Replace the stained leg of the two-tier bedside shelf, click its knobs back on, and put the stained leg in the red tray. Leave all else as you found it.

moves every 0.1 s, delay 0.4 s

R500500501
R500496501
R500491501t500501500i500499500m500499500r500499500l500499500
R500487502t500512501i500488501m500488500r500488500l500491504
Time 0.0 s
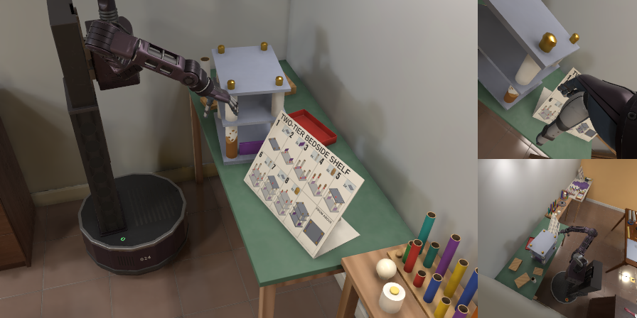C539 R486720578500600500594500535081t513490603i518589604m503590605r489590602l476588586e405647564

R500486502t500511501i500486501
R500490501t500514501i500487501m500488500r500489500l500493504
R500495501t500512500i500489500m500488500r500489500l501488503
Rt500505500i500499500m500495500r500493500l501492502
Rt501515499i500493499m500496499r500493500l500493501
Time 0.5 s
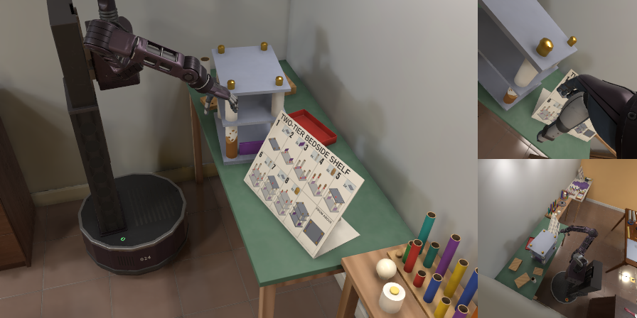C539 R486717578500600500594500535081t513493604i518585605m503587605r489587602l476585587e404646565

Rt500504500i500496500m500495500r500495500l500497500
hold
Rt501515497i500491499m500494499
Rt500499500i500499500m500499500
R501499502i500502500
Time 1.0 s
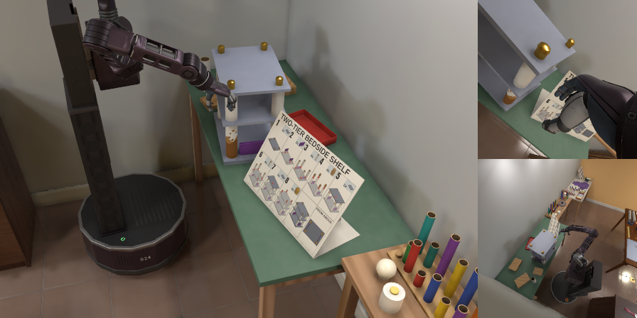C539 R486714578500600500594500535045t513513604i518569605m503571605r490570602l477570592e403646565

hold
Ri500502500
hold
hold
hold
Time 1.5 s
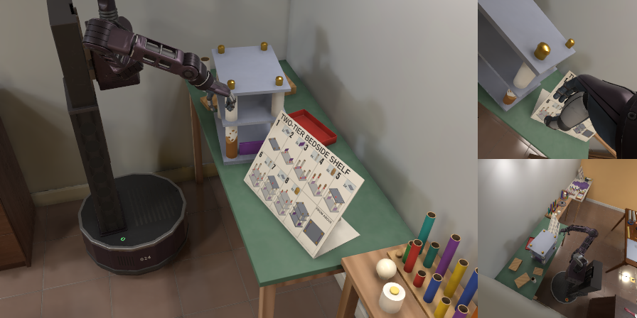C539 R486714578500600500594500535039t513515604i518565605m503566605r490567602l477569592e403646565

R500495501e500497499
R500487501e500489499
R500479501e499481499
R500473502e499478500
R500473501e499478500
R500477501e500480499
R500479501e500480499
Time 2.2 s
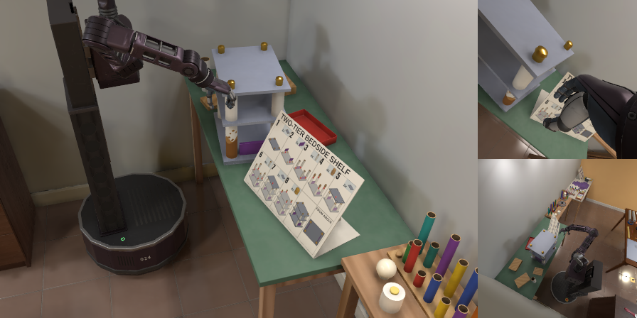C539 R486711578500600500594500535041t513513605i518566605m503567605r490567602l477569592e403644565

R500480501e501480499
R500480501e501480499
R500480502e501480498
R500482502e502480498
R500489501e502485498
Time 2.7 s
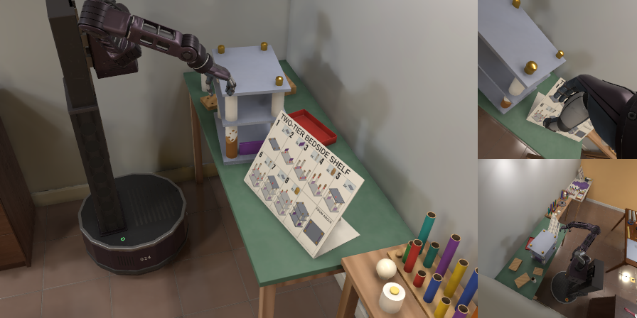C539 R486698578500600500594500535041t513513605i518566605m503567605r490567602l477569592e403633566

Re502495498
hold
hold
hold
hold
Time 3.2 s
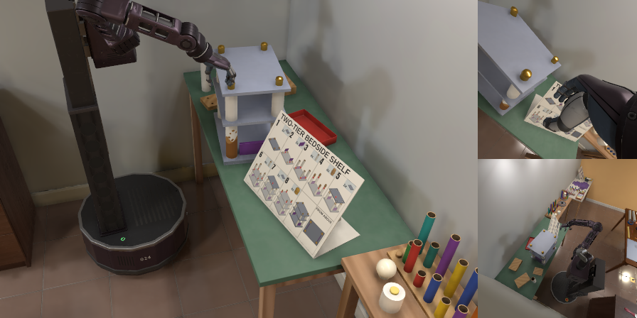C539 R486691578500600500594500535041t513513605i518566605m503567605r490567602l477569592e403622565

R500499502
R501499503500499499500
R503500505501497497500
R506501508503495495500
R509502511505493492500e502514488
R513502515506491489500e503518486
R517501519506489486500e504524483
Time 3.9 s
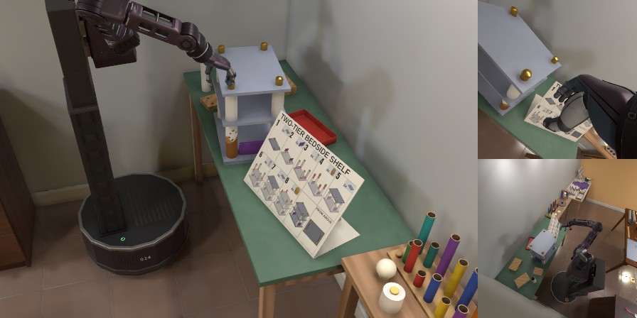C539 R486691578500600500594500535041t513513605i518566605m503567605r490567602l477569592e403622565

R520499523506488482500e506531480
R523497526507488479500e509535479
R526494531507488477500e513540479
R528491534506488475500e517544481
R529487537505490473500e522547484
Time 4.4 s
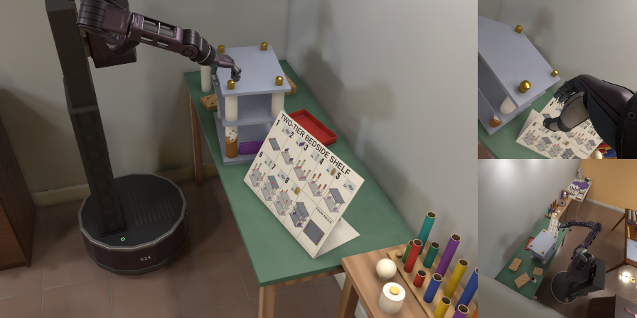C539 R492691584515598509587482547041t513513605i518566605m503567605r490567602l477569592e404630559

R530483541504491471500e527548488
R529479544503493471500e533547494
R528476549501495472500
R526473553498497473500
R522471557496498475500
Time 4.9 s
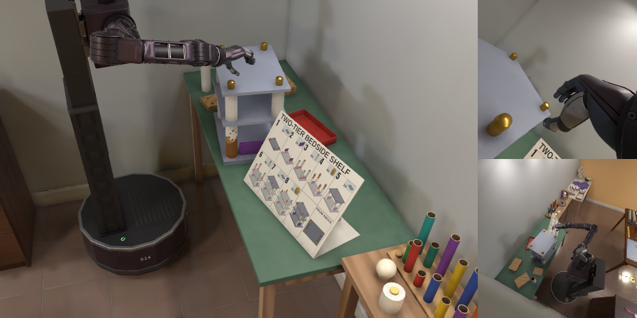C539 R506687600550583526560445558041t513513605i518566605m503567605r490567602l477569592e412650550

R518469563494498477500
R513473566494498485500e557534528
R508484564495497499500e552510531
R502500556497497513500
R494516544498496524500
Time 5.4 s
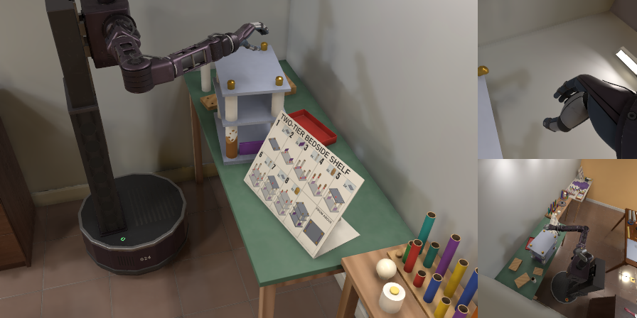C539 R520674625579551533523425562042t513513605i518566605m503567605r490567602l477569592e432670551

R488526535497496530500
R482527532495494530500
R475526530493493529500
R470523527491492527500
R466520524489491526500
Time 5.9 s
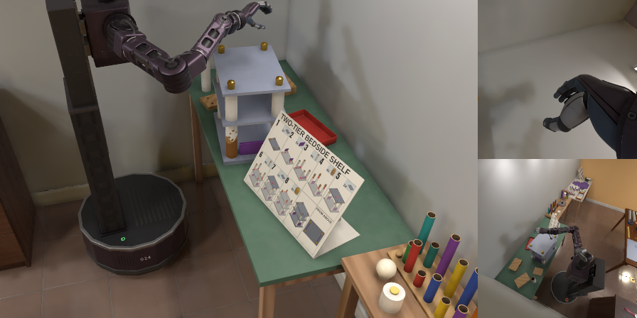C539 R523671653574558533524431568042t513513605i518566605m503567605r490567602l477569592e455676565

R465516519489490523500
R464513514489490521500e503461510
R465510510489491519500e500456508
R467505506489492517500e500466508
R469504505490492515500e503482510
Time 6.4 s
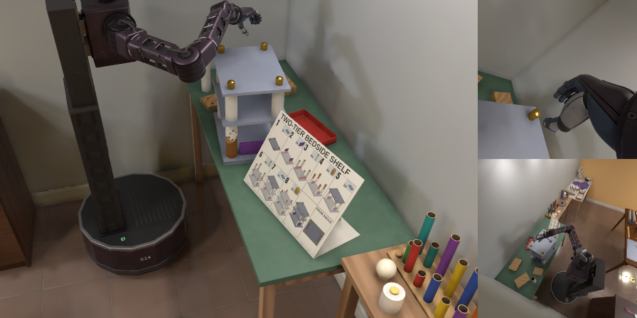C539 R511684666537588530543455578042t513513605i518566605m503567605r490567602l477569592e464672575

R475502503492493513500e503488509
R480501502494495510500e502491507
R484500501495496507500e501493504
R488500501497497505500e500495502
R494499501
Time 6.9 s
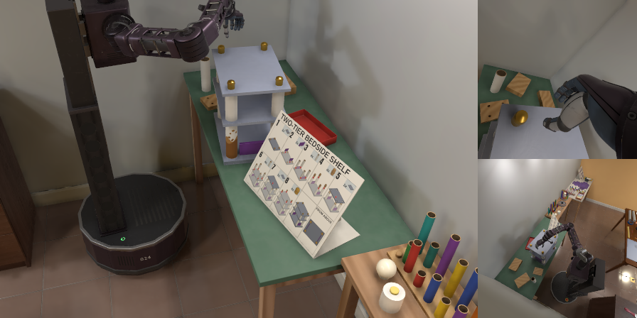C539 R492690671499599513538489592042t513513605i518566605m503567605r490567602l477569592e466658581

hold
hold
hold
hold
hold
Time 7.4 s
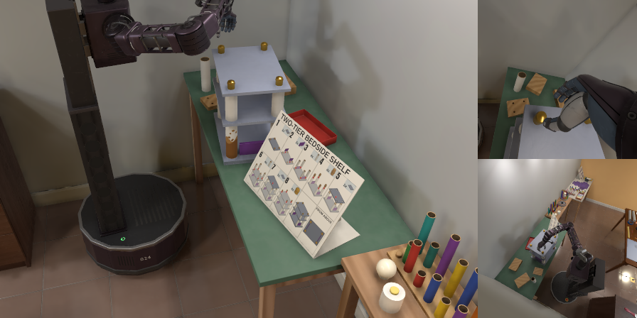C539 R484691671487599505533500594042t513513605i518566605m503567605r490567602l477569592e467655583

R498500501
hold
R498499500
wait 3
R499506501
R499513501499499500500
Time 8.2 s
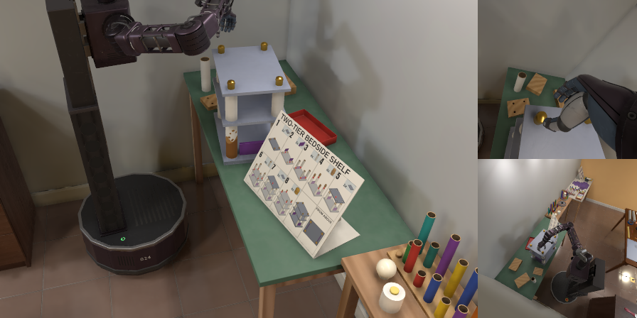C539 R484690671487599505533500594042t513513605i518566605m503567605r490567602l477569592e467655583

R498521501
R498525501
R499528501
R499527500t500505500i500495500m500495500r500495500l500495500
R499522500
R499516501t500505500i500495500m500495500r500495500
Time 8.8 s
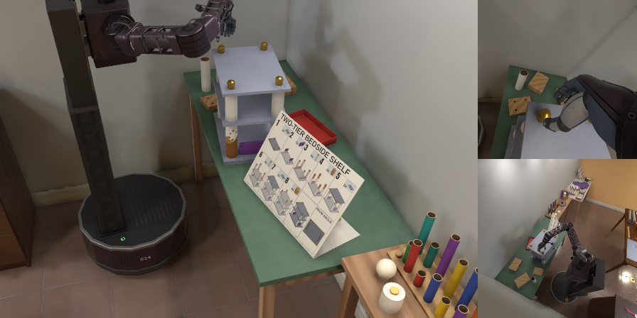C539 R484696671487599504532500595042t513513605i518566605m503567605r490567602l477569592e467657583

R499510501t500505500i500495500m500495500r500495500l500495500
Ri500495500m500495500r500494500l500495500
Rt500504500i500495500m500495500r500494500l500495500
Rt500504500i500495500m500495500r500494500l500495500
Rt500505500i500494500m500495500r500494500l500495500
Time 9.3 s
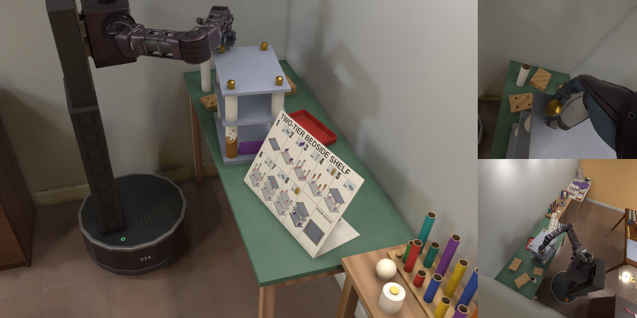C539 R484708671487599504532500595032t513517605i518561605m503561605r490562602l477564592e468662582

Rt499500500i500499500m500497500r500494500l500495500
Rt500507498i500497499m500499499r500497500l500495500
Rt501514496i500494498m500498499l500497500
Rt502519494i499491497m500496498
R499500501500500502500t502521492i499488496m500494497
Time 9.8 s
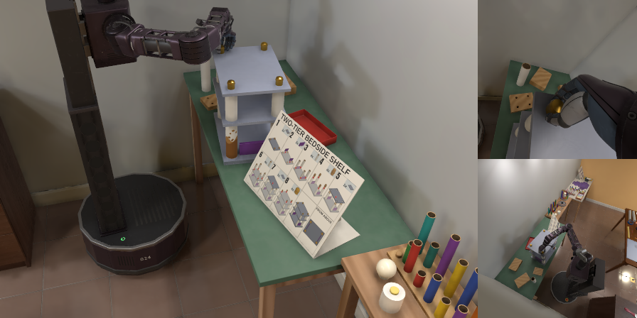C539 R484708671487599504532500595021t513521605i518555606m503555606r490552602l477556592e468663582

R500499501501500505500t502521493i499487496m500493497
R501498500503500509500t502522492i500486495m501491497r500499500l500499500
R501498500505500513500e499504497
R501498500506500515500
R501498500506501515500
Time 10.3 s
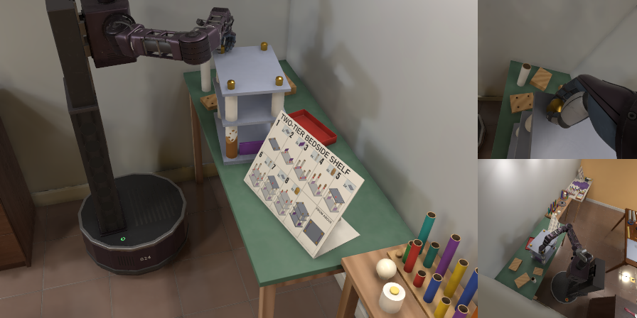C539 R484708671486599504532501595019t513524604i517555605m503556605r490550602l477552592e468663582

R501498500505501514500
R501498500504500512500
R500499501503500508500
R499499501501500504500t501515495i499490497m500494498
Rt501518494i498489497m500493498
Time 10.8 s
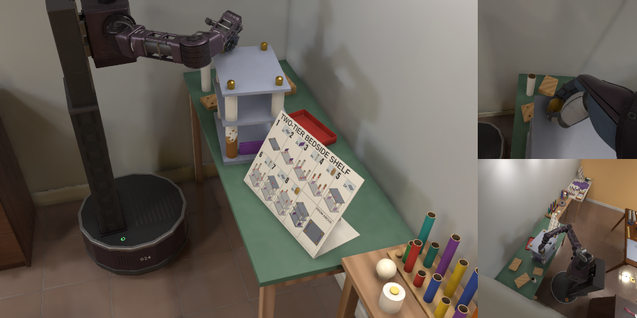C539 R484707671463592513533500594018t513524604i519555605m504555605r490549602l477551592e468666582

Rt501516495i499490497m500494498
Ri499490497
R499500501500500499500t501515496
R499499501499500496500t501514496
R498499501497500492500i499491497
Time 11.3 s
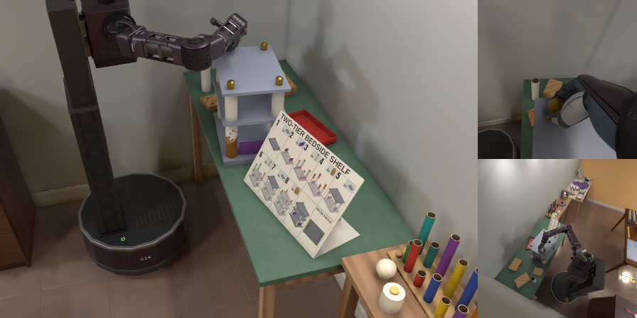C539 R484707671454588516533500595019t513524604i518555605m503556605r490548602l477551592e469668582

R497498501495500488500t501513496
R496497501494500485500m500495498
R496493502496500487500
R497489501497500491500i500492498
R498487501
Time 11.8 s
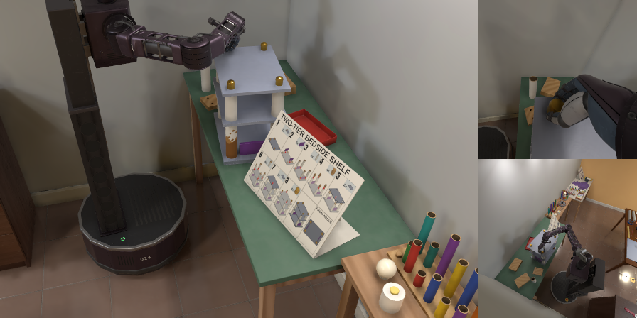C539 R485707671461591513533500595019t513524604i518555605m503555605r490549602l477551592e469667582

R499488501
R499492501
hold
hold
hold
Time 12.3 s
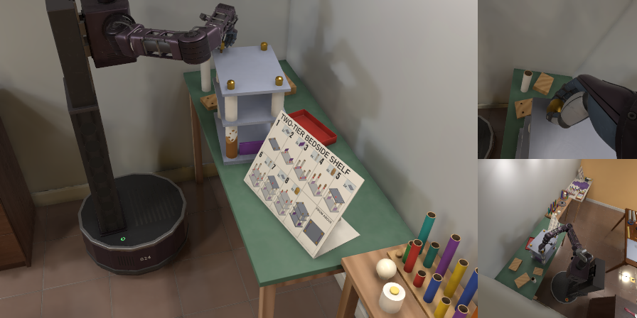C539 R484703671476597508533500594019t513524604i518555605m503555605r490549602l477551592e468662582

R501497498
R505494495
R513498486500499500500
R520505479
R523512477500498500500e494508489
R519515480t501512497
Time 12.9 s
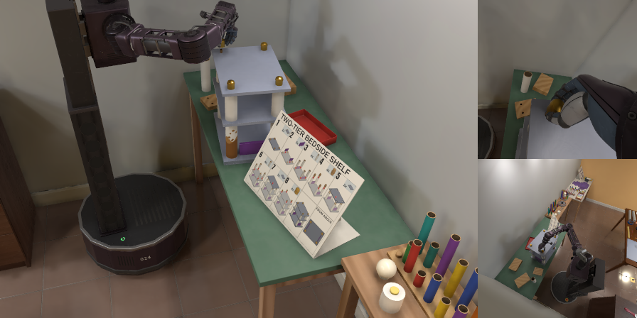C539 R485701670476597508533500594019t513524604i518555605m503555605r490549602l477551592e468662582

R511515488t502514496m501494498
R504513496
R500507500
Rt501511497i499493498m500496499
R498499501t500504499i500498499m500499499
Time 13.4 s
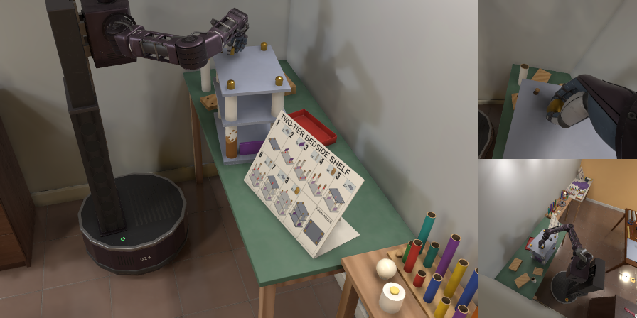C539 R494705660476597508531500595019t513523604i518555605m503555605r490549602l477551592e466665578

Rt500499500i500501500m500501500r500501500l500501500
R499498501t500497500i500503500m500503500r500504500l500504500
Rt500495500i500505500m500505500r500506500l500506500
Rt500489500i500512500m500511500r500513500l500516500
R499500501t500491500i500509500m500508500l501512500
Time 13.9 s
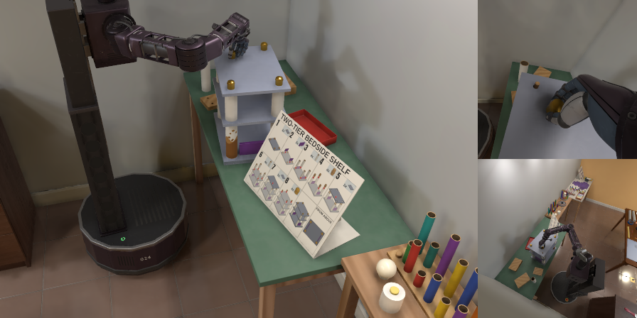C539 R495708660476597508531500595020t513523604i518555605m503556605r490549602l477551592e466666577

Rr500511500l500510500
Rt499499500
R499496501l500502500
R499489501
R503479503500502499500
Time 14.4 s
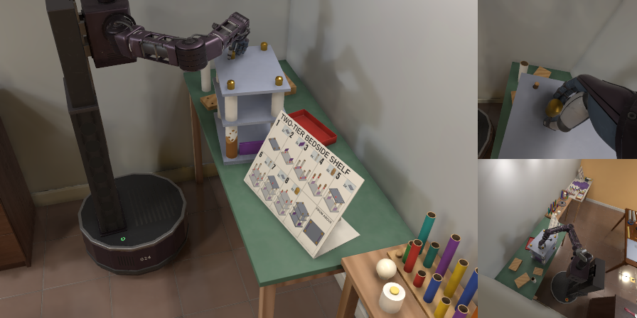C539 R495708660476597508531500595041t513513604i518566606m503566605r490562602l477566592e466666577

R510469508499505499500
R521468514498510498500
R533475521498515497500e511482523
R541486525498519496500e513482529
R544495526498520495500e513487531
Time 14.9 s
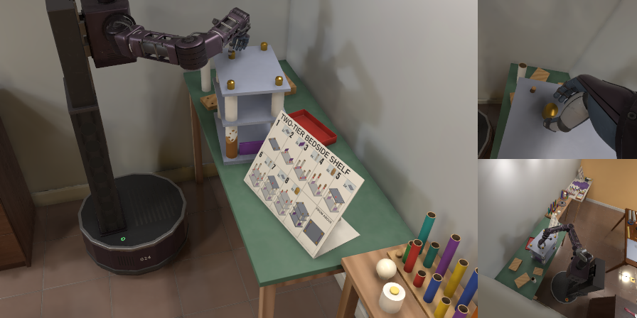C539 R496702660477597508532500595042t512512604i518567605m503566605r490567602l477568592e466665578

R542502525497520495500e513491533
R539507523498519495500e512494533
R531511519498515496500
R519513512499509497500
R508511505
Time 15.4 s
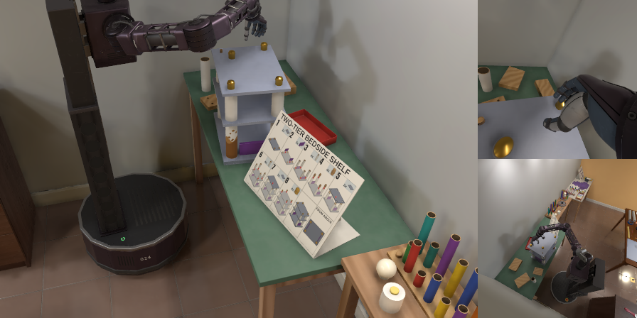C539 R515694671484598510558501582042t512512605i518567605m503566605r490567602l477568592e471657591

R501505501500502499500
hold
R498500501
hold
hold
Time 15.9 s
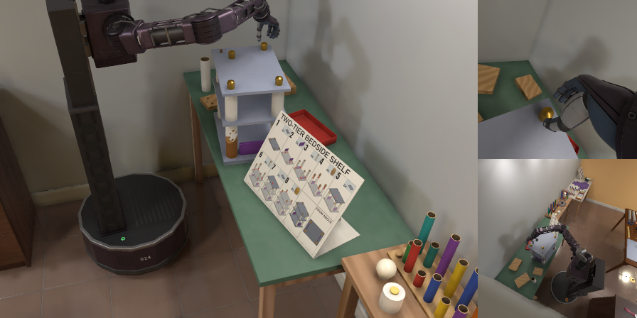C539 R526699678490599510571500570042t512512605i518567605m503566605r490567602l477568592e476656602

R498504500
R498509500
R498516500
R499519501t500505500i500495500m500495500r500495500l500497500
R499517501
R498512501t500505500i500495500m500495500r500494500l500496500
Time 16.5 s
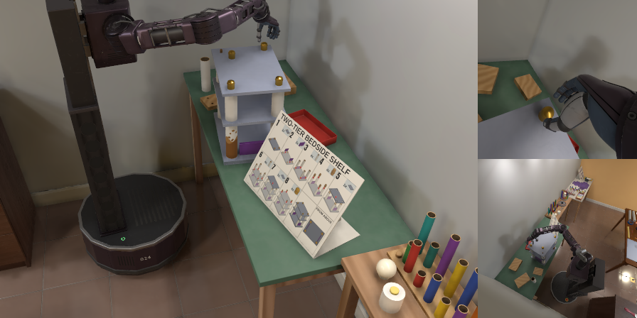C539 R526699678490599510572500569042t512512605i518567605m503566605r490567602l477568592e476656602

R498507500t500505500i500494500m500495500r500494500l500496500
Rt500504500i500494500m500495500r500494500
Rt500504500i500494500m500495500r500494500l500496500
Rt500504500i500494500m500495500r500494500l500496500
Rt500505500i500494500m500495500r500494500l500496500
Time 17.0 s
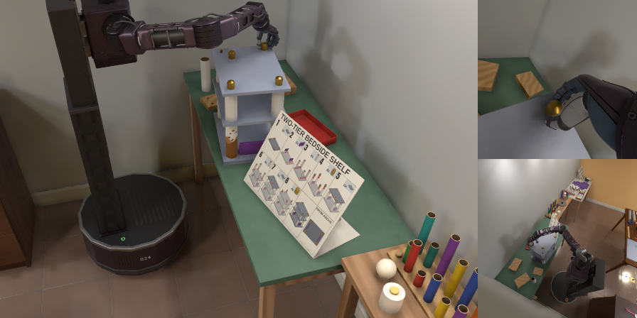C539 R526707678490599510572500569033t512517605i518562606m503562605r490562603l477565592e476660602

Rt500500499i499499500m500495500r500494500l500495500
Rt500505499i499496499m500499499l500491500
Rt501512497i499493498m500498499
Rt502518495i500491497m500497498
Ri500491497
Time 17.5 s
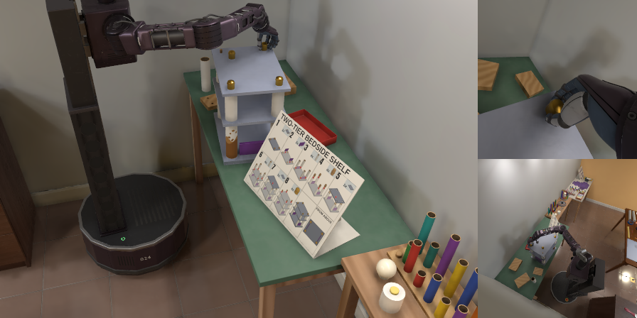C539 R526708678490599510572500569022t512521605i518555606m503555606r490553603l477559592e476660601

R499500501501499500500t502519494i499488496m501494498r500499500l500499500
R499499501503499502500t501517496
R500499500505500505500t501516496i499489497
R500498499508500508500t501516495
R501498498511500510500m500494498
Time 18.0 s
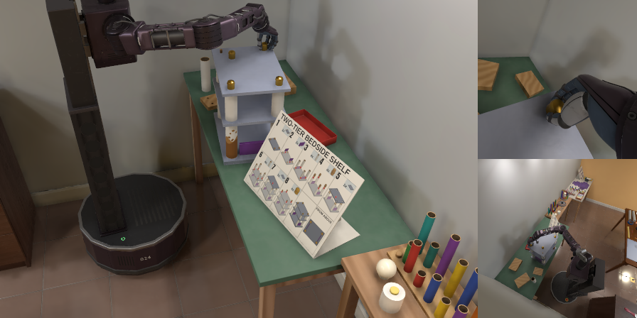C539 R526708678490599510572500569019t513523604i518555606m503555605r490549603l477550592e476660601

R500497498512500511500
R500497498512500511500
R500498499510500510500t501519494i499488496m500493498e501511499
R500499500508500508500t501518495
hold
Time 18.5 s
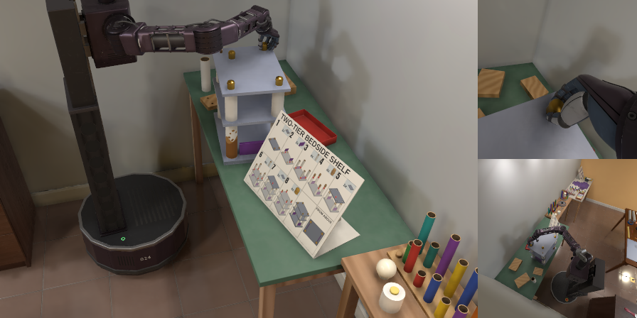C539 R526708678480596520571500570019t513523605i518554606m504555605r490547602l477550592e477665600

Rt501517495i500489496m501494497
Rm501494498
hold
Ri499490497
R498499501499500499500t501515495i499491497m500495498
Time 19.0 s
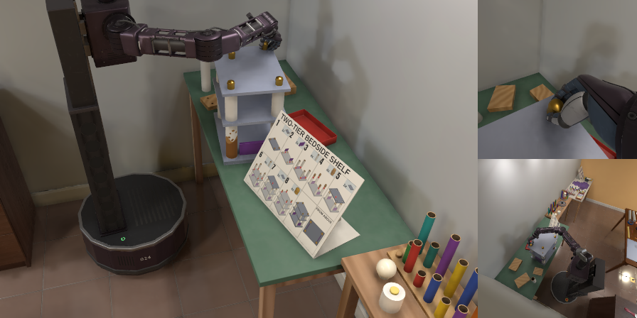C539 R526707677467588534571500570019t512523605i517554606m503554606r490547602l477550592e477670599

R497499501496500496500t501514496
R497498502492500493500t501513496i499492497
R497498502489500490500t501512497i499492498
R497495503489500489500
R497490502492500491500e498482502
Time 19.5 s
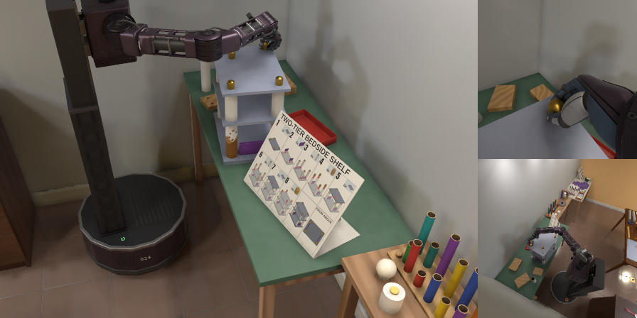C539 R526707677467588534571500570019t512523605i518554606m503555605r490547602l477550592e477669599

R497487501495500495500t501511497i500493498m501496499
R498486501
R498489501
Ri499493498
hold
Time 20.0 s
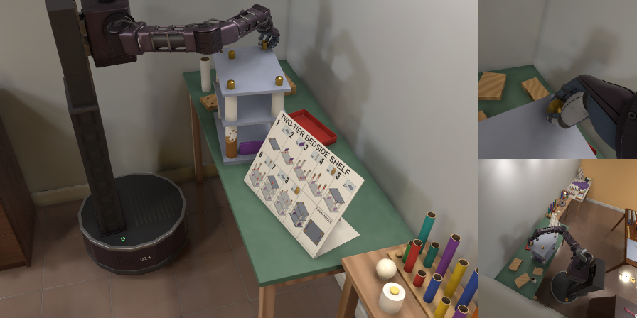C539 R526706678482596520571499570019t512522604i518554606m503555605r490547602l477550592e476662600

hold
R497496498
R495494493
R490497482
R485504473
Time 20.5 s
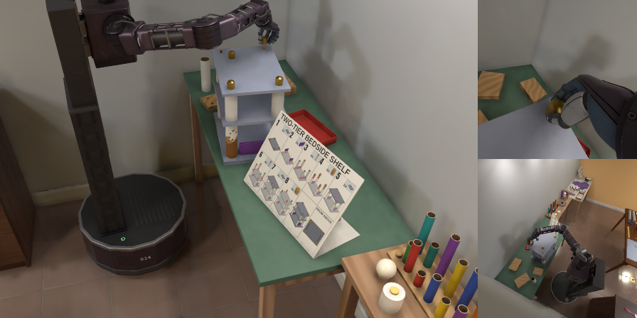C539 R526702678483597518571500570019t512522604i518554606m503555605r490547602l477550592e476660600

R484512471
R486516475500499500500
R491516486
R495512495
hold
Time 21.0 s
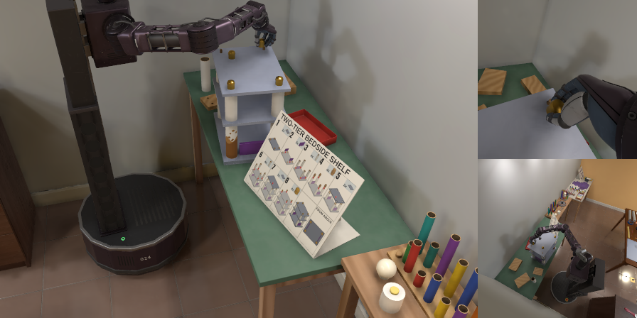C539 R522702670483597518572500570019t512522604i518554606m503555605r490547602l477550592e473660593

R499502501t501508499i499495499m500496499
R499499501t500503500i500498500m500499500
Rt500499500i500501500m500501500r500501500l500501500
Rt500497500i500503500m500504500r500504500l500504500
Rt500495499i500505499m500505499r500506500l500506500
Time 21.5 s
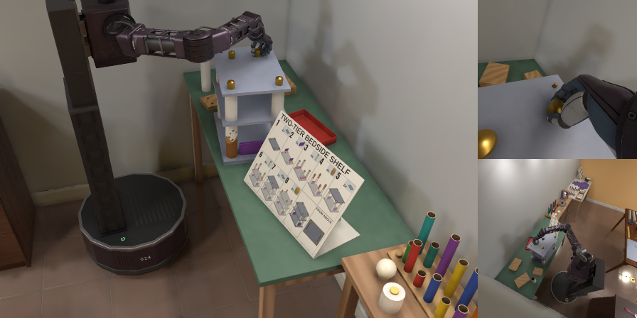C539 R519708664483597518571500570020t512522604i518554606m503555605r490547602l477550592e470663586

Rt501489499i500513499m500511499r500518500l500517500
Rt501492500i500511500m500509500
Rt500496500i500507500m500506500r500511500l500511499
Rr500504499l501504499
R499496501t500501500i500499500
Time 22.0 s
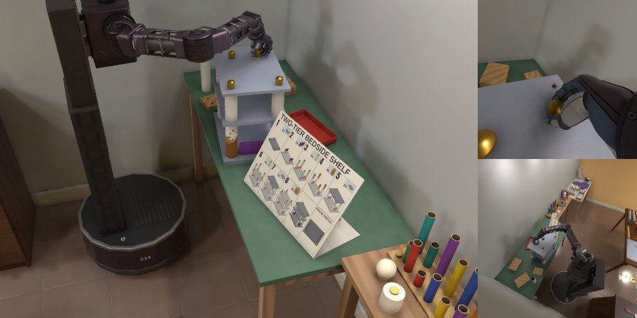C539 R519708664483597518571500570028t512518604i518558606m503559605r490552603l476554592e471663586

R499491501
R500483497500501500500r500501500
R502475490499502500500e495489495
R506471478499505499500e491487489
R510474465498508498500
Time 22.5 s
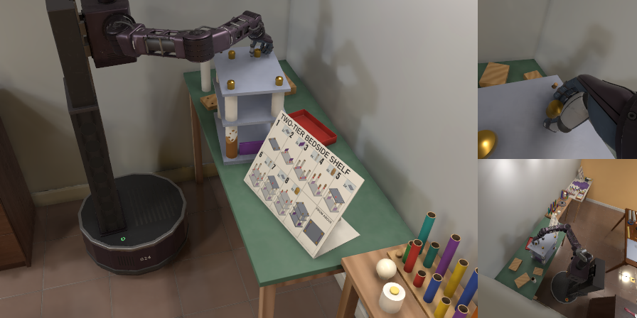C539 R519707664483597518571500570042t512512604i518567606m503567605r489566602l477568592e471663586

R513481455498511499500
R514488452497512499500
R515493451497512498500
R515497450497512498500
R515499450497511498500e487503484
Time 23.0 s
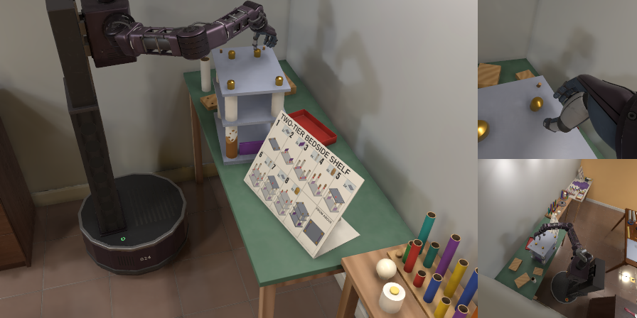C539 R523696653486597517577500564042t512512604i518566606m503567605r489567602l477568592e467659582

R515501450497512499500e489502487
R514504454497511499500e490503489
R512508460497510499500
R509511470498507498500
R505512483499504499500
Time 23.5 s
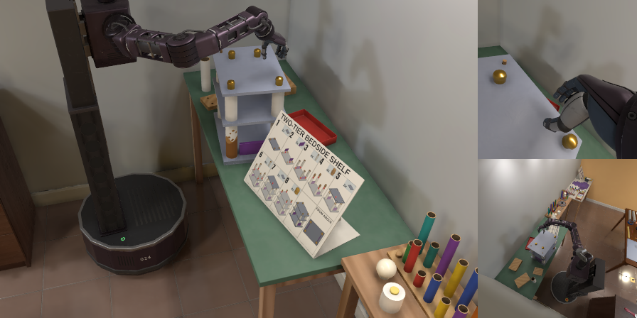C539 R531693627492598516588500547042t512512604i518566606m503567605r489567602l477568592e461660573

R502509493499502499500
hold
hold
hold
R499504501
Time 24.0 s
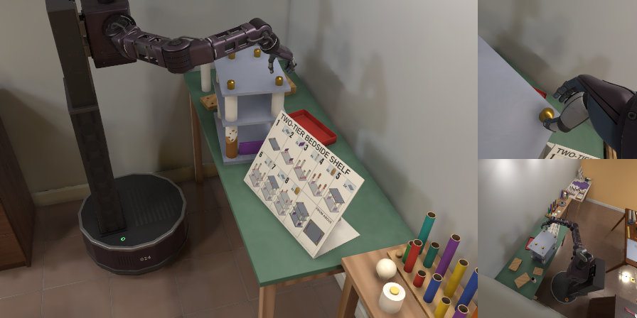C539 R537698611495599514594500535042t512512604i518566606m503567605r489567602l477568592e457663568

R499509501
R499516501
R499520501t500505500i500494500m500495500r500495500l500494500
R499518501
R498513501t500505500i500494500m500495500r500495500
R498506501t500504500i500494500m500495500r500495500l500495500
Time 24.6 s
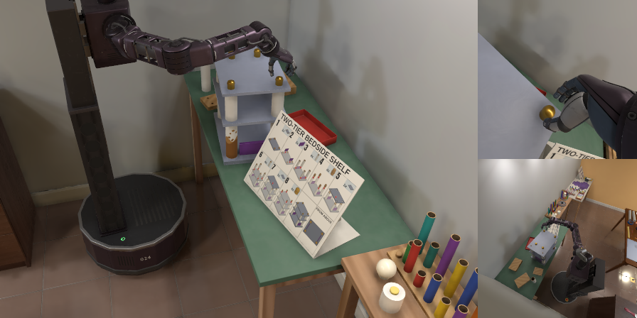C539 R537701611495599513594500534042t512512604i518566606m503567605r489567602l477568592e457664568

R499502501t500504500i500494500m500495500r500495500l500495500
R499500501t500504500i500493500m500495500r500495500l500495500
Rt500504500i500498499m500495500r500495500l500495500
Rt500504500m500495500r500495500l500495500
Rt500499500m500495500r500495500l500495500
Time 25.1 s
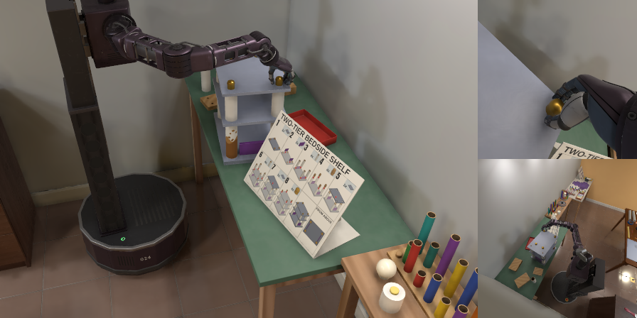C539 R537708611495599513594500535030t513518604i518559606m503561605r489561602l477562592e457666567

Rt500503499i499496499m500500499r500495500l500496500
Rt501510498i499493499m500499499
Rt501512497
R499499500502500501500t501515496i500492498m500496499
R499499500505500502500t501515495i500490497
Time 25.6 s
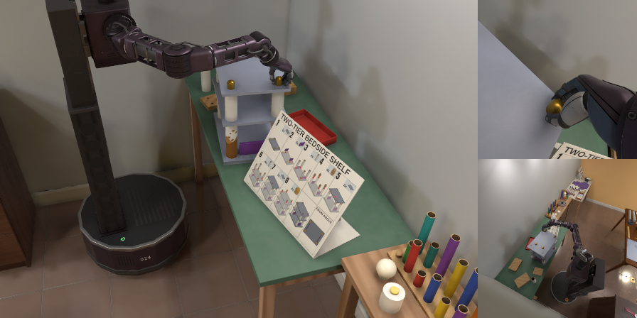C539 R537708611495599513594500535022t513521605i518556605m503555606r489553602l477554592e457666567

R500499499509500504500t501516496i499489497m501494498r500498500l500499500
R500498498512500505500i499489497
R500498498515500505500
R500498498516500505500t502517494i499489496m500494498
R499498498514500505500t502520493i499487496r500501501
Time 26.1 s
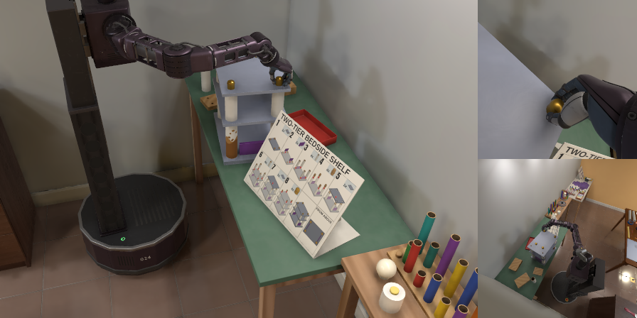C539 R537709611494598516594500535019t513523604i518555605m503555605r490550602l477551592e457667567

R499499499512500505500t502522492m500493498
R499499500508500503500t502523492i499485495
hold
Rr500502501
Rt501516495i500489496m501494498
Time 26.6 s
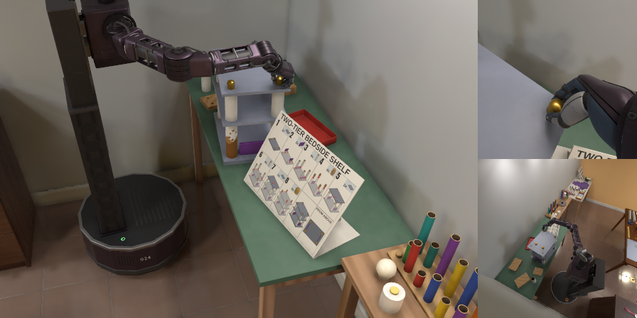C539 R537708611486591539594500535019t513523604i518554606m503555605r490548602l477550592e457669568

hold
Rt501515495m501495498
R499499501497500499500t501514496i499490497r499503502
R499499502492500498500t501513496i499491497e498494500
R498498503487500496500t501512497
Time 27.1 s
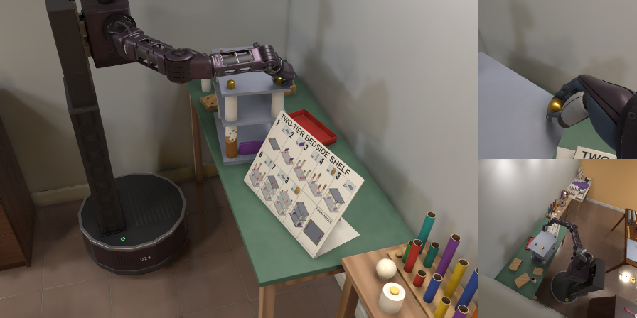C539 R537707611484588545594500535019t512523604i517554606m503555605r490547601l477550592e458670568

R498497504485500495500t501511497m500496499
R498493504487500495500i500492498r500501500
R498489503491500497500r500499499
R498486502496500498500
R499487501
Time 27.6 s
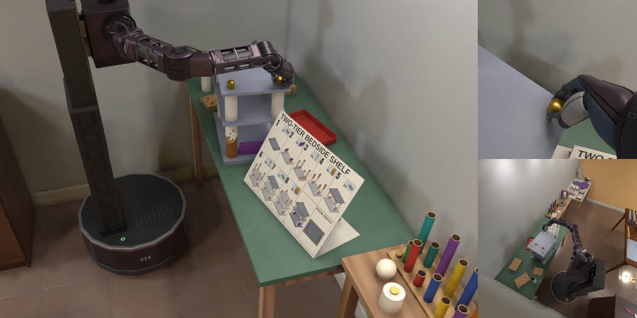C539 R537707611486592536594501535019t512523604i518554606m503555605r489548603l477550592e457668568

R499491500
hold
hold
hold
R496497504500499500500
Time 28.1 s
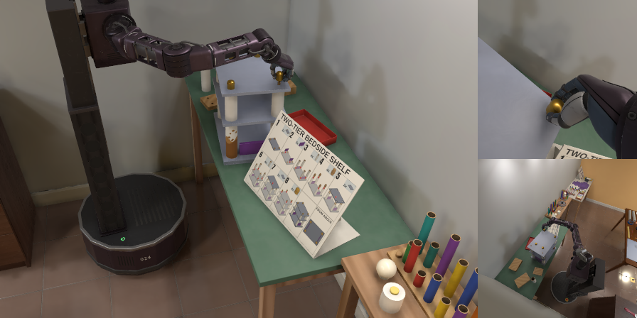C539 R537703611491597523594500534019t512523604i518554606m503555605r489549602l477550592e457666568

R493495508500497500500
R485498516500494500500t501512497i499491497
R478504523500491500500
R476511525500489500500t502513497e495502495
R479515522500490500500t502514496i499491497m500495498e497501497
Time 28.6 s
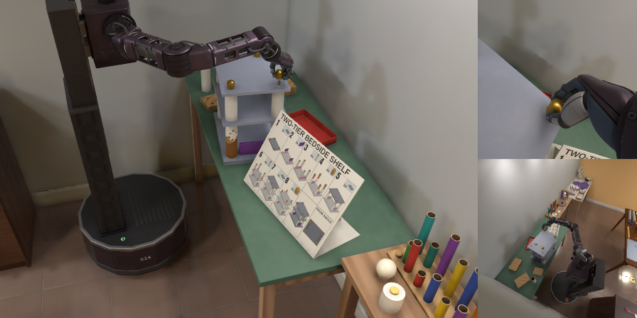C539 R536701612491597523594500535019t512523604i518554606m503555605r489549602l477550592e457665568

R487515514500494500500
R494513506
hold
R499503501t501510497i499493498m501497499
R499499501t500503499i500497499m500499499
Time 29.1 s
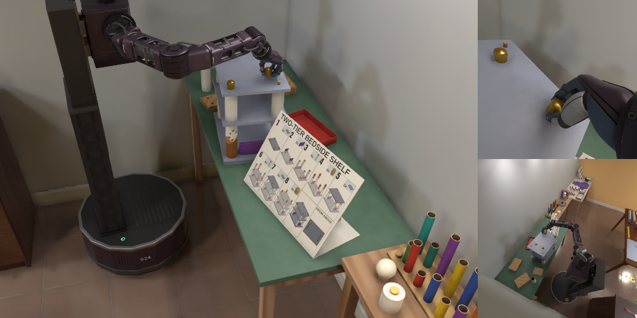C539 R526706622488597522587500549019t513523604i518554605m503555605r489549602l477550592e455666566

Rt500499500i500501500m500501500r500501500l500501500
Rt500497500i500503500m500503500r500504500l500504500
Rt500496500i500505500m500505500r500506500l500506500
Rt500489500i500513500m500512500r500513500l500515500
Rt500492500i500510500m500509500
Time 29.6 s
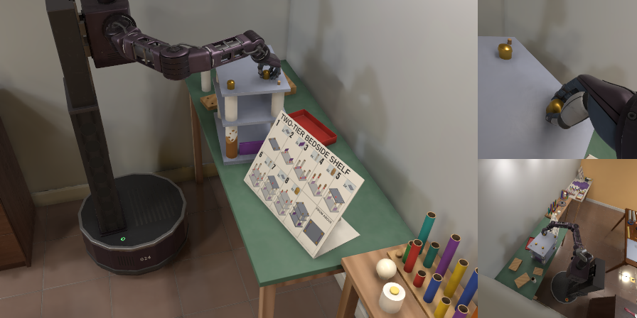C539 R526708622488597522587500550020t513522604i518554605m503555605r489548602l477550592e455667566

Rt500495500r500512500l500510500
Rl500505500
R499499501
R499494501
R499487502
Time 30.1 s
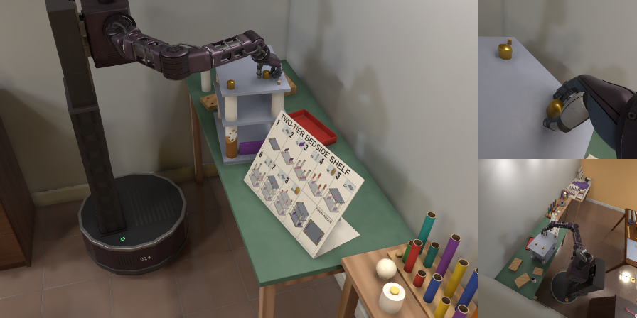C539 R526708622488597522587500550041t513512604i518566606m503566605r489561602l477565592e455667566

R500480507
R502477514499500500500
R505480529498500499500
R508487543497500498500
R510492554497500498500
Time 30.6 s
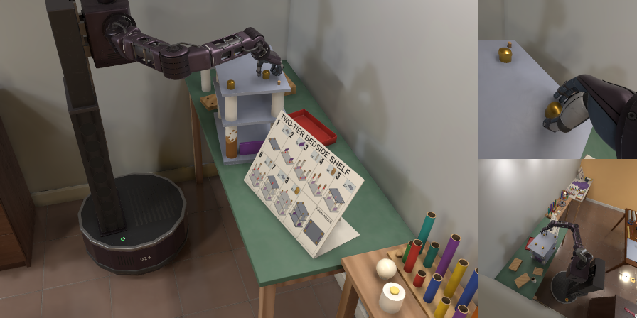C539 R526705623488597522587500550042t513512604i518567606m503566605r489567602l477568592e455666566

R511494558497500498500e526485538
R511495558497499498500e525484542
R511495558497499498500
R510496554497500498500
R509497549497500498500
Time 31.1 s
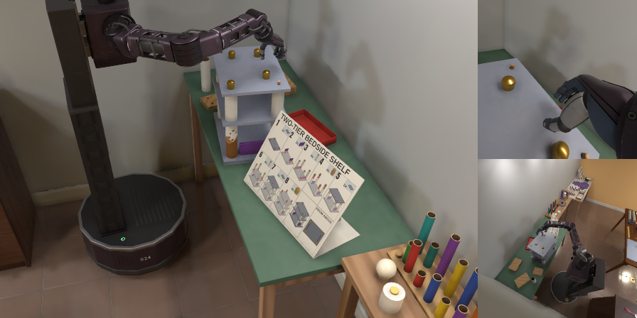C539 R530698641489598518587500550042t513512604i518567606m503566605r489567602l477568592e463661575

R506497536498500498500
R503497523
R500498510
hold
hold
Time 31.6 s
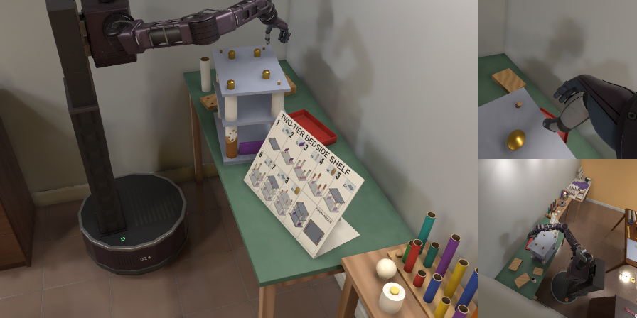C539 R536696668492599512586501551042t513512604i518567606m503566605r489567602l477568592e474655598

hold
R499499501
B499501497
B494502487
B487505472
B479509456
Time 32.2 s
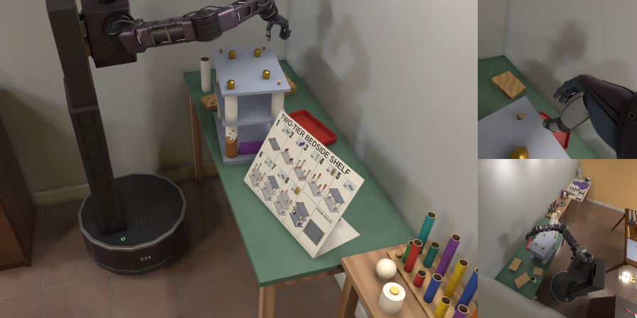C539 R536696672493599512586500550042t513512604i518567606m503566605r489567602l477568592e476654604

R495497499 B474512443
B469514434
B467515428
B466516425
B467515427
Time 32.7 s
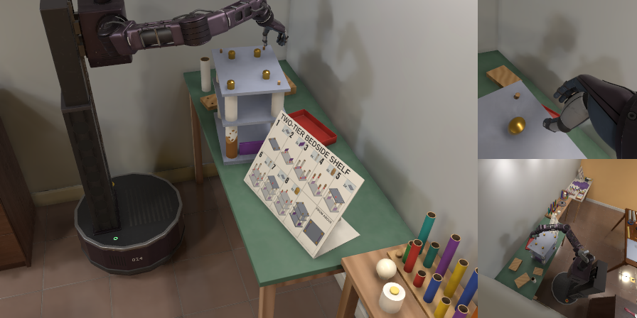C539 R531696657494599513591501542042t513512604i518567606m503566605r489567602l477568592e466654596

B469514433
B473512442
B479509454
B486506469
B494503485
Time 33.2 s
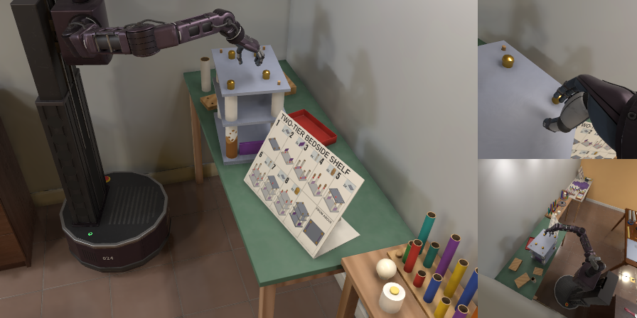C539 R507695619497599514598500518042t513512604i518567606m503566605r489567602l477568592e431654577

hold
hold
hold
hold
hold
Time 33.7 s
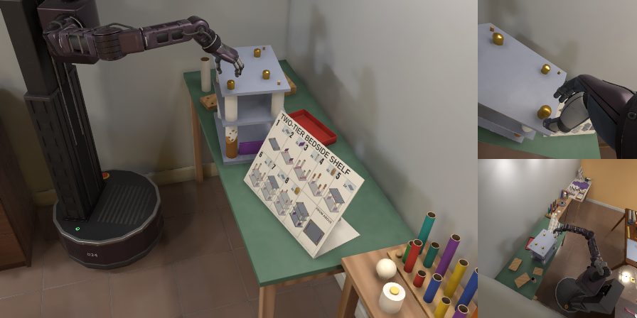C539 R493695604499599514600500506042t513512604i518567606m503566605r489567602l477568592e408654571

hold
hold
R500503501
R500508502
R500514502
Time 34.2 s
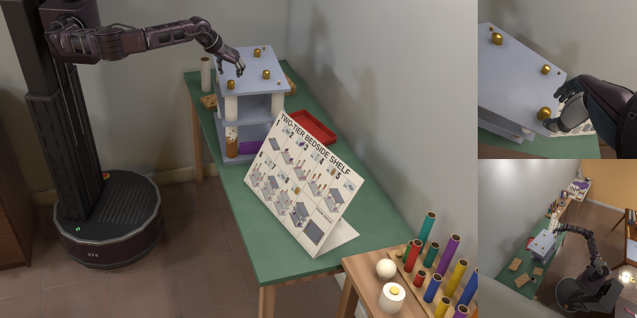C539 R494695604499599514600500506042t513512604i518567606m503566605r489567602l477568592e409654571

R501519502
R501521502
R500521502t500506500i500495500m501495500r500495500l500495500
R499516502
R499510501i500494500m500495500r500495500
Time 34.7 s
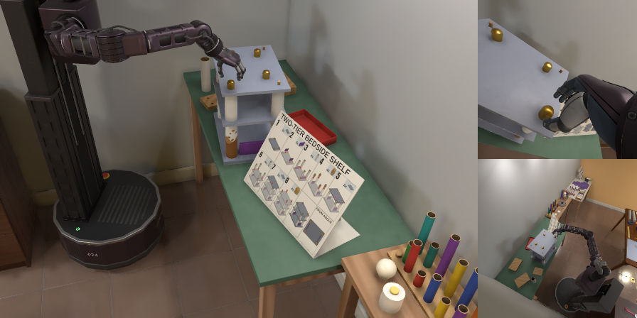C539 R494700604499599514600500506042t513512604i518567606m503566605r489567602l477568592e409656571

R499505501t500504500i500494500m500495500r500495500l500495500
R499502501t500504500i500494500m500495500r500495500l500495500
Rt500504500i500494500m500495500r500495500l500495500
Rt500504500i500494500m500495500r500495500l501495500
Rt500504500i500494500m500495500r500495500l501495500
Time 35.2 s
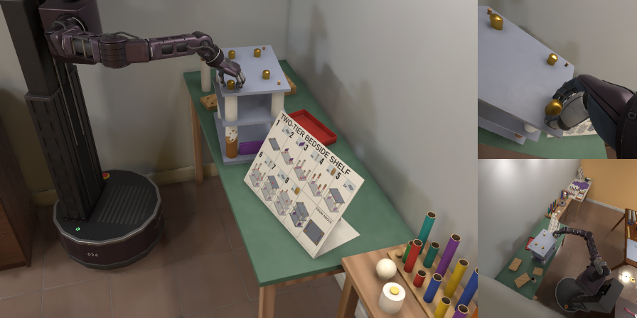C539 R495708604499599514600500506031t513517604i518561606m503561605r489562602l476564592e410660570

Rt499500500i500499499m500495500r500495500l500494500
Rt500504499i500496499m500500499r500494500l500494500
Rt501512497i499493498m500499499
Rt502518495i499490497m500498498
R499499501502499500500m500496499
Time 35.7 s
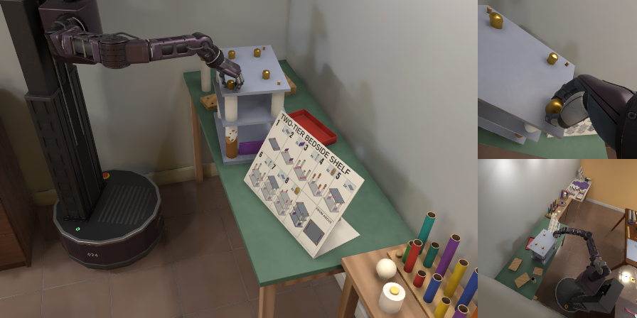C539 R495709604499599514600500506021t513521605i518555606m503554605r489554602l477555592e410661570

R499499501505499500500t501516495i499489496
R499498500509500500500t501516495
R499498499513500501500t501517495i500488496m501495498
R499498498516500501500
R499497498517500501500t502518494
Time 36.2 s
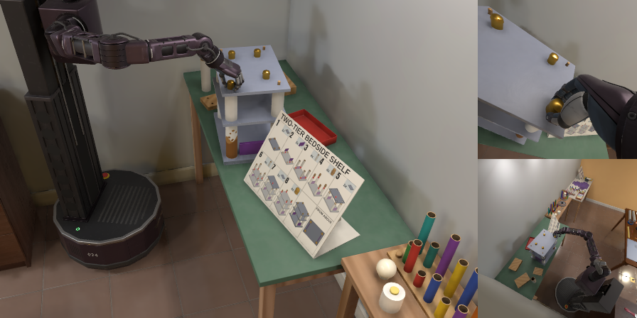C539 R495709604499599516600500507019t513523604i518554606m503555605r489549602l477550592e410661570

R499498499515500500500t503520493i499487496m500494498
R499499499512500500500t503521493
R499500500508500501500t504522492i498486495
R499500501504500501500
hold
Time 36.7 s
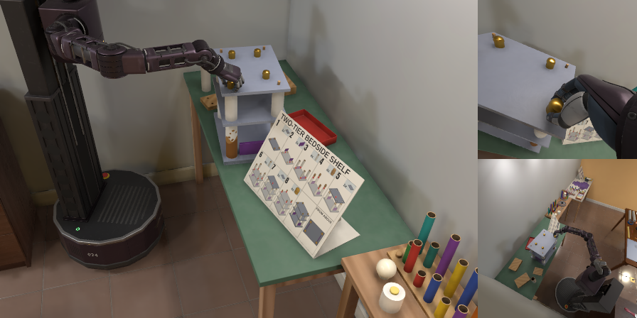C539 R495708604497592539600500507019t512523604i519554605m504555605r489548602l477550592e408667567

Ri499485495
hold
Rt503521493i499486495r500502501
R499499502497500500500t503518494i499487496e501494501
R499499503492500499500t503517495m501495498e501488502
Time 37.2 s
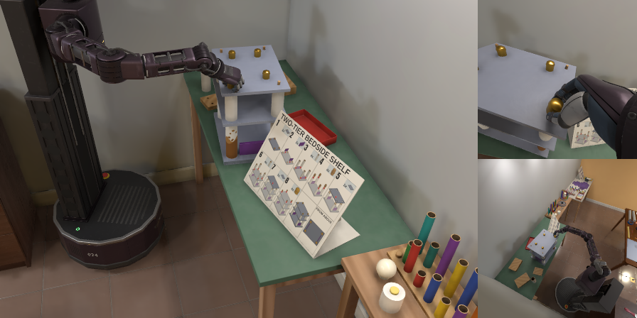C539 R495707604497588548600500507018t513523604i518554606m503555605r489547601l477550592e408670566

R499498504487500499500t502516495i500488496
R499497505484500499500t502515495
R499493504486500499500m500496499r500499500
R499488503490501499500t502514496i499489497r500499500
R498486502495501500500i499490497
R498487501498500500500
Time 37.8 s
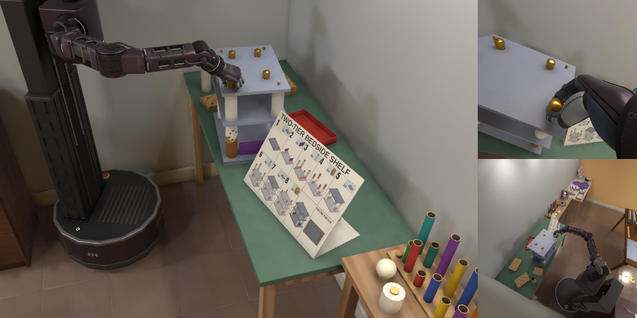C539 R495707604498593536600500507019t513523604i518554606m504555605r489549602l477550592e408666567

R499491501
Rt501514496
hold
hold
R500497504t501513496
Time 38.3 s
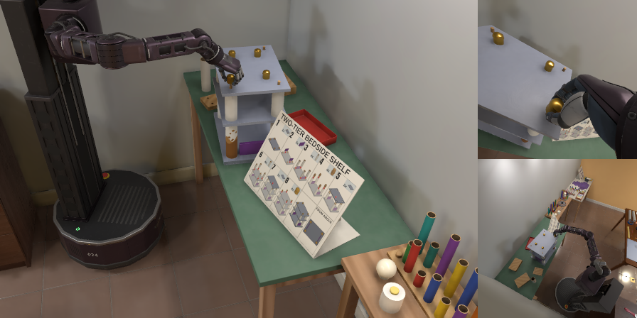C539 R495702604499597524600500506019t513523604i518554606m503555605r489548602l477550592e409660569

R503495509
R509497520
R513504529
R514512531
R512516527
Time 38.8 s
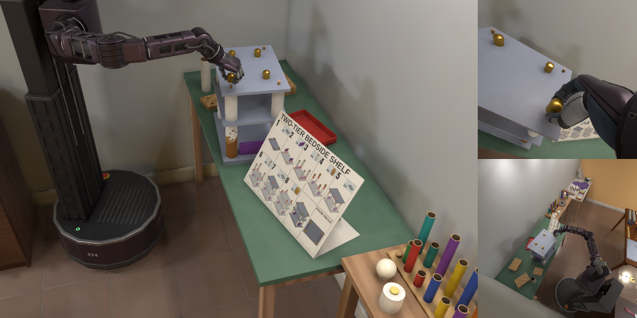C539 R495701605499597524600500506019t513523604i518554606m503555605r489548602l477550592e409660569

R508515517e510504513
R502512508
R499505502
Rt501510498i499492498m500497499
Rt500503499i500497499m500499499
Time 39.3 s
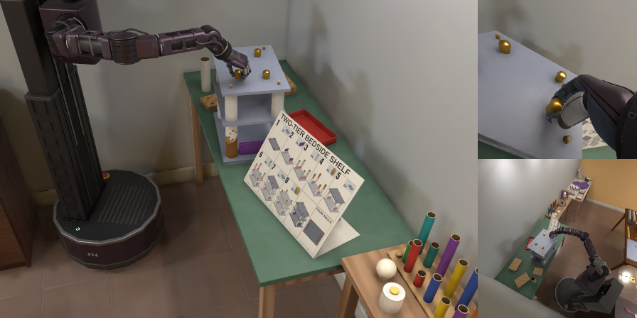C539 R501706618498597524600500507019t513523604i518554606m503555605r489548602l477550592e416661578

Rt500499500i500501500m500501500r500501500l500501500
Rt500497500i500503500m500503500r500504500l500504500
Rt500496500i500505500m500505500r500506500l500506500
Rt500489500i500514499m500512500r500513500l500516500
Rt500492500i500510499m500509500l500514500
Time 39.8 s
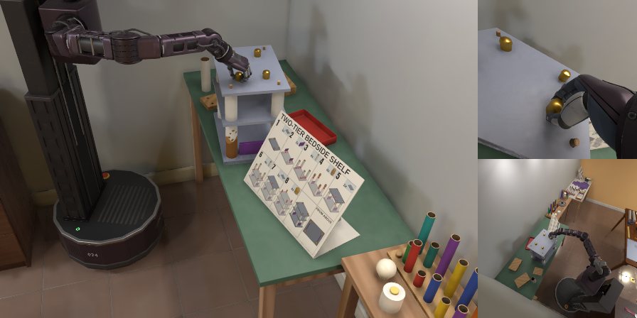C539 R502708618499597524600500506020t512522604i518555606m503555605r489548602l477550592e417662579

Rr500512500l500511500
hold
R499495501t500505500i500495500m500495500r500499500l500497500
R499490501r500497500l500497500
R498481501499499500500
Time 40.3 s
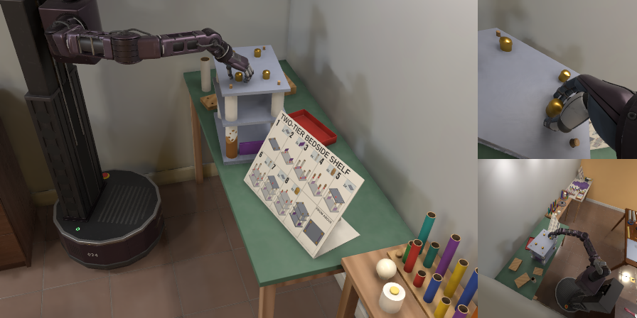C539 R502708618499597524600500506041t512513604i518567605m503566605r489561602l477566592e417662579

R495474501497497500500t501504500m501500500l500498500
R490475499491491498500t500499500i500501500m501500500
R483483496483484497500t500505500i500498500m500498500
R478493492475477496500t500499500i500499500m500499500
R474500490469472495500e488485490
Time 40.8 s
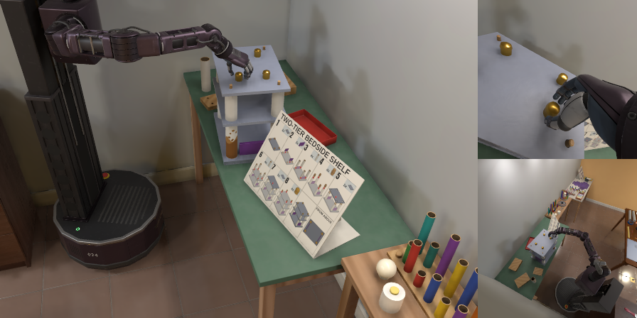C539 R501703618498597524600500507033t512517604i518562605m503561605r489562602l477565592e417660579

R474503489466470495500m500501500e488485491
R476504489465469495500e488487491
R479503489465469495500e489490492
R482503490466469495500e490490493
R484503492465469495500
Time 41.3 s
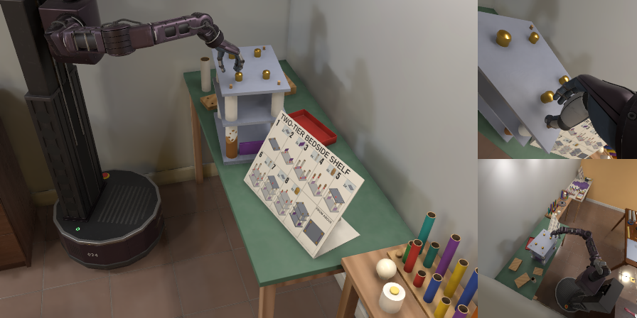C539 R492698613504599485591503542031t513518604i518561605m504561605r489562602l477564592e413653576

R486502494465469495500
R488503498466469495500
R489504501466469495500
R490505504465469495500e496493500
R491506508465468495500
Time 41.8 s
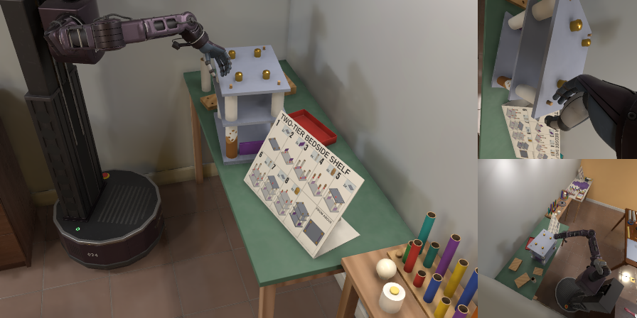C539 R484699606535572440559533574032t513517604i518561605m504561605r489562602l477564592e407648572

R491508513465468495500e502504500
R490510517466469495500e504512497
R489513520466470494500e507516499
R488516524466469494500e509520500
R488519528466469494500e511518503
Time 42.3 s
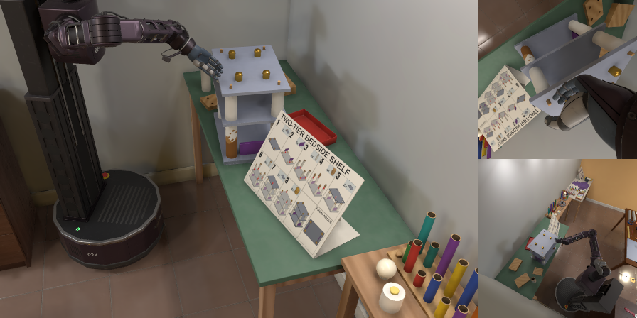C539 R480700607576528441523573564032t513517604i518561605m504562605r489562602l477564592e405645572

R487521530467470495500e512520505
R488521529471473495500e512517508
R491518524477479496500e511513509
R497512518484485497500e508511507
R504507512491492499500e505510503
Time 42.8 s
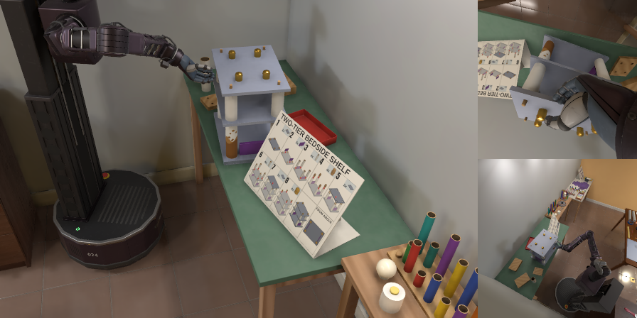C539 R475707620599494484509598519032t513517604i518561605m504562605r489562602l477563592e409653572

R507502506496497500500e502507500
Re501503501
hold
hold
R499500501
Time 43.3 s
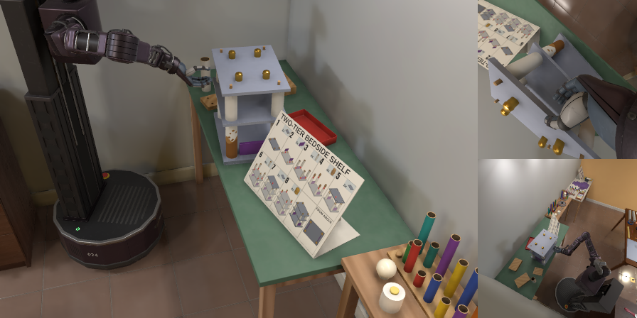C539 R474714630598489515512599491032t513517604i518561605m504562605r489562602l477563592e414659575

R500500501
R505499502
R513498503
R523498505500499499500e504507503
R531499507e506510505
R536499507
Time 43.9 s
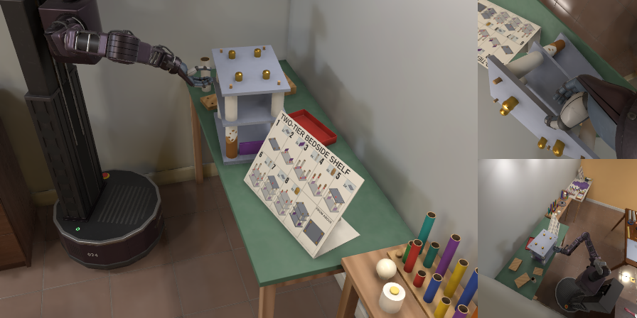C539 R475714630598489515512599490032t513517604i518561605m504562605r489562602l477563592e414660576

R535499507t500504500i500496500m500495500r500495500l500497500
R527499506
R517499505t500504500i500496500m500495500r500495500l500497500
R508499503t500504500i500496500m500495500r500495500l500496500
R503499501i500496500m500495500r500495500l500495500
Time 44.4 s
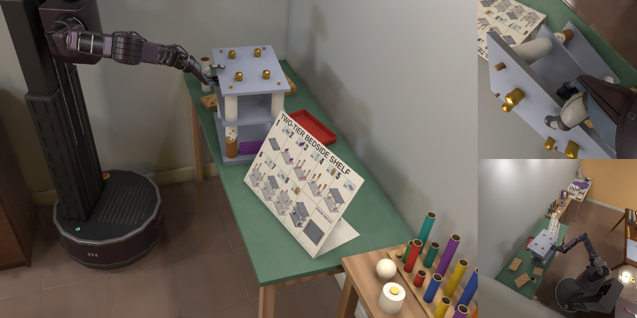C539 R489714633598489516513599491032t513517604i518561605m504561605r489562602l477563592e417663579

Rt500503500i500496500m500495500r500495500l500494500
Rt500503500i500496500m500495500r500495500l500494499
Rt500504500i500496500m500495500r500495500l500494499
Rt500504500i500496500m500495500r500495500l500494500
Rt500504500i500501500m500500499r500495500l501495500
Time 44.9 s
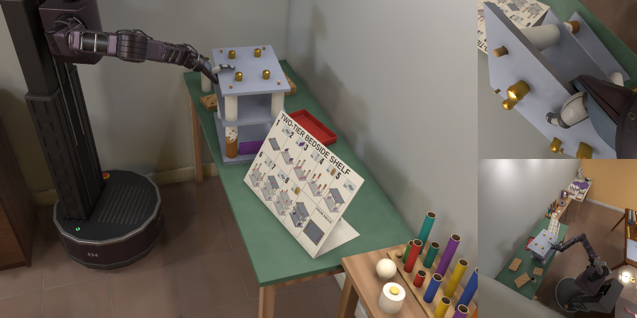C539 R496714634598489516513599491018t513523604i518555605m504553605r489554602l476557592e420663583

Rt500504500i500501500m500501499r500495500l501495500
Rt500503499i500497499m500497499r500499500
Rt500507498i499494499m500495499r500497499
Rt501512496i499492498m500494499r501496498
R499498502t501512496
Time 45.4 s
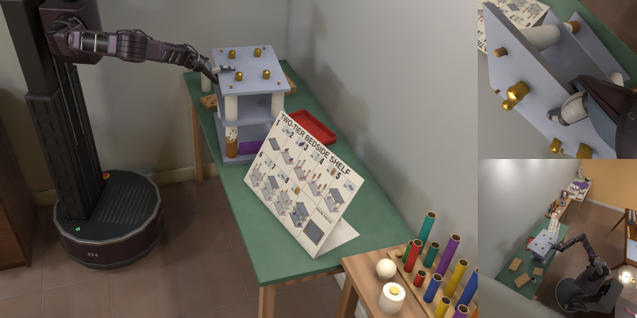C539 R496714634598489516513599491011t513527604i518552605m503550606r489547603l477548592e420663583

R499495502500500500500t501513496i500493498m500495498l500499500
R499493501m500494498r500497499
R499492501
R499493501l500499500
hold
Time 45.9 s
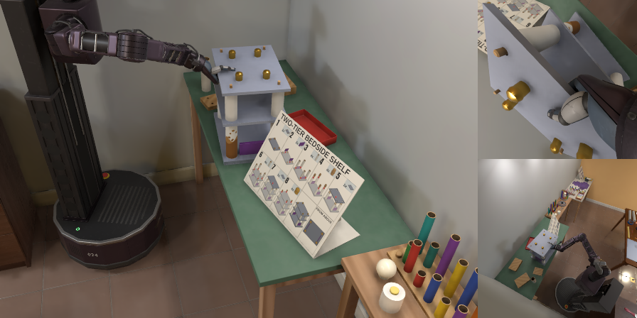C539 R496714634598489516513599491008t513529604i517550605m503548606r489546602l477546592e420663583

hold
hold
R499495502499500498500
R499491502498500497500
R499485501
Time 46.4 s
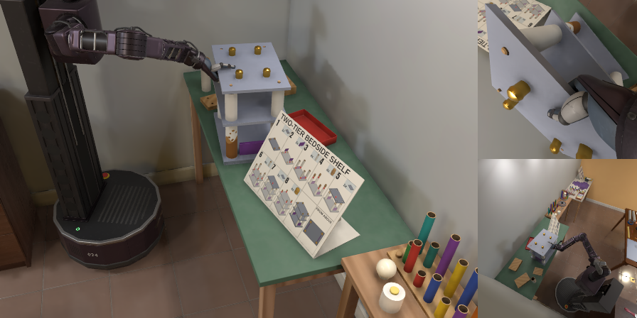C539 R496711634598489516512599490008t513529604i518550605m503548606r489546603l477544592e419661583

R499482501
R499482501
R499485501
R499490501
hold
Rt500512496m501493497r501498499
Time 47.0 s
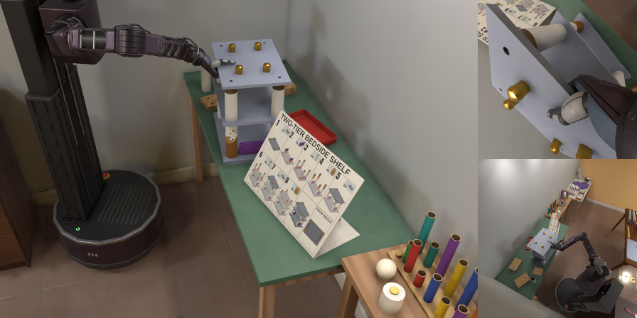C539 R496706634598487516514598489008t513529604i518550605m503548606r489546603l477544592e419658583

hold
hold
R496494501
R491488500
R479483498
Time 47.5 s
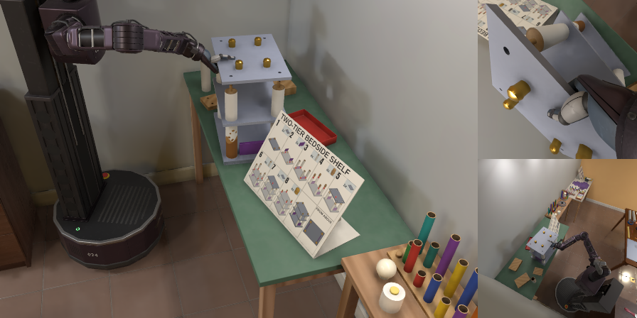C539 R496702634598487516514598489008t513529604i518550605m503548606r489546603l477544592e418655583

R470482496
R471486497
R480491498
R490495500r500499500
hold
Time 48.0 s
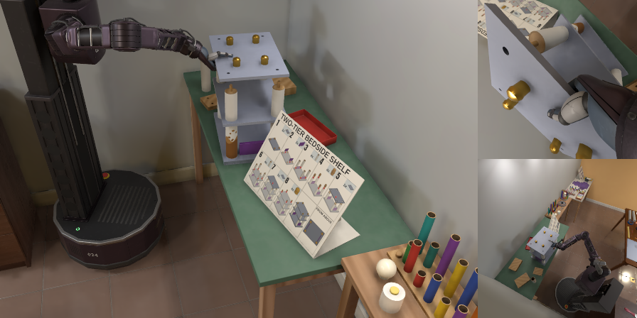C539 R493699633598487516514598489008t513529604i518550605m503548606r490546602l477544592e416653581

hold
hold
hold
B501498500
B503494501
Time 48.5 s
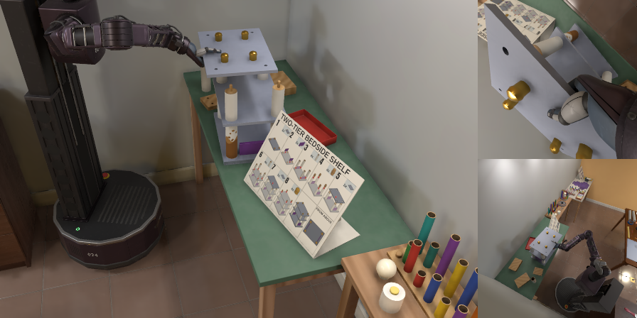C539 R484695632598487516514598489008t513529604i518550605m503548606r489547603l477544592e412650577

B505487502
B508480504
B511473505
Rt500511496m501492496r500498499 B513466506
B516460506
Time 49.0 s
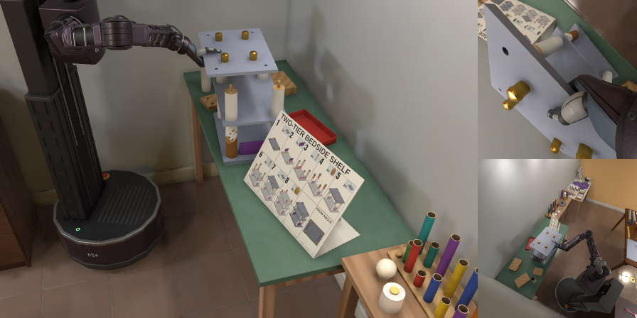C539 R484695632598487516515598489008t513529604i518550605m503548606r489547603l477544592e412650576

B518454507
B521449508
B522445510
B524441510
B525438511
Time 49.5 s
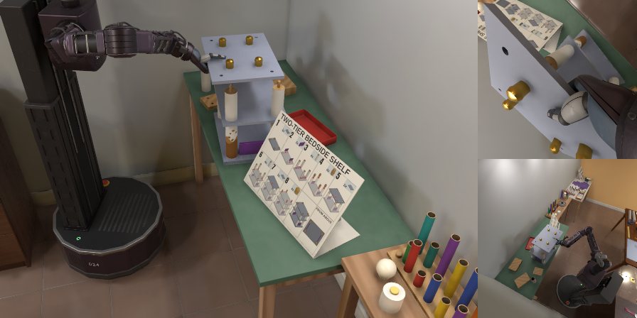C539 R489695619598487518515598489008t513528604i518550605m504548606r489547603l477544592e418650562

B527435511
B527433511
B527432511
B528430512
B528432512
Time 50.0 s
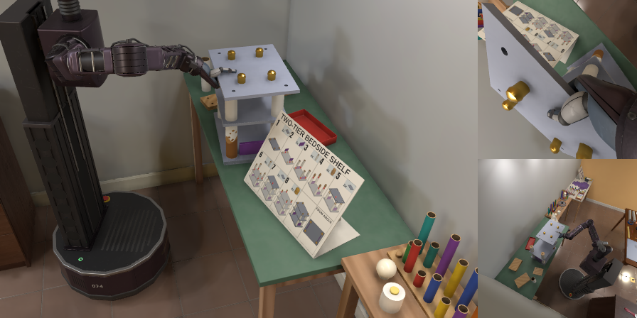C539 R499695594597487521515598489008t513528604i518549605m504548606r489546603l477544592e430650534

B527433511
B527435511
B526436511
B525439511
B522444509
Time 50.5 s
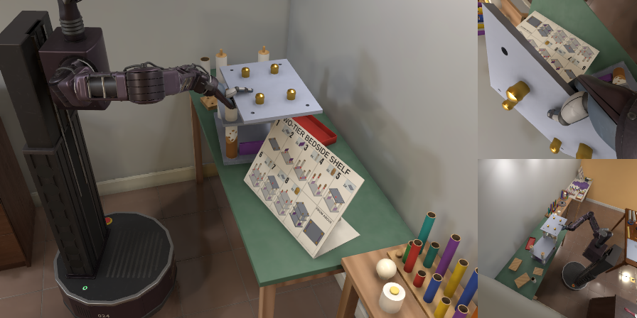C539 R512695563596487525516598490008t513528604i518549605m504548606r489546603l477544592e446650501

B521448509
Rr500499500 B519452508
B517458507
B514465506
B512471505
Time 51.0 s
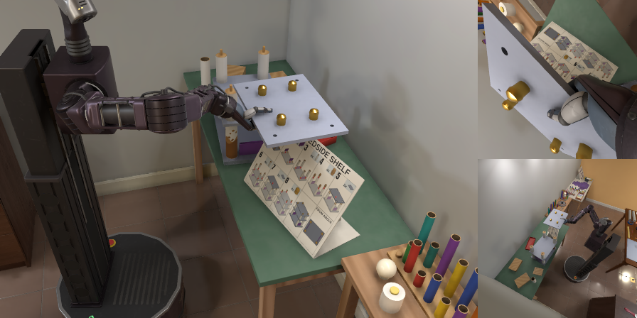C539 R525695536595487529516598491008t513528604i518549605m504548606r489546603l477544592e461650473

B509478504
B506484502
B503491501
hold
hold
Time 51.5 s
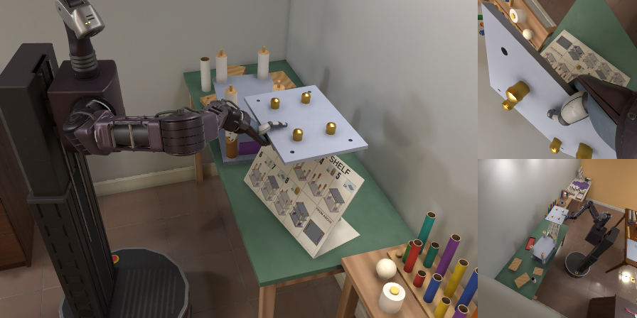C539 R534695520594487531516598491008t513528604i518549605m504548606r489547603l477544592e472650454

hold
hold
hold
hold
hold
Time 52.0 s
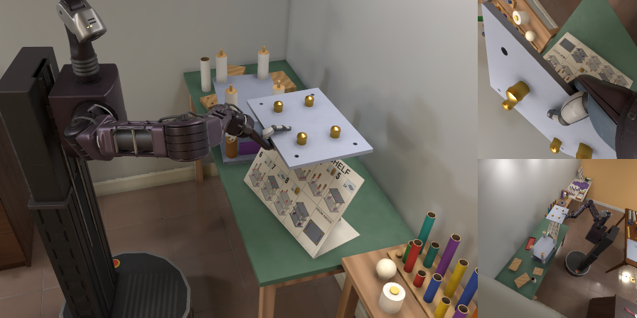C539 R536695516594487532516598491008t513528604i518549605m504548606r489547603l477544592e474650450

hold
R498493501
R497488498
R493492490500499499500
R488502481500497499500
R483514472500496500500
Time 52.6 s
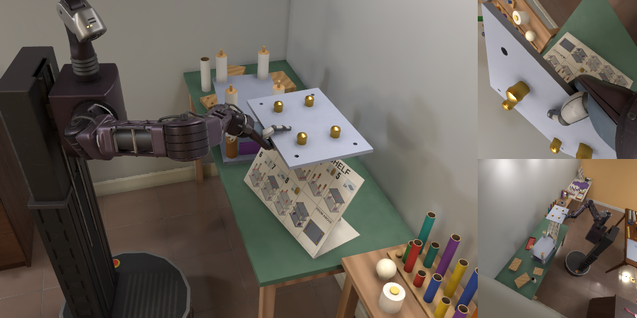C539 R536695516594487532516598491008t513528604i518549605m504548606r489547603l477544592e474650450

R481522467500495500500
R479527466500495500500e475532458
R479527467500495499500e471536459
R479528466500496499500t501511497e466537460
R479527466500495499500e461532464
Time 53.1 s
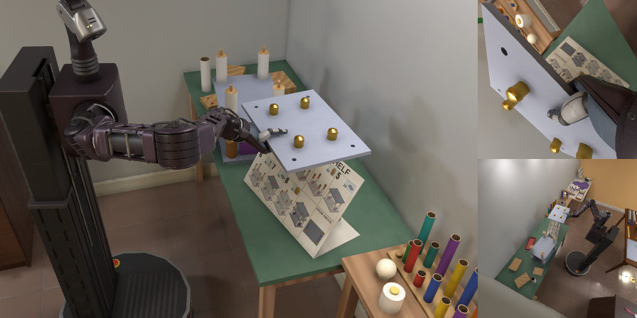C539 R532695509593487535517598491008t513528604i518549605m504548606r489547603l477544592e469650441

R479528466500495500500e457529467
R480529466500495500500e456528472
R482530468500496500500e459522479
R483533470500496500500
R485537475500497500500
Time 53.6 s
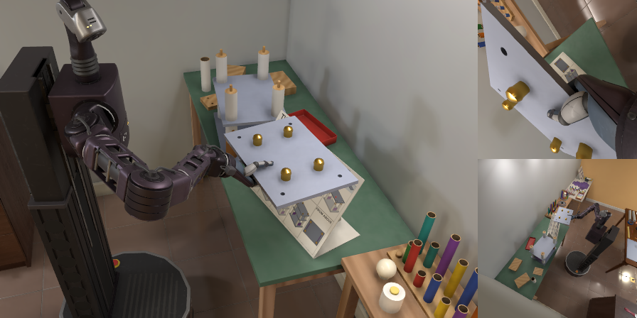C539 R522709491590487542517598493008t513528604i518549605m504548606r489547603l477544592e454666421

R487541480500497500500
R491544485
R494546490
R496547495500499499500
R497548497
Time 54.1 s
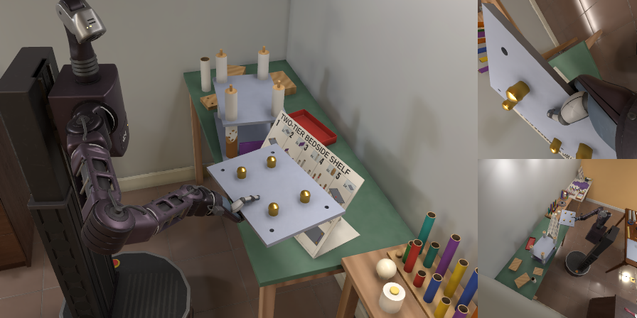C539 R513725475586488549518598494008t513528604i518549605m504548606r489547603l477544592e435677411

R498548499
R499547499
R499548500e515527515
R499548501
R499548501
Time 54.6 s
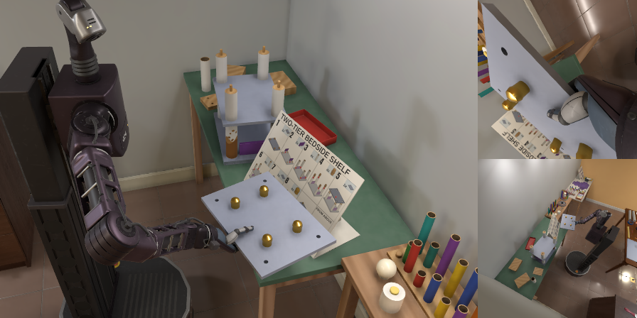C539 R510750470585487551518598494008t513528604i518549605m504548606r489547603l477544592e437688413

R499547501
R499542501
R500535501
R500525501
R500515501500500500500
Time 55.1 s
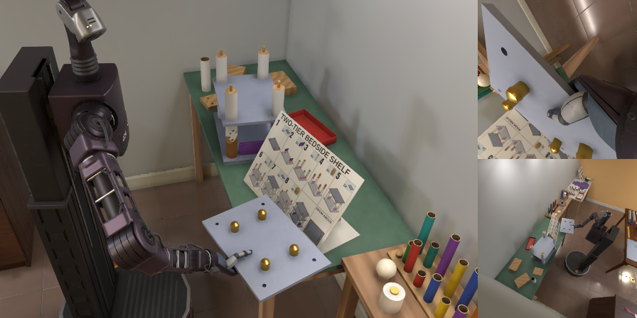C539 R510772469585487551518598494008t513528604i518549605m504548606r489547603l477544592e444703421

R500507501
R499502500t500508497i500495498m500494497
Rt500503499i500498499m500498499r500499500
Rt500499500i500501500m500501500r500502500l500501500
Rt500497500i500503500m500504500r500504500l500504500
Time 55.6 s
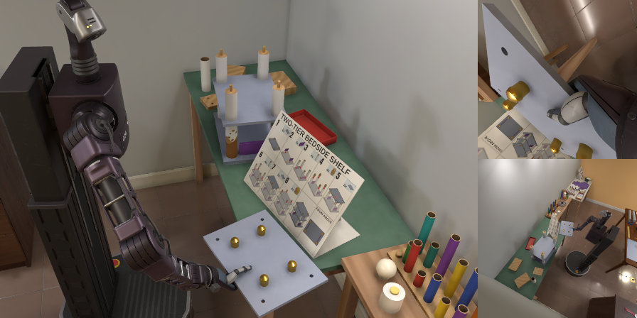C539 R510791469585487551518598494008t513528604i518549605m504548606r489547603l477544592e446714429

Rt500495500i500505500m500505500r500506500l499506500
R500499501t499488500i500512500m500514500r500513499l500517500
Ri500510500m500511500r501510499
Rt499494500i500506500m499507500r500509499l500511500
Rt500499500l500505500
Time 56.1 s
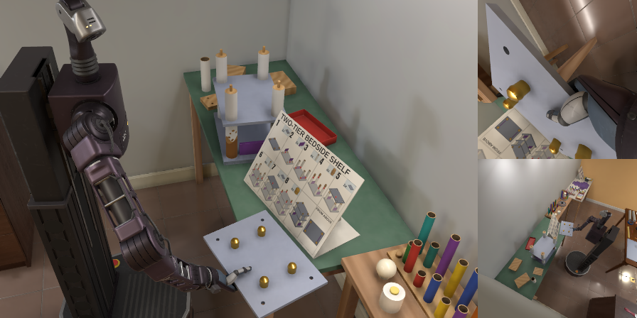C539 R510791469585487551518598494013t513526604i518552605m504550606r489549603l477546592e446715430

Rt500501500
R496500499
R491500496
R482499490e494495492
R471499484
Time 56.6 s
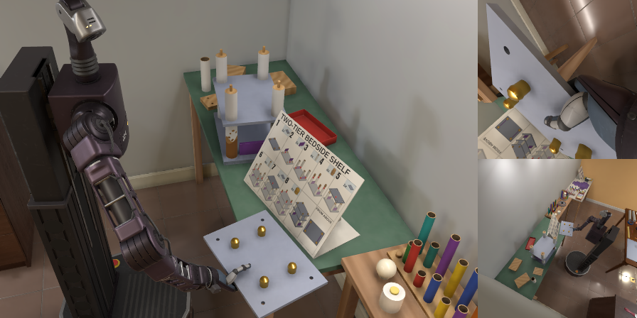C539 R510791469585487551518598495033t513516605i518562605m503561606r489562602l476563592e446715430

R464498480501500500500t500489500i500511500m500512500r500512500l500511500
R460496478502502501500t500488500i500512500l500512500
R466488480507506503500t500490500
R476477483513513505500
R491466490521520509500
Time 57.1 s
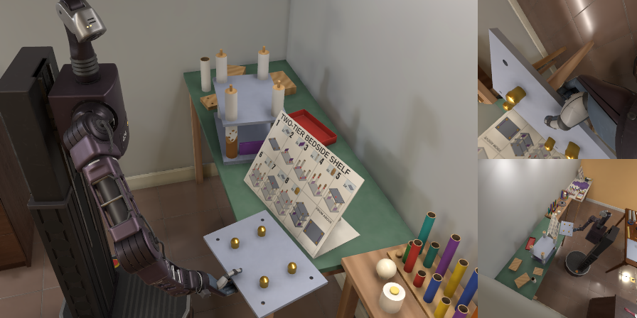C539 R501791464585487551518598494033t513517605i518562605m503562606r489562602l477564592e443713427

R506458497527526511500
R516454503532529513500
R522454508533531514500
R527455513534532514500e506478495
R529458517533531514500
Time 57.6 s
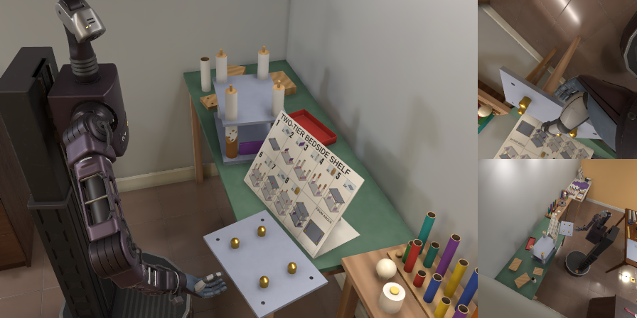C539 R490781455595487529509599514056t512505605i518574605m503573606r489574602l476575592e433705417

R532459521534532514500
R533462524533531515500
R535462528533531515500
R537462531533531515500
R537463534532530514500
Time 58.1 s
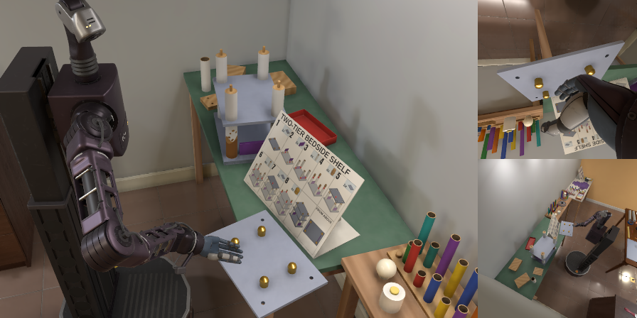C539 R502759458595512473508577563056t513505605i518574605m503573606r489574602l476575592e433693413

R537463535530528513500
R537465534528526512500
R537465534527525512500e537487528
R536466534525524511500
R536465535524523510500
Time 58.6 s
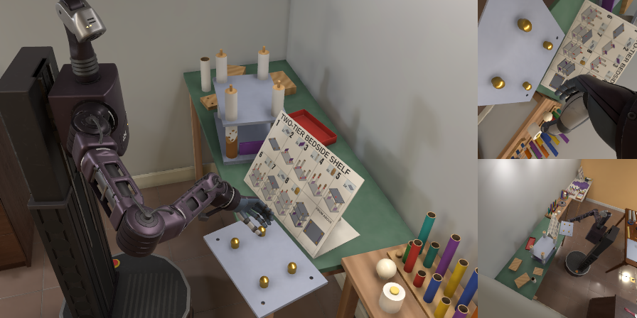C539 R520741472564557448535538585056t513505605i518574605m503573606r489574602l476575592e449689420

R536466534523521510500
R536466533522520509500
R535466532521520508500
R535466532520519508500
R534468530518517507500
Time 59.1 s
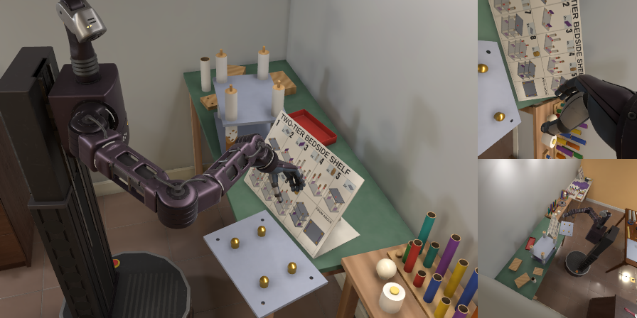C539 R538725490528588462566511574056t513505605i518574605m503573606r489574602l476575592e468683435

R530471526515515506500
R524478520512512505500
R515485513508508503500
R508491507504505501500
hold
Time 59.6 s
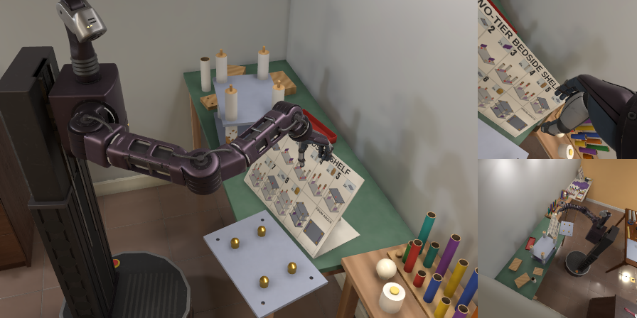C539 R555708507504599490586501551056t513505605i518574605m503573606r489574602l476575592e481678456

hold
hold
hold
hold
B499504500
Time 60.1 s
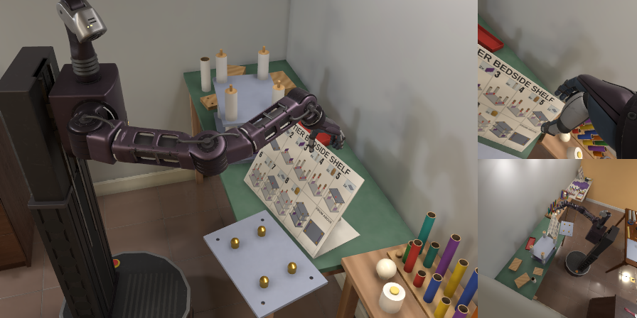C539 R561703512499600500591501542056t513505605i518574605m503573606r489574602l476575592e484674467

B499510501
B498518502
B497525503
B495533504
B494540504
B493546505
R499499502 B493551506
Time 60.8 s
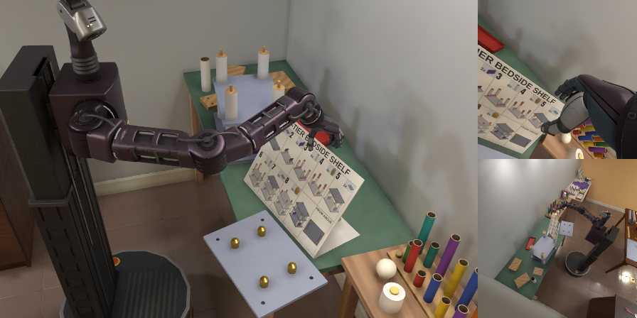C539 R560703515500600500591500542056t513505605i518574605m503573606r489574602l476575592e484674471

B492557506
B491562506
B490566507
B490569508
B490571508
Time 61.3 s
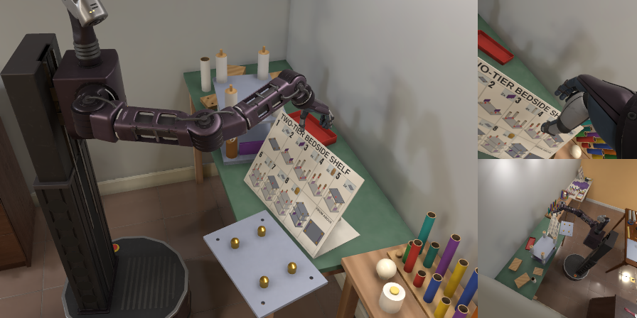C539 R556703539500600500590500543056t513505605i518574605m503573606r489574602l476575592e481674494

B489573508
B489575508
B489575508
B489576509
B489574509
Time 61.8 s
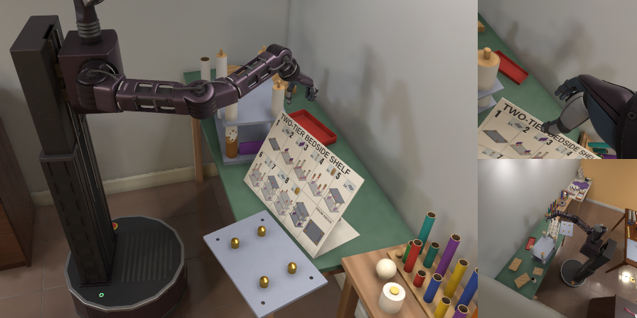C539 R549703578500600500589500546056t513505605i518574605m503573606r489574602l476575592e475674530

B490572508
B490570507
B490567507
B491562507
B492557506
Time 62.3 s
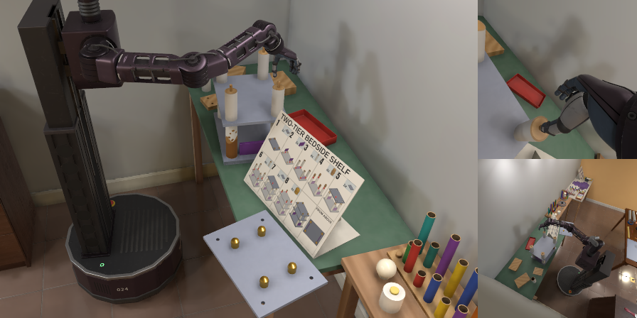C539 R540703621500600500588500548056t513505605i518574605m503573606r489574602l476575592e467674571

B493552506
B493547505
B494541505
B495534504
B496527503
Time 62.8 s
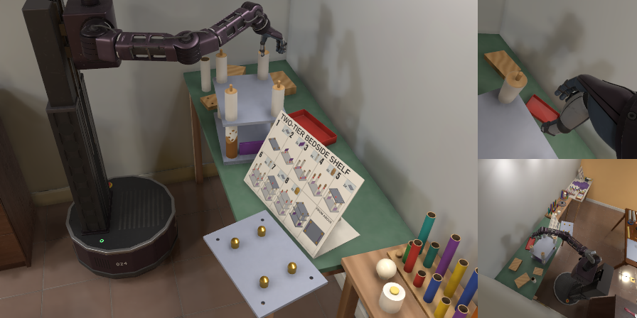C539 R531703658500600500586500550056t513505605i518574605m503573606r489574602l476575592e459674606

B497520502
B499512501
hold
hold
hold
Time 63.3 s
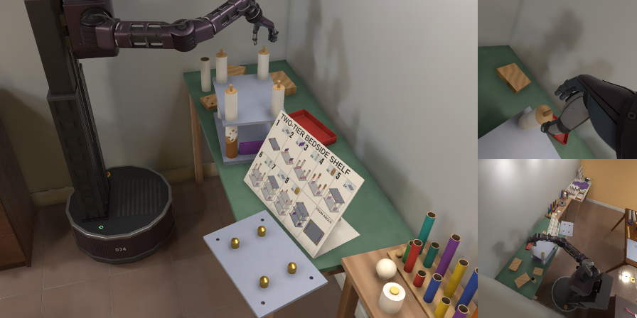C539 R525703679500600500586500552056t513505605i518574605m503573606r489574602l476575592e454674627

hold
hold
hold
hold
hold
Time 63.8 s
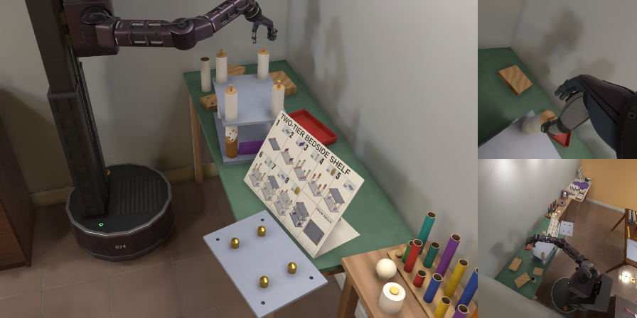C539 R524703683500600500585500552056t513505605i518574605m503573606r489574602l476575592e453674630

R499498496
R499497491
R501498489
R503500491
R503501496
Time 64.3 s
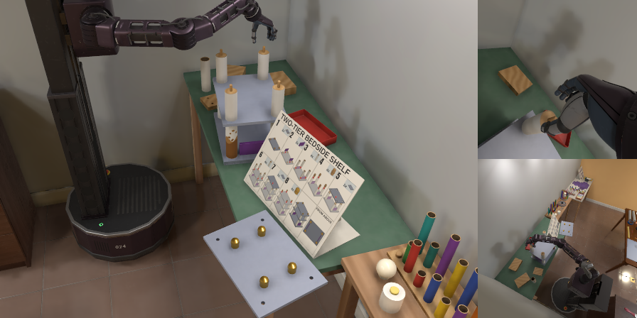C539 R524703683500600500585500552056t513505605i518574605m503573606r489574602l476575592e453674630

hold
hold
hold
hold
hold
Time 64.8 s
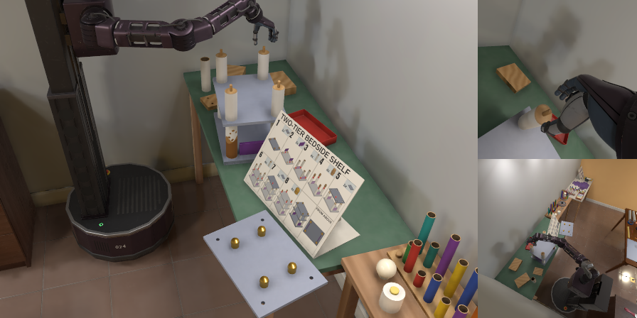C539 R526703679500600500585500552056t513505605i518574605m503573606r489574602l476575592e453674628

R499504500
R499509500
R500518500
R500525499
R500530499
R499529500t500505500i500495500m500495500r500494500l500496500
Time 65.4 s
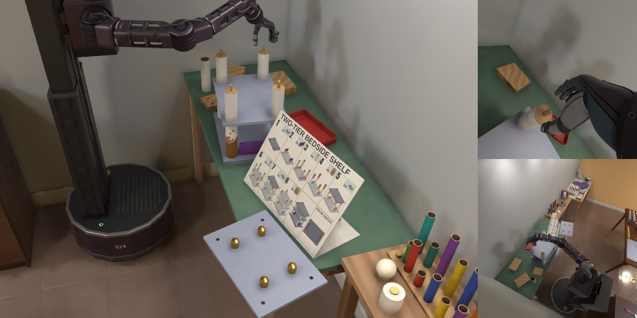C539 R526704679500600500585500552056t513505605i518574605m503573606r489574602l476575592e453674628

R499523501
R499514501i500495500m500495500l500496500
R499506501t500504500i500495500m500494500r500495500l500496500
Rt500504500i500495500m500494500r500495500l500495500
Rt500504500i500495500m500494500r500495500
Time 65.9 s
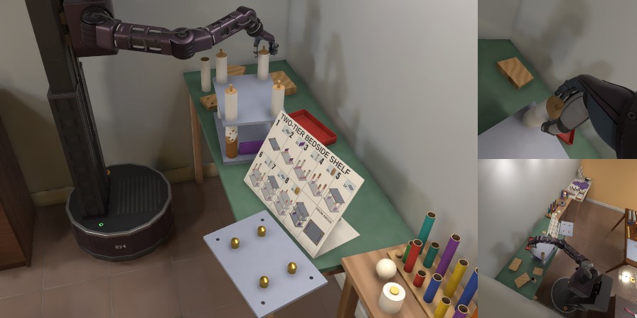C539 R526717678500600500585501552052t513507605i518571605m503571606r489571602l477572592e453681627

R499500501t500504500i500495500m500497500r500495500l500496500
Rt500499500i500495500m500500499r500495500l500496500
Rt500507499i499497499m500497499r500495500l500494500
Rt501516498i499494499m500495499
Rt501517497m500495499
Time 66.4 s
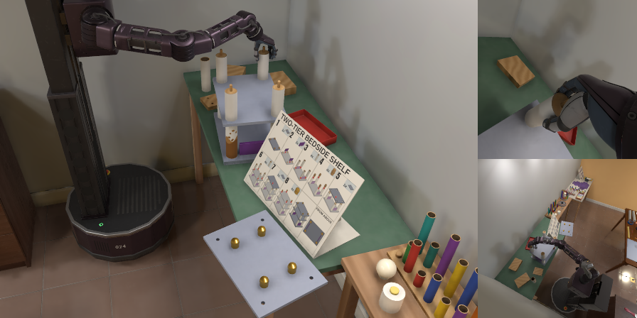C539 R526720678500600500585500552040t513511605i518564605m503564606r489563602l477566592e453683627

Rt501515498i500493499
R498497500t501522495i500487498m500491498r500499500l500498500
R499494500t501525494i500485497m501489498
R499489501t502526493i499484496m501488497r500498500l500498500
R498485501t502526493l500498500
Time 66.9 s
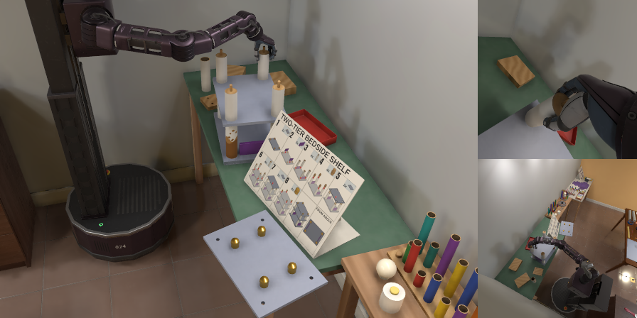C539 R526720678500600500585500552037t513514604i518564605m503564606r489558602l477560592e453683627

R498482501
R499483501
R499488501
hold
hold
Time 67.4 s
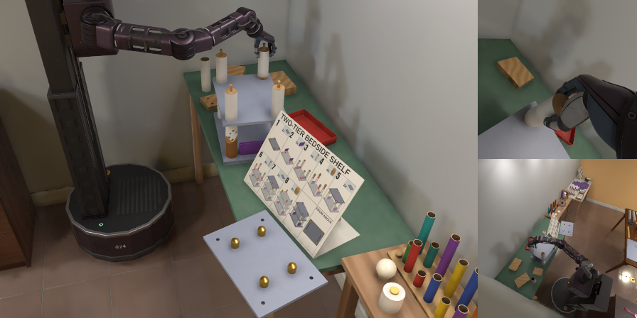C539 R526716678500600500585500552036t513514605i518563605m503563606r489556602l477557592e453682627

hold
R497494504t501523494i500486497m500490497
R494491508500501500500t501521495i500488497
R488495519500504499500t501519496i500489498e500497501
R482505530500506499500t501518496m500491498e501501505
R477516540499507500500i499490498
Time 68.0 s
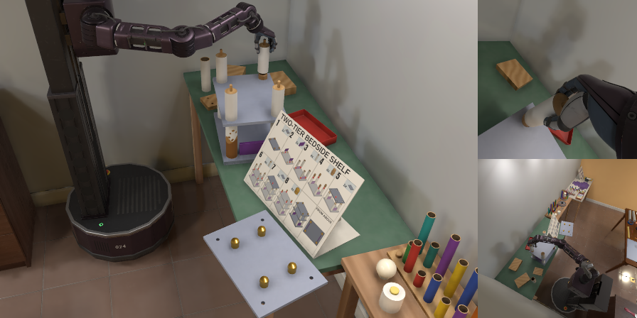C539 R526712678500600500585500552036t513514605i518563605m503563606r489556602l477557592e453679627

R475525544499508500500t501519496i499489498
R475531544500508500500t501521495i499488497m501490497
R476535541500507499500t501523494i500487497
R478542537500507500500t501523495
R481546532500506500500t501522495
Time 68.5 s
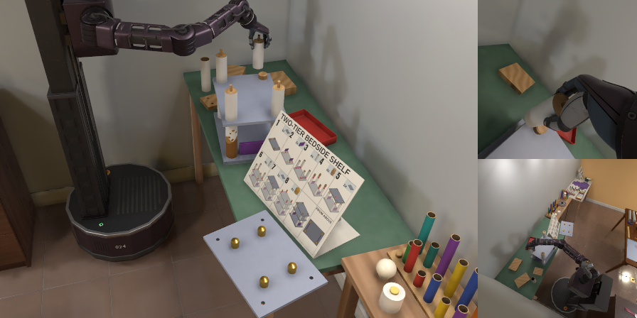C539 R520713689500600499589500546036t513514604i518563605m503563606r489556602l477557592e453679630

R485551526499505500500t501516498i499491499m500492498e493524524
R488554520499504499500e492525522
R491556515t501517497e490527520
R493555510500501500500t501520496i499489498m501491498e488527519
R496550506500501500500t501522495i500488497m501491497e488523517
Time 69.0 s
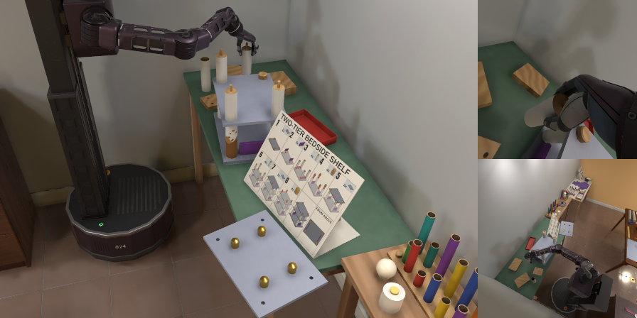C539 R509733708500600499594500534036t512514604i518562605m503563606r489556602l477557592e452690642

R497542504t501523494
R498529502m500490497
R499517500
R499507500t501519496i499490498m500491497
R499502500t501512498i499493499m500494498
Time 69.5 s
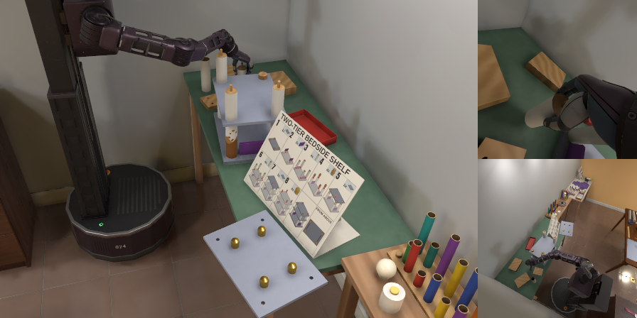C539 R505760715500600498595500530037t512513605i518562606m503563606r489556602l477557592e447703652

Rt500504500i500498500m500498500
Rt500499500i500501500m500501500r500501500l500501500
Rt500497500i501503500m500503500r500504500l500504500
Rt500496500i500505500m500505500r500506500l500506500
R499499501t501491500i500511500m501511500r500514501l499518500
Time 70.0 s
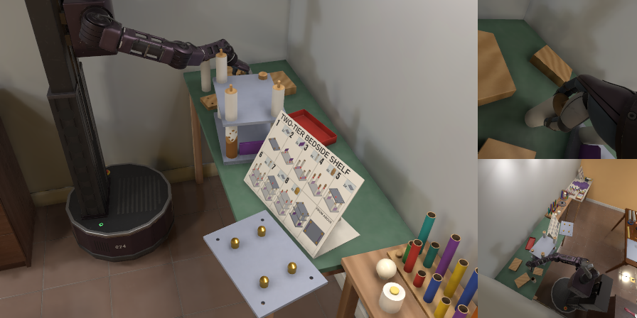C539 R505769716501600498595500530037t512513604i518562605m503563605r489556602l477557592e444707656

Rt501493500i499509500m501508500r500514500l500516500
Rt501497500i499505500r500511500
hold
R499499500t500501500
hold
R499499499
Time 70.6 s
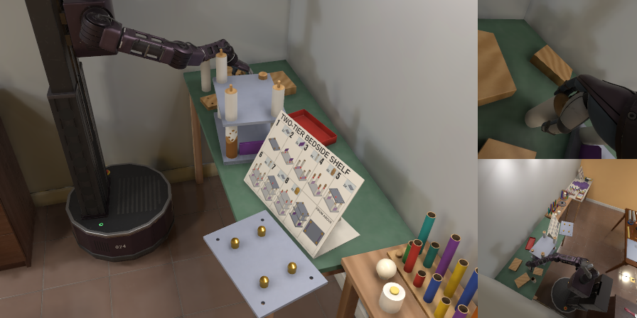C539 R505769716501600498595500530056t512505605i518573606m504573606r489568603l476573592e444707656

hold
R499499500
hold
hold
R499492501
R499484500
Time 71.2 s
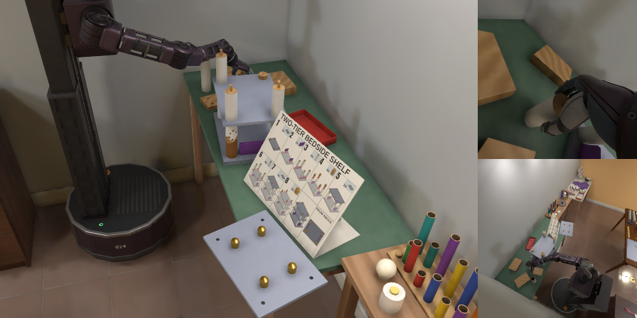C539 R505769715501600498595500530056t513505605i518574606m504574606r489573602l476576591e444707655

R500469497
R501458493500501500500
R505451482500502500500
R508452472500504500500e512475469
R510455463500505500500
R511460458500505500500
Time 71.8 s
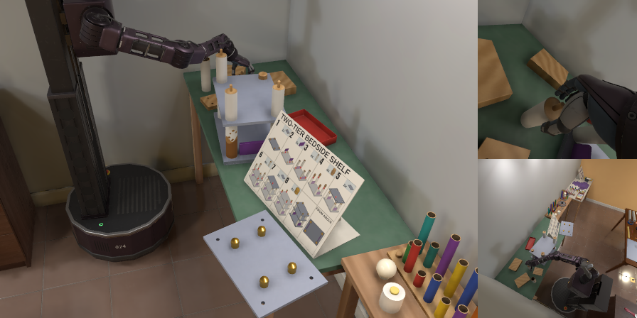C539 R505760715501600498595500530056t513505605i518574606m504574606r489573602l476576591e446705653

R513463454500505500500
R514466452500506500500
R514469452500506501500
R514471450501507501500e498483468
R514473450500507500500e496482469
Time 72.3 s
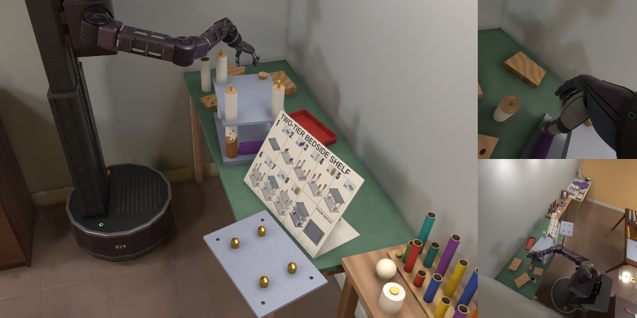C539 R510738698501600498597499523056t513505605i518574606m504574606r489573602l476576591e451694637

R515474449500506500500
R515476449500506500500
R515476447500507500500
R515477447500507500500
R515477448500507500500
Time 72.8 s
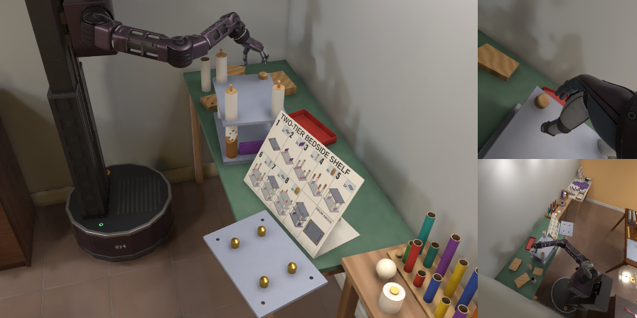C539 R518723672501600499599499511056t513505605i518574606m504574606r489573602l476576591e451685619

R515478448500507500500
R515478448500507500500
R515479447500506500500
R515481447500506500500
R514484450500506499500
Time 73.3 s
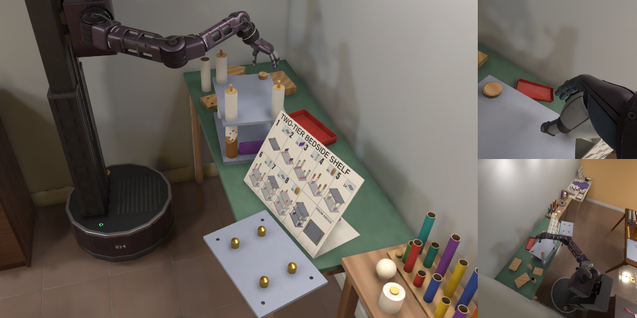C539 R526711645500600500600500500056t513505605i518574606m504574606r489573602l476576591e448679608

R512488455499506499500
R509495467499505499500
R505501481
R502503493
R499501498499501500500
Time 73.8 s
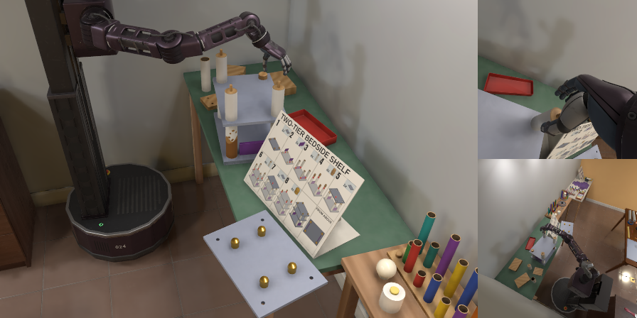C539 R534702619500600501599500489056t513505605i518574606m504574606r489573602l476576591e447674606

hold
hold
hold
hold
R499504501
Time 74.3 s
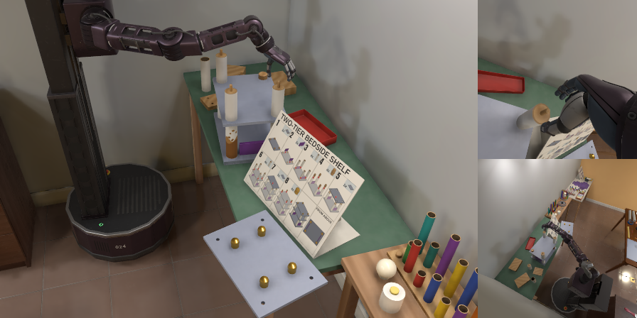C539 R537703611500600500599500485056t513505605i518574606m504574606r489573602l476576591e448672608

R499509502
R500519502e500507497
R500526502
R499530502
R499529502t500505500i500497500m500495500r500495500l501495500
R499522501l501494500
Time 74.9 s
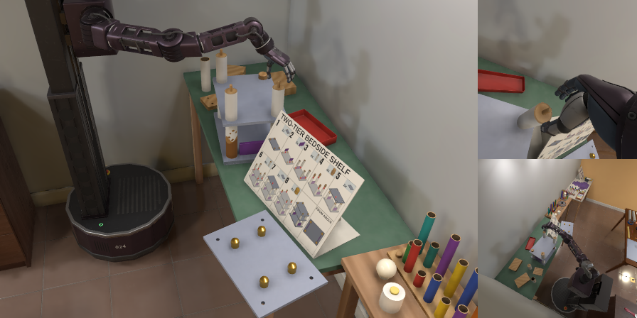C539 R537705611500600500599500485056t513505605i518574606m504574606r489573602l476576591e448673607

R499514501i500497500m500495500r500495500l500495500
R498506501t500504500i500496500m500495500r500495500l500495500
R498502501t500504500m500494500r500495500l500494500
Rt500504500i500496500m499494500r500495500
R499499501t500504500i500495500m499494500r500495500l500495500
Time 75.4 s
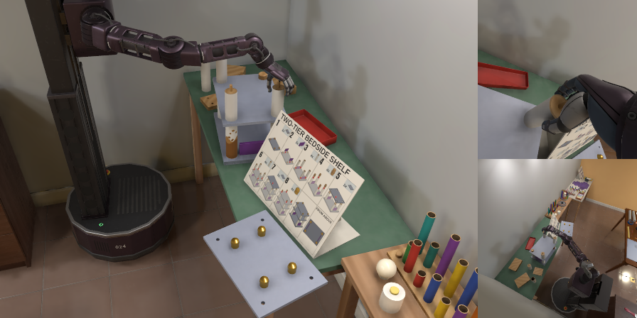C539 R537719611500600500599500485049t513509605i517571606m504570606r489569602l477570592e447679607

Rt500499500i500495500m500499500r500495500l500495500
Ri500494500m500500499r500495500l500495500
Rt500501500i500499500m500498499
Rt500511499i500496499m500495499
Rt501520497i500493499m500494499
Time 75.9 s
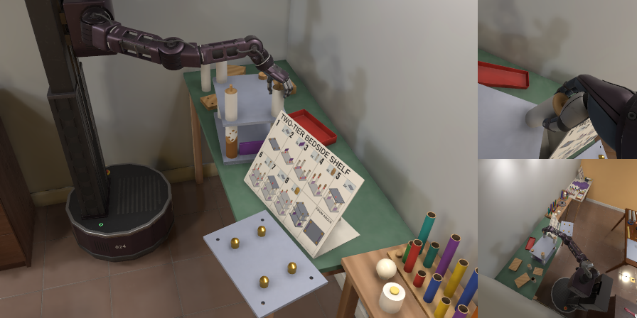C539 R537720611500600500599500485041t513512605i517566606m503564606r489563602l477564592e447680607

R498497501t502529493i500487497m501491498
R498493501t503536487i499481495m501488496
R499488501t502527492i499485496m501489496
R499485501t501523494i499486497m500489497
R499484501
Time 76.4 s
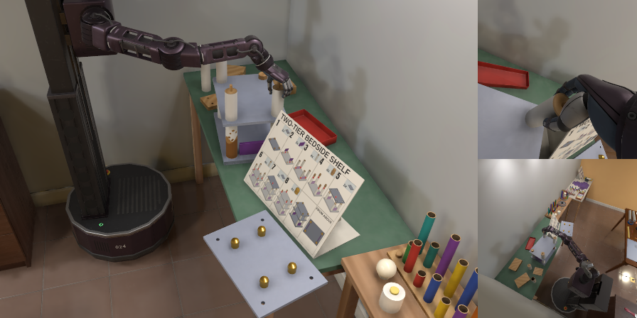C539 R537720612500600500599500485038t513513605i518563606m503563606r489558602l477559592e447680607

R498484501
R498488501
R498494501
hold
hold
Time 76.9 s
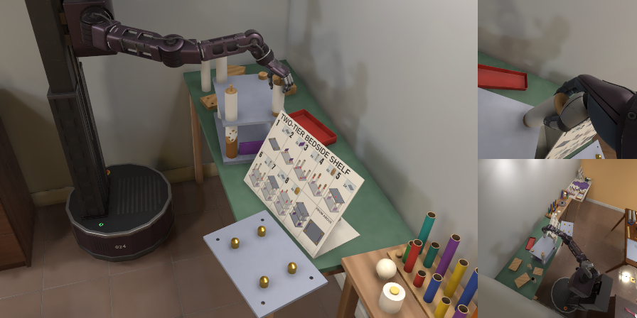C539 R537715611500600500599500485036t513515604i518563605m503564606r489558602l477559592e447678607

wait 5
R497494499t500520495i499488497m501490497
R494489494500501500500t500518496i499489498
R488487482500504500500t500516497i499490498m501491498
R481490469500507500500t500515497
R475497459500509500500i500491498m501492498
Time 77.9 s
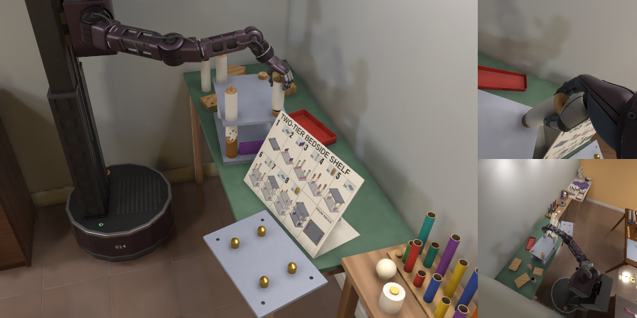C539 R537712612500600500599500485036t513515604i518563605m502564606r489558602l477559592e447676607

R472504455500509500500t500515497i500492499
R472512455500509500500m501493498e472505464
R473520457499509500500t500514498
R475527460499509501500
R477532462500508501500
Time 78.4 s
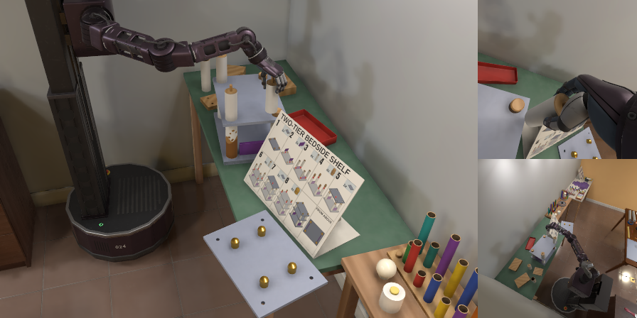C539 R529709598500600500597500475037t513514604i518563605m503563606r489558602l477559592e442676596

R478537465500508500500
R480540468500507500500
R481542471499506500500
R483544473499506500500
R485546476499506500500
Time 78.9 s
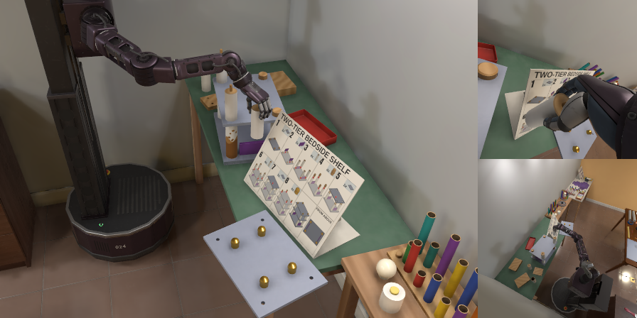C539 R517722576500600500592500461037t513513605i518563605m503563605r489558602l477559592e429680581

R486549478500505500500i499493499
R487550481500504500500t501515497
R489549484500504500500t501518497i499491499m501492498
R492543490t501520496i499490498
R496536495e509516514
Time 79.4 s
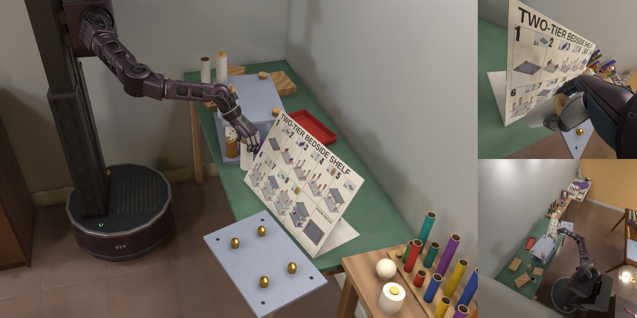C539 R509745562499600499587500451037t513513605i518563605m503563605r489558602l477559592e422688576

R498525498m500491497
R499515500499501500500t501518496i500491498m500492497
R498507501t501516497i500492498m500492498
Rt501510499i500495499m501495499
R499501502t501504500i500499500m500498500
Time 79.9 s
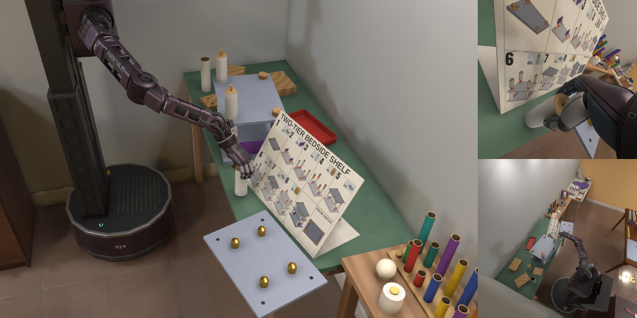C539 R505767555499600499585500447037t513514604i517563606m504563606r489558602l477559592e423697581

Rt500499500i500501500m500501500r500501500l500501500
Rt500497500i499503500m500503500r500504500l500504500
Rt500495500i499505500m500505500r500506500l500506500
Rt500491500i500510500m500510500r500514500l500515500
R499498501t500494500i501508500m500508500r500513500l500511500
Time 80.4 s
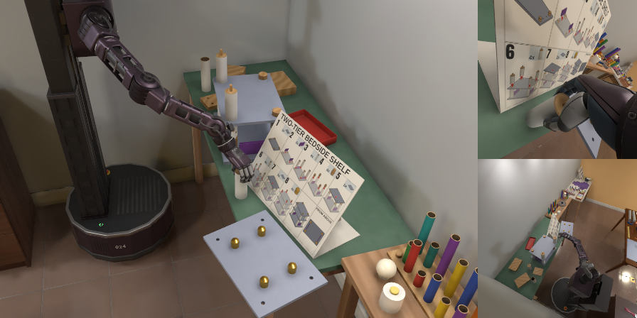C539 R505769555499600498585500447038t513513605i518563605m503564605r489558602l477559592e425699583

Rt500497500m500505500
Ri500501500m500501500
R499495501
R499490501
R499479502
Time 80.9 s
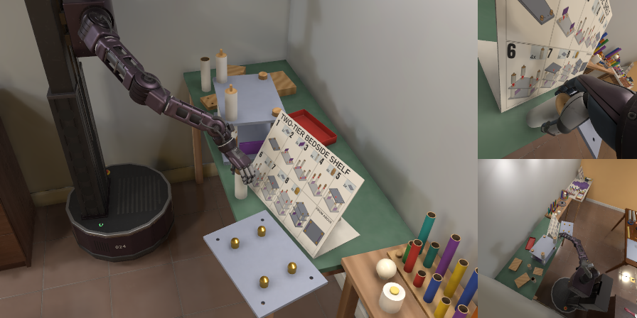C539 R505770555499600498585500447056t512505605i518573605m503574605r489572602l477573592e425699583

R501466504501499500500
R504456510501498499500
R508452518502497499500
R513453526503496498500
R517457533504495498500
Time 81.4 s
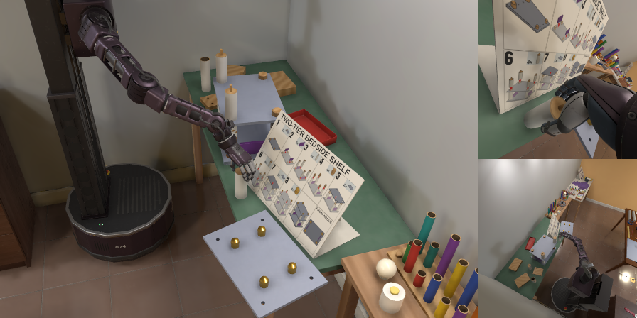C539 R505764555499600498585500447057t512505605i517574605m503574605r489574602l477573592e424697581

R519462538504494497500
R519466541505493497500
R518468544505493497500e513491508
R517470546505493498500e514491510
R515471546504492498500e513491510
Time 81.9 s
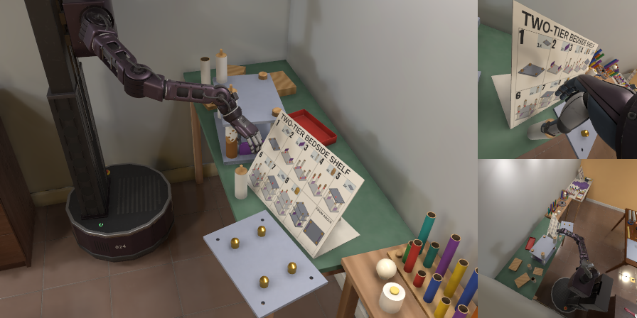C539 R511742567502600503588500452057t512505605i517574605m503574605r489574602l477573592e422688577

R514473548504492497500
R512473549504492497500
R510473550505491497500
R507474550504490498500
R505475552503490498500
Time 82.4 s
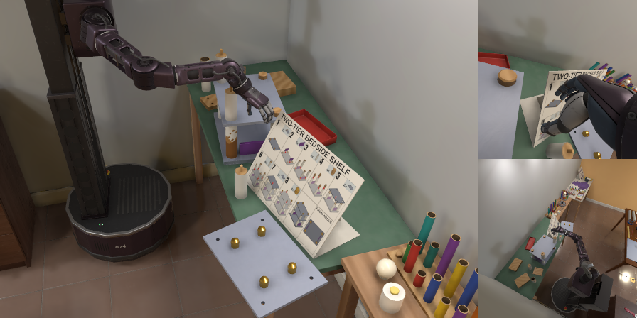C539 R520726589505599511593499464057t512505605i517574605m503574605r489574602l477573592e428684581

R502476551503491498500
R499476551503491498500
R495476552502490498500
R491477552501489499500e510490512
R487479551501489499500
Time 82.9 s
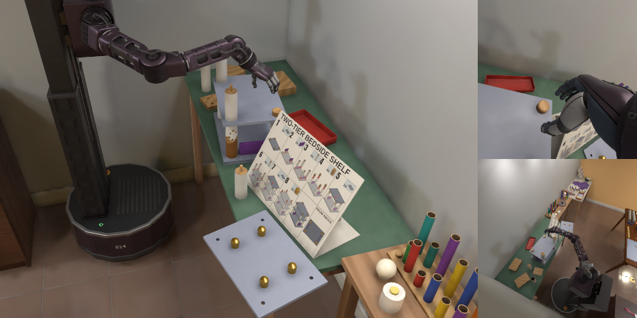C539 R525714615507598519598497479057t512505605i517574605m503574605r489574602l477573592e435682588

R483480551500489499500
R478482551499488499500
R474483549498488499500
R468486547496488500500
R463489543495488500500
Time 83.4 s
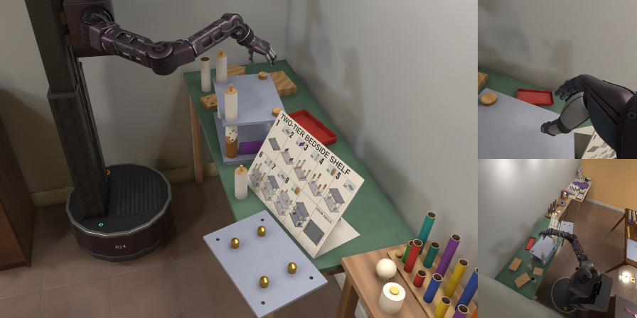C539 R521703641505597523600495497057t512505605i517574605m503574605r489574602l477573592e440678594

R457494538493488500500
R452500531491489501500
R452506523490490501500
R456511515490492501500
R465514508492494501500e487434492
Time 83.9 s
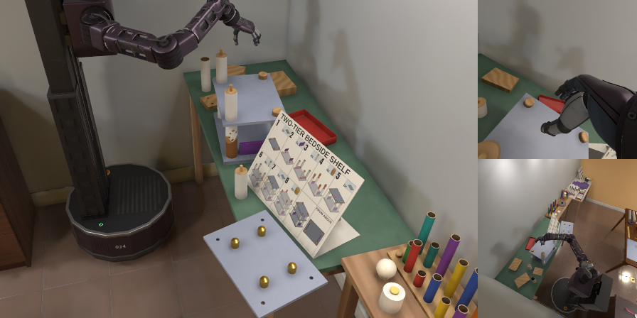C539 R506696664503598517598494518057t512505605i517574605m503574605r489574602l477573592e444675599

R478514502495497501500e487438493
R489510497e490462495
R495506498499500501500
hold
R500500501
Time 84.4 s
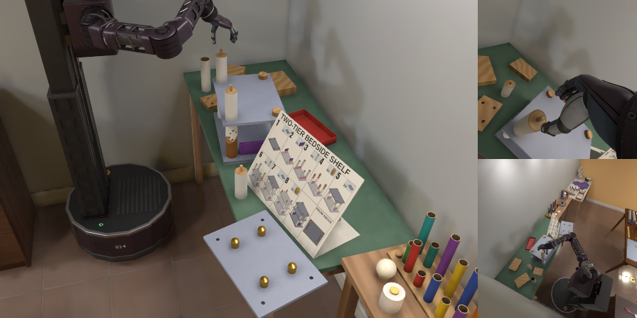C539 R486700672501600502594498533057t512505605i517574605m503574605r489574602l477573592e443666600

hold
R498500501
R499504501
R500510501
R500519502
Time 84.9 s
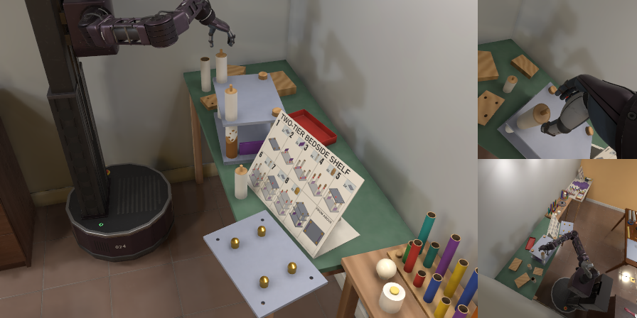C539 R484702671500600500594500533057t512505605i517574605m503574605r489574602l477573592e441657598

R500527503500501500500
R500531502
R499530501t500505500i500495500m500495500r500495500l500497500
R499523501l500495500
R499514501i500495500m500495500r500495500l500495500
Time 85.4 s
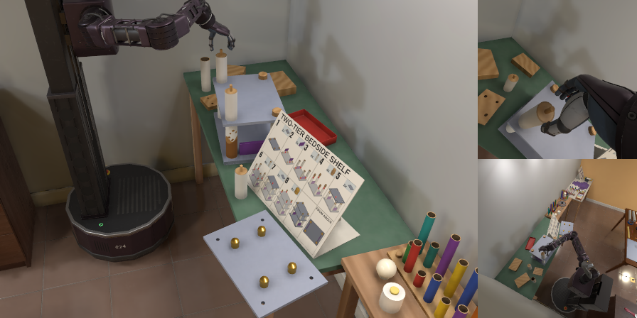C539 R484708672500600500594500533057t512505605i517574605m503574605r489574602l477573592e441659599

R499507501t500504500i500495500m500495500r500495500l500495500
Rt500504500i500495500m500495500r500495500l500495500
Rt500504500i500495500m500495500r500495500l500495500
Rt500504500i500495500m500495500r500495500l500495500
Rt500500499i501500500m500499500r500494500
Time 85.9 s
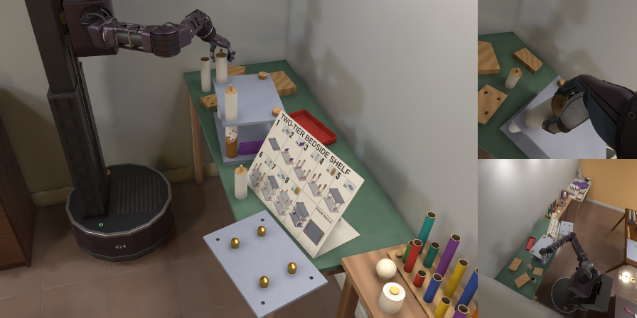C539 R484720672500600500595500532047t512509605i517568605m503569605r489569602l477568592e443666599

Rt501508499i500497499m500499499
Rt501517498i500493499m501497499
Rt501522496i499489498m501494498
Rt501520496
R499498501t502528492i499483496m500490497
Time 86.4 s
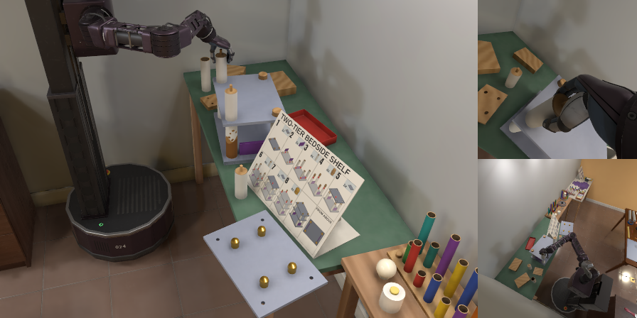C539 R484720672500600500595500532041t513511604i518564605m503564606r489561602l477561592e443667599

R499494501t503532489i499480495m500488497
R499489501t503534487i500477494m500486496r500498500l500498500
R499485501t503534487m501485496r500497500l500497500
R499484501e498488500
R499484501e498489500
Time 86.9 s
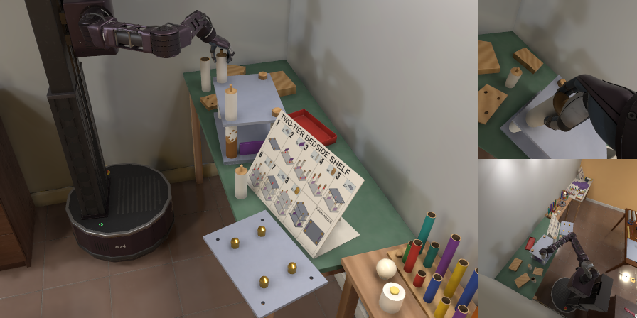C539 R484720672500600500595500532036t513516604i517564605m503565605r489559602l477561592e443666599

R498489501
R499494501
hold
R499499501
hold
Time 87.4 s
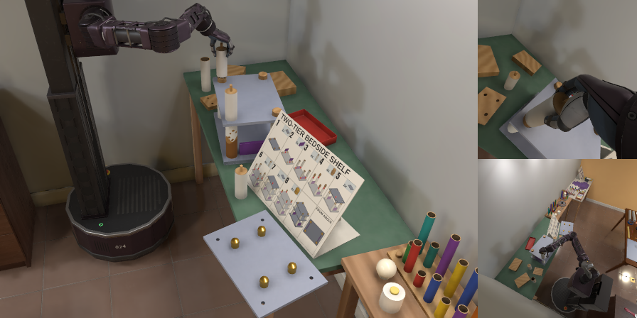C539 R484713672500600500595500532035t513516604i519563605m503564605r489557603l477558592e442662599

R498499501t502532488i498479494m501486496
R496497504500499500500t502529491i498480495m501487497
R491495508500497500500t502526492i498482496m501488497
R481499517500494500500t502525493i498483496m500488497
R472505526500492500500t501523494i498484496m500489497r501499500
R466511534500490500500
R463516538500488500500t501522494r501497499e512503523
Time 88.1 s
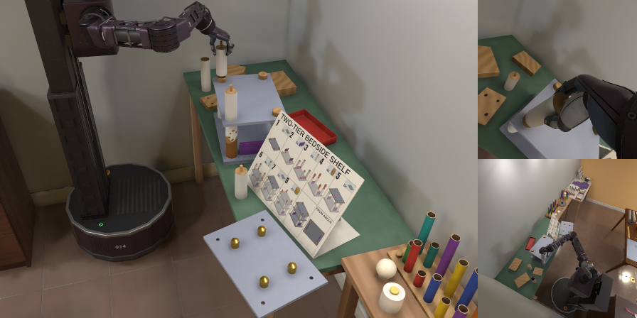C539 R484712672500600500595500532035t513516604i519563605m504564605r489557603l477558592e442662599

R463519540500487500500i499485497m501490498r500498499
R464521542500487500500i499486497
R468522543500487500500t501522495m501491498
R471523544500487500500
R475524545501487500500e510517541
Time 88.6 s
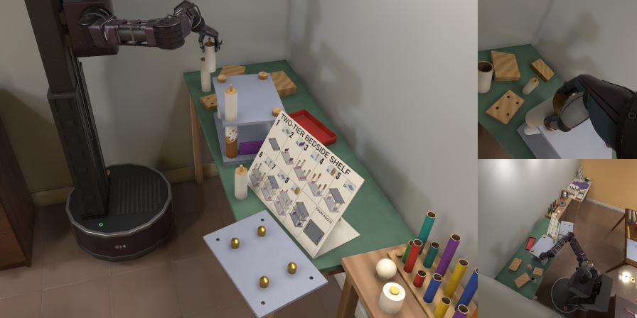C539 R470715685500600500589500546036t513515604i518563605m503564605r490556602l477558592e446662607

R478525546501487500500e507516543
R483526548500487500500
R486528549500487500500
R491529548501487500500
R494531547501488500500
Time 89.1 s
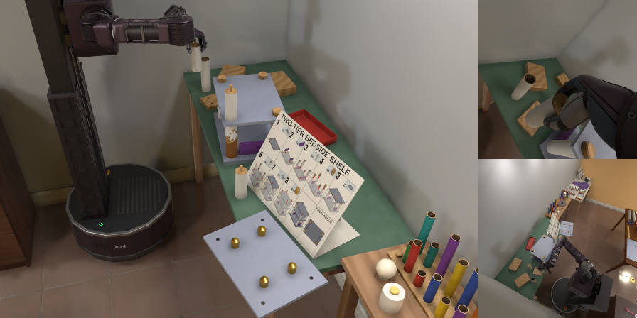C539 R455727707500600500576500565036t513514604i517563605m503563606r489556602l477558592e453669626

R497534545500489499500e492523541
R498536543500489499500
R500540539501490499500e486536531
R500542533501492500500e482549523
R501541522501495500500e480552514
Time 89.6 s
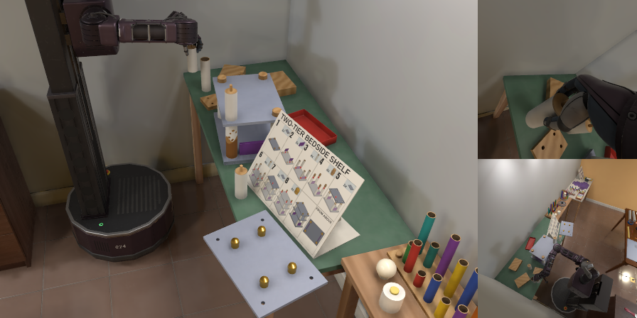C539 R448741731499600500559500581036t513514604i517563605m503563606r489556602l477558592e453680648

R501536512500497499500e481544507
R501526505e486530502
R500517501e491519500
R500508499501500500500
Rt500517497i500490498m500493498
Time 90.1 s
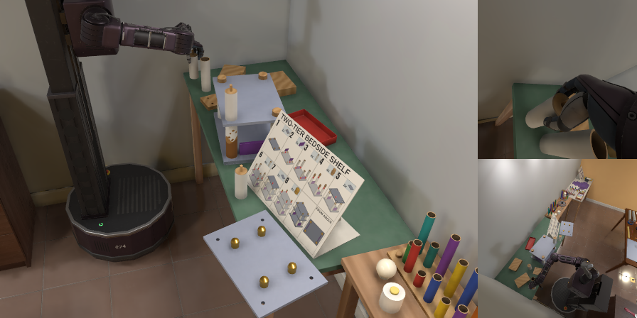C539 R447762749499600500546500589036t513514604i517563605m503563606r489556602l477558592e445699663

Rt500506500i500497500m500498500r500499500
R500501500t500499500i500501500m500501500r500501500l500501500e498505499
Rt500497500i500503500m500504500r500504500l500504500e497506499
Rt500496500i500505500m500505500r500506500l500506500
R500501499t500490500i500512500m500511500r500517500l500514500
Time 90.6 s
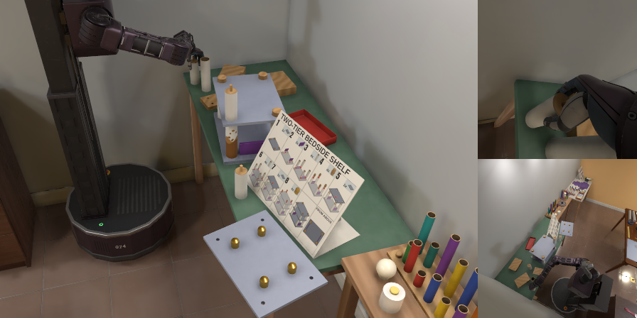C539 R448769751500600501544499590037t513514604i517563605m503563606r489556602l477558592e441708664

Rt500493500i500509500m500508500r500514500l500512500
Rt500496500i500505500m500504500r500511500
hold
Rt500501500i500499500
R500500499
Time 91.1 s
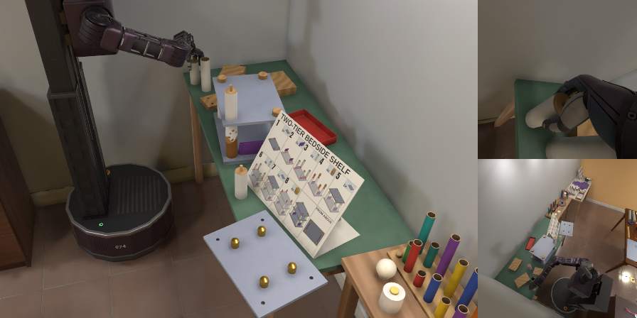C539 R448769751500600501545499590049t513508605i518569606m503570606r489563602l477565592e440710663

hold
hold
hold
R499494500e500502498
R499486499e501502496
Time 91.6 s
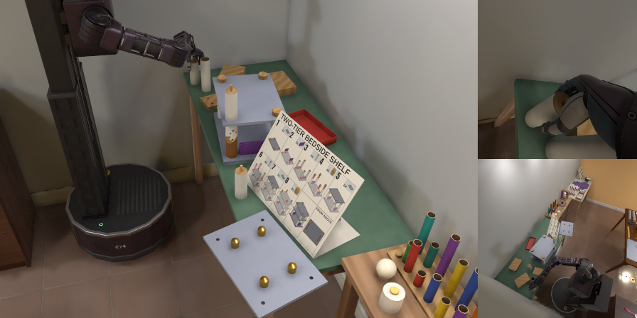C539 R448769750500600501545499589056t513505605i518574606m503574606r489574602l477573592e440710663

R500472496e506495492
R502461492
R506457481500502500500
R509458471500503500500
R512461461500504500500e518475463
R513465456499504500500e516473460
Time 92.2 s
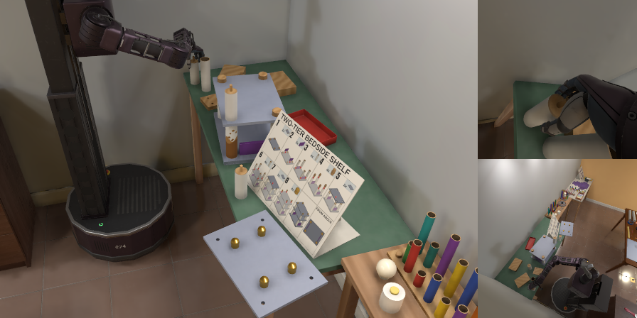C539 R448764750500600501545499590056t513505605i518574606m503574606r489574602l477573592e441710661

R513470454499504500500e512476456
R514472452499505500500e507480454
R515474451500505501500e503482452
R515477451499505501500e499483452
R515478450499505500500e496482453
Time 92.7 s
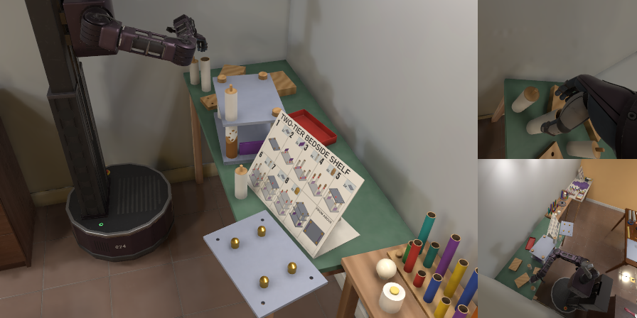C539 R453744734501600501549499587056t513505605i518574606m503574606r489574602l477573592e449699646

R515479450499505500500
R515480449500505500500
R515481450500504500500
R516482450499505500500
R516482450499505501500
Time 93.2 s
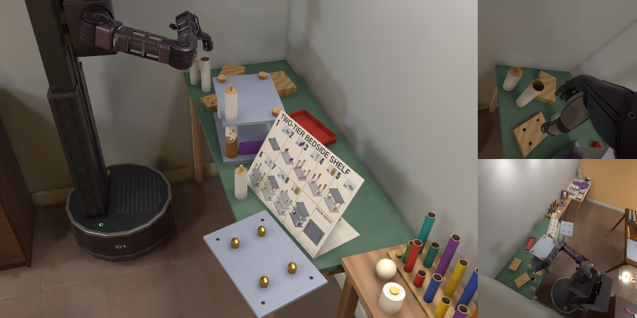C539 R461731709501600501556499583056t513505605i518574606m503574606r489574602l477573592e451689622

R516483449499505501500
R515483448500505500500
R516483449500505500500e474487466
R516483449499505500500e473487468
R516484449499505500500e474489473
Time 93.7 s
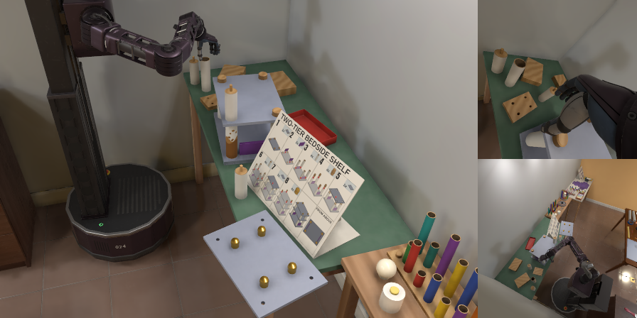C539 R470721683500600501563499577056t513505605i518574606m503574606r489574602l477573592e443682599

R516484449499505500500
R516485449499505500500
R516484448500505500500
R515485449500505500500
R516485448499506500500
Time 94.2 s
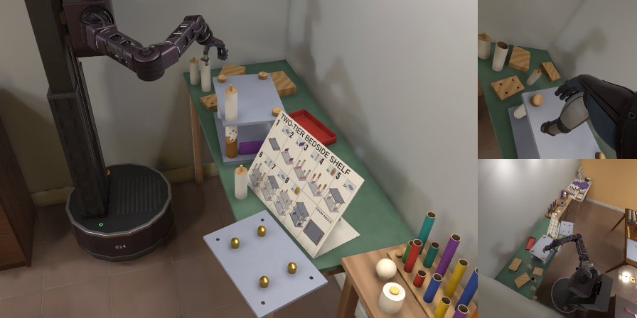C539 R478713657500600501570499572056t513505605i518574606m503574606r489574602l477573592e429677581

R516487448499506500500
R516488449499505500500
R515491452499504500500
R513494458499504500500
R509500470500503500500
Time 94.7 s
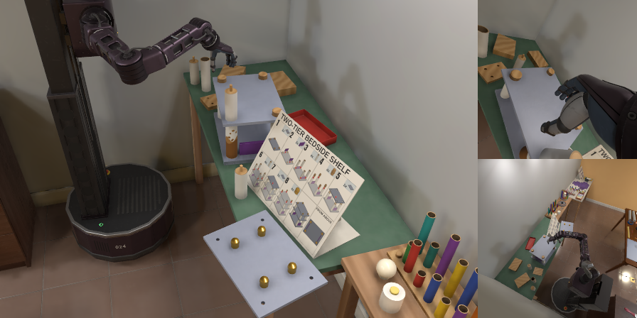C539 R487705630500600501576500565056t513505605i518574606m503574606r489574602l477573592e419674573

R506503483500502499500
R503503493
hold
hold
hold
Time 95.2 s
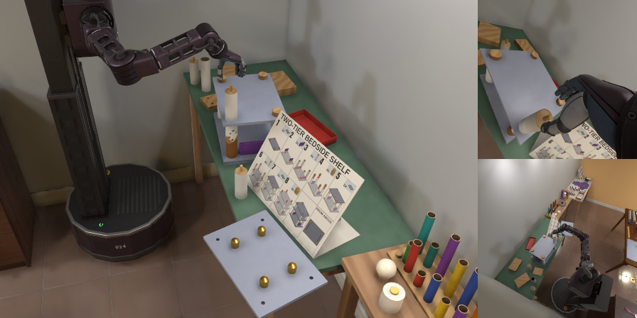C539 R494701608500600500580500560056t513505605i518574606m503574606r489574602l477573592e416674571

hold
hold
R499499502
hold
R499499502
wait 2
R499504501
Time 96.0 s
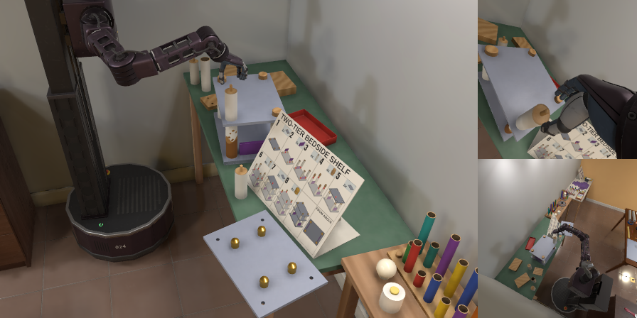C539 R495703605500600500581500559056t513505605i518574606m503574606r489574602l477573592e415674571

R499510501
R499520501
R499527501e496503497
R499530500
R499529500500501500500t500504500i500496500m500495500r500495500l500497500
R498523501l500495500
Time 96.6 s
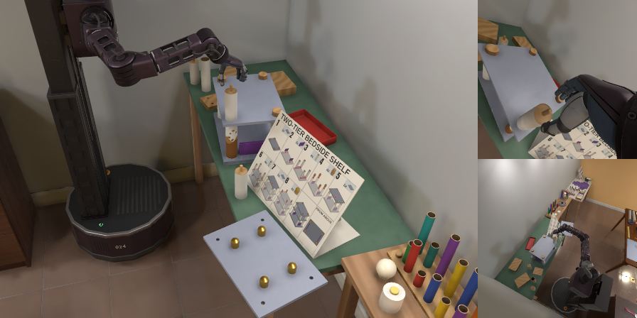C539 R495705605500600500581500559056t513505605i518574606m503574606r489574602l477573592e415675571

R499514501t500504500i500496500m500495500r500495500
R499507501t500504500i500495500m500494500r500495500l500496500
Rt500504500m500494500r500495500l500496500
Rt500504500i500495500m500494500r500495500l500496500
Rt500504500i500495500m500494500r500495500l500496500
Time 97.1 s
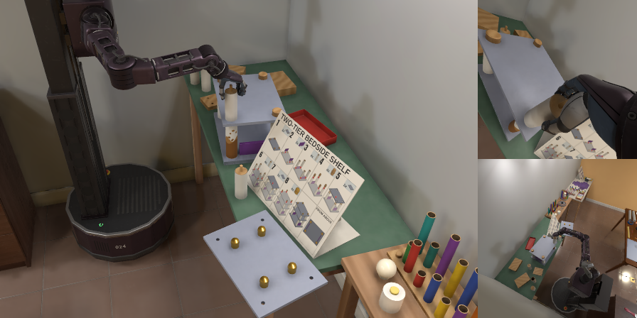C539 R495719605500600500581500558050t513508605i518570606m503570606r489570602l477569592e414677570

Rt500499500i500494500m500499499r500495500l500496500
Rt500501500i500499500m500498499r500494500l500495500
Rt500510499i500497499m501496499
Rt501519497i500493499m501494499
Rt501523495i500490498m500493498
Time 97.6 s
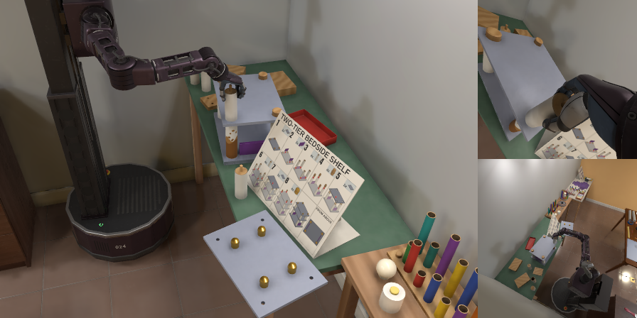C539 R495720605500600500581500558040t513511605i518564606m503563606r489563602l477564592e413678570

R500498502t502531491i499484496m500489497
R500494502t503534489i499481495m500487496
R499489501t504536487i499478494m501484495r500497500l500497500
R499485501t502528492i500482496m501486496
R499484501t502525493i500484496m501487496
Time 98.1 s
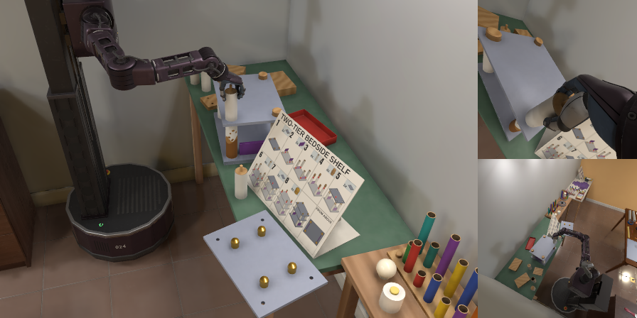C539 R495720605500600500581500558037t513514604i518563606m503563606r489558602l477559592e413678570

R499485501i499484496
R499488501t502526493m500488497
hold
Rr500497499
hold
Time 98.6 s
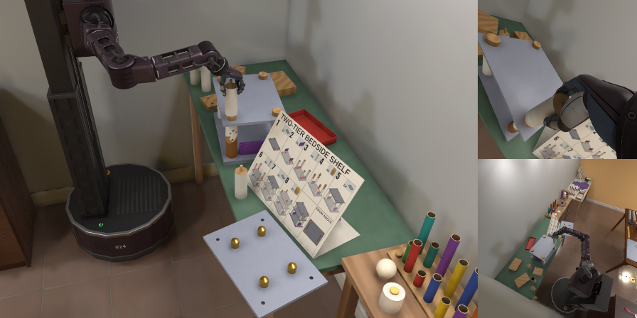C539 R495714605500600500581500558036t513514605i518563605m503563606r489555602l477557592e414676570

hold
R500494500t501524494i500486497m501489497r501499500
R500489497t500521495i500487497m501490497
R500490487t500520496i500488498
R501498477t499519496i500489498m501491498
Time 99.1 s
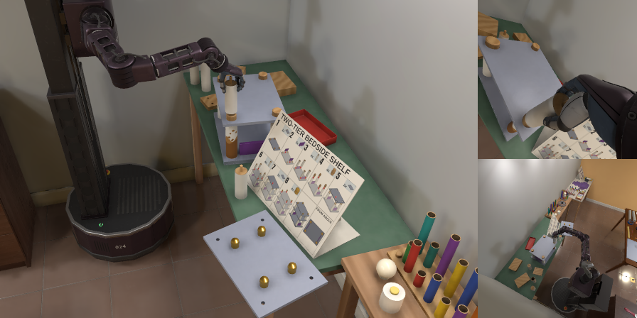C539 R495712605500600500581500558036t514514605i517563605m502562606r489554602l477557592e414676570

R502512468499499500500t499518496r500500499
R502525464i499490498
R502538467r500499500
R501546475t501521496i499489498r500499500
R501551484t502523495i500488497m500490497
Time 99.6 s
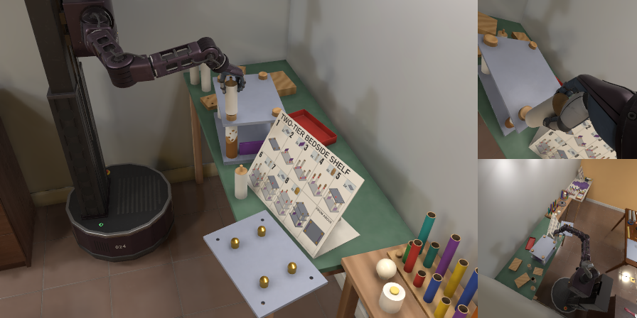C539 R495710598500600500581500558037t513513605i518562605m503562606r490554602l477557592e413675570

R500553489i500487497r500498499
R500555492e507515506
R499554494r500499500e509516507
R499555496
R499553498
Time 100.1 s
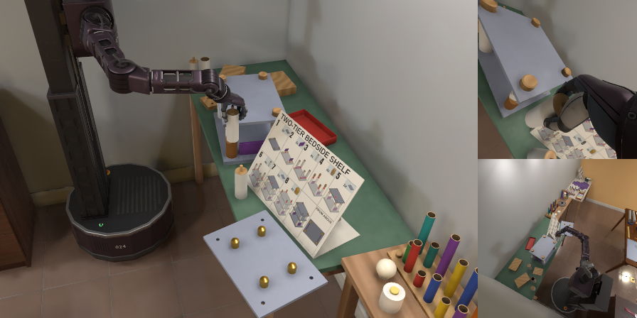C539 R496732584500600500581500559036t512513604i518562605m503562606r490555602l477557592e413680570

R500545500
R500536501
R499525501
R498515501
R499507501
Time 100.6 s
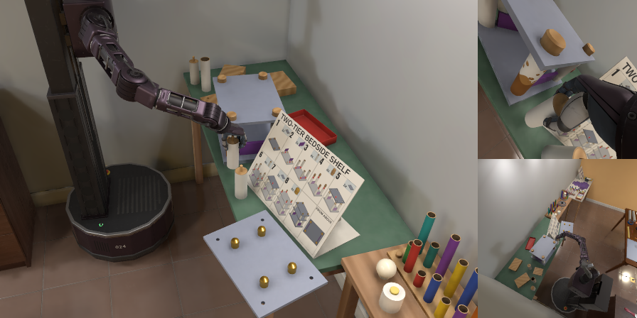C539 R496760582500600500581500559036t513513604i518562605m503562606r489555602l477557592e417690574

Rt501518497i499491498m501493498
R499500501t500506500i500497500m500498500
Rt500499500i500501500m500501500r500501500l500501500
Rt500497500i500503500m500503500r500504500l500504500
R499499501t500496500i500505500m500505500r500506500l500506500
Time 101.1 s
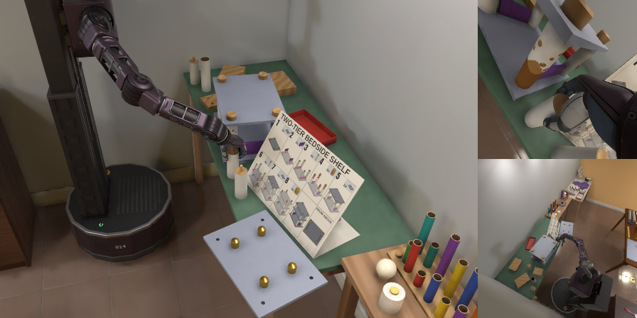C539 R496769582500600499581500559036t513513604i518562605m503562606r489554602l477557592e420697578

Rt500491499i500512499m500513499r500515500l499518500
Rt500494500i500509500m500510499r500514500l500516500
Rt500497500m500505499r500513500
Ri499501500r500506500
R500498501t500501500
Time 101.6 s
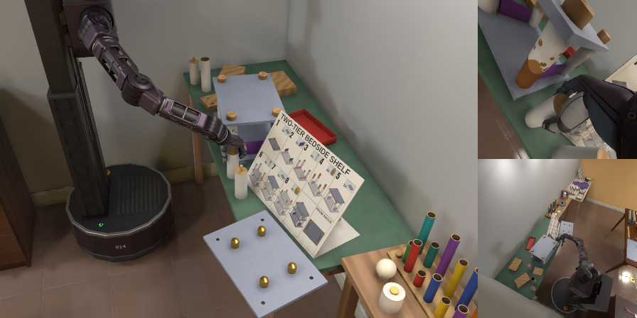C539 R496769582500600499581500559045t513509605i518566605m503566606r489559602l477561592e420697578

R500493501t500501500
R499485501
R498470500499499500500
R497458501
R495448502496496499500
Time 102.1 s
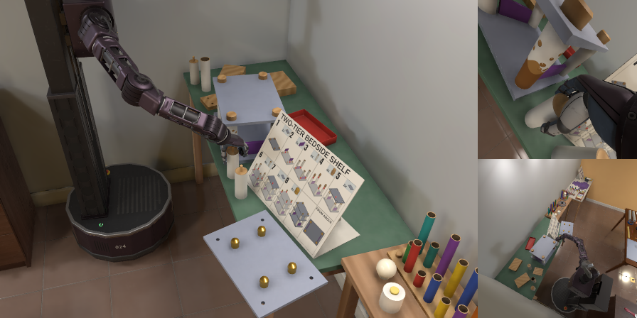C539 R497769582500600499581500559057t513504604i517574605m503574605r489573602l477574592e420697578

R491445503492493497500t500506500i500494500m500494500r500494500l500497500
R484449504485486495500t500512500i500488500m500488500r500489500l500489500
R478457505478479493500t500502500i500499500m500499500r500495500l500495500
R474472506471473491500t500509499i500496500m500498500r500495500l499495499
R473487507468469489500t500503500i500496500m500496500r500497500l499501499
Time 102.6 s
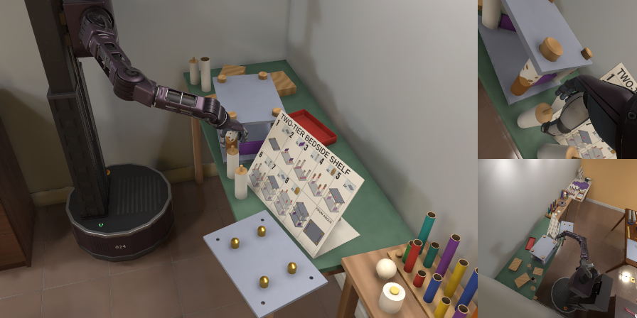C539 R495750582501600495579502562056t513505605i517574605m503574605r489573602l477574592e416688572

R476500509467468489500i500495500m500495500l500498499
R478506511466468489500t500502500i500496500m500495500l500498500
R480510514466468489500t500508499i500496500m500499500l500498500
R483511517466468489500t500500499i500499500
R485512521466468489500t501507499i500496500m500497500
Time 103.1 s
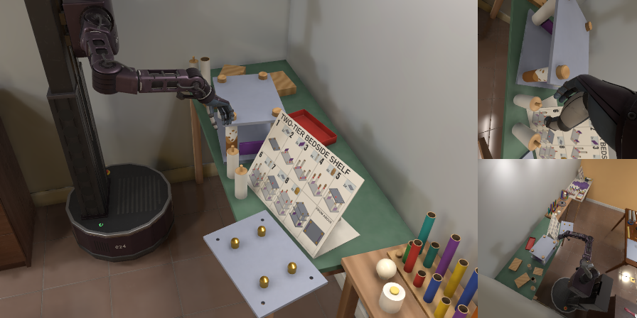C539 R485735583527587458549525583037t513515604i517564605m503565605r489563602l477566592e402678565

R486512525466468488500t500497501i500501500m500499500
R487511529466468488500t500498501
R488510534466468489500
R489508540466468489500
R489508545466468488500e520518508
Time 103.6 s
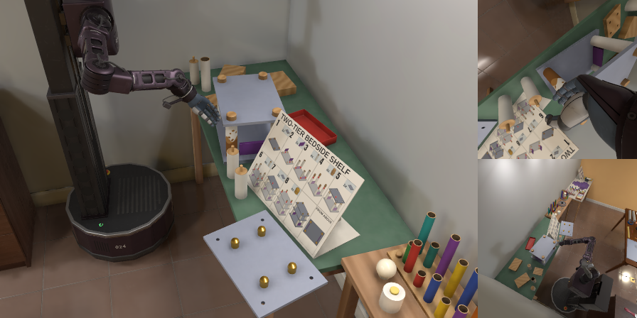C539 R477739590570545445513568572028t513520604i517560605m503561605r489563602l477564592e396677563

R491508549467469488500
R494508549470471489500
R499509545474476491500
R505507537480482493500
R510504525488489496500
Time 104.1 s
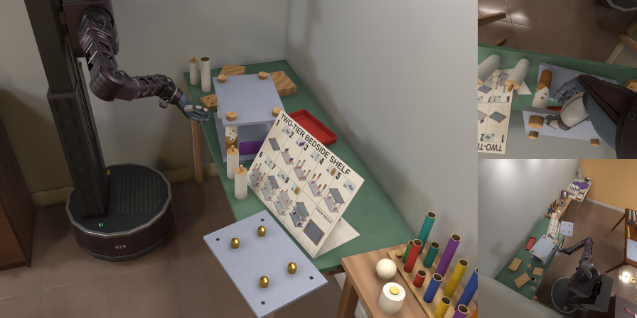C539 R471743610598503480502597524032t513517605i517562605m503561605r489563602l477564592e401684565

R511502513494495498500
R507500506498498499500
hold
hold
R500499500
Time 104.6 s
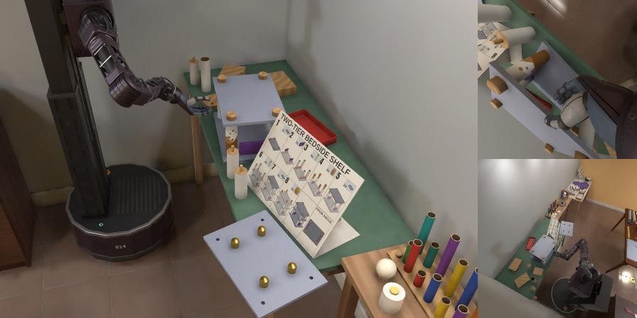C539 R473746630598490515512599491032t513517605i517562605m503561605r489563602l477564592e413695572

hold
R503500501
R509500502
R518500504
R529500505
R536500506
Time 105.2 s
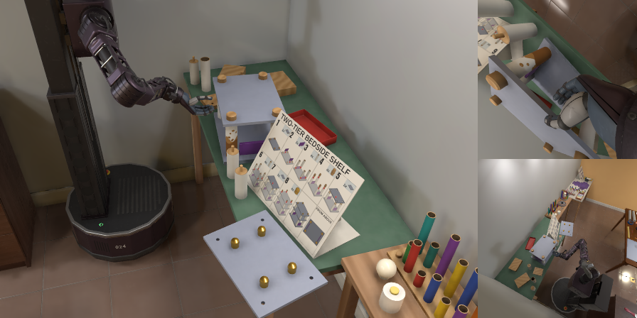C539 R475745630598489516512599490032t513517605i517562605m503561605r489563602l477564592e414695573

R538500507
R532499506t500505500i500495500m500495500r500494500l500495500
R523499504
R513499503t500505500i500495500m500495500r500494500l500495500
R505499502t500505500i500495500m500495500r500494500l500495500
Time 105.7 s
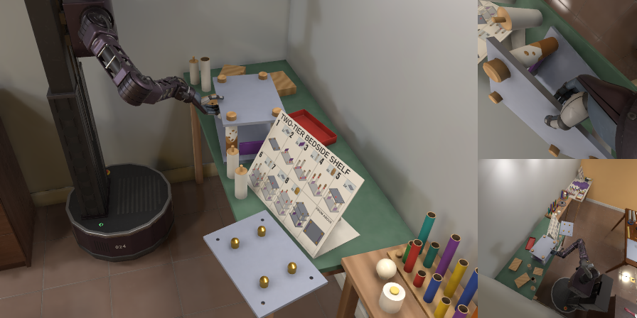C539 R487746632598489516513599490032t513517605i517562605m503561605r489563602l477564592e419696577

Rt500504500i500495500m500495500r500494500l500495500
Rt500504500i500495500m500495500r500494500l500495500
Rt500505500i500495500m500495500r500494500l500494500
R500500501t500505500i500495500m500495500r500494500l500494500
Rt500505500m500495500r500494500l500494500
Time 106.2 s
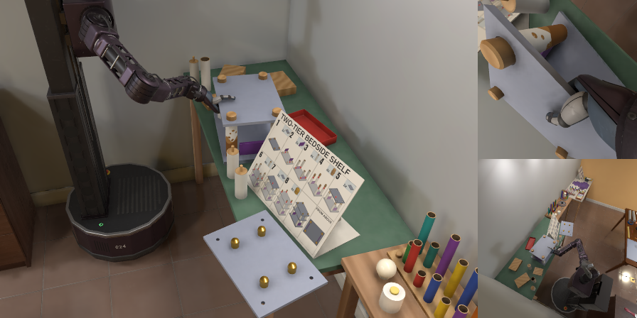C539 R496746634598489516512599490018t513524605i517555605m503555605r489554603l477557592e423697580

Rt500502500i500498500m500499500l500494500
Rt500507498i500496499m500499499r500498499
Rt501513495i500493497m501498498r501497498
Rt501516494i500492497m501496498r501496498
R499499501t501515495r501497499
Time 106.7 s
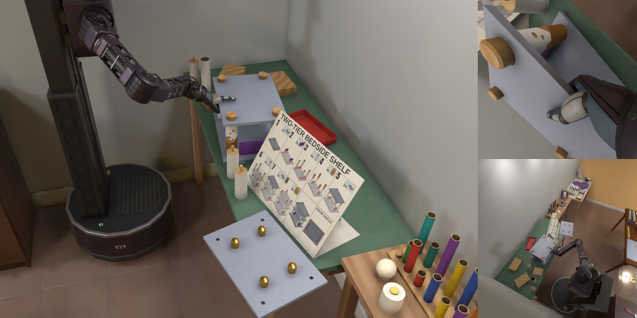C539 R496746634598489516512599490009t513527605i517550606m503548606r489546603l476548592e423697580

R499496500t501514495
R499492500
R500486501
R500482501
R499478501
R499477501
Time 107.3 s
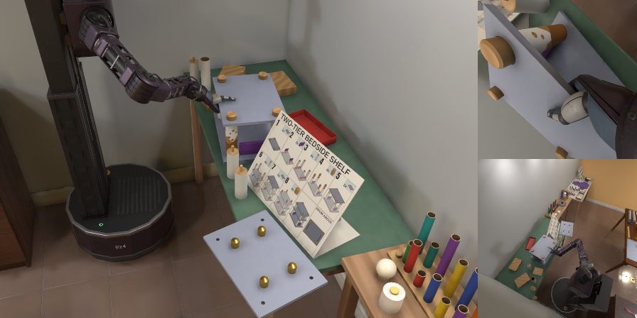C539 R496745634598490516512599490008t513529605i518549606m504548605r490546603l476545592e423696580

R499481501
R500485501
R500491501
hold
R499499501
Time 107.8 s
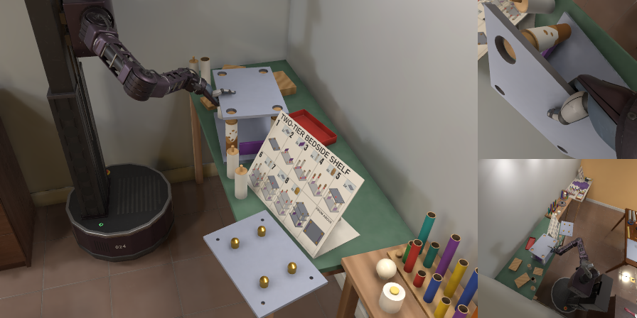C539 R496737634598490516512599490008t513529604i518550606m504549605r490546603l476545592e423692578

hold
hold
R503496501500497499500
R507493501500493499500
R514494500500487499500
R519498500500483499500
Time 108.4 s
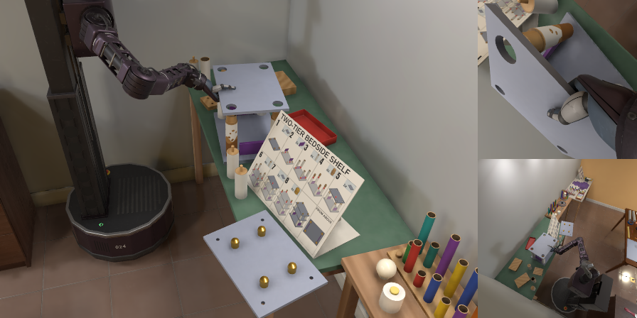C539 R496733634598490516512599490008t513529604i518550606m504549605r490546603l476545592e422691578

R523501500500481499500
R523504501499480499500
R520508501499482499500
R516511501500485499500i499491497r500496498
R509512500500491500500
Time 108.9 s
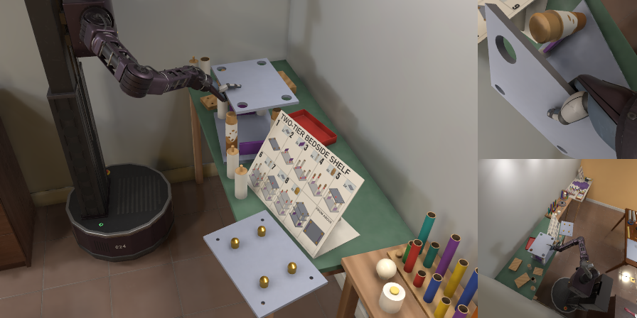C539 R503731634593488534515599493008t513529604i518550606m504549605r490546603l476545592e421688576

R503511500
R499507501
Rt500510497i500493498m500497499r501497499
Rt500504499i500498500m500499500r500499500
R499499501t500499500i500502500m500501500r500501500l500501500
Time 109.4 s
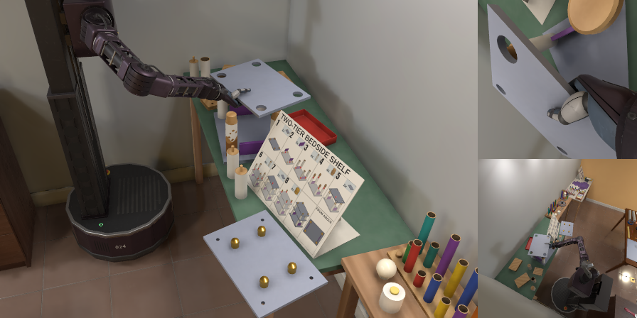C539 R511737635582488556517599496008t513529604i517550606m504548605r489546602l476545592e423688577

Rt500498500i500504500m500504500r500503500l500504500
Rt500496500i500506500m500506500r500505500l500505500
Rt500488500i500512500m500513500r500512499l500516500
Ri500509500m500510500r500510499
Rt499494500r500510500
Rl501506499
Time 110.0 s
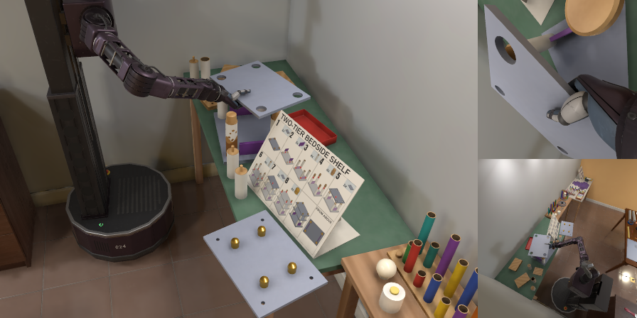C539 R511738635582488556517599496011t513527605i517551606m504550605r489547603l476546592e423689578

hold
R497499499l500502500
R492499496
R483499490
R473500483
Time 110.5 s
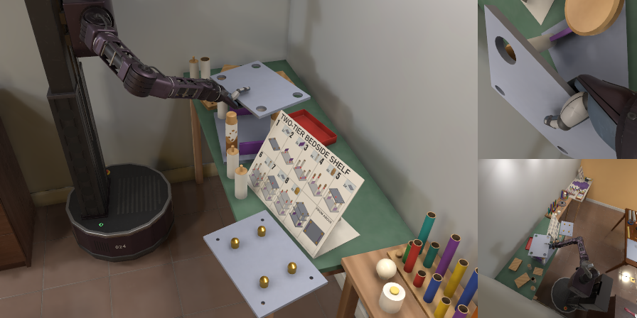C539 R511738635582488556517599496033t513516605i517562606m504562605r489561602l477562592e423689578

R468499480501500500500t500492500i500508500m500508500r500509500l500508500
R468498479502501500500
R473494479508507502500
R479488478516514505500
R485482478524522508500
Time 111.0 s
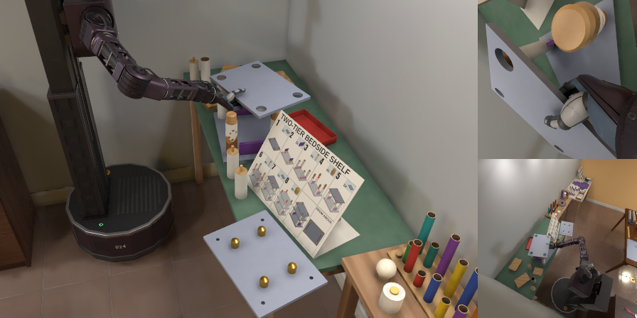C539 R505738631582488556517599496033t512517605i517562606m504562605r489561602l477564592e418688574

R490480478530527510500
R493482478533529511500
R495484479534530511500
R496487480534530511500
R496490481534531511500
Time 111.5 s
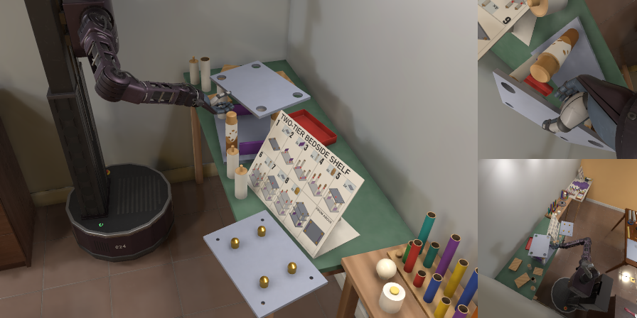C539 R493733618592485537511598514048t512509605i517570606m504570605r489570602l477572592e403685566

R496492483534531511500
R497494485533530511500
R498495487534530511500
R498497489534530511500
R499498492534530512500
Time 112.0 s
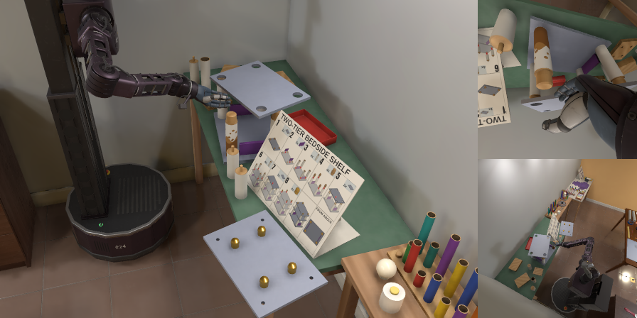C539 R490727605598500479514577562048t512509605i517570606m504570605r489570602l477572592e398680564

R500499494533530512500
R502499497533530511500
R503499500533530511500
R505498504533530511500
R507499506533530511500e515502505
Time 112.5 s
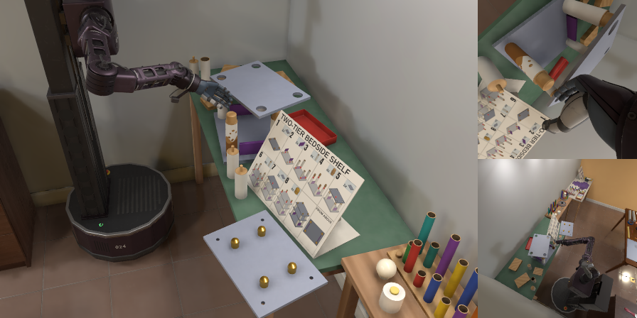C539 R488726597572542444542538583048t512509605i517570606m504570605r489570602l477572592e398679564

R510499509533530511500
R512499510533530511500
R512502511531528510500
R513506512528525509500
R510510510520518507500
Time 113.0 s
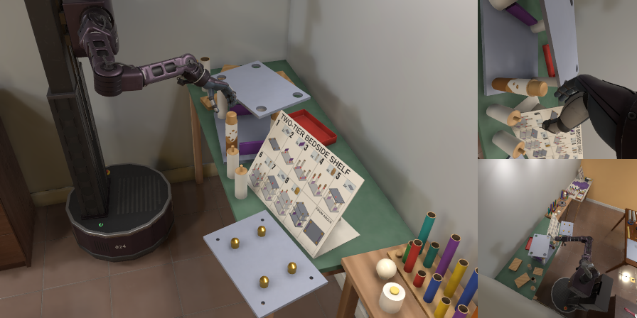C539 R489727598529584455578506562048t512509605i517570606m504570605r489570602l477572592e404680565

R506512506511510503500
R502510503504504501500
R499505501501501500500
R499501501
hold
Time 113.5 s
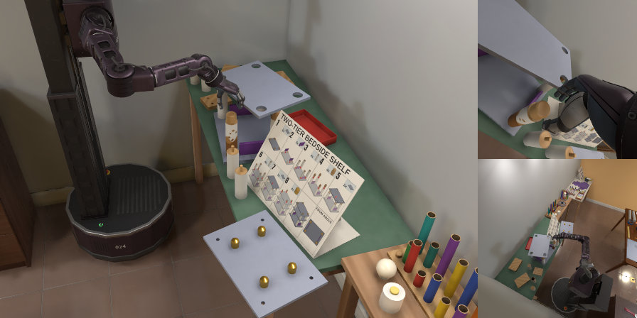C539 R494730604501600496598500522048t512509605i517570606m504570605r489570602l477572592e411684569

hold
R500504501
R500509501
R500517502
R501522502t500504500i500496500m500495500r500495500l500495500
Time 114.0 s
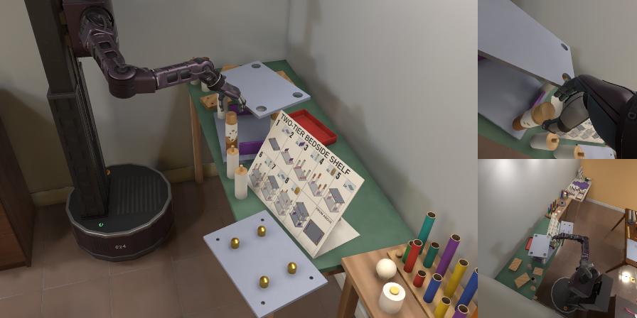C539 R495733605500600500598500518048t512509605i517570606m504570605r489570602l477572592e412685570

R500520502
R500513501t500504500m500495500r500495500
R499507501t500504500i500494500m500495500r500495500l500496500
R499503501t500504500i500494500m500495500r500494500l500496500
Rt500504500i500493500m500495500r500494500l500496500
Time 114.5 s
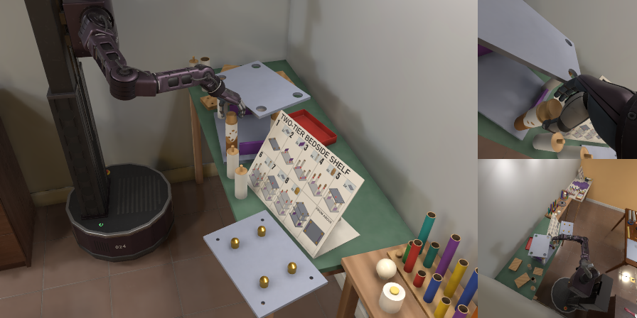C539 R495740605500600500598500518045t512510605i517568606m504567605r489568602l477569592e413687570

Rt500505500i500493500m500494500r500494500l500495500
Rt500504499i500496499m500499499r500494500l500493500
Rt501512498i500493498m500497499
Rt501521495i500490497m500496498
Rt501516496i500492498m500496499
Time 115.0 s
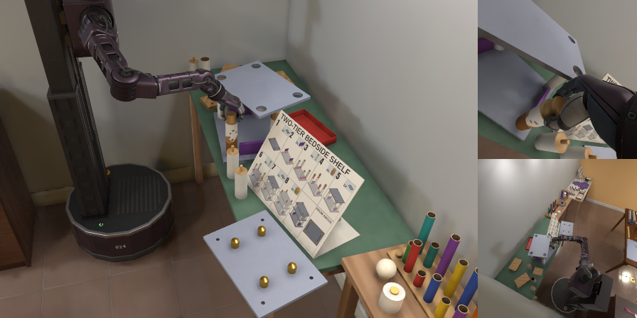C539 R495743605500600500598500519033t513515605i517561606m504561606r489560603l477563592e413688571

Rt501516497i500490498m500495499r500498500l500498500
R500496501t502522494i499486497m500492498
R500492501t502526492i499484495m500491497
R499485501t502527491i499483495m500490497r500499500l500498500
R499477501t503530489i499481494m501489496
R499474501t503533487i499480493m501487496
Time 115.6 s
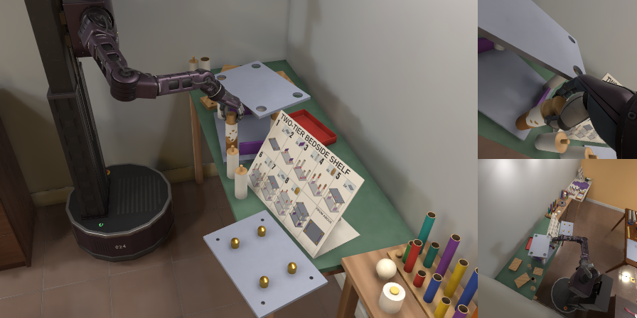C539 R495743605500600500598500519031t513517605i518560606m503561606r489554603l477556592e413688571

R499473502t504536485i498478492m501486495
R499479502
hold
hold
R499501500
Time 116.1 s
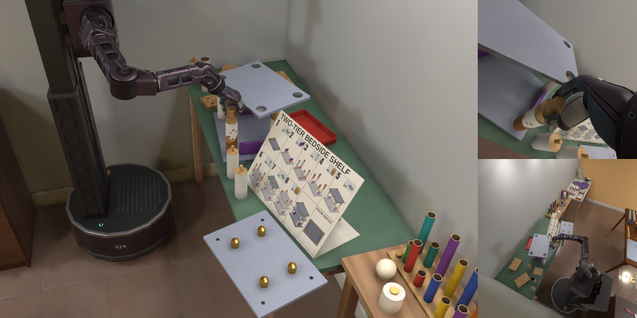C539 R495735605500600500598500519029t513519604i519559606m503561606r489552603l477553592e412686570

hold
R499498501t503533486i500479493
R500493502t502530489i500481494m501487496
R502485503t502527491i499482495m501488496
R508477510t502525492i498483495m501489496
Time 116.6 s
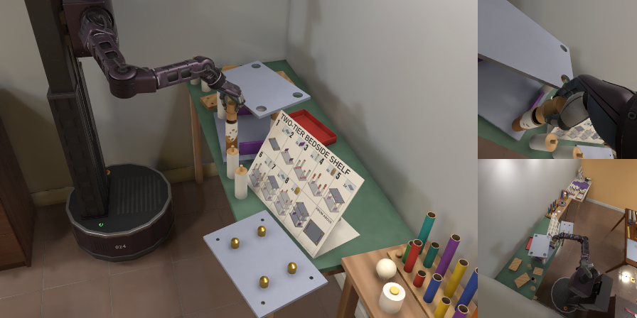C539 R495731605500600500598500518029t513519604i517559606m503561606r489552603l477553592e412685570

R517470518500499499500t501518495i498487497m501491497
R528473529t501516496i499488497e531500520
R536480536500499499500e539500528
R540489540500498498500t501519495
R539497540t501521494i499487496
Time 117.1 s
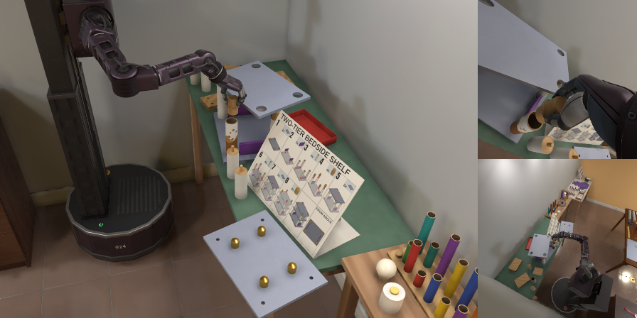C539 R496726606500600500598500518029t513519604i518559606m503561606r489553603l477553592e414684571

R533506534499498498500t502523493i499486496m501491497
R524512526t502523494
R513514514
R503513505
R499508500t501519495i499488497
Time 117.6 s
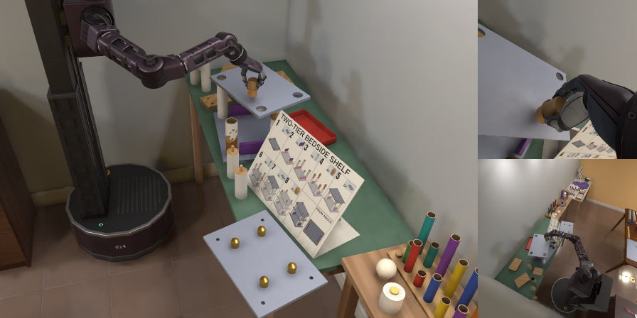C539 R516718625502600501598498521030t512518604i518559606m503560606r489552603l477553592e433685586

Rt501512498i499492499m500494499
Rt500504500i500497500m500498500
R499501501t500499500i500501500m500501500r500501500l500501500
Rt500497500i500503500m500503500r500504500l500504500
Rt500496499i500505499m500505499r500506500l500506500
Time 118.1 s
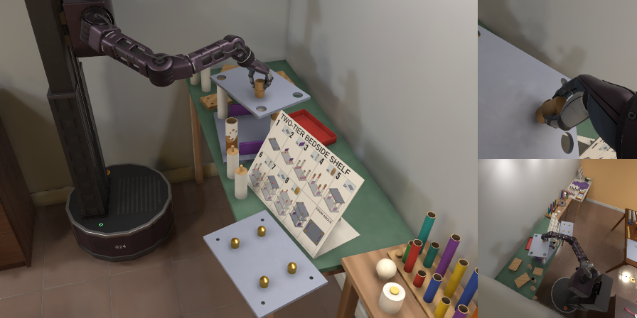C539 R521723630503600500597497522030t512518605i518559606m503560605r489552603l477553592e438688593

Rt500491499i500511499m500511499r500513500l500514500
Rt500493500i500508500m500507500r500512500l500513500
Rt500496500i500505500r500511499l501510500
Rl501506499
R499498500t500497500i500504500m500503500r500507500l500506499
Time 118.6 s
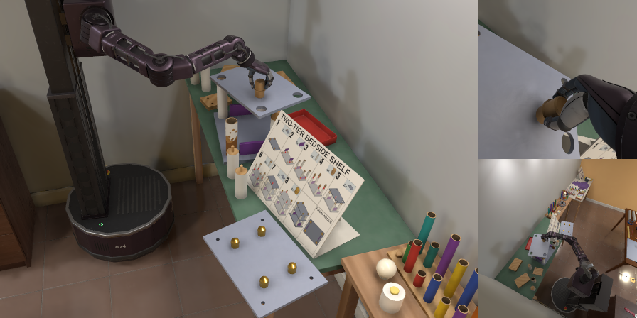C539 R521724630503600500597497522036t512514605i518562606m503563606r489556603l476557592e438688593

R499493500l500505500
R499487500i500503500
R497476499500501500500
R494468496500502500500
R487471490500504500500
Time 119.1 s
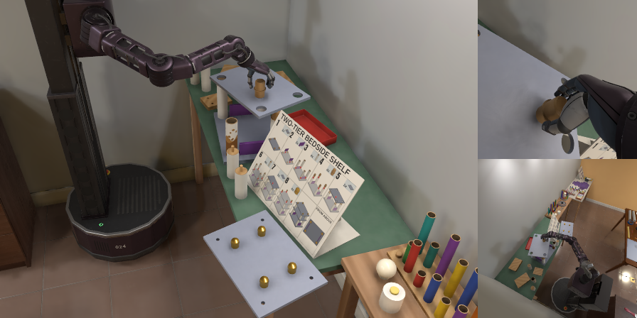C539 R521724630503600500597497522053t512507604i518572606m503572606r489572602l477573591e438688593

R480482483500506500500
R473499475500509501500
R468514470500510501500
R467526470500510501500
R468532471501510501500
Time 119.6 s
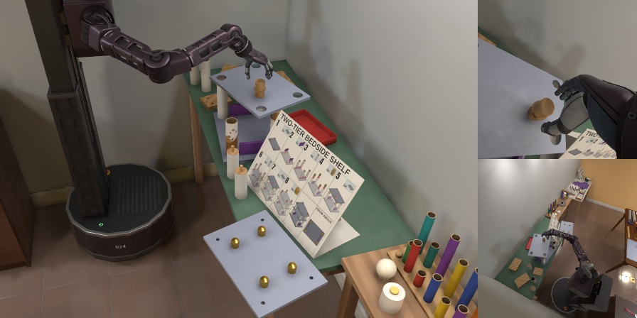C539 R518712627503600500598497518056t512505604i518574606m503574605r489574602l477575592e437684591

R471536474501510502500
R474539477500509502500
R480540482500506501500
R486538488500504500500e487503493
R492529494
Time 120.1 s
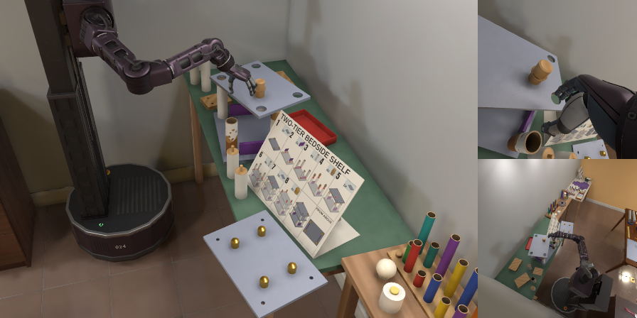C539 R503722612502600500600498501056t512505604i518574606m503574605r489574602l477575592e423685577

R497518499
R499509500
hold
hold
hold
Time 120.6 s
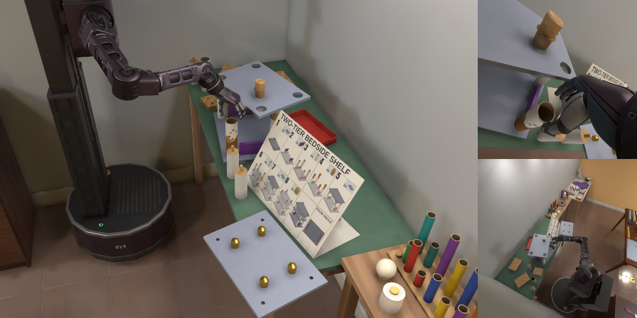C539 R495740605501600500600500492056t512505604i518574606m503574605r489574602l477575592e414687571

R500503502
R501509502
R501518501
R501522501t500506500i500496500m500495500r501496500l500496500
R500519501l500495500
R499513501500501501500i500496500m500495500r500495500l500496500
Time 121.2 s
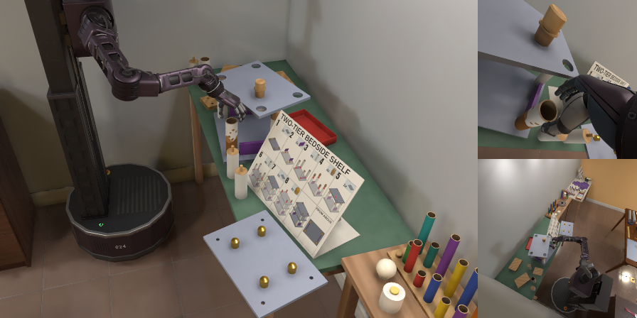C539 R495742605501600500600499492056t512505604i518574606m503574605r489574602l477575592e414688572

R499506501t500505500i500495500m500495500r500495500l500496500
R499502501i500495500m500495500r500495500l500495500
Rt500499500i500495500m500494500r500495500
R500500501i500495500m500494500r500495500l500496500
Ri500494500m500497500r500495500l500495500
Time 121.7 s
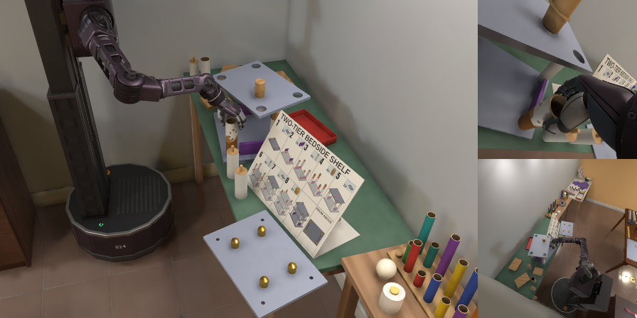C539 R496751605500600500600500492047t512510604i518570606m503569606r490570602l477570592e415692573

Rt501502500i500499500m500499499r500494500l500494500
Rt501510499i500496499m500498499
Rt501518497i499493498m500496498
Rt501519497i499491498m500494499
R499497501t502526494i499486497m501492498
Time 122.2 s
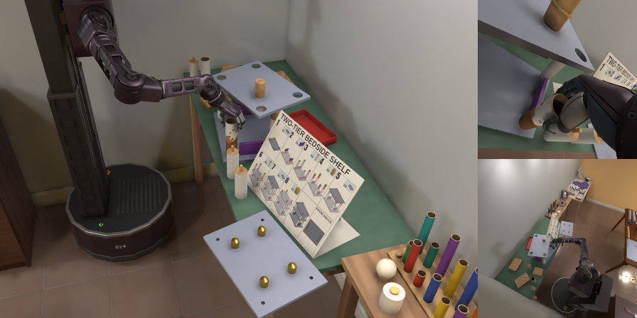C539 R496752605500600500600501492041t512509604i518563606m503562606r490562603l477564592e415692573

R500493500t502524495
R500487500t503526494i500484496m501489497r500498500l500498500
R500480501t503529492i499482495m500488496
R499476502t503532490i499480495m500487496
R499477502t503536488i499478494m501486496
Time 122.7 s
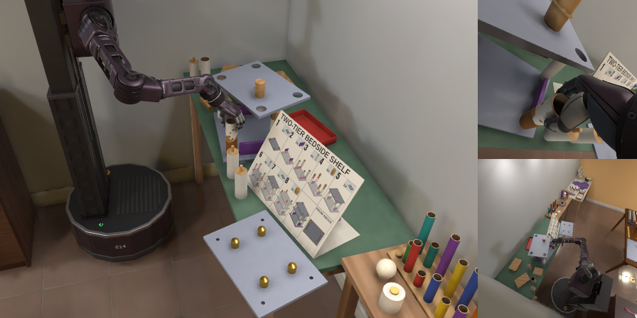C539 R495752605499600500600501492037t512514604i518563605m503563605r490558602l477559592e415692573

R498481501r500499500
hold
R499499501t503535487
hold
hold
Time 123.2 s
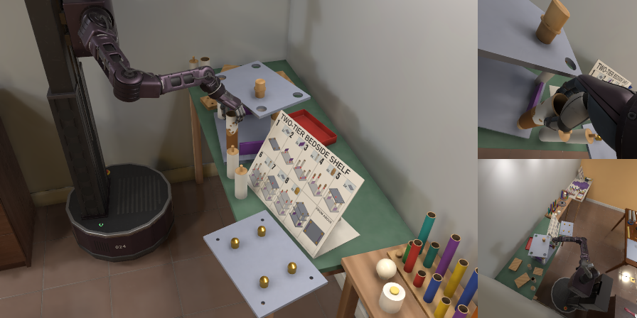C539 R496743605500600500600500492035t512514604i518562605m503562606r490556602l477558592e415689572

R499493501
R499485501
R500471501
R499460501
R499450503
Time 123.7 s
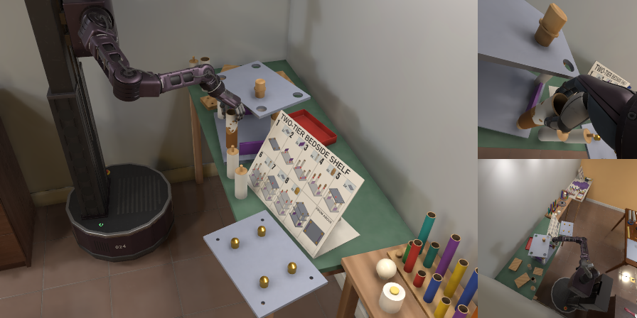C539 R495742605499600500600501492035t512515604i519562606m504563606r490556603l477558592e415689572

R498445506
R496444513e507485502
R493448522e512480505
R492456533499500500500e515477507
R492464543
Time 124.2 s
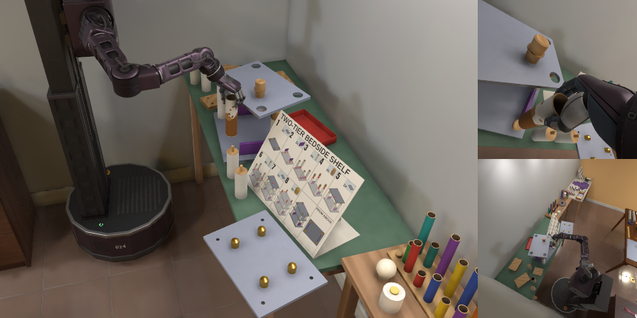C539 R495723605500600500600500492035t512515604i519562606m504563606r490556603l477558592e414685571

R496470548e520461516
R501472550e522454521
R510472549500501500500t505535488i498478493m500485495e526457529
R519474548e527462536
R528475544e526462542
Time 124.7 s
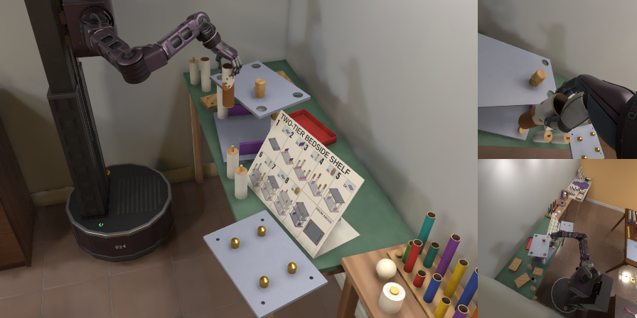C539 R492701620500600500600500492035t512515604i519562606m504563606r490556603l477558592e421674574

R534476539t503531490i498480494m501487496e522463545
R536478533500500499500t502535487i499478493m501487495e518467545
R535480528i499478493e515472545
R527485520e511483535
R517490513500500499500
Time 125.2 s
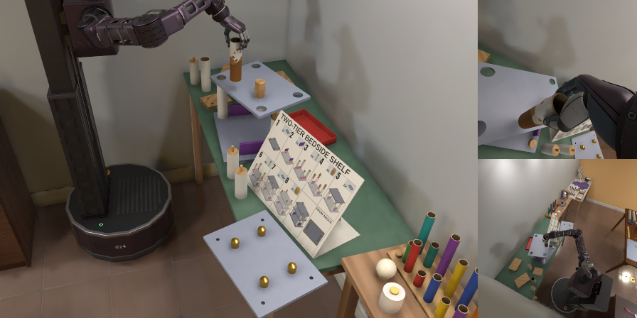C539 R501688643499600499600501491035t514515604i518562606m503562606r490556603l477558592e434653591

R508496506t502532489i499480494m501487496
R502499502500500499500t501524494i499484496m501489497
hold
hold
Rt501525493m501490497
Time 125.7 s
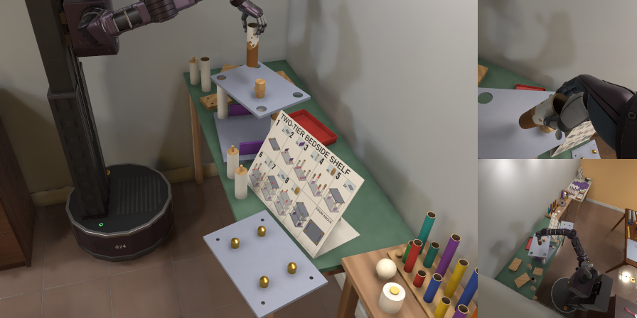C539 R515681654499600499600500490035t513515604i518562605m503562605r490555603l477558592e441641610

B500500503
B501500512
B501500527
B502499542
B502499555
R499499502 B503499566
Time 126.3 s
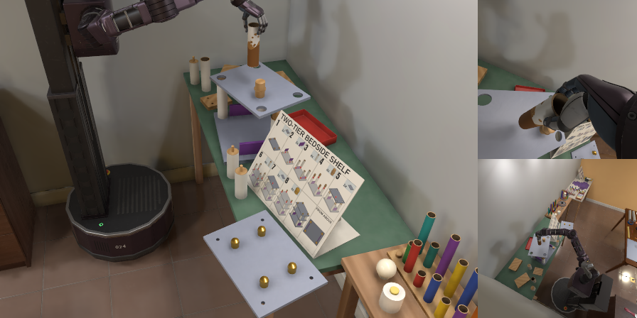C539 R515681654500600499600500490036t513514604i518562605m503562606r490555603l477558592e442642611

B503500572
B504499576
Rt500526493 B504499577
B503499573
B503500566
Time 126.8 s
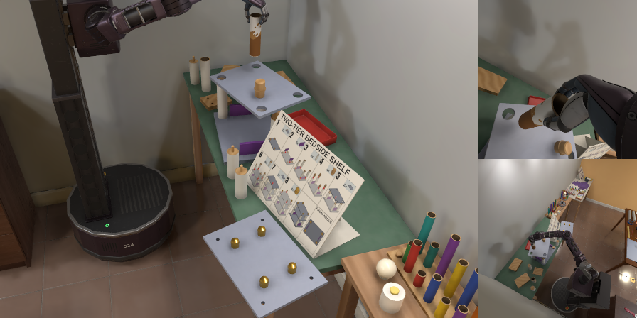C539 R518681680500600499600500506036t513514604i518562605m503562606r490555603l477558592e451642626

B502500555
B502500543
B501499528
B501499513
hold
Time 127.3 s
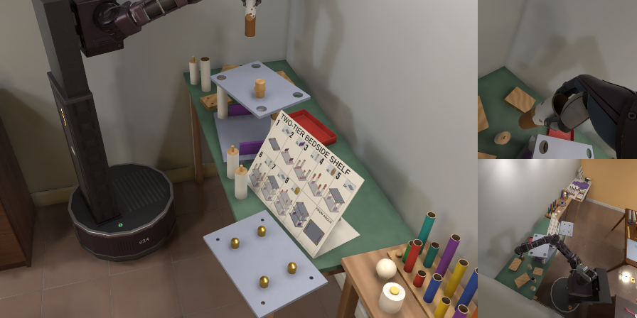C539 R512681723500600499595500532036t512514604i518562605m503562606r490556603l477558592e463642653

hold
hold
hold
hold
hold
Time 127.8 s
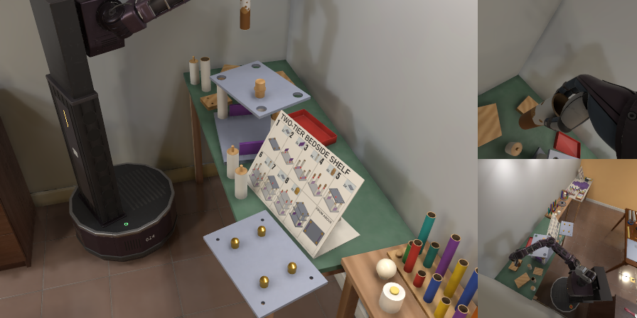C539 R508681737501600499592500540036t512514604i518562605m503562606r490556603l477558592e465642663

R500500500
R503504501t502522495i499486497
R506518502t502520496i499487497m501491497
R509534503t502518496i499488497
R511547503t501517497i499489498m501492498
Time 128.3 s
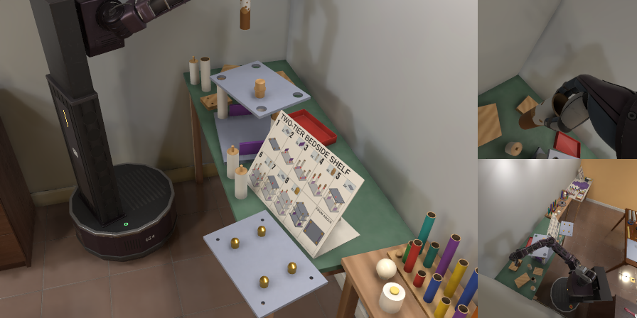C539 R508681737501600499592500540036t512514604i518562605m503562606r490556603l477558592e465642663

R511552503i499490498e508524505
R510555503t501517497m500493498e507525507
R509556503t501518497e506527508
R509556503t501520496i499489498m500492498e505529509
R508555502t501522495i499488497e504529510
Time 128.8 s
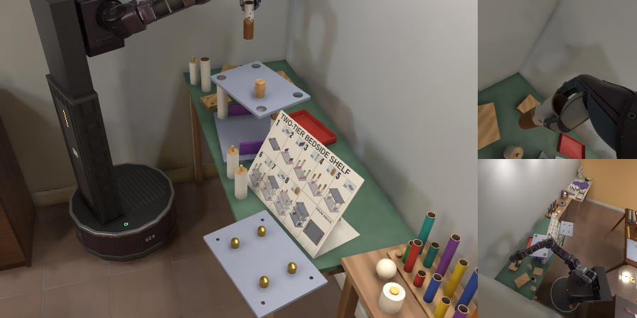C539 R513696738500600499592500540037t512513604i518562605m504562606r490555603l477558592e467648665

R506555502i499487497e502529510
R505556502
R504555501
R502553501
R501547501
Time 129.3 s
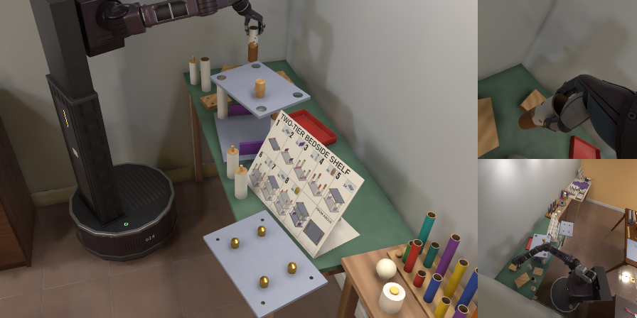C539 R518725740500600499592500540036t512513604i518562605m503562606r490555603l477558592e470662669

R500539501
R499526500e496515508
R498515500t501518497i499489498
R499506500t501515498i499491498m501493498
Rt500511499i499493499m501495499
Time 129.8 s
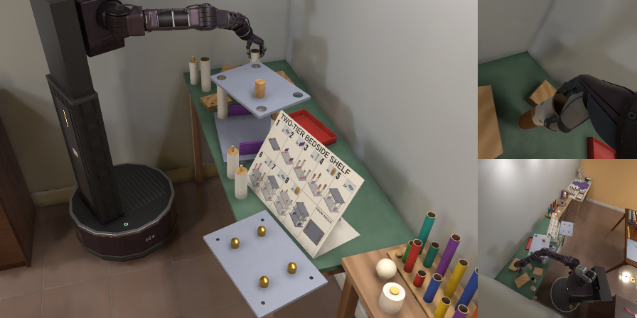C539 R520752740500600499591500540036t512513604i518562605m503562606r490555603l477558592e469679675

R499500500t500504500i500498500m500498500
Rt500500499i500501500m500501500r500501500l500501500
Rt500498500i500503500m500503500r500504500l500504500
R498499500t500496500i500505500m500505500r500506500l500506500
Rt501491500i500512499m500513499r500515500l500515500
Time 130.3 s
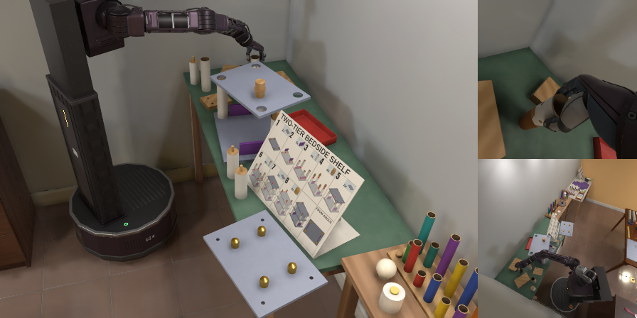C539 R520757740501600500592500540037t512512605i517562605m503562606r490555603l477558592e468684678

Rt501494500i500509500m500510500r500513500
Rt501497500m500506500r500512499
R499499500t500501500i500501500
R499498500m500499500l500501500
R499493500l500501500
R497485500l500502500
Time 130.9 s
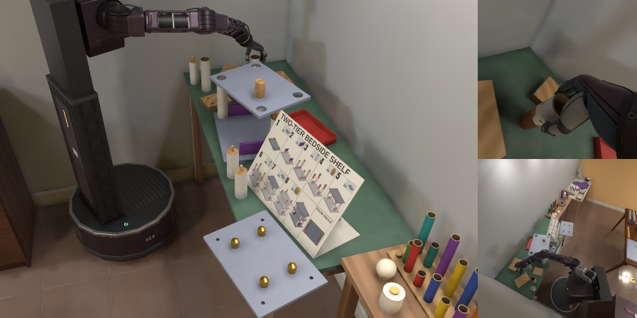C539 R520757740501600499592500540057t512504604i518573605m503573605r490569603l477572592e468683678

R493473500500498500500
R486463499500496500500
R472461498500492500500
R458468497500488500500e505471472
R448479496500484500500r500499500e503475472
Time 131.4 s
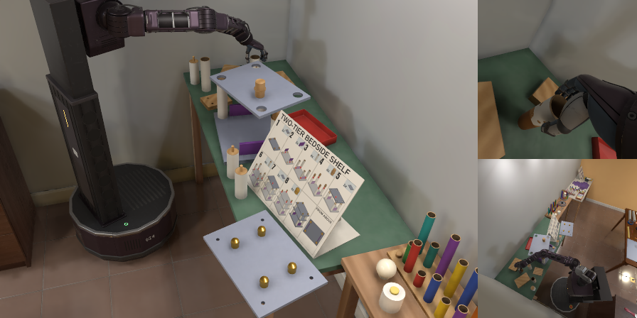C539 R520755740501600499592500540056t512505604i518574605m503574606r490574602l477575592e469682677

R444489495500483501500
R441498494500482501500
R441502495500482501500
R440506495499482501500
R442509495499483501500e500501495
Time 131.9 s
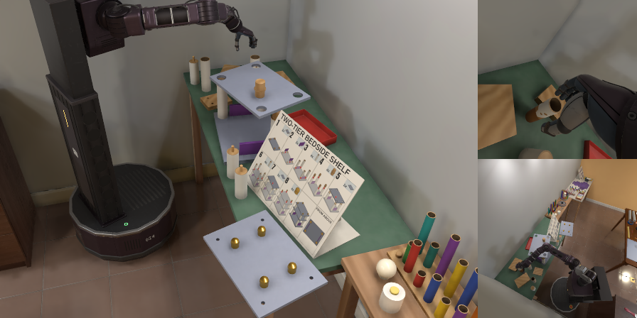C539 R505739739502600500584499554056t512505604i518574605m503574606r490574602l477575592e471668665

R448512496500484501500
R456514497500486501500
R471514498500491501500
R483513499
R493508500
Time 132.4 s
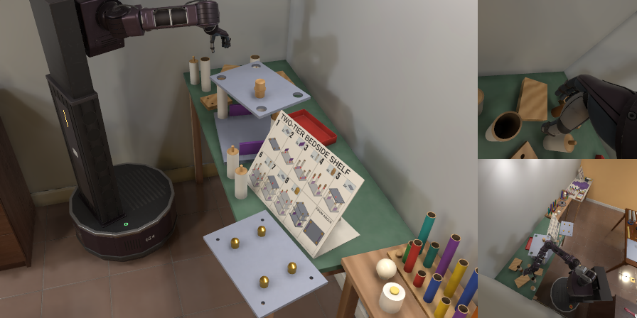C539 R476740736501600500563499577056t512505604i518574605m503574606r490574602l477575592e472667658

R497503500500499500500
hold
hold
hold
hold
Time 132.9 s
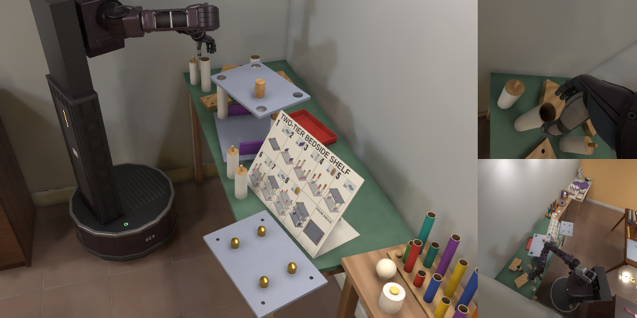C539 R463746735500600500552500585056t512505604i518574605m503574606r490574602l477575592e472672658

R500504500
R500510499
R499519499
R499523499500501500500t500506500i500495500m500495499r500495500l500497500
R498520500l500496500
R498513500i500495500m500495500r500495500l500497500e499507505
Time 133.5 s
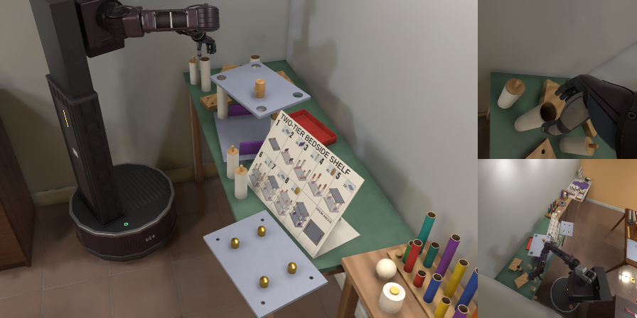C539 R463748735500600500551500586056t512505604i518574605m503574606r490574602l477575592e472672658

R499507500t500505500i500495500m500495500r500495500l499500499e500500502
Rt500504500i500495500m500495500r500495500l499502498e500499501
Rt500504500i500495500m500495500r500495500
Rt500499500i500498500m500495500r500495500l499507498
Ri500501500m500498500r500495500
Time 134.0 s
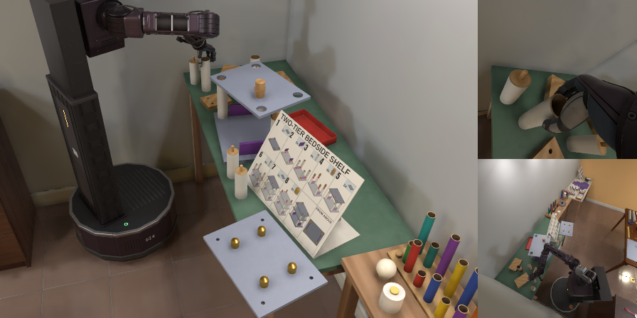C539 R463756734500600500552500585046t512510604i518569605m503568605r490568602l478568593e472679659

Rt501508499i500497499l501500500
Rt501518497i500492499m501498499l501498500
Rt502523495i500489498m501496498
Rt501520496m501494499l500499500
R498497501t501520496i499487498m500492498r500499500
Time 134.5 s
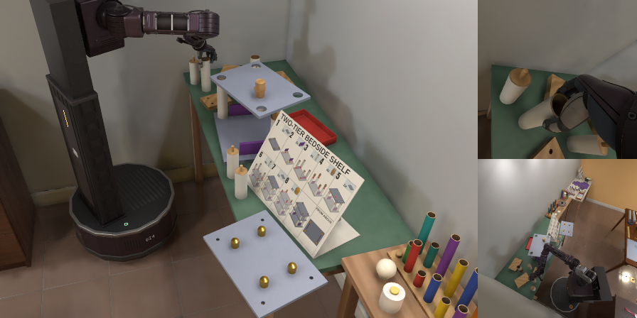C539 R463757734500600500552500585041t512511604i518565605m503563605r490561602l476575591e472679660

R498491500t501519496
R497481500
R495469500i499487498
R489459499
R482453498
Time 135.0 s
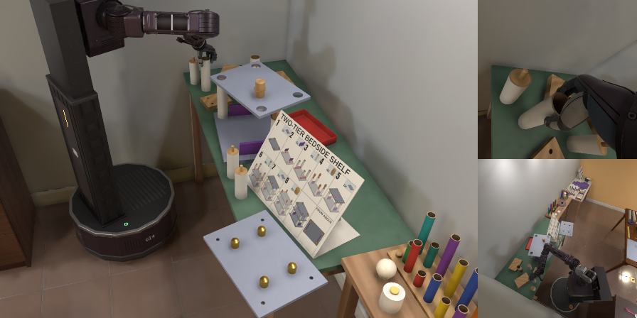C539 R463756734500600500552500585037t513516604i518565605m503564605r490559602l477572592e472678660

R477454497e498469496
R476459497
R479468498
R485478498
R492488499
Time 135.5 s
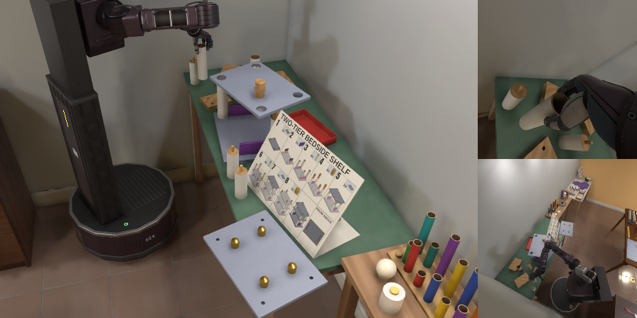C539 R458738734500600500552500585037t513515604i518565605m503564605r490559602l477571592e472669657

hold
hold
hold
B500500497
B499500486
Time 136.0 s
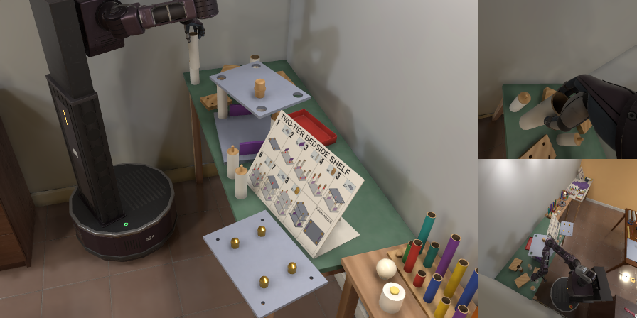C539 R451726732500600500552500585037t513515604i518565605m503564605r490559602l477571592e471659657

B499499471
B498499456
R498499499 B497499444
B496499434
B496498427
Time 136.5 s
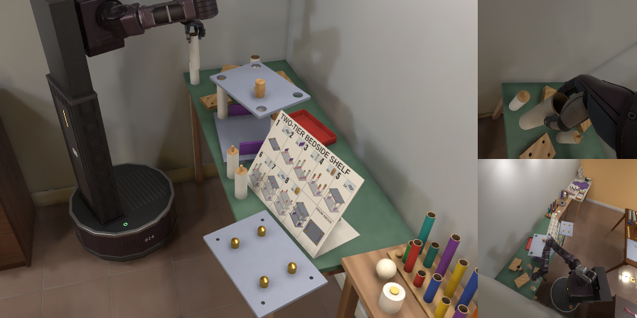C539 R452726730500600500554500584037t513515604i518565605m503564605r490559602l477571592e470659655

B496498423
B497498424
B497499427
B497499433
B497499443
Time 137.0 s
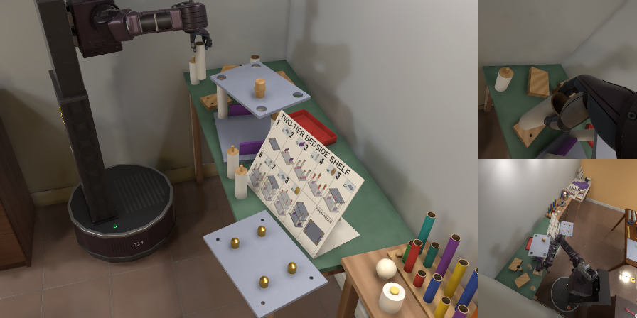C539 R460726706500600500571500570037t513515604i518565605m503564605r490559602l477571592e463659631

B498499456
B498499471
B499499486
hold
hold
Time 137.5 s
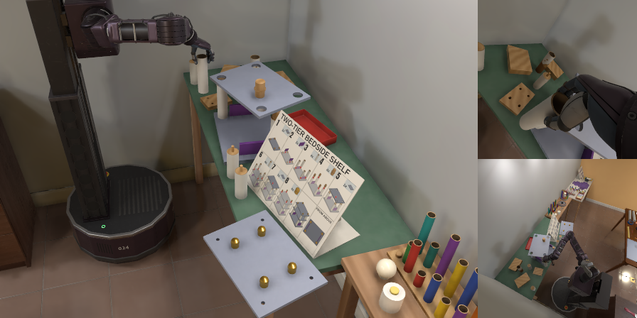C539 R464726679500600500586500551037t513515604i518565605m503564605r490559602l477571592e448659604

R499495497500501500500 B500500500
R498492491500503500500
R497492477500506500500
R497497464500510500500
R499504452500513500500t500519496m501492498l500499500
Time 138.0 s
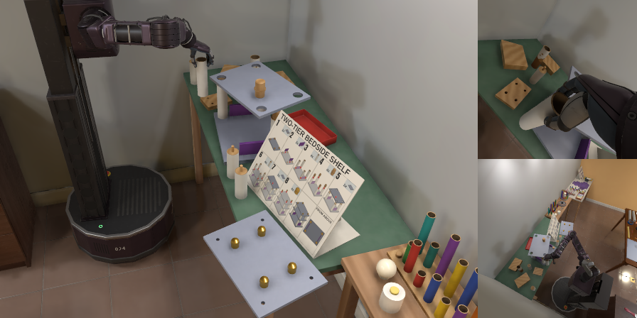C539 R464726674500600500588500548037t513515604i518565605m503564605r490559602l477571592e444659599

R503508447500514500500e469510462
R510511446499514500500
R516511448499513500500
R521512450499513500500
R526512451499512500500
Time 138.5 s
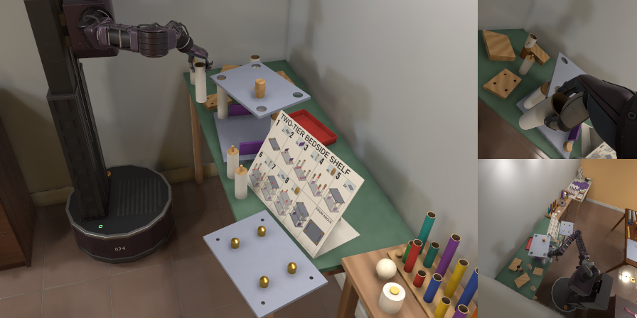C539 R464725657500600501594500533037t512515604i518565605m503564605r490559602l477571592e436660587

R529512453500511500500
R532512455500510500500
R534513456499510499500
R534513459499509499500
R531515463500508499500
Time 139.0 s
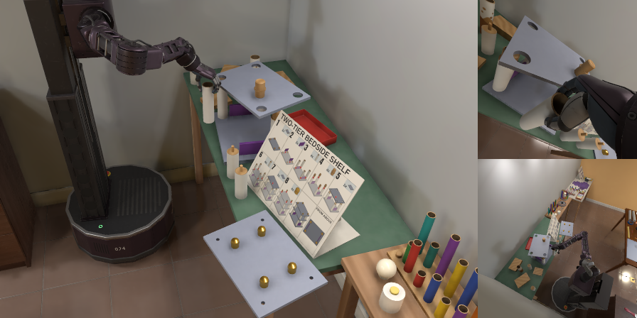C539 R474731631500600500599500512037t512515604i518564605m503564605r490559602l477570592e421667571

R527515468500507499500
R519515478499505500500
R510512489t503520495l500499500
R503506497
hold
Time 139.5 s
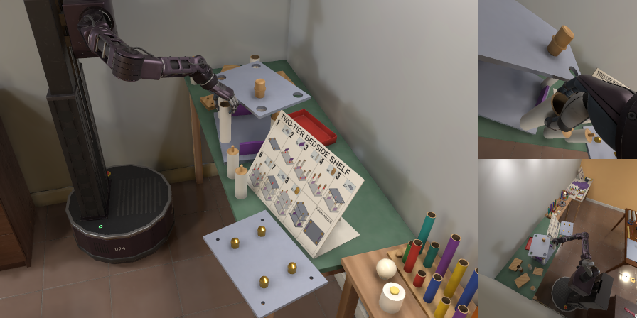C539 R491738609500600501600500496037t512515604i518564605m503564605r490559602l477570592e418670569

R500499501
hold
hold
R499500501501500499500t501521495i500486497l500499500
R499502501t501522495
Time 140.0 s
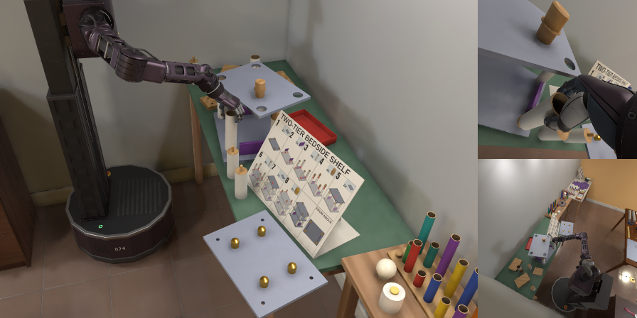C539 R495743605500600500600500493036t513515604i518564605m503564605r490559602l477570592e420672571

R499504501501501498500i499485497
R500505501501501498500i499486497l500499500
R499505501501500499500
R499505500
R499505500
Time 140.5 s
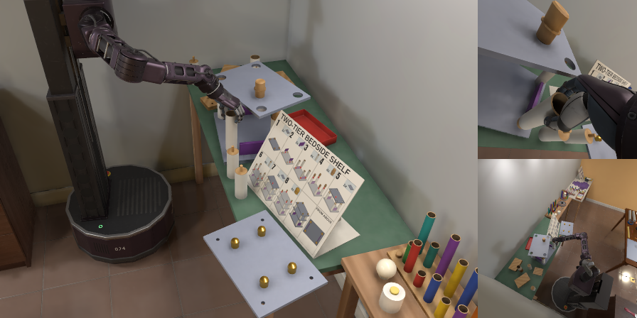C539 R495743605501600501600499493036t513515604i519564605m503564605r490559602l477569592e420672570

R499505501
R500505501
R499506501
R499507501
R499508501
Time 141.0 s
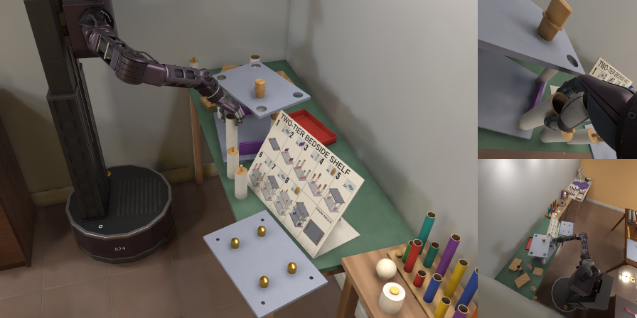C539 R495746605502600502600498492036t513515604i518564605m503564605r490559602l477568592e420673571

R500509500
R500510500
R499511500
R499511500
R499511499
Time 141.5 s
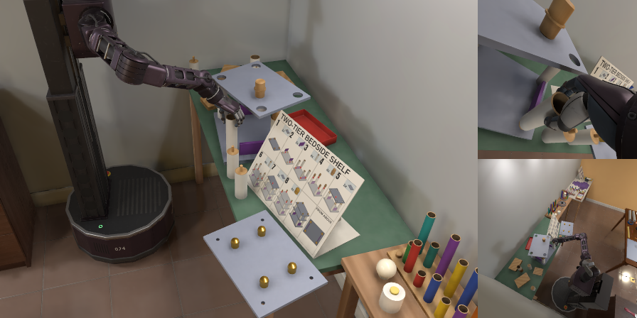C539 R495748605503600502600498492036t513515604i518564605m503564605r490559602l477568592e421674571

R499511500
R499511500
R499511500
R499511499
R499511499
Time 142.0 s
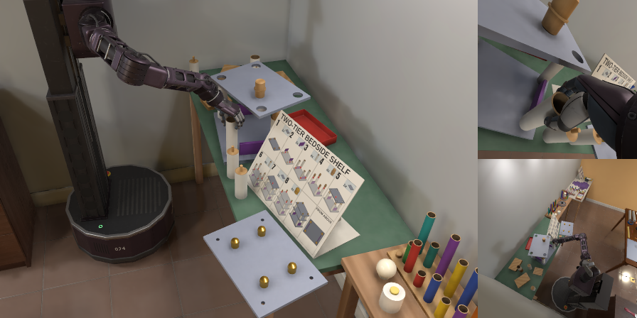C539 R495750605503600502600498492036t513515604i518564605m503564605r490559602l477568592e422675571

R499510499
hold
R499509500t503522494l500499500
hold
hold
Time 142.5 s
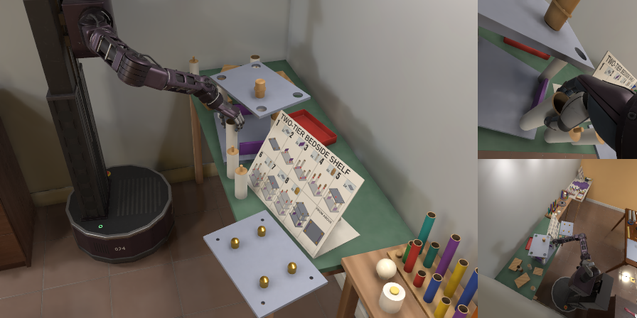C539 R495753605503600502600497492036t512515604i518564605m503564605r490559602l477568592e422676572

R499505500t501511498i499493499m500496499
R499501500t500500501i500499500m500499500l500501500
R499501500t500498500i500502500m500502500r500502500l500503500
Rt500496500i500504500m500504500r500505500
Rt500491500i500509500m500510500r500514500l500509499
Rt500491500i499509500r500513500l500506500
Rt500494500i499505500m500505500
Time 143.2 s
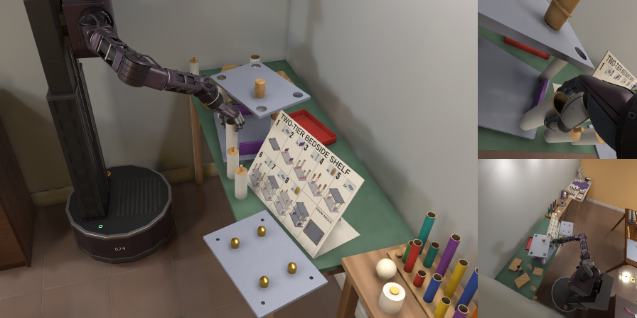C539 R495753605503600502600498492039t512514604i518565605m503565605r490559602l477568592e422677572

Ri499501500r500504500
R500496501i500499500
R500491501
R500481501t500504500i500498500m500499500r500497500l500496500e497491497
R500470502t501512500i500495500m500497500
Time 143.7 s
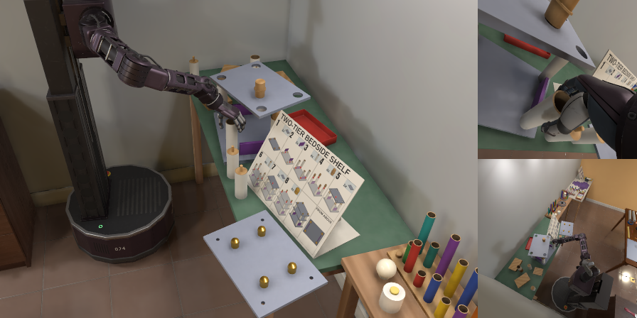C539 R495753604502600502600498492057t512505604i518575605m503574605r490573602l477576591e422677572

R502459505t500505500i500498500m500499500r500497500
R505452508t501513499i500493500m500495500
R510450512t500497500i500499500m500498500e501481502
R516451516
R522456522499499501500
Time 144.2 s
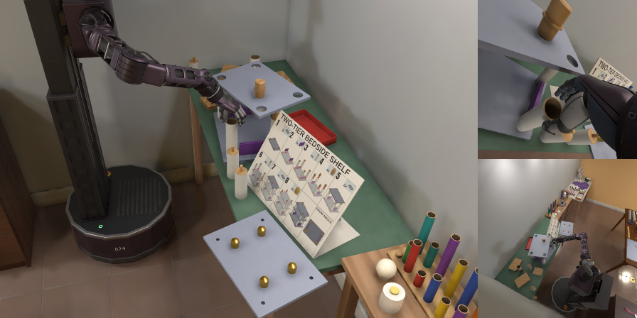C539 R495744605502600502600498492048t513511604i518571605m503572605r490571602l477571592e420673571

R527462527499498501500
R530468531
R533475533499498500500
R533481534e530487536
R529490531499499501500
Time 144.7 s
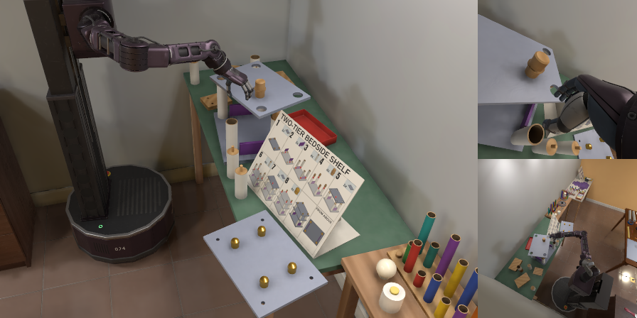C539 R503721612501600501600499493047t513510604i518569605m503570605r490571602l477572592e423665573

R522497523
R512505513
R504506505500499499500
hold
R499500501
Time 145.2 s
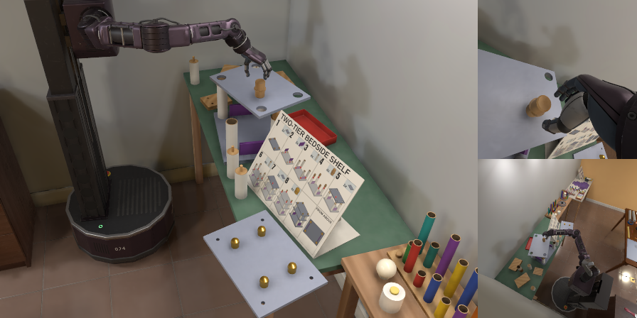C539 R519711628500600500600500496048t513509604i518569605m503570605r490571602l477572592e438658590

hold
hold
R499504500
R499509500
R500518500
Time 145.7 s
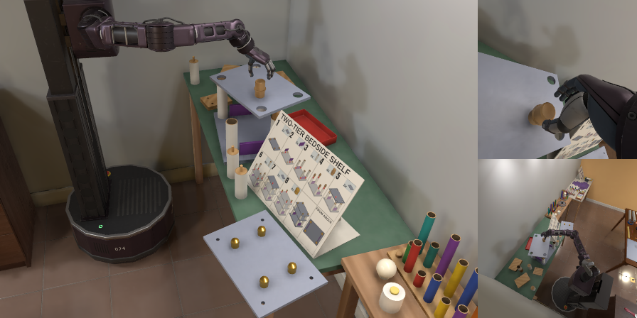C539 R521713630500600500600500497048t513509604i518569605m503570605r490571602l477572592e441659594

R500523501t500505500i500495500m500495500r500495500l500494500
R500520501
R499513501t500505500i500495500r500495500l500495500
R499506501t500504500i500495500m500496500r500495500l500495500
R498503500t500504500i500495500m500496500r500495500l500495500
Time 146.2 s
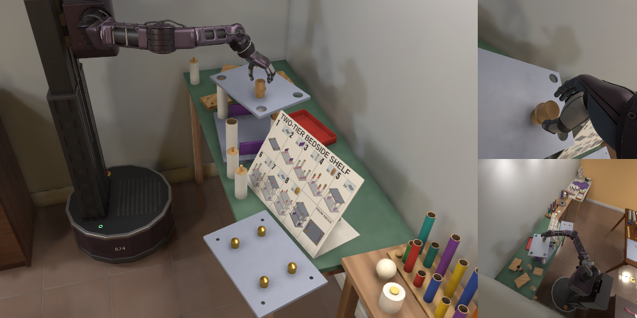C539 R521718630500600500600500497048t513509604i518569605m503570605r490570602l477571592e442661594

Ri500495500m500496500r500495500l500495500
Rt500501500i500498500m500496500r500495500l500495500
R499499501t500499500i500501500m500496500r500495500l500495500
Rt500505499i500497499m501500500l500498500
Rt501514498i500493499m500499500
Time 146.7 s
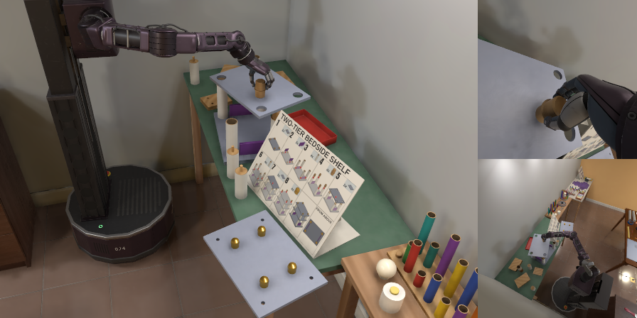C539 R522723630500600500600500497034t513516604i518561605m503563605r490562602l477562592e442664595

Rt501517496i500492498m500498499
Rt501515497
R499496501t501515497i499490498m500494499r500498500l500499500
R498491500i499489498m500493498
R491487494e492492490
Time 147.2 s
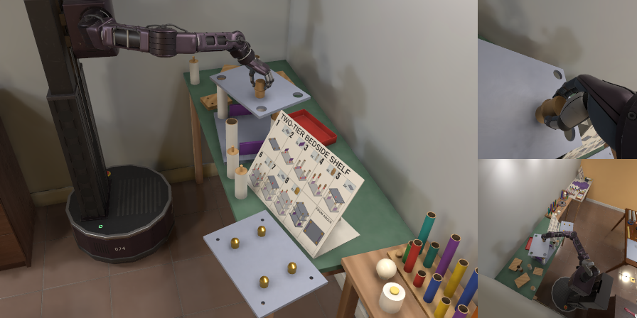C539 R522723630500600500600500497031t513517604i518560605m503562605r490556602l477558592e442664595

R480486484t501516496l500499500e483491478
R470489474500499500500m501495499e473492467
R462495466500498500500t501518496i500489498
R459503464500498500500t501520495i499488497m501494498
R459511464500498500500i499487497m500493498
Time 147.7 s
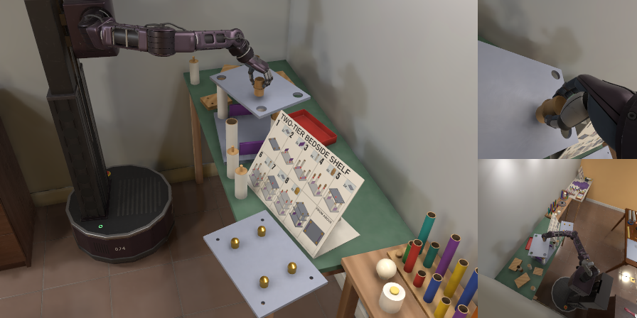C539 R520720628500600500600500497030t513518604i518560605m503561605r490555602l477557592e441663593

R464520469500498501500
R473528477
R483529486
R492523494
R497514499
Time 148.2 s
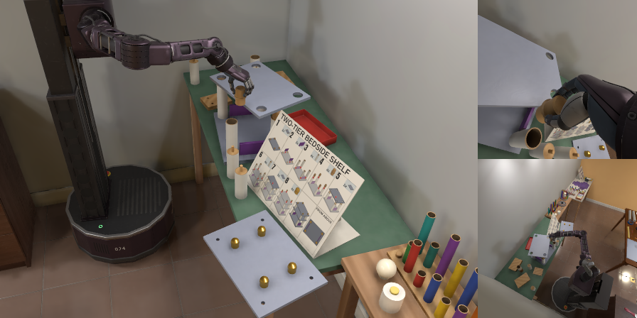C539 R501721610501600500600499500030t513518604i518560606m503561605r490554602l477556592e424663574

hold
hold
hold
hold
Rt502521494i500486497
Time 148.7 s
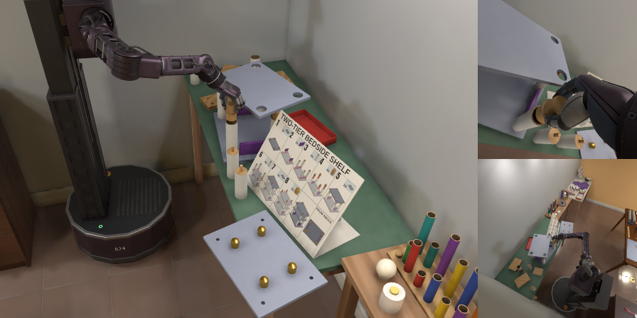C539 R495732605500600500600500500030t513518604i518560606m503561605r490554602l477556592e417669569

R499501501500499498500t502522493i500486496m501492497
R499503501500499497500
R499505501500500497500i499485496
R499505501
R499505501
R499505501
R500505501
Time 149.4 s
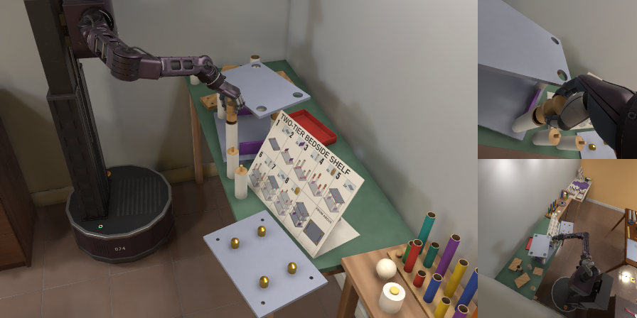C539 R495733605502600500600498501030t513518604i518560605m503561605r490554602l477556592e417670568

R500505501
R499505501
R499507501
R500509500
R500510500
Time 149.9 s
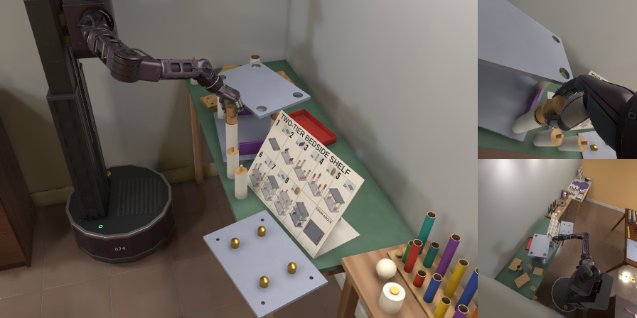C539 R495736605503600500600497501030t513518604i518560605m503561605r490554602l477556592e417671569

R500510499
R500510500e501499501
R500511500
R500511500
R499511500
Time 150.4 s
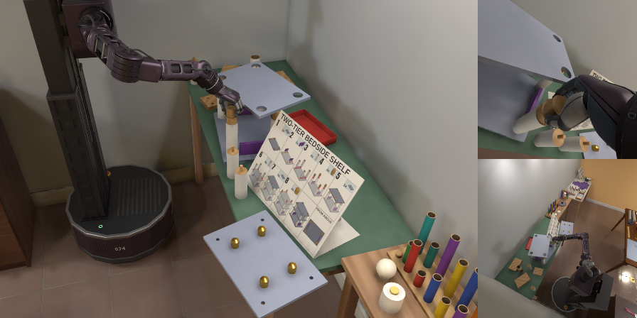C539 R495738605504600501600496501030t513518604i518560605m503561604r490554602l477556592e418672569

R499511500
R499511500
R499511499
R499511499
R499511499
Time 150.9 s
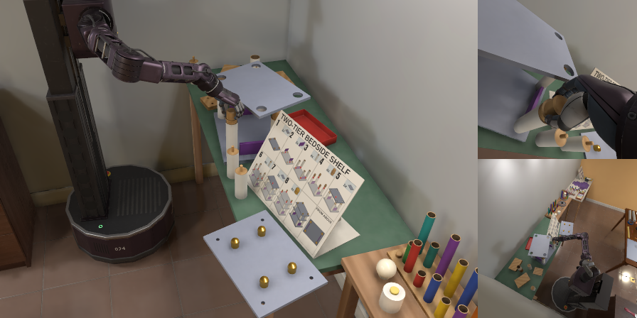C539 R495740605504600501600496501030t513518604i518560605m503561604r490554602l477556592e418672569

R499511500
R499510500
hold
hold
R499504499t502517496i499489497m500494499
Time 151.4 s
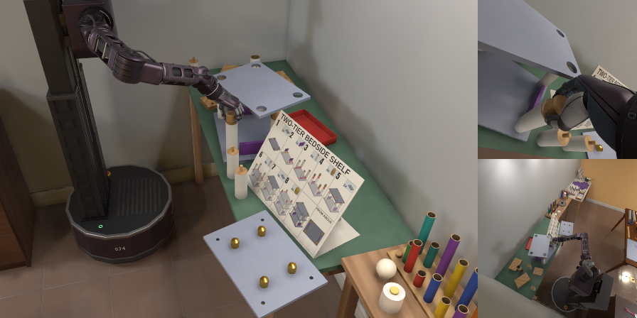C539 R495743605504600501600496501029t513518604i518560605m503561604r490554602l477556592e419673570

R499501499t501506499i499496499m500498500
R499500500t500499500i500501500m500501500r500501500l500501500
Rt500497500i500503500m500503500r500504500l500504500
Rt500495500i500505500m500505500r500506500l500506500
Rt500491500i500509500m500510500r500512500l500512500
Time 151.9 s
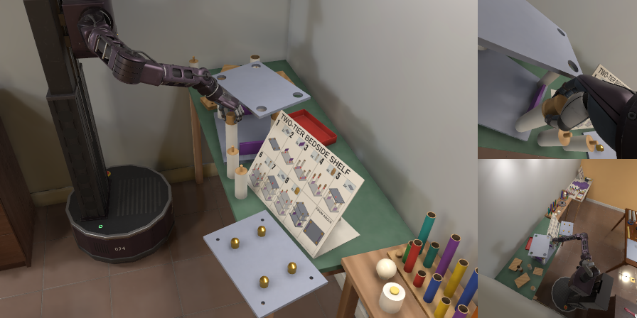C539 R495744605504600501600496501030t513518604i518560605m503561605r490554602l477556592e419673570

Rt500493500r500512500
Ri499504499m500503500
Ri499500500l500504500
R499496501t500507500i499495500m501490500r500495500l500495500
R499490501i500495500m500495500r500495500l500495500
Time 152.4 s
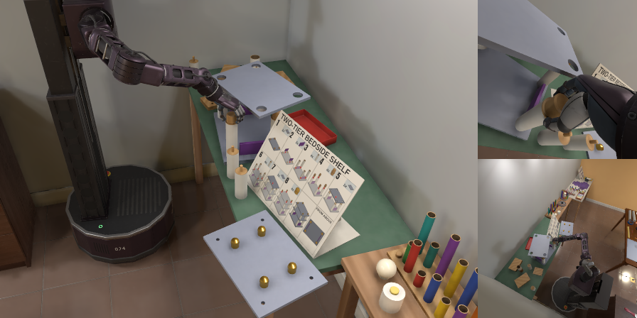C539 R495744605503600500600497501045t513511604i518568606m503569605r490564602l477566592e419673570

R499481501499499499500i500495500m500495500r500495500
R498471500497498499500t500504500i500495500m500496500r500496500l500498500
R495470497491493498500t500504500i500498500m500499500
R492478494483486496500t500512498i500494499m500497499
R490488491475479494500t501521495i500489498m500494499
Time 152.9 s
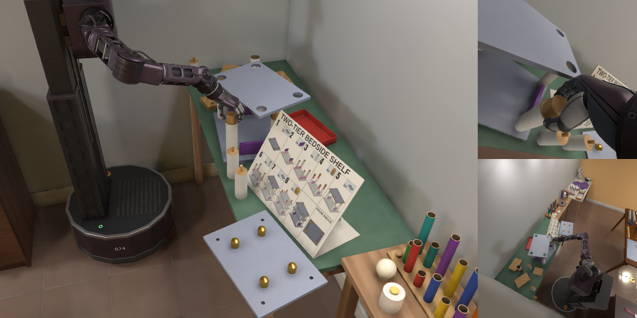C539 R495742605503600500600497501039t513514604i518566605m503565605r490565602l477565592e418673569

R489495490469474493500t500498500i500501500m500501500
R489498491465471492500t499491502i500503501m500501501
R490499493463470491500t499487503m500502501
R493498496464470491500
R495497499464470491500
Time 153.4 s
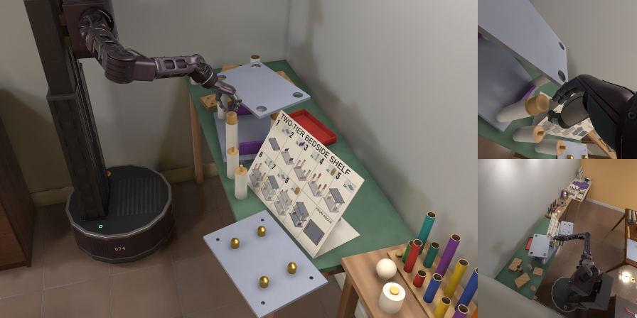C539 R492731601513596475597493525015t513530602i518556604m503560604r490562602l477564592e413670566

R497497503464470492500
R499497506464470492500
R500497509464470491500
R501497511464470491500
R501498514464470491500
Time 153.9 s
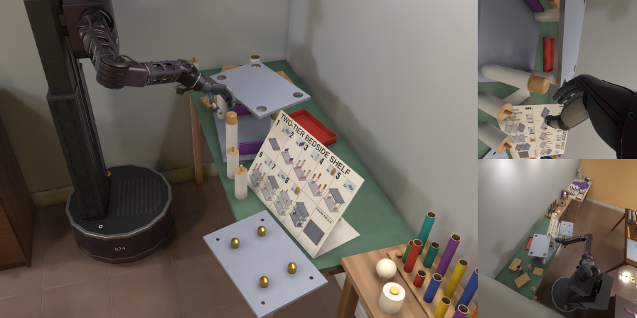C539 R489729597551562440570511571032t512517605i518561605m503562605r490562602l477564592e407673563

R502499515464470491500
R502502517463470491500
R502505518464471491500
R501507520464470491500
R500510520464470492500
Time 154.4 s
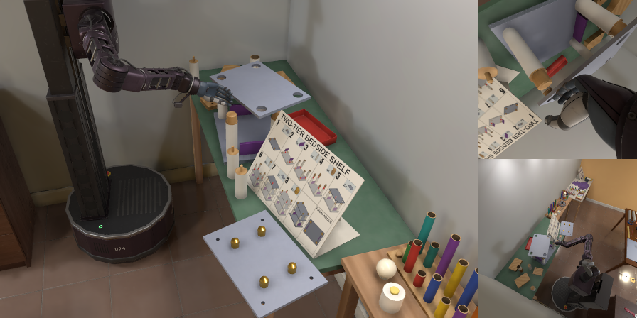C539 R491726602587514453533553578032t512517605i518561605m503562605r490562602l477564592e406675563

R499513518464470492500
R498516518464470491500
R498517516466472492500
R499517514470475493500
R502513511478482495500
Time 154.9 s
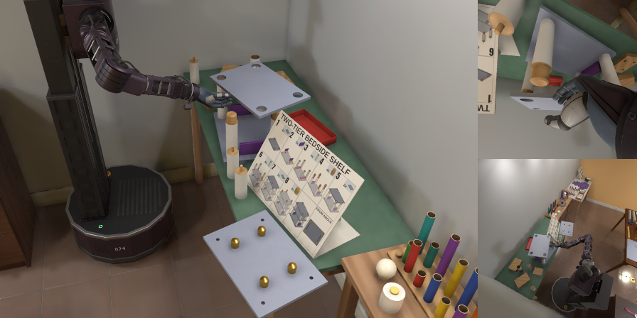C539 R492729613599485506511590543032t512517605i518561605m503562605r490562602l477564592e407676563

R504509509487489497500
R505504507494495498500
hold
hold
Re487514495
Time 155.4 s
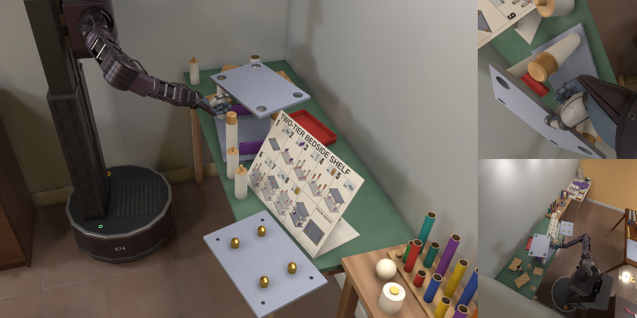C539 R491737621584488553515599499032t512517605i518561605m503562605r490562602l477564592e413676566

hold
hold
hold
R505499505
R511499509500499500500
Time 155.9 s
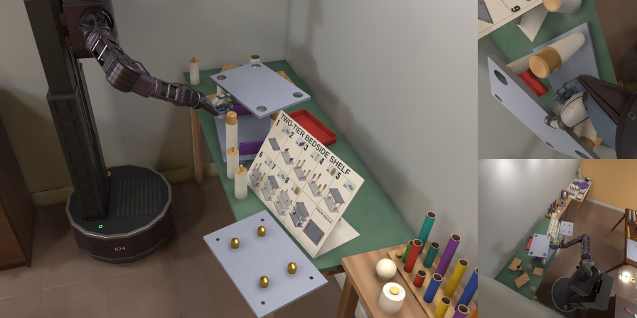C539 R493738623583489555516599497032t512517605i518561605m503562605r490562602l477564592e414678567

R521499515
R528500519
R532500522
R530500522t500506500i500495500m500495500r500495500l500495500
R523499518
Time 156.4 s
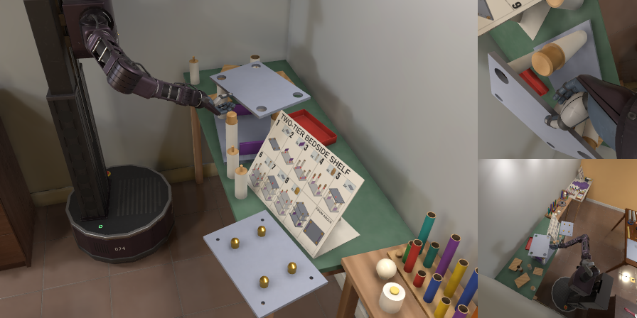C539 R495737625582489556516599497032t512517605i518561605m503562605r490562602l477564592e415679567

R515499512t500506500i500495500m500495500r500495500l500495500
R507499506t500505500i500494500m500495500r500495500l500495500
R502499502t500504500i500495500m500495500r500495500l500495500
Rt500504500i500494500m500495500r500495500l500495500
Rt500505500i500494500m500495500r500495500l500494500
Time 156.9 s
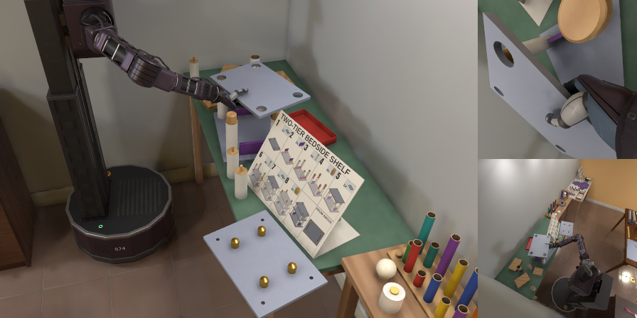C539 R510738634582489556516599497023t512522605i518557605m503557605r490557602l477560592e428680577

Rt500505500i500494500m500495500r500495500l500494500
Rt500500499i500499500m500495500r500495500l500494500
Rt500499500i500500499r500495500l500494500
Rt500507498i500494498m500499499r500495500l500495500
Rt501514496i500491497m500499498
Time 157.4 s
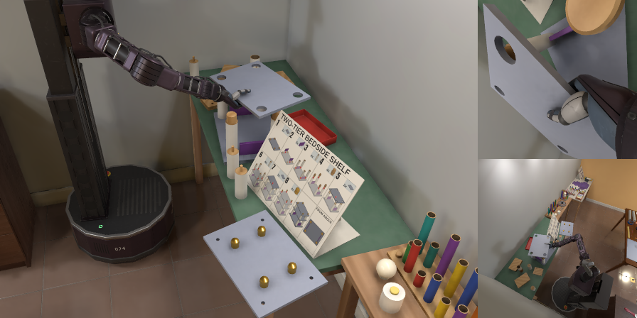C539 R511738635582489556516599497010t513528605i518551606m503550605r490550602l477552592e430680579

Rt502517495i499490497m500498498r500498499
R499499501500500500500m500497498r500496498
R499497501t501515495i499490497
R499494501r501496498
R499489501m501497499
R499486501
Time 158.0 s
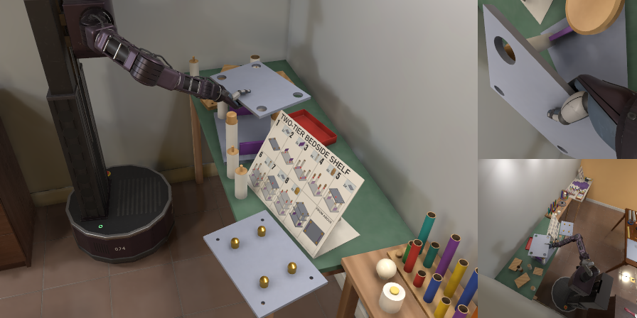C539 R511738635582489556516599497008t513529605i518549606m503549605r489546603l476544592e430680579

R499488501
hold
hold
hold
R497495501500502500500
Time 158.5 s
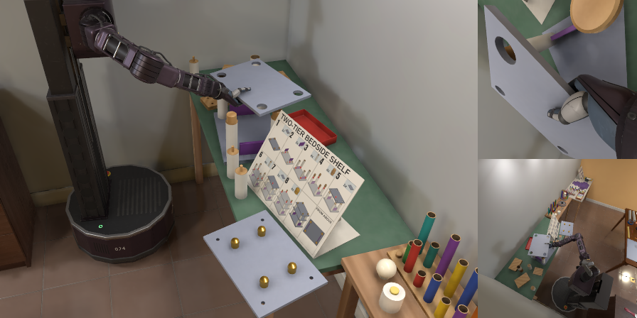C539 R511734635582489556515599497008t513529605i518550606m503549605r489546602l476544592e430677578

R494492501500505499500e497496497
R487492502500510499500e495499495
R481495501500514499500e494506495
R477499501500517500500e495510496
R477501501500518499500
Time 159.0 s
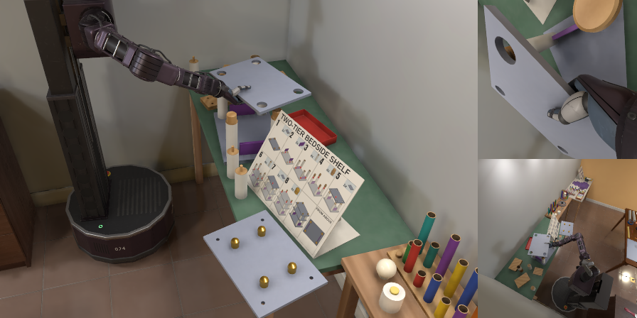C539 R511733635583489555515599496008t513529605i518550606m504549605r490546602l476544592e430675578

R478503501500517499500
R480505502500516499500
R484507501500513499500
R490507501500508499500
hold
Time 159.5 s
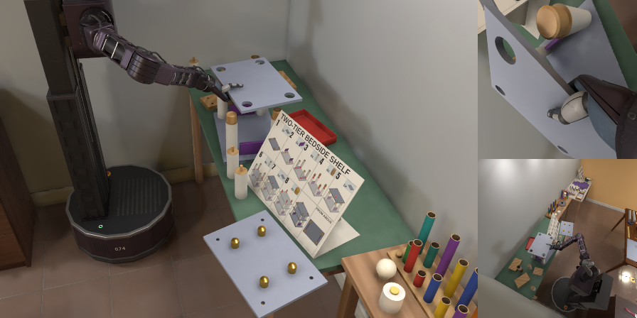C539 R502731634593489534514599492008t513529605i518550606m504549605r490546602l476544592e428677577

hold
hold
R499499501
R499501501
R499504500
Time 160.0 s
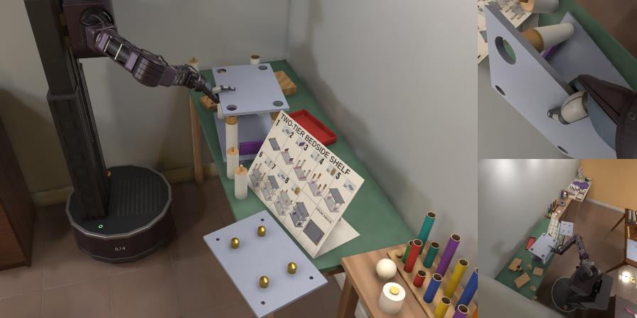C539 R496734634598488516513599489008t513529605i518550606m504549605r490546602l476544592e431681580

R499505500
R498505501
R498505501500501500500
R499505501
R500505501
R499505501
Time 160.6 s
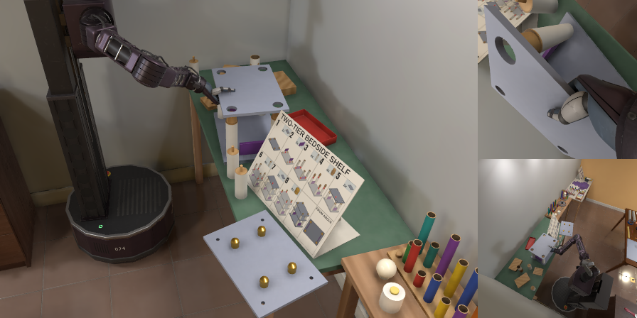C539 R496736633598488517514598489008t513529605i518550606m504549605r490546602l476544592e431682580

R499505501
R499505501
R499505501
R499505500
R499505501
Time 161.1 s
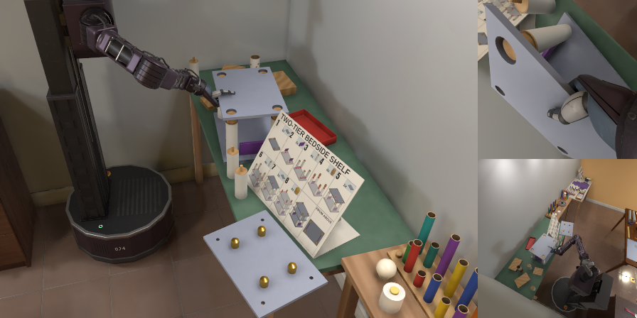C539 R496739634598488516513599489008t513529605i518550606m504549605r490546602l476544592e432684581

R498505501
R498505501
R499505500
R499505501
R499505501
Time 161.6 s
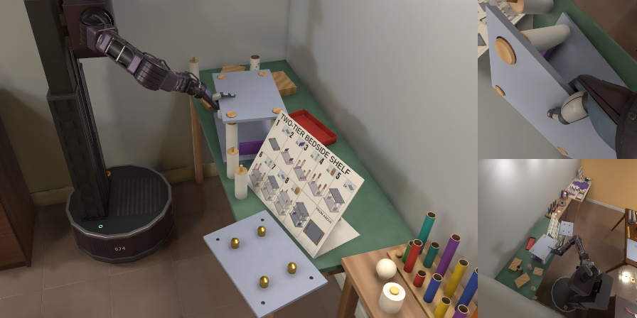C539 R496742633598488516513599489008t513529605i518550606m504549605r490546602l476544592e432685582

R499505501
R499504500
hold
Rt500514495m500498500
hold
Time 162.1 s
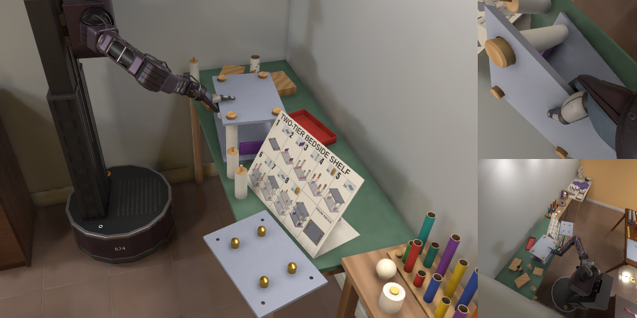C539 R496745634598488516513599489008t513529605i518550606m504549605r490546602l476544592e433687583

hold
Rt500508498i500495499m500499500r500498499
Rt500501500i500501500m500500499r500501500
Rt500498500i500502500m500502500r500503500l500502500
R499499501t500496500i500504500m500505500r500505500l500505500
Rt500491499i500511499m500511500r500512500l500515500
Rt500488499i500512499m500511500r500510500l500515500
Rt500492499i500508499r500510500
Rt500497500r500506500l501507500
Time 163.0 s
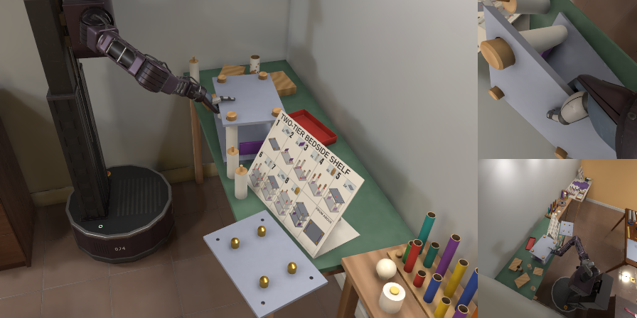C539 R496746633598489516513599489011t513526605i518550606m504549605r490547602l476544592e433688583

Rt500501500
R496500500
R489500499
R478500497
R466499496e483506485
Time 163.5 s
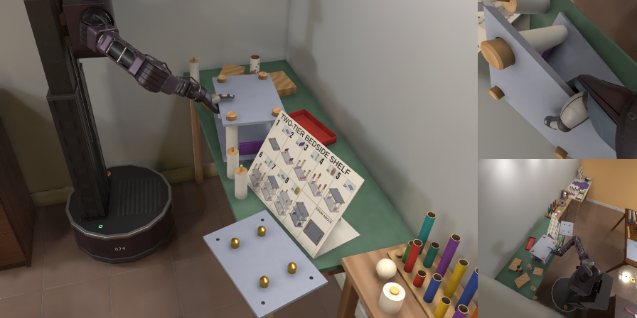C539 R496746633598488516513599489033t513516604i518562605m504561605r489560602l477561592e433688583

R457499496501500501500t500488500i500512500m500512500r500512500l500511500e477511483
R453499499502500501500l500512499e475512482
R457500509507499503500
R465500525514499507500
R477500541520499512500
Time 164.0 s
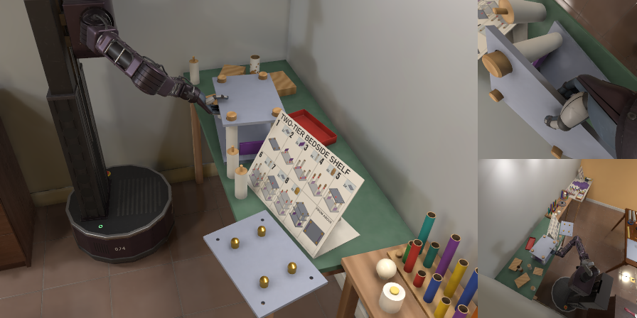C539 R488746632598489516513599489032t513517604i518562605m504561605r489562602l477563592e429689579

R488499552524499515500m500501500l499503499
R495497558526500516500
R498495561526502517500e527506528
R499494561526503518500e527504531
R500493560525503518500
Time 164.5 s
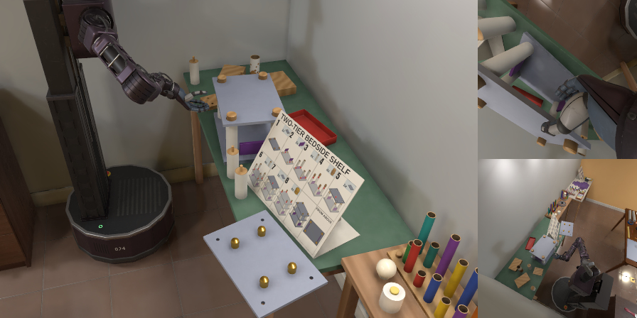C539 R469746640599496515503600507056t513505604i518573605m504573605r489574602l478572592e424694576

R500492559524504519500
R500492559523506519500
R501491560522508520500
R500492559521509521500
R499492560520510523500
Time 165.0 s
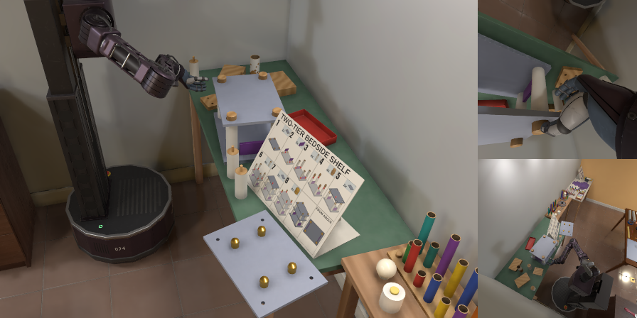C539 R467745670597519515476583550056t513505604i518574605m504574605r489574602l477573592e436697591

R498493560519512525500
R497495560518515527500
R495499559516517528500
R491502558514519530500e501511553
R487505557511521533500e498507555
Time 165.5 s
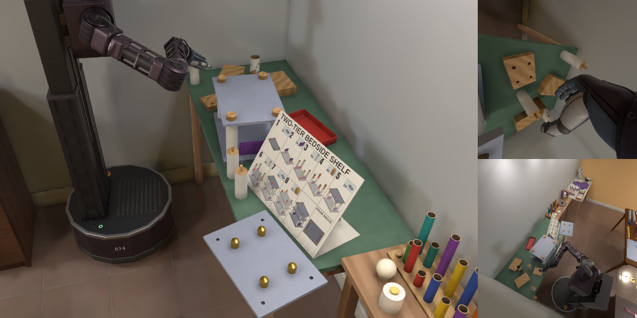C539 R467742700587548514462546580056t513505604i518574605m504574605r489574602l477573592e444703611

R483508554508522534500e493508555
R477512551504522536500e488509554
R475513544501519534500e490501547
R476513534500515528500e494492537
R481512523499511520500e496491525
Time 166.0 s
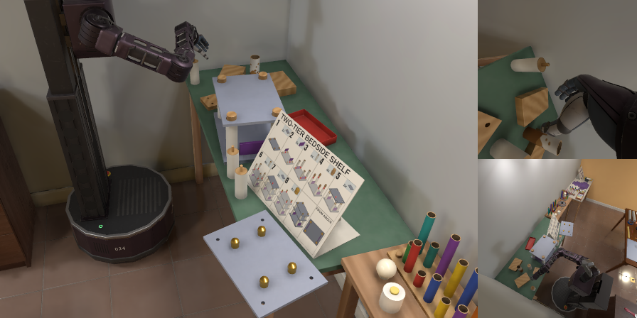C539 R463742729555583508478505597056t513505604i518574605m504574605r489574602l477573592e446709637

R487511514499507513500e497494515
R493508506500503506500e499498507
R497504502500501502500
R499501500
hold
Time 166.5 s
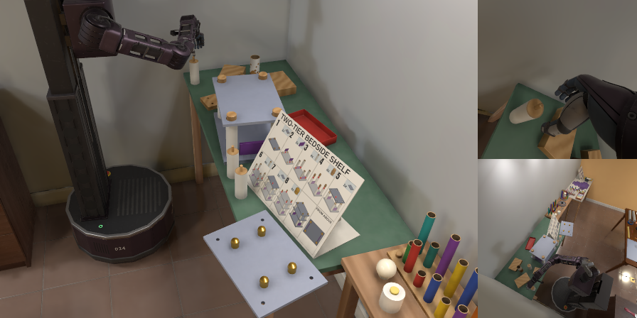C539 R450749749506600500509499600056t513505604i518574605m504574605r489574602l477573592e442708659

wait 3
R499500499
hold
hold
R500500500
hold
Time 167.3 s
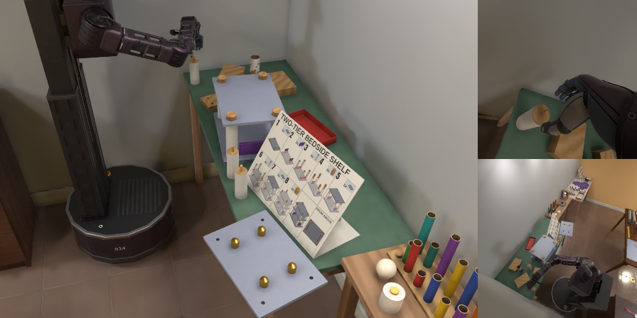C539 R448751751500600500512500599056t513505604i518574605m504574605r489574602l477573592e441708661

hold
R499504500
R499510500e500499500
R498519500e500500500
R499526500e497505501
R498531500
R499530500t500506500i500494500m500495500r500495500l499498499
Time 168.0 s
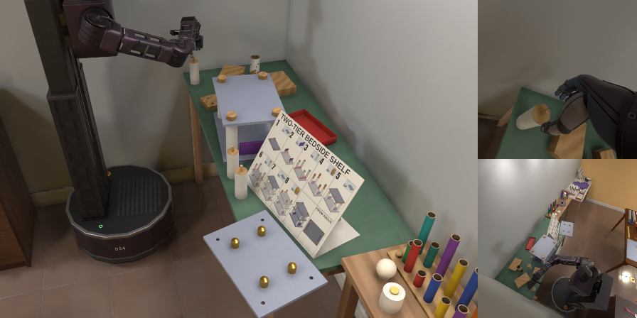C539 R448752750500600500512500599056t513505604i518574605m504574605r489574602l477573592e441708661

R499522500
R499514500t500506500m500495500r500495500
R499507500t500505500i500495500m500495500r500495500l500496500
Rt500504500i500495500m500495500r500495500l500494500
R500501500t500504500i500495500m500495500r500495500l500494500
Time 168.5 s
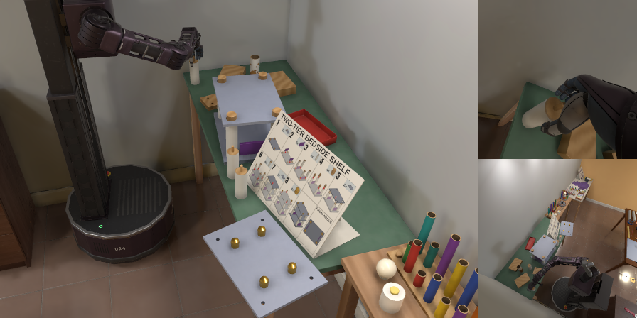C539 R448765750500600500512500599054t513506604i518573605m504573605r489573602l477573592e439712662

Rt500499500i499500500m500495500r500495500l500495500
Rt500503500i500499500m500499500r500495500l500496500
Rt500512498i500495499m500498499
Rt501521496i500490498m500497498
Rt501518497m500495499
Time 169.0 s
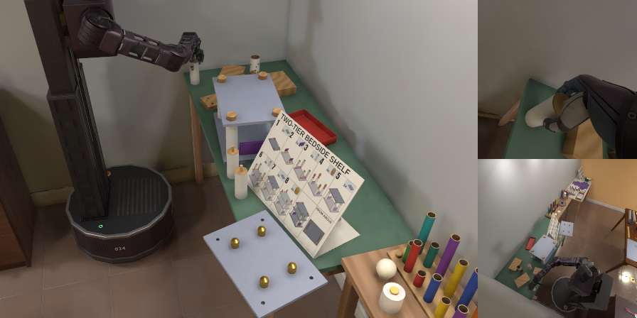C539 R448769750500600500512500599040t513512604i518565605m504565606r489565602l477565592e437714662

Rt501518497i499489499m500493499r500498500l500498500
R499496501m500492499
R499491500t501518496i499488498
R500481498
R502469495t502519496
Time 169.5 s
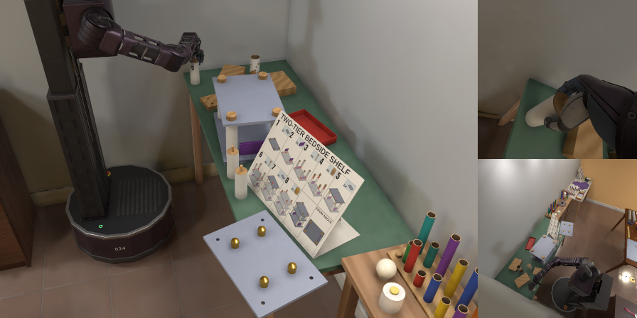C539 R448769750500600500512500599037t513515604i518565605m503565605r489560602l477561592e437714662

R504459489i500488498
R507453482t501520496m501492498e519477480
R510454475e519476474
R514456469e518476469
R515461465
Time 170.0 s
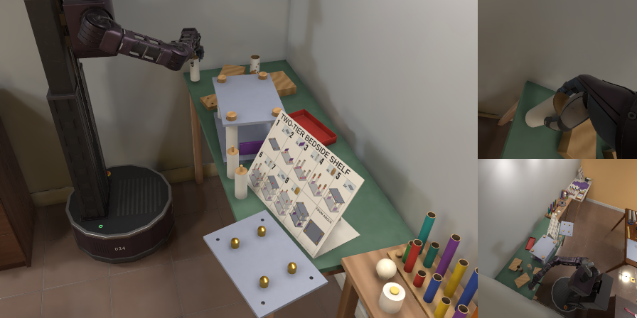C539 R448762750500600500512500599037t513515604i517564605m503564606r490558602l477560592e440711660

R517464461
R517468459
R518471457
R519473456
R519475455
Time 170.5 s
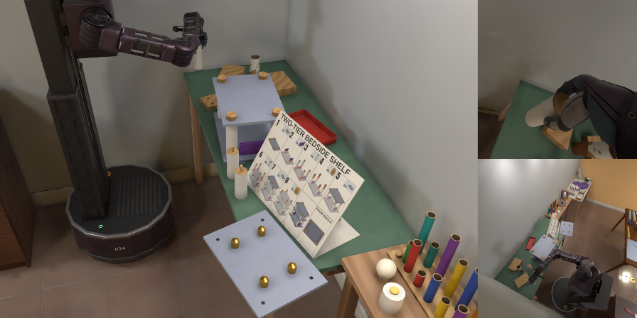C539 R454740736500600500512500599037t513515604i518564605m503564606r490558602l477559592e449700647

R519478455500499500500
R519479454
R520479454e494487463
R520480454e493486466
R520481454e491488467
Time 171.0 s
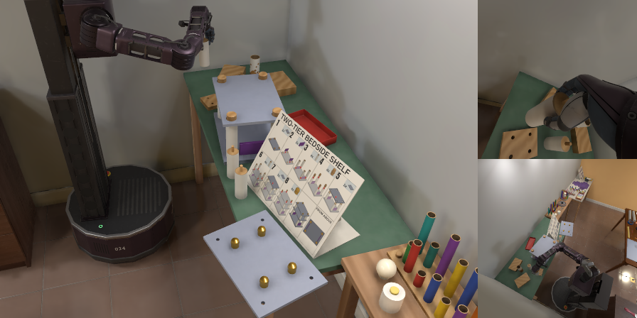C539 R464725714500600500512500599037t513515604i518564605m503564606r490558602l477559592e452692626

R520482453e490488469
R519486455e490485472
R517491459e490488476
R514497468e492494483
R508504481e494500489
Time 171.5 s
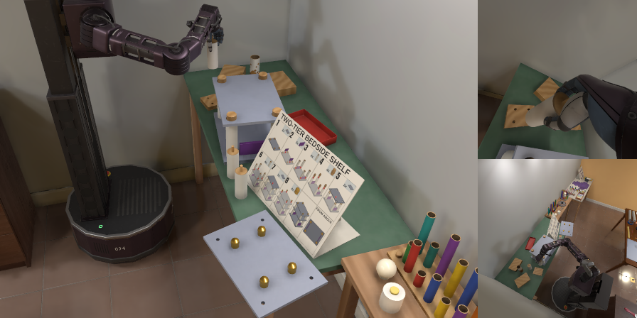C539 R475715690500600501511499599037t513515604i518564605m503564606r490558602l477559592e448686608

R503506492
R500504498
hold
hold
hold
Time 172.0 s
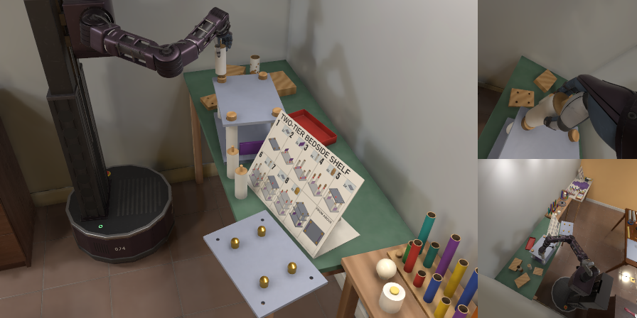C539 R483712672500600501511499599037t513515604i518564605m503564606r490558602l477559592e444682597

hold
hold
R499499502
hold
hold
R498499501
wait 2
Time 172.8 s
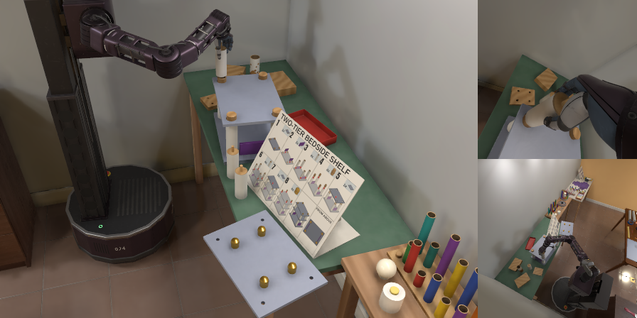C539 R483713671500600500511500599037t513515604i518564605m503564606r490558602l477559592e444683597

R499500501t501522494i499486497
R500502500t501523494
R500504500
R499505500m501491497
R498505500
R498505501
R499505501
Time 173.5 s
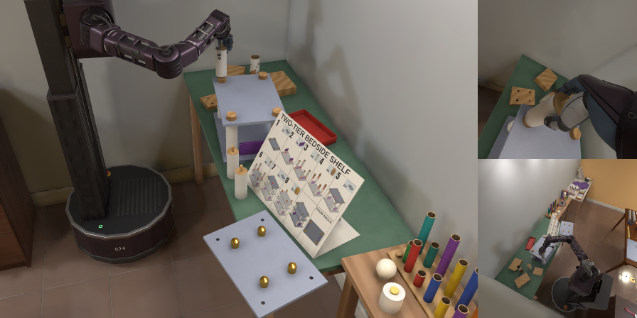C539 R484713671500600500511500599036t513515604i518564605m503564606r490558602l477559592e444683597

R499506501
R499505501
R499505501
R499505501
R499506501
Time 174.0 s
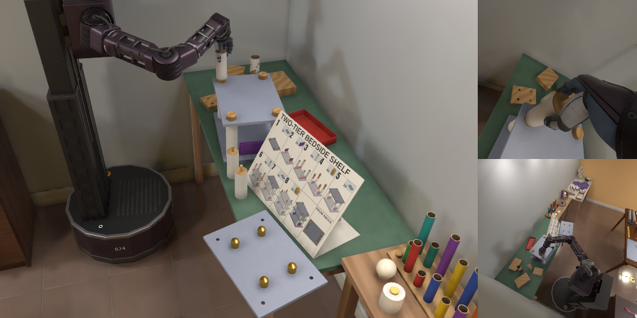C539 R483716671500600500511500599036t513515604i518564605m504564605r490558602l477559592e443684596

R499505501
R499505501
R499505500
R499505500
R499507500
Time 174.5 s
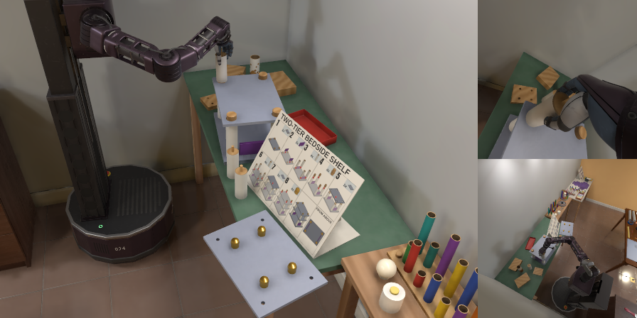C539 R483720671500600500511500599036t513515604i518564605m504564605r490558602l477559592e443686596

R499509500
R499510500
hold
hold
hold
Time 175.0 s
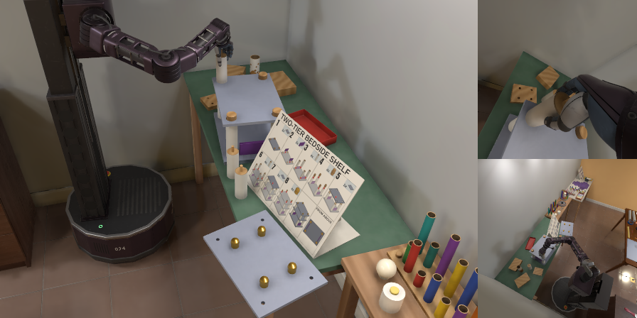C539 R484721671501600501511499599036t512515604i518564605m504564605r490558602l477559592e443687596

R500505500t501512498i499493499m500496499
R500501500t500501500i500500501m500500501
Rt500498500i500502500m500502500r500502500l500502500
R499502500t500496500i500504500m500504500r500505500l500505500
Rt500490500i500509500m500510500r500516500l500513500
Rt500490500i500510500r500514500l501512500
Rt500494500i500505500m500504500l501508500
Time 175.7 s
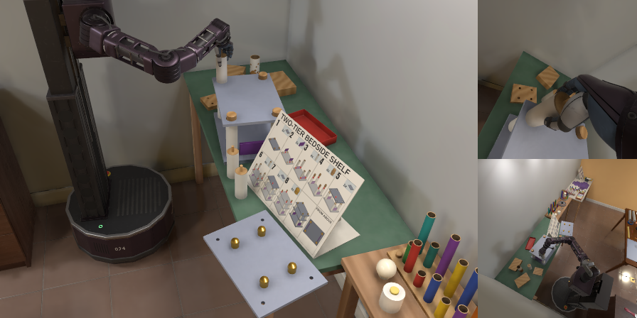C539 R484721671501600501511499599038t512514604i518565605m503565605r490558602l477559592e443687596

hold
R499496501t501501500i500498500
R499489501l500501500
R499478502l499502500
R499464503500501500500e504480502
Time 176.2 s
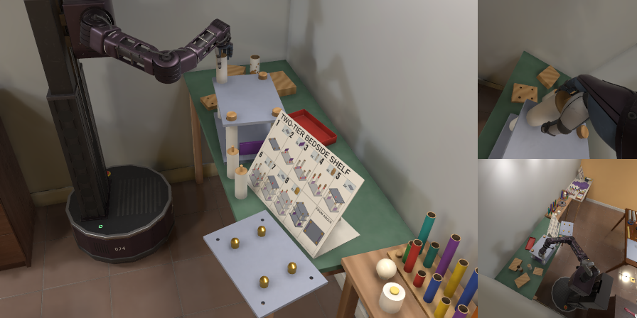C539 R484722671500600500511500599058t512504604i518575606m503575605r489573602l477573592e443687596

R501457507500504500500l500501500e505469503
R505459513500510500500e507468508
R508471520500515500500
R511486525500518500500
R512500527500519500500
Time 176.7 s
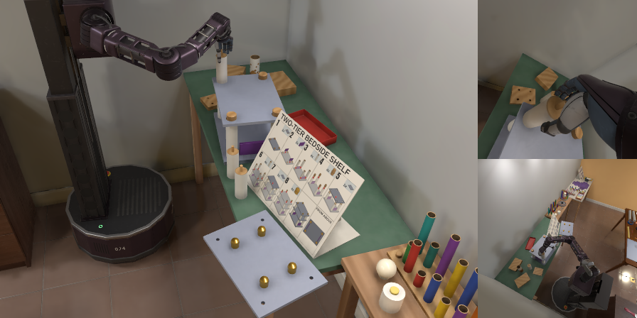C539 R484713671500600500511500599056t513505604i518573606m503574605r489574602l477575592e444683597

R512509528500520500500
R511516528500520499500
R511520527500520499500
R511523527500520499500
R511525528500520500500
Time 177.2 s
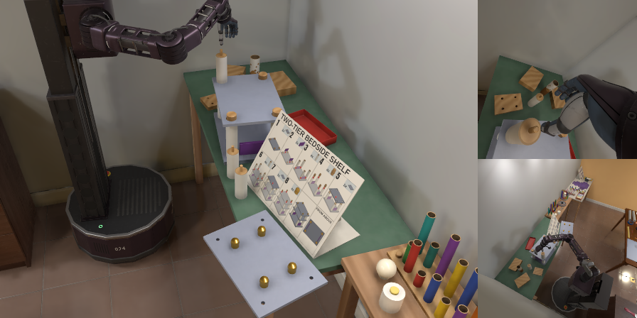C539 R488702681499600500536500593056t513505604i518573606m503574605r489574602l477576591e448673604

R511527528500520500500
R511529528500520499500
R512532527500520499500
R511534527500520499500
R511539527500520500500
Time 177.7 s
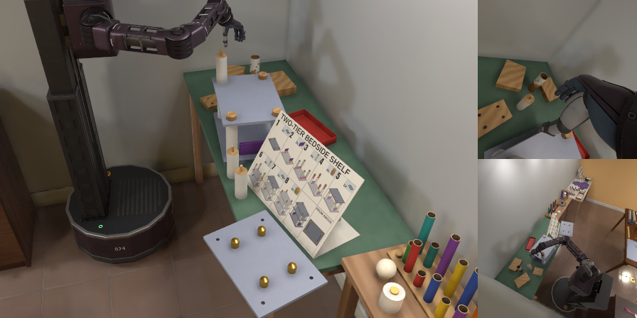C539 R495712694500600500566500575056t513505604i518573606m503574605r489574602l477576591e452675616

R511545526500519500500
R509548522500517499500
R506547517500513499500
R503540511500508499500
R501528505
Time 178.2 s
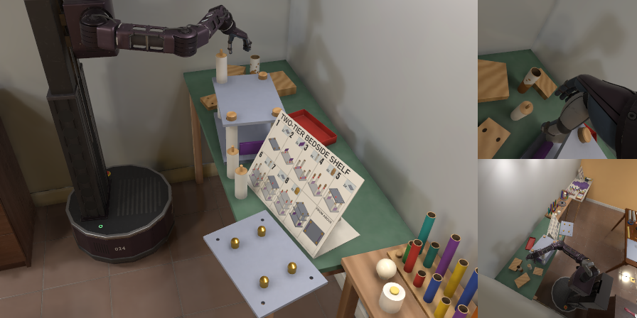C539 R501729708500600500588500548056t513505604i518573606m503574605r489574602l477576591e454683634

R500516501500501500500
hold
R499502500
hold
hold
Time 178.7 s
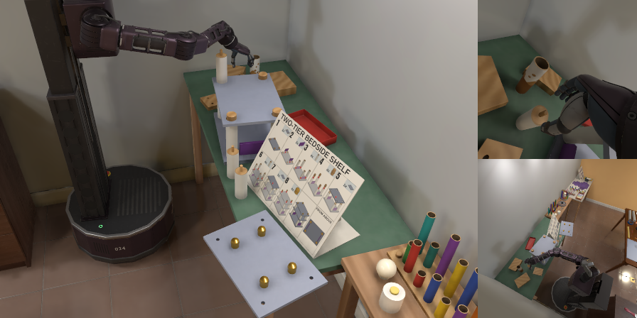C539 R504750716500600500595500530056t513505604i518573606m503574605r489574602l477576591e450695649

hold
hold
R499499500
R500499499
hold
R499499500
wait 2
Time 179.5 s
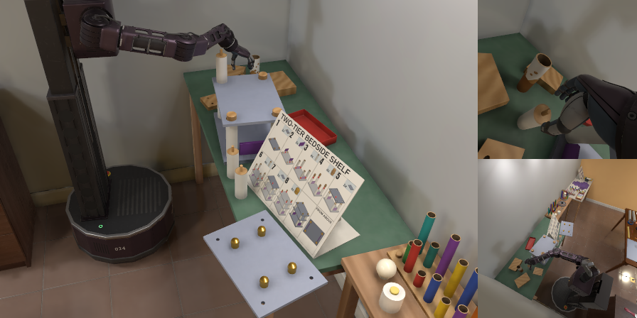C539 R504752715500600500595500530056t513505604i518573606m503574605r489574602l477576591e450696649

R499504501
R499510501
R499519501
R500526501
R499531501
R499530500t500506500i500496500m500495500r500495500l500496500
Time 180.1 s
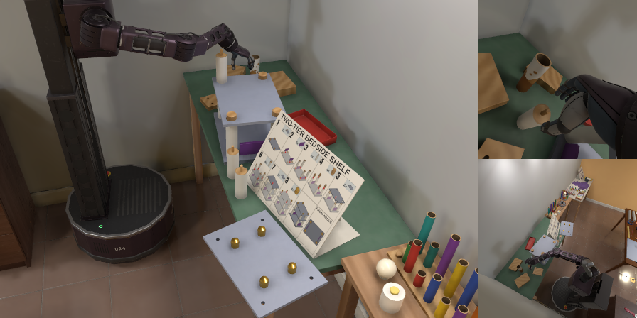C539 R505752715500600500595500530056t513505604i518573606m503574605r489574602l477576591e450696649

R499523500500500499500l500495500
R499514500m500495500r500495500l500495500
R499506501t500505500i500496500m500495500r500495500l500496500
R499502501i500496500m500495500r500495500l500495500
Rt500504500i500495500m500495500r500495500l500495500
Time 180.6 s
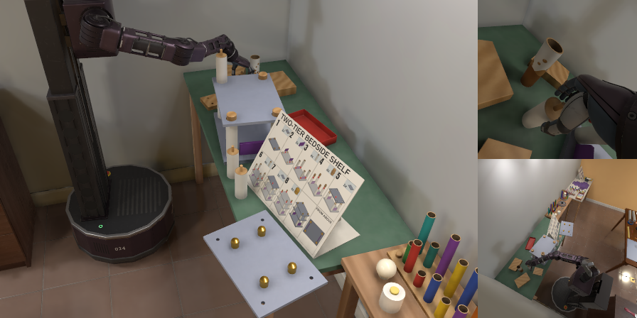C539 R505765715499600500595501530054t513506604i518573606m503573605r489573602l477574592e446703653

R499500500t500499500i500495500m500495500r500495500l500495500
Ri500494500m500501500r500494500l500495500
Ri500494500m500501500r500494500l500495500
Rt500506500i500498500m500499500r500497500
Rt501515498i500495499m500495499
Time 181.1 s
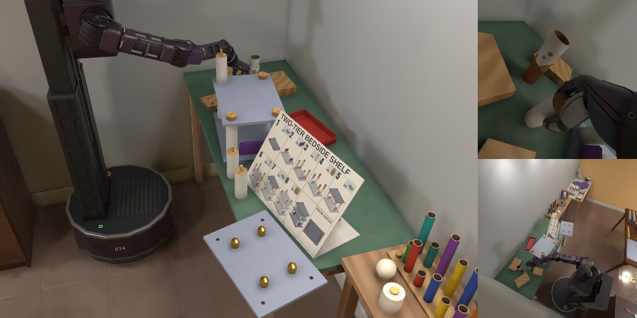C539 R505769715500600500595500530041t513512604i518566606m503565605r490564602l477566592e445705655

Rt501518497i499494498m500494499
R499496500t500511498i499494498m500497499e503495499
R499489500t500512498i499492498m500496499
R500477499t500513498i500491499m500495499
R501463498t501514498i500491499
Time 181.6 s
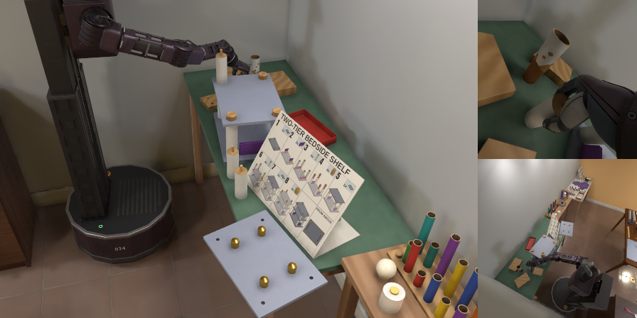C539 R505769715500600500595500530039t513512605i518563606m503564605r490558602l477560592e445705655

R503452494t501516498i500490499m500493499r500498500l500498500
R505445489t501517497i500489498
R508445484500499500500t501519496i500488497m501493498e512469477
R511445479t502521495i499487497m501492498e510468476
R513448475500498500500e508472477
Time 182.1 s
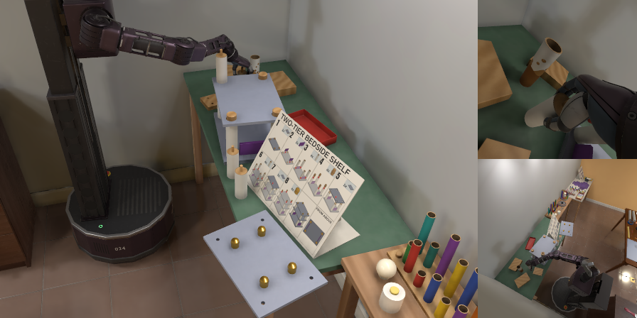C539 R505761715500600500596500530037t513514604i518563606m503564605r490558602l477560592e448700651

R515450472e505474476
R517454468500498500500e504476478
R519456465e503477480
R520459464499498501500e500480482
R521462462500498500500
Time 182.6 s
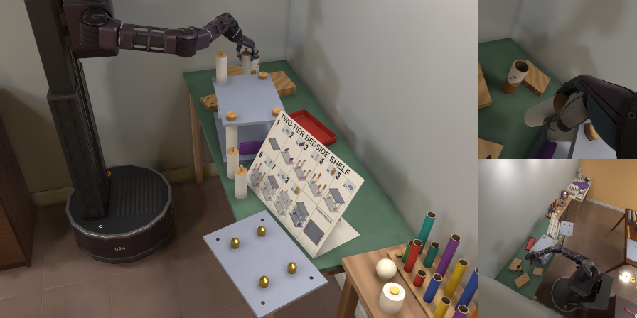C539 R510734706501600500595499531036t513514604i518562605m504563605r490556602l477558592e453686639

R519473465500498500500
R516487469
R511501479499499500500
R506510490
R501511497
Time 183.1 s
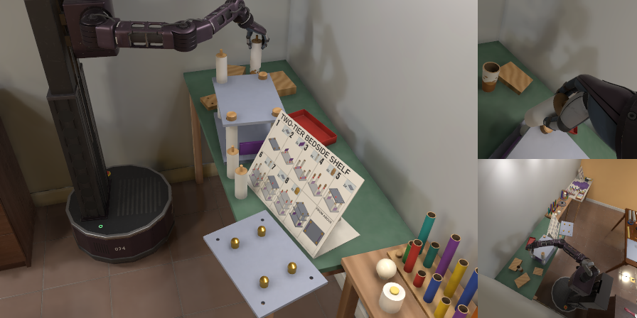C539 R520712688500600500594500534036t513514604i517563605m504563605r490556602l477558592e454675629

R499506500
hold
hold
hold
hold
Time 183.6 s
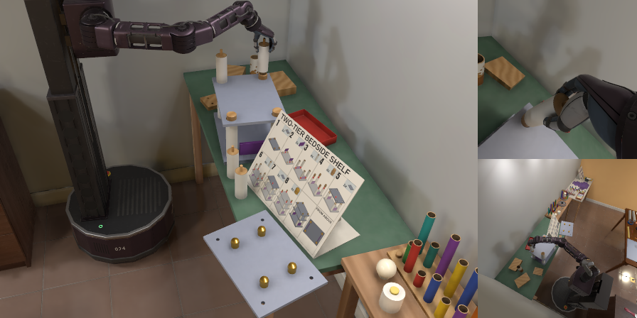C539 R526712678500600500593500536036t513514604i517563605m504563605r490556602l477558592e454675626

hold
R498499502
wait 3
R499500501t500523494i500486497
R499502501499500499500m500492497
R499504502498500498500t501524494
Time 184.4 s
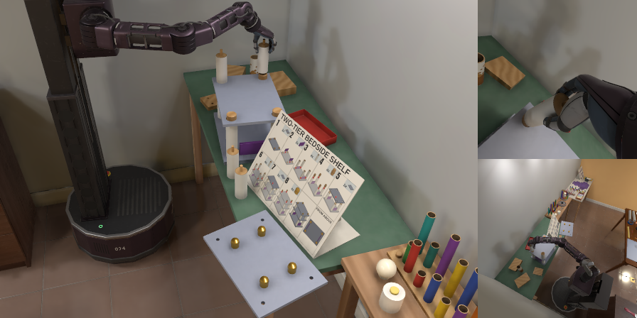C539 R526712678500600499593500536036t513514604i517563605m504563605r490556602l477558592e454676625

R499505502498500499500m500491497
R498506501
R499506501
R499505501
R499505501
R498505501
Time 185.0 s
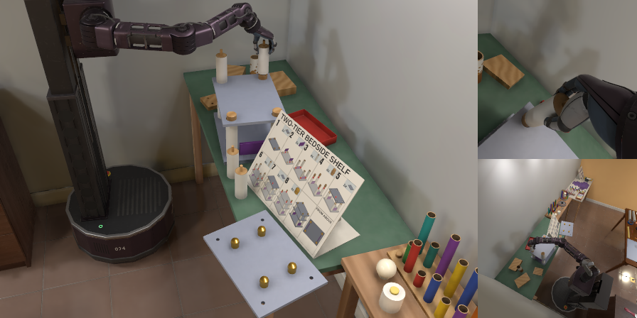C539 R526714678502600498593499536036t512514604i518562605m503563605r490556602l477558592e454676626

R498507500
R499508500
R500509500499500500500e500502500
R500510500e500502500
R499511500e500502499
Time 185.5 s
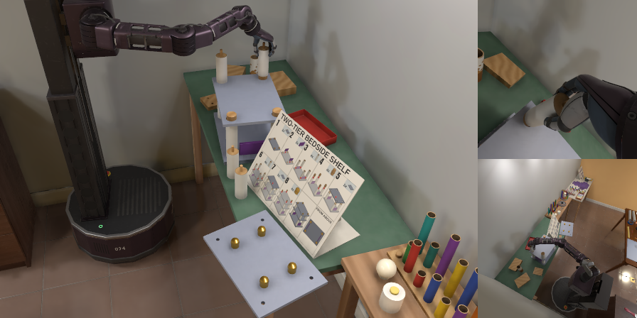C539 R526716679502600498593499536036t512514604i518562605m503563605r489556602l477558592e454678626

R499512500
R500512500
R500513499
R499512499
R499511500t503524494m500492498
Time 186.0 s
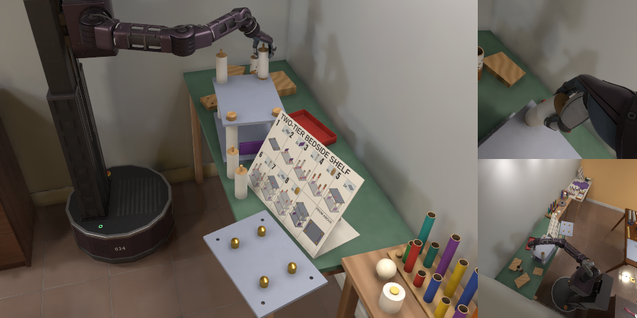C539 R526719678502600497593499536036t512514604i518562605m503563605r489556602l477558592e454678626

R499509500
hold
hold
R499505500t502512498i499493499m500495499
R499501500t499500500i500499500m500499500
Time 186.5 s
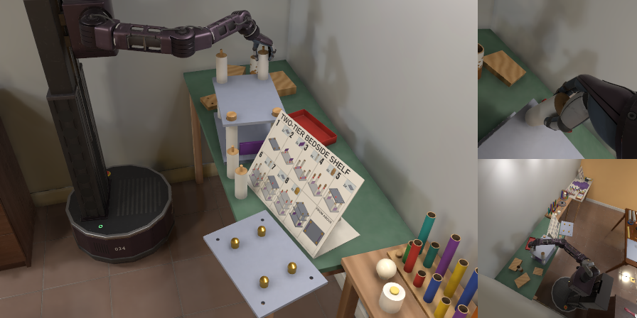C539 R526721678503600497593498536036t512515604i518562605m503563605r489556602l477558592e453679625

R500501500t500498500i500502500m500502500r500502500l500502500
Rt500496500i500504500m500504500r500505500l500505500
Rt500491500i500510500m500511500r500515500l500514500
Rt500490500i500509500m500509500r500516500l500516500
Rt500494500m501505500
Rt500499500i500502500
R498496501
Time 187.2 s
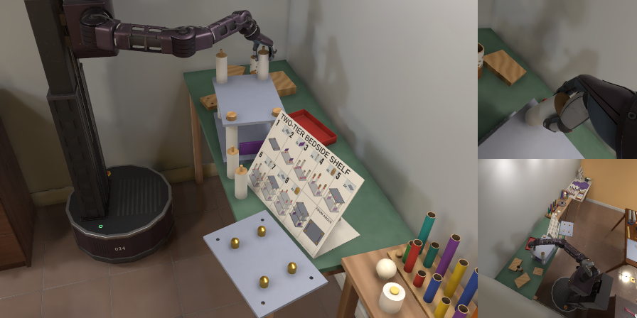C539 R526721678502600497593500536041t512512604i518565605m503566605r489558603l477560592e453679625

R499490501
R499480499t500501500
R498470497
R496467487500503500500
R494472473500506500500
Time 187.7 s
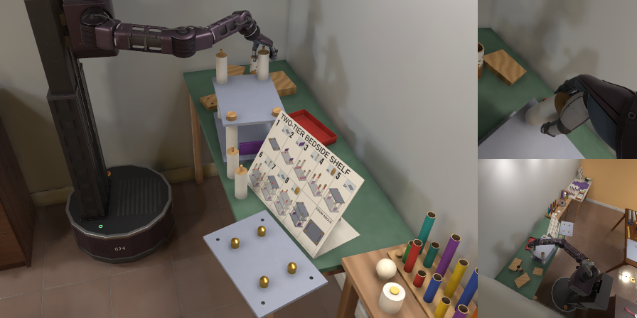C539 R526721678502600497593500536057t512504604i518574606m504574605r489574603l477576591e453679625

R492483459500509500500
R490493450501511500500e489496458
R489502447501512500500
R489506446500512500500
R489510447500512501500
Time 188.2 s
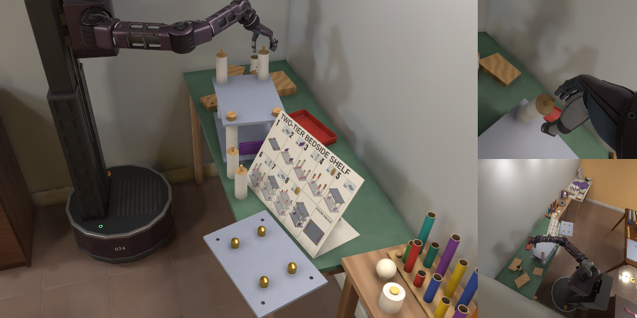C539 R525708672502600497595499532056t512505604i518574606m504574605r489574603l477576591e453673620

R490512448500511501500
R490514448500511500500
R489515447500512500500e480505469
R489515447500512500500e479504471
R490516449500511500500e477505473
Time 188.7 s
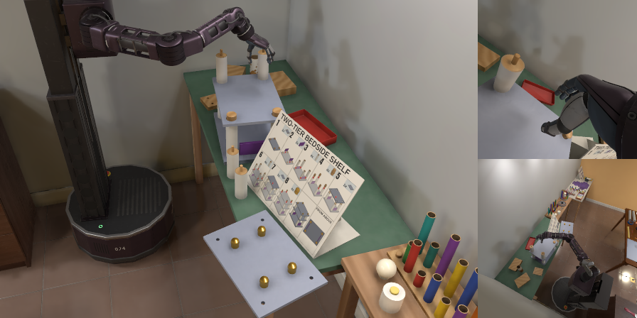C539 R520709646501600498599499512056t512505604i518574606m504574605r489574603l477576591e446674599

R490517449501511500500e477506475
R490518449501511500500e480505479
R489519449500512500500
R490519449500512500500
R490520449500511500500
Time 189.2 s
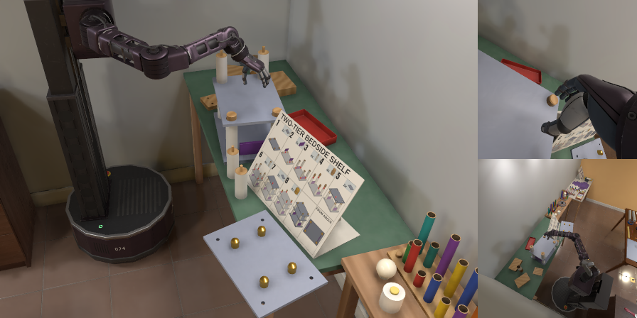C539 R516717618501600498600499492056t512505604i518574606m504574605r489574603l477576591e435677584

R490520449500511500500
R490521450500511500500
R490522452500511500500
R490525452500511500500
R491527453500510500500
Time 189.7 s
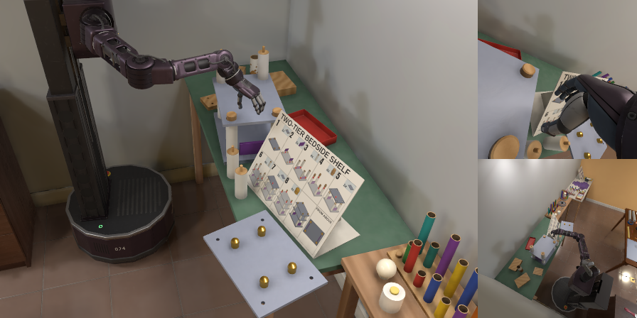C539 R511727592500600499596500472056t512505604i518574606m504574605r489574603l477576591e425680574

R492528457500509500500
R493530464500508500500
R495527475500506500500
R497520487e504505504
R498512497499501499500
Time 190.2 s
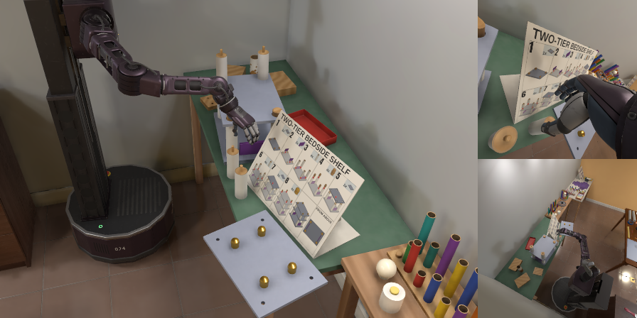C539 R507739567500600500589500455056t512505604i518574606m504574605r489574603l477576591e419683570

R499504500
hold
hold
hold
hold
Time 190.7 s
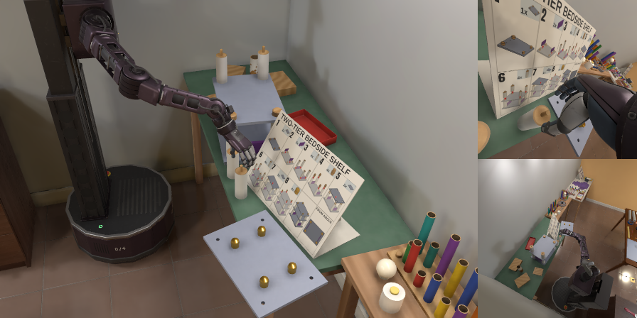C539 R505751555500600500585500447056t512505604i518574606m504574605r489574603l477576591e420687572

R499504501
R499510501
R498519501
R498525501500501501500
R498530501
R499529501500500500500t500505500i500496500m500495500r500496500l500495500
R499522501
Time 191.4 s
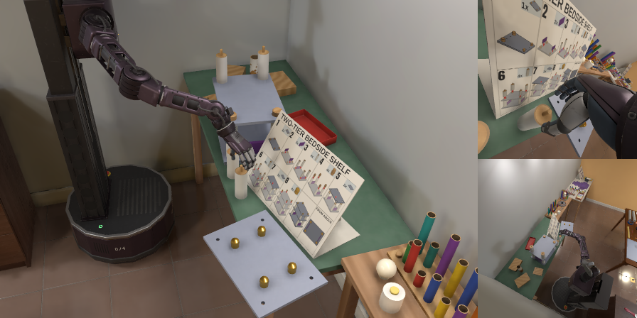C539 R505753555500600500585500447056t512505604i518574606m504574605r489574603l477576591e420688572

R499513501t500505500i500496500m500495500r500496500l500495500
R499506501t500505500i500496500m500495500r500495500l500495500
R499502502t500505500i500495500m500495500r500495500l500495500
Ri500495500m500495500r500495500l500495500
Rt501500500i500495500m500496500r500495500l500495500
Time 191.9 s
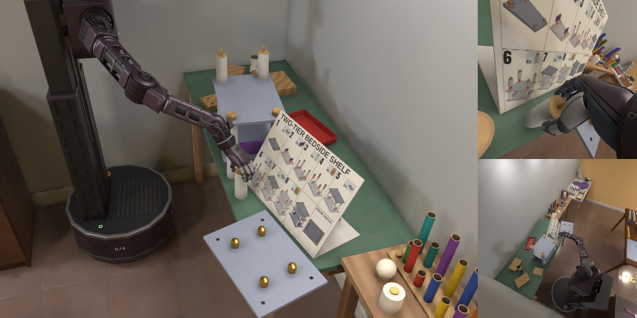C539 R504767555500600500585500447050t512508604i518571606m504570605r489571603l477571592e424695577

Rt500499500i500494500m500501500r500494500l500495500
Rt500503500i500498500m499500500l500497500
Rt500513498i499496499m500498499
Rt501521496i499493498m500495499
Rt501512499i499495499m500497500
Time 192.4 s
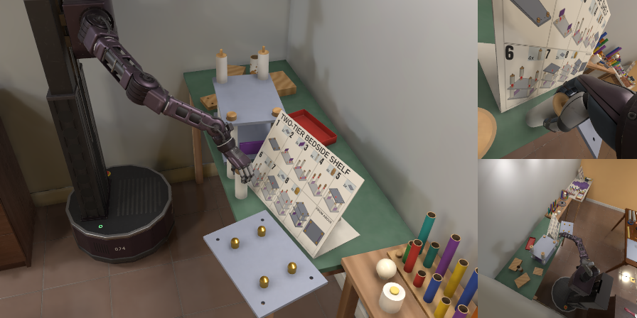C539 R504769555500600500585500447041t512512605i518565606m504565605r489565603l477564592e424696577

R499496501t501513498i500492499m500496499
R499490501m500495499
R500479502t501514498i500489499m500493499r500498500l500498500
R501466504
R503456508500499500500
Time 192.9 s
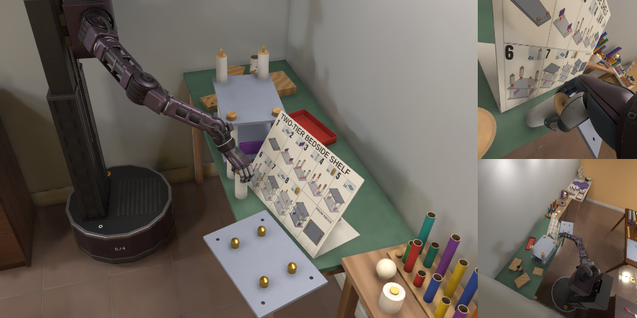C539 R504769555500600500585500447038t512515604i518565605m503565605r490560603l477561592e424696577

R506449513
R508447517500498500500t502517497i499491498e498479494
R510447520500498500500t502519496i499490498e503480498
R512450523500497500500t502521495i499489497m501493498e507483502
R515451526500497500500t502522495i500488497e511485506
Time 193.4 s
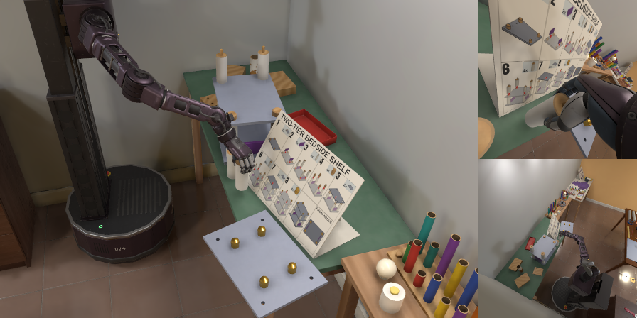C539 R505757556500600500585500447037t512514605i518563606m503564605r490558603l477560592e421690573

R516454529500496500500
R517455532500496500500
R519459535500496500500
R521463538500496500500
R523470541500495500500
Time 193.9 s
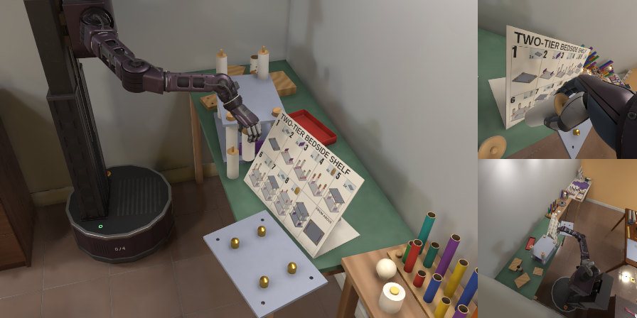C539 R511731566500600500587500450037t512515604i518564605m503564605r490558603l477559592e423680573

R525475544500494500500
R526483546500494500500
R526491548500494500500t501515498i499491499m500494499
R525499546500495499500
R523507543500495499500t501515497
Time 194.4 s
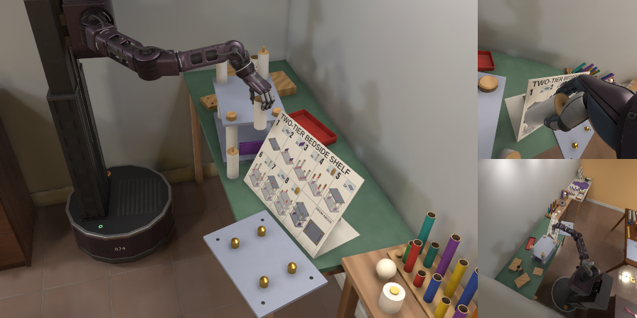C539 R521712584500600500590500457037t512515604i518563605m504564605r490558603l477559592e433675582

R517512532500496499500
R509512519
R503509508500499500500
hold
hold
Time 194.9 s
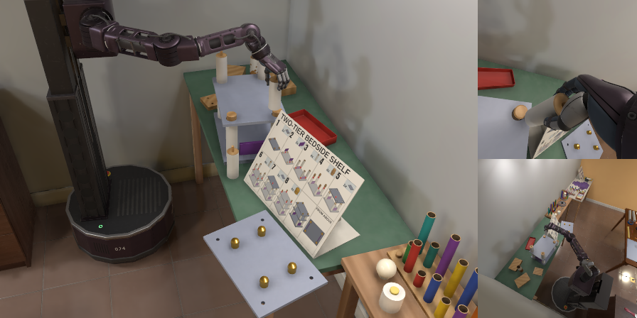C539 R535709607500600500594500466037t512514605i518564606m503564606r490558603l477559592e446673601

hold
R498500501499500499500t501516497i500490498m500494498
R498502501497500499500t501517497
R498504501497500500500e500498499
R498504502498500500500
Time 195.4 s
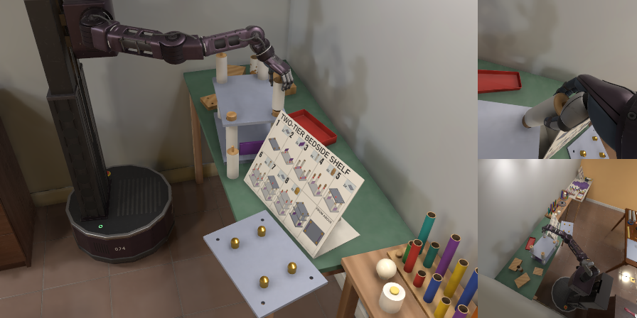C539 R537713612500600501595501468037t512514605i518564606m503564606r490558603l477559592e449674606

R499504502499500500500
R499505501
R499505501
R498505501
R498505501
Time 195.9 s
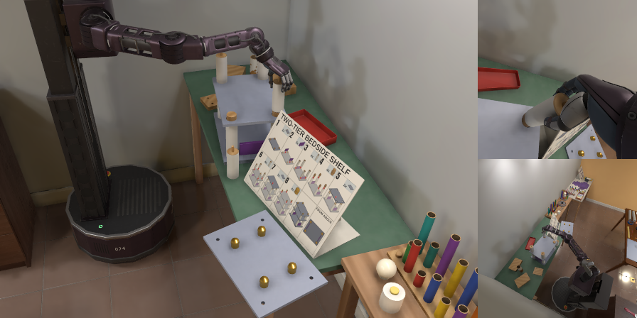C539 R537715612500600497595499468037t512514605i518564606m503564605r490558603l477559592e448674605

R499505500
R499505501
R499504501
R498504501
R498505500
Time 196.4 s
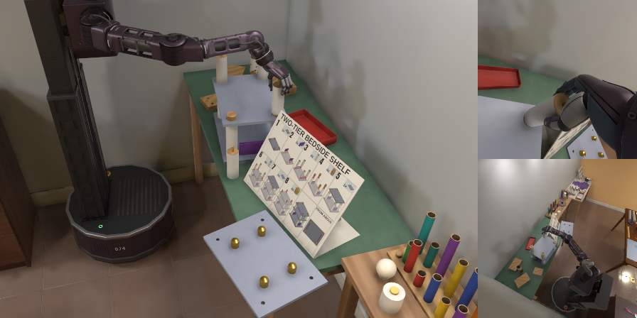C539 R537718612500600497595499468037t512514605i518563606m503564605r490558603l477559592e448676605

R498505500
R498506500
R498508500t502520496i499489498m500493499
R499509500t502522494i499487497m500492498
R499510500t503523494i499486497m500491498
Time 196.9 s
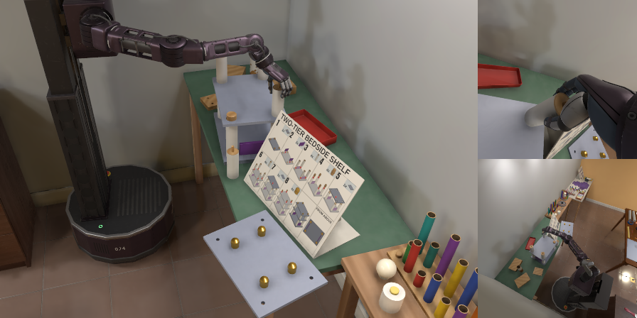C539 R537720612500600497595499469037t512514605i518564606m503564605r490558603l477559592e448677605

Ri499485497
R499509499r500499500
hold
hold
R499504500t501511498i500492499m500495499
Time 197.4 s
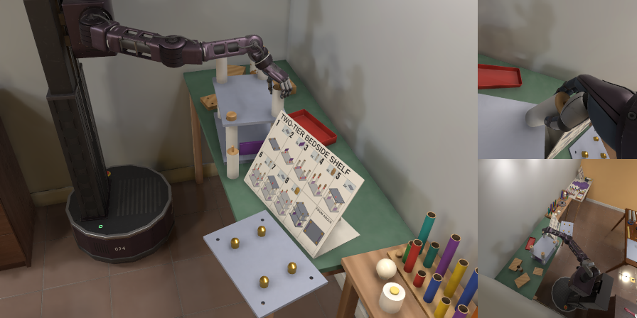C539 R537721612501600497595498469036t512516604i518564605m503565605r489558603l477559592e448678605

R499501500t499500500i500499500m500499500r500501500
R499501500t500498500i500502500m500502500r500503500l500502500
Rt500497500i500504500m500504500r500505500l500505500
Rt500491500i500510500m500510500r500515500l500513500
Rt500490500m500508500
Rt500493500i499505500m501504500
Rt500498500l500503500
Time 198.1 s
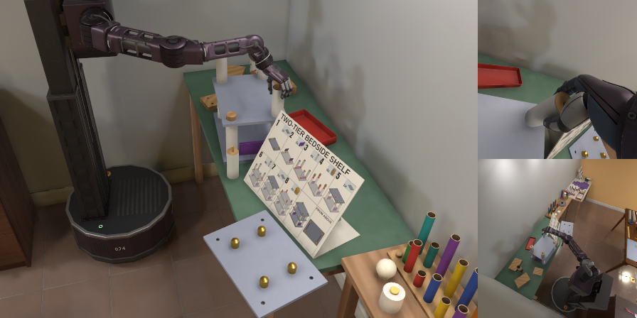C539 R537721611500600497595499469040t513513604i518566605m503566605r489560603l477560592e448678605

R499498501
R499493501t500501500i500499500
R499486501l500502500
R498474500
R496466499
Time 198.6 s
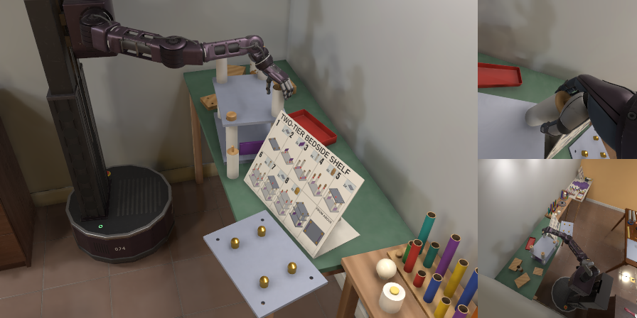C539 R537721611500600497595499468057t513504604i518574605m503573605r489574603l477573592e448678605

R489467494500498500500
R481477488500497500500
R472494480501496500500
R466509476501494500500e471507453
R463523474501493500500e467510454
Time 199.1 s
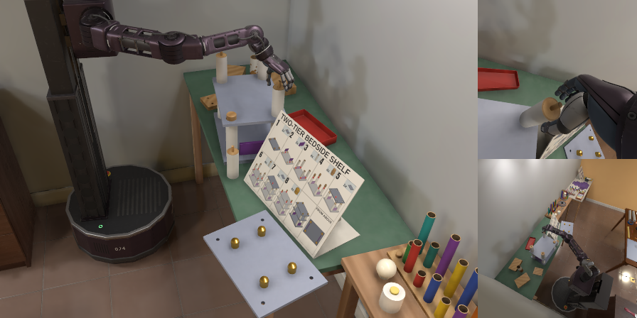C539 R536711611500600497595499469056t513505604i518573605m504573605r489574603l477575592e448674605

R463529475501494500500
R464534476501494501500
R466535477501494501500
R467537477501494501500
R468538478501495500500
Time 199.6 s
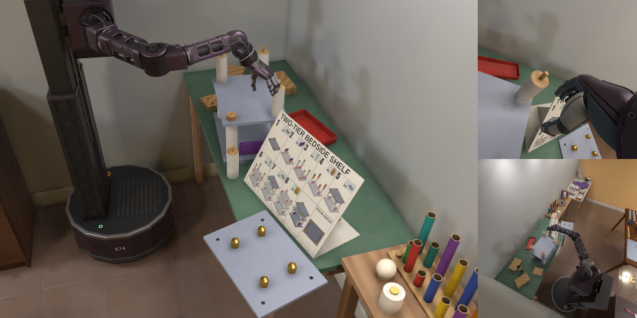C539 R522713600501600498597499478056t513505604i518573605m504573605r489574603l477575592e436674585

R470540479500495500500
R473542482500495500500
R479541486500496500500
R485537490
R491529494500499501500
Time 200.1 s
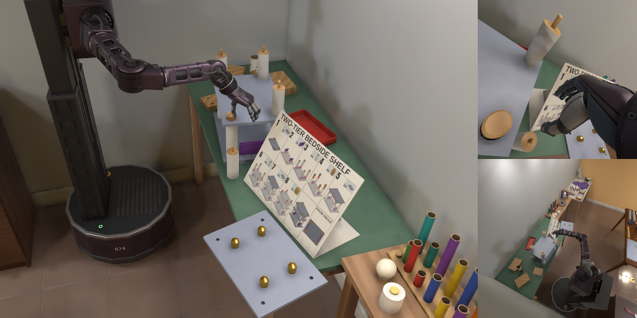C539 R505732588501600499599499487056t513505604i518573605m504573605r489574603l477575592e419680570

R496519498
R499509501
hold
hold
hold
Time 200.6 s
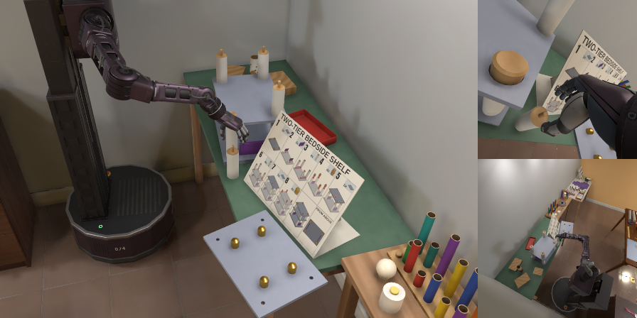C539 R497750581500600500600500492056t513505604i518573605m504573605r489574603l477575592e412684566

R499503501
R499509501
R498519501
R499526501
R499531501e507508506
R499529501500500499500t500506500i500495500m500495500r500496500l500497500
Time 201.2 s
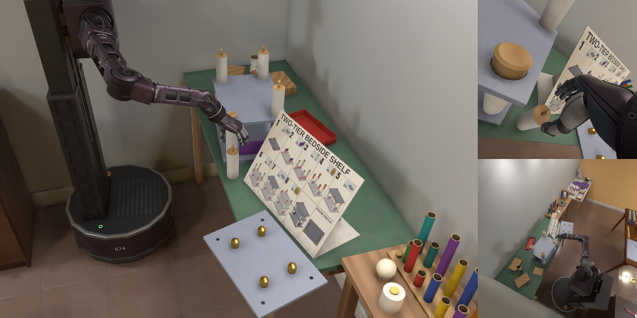C539 R497753581500600500600500492056t513505604i518573605m504573605r489574603l477575592e412685567

R499522501l500496500
R499514500i500495500m500495500r500496499l500497500
R500506501t500505500i500495500m500495500r500495499l499500499
R499502501t500504500i500495500m500495500r500495500l499502498
R499500501t500504500i500495500m500495500r500495500
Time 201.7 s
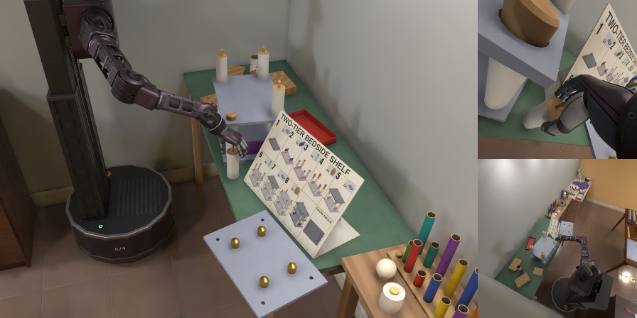C539 R497766581500600500600500492051t513507604i518571605m504571605r489572603l477572593e415689569

Rt500499500i500498500m500495500r500495500l499507498
Rt500505500i500498500m500499500r500495500l500503499
Rt501514498i500494499m500499499l500499500
Rt501523496i500491498m500497499l500498500
Ri500490498m500495499l500499500
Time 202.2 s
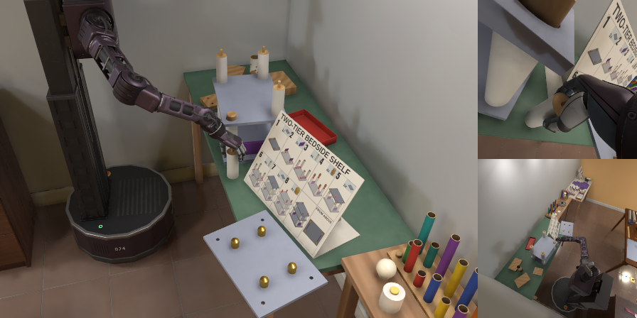C539 R497769581501600500600499492040t513512604i518565605m504564605r489565602l477570592e416691570

Rt501521495i499487497m500492498r500498500l500499500
R499496501t501519495i499486497m500491498
R499490501r500498500
R500478501l500499500
R500464501
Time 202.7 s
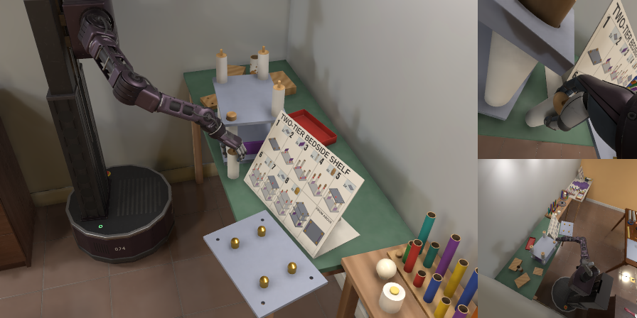C539 R497769581501600500600499492037t513516604i518565605m503565605r489560602l477571592e416691570

R499452501
R499444501
R499441502500499500500
R499441503
R499442505500498501500
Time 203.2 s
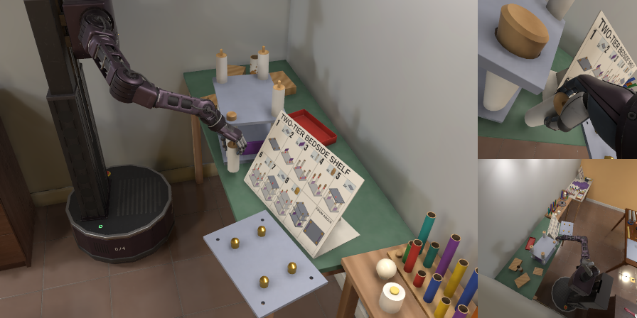C539 R497758581501600500600499492037t513515604i518564605m503564605r490558602l477569592e414688568

R499442509500497501500
R499446519500494500500
R498454532501491500500
R497462540500488500500
R497469542500487500500e512492505
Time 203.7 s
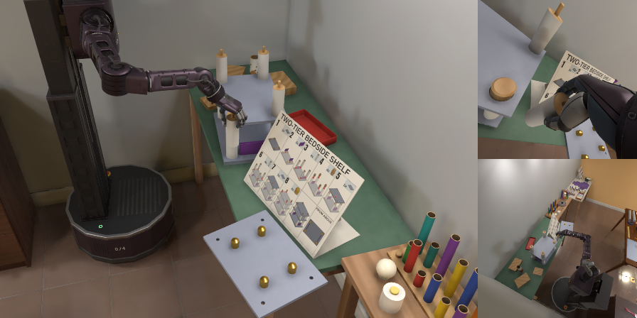C539 R496729582500600500600500494037t513515604i518564605m503564605r489558602l477569592e409679564

R497481537500489500500e511494504
R498495527500492500500e508497504
R499507516500495500500
R500512507
R499512503
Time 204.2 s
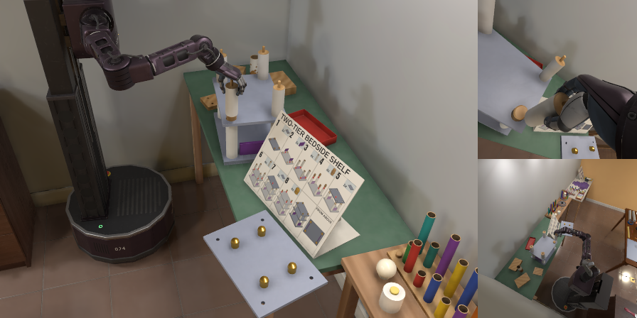C539 R495709599501600500599499512037t513515604i518564605m503564605r489558602l477569592e412675566

hold
R499501501
hold
hold
R499501501t501522495i499486498m501492498l500499500
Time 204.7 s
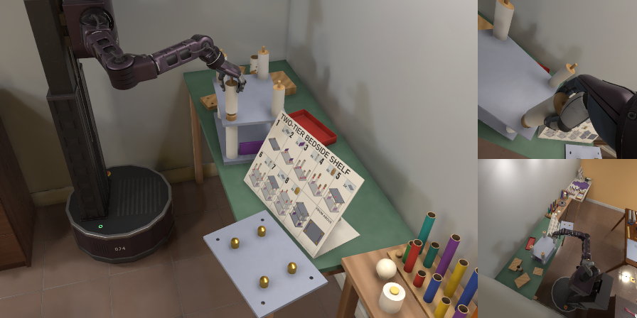C539 R495712605501600500598499518037t513515604i518564605m503564605r489558602l477569592e414675567

R498502501499500500500t501523495
R498504502498499499500t501523494m501491498
R499505502l500499500
R499506502
R499505501
R499505501
R499505501
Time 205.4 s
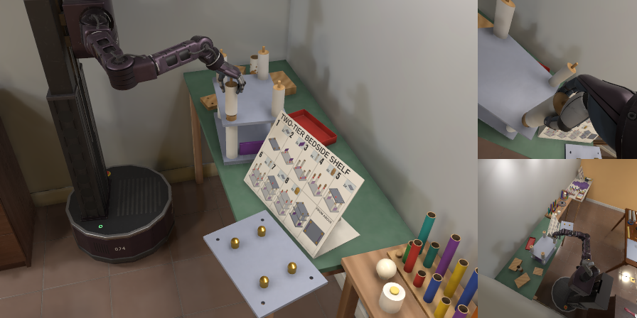C539 R495713605501600499598499518037t513515604i517564606m503564605r489558602l477568592e414676567

R499506501
R499508501
R500509500
R500510500
R499511500
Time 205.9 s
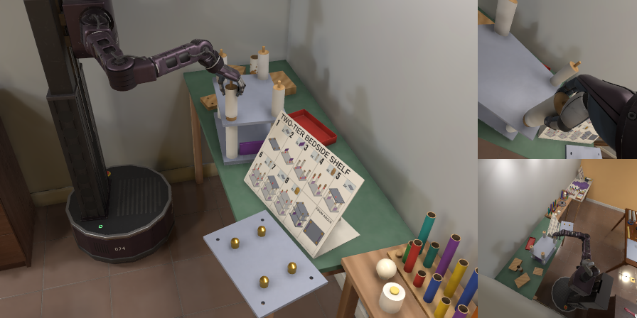C539 R495716605502600498598499519036t513516604i517564606m503565605r489558602l477568592e413676566

R499512500
R499512500
R500513500
R500513500
R499513500
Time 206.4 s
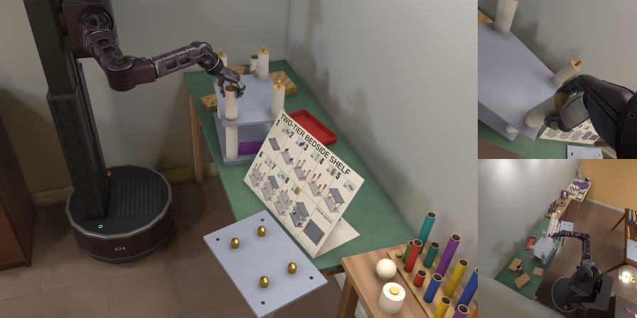C539 R495718605503600499598498519036t512516604i517564606m503565605r489558602l477568592e413677566

R499511500
R499510500
Ri499485497l500499500
hold
hold
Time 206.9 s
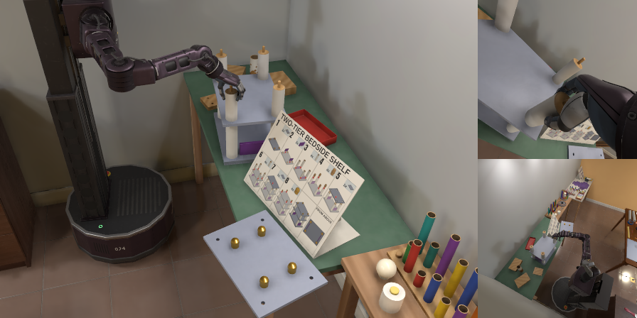C539 R495721605503600499598497519036t513516604i517564606m503565605r489558602l477568592e413678566

R499505500t501511498i500492499m500495499
R499502500t500501500i501500500m500500501l500501500
R500501500t500498500i500502500m500502500r500502500l500503500
Rt500496500i500504500m500504500r500505500l500504500
R499501501t500490500i499509500m500510500r500514500l500509499
Rt500490500i500509500m500508500r500514500l500506500
Rt500494500i500505500m500504500
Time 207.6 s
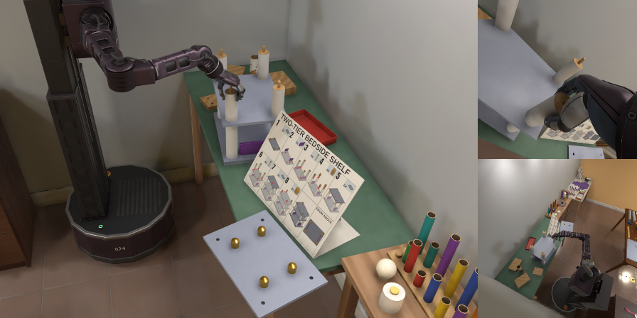C539 R494721605502600498598498519038t513515604i518565606m503565605r489558602l477567592e413678566

Ri500500499
R499496501
R500490501i500499500
R499478500
R498464500499499499500
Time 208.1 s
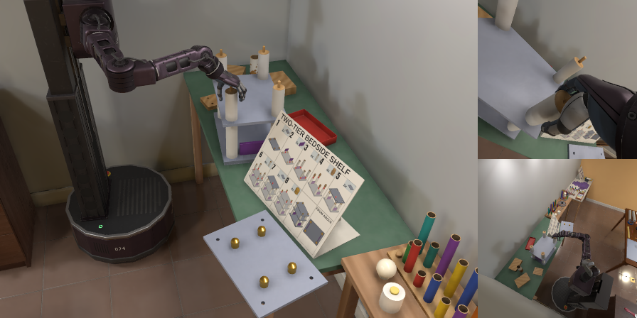C539 R494721604502600498598499519057t513505604i518575606m503574606r489572602l476576591e413678566

R494457498494495498500
R488461495488489496500
R482474492480481493500t500512500i500489500m500488500r500488500l500488500
R476490490472475490500
R473505490467471489500t500503500i500496500m500496500r500495500l500496499
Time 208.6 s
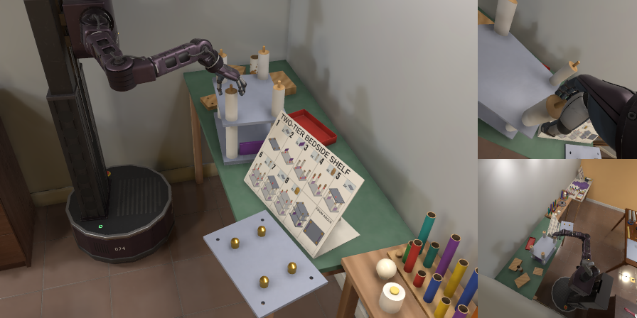C539 R494713604502600498598499519057t512505604i518574605m503574605r489574602l477576592e413676566

R473516492466469488500t501508499i500498499m500499499r500497500l500498499
R476522494465468488500t500503500i500497500m500498500l500499500
R478527497465468488500
R480530500465469488500t500505500i500496500m500497500
R482532503465469488500t500499500i500499500m500499500
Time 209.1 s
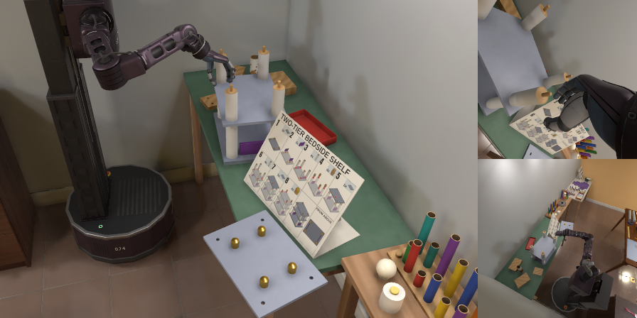C539 R486703599522591465585500552038t513514604i518564606m503564606r489564602l477565592e404673562

R484534506465469488500t500499500
R485536508465469488500
R486537510465469488500
R486539512465468488500
R487541515465468488500
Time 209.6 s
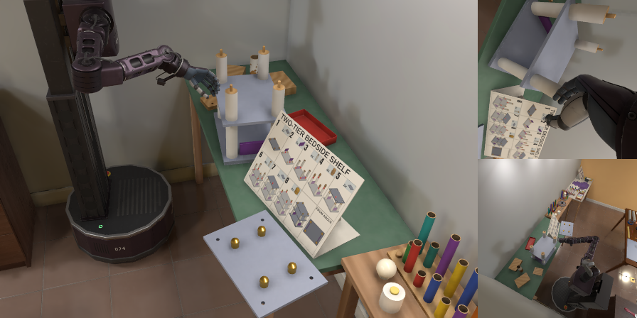C539 R476715596566551444549528583030t513519604i517561605m503562605r489562602l477564592e389673558

R487542517466468488500
R486545518465468487500
R486547518465469488500
R486550518465469488500e527524509
R487550517467470488500e527525511
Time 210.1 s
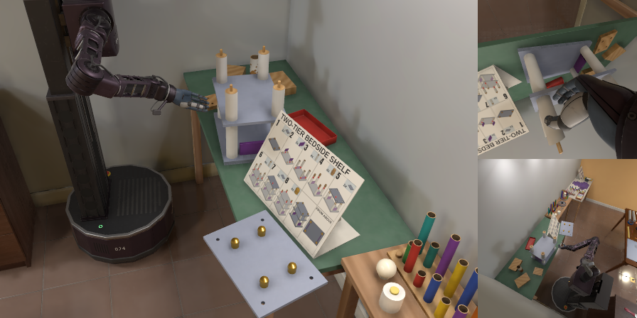C539 R470733602596505474515570570032t513517604i518561605m503562605r489562602l477564592e388676558

R490545516471473489500
R491541514476479492500
R496530512483484494500
R500519509489490497500
R502510506494495499500
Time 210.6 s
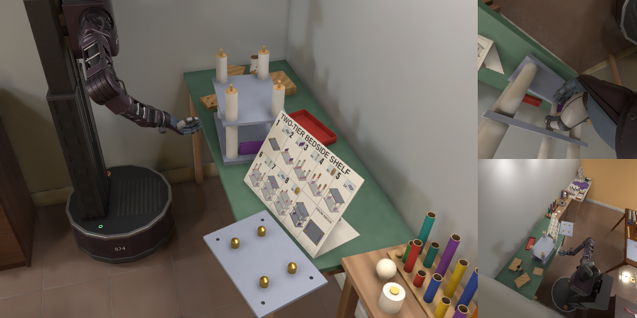C539 R463757612593485533508597522032t513517604i518561605m503562605r489562602l477564592e400687562

hold
hold
R500499501
hold
hold
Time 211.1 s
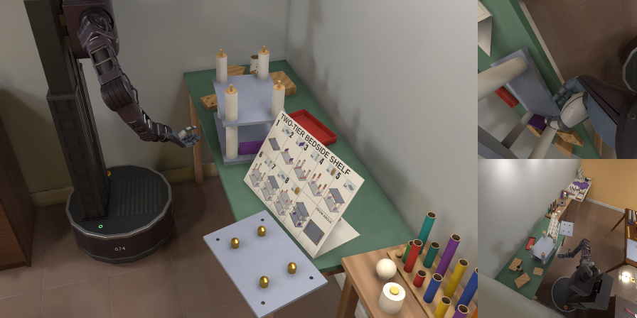C539 R460771618580489559515599498032t513517604i518561605m503562605r489562602l477564592e407695566

hold
hold
R501500501
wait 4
B500497500
B501492499
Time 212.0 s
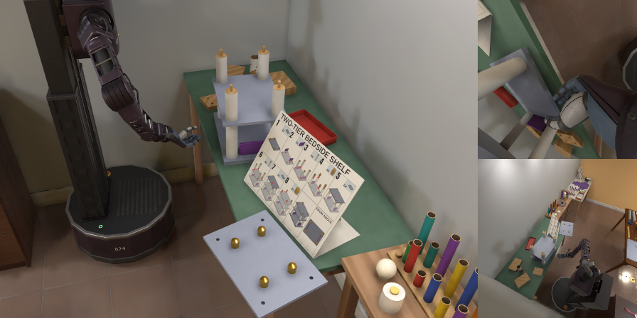C539 R461771619580489559515599498032t513517604i518561605m503562605r489562602l477564592e408695567

B502486498
B503481498
B503475498
B504469497
B504464496
B505460496
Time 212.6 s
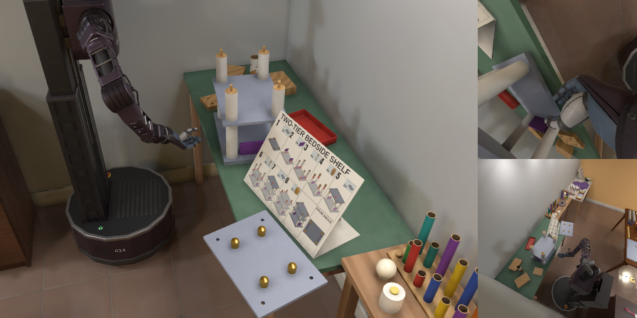C539 R462771615580489559515599498032t513517604i518561605m503562605r489562602l477564592e408695564

B505455496
B506450496
B507446495
B507444494
B507440494
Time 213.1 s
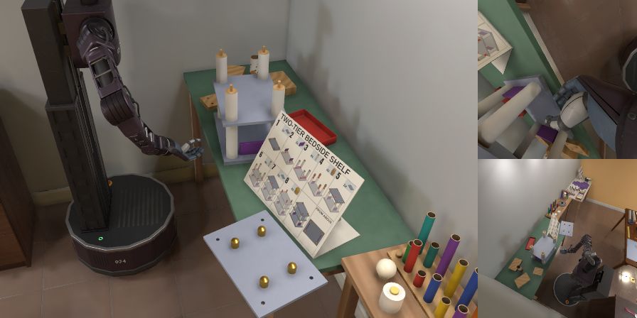C539 R466771596581489558515599497032t513517604i518561605m503562605r489562602l477564592e411695547

B507438494
B508436494
B508435493
B508433493
B508433494
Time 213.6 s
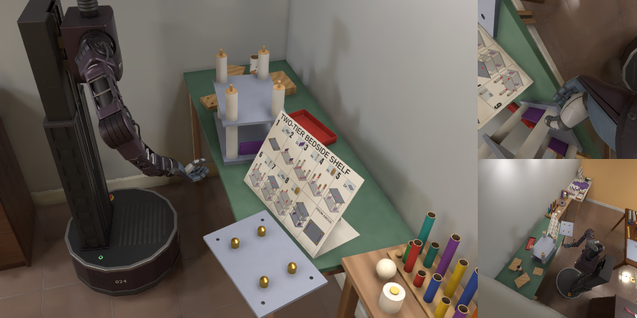C539 R471771569582489556515599497032t513517604i518561605m503562605r489562602l477564592e416695519

B508432494
B508433493
B508434493
B508436494
B508438494
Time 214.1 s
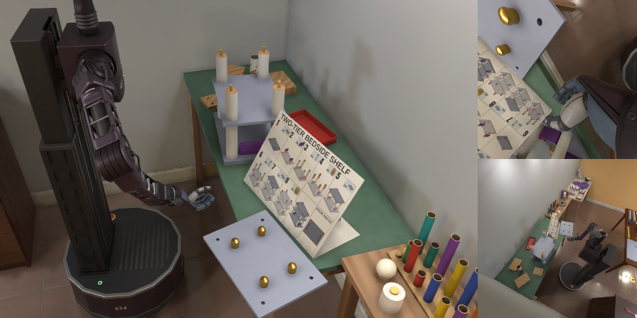C539 R478771530583489554515599497032t513517604i518561605m503562605r489562602l477564592e422695485

B507441494
B507443495
B506447495
B506451495
B505455495
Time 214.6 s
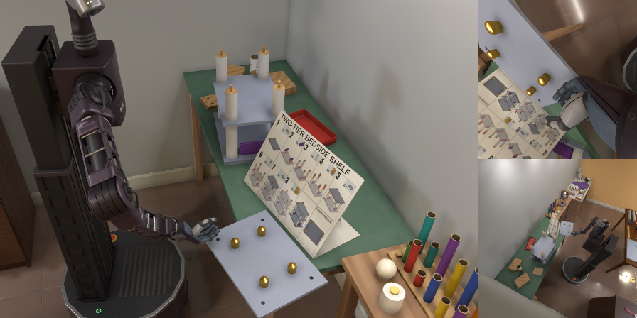C539 R484771495585489552515599496032t513517604i518561605m503562605r489562602l477564592e426695451

B505460496
B504465497
B504470497
B503475498
B503481498
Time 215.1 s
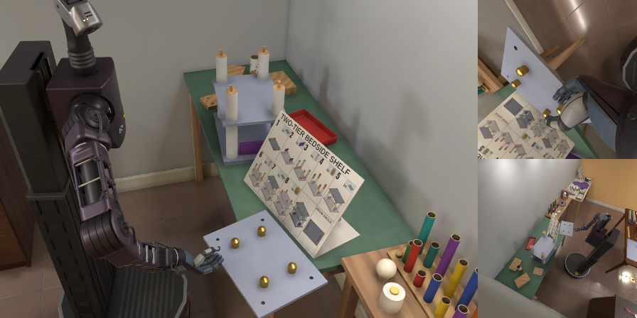C539 R487771467586489551515599496032t513517604i518561605m503562605r489562602l477564592e429695423

B502486499
B501492499
hold
hold
hold
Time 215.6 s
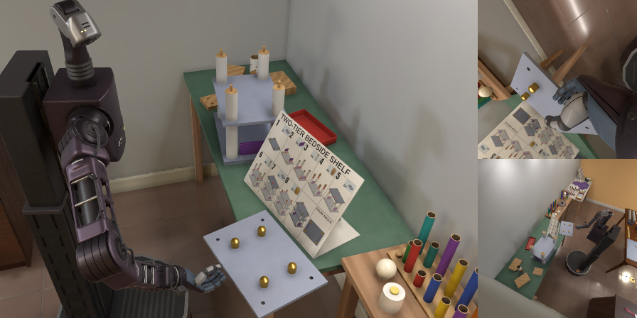C539 R489771453586489550515599496032t513517604i518561605m503562605r489562602l477564592e431695408

hold
hold
R499502502
R499506504
R498520507
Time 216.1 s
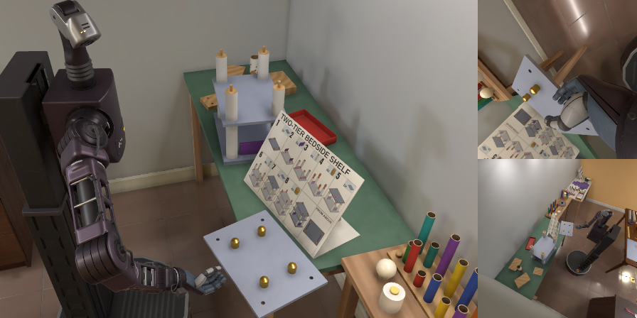C539 R489771452586489550515599496032t513517604i518561605m503562605r489562602l477564592e431695406

R498534508
R499542509500499500500
R502539510
R505528510
R507515508
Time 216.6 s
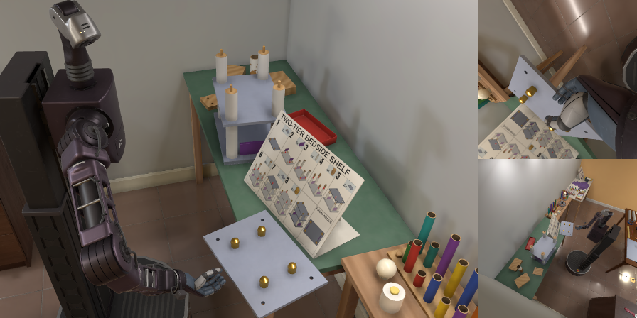C539 R489777454586489550515599496032t513517604i518561605m503562605r489562602l477564592e432698408

R505505505
hold
R500500501
hold
hold
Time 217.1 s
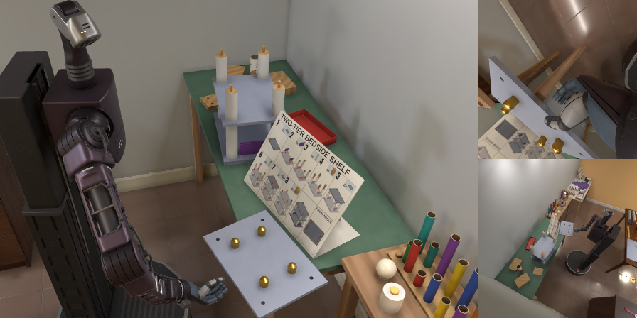C539 R491791458585489551515599496032t513517604i518561605m503562605r489562602l477564592e438711416

R505499504
R512499507
R522500513e514503510
R529500518499501500500e518504513
R533499521e519505515
R532499520t500504500i500495500m500495500r500495500l500495500
R525499515
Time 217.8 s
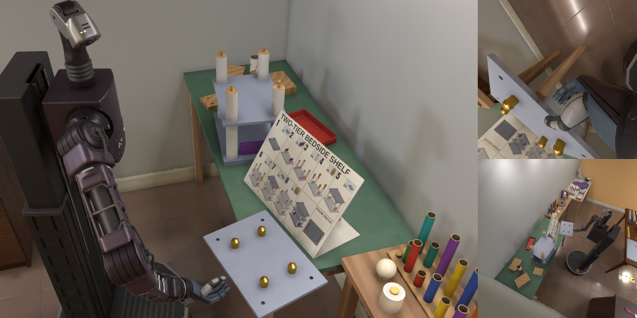C539 R493791459586489551515599496032t513517604i518561605m503562605r489562602l477564592e440712418

R516500510t500504500i500495500m500495500r500495500l500495500
R508500505t500503500i500495500m500494500r500495500l500495500
Rt500503500i500495500m500495500r500495500l500495500
Rt500503500i500495500m500494500r500494500l500495500
R500499501t500504500i500494500m500494500r500494500l500495500
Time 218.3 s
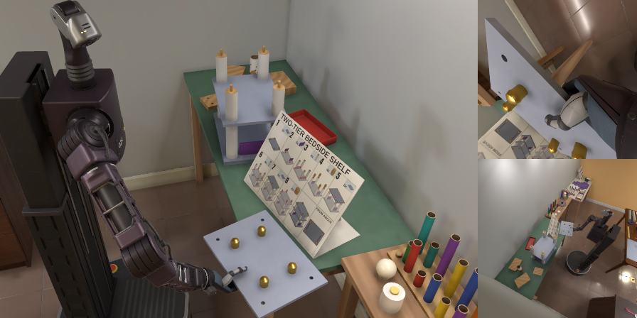C539 R508791468586489550515599495026t513519604i517558605m503558605r489559602l477560592e448714425

Rt500504500i500494500m500494500r500494500l500495500
Rt500504500m500494500r500494500l500495500
Rt500504500i500500499m500494499r500494500l500495500
Rt500502500i500496499m500498499r500494500l500493500
Rt500507498i500493498m501498498
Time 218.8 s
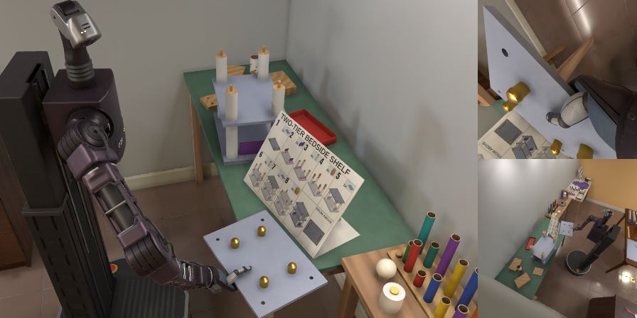C539 R510791469586489550515599495014t513524604i517551606m503550606r489551602l477553592e449715426

Rt501512496i499490497m501496497r501497499
Rt501513496r501496498
R499497501t501514496i499490497m500495498l501498500
R499494501
R500490501
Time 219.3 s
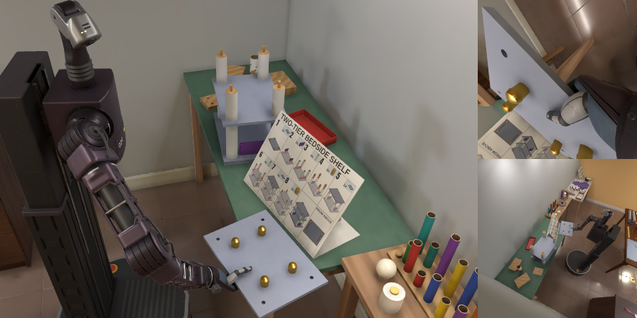C539 R510792469586490550515599495009t513526605i518548606m503547606r489545603l476544592e449715426

R500487501
R499488501
hold
hold
R500499501501500499500
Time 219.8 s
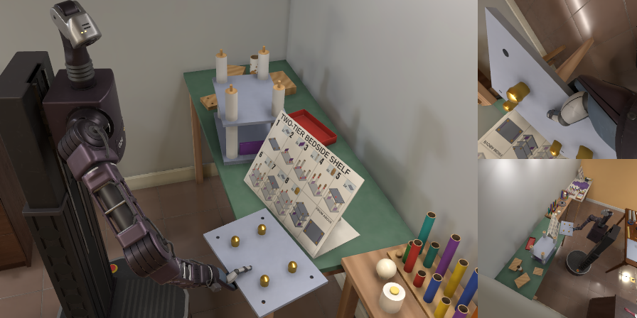C539 R510790469586490550515599495008t513527604i517548606m503547606r489544603l477542592e449713425

hold
hold
R499493501
R499485502
R500471503
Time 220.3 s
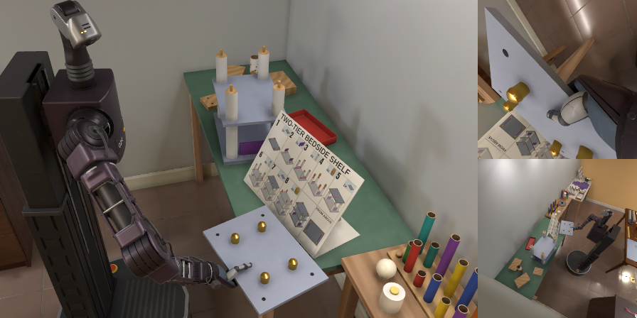C539 R510787469586490550515599495008t513527604i517548606m503547606r489544603l477542592e449711423

R500460504e498473484
R500450507e498468483
R499446511500501499500e497468484
R499445516500502499500e498470487
R500444519500503499500
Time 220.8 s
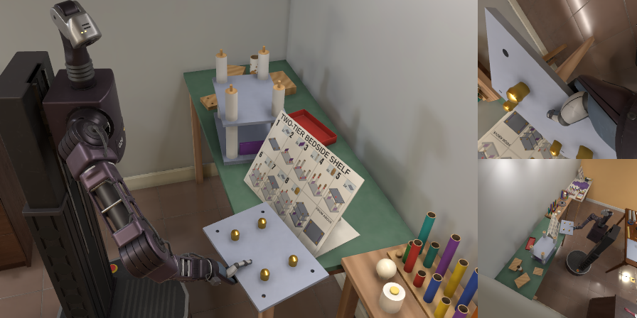C539 R510781470586489550515599496008t513527604i517548606m503547606r489544603l477542592e448708420

R501446522500503499500
R502447524501503499500
R504449527501503499500
R507451528500504499500e521478511
R513452530500504499500
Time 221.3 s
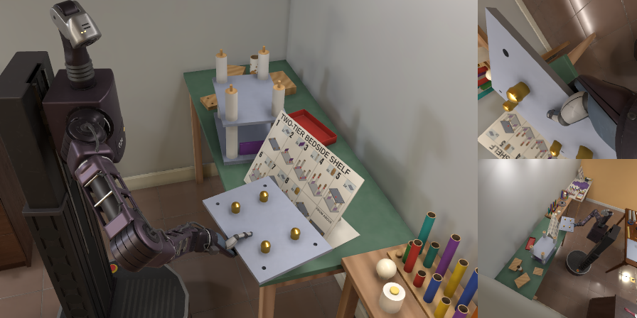C539 R510755475587490547515599495008t513527604i517548606m503547606r489544603l477542592e448692413

R518454530500504499500
R523456530500504499500
R527458528500505499500
R531460526500505499500
R534461525500504499500
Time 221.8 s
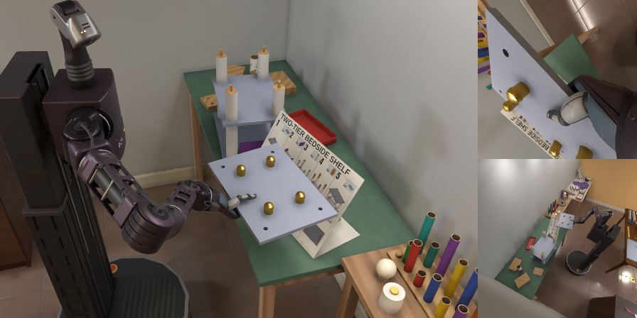C539 R513730488590489542515599493008t513527604i517548606m503547606r489544603l477542592e456681417

R536462523500504499500t500513495i500490496m500496499r501496498
R537463522500504499500
R535467519500504500500
R532471517501503500500
R523479512501502499500e506485518
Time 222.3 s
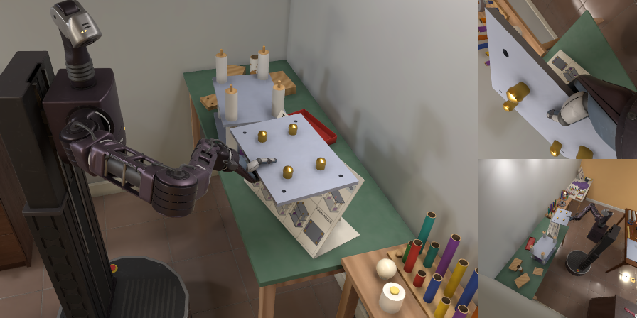C539 R528709501593489535515599492008t513527604i517548606m503547606r489544603l477542592e469668431

R514486508e504490513
R505492504e502495507
Re501500502
hold
hold
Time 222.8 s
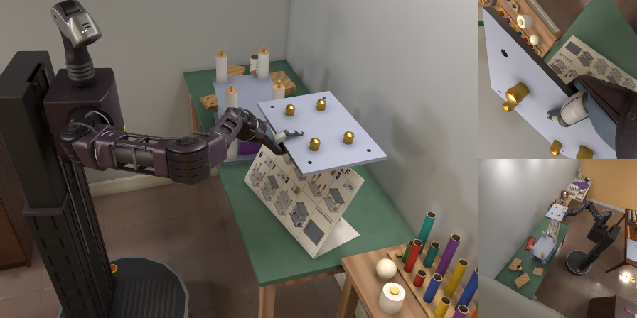C539 R545694510595489529514599491008t513526604i518547606m503546606r490544603l477542592e475658443

hold
hold
R498500501
hold
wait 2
B499502500
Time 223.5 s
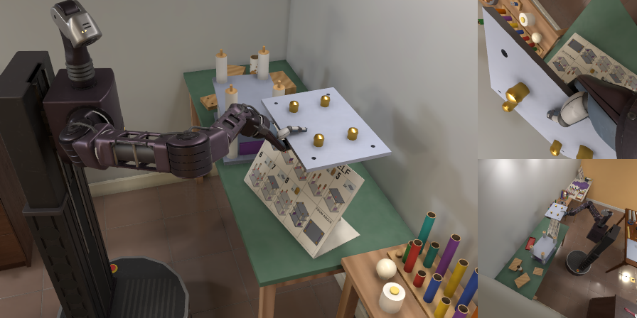C539 R546692511595489529515599491008t513527604i518547606m503546606r490544603l477542592e476657445

B498506499
B495513498
B493520497
B490528496
B488535495
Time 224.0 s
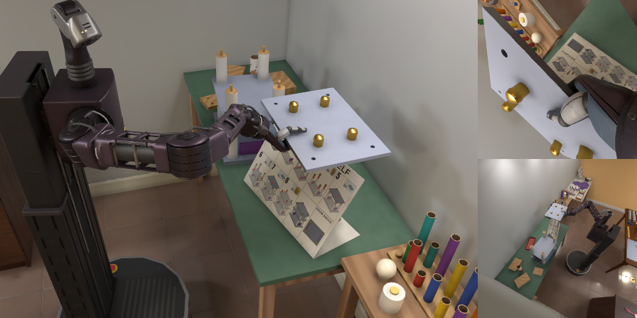C539 R546693511595489529515599491008t513527604i518547606m503546606r490544603l477542592e476657445

B485541495
B483546494
B481551493
B480556492
B479561492
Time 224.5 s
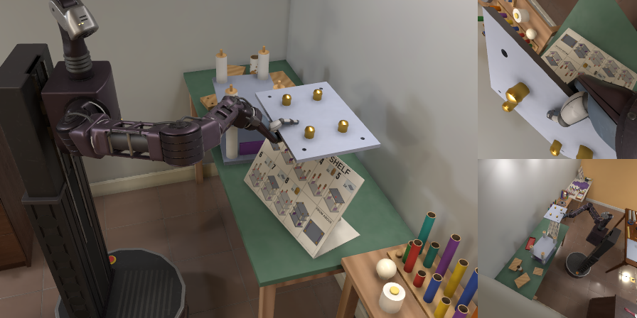C539 R541693522595489528515599491008t513527604i518547606m503546606r490544603l477542592e470657455

B478564491
B476568491
B475569490
B475570490
B475571490
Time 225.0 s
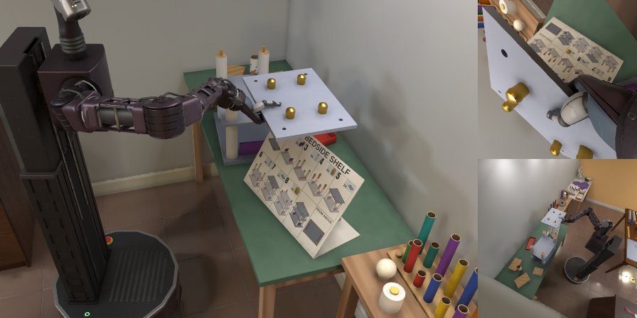C539 R530692546596488525514599490008t513527604i518547606m503546606r490544603l477542592e458657480

R499499500 B475571490
B475571490
B475569491
B476567491
R499499500500500500500 B477564491
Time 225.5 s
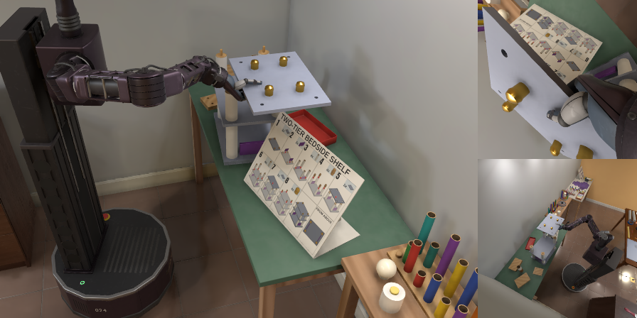C539 R517692576597488522514599490008t513527604i518547606m503546606r490544603l477542592e443657513

B479560492
B480556493
B482552493
B483547493
B486540494
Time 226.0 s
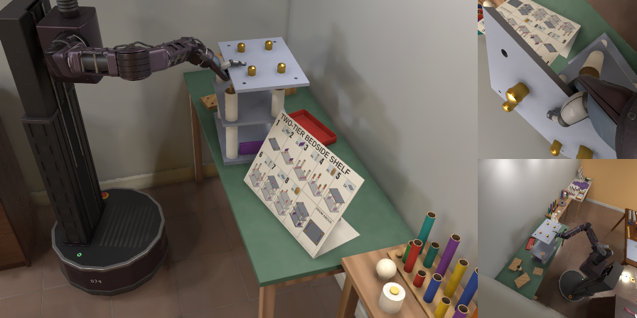C539 R505692607598489519513599489008t513527604i518547606m503546606r490544603l477542592e429657545

B488533495
B491527496
B493520498
B495513499
hold
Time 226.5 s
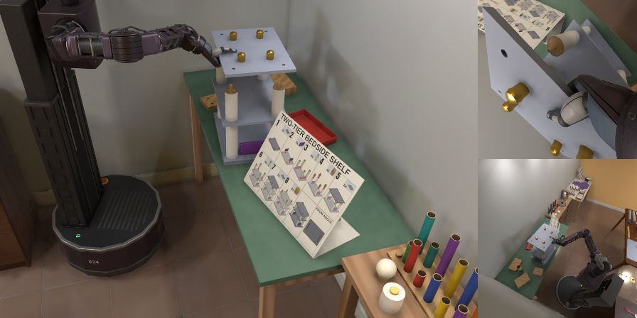C539 R497692628598489516513599489008t513526604i518547606m503546606r490544603l477542592e419657570

hold
hold
hold
hold
hold
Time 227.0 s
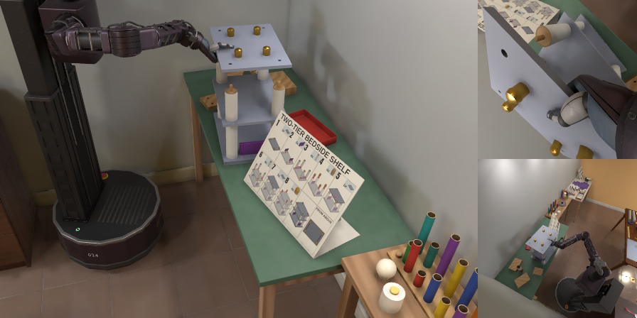C539 R495692635598489516513599489008t513526604i518547606m503546606r490544603l477542592e416657579

hold
Rt500513496i499491497m501496498r500497498l501499500
hold
hold
hold
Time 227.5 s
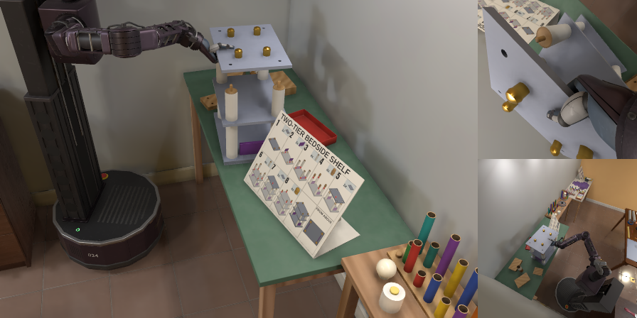C539 R495692634598489516513599489008t513527604i518547606m503546606r489544602l477541592e416657579

R499505501
R500513500
R501523498
R501529497501501499500
R500526498
R499519500
R499509502
hold
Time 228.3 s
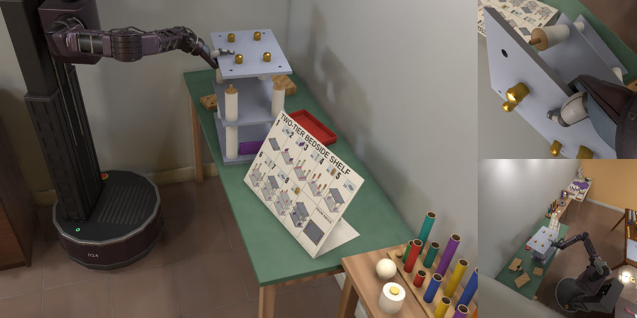C539 R496699634598489516513599489008t513526604i518547606m503546606r489544602l478541592e417660579

hold
hold
hold
hold
R499498501
hold
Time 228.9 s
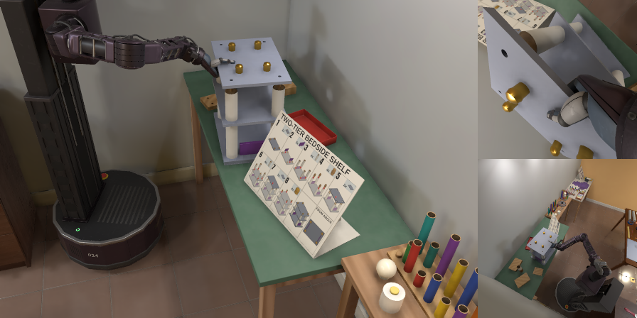C539 R496706633598489515513599490008t513526604i518547606m503546606r489544602l478541592e418666579

Rr501498499l499500499
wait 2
R499500501
R499502501499500499500
R499503501
R499504501
R499504501r500498499l502499500
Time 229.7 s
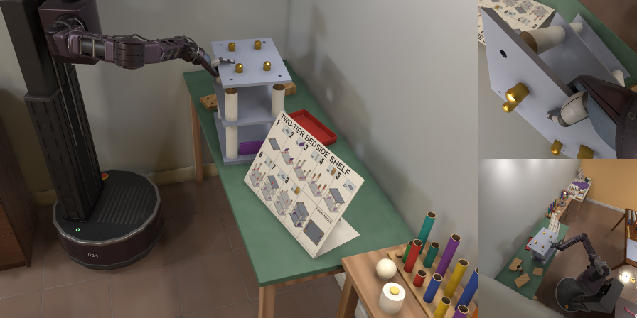C539 R496706633598489515513599490008t513526604i518547606m503546606r490544602l477542591e418666579

R499505501
R499504501
R499505501
R499505501
R499505501
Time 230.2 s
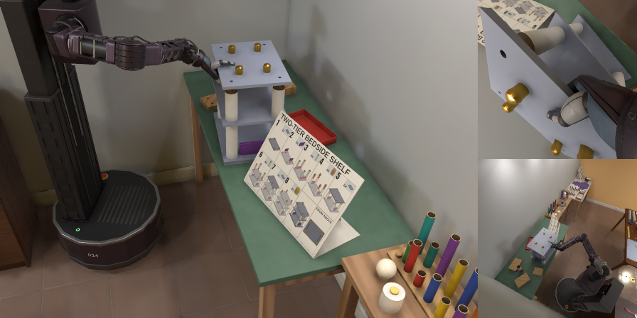C539 R496708633598488515514598489008t513526604i518547606m503546606r490545602l477542592e418667579

R499504501
R499504501
R499504502l500499500
R499505502
R499505501
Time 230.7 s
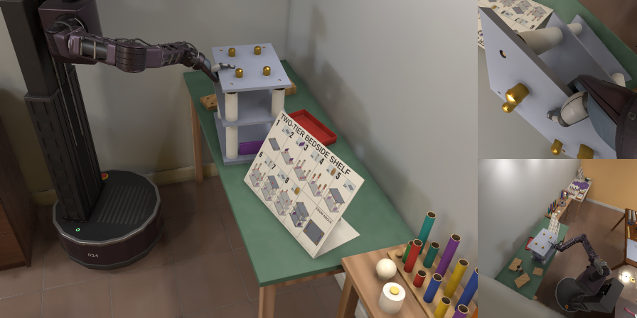C539 R496711633598488515513598489008t513526604i518547606m503546606r489545602l478542592e419669579

R499504501
R499502501
hold
hold
R499500501t500507498i500496498m500498499r500499500
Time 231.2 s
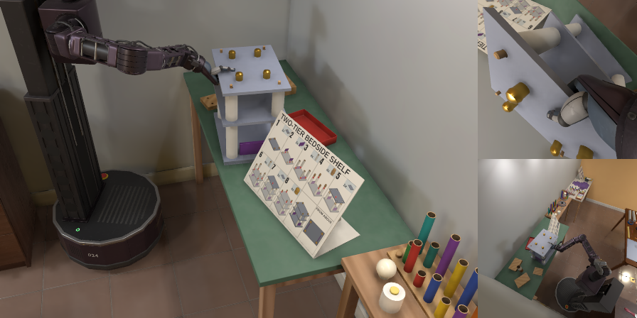C539 R496714633598488515513598489008t513526604i518547606m503546606r489544602l477541592e419671580

R499499501t500501500i500501500m500501500r500501500
Rt500498500i500502500m500502500r500502500l500502500
Rt500496500i500504500m500504500r500505500l500504500
Rt500490499i500513499m500513499r500510500l500513500
Rt500487499i500514499m500514499r500514500l500521500
Rt500490500i500510500m500511500r500512500l499516500
Rt500499500r500508500l501508500
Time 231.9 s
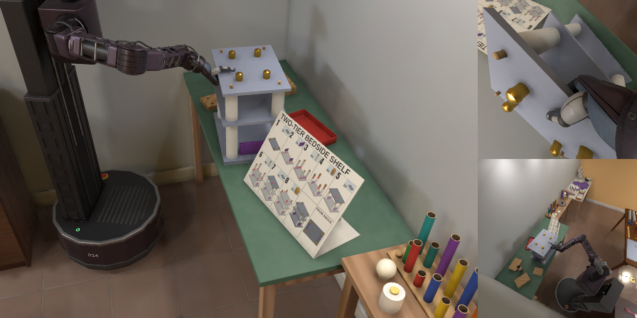C539 R496714633598488515514598489011t513524604i518549606m503548606r489545602l477542592e419671580

R496499501t500504501m500501500l500504499
R490499500i500499500
R480499498
R468499495l500501500
R464498495t500497500i500503500m500504500r500504500l500504500
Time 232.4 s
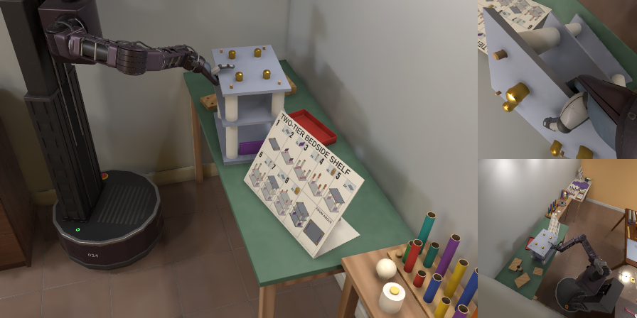C539 R496714633598488515514598489036t513514604i518562606m503562605r489561602l477561592e419672580

R467498495501501500500
R475497492506505501500m500503500
R481494487513512503500
R486491481521519504500
R489489477528525506500
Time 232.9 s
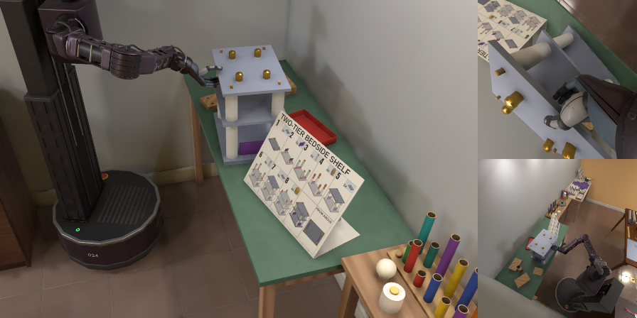C539 R483714631598488515514598489035t513516605i518563606m503563605r489564602l477566591e415672574

R491489476532529507500
R493489478533530507500e493481495
R495490482533530507500e496467500
R498490486534531507500e495473498
R500491490534531508500e495481498
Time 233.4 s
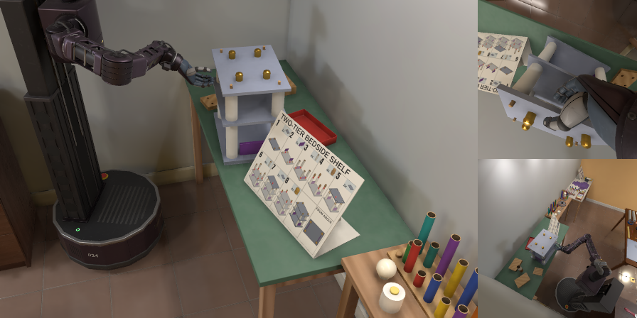C539 R475711620598496483507598519039t513514605i518565606m503565605r489566602l477567591e410673567

R503491492535531508500e496486499
R507489496534531508500
R511488500534531508500
R516487503534531507500
R520485505534531507500
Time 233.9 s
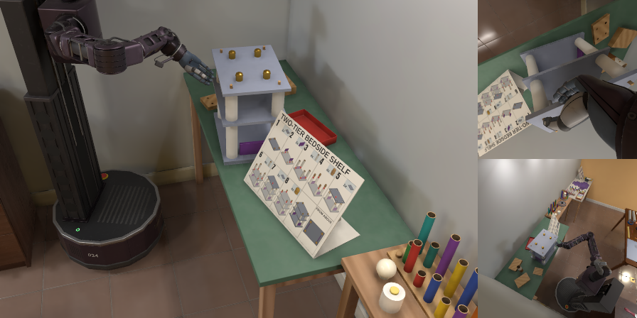C539 R473707611575532442519573565039t513514605i518565606m503565605r489566602l477567591e407663565

R525484507534530507500
R529483509534530507500
R534482510534530507500
R537483511532530507500e519500524
R537487510529527506500e517501524
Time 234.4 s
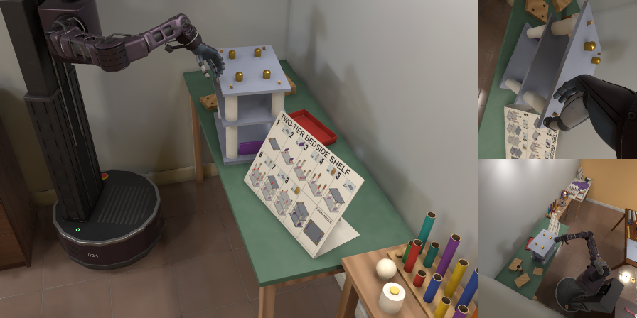C539 R479702611533577445553533578039t513514605i518565606m503565605r489566602l477567591e409661567

R533493508524523504500
R524501505517516503500
R514508502510509501500
R506508501504504500500
hold
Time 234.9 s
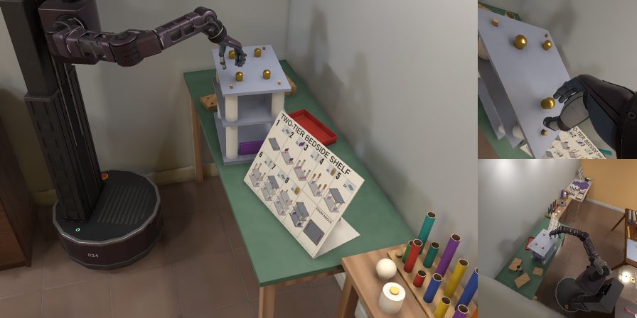C539 R496695617503599487586504551039t513514605i518565606m503565605r489566602l477567591e417662578

hold
hold
R499503502
R499508502
R499515502
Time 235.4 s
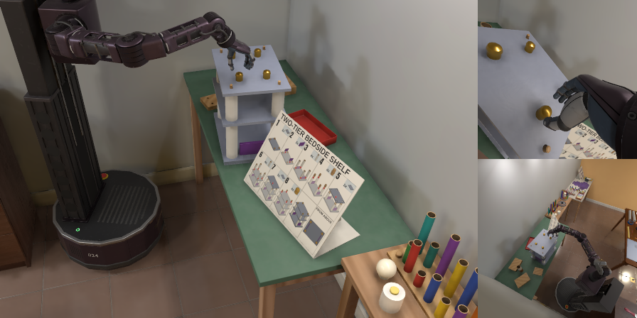C539 R502698618500600500591500541039t513514605i518565606m503565605r489566602l477567591e420665583

R499519501t500506500i500494500m500495500r500495500l500494500
R499516501
R499510501t500506500i500494500m500495500r500495500l500494500
R499505501t500505500i500493500m500495500r500495500l500494500
R499502501t500505500i500493500m500495500r500495500l500495500
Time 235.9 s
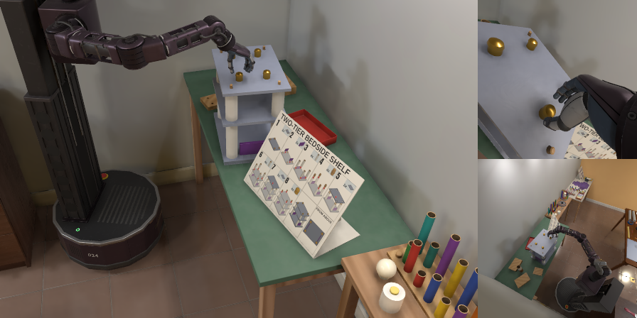C539 R502701619500600500591500541039t513514605i518565606m503565605r489566602l477567591e420667582

Rt499505500i500493500m500495500r500495500l500495500
Rt500500499i500499499m500495500r500495500l500495500
Rt500504499i500495499m500499500r500492500l500494500
Rt501512497i500492498m500499499
Rt502519495i499489497m500498499
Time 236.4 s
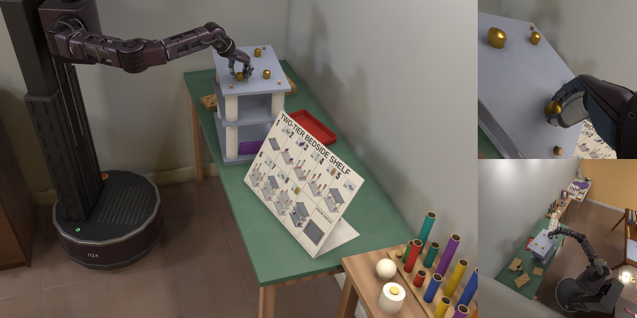C539 R502707619500600500591500541023t513521605i518555606m503557605r489557602l477557591e420670582

Rt502521494i499489496m500496498
Ri499488496m500495498l500499500
R498497501i499487496m501494498
R498492500t502518494
R495486494
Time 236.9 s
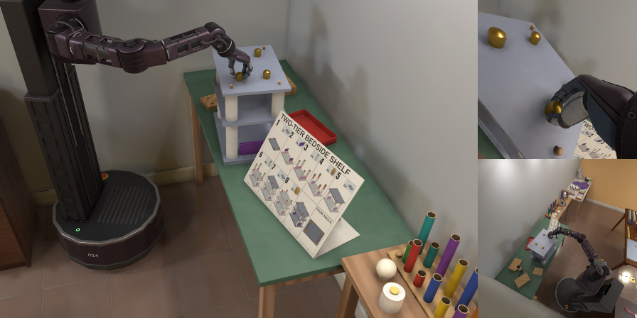C539 R502707618500600500591500541020t512522604i518554606m503556605r489549602l477551591e420670582

R491482484
R487482475
R485485471
R486491475500501500500
R491499484
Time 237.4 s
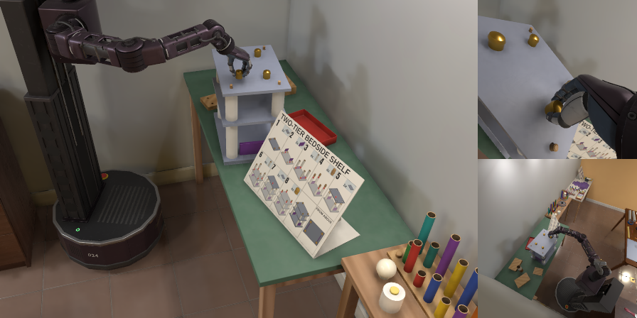C539 R501703617500600500591500541019t513524604i518555606m504556605r489548602l477550591e420669581

R495504493
hold
hold
hold
R498501501
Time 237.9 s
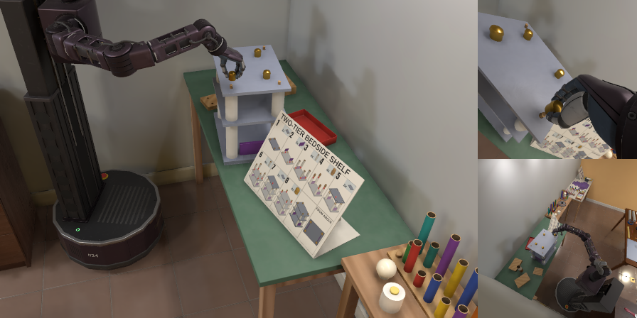C539 R495699605500600500592500540019t513524604i518555606m504556605r489548602l477550591e413667572

R498504501501500501500
R498507501
R498508501501500501500
R498509501501500500500
R499508502
R499507502
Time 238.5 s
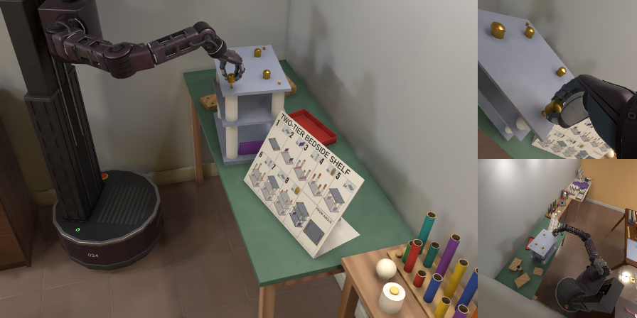C539 R495701605499600501592500540019t513524604i518555606m504556605r489548602l477550591e413668571

R499506502
R499504501
hold
hold
hold
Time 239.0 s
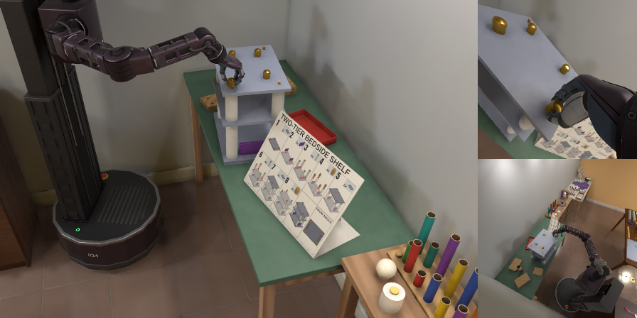C539 R495705605499600502592500540019t513524604i518555606m504556605r489548602l477550591e413671571

Rt501509498i500493498m500497499
Rt501500500i500499500m500499500
Rt500498500i500502500m500502500r500502500l500502500
R499497501t500497500i500504500m500505500r500505500l500505500
R499492501t500491500i500512499m500511500r500516500l498514500
R498486501m500509500r500515500l501512501
R493482499499500499500t500494500i500506499m500504500l500511500
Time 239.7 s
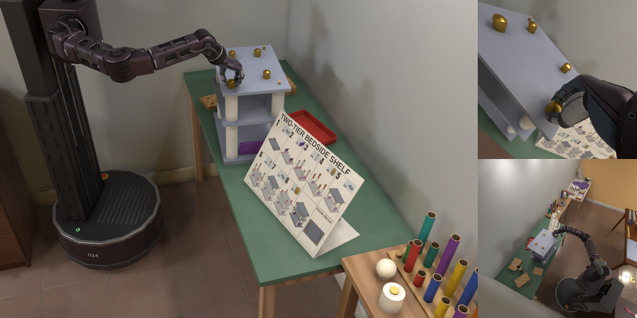C539 R495706605499600502592500540021t513522605i518555606m503556605r489548602l477550591e413671570

R488481497498500499500l501506500
R486486495498500499500i500499500
R486494495i500499500
R491499497t500501500
hold
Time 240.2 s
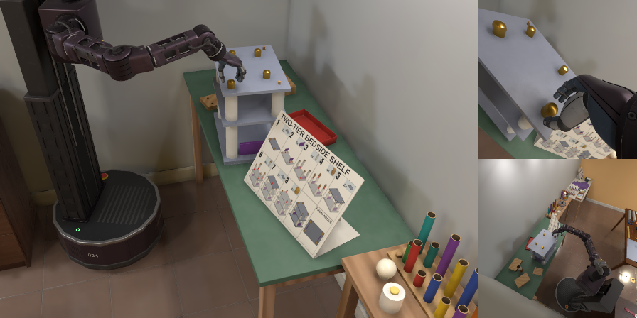C539 R494702604499600502592500540040t513514605i518567605m503566605r489564602l476564592e412669570

hold
hold
hold
hold
R498501501
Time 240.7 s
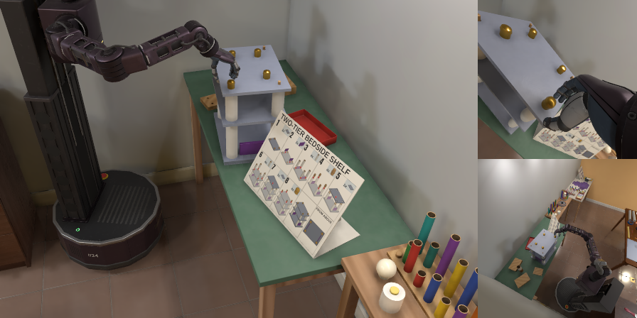C539 R489698602500600500592500540039t513514605i518565605m503566605r489565602l476567592e408668566

R498503501
R498504502
R499505502
R498505501
R498505501
R498505501
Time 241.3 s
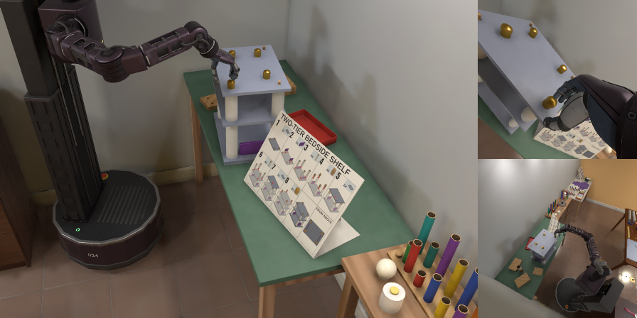C539 R489699602500600500592500540039t513514605i518565605m503566605r489565602l476567592e408668566

R498505501
R498507500e496500497
R498509500
R498511500
R498512499m500500501
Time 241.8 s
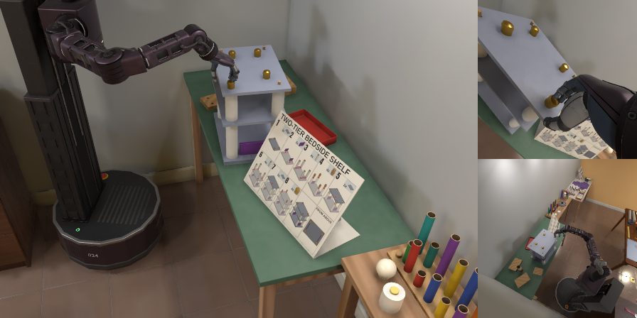C539 R489701602501600500592499540039t513514605i518565605m503565605r489565602l476567592e408670565

R498514499499500502500
R498516499
R499518499
R498519499
R498520499i500498501
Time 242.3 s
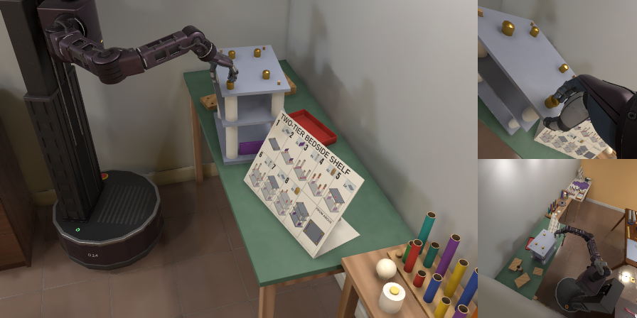C539 R488702602503600501592497540039t513514605i518565605m503565605r489565602l476567592e407670564

R498522499m500498502
Ri500496501m500496502
R499523499i501495501
Ri501494501m501495502
Rm501494502
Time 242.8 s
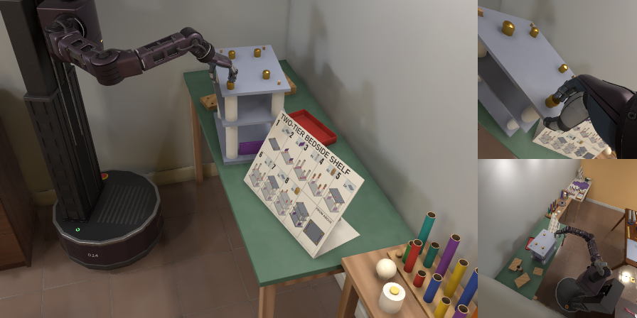C539 R487702602505600501591495540042t513514605i517568605m503568604r489565602l476567592e406670563

Ri501493500
R499520499498500506500i501493500m501493502
R499514500498500505500i501493499m501493501
R498505500499500503500i501493499m501493501
R498494500499500501500
R496484494i500499500
R493476483500499501500i499504500m500498500
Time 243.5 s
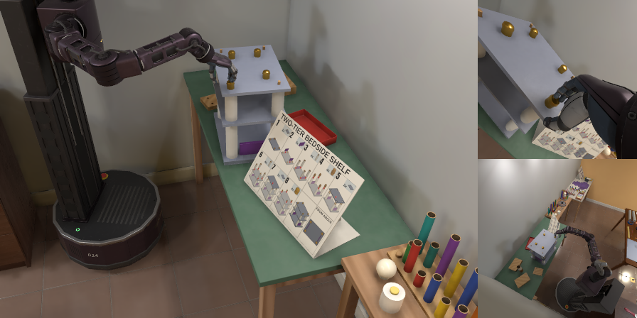C539 R488702602507600502591493540040t513514605i518566606m503567605r489565602l476567592e405671563

R489477469500499502500m499503499
R486482456499500503500m499504499
R485488450499500504500
R486495452499500504500i500501500m500502500e485496490
R489502464499500503500
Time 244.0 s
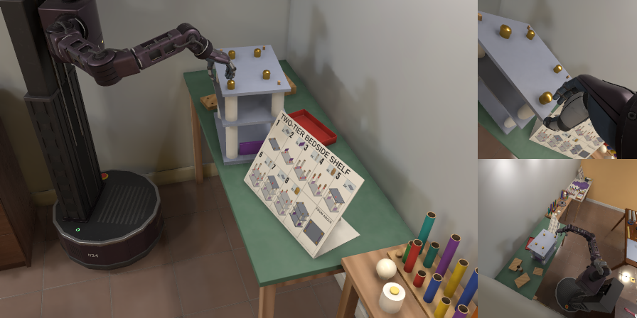C539 R486696597506600501591494540035t513514605i518563605m504561606r489565602l476567592e403669561

R493507479
R496507491
hold
R499501500
hold
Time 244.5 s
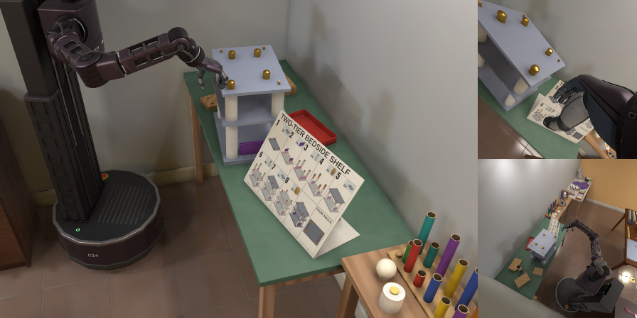C539 R480693575501600500591499541038t513514605i517565605m503565605r489565602l476567592e396667556

hold
hold
hold
R499500502
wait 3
B504501505
B515505518
B529511536
B542517552
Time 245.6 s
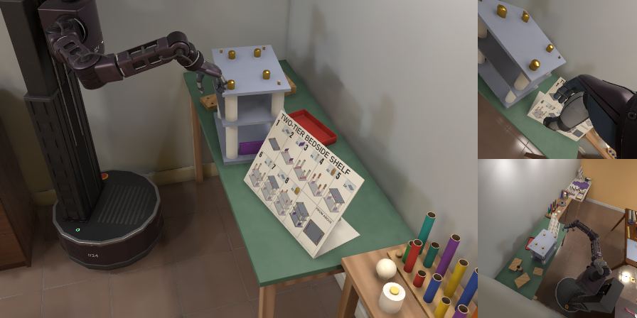C539 R479695573501600500591499540038t513514605i517565605m503565605r489565602l476567592e395668555

R508503505 B550520562
B550520562
B544518555
B532513540
B518507522
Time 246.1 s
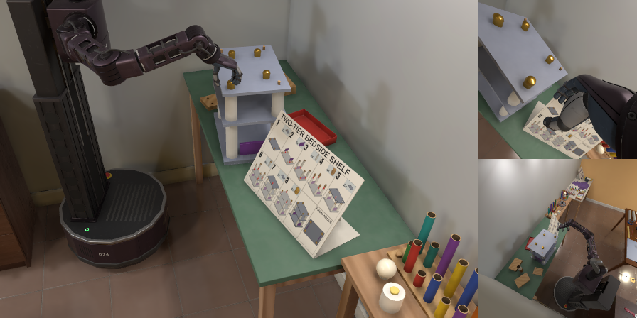C539 R496694588501600500587499548038t513514605i517565605m503565605r489565602l476567592e415668564

hold
hold
hold
hold
hold
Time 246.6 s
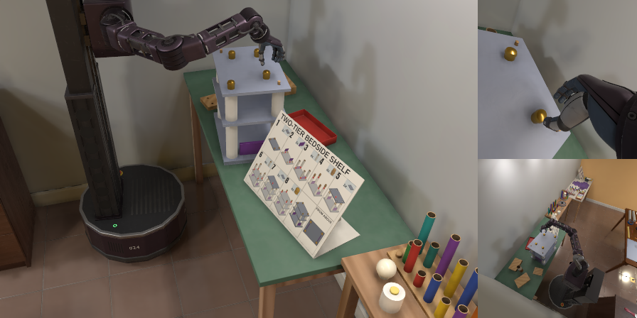C539 R528695624500600500578500563038t513514605i517565605m503565605r489565602l476567592e450668584

hold
hold
hold
R497504500
R496511500
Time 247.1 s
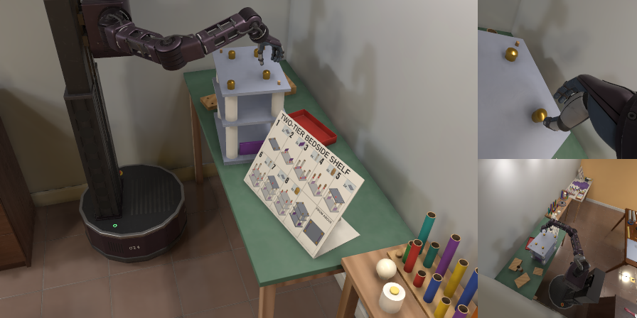C539 R527695623501600500578499562038t513514605i517565605m503565605r489565602l476567592e450668584

R496520500
R496525500t500505500i500496500m500495500r500495500l500496500
R497524500
R498516500t500505500i500496500m500494500r500495500l500495500
R499508501t500505500i500496500m500494500r500495500l501495500
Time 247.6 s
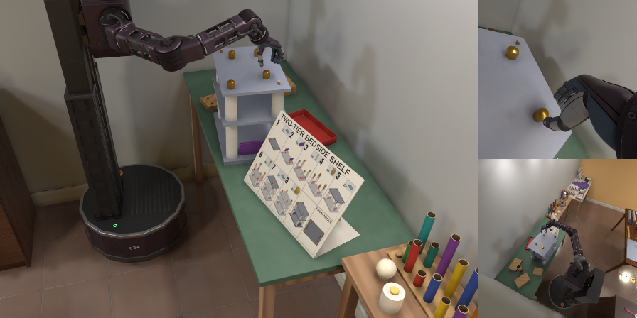C539 R527697623501600500578499562038t513514605i517565605m503565605r489565602l476567592e449669583

R499503502i500496500m500494500r500495500l501495500
Rt499504500i500496500m500494500r500495500l500495500
Rt499500500i500496501m500499500r500495500l500495500
Ri500496500m500500499r500495500l500495500
Ri500495500r500495500l500495500
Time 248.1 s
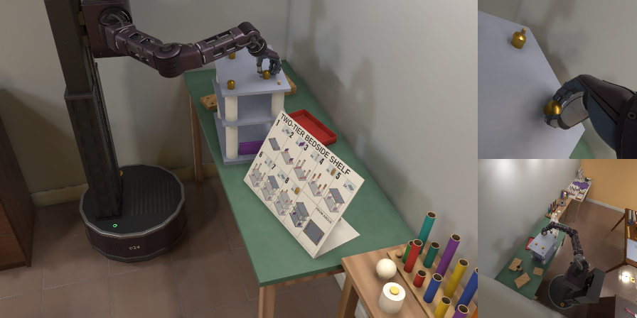C539 R526707622501600500578499562027t513519605i517560605m503558606r489559602l477562592e448673581

Rt500505499i500497499m500497499r500496500l500495500
Rt501513497i500495498m500496499
Rt502519495i500492498m500494499
R499497500t502520494i500490497m500494498
R500492500500501500500
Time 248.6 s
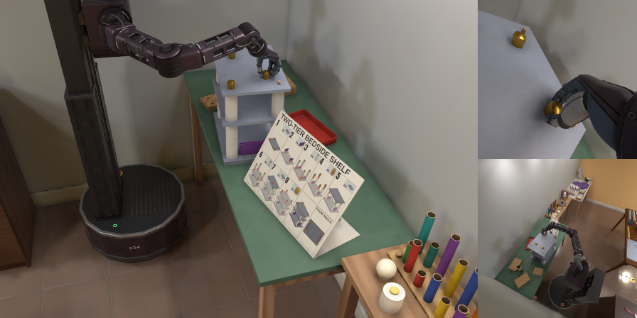C539 R526707622501600500578499562024t512519605i517555606m503556605r489551602l477554592e448673582

R505486495500503500500i499488497m501492498r500499500l500499500
R513482488500506500500m501492497
R519482481500508500500
R522485477500509500500
R519492480500508500500
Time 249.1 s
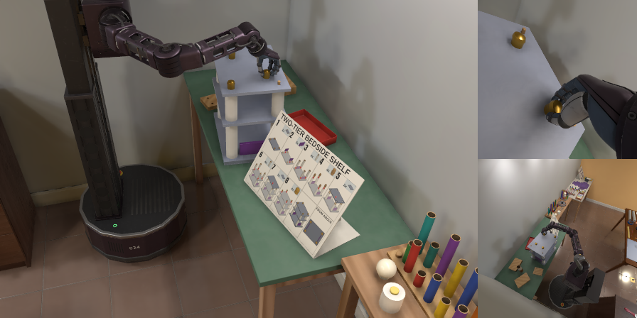C539 R526706622501600500578499562019t513523604i518555606m503555606r489549602l477551592e448673582

R513499487499505500500
R505503494499503500500
hold
hold
R499499501500500499500
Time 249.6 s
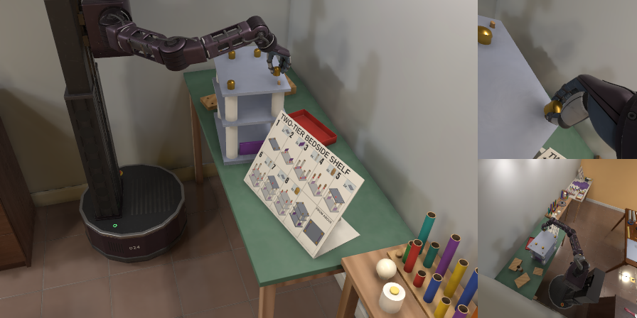C539 R535699613500600501586500552019t513523604i518555606m503555606r489548602l477550592e453670587

hold
hold
R498503501501500501500
R497507501
R498509501
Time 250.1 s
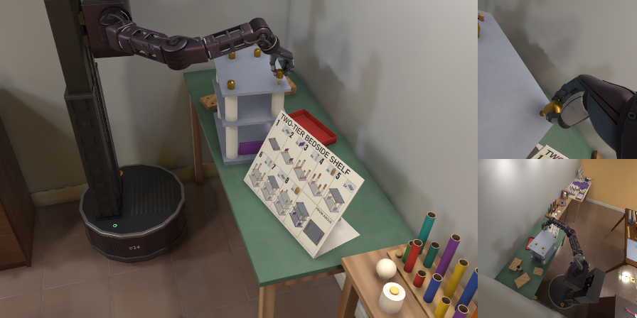C539 R537700611500600500587500549019t513523604i518555606m503555606r489548602l477550592e453670588

R498510501
R499510502
R499509501
R499505501
hold
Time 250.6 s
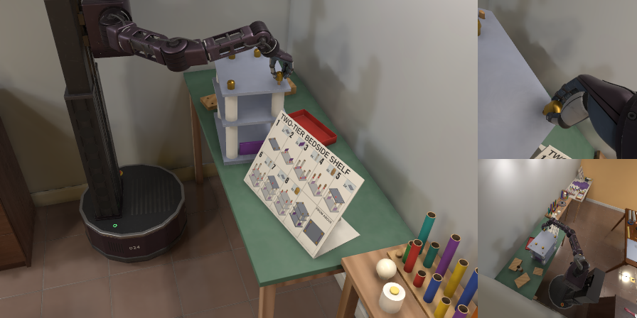C539 R537703611500600501587500549019t513523604i518555606m503555606r489548602l477550592e453671588

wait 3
Rt501509498i500494498m500496498
R499498501t500501500i500499500m500499500
Rt500498500i500502500m500502500r500502500l500502500
R498497502t500496500i500504500m500504500r500505500l500505500
R498492501t500491499i500512499m500511499r500517500l499514500
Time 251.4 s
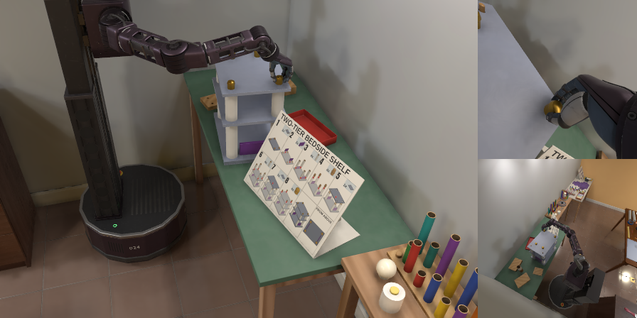C539 R537706611500600501587500549019t513523604i518555606m503555606r489548602l477550592e453673587

R498486500t500491500i500510500r500515500l500515500e499490500
R493482498t500495500i500506500m500506500e497488496
R488481496499500499500t500499500r500504500l501506500e493493491
R485487494t500501500i500499499e490498488
R486494493l500501500e489500488
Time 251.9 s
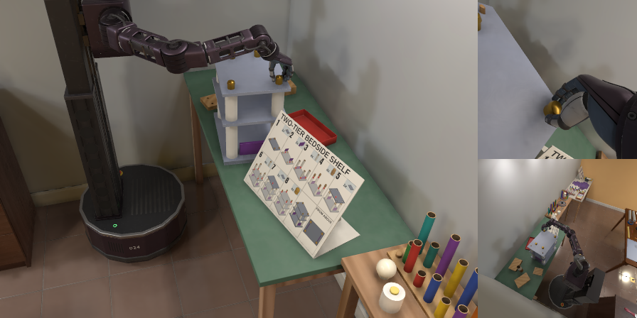C539 R537705611500600501587500549026t513519605i518558606m503558605r489551602l477553592e453672587

R490499496i500499500
hold
hold
hold
R499500501
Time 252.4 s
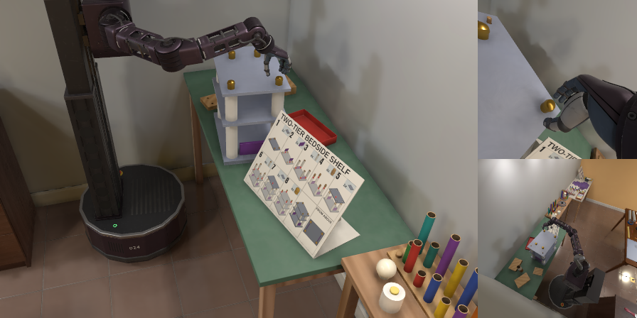C539 R532698609500600500587500549040t513513604i518565605m503566605r489565602l477568592e449669583

R499502501
R499504501
R499505501
R499505501
R499505500
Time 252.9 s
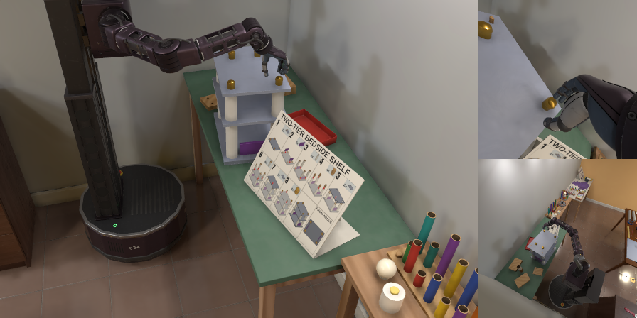C539 R531698608500600500587500549039t513513604i518565606m503566605r489565602l477567592e448669582

R498505500
R498504500
R497506500
R497508500m501499500
R497510500
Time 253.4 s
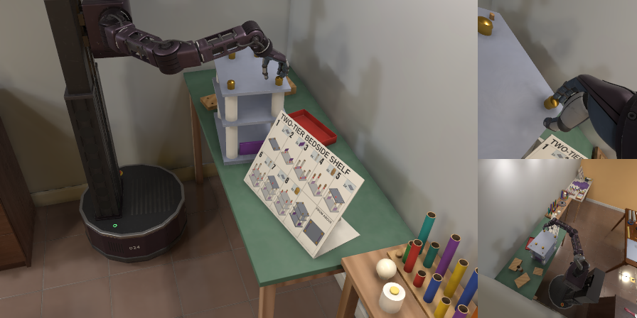C539 R531701608500600500587500549039t513513604i518565606m503566605r489565602l477567592e448670582

R498512500499500502500
R498514499m501498501
R498515499i500498500
R498517499
R498519499i500497500m500498501
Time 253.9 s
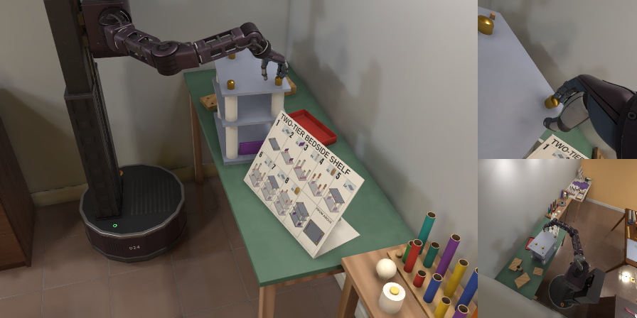C539 R530701608502600501587497549040t513513604i518566605m503566605r489565602l477567592e447671581

R498520499
R498522498i500496500m500498502
R498523498
Ri501495500
Ri501494500
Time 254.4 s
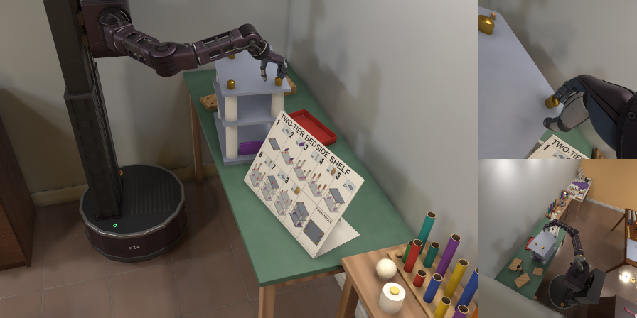C539 R530702608504600502587496549041t513513604i517567605m504566604r489565602l477567592e446672580

hold
Ri501493500m501497503
R499521498
R499516499498500505500i501492500
R499509500498500504500m500497503
R498498501499500502500i501492500
R498488505500500501500
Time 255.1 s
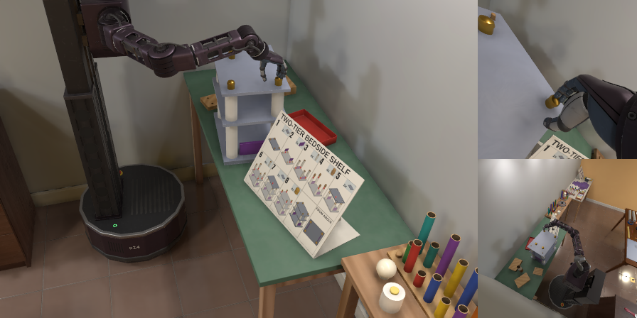C539 R530702608506600502587494549041t513513604i517567605m503566604r489565602l477567592e445673579

R496481520i500503500
R493477536499499501500i499505500m500500499
R490483549i499505500m500502498e509488509
R489489556499498502500
R489494560
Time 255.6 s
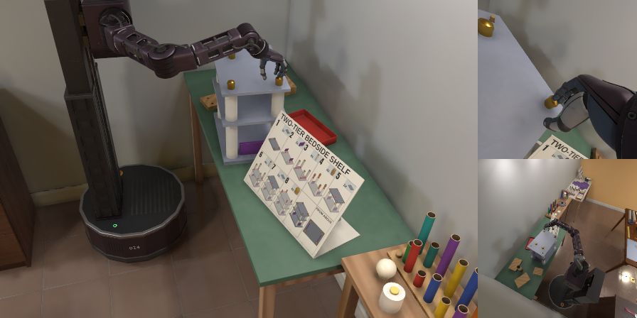C539 R530699609506600503587494549035t513513604i518559605m504563607r489565602l477567592e445672579

R489497560499498502500i500501500
R489499561499499502500
R488501559499499502500e518494524
R489505555500499502500e516494524
R490509548
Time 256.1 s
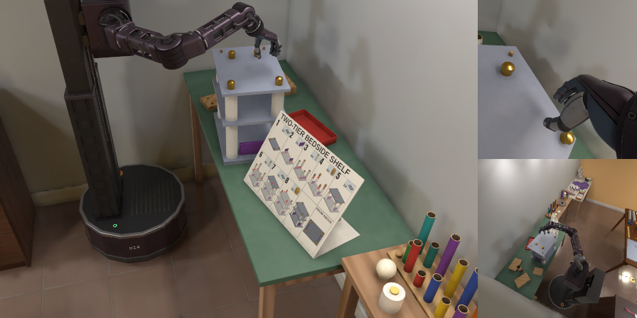C539 R525693635503600501586497551039t513513604i517564605m504565605r489565602l477567592e450667584

R493511533500499501500
R496512518
R498508506
hold
hold
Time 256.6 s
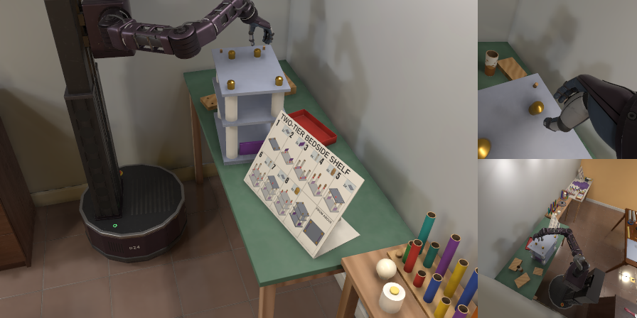C539 R520696662500600500585500552039t513513604i517565605m504565605r489565602l477567592e459665596

hold
R499503501
R498508501
R498515500
R498518500t500505500i500496500m500495500r500495500l500496500
R499516500
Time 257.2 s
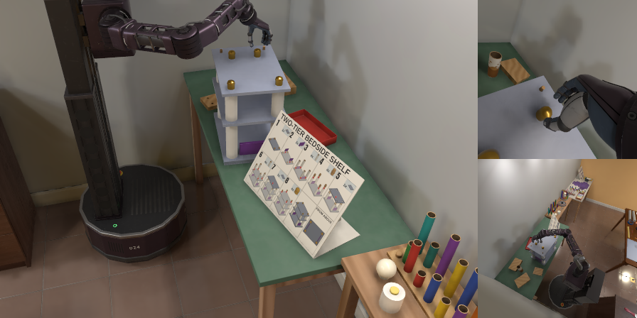C539 R519698664500600500585500553039t513513604i517565605m504565605r489565602l477567592e460666599

R499511501t500505500i500495500m500495500r500494500
R499505501t500504500i500496500m500495500r500494500l500496500
R498502501t500504500i500496500m500495500r500494500l500496500
Rt500504500i500496500m500495500r500494500l500496500
R499500501t500504500i500496500m500495500r500494500l500495500
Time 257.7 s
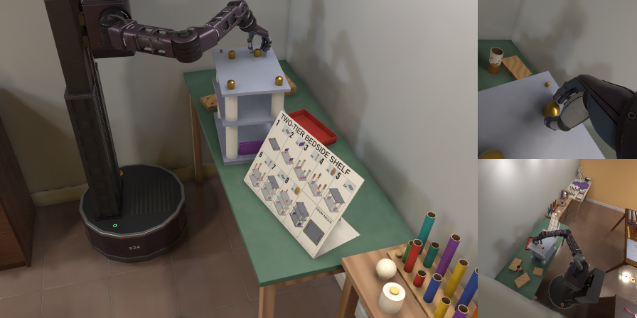C539 R519705664499600500585500553033t513516604i517562605m504562605r489562602l477564592e460670598

Rt500499500i500496500m500500499r500494500l500495500
Ri500495500r500494500l501494500
Rt500506499i500499500m500498499r500499500l501495500
Rt501514497i500497499m500495499
Rt501517496i500496498
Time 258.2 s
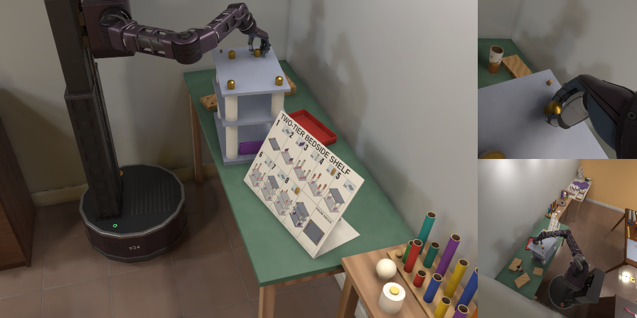C539 R519707664500600500585500553023t513520605i517557605m504556606r489553602l476559592e460670598

R499497501t501513497
R499492502i500494498m500494498
R502486508
R507482519
R512482528
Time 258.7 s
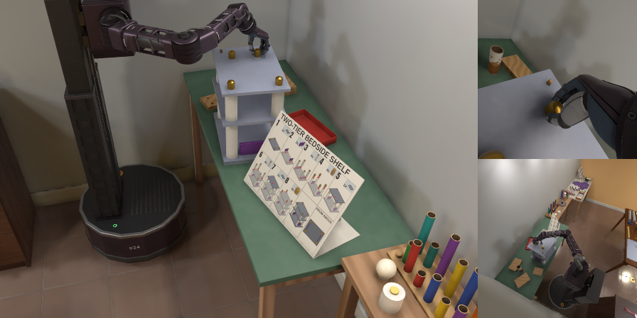C539 R519707664500600500585500553020t513523604i518555605m503556605r489550603l477552592e460670598

R514485532
R512492527
R507500517
R503503508500500499500
R500502503
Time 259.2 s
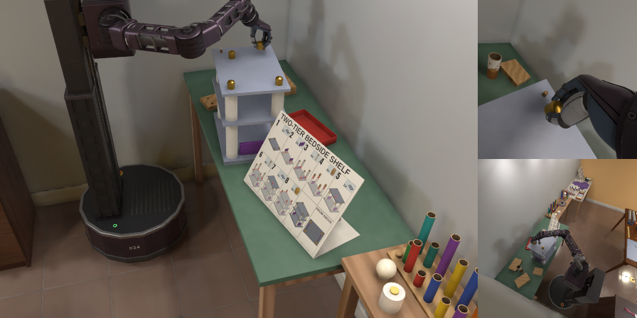C539 R522701670499600500585500553020t513523604i518555605m503556605r489550603l477552592e463667604

hold
hold
R498504501
R497508501e500501498
R498510501e499502497
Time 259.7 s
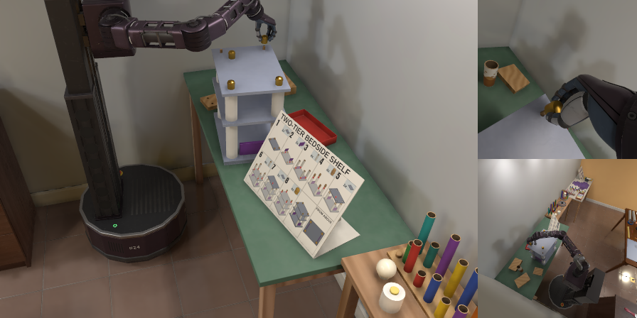C539 R526700678500600500585500553020t513523604i518555605m503556605r489550603l477552592e466667612

R498511501
R498511501
R499509501501500500500
R499506501
hold
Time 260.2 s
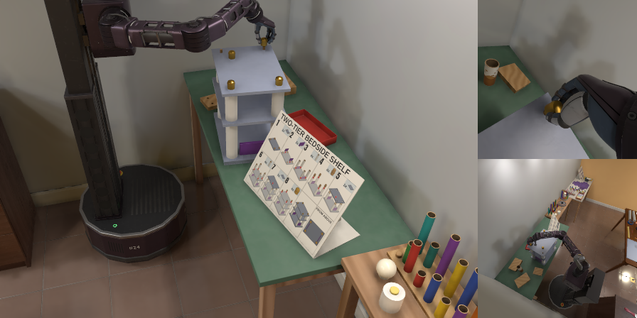C539 R526703678500600500585500553020t513523604i518555605m503556605r489550603l477552592e466667612

hold
Rt500512497m501493498
Ri499493499
Rt500506498i499497499m500497499
R499498501t501500500i500500499m499500500
Rt500498500i500502500m500502500r500502500l500502500
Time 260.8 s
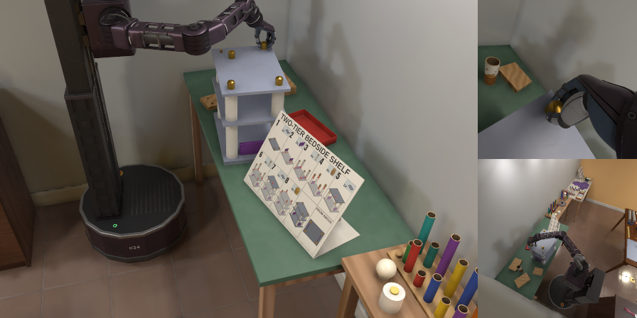C539 R526706678500600501585500553020t513523604i518555605m503555605r489550603l477552592e466670611

Rt500496500i501504500m500504500r500505500l500505500
R498496501t500492500i500509501m500509500r500513500l500511500
R498489501i500508500m500508500l500511500
R496483499t500495500r500510500l500510500
R492480496499500500500m501502500
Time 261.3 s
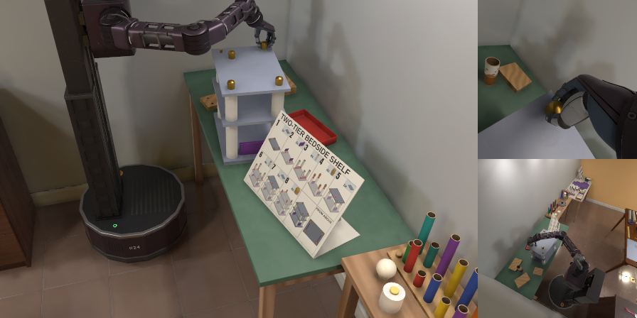C539 R526706678500600501585500553022t513522604i518556605m502556605r489550603l477552592e466669611

R488484493
R485491493
R488497495
hold
R498499500
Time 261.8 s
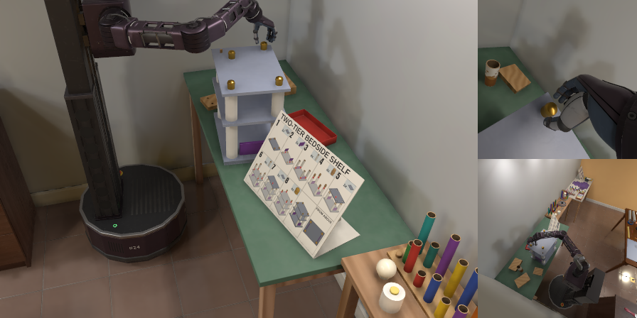C539 R524701677500600500585500553039t513514604i518565605m503565605r489565603l477566592e466667611

hold
hold
R499501501
R499502501
R499504501
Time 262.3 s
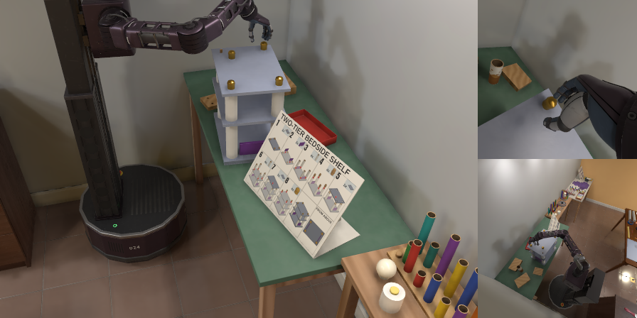C539 R520698675500600500585500553039t513513604i518565605m504565606r489565603l477567592e464666607

R499505501
R498505501
R498505500
R498505500
R498505500
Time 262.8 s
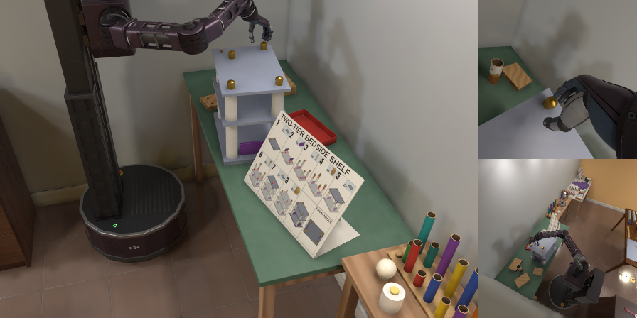C539 R520700675500600500585500553039t513513604i518565605m504565606r489565603l477567592e464666607

R497507500
R497509500
R498510499
R498512499
R498514499i499499501
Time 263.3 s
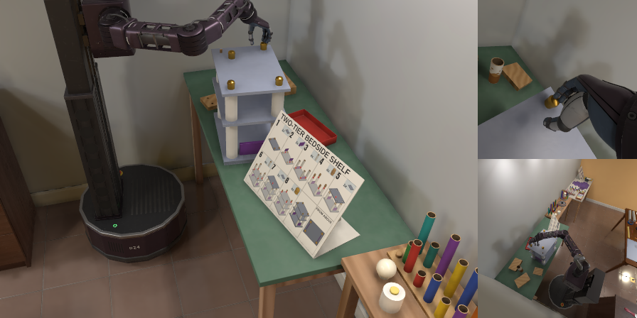C539 R520701675501600500585499553039t513513604i518565605m504565605r489565603l477567592e464667606

R498516500
R498517500
R498519499498500503500m500498501e499503498
R499521499i500496500m500497501
R499523499i500495500m501496501
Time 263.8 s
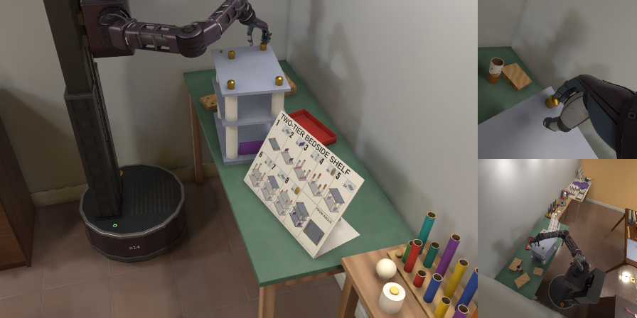C539 R519702675503600502585497553041t513513604i518567605m503567605r489565603l477567592e464668605

R499523499i501494500m501495502
Ri501494500m501495502
R499523499i501493500m501494502
Ri501492500m501493502
R503502501500500500500
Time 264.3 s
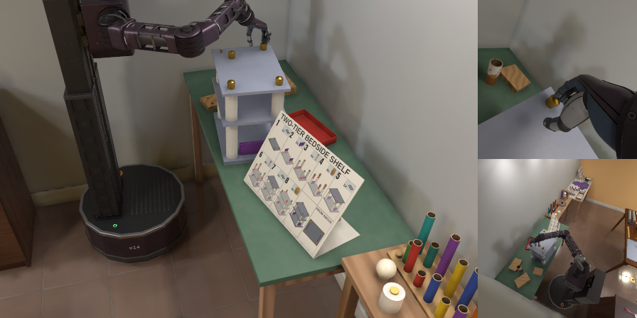C539 R519702675505600503585494553042t513513604i517568605m503568604r489565603l477567592e463668604

Ri500492500m501493502
Ri500496500
Ri500503500
hold
Ri500504500m499499500
R499503501m499499500
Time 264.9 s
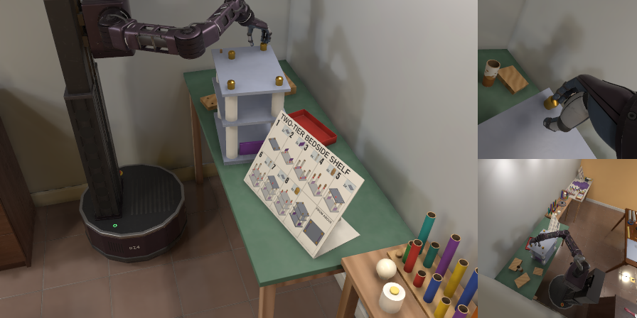C539 R520702674508600504585491553036t513513604i518561605m504563606r489565603l477567592e463669603

R499498501m499500500
R498492501
R491484497499500501500m500501500
R481480492499500502500m500502499
R468483484498500503500
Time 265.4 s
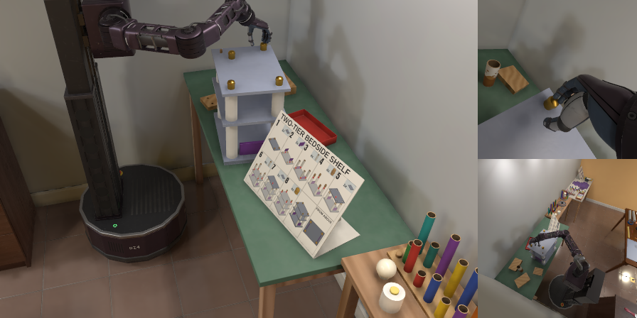C539 R520702675507600504585492553038t513513604i518565605m503563606r489565603l477567592e463668603

R456488477498499504500e481491470
R453495475498499504500e476488466
R454502477498499504500e476491469
R466508484e482497478
R480511491499500502500
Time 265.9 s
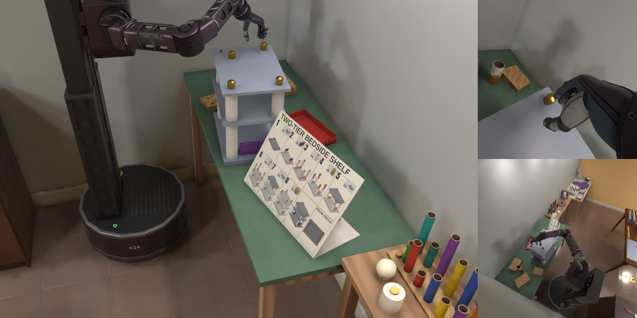C539 R513695671504600502585496553039t513513604i518565605m503564605r489565603l477567592e460665599

R492508497
hold
hold
hold
R499504501
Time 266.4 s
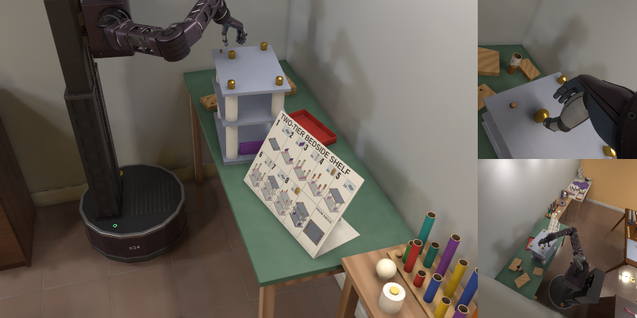C539 R495696661499600500584501554039t513513604i518565605m503565605r489565603l477567592e451662586

R499508500
R498515500
R498519500t500505500i500495500m500495500r500494500l500497499
R498516501
R499511501t500505500i500495500m500495500r500494500l500497500
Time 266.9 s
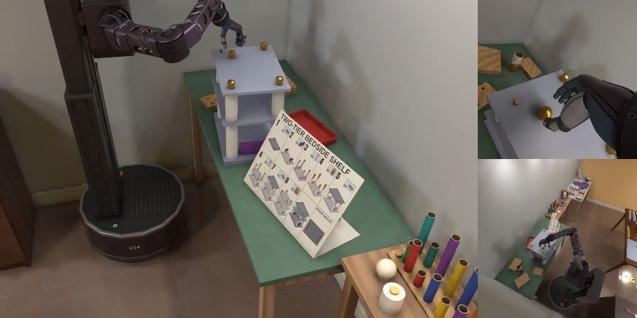C539 R494698661499600499584501554039t513513604i518565605m503565605r489565603l477567592e451663586

R499506501t500504500i500495500m500495500r500494500l500495500
R499503501t500504500i500495500m500495500r500494500l500495500
Rt500504500i500495500m500495500r500494500l500495500
Rt500499500i500495500m501500500r500494499l500495500
Rt500504499i500498499m500499499r500497499l500494500
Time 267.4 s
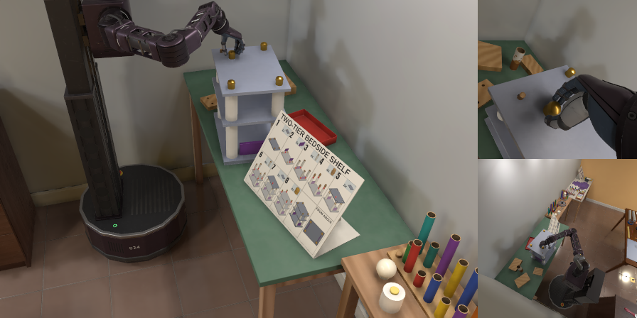C539 R494706660499600500584501554029t513518604i518560605m503559605r489559603l477564592e450666585

Rt501512497i499496498m500498499l500495500
Rt501516496i499495498m500497499
Rt501513497
Ri500493499m500496499l500499500
R499497501500499500500m500495499
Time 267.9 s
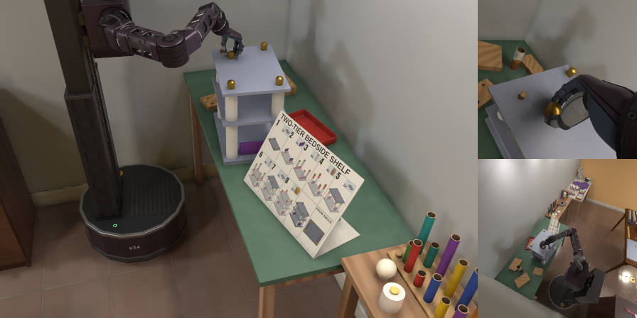C539 R494706660499600500584501554025t513519605i518555605m503556605r489551602l477555592e450667585

R498493502500498500500i500493498
R496489505500495500500
R492487509500489500500
R489486512500484500500
R488488513500482500500
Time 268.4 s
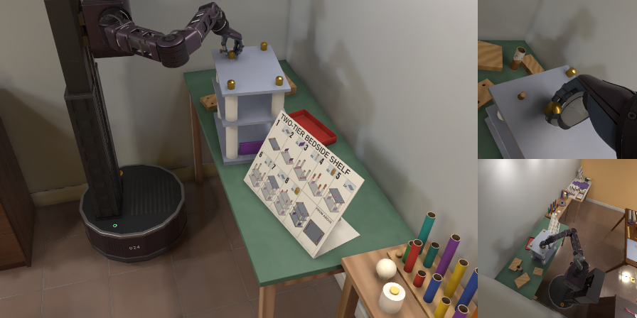C539 R494706660499600500584501554022t513521604i518556606m503557605r489551602l477552592e450667585

R488491513500482500500
R488493513500482500500
R487495513500482500500
R487496513500482500500
R489499512500484500500e503499504
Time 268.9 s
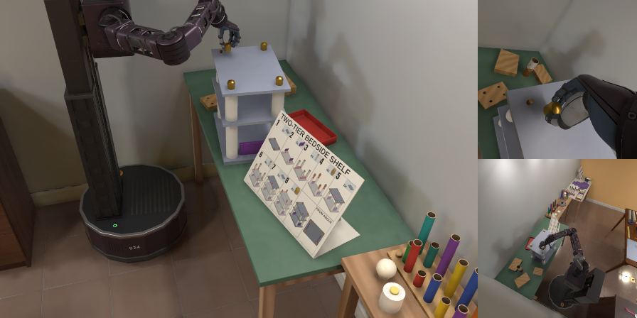C539 R490700665499600499569501572022t513521604i518555605m503556605r489551602l477552592e451665586

R493503509500489500500
R495504505500494500500
R497503502
hold
R499500501500500500500t499511497m501495498
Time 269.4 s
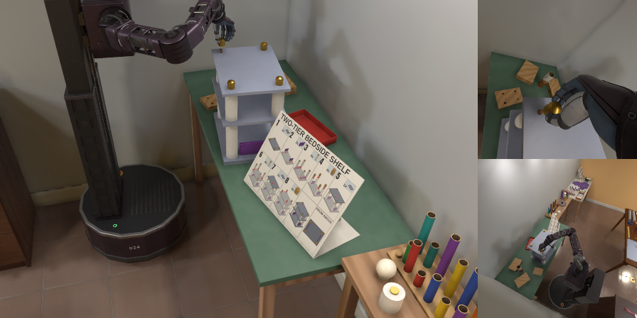C539 R484698671499600499545501589022t513521604i518555605m503556605r489551602l477552592e453665588

hold
hold
R499503500501500500500
R499507500501500501500
R499510500
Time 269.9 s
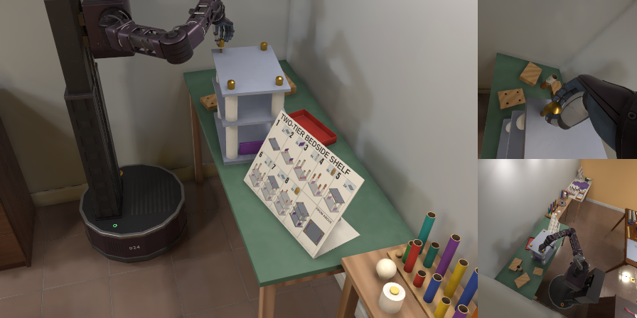C539 R484699671499600499542501591022t513521604i518555605m503556605r489551602l477552592e453665588

R499510501
R499510501t501512497
R499509501
R499506501
hold
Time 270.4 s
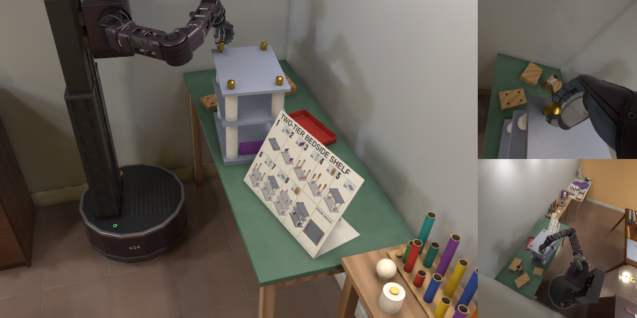C539 R483702671498600500542501591022t512521604i518555605m503556605r489551602l477552592e453667588

hold
hold
R499499501t501506499i500497499m500498499
Rt501500500i500499500m500499500
R499498501t500498500i500502500m500502500r500502500l500502500
Rt500496500i500504500m500504500r500505500l500505500
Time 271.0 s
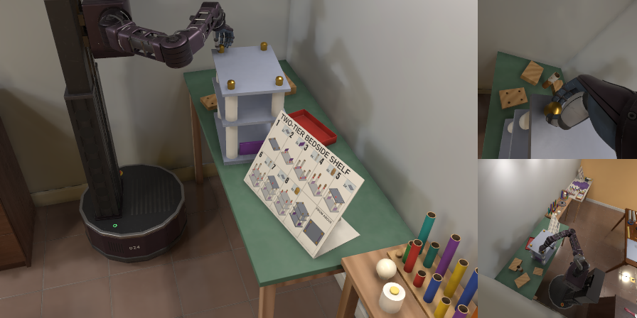C539 R483705671498600500542501591022t512521604i518555605m503556605r489551602l477552592e453668587

R499493501t500493500i500509500m500509500r500513500l500513500
R498487500t500494500m500507500
R496483495500500499500t500497500r500509500l500509500
R494483490l500504500
R493488487500500499500
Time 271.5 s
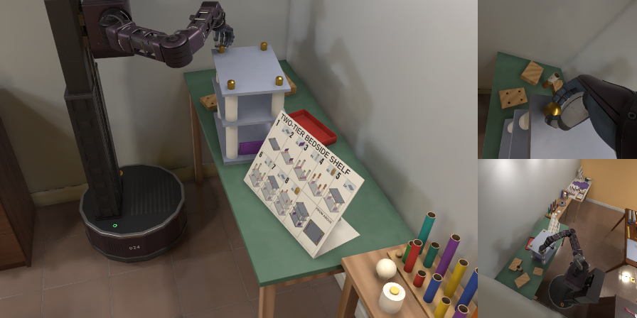C539 R483705671498600500542501591029t512518604i518558605m503559605r489554602l477555592e453668587

R493495488i499500500
R495499493
R498500498
hold
hold
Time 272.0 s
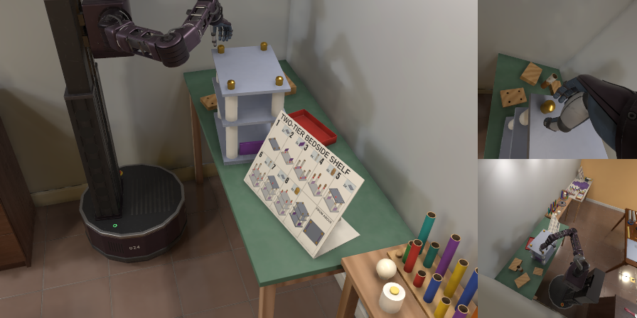C539 R481698667499600500542500591039t512513604i518565605m503565605r489565602l477567592e450666585

R499500501
hold
R499502501
R499504501
R499505500
R499505500
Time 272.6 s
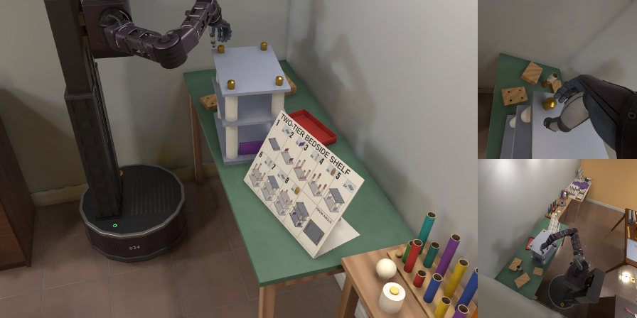C539 R481698665499600500542500591039t512513604i517565605m503565605r489565602l477567592e449666583

R499505500
R498505500
R498505500
R499505500
R499506500
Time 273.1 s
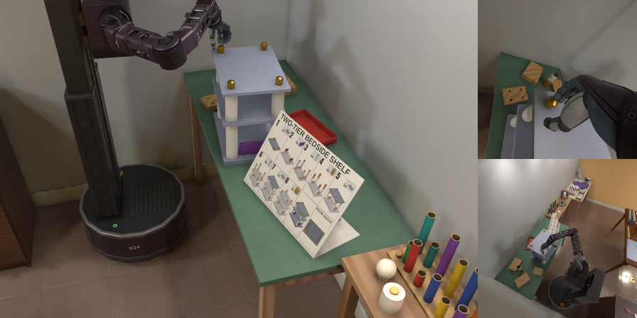C539 R481700665499600500542500591039t512513604i517565605m503565605r489565602l477567592e448667583

R499508500
R499509499m500500501
R499511499
R499513499i501500501
R499515499m500500502
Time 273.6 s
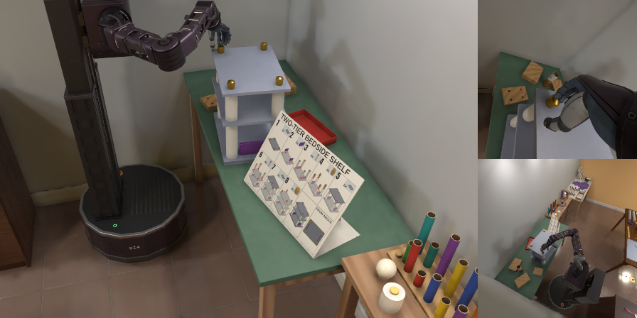C539 R480702665500600501542499591039t512513604i517565605m503565604r489565602l477567592e448668582

R499516498i501500501m500500502e500500501
R499518498e500502500
R499520498i501500501e501504501
R500522498
R503501501500500501500
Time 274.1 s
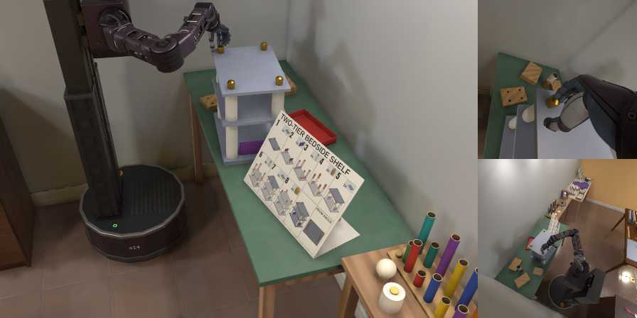C539 R480702665502600503542497591039t512513604i517565605m503565604r489565602l477567592e447669581

R503501501499500501500
Rm500499502
Rm500500501
Rm500501500
hold
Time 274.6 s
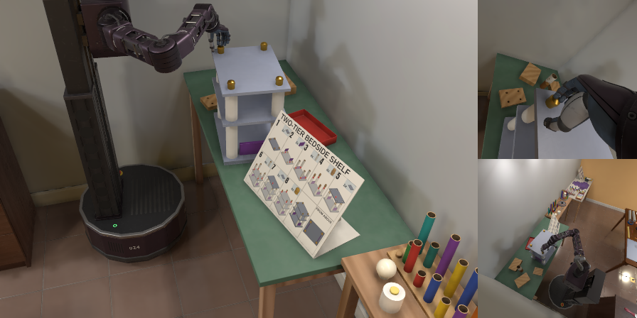C539 R480702664503600506542494590040t512513604i518566606m503566606r489565602l477567592e446669580

R499501501i499500499
R499499501
R499496501m501500499
R499493502
R499492501
hold
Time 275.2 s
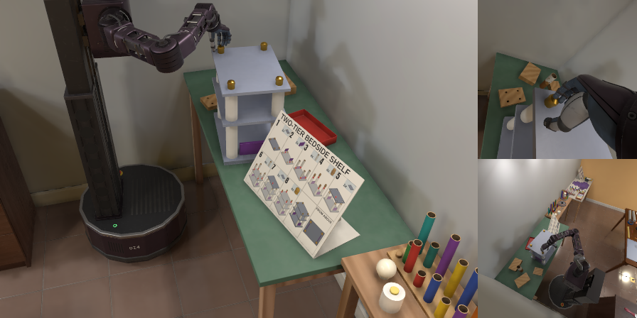C539 R481702664502600504542495591039t512513604i518565606m503565606r489565602l477567592e446668580

hold
Rm499500500
hold
hold
R499496502e499496499
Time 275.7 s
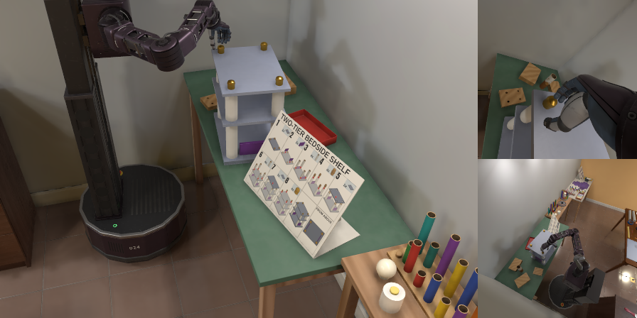C539 R481699665502600503542496591039t512513604i517565605m504565605r489565602l477567592e447667581

R499489502e499488499
R499481501e499482499
R499475501e500478500
R499474501e500477500
R499477501e499477499
R499485501e499481499
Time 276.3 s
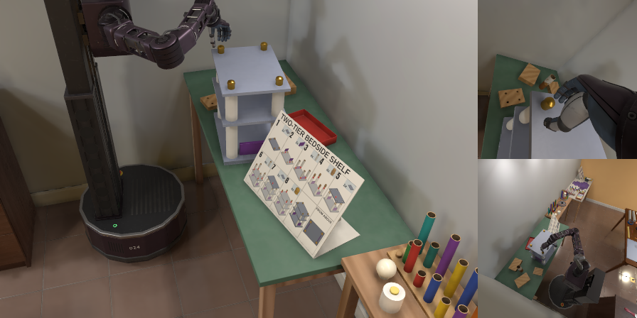C539 R481696665502600504542496591039t512513604i517565605m503565605r489565602l477567592e447665581

hold
hold
hold
hold
hold
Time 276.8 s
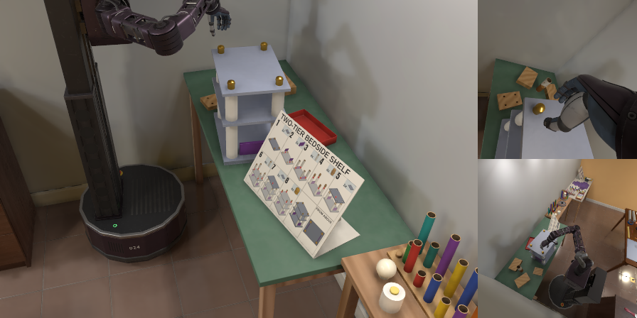C539 R481686665502600503542496591039t512513604i517565605m503565605r489565602l477567592e447654581

hold
B500499504
B502496512
B503491524
B505487536
B506483548
B508481557
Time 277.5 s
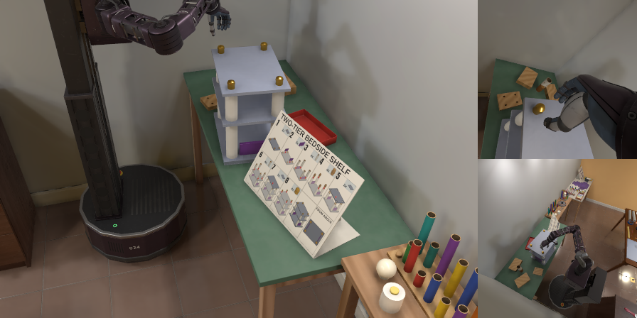C539 R481686665502600503542496591039t512513604i517565605m503565605r489565602l477567592e447653581

B509478566
B510475573
B511473577
B511473580
B512472583
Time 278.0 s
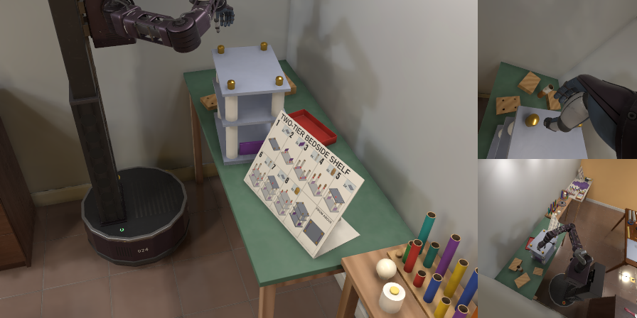C539 R484686672502600504531496595039t512513604i517565605m503565605r489565602l477567592e463654586

B512472582
B512473581
B511474577
B510476571
B509478564
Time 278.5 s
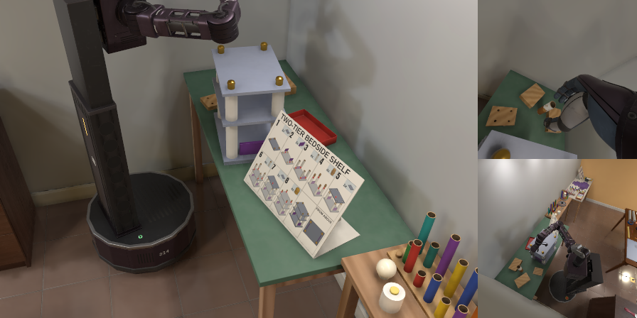C539 R489686693500600504502496600039t512513604i517565605m503565605r489565602l477567592e492653603

B507481555
B506484546
B504489534
B503493522
B501496511
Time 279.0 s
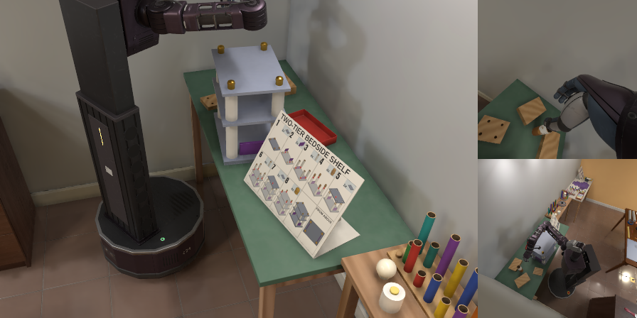C539 R487686713499600504475496597039t512513604i517565605m503565605r489565602l477567592e514653627

hold
hold
hold
hold
hold
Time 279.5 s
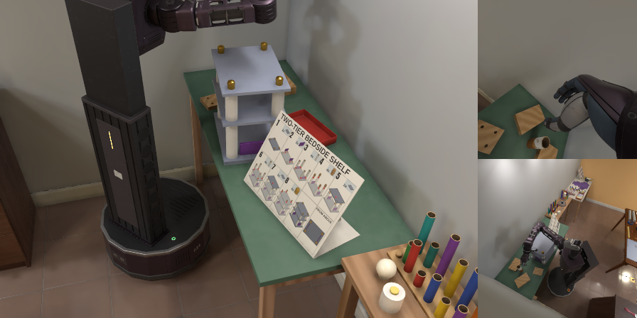C539 R485686721499600504464496593039t512513604i517565605m503565605r489565602l477567592e521653638

R501497502500502499500t500491500i500509500m500510500r500510500l500509500
R503496505500505498500l501508500
R506501510499511496500
R509510514498516495500l500502499
R512516516498518494500
R513520517498518494500
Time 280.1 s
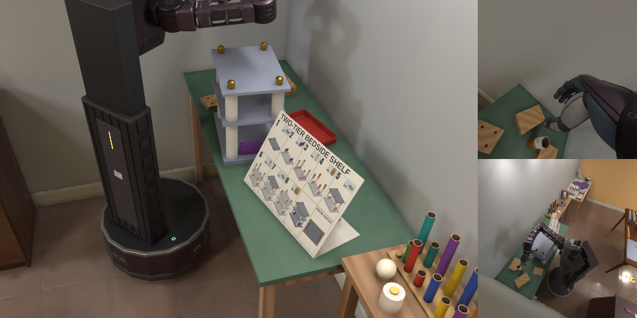C539 R485686721499600504465496594042t512512604i517567605m503567605r489567602l476569592e521653638

R513522517498518494500
R512523517498519493500
R512523517498518493500
R512525517498518494500e496499523
R512525516499518494500e494492524
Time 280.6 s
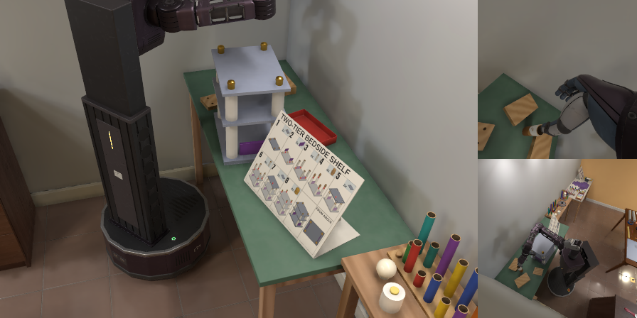C539 R491691728508600500490501599057t512505604i517574605m503575605r489575602l477574592e521653645

R513525516499519493500e492489527
R513527516498519493500e490491530
R514529516498518493500e487495534
R515532515498518493500e486497533
R516534513498518494500e484501534
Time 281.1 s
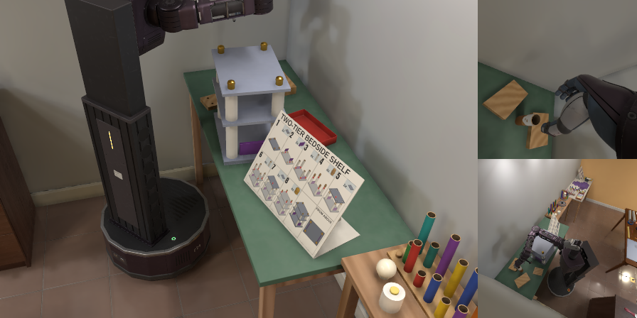C539 R498703736517598492522504597057t512505604i517574605m503575605r489575602l477573592e519653658

R517540511498518494500e484513533
R517544509499517494500e486525528
R516546505499513495500e489531521
R514541500499509497500e492529513
R509531497500505498500e496520505
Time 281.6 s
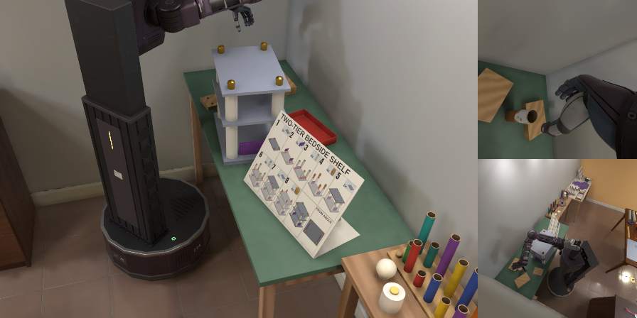C539 R506717743524596483550503586057t512505604i517574605m503575605r489575602l477573592e512651675

R505520496
R501508498
hold
hold
hold
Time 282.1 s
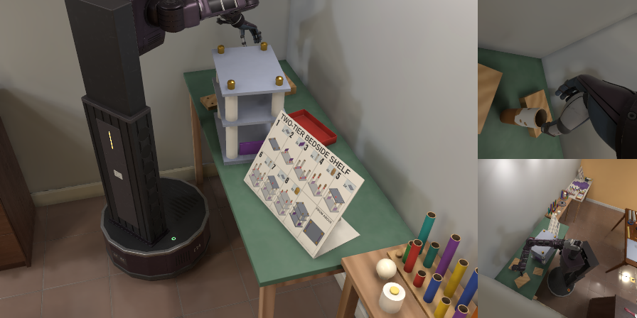C539 R515740745526593474570501572057t512505604i517574605m503575605r489575602l477573592e507664684

Rt500498501i500503501m500495499r500499500
Rt500494501i498508501m501479492r500487497l500498500
Rt500489500i496512500m501467477r501465482l503475497
Rt501488498i496511498m502469465r502462466l506459480
Rt501491498i498507498m500484469r503473462l504466462
Ri498504499r502491474l502486463
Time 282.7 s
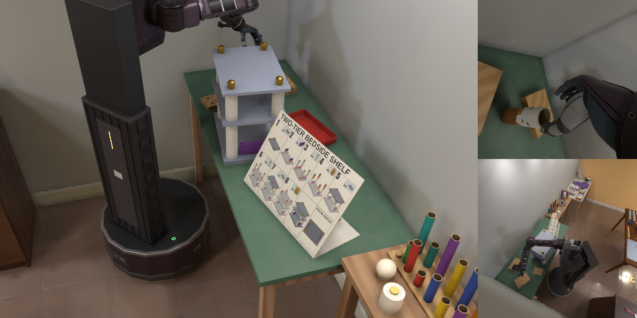C539 R516742745526593475570500572058t512503605i517576605m503572604r489574602l477573592e507665684

Rm501498492l499499477
Rm501499496r500500496l500501491
R499500499t500509501i500495501r500500496
R500504497t500516501i500488501
R501508495i500488501
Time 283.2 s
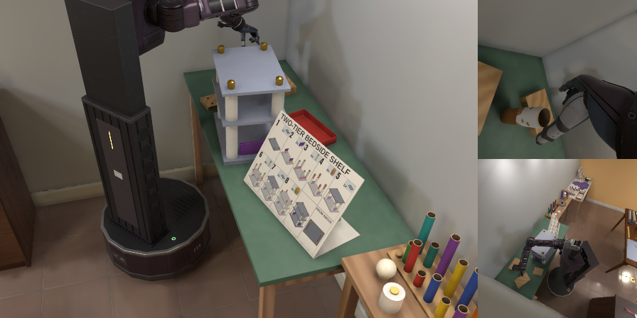C539 R516742745526593475570500572062t513490603i513590604m505538566r492533560l482532556e507665684

R502511494t500505500i500491499
R503513493499500500500t500503500i500498499
R504516493t500503500
R504516494t500502500i500499500
R503516495
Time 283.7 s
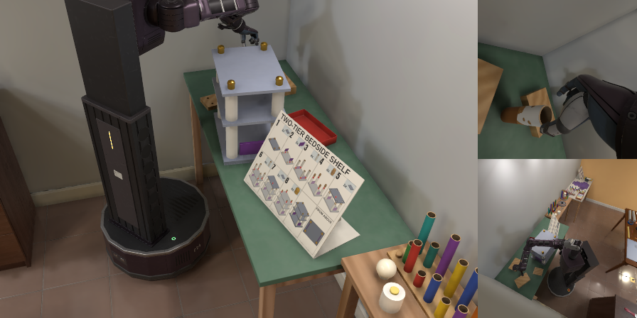C539 R516744744526593475570500572040t513504604i513575606m506537563r492533556l482532550e507666683

R503516495
R502514496
R502510497
R501505498
Rt500504500i500494500
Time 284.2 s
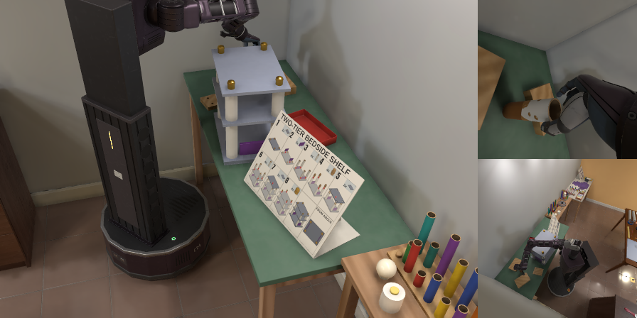C539 R519752741526593474570501572037t513506604i513573605m506537563r492533556l482532550e508671682

hold
R499500500t500504500i500495500
Rt500504500i500495500
Rt500504500i500495500
Rt500504500i500495500
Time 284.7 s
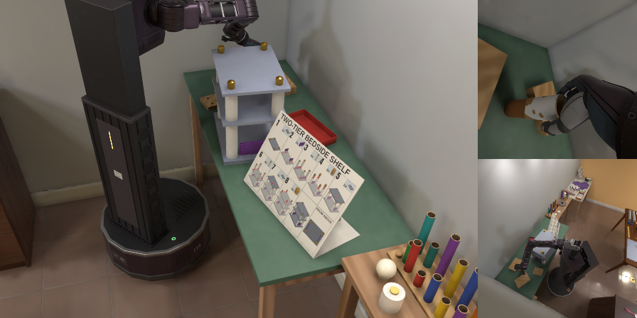C539 R520756740526593474570501572036t513506604i513572605m506537563r492533556l482532550e507674681

Rt500501500i500499500
Rt500506499i500494499m500500499r500500499l500501499
Rt500512498i501488498m500500497r500500497l501500498
Rt500515498i501485497l501500498
R498496500m500500497l501500498
R498490500t501516498i502484497m500500497r500500497l500500498
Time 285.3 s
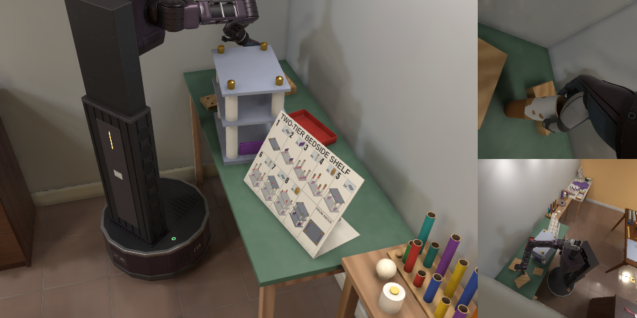C539 R520757740526593474570501572027t513511605i513565605m506537563r492533556l482532550e507674681

R500479499501501500500l500500498e505484497
R502466496501502500500m500500497l500500498e509474491
R508457492502504502500r500500498l500501498e513472484
R515455485504508505500e517471473
R523463478506512507500m500500498r500500498l500501498
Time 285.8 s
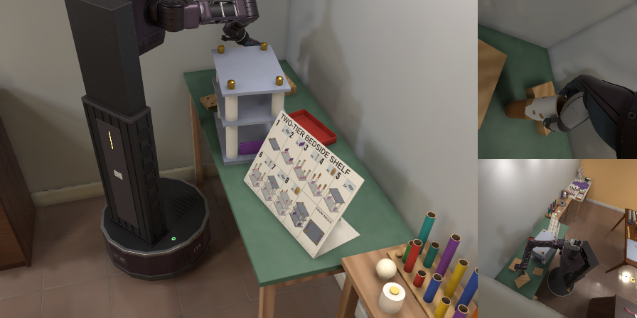C539 R520755740526593474570501572025t513513604i512563605m506537559r492533553l483533547e508673681

R527475474507514508500
R529487473508514509500
R530496473508515509500m500501498r500501499l500501499
R531502472508515509500e509503466
R530506471508516509500e507504468
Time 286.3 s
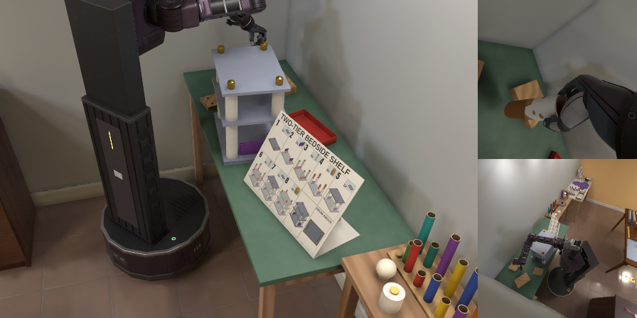C539 R526736734518596478577501564025t513513605i513563605m506537555r492533549l482534545e515660671

R530507471508515508500e506503471
R530508471508515508500r499501499
R529507472508515509500
R528507473507514509500
R523505478506512507500
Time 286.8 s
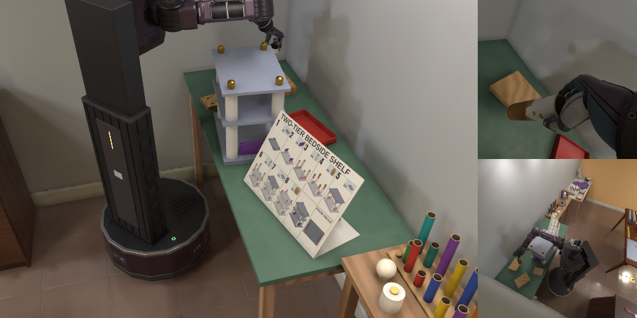C539 R541735721497599490590507542025t513513605i513563605m506538553r492534548l482535543e520660653

R515504484505508504500
R508502491503505502500
hold
hold
hold
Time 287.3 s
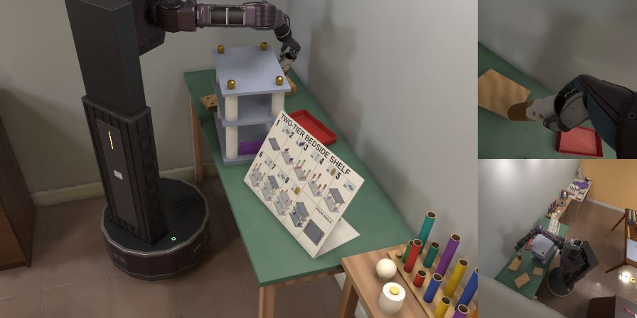C539 R554738709482598504596517522025t513513605i513563605m506538553r491535547l482535543e522663641

B499498501
B495493504
B488485509
B482476513
B476467517
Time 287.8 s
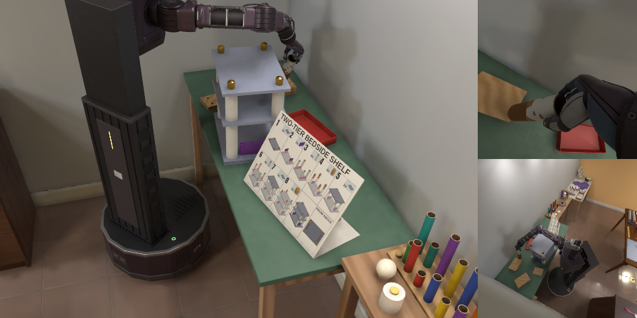C539 R558739705480598508597519516025t513513605i513563605m506538553r491535547l482535543e522664639

B472460521
B468454525
B464449528
B461445530
B460443531
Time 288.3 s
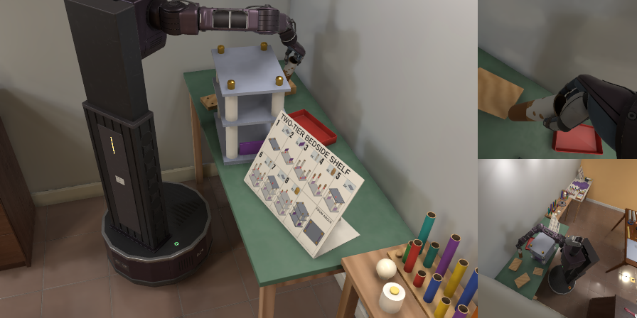C539 R559739700480598507596519520025t513513605i513563605m506538553r491535547l482535543e526664633

B459441532
B459441532
B460442531
B462446529
B464449528
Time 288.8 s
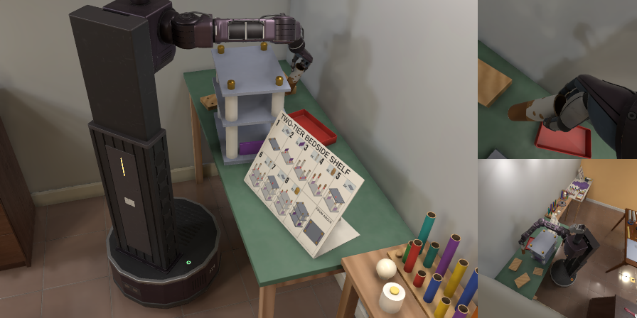C539 R565739685479598506594519529025t513513605i513563605m506538553r491535547l482535543e538664615

B467454525
B472461521
B477468518
B483475514
B489484509
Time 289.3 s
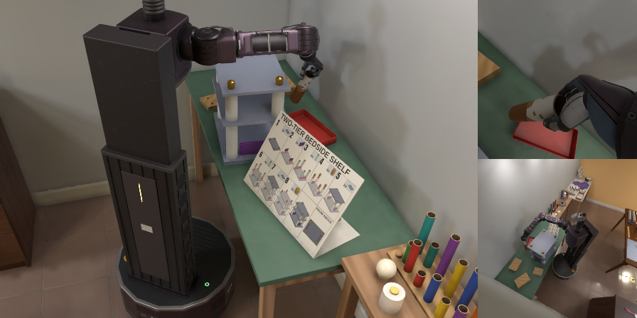C539 R573739670478598503590519539025t513513605i513563605m506538553r491535547l482535543e554664598

B494493504
hold
hold
hold
hold
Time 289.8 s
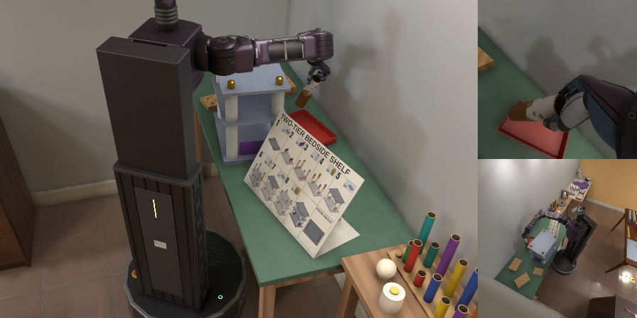C539 R578739662478598502588519545025t513513605i513563605m506538553r491535547l482535543e563664589

hold
hold
hold
R496505501
R494511502
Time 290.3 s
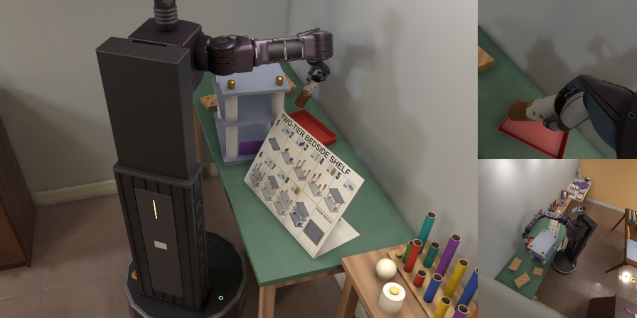C539 R577739662478598502587519545025t513513605i513563605m506538553r491535547l482535543e563664589

R492519502
R492525502
R494528502
R497527501
R498521499
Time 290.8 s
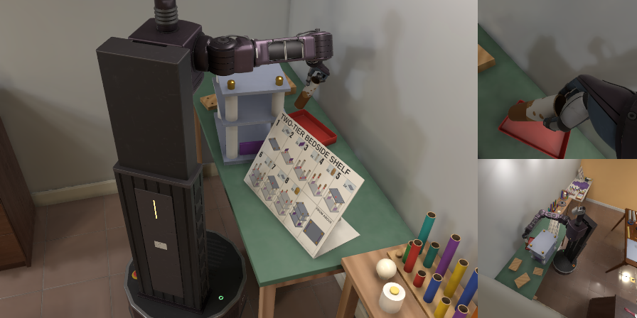C539 R577742663478598502587519545025t513513605i513563605m506538553r491535547l482535543e563665590

R499516498t502516497r500501500
R502512492
R506509484
R508509477
R509511474e506501484
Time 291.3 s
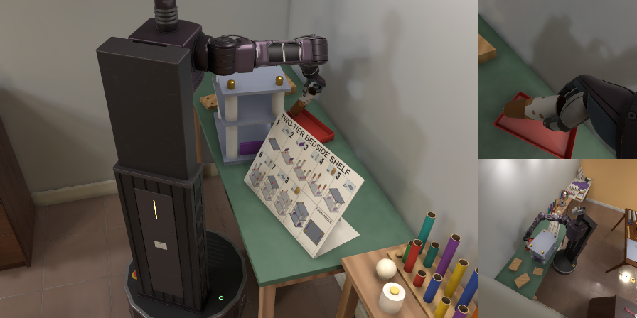C539 R575755663478598502587519545025t513513605i513563605m506538553r491535547l482535543e560672594

R508514474e504501486
R508515476
R506518477
R505520478
R504522480
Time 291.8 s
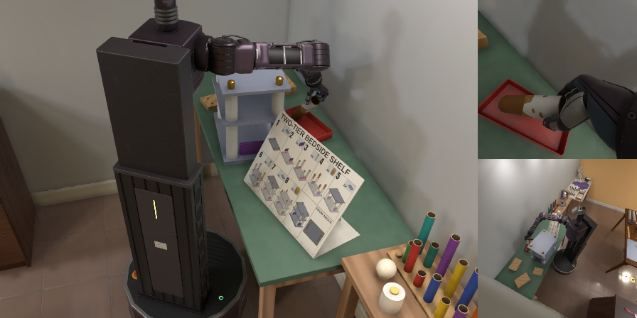C539 R578761655478598502587519545025t514513604i513563605m506538553r491536547l482535543e562674589

R503524481
R501525484t499513498i500487498
R500525486t498511498i500490498
R500521490
R499517493i501489498
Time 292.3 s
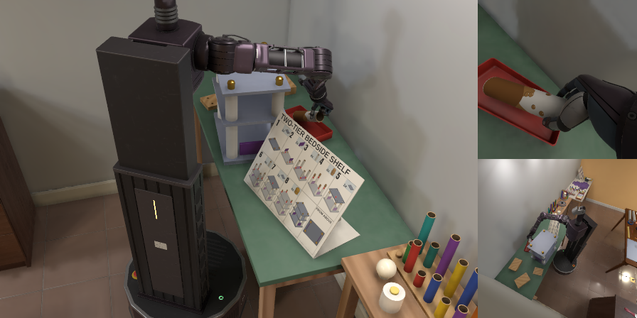C539 R582770644478598502587519545025t515513605i514563605m506538553r491536547l482535543e563677583

R498513496t500512499i501488498
R498510497
R498505498t501513498
Rt500510499i501491499
Rt500503500i500497500
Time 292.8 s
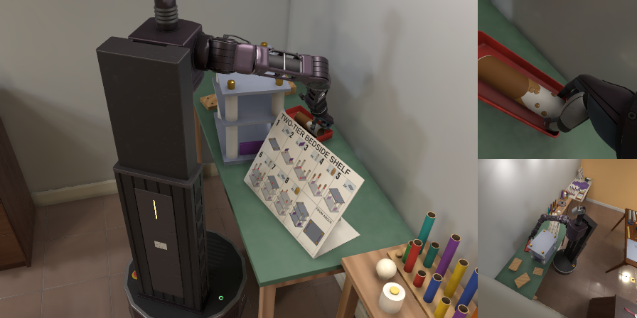C539 R582782638478598502587519545025t513513604i513563605m506538553r491536547l482535543e561684583

Rt500499500i500501500
R499498500t500496500i500503500
Rt500495500i500505500
Rt500494500i501506500m500499504r500500501l500499501
Rt500497500i501504500m500498506r500498505l500498505
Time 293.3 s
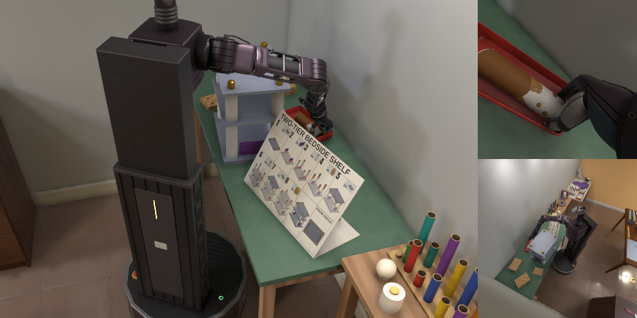C539 R582785637478598502587519545026t513512605i512564606m506538553r491536547l482535543e560686583

Rm500498506r500499504l500499503
Rm500500505
Rm500500504r500500502l501500501
R499497500t500501500
R499493500
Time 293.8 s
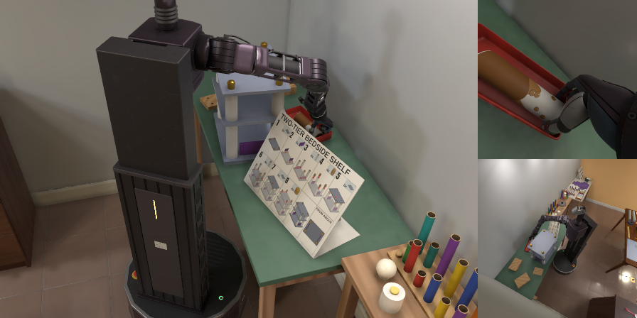C539 R582785637478598502587519545034t513507605i513571606m506537557r491534550l482533546e560686583

R499485499r500500502l500500501
R499475499l500500501e509481491
R499466499r500500502l500500501e510476486
R499461499l500500501e509475482
R499459499l500500501e508476482
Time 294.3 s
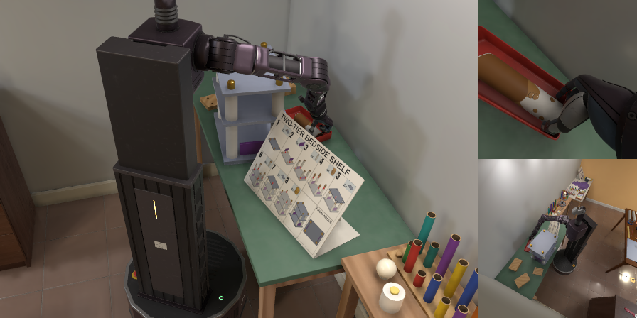C539 R582783637478598502587519545034t513507605i513571606m506536562r492534553l482533547e561685583

R498461500l500500501
R498469500
R499478500
R499487500l501500501
hold
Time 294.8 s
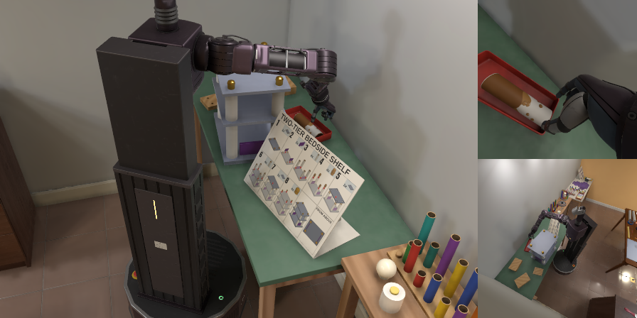C539 R582765637479598502588518545033t513508605i513571606m506536562r492534555l482533549e565674576

R499498500
hold
hold
hold
hold
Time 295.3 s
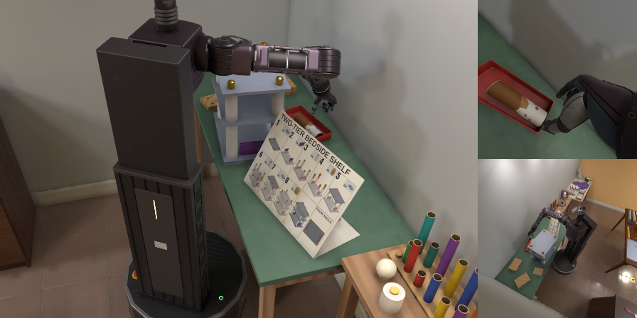C539 R582757637478598502587519545033t513508605i513571606m506536562r492534555l482533550e566669571

hold
hold
hold
hold
hold
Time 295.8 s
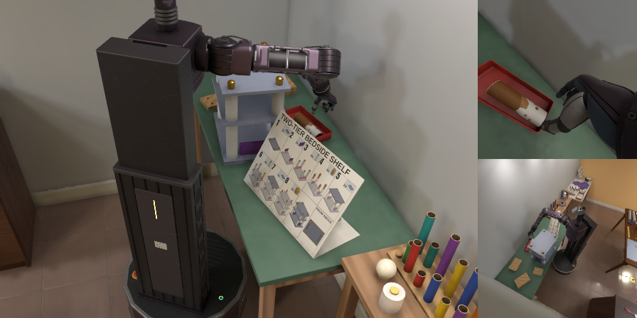C539 R582757637478598502587519545033t513508605i513571606m506536562r492534555l482533550e566669571

hold
hold
hold
hold
hold
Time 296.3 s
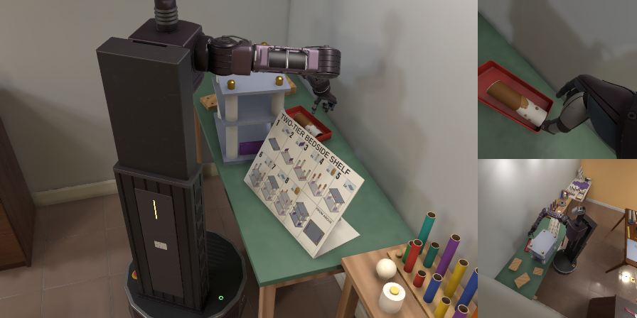C539 R582757637478598502587519545033t513508605i513571606m506536562r492534555l482533550e566669571

done
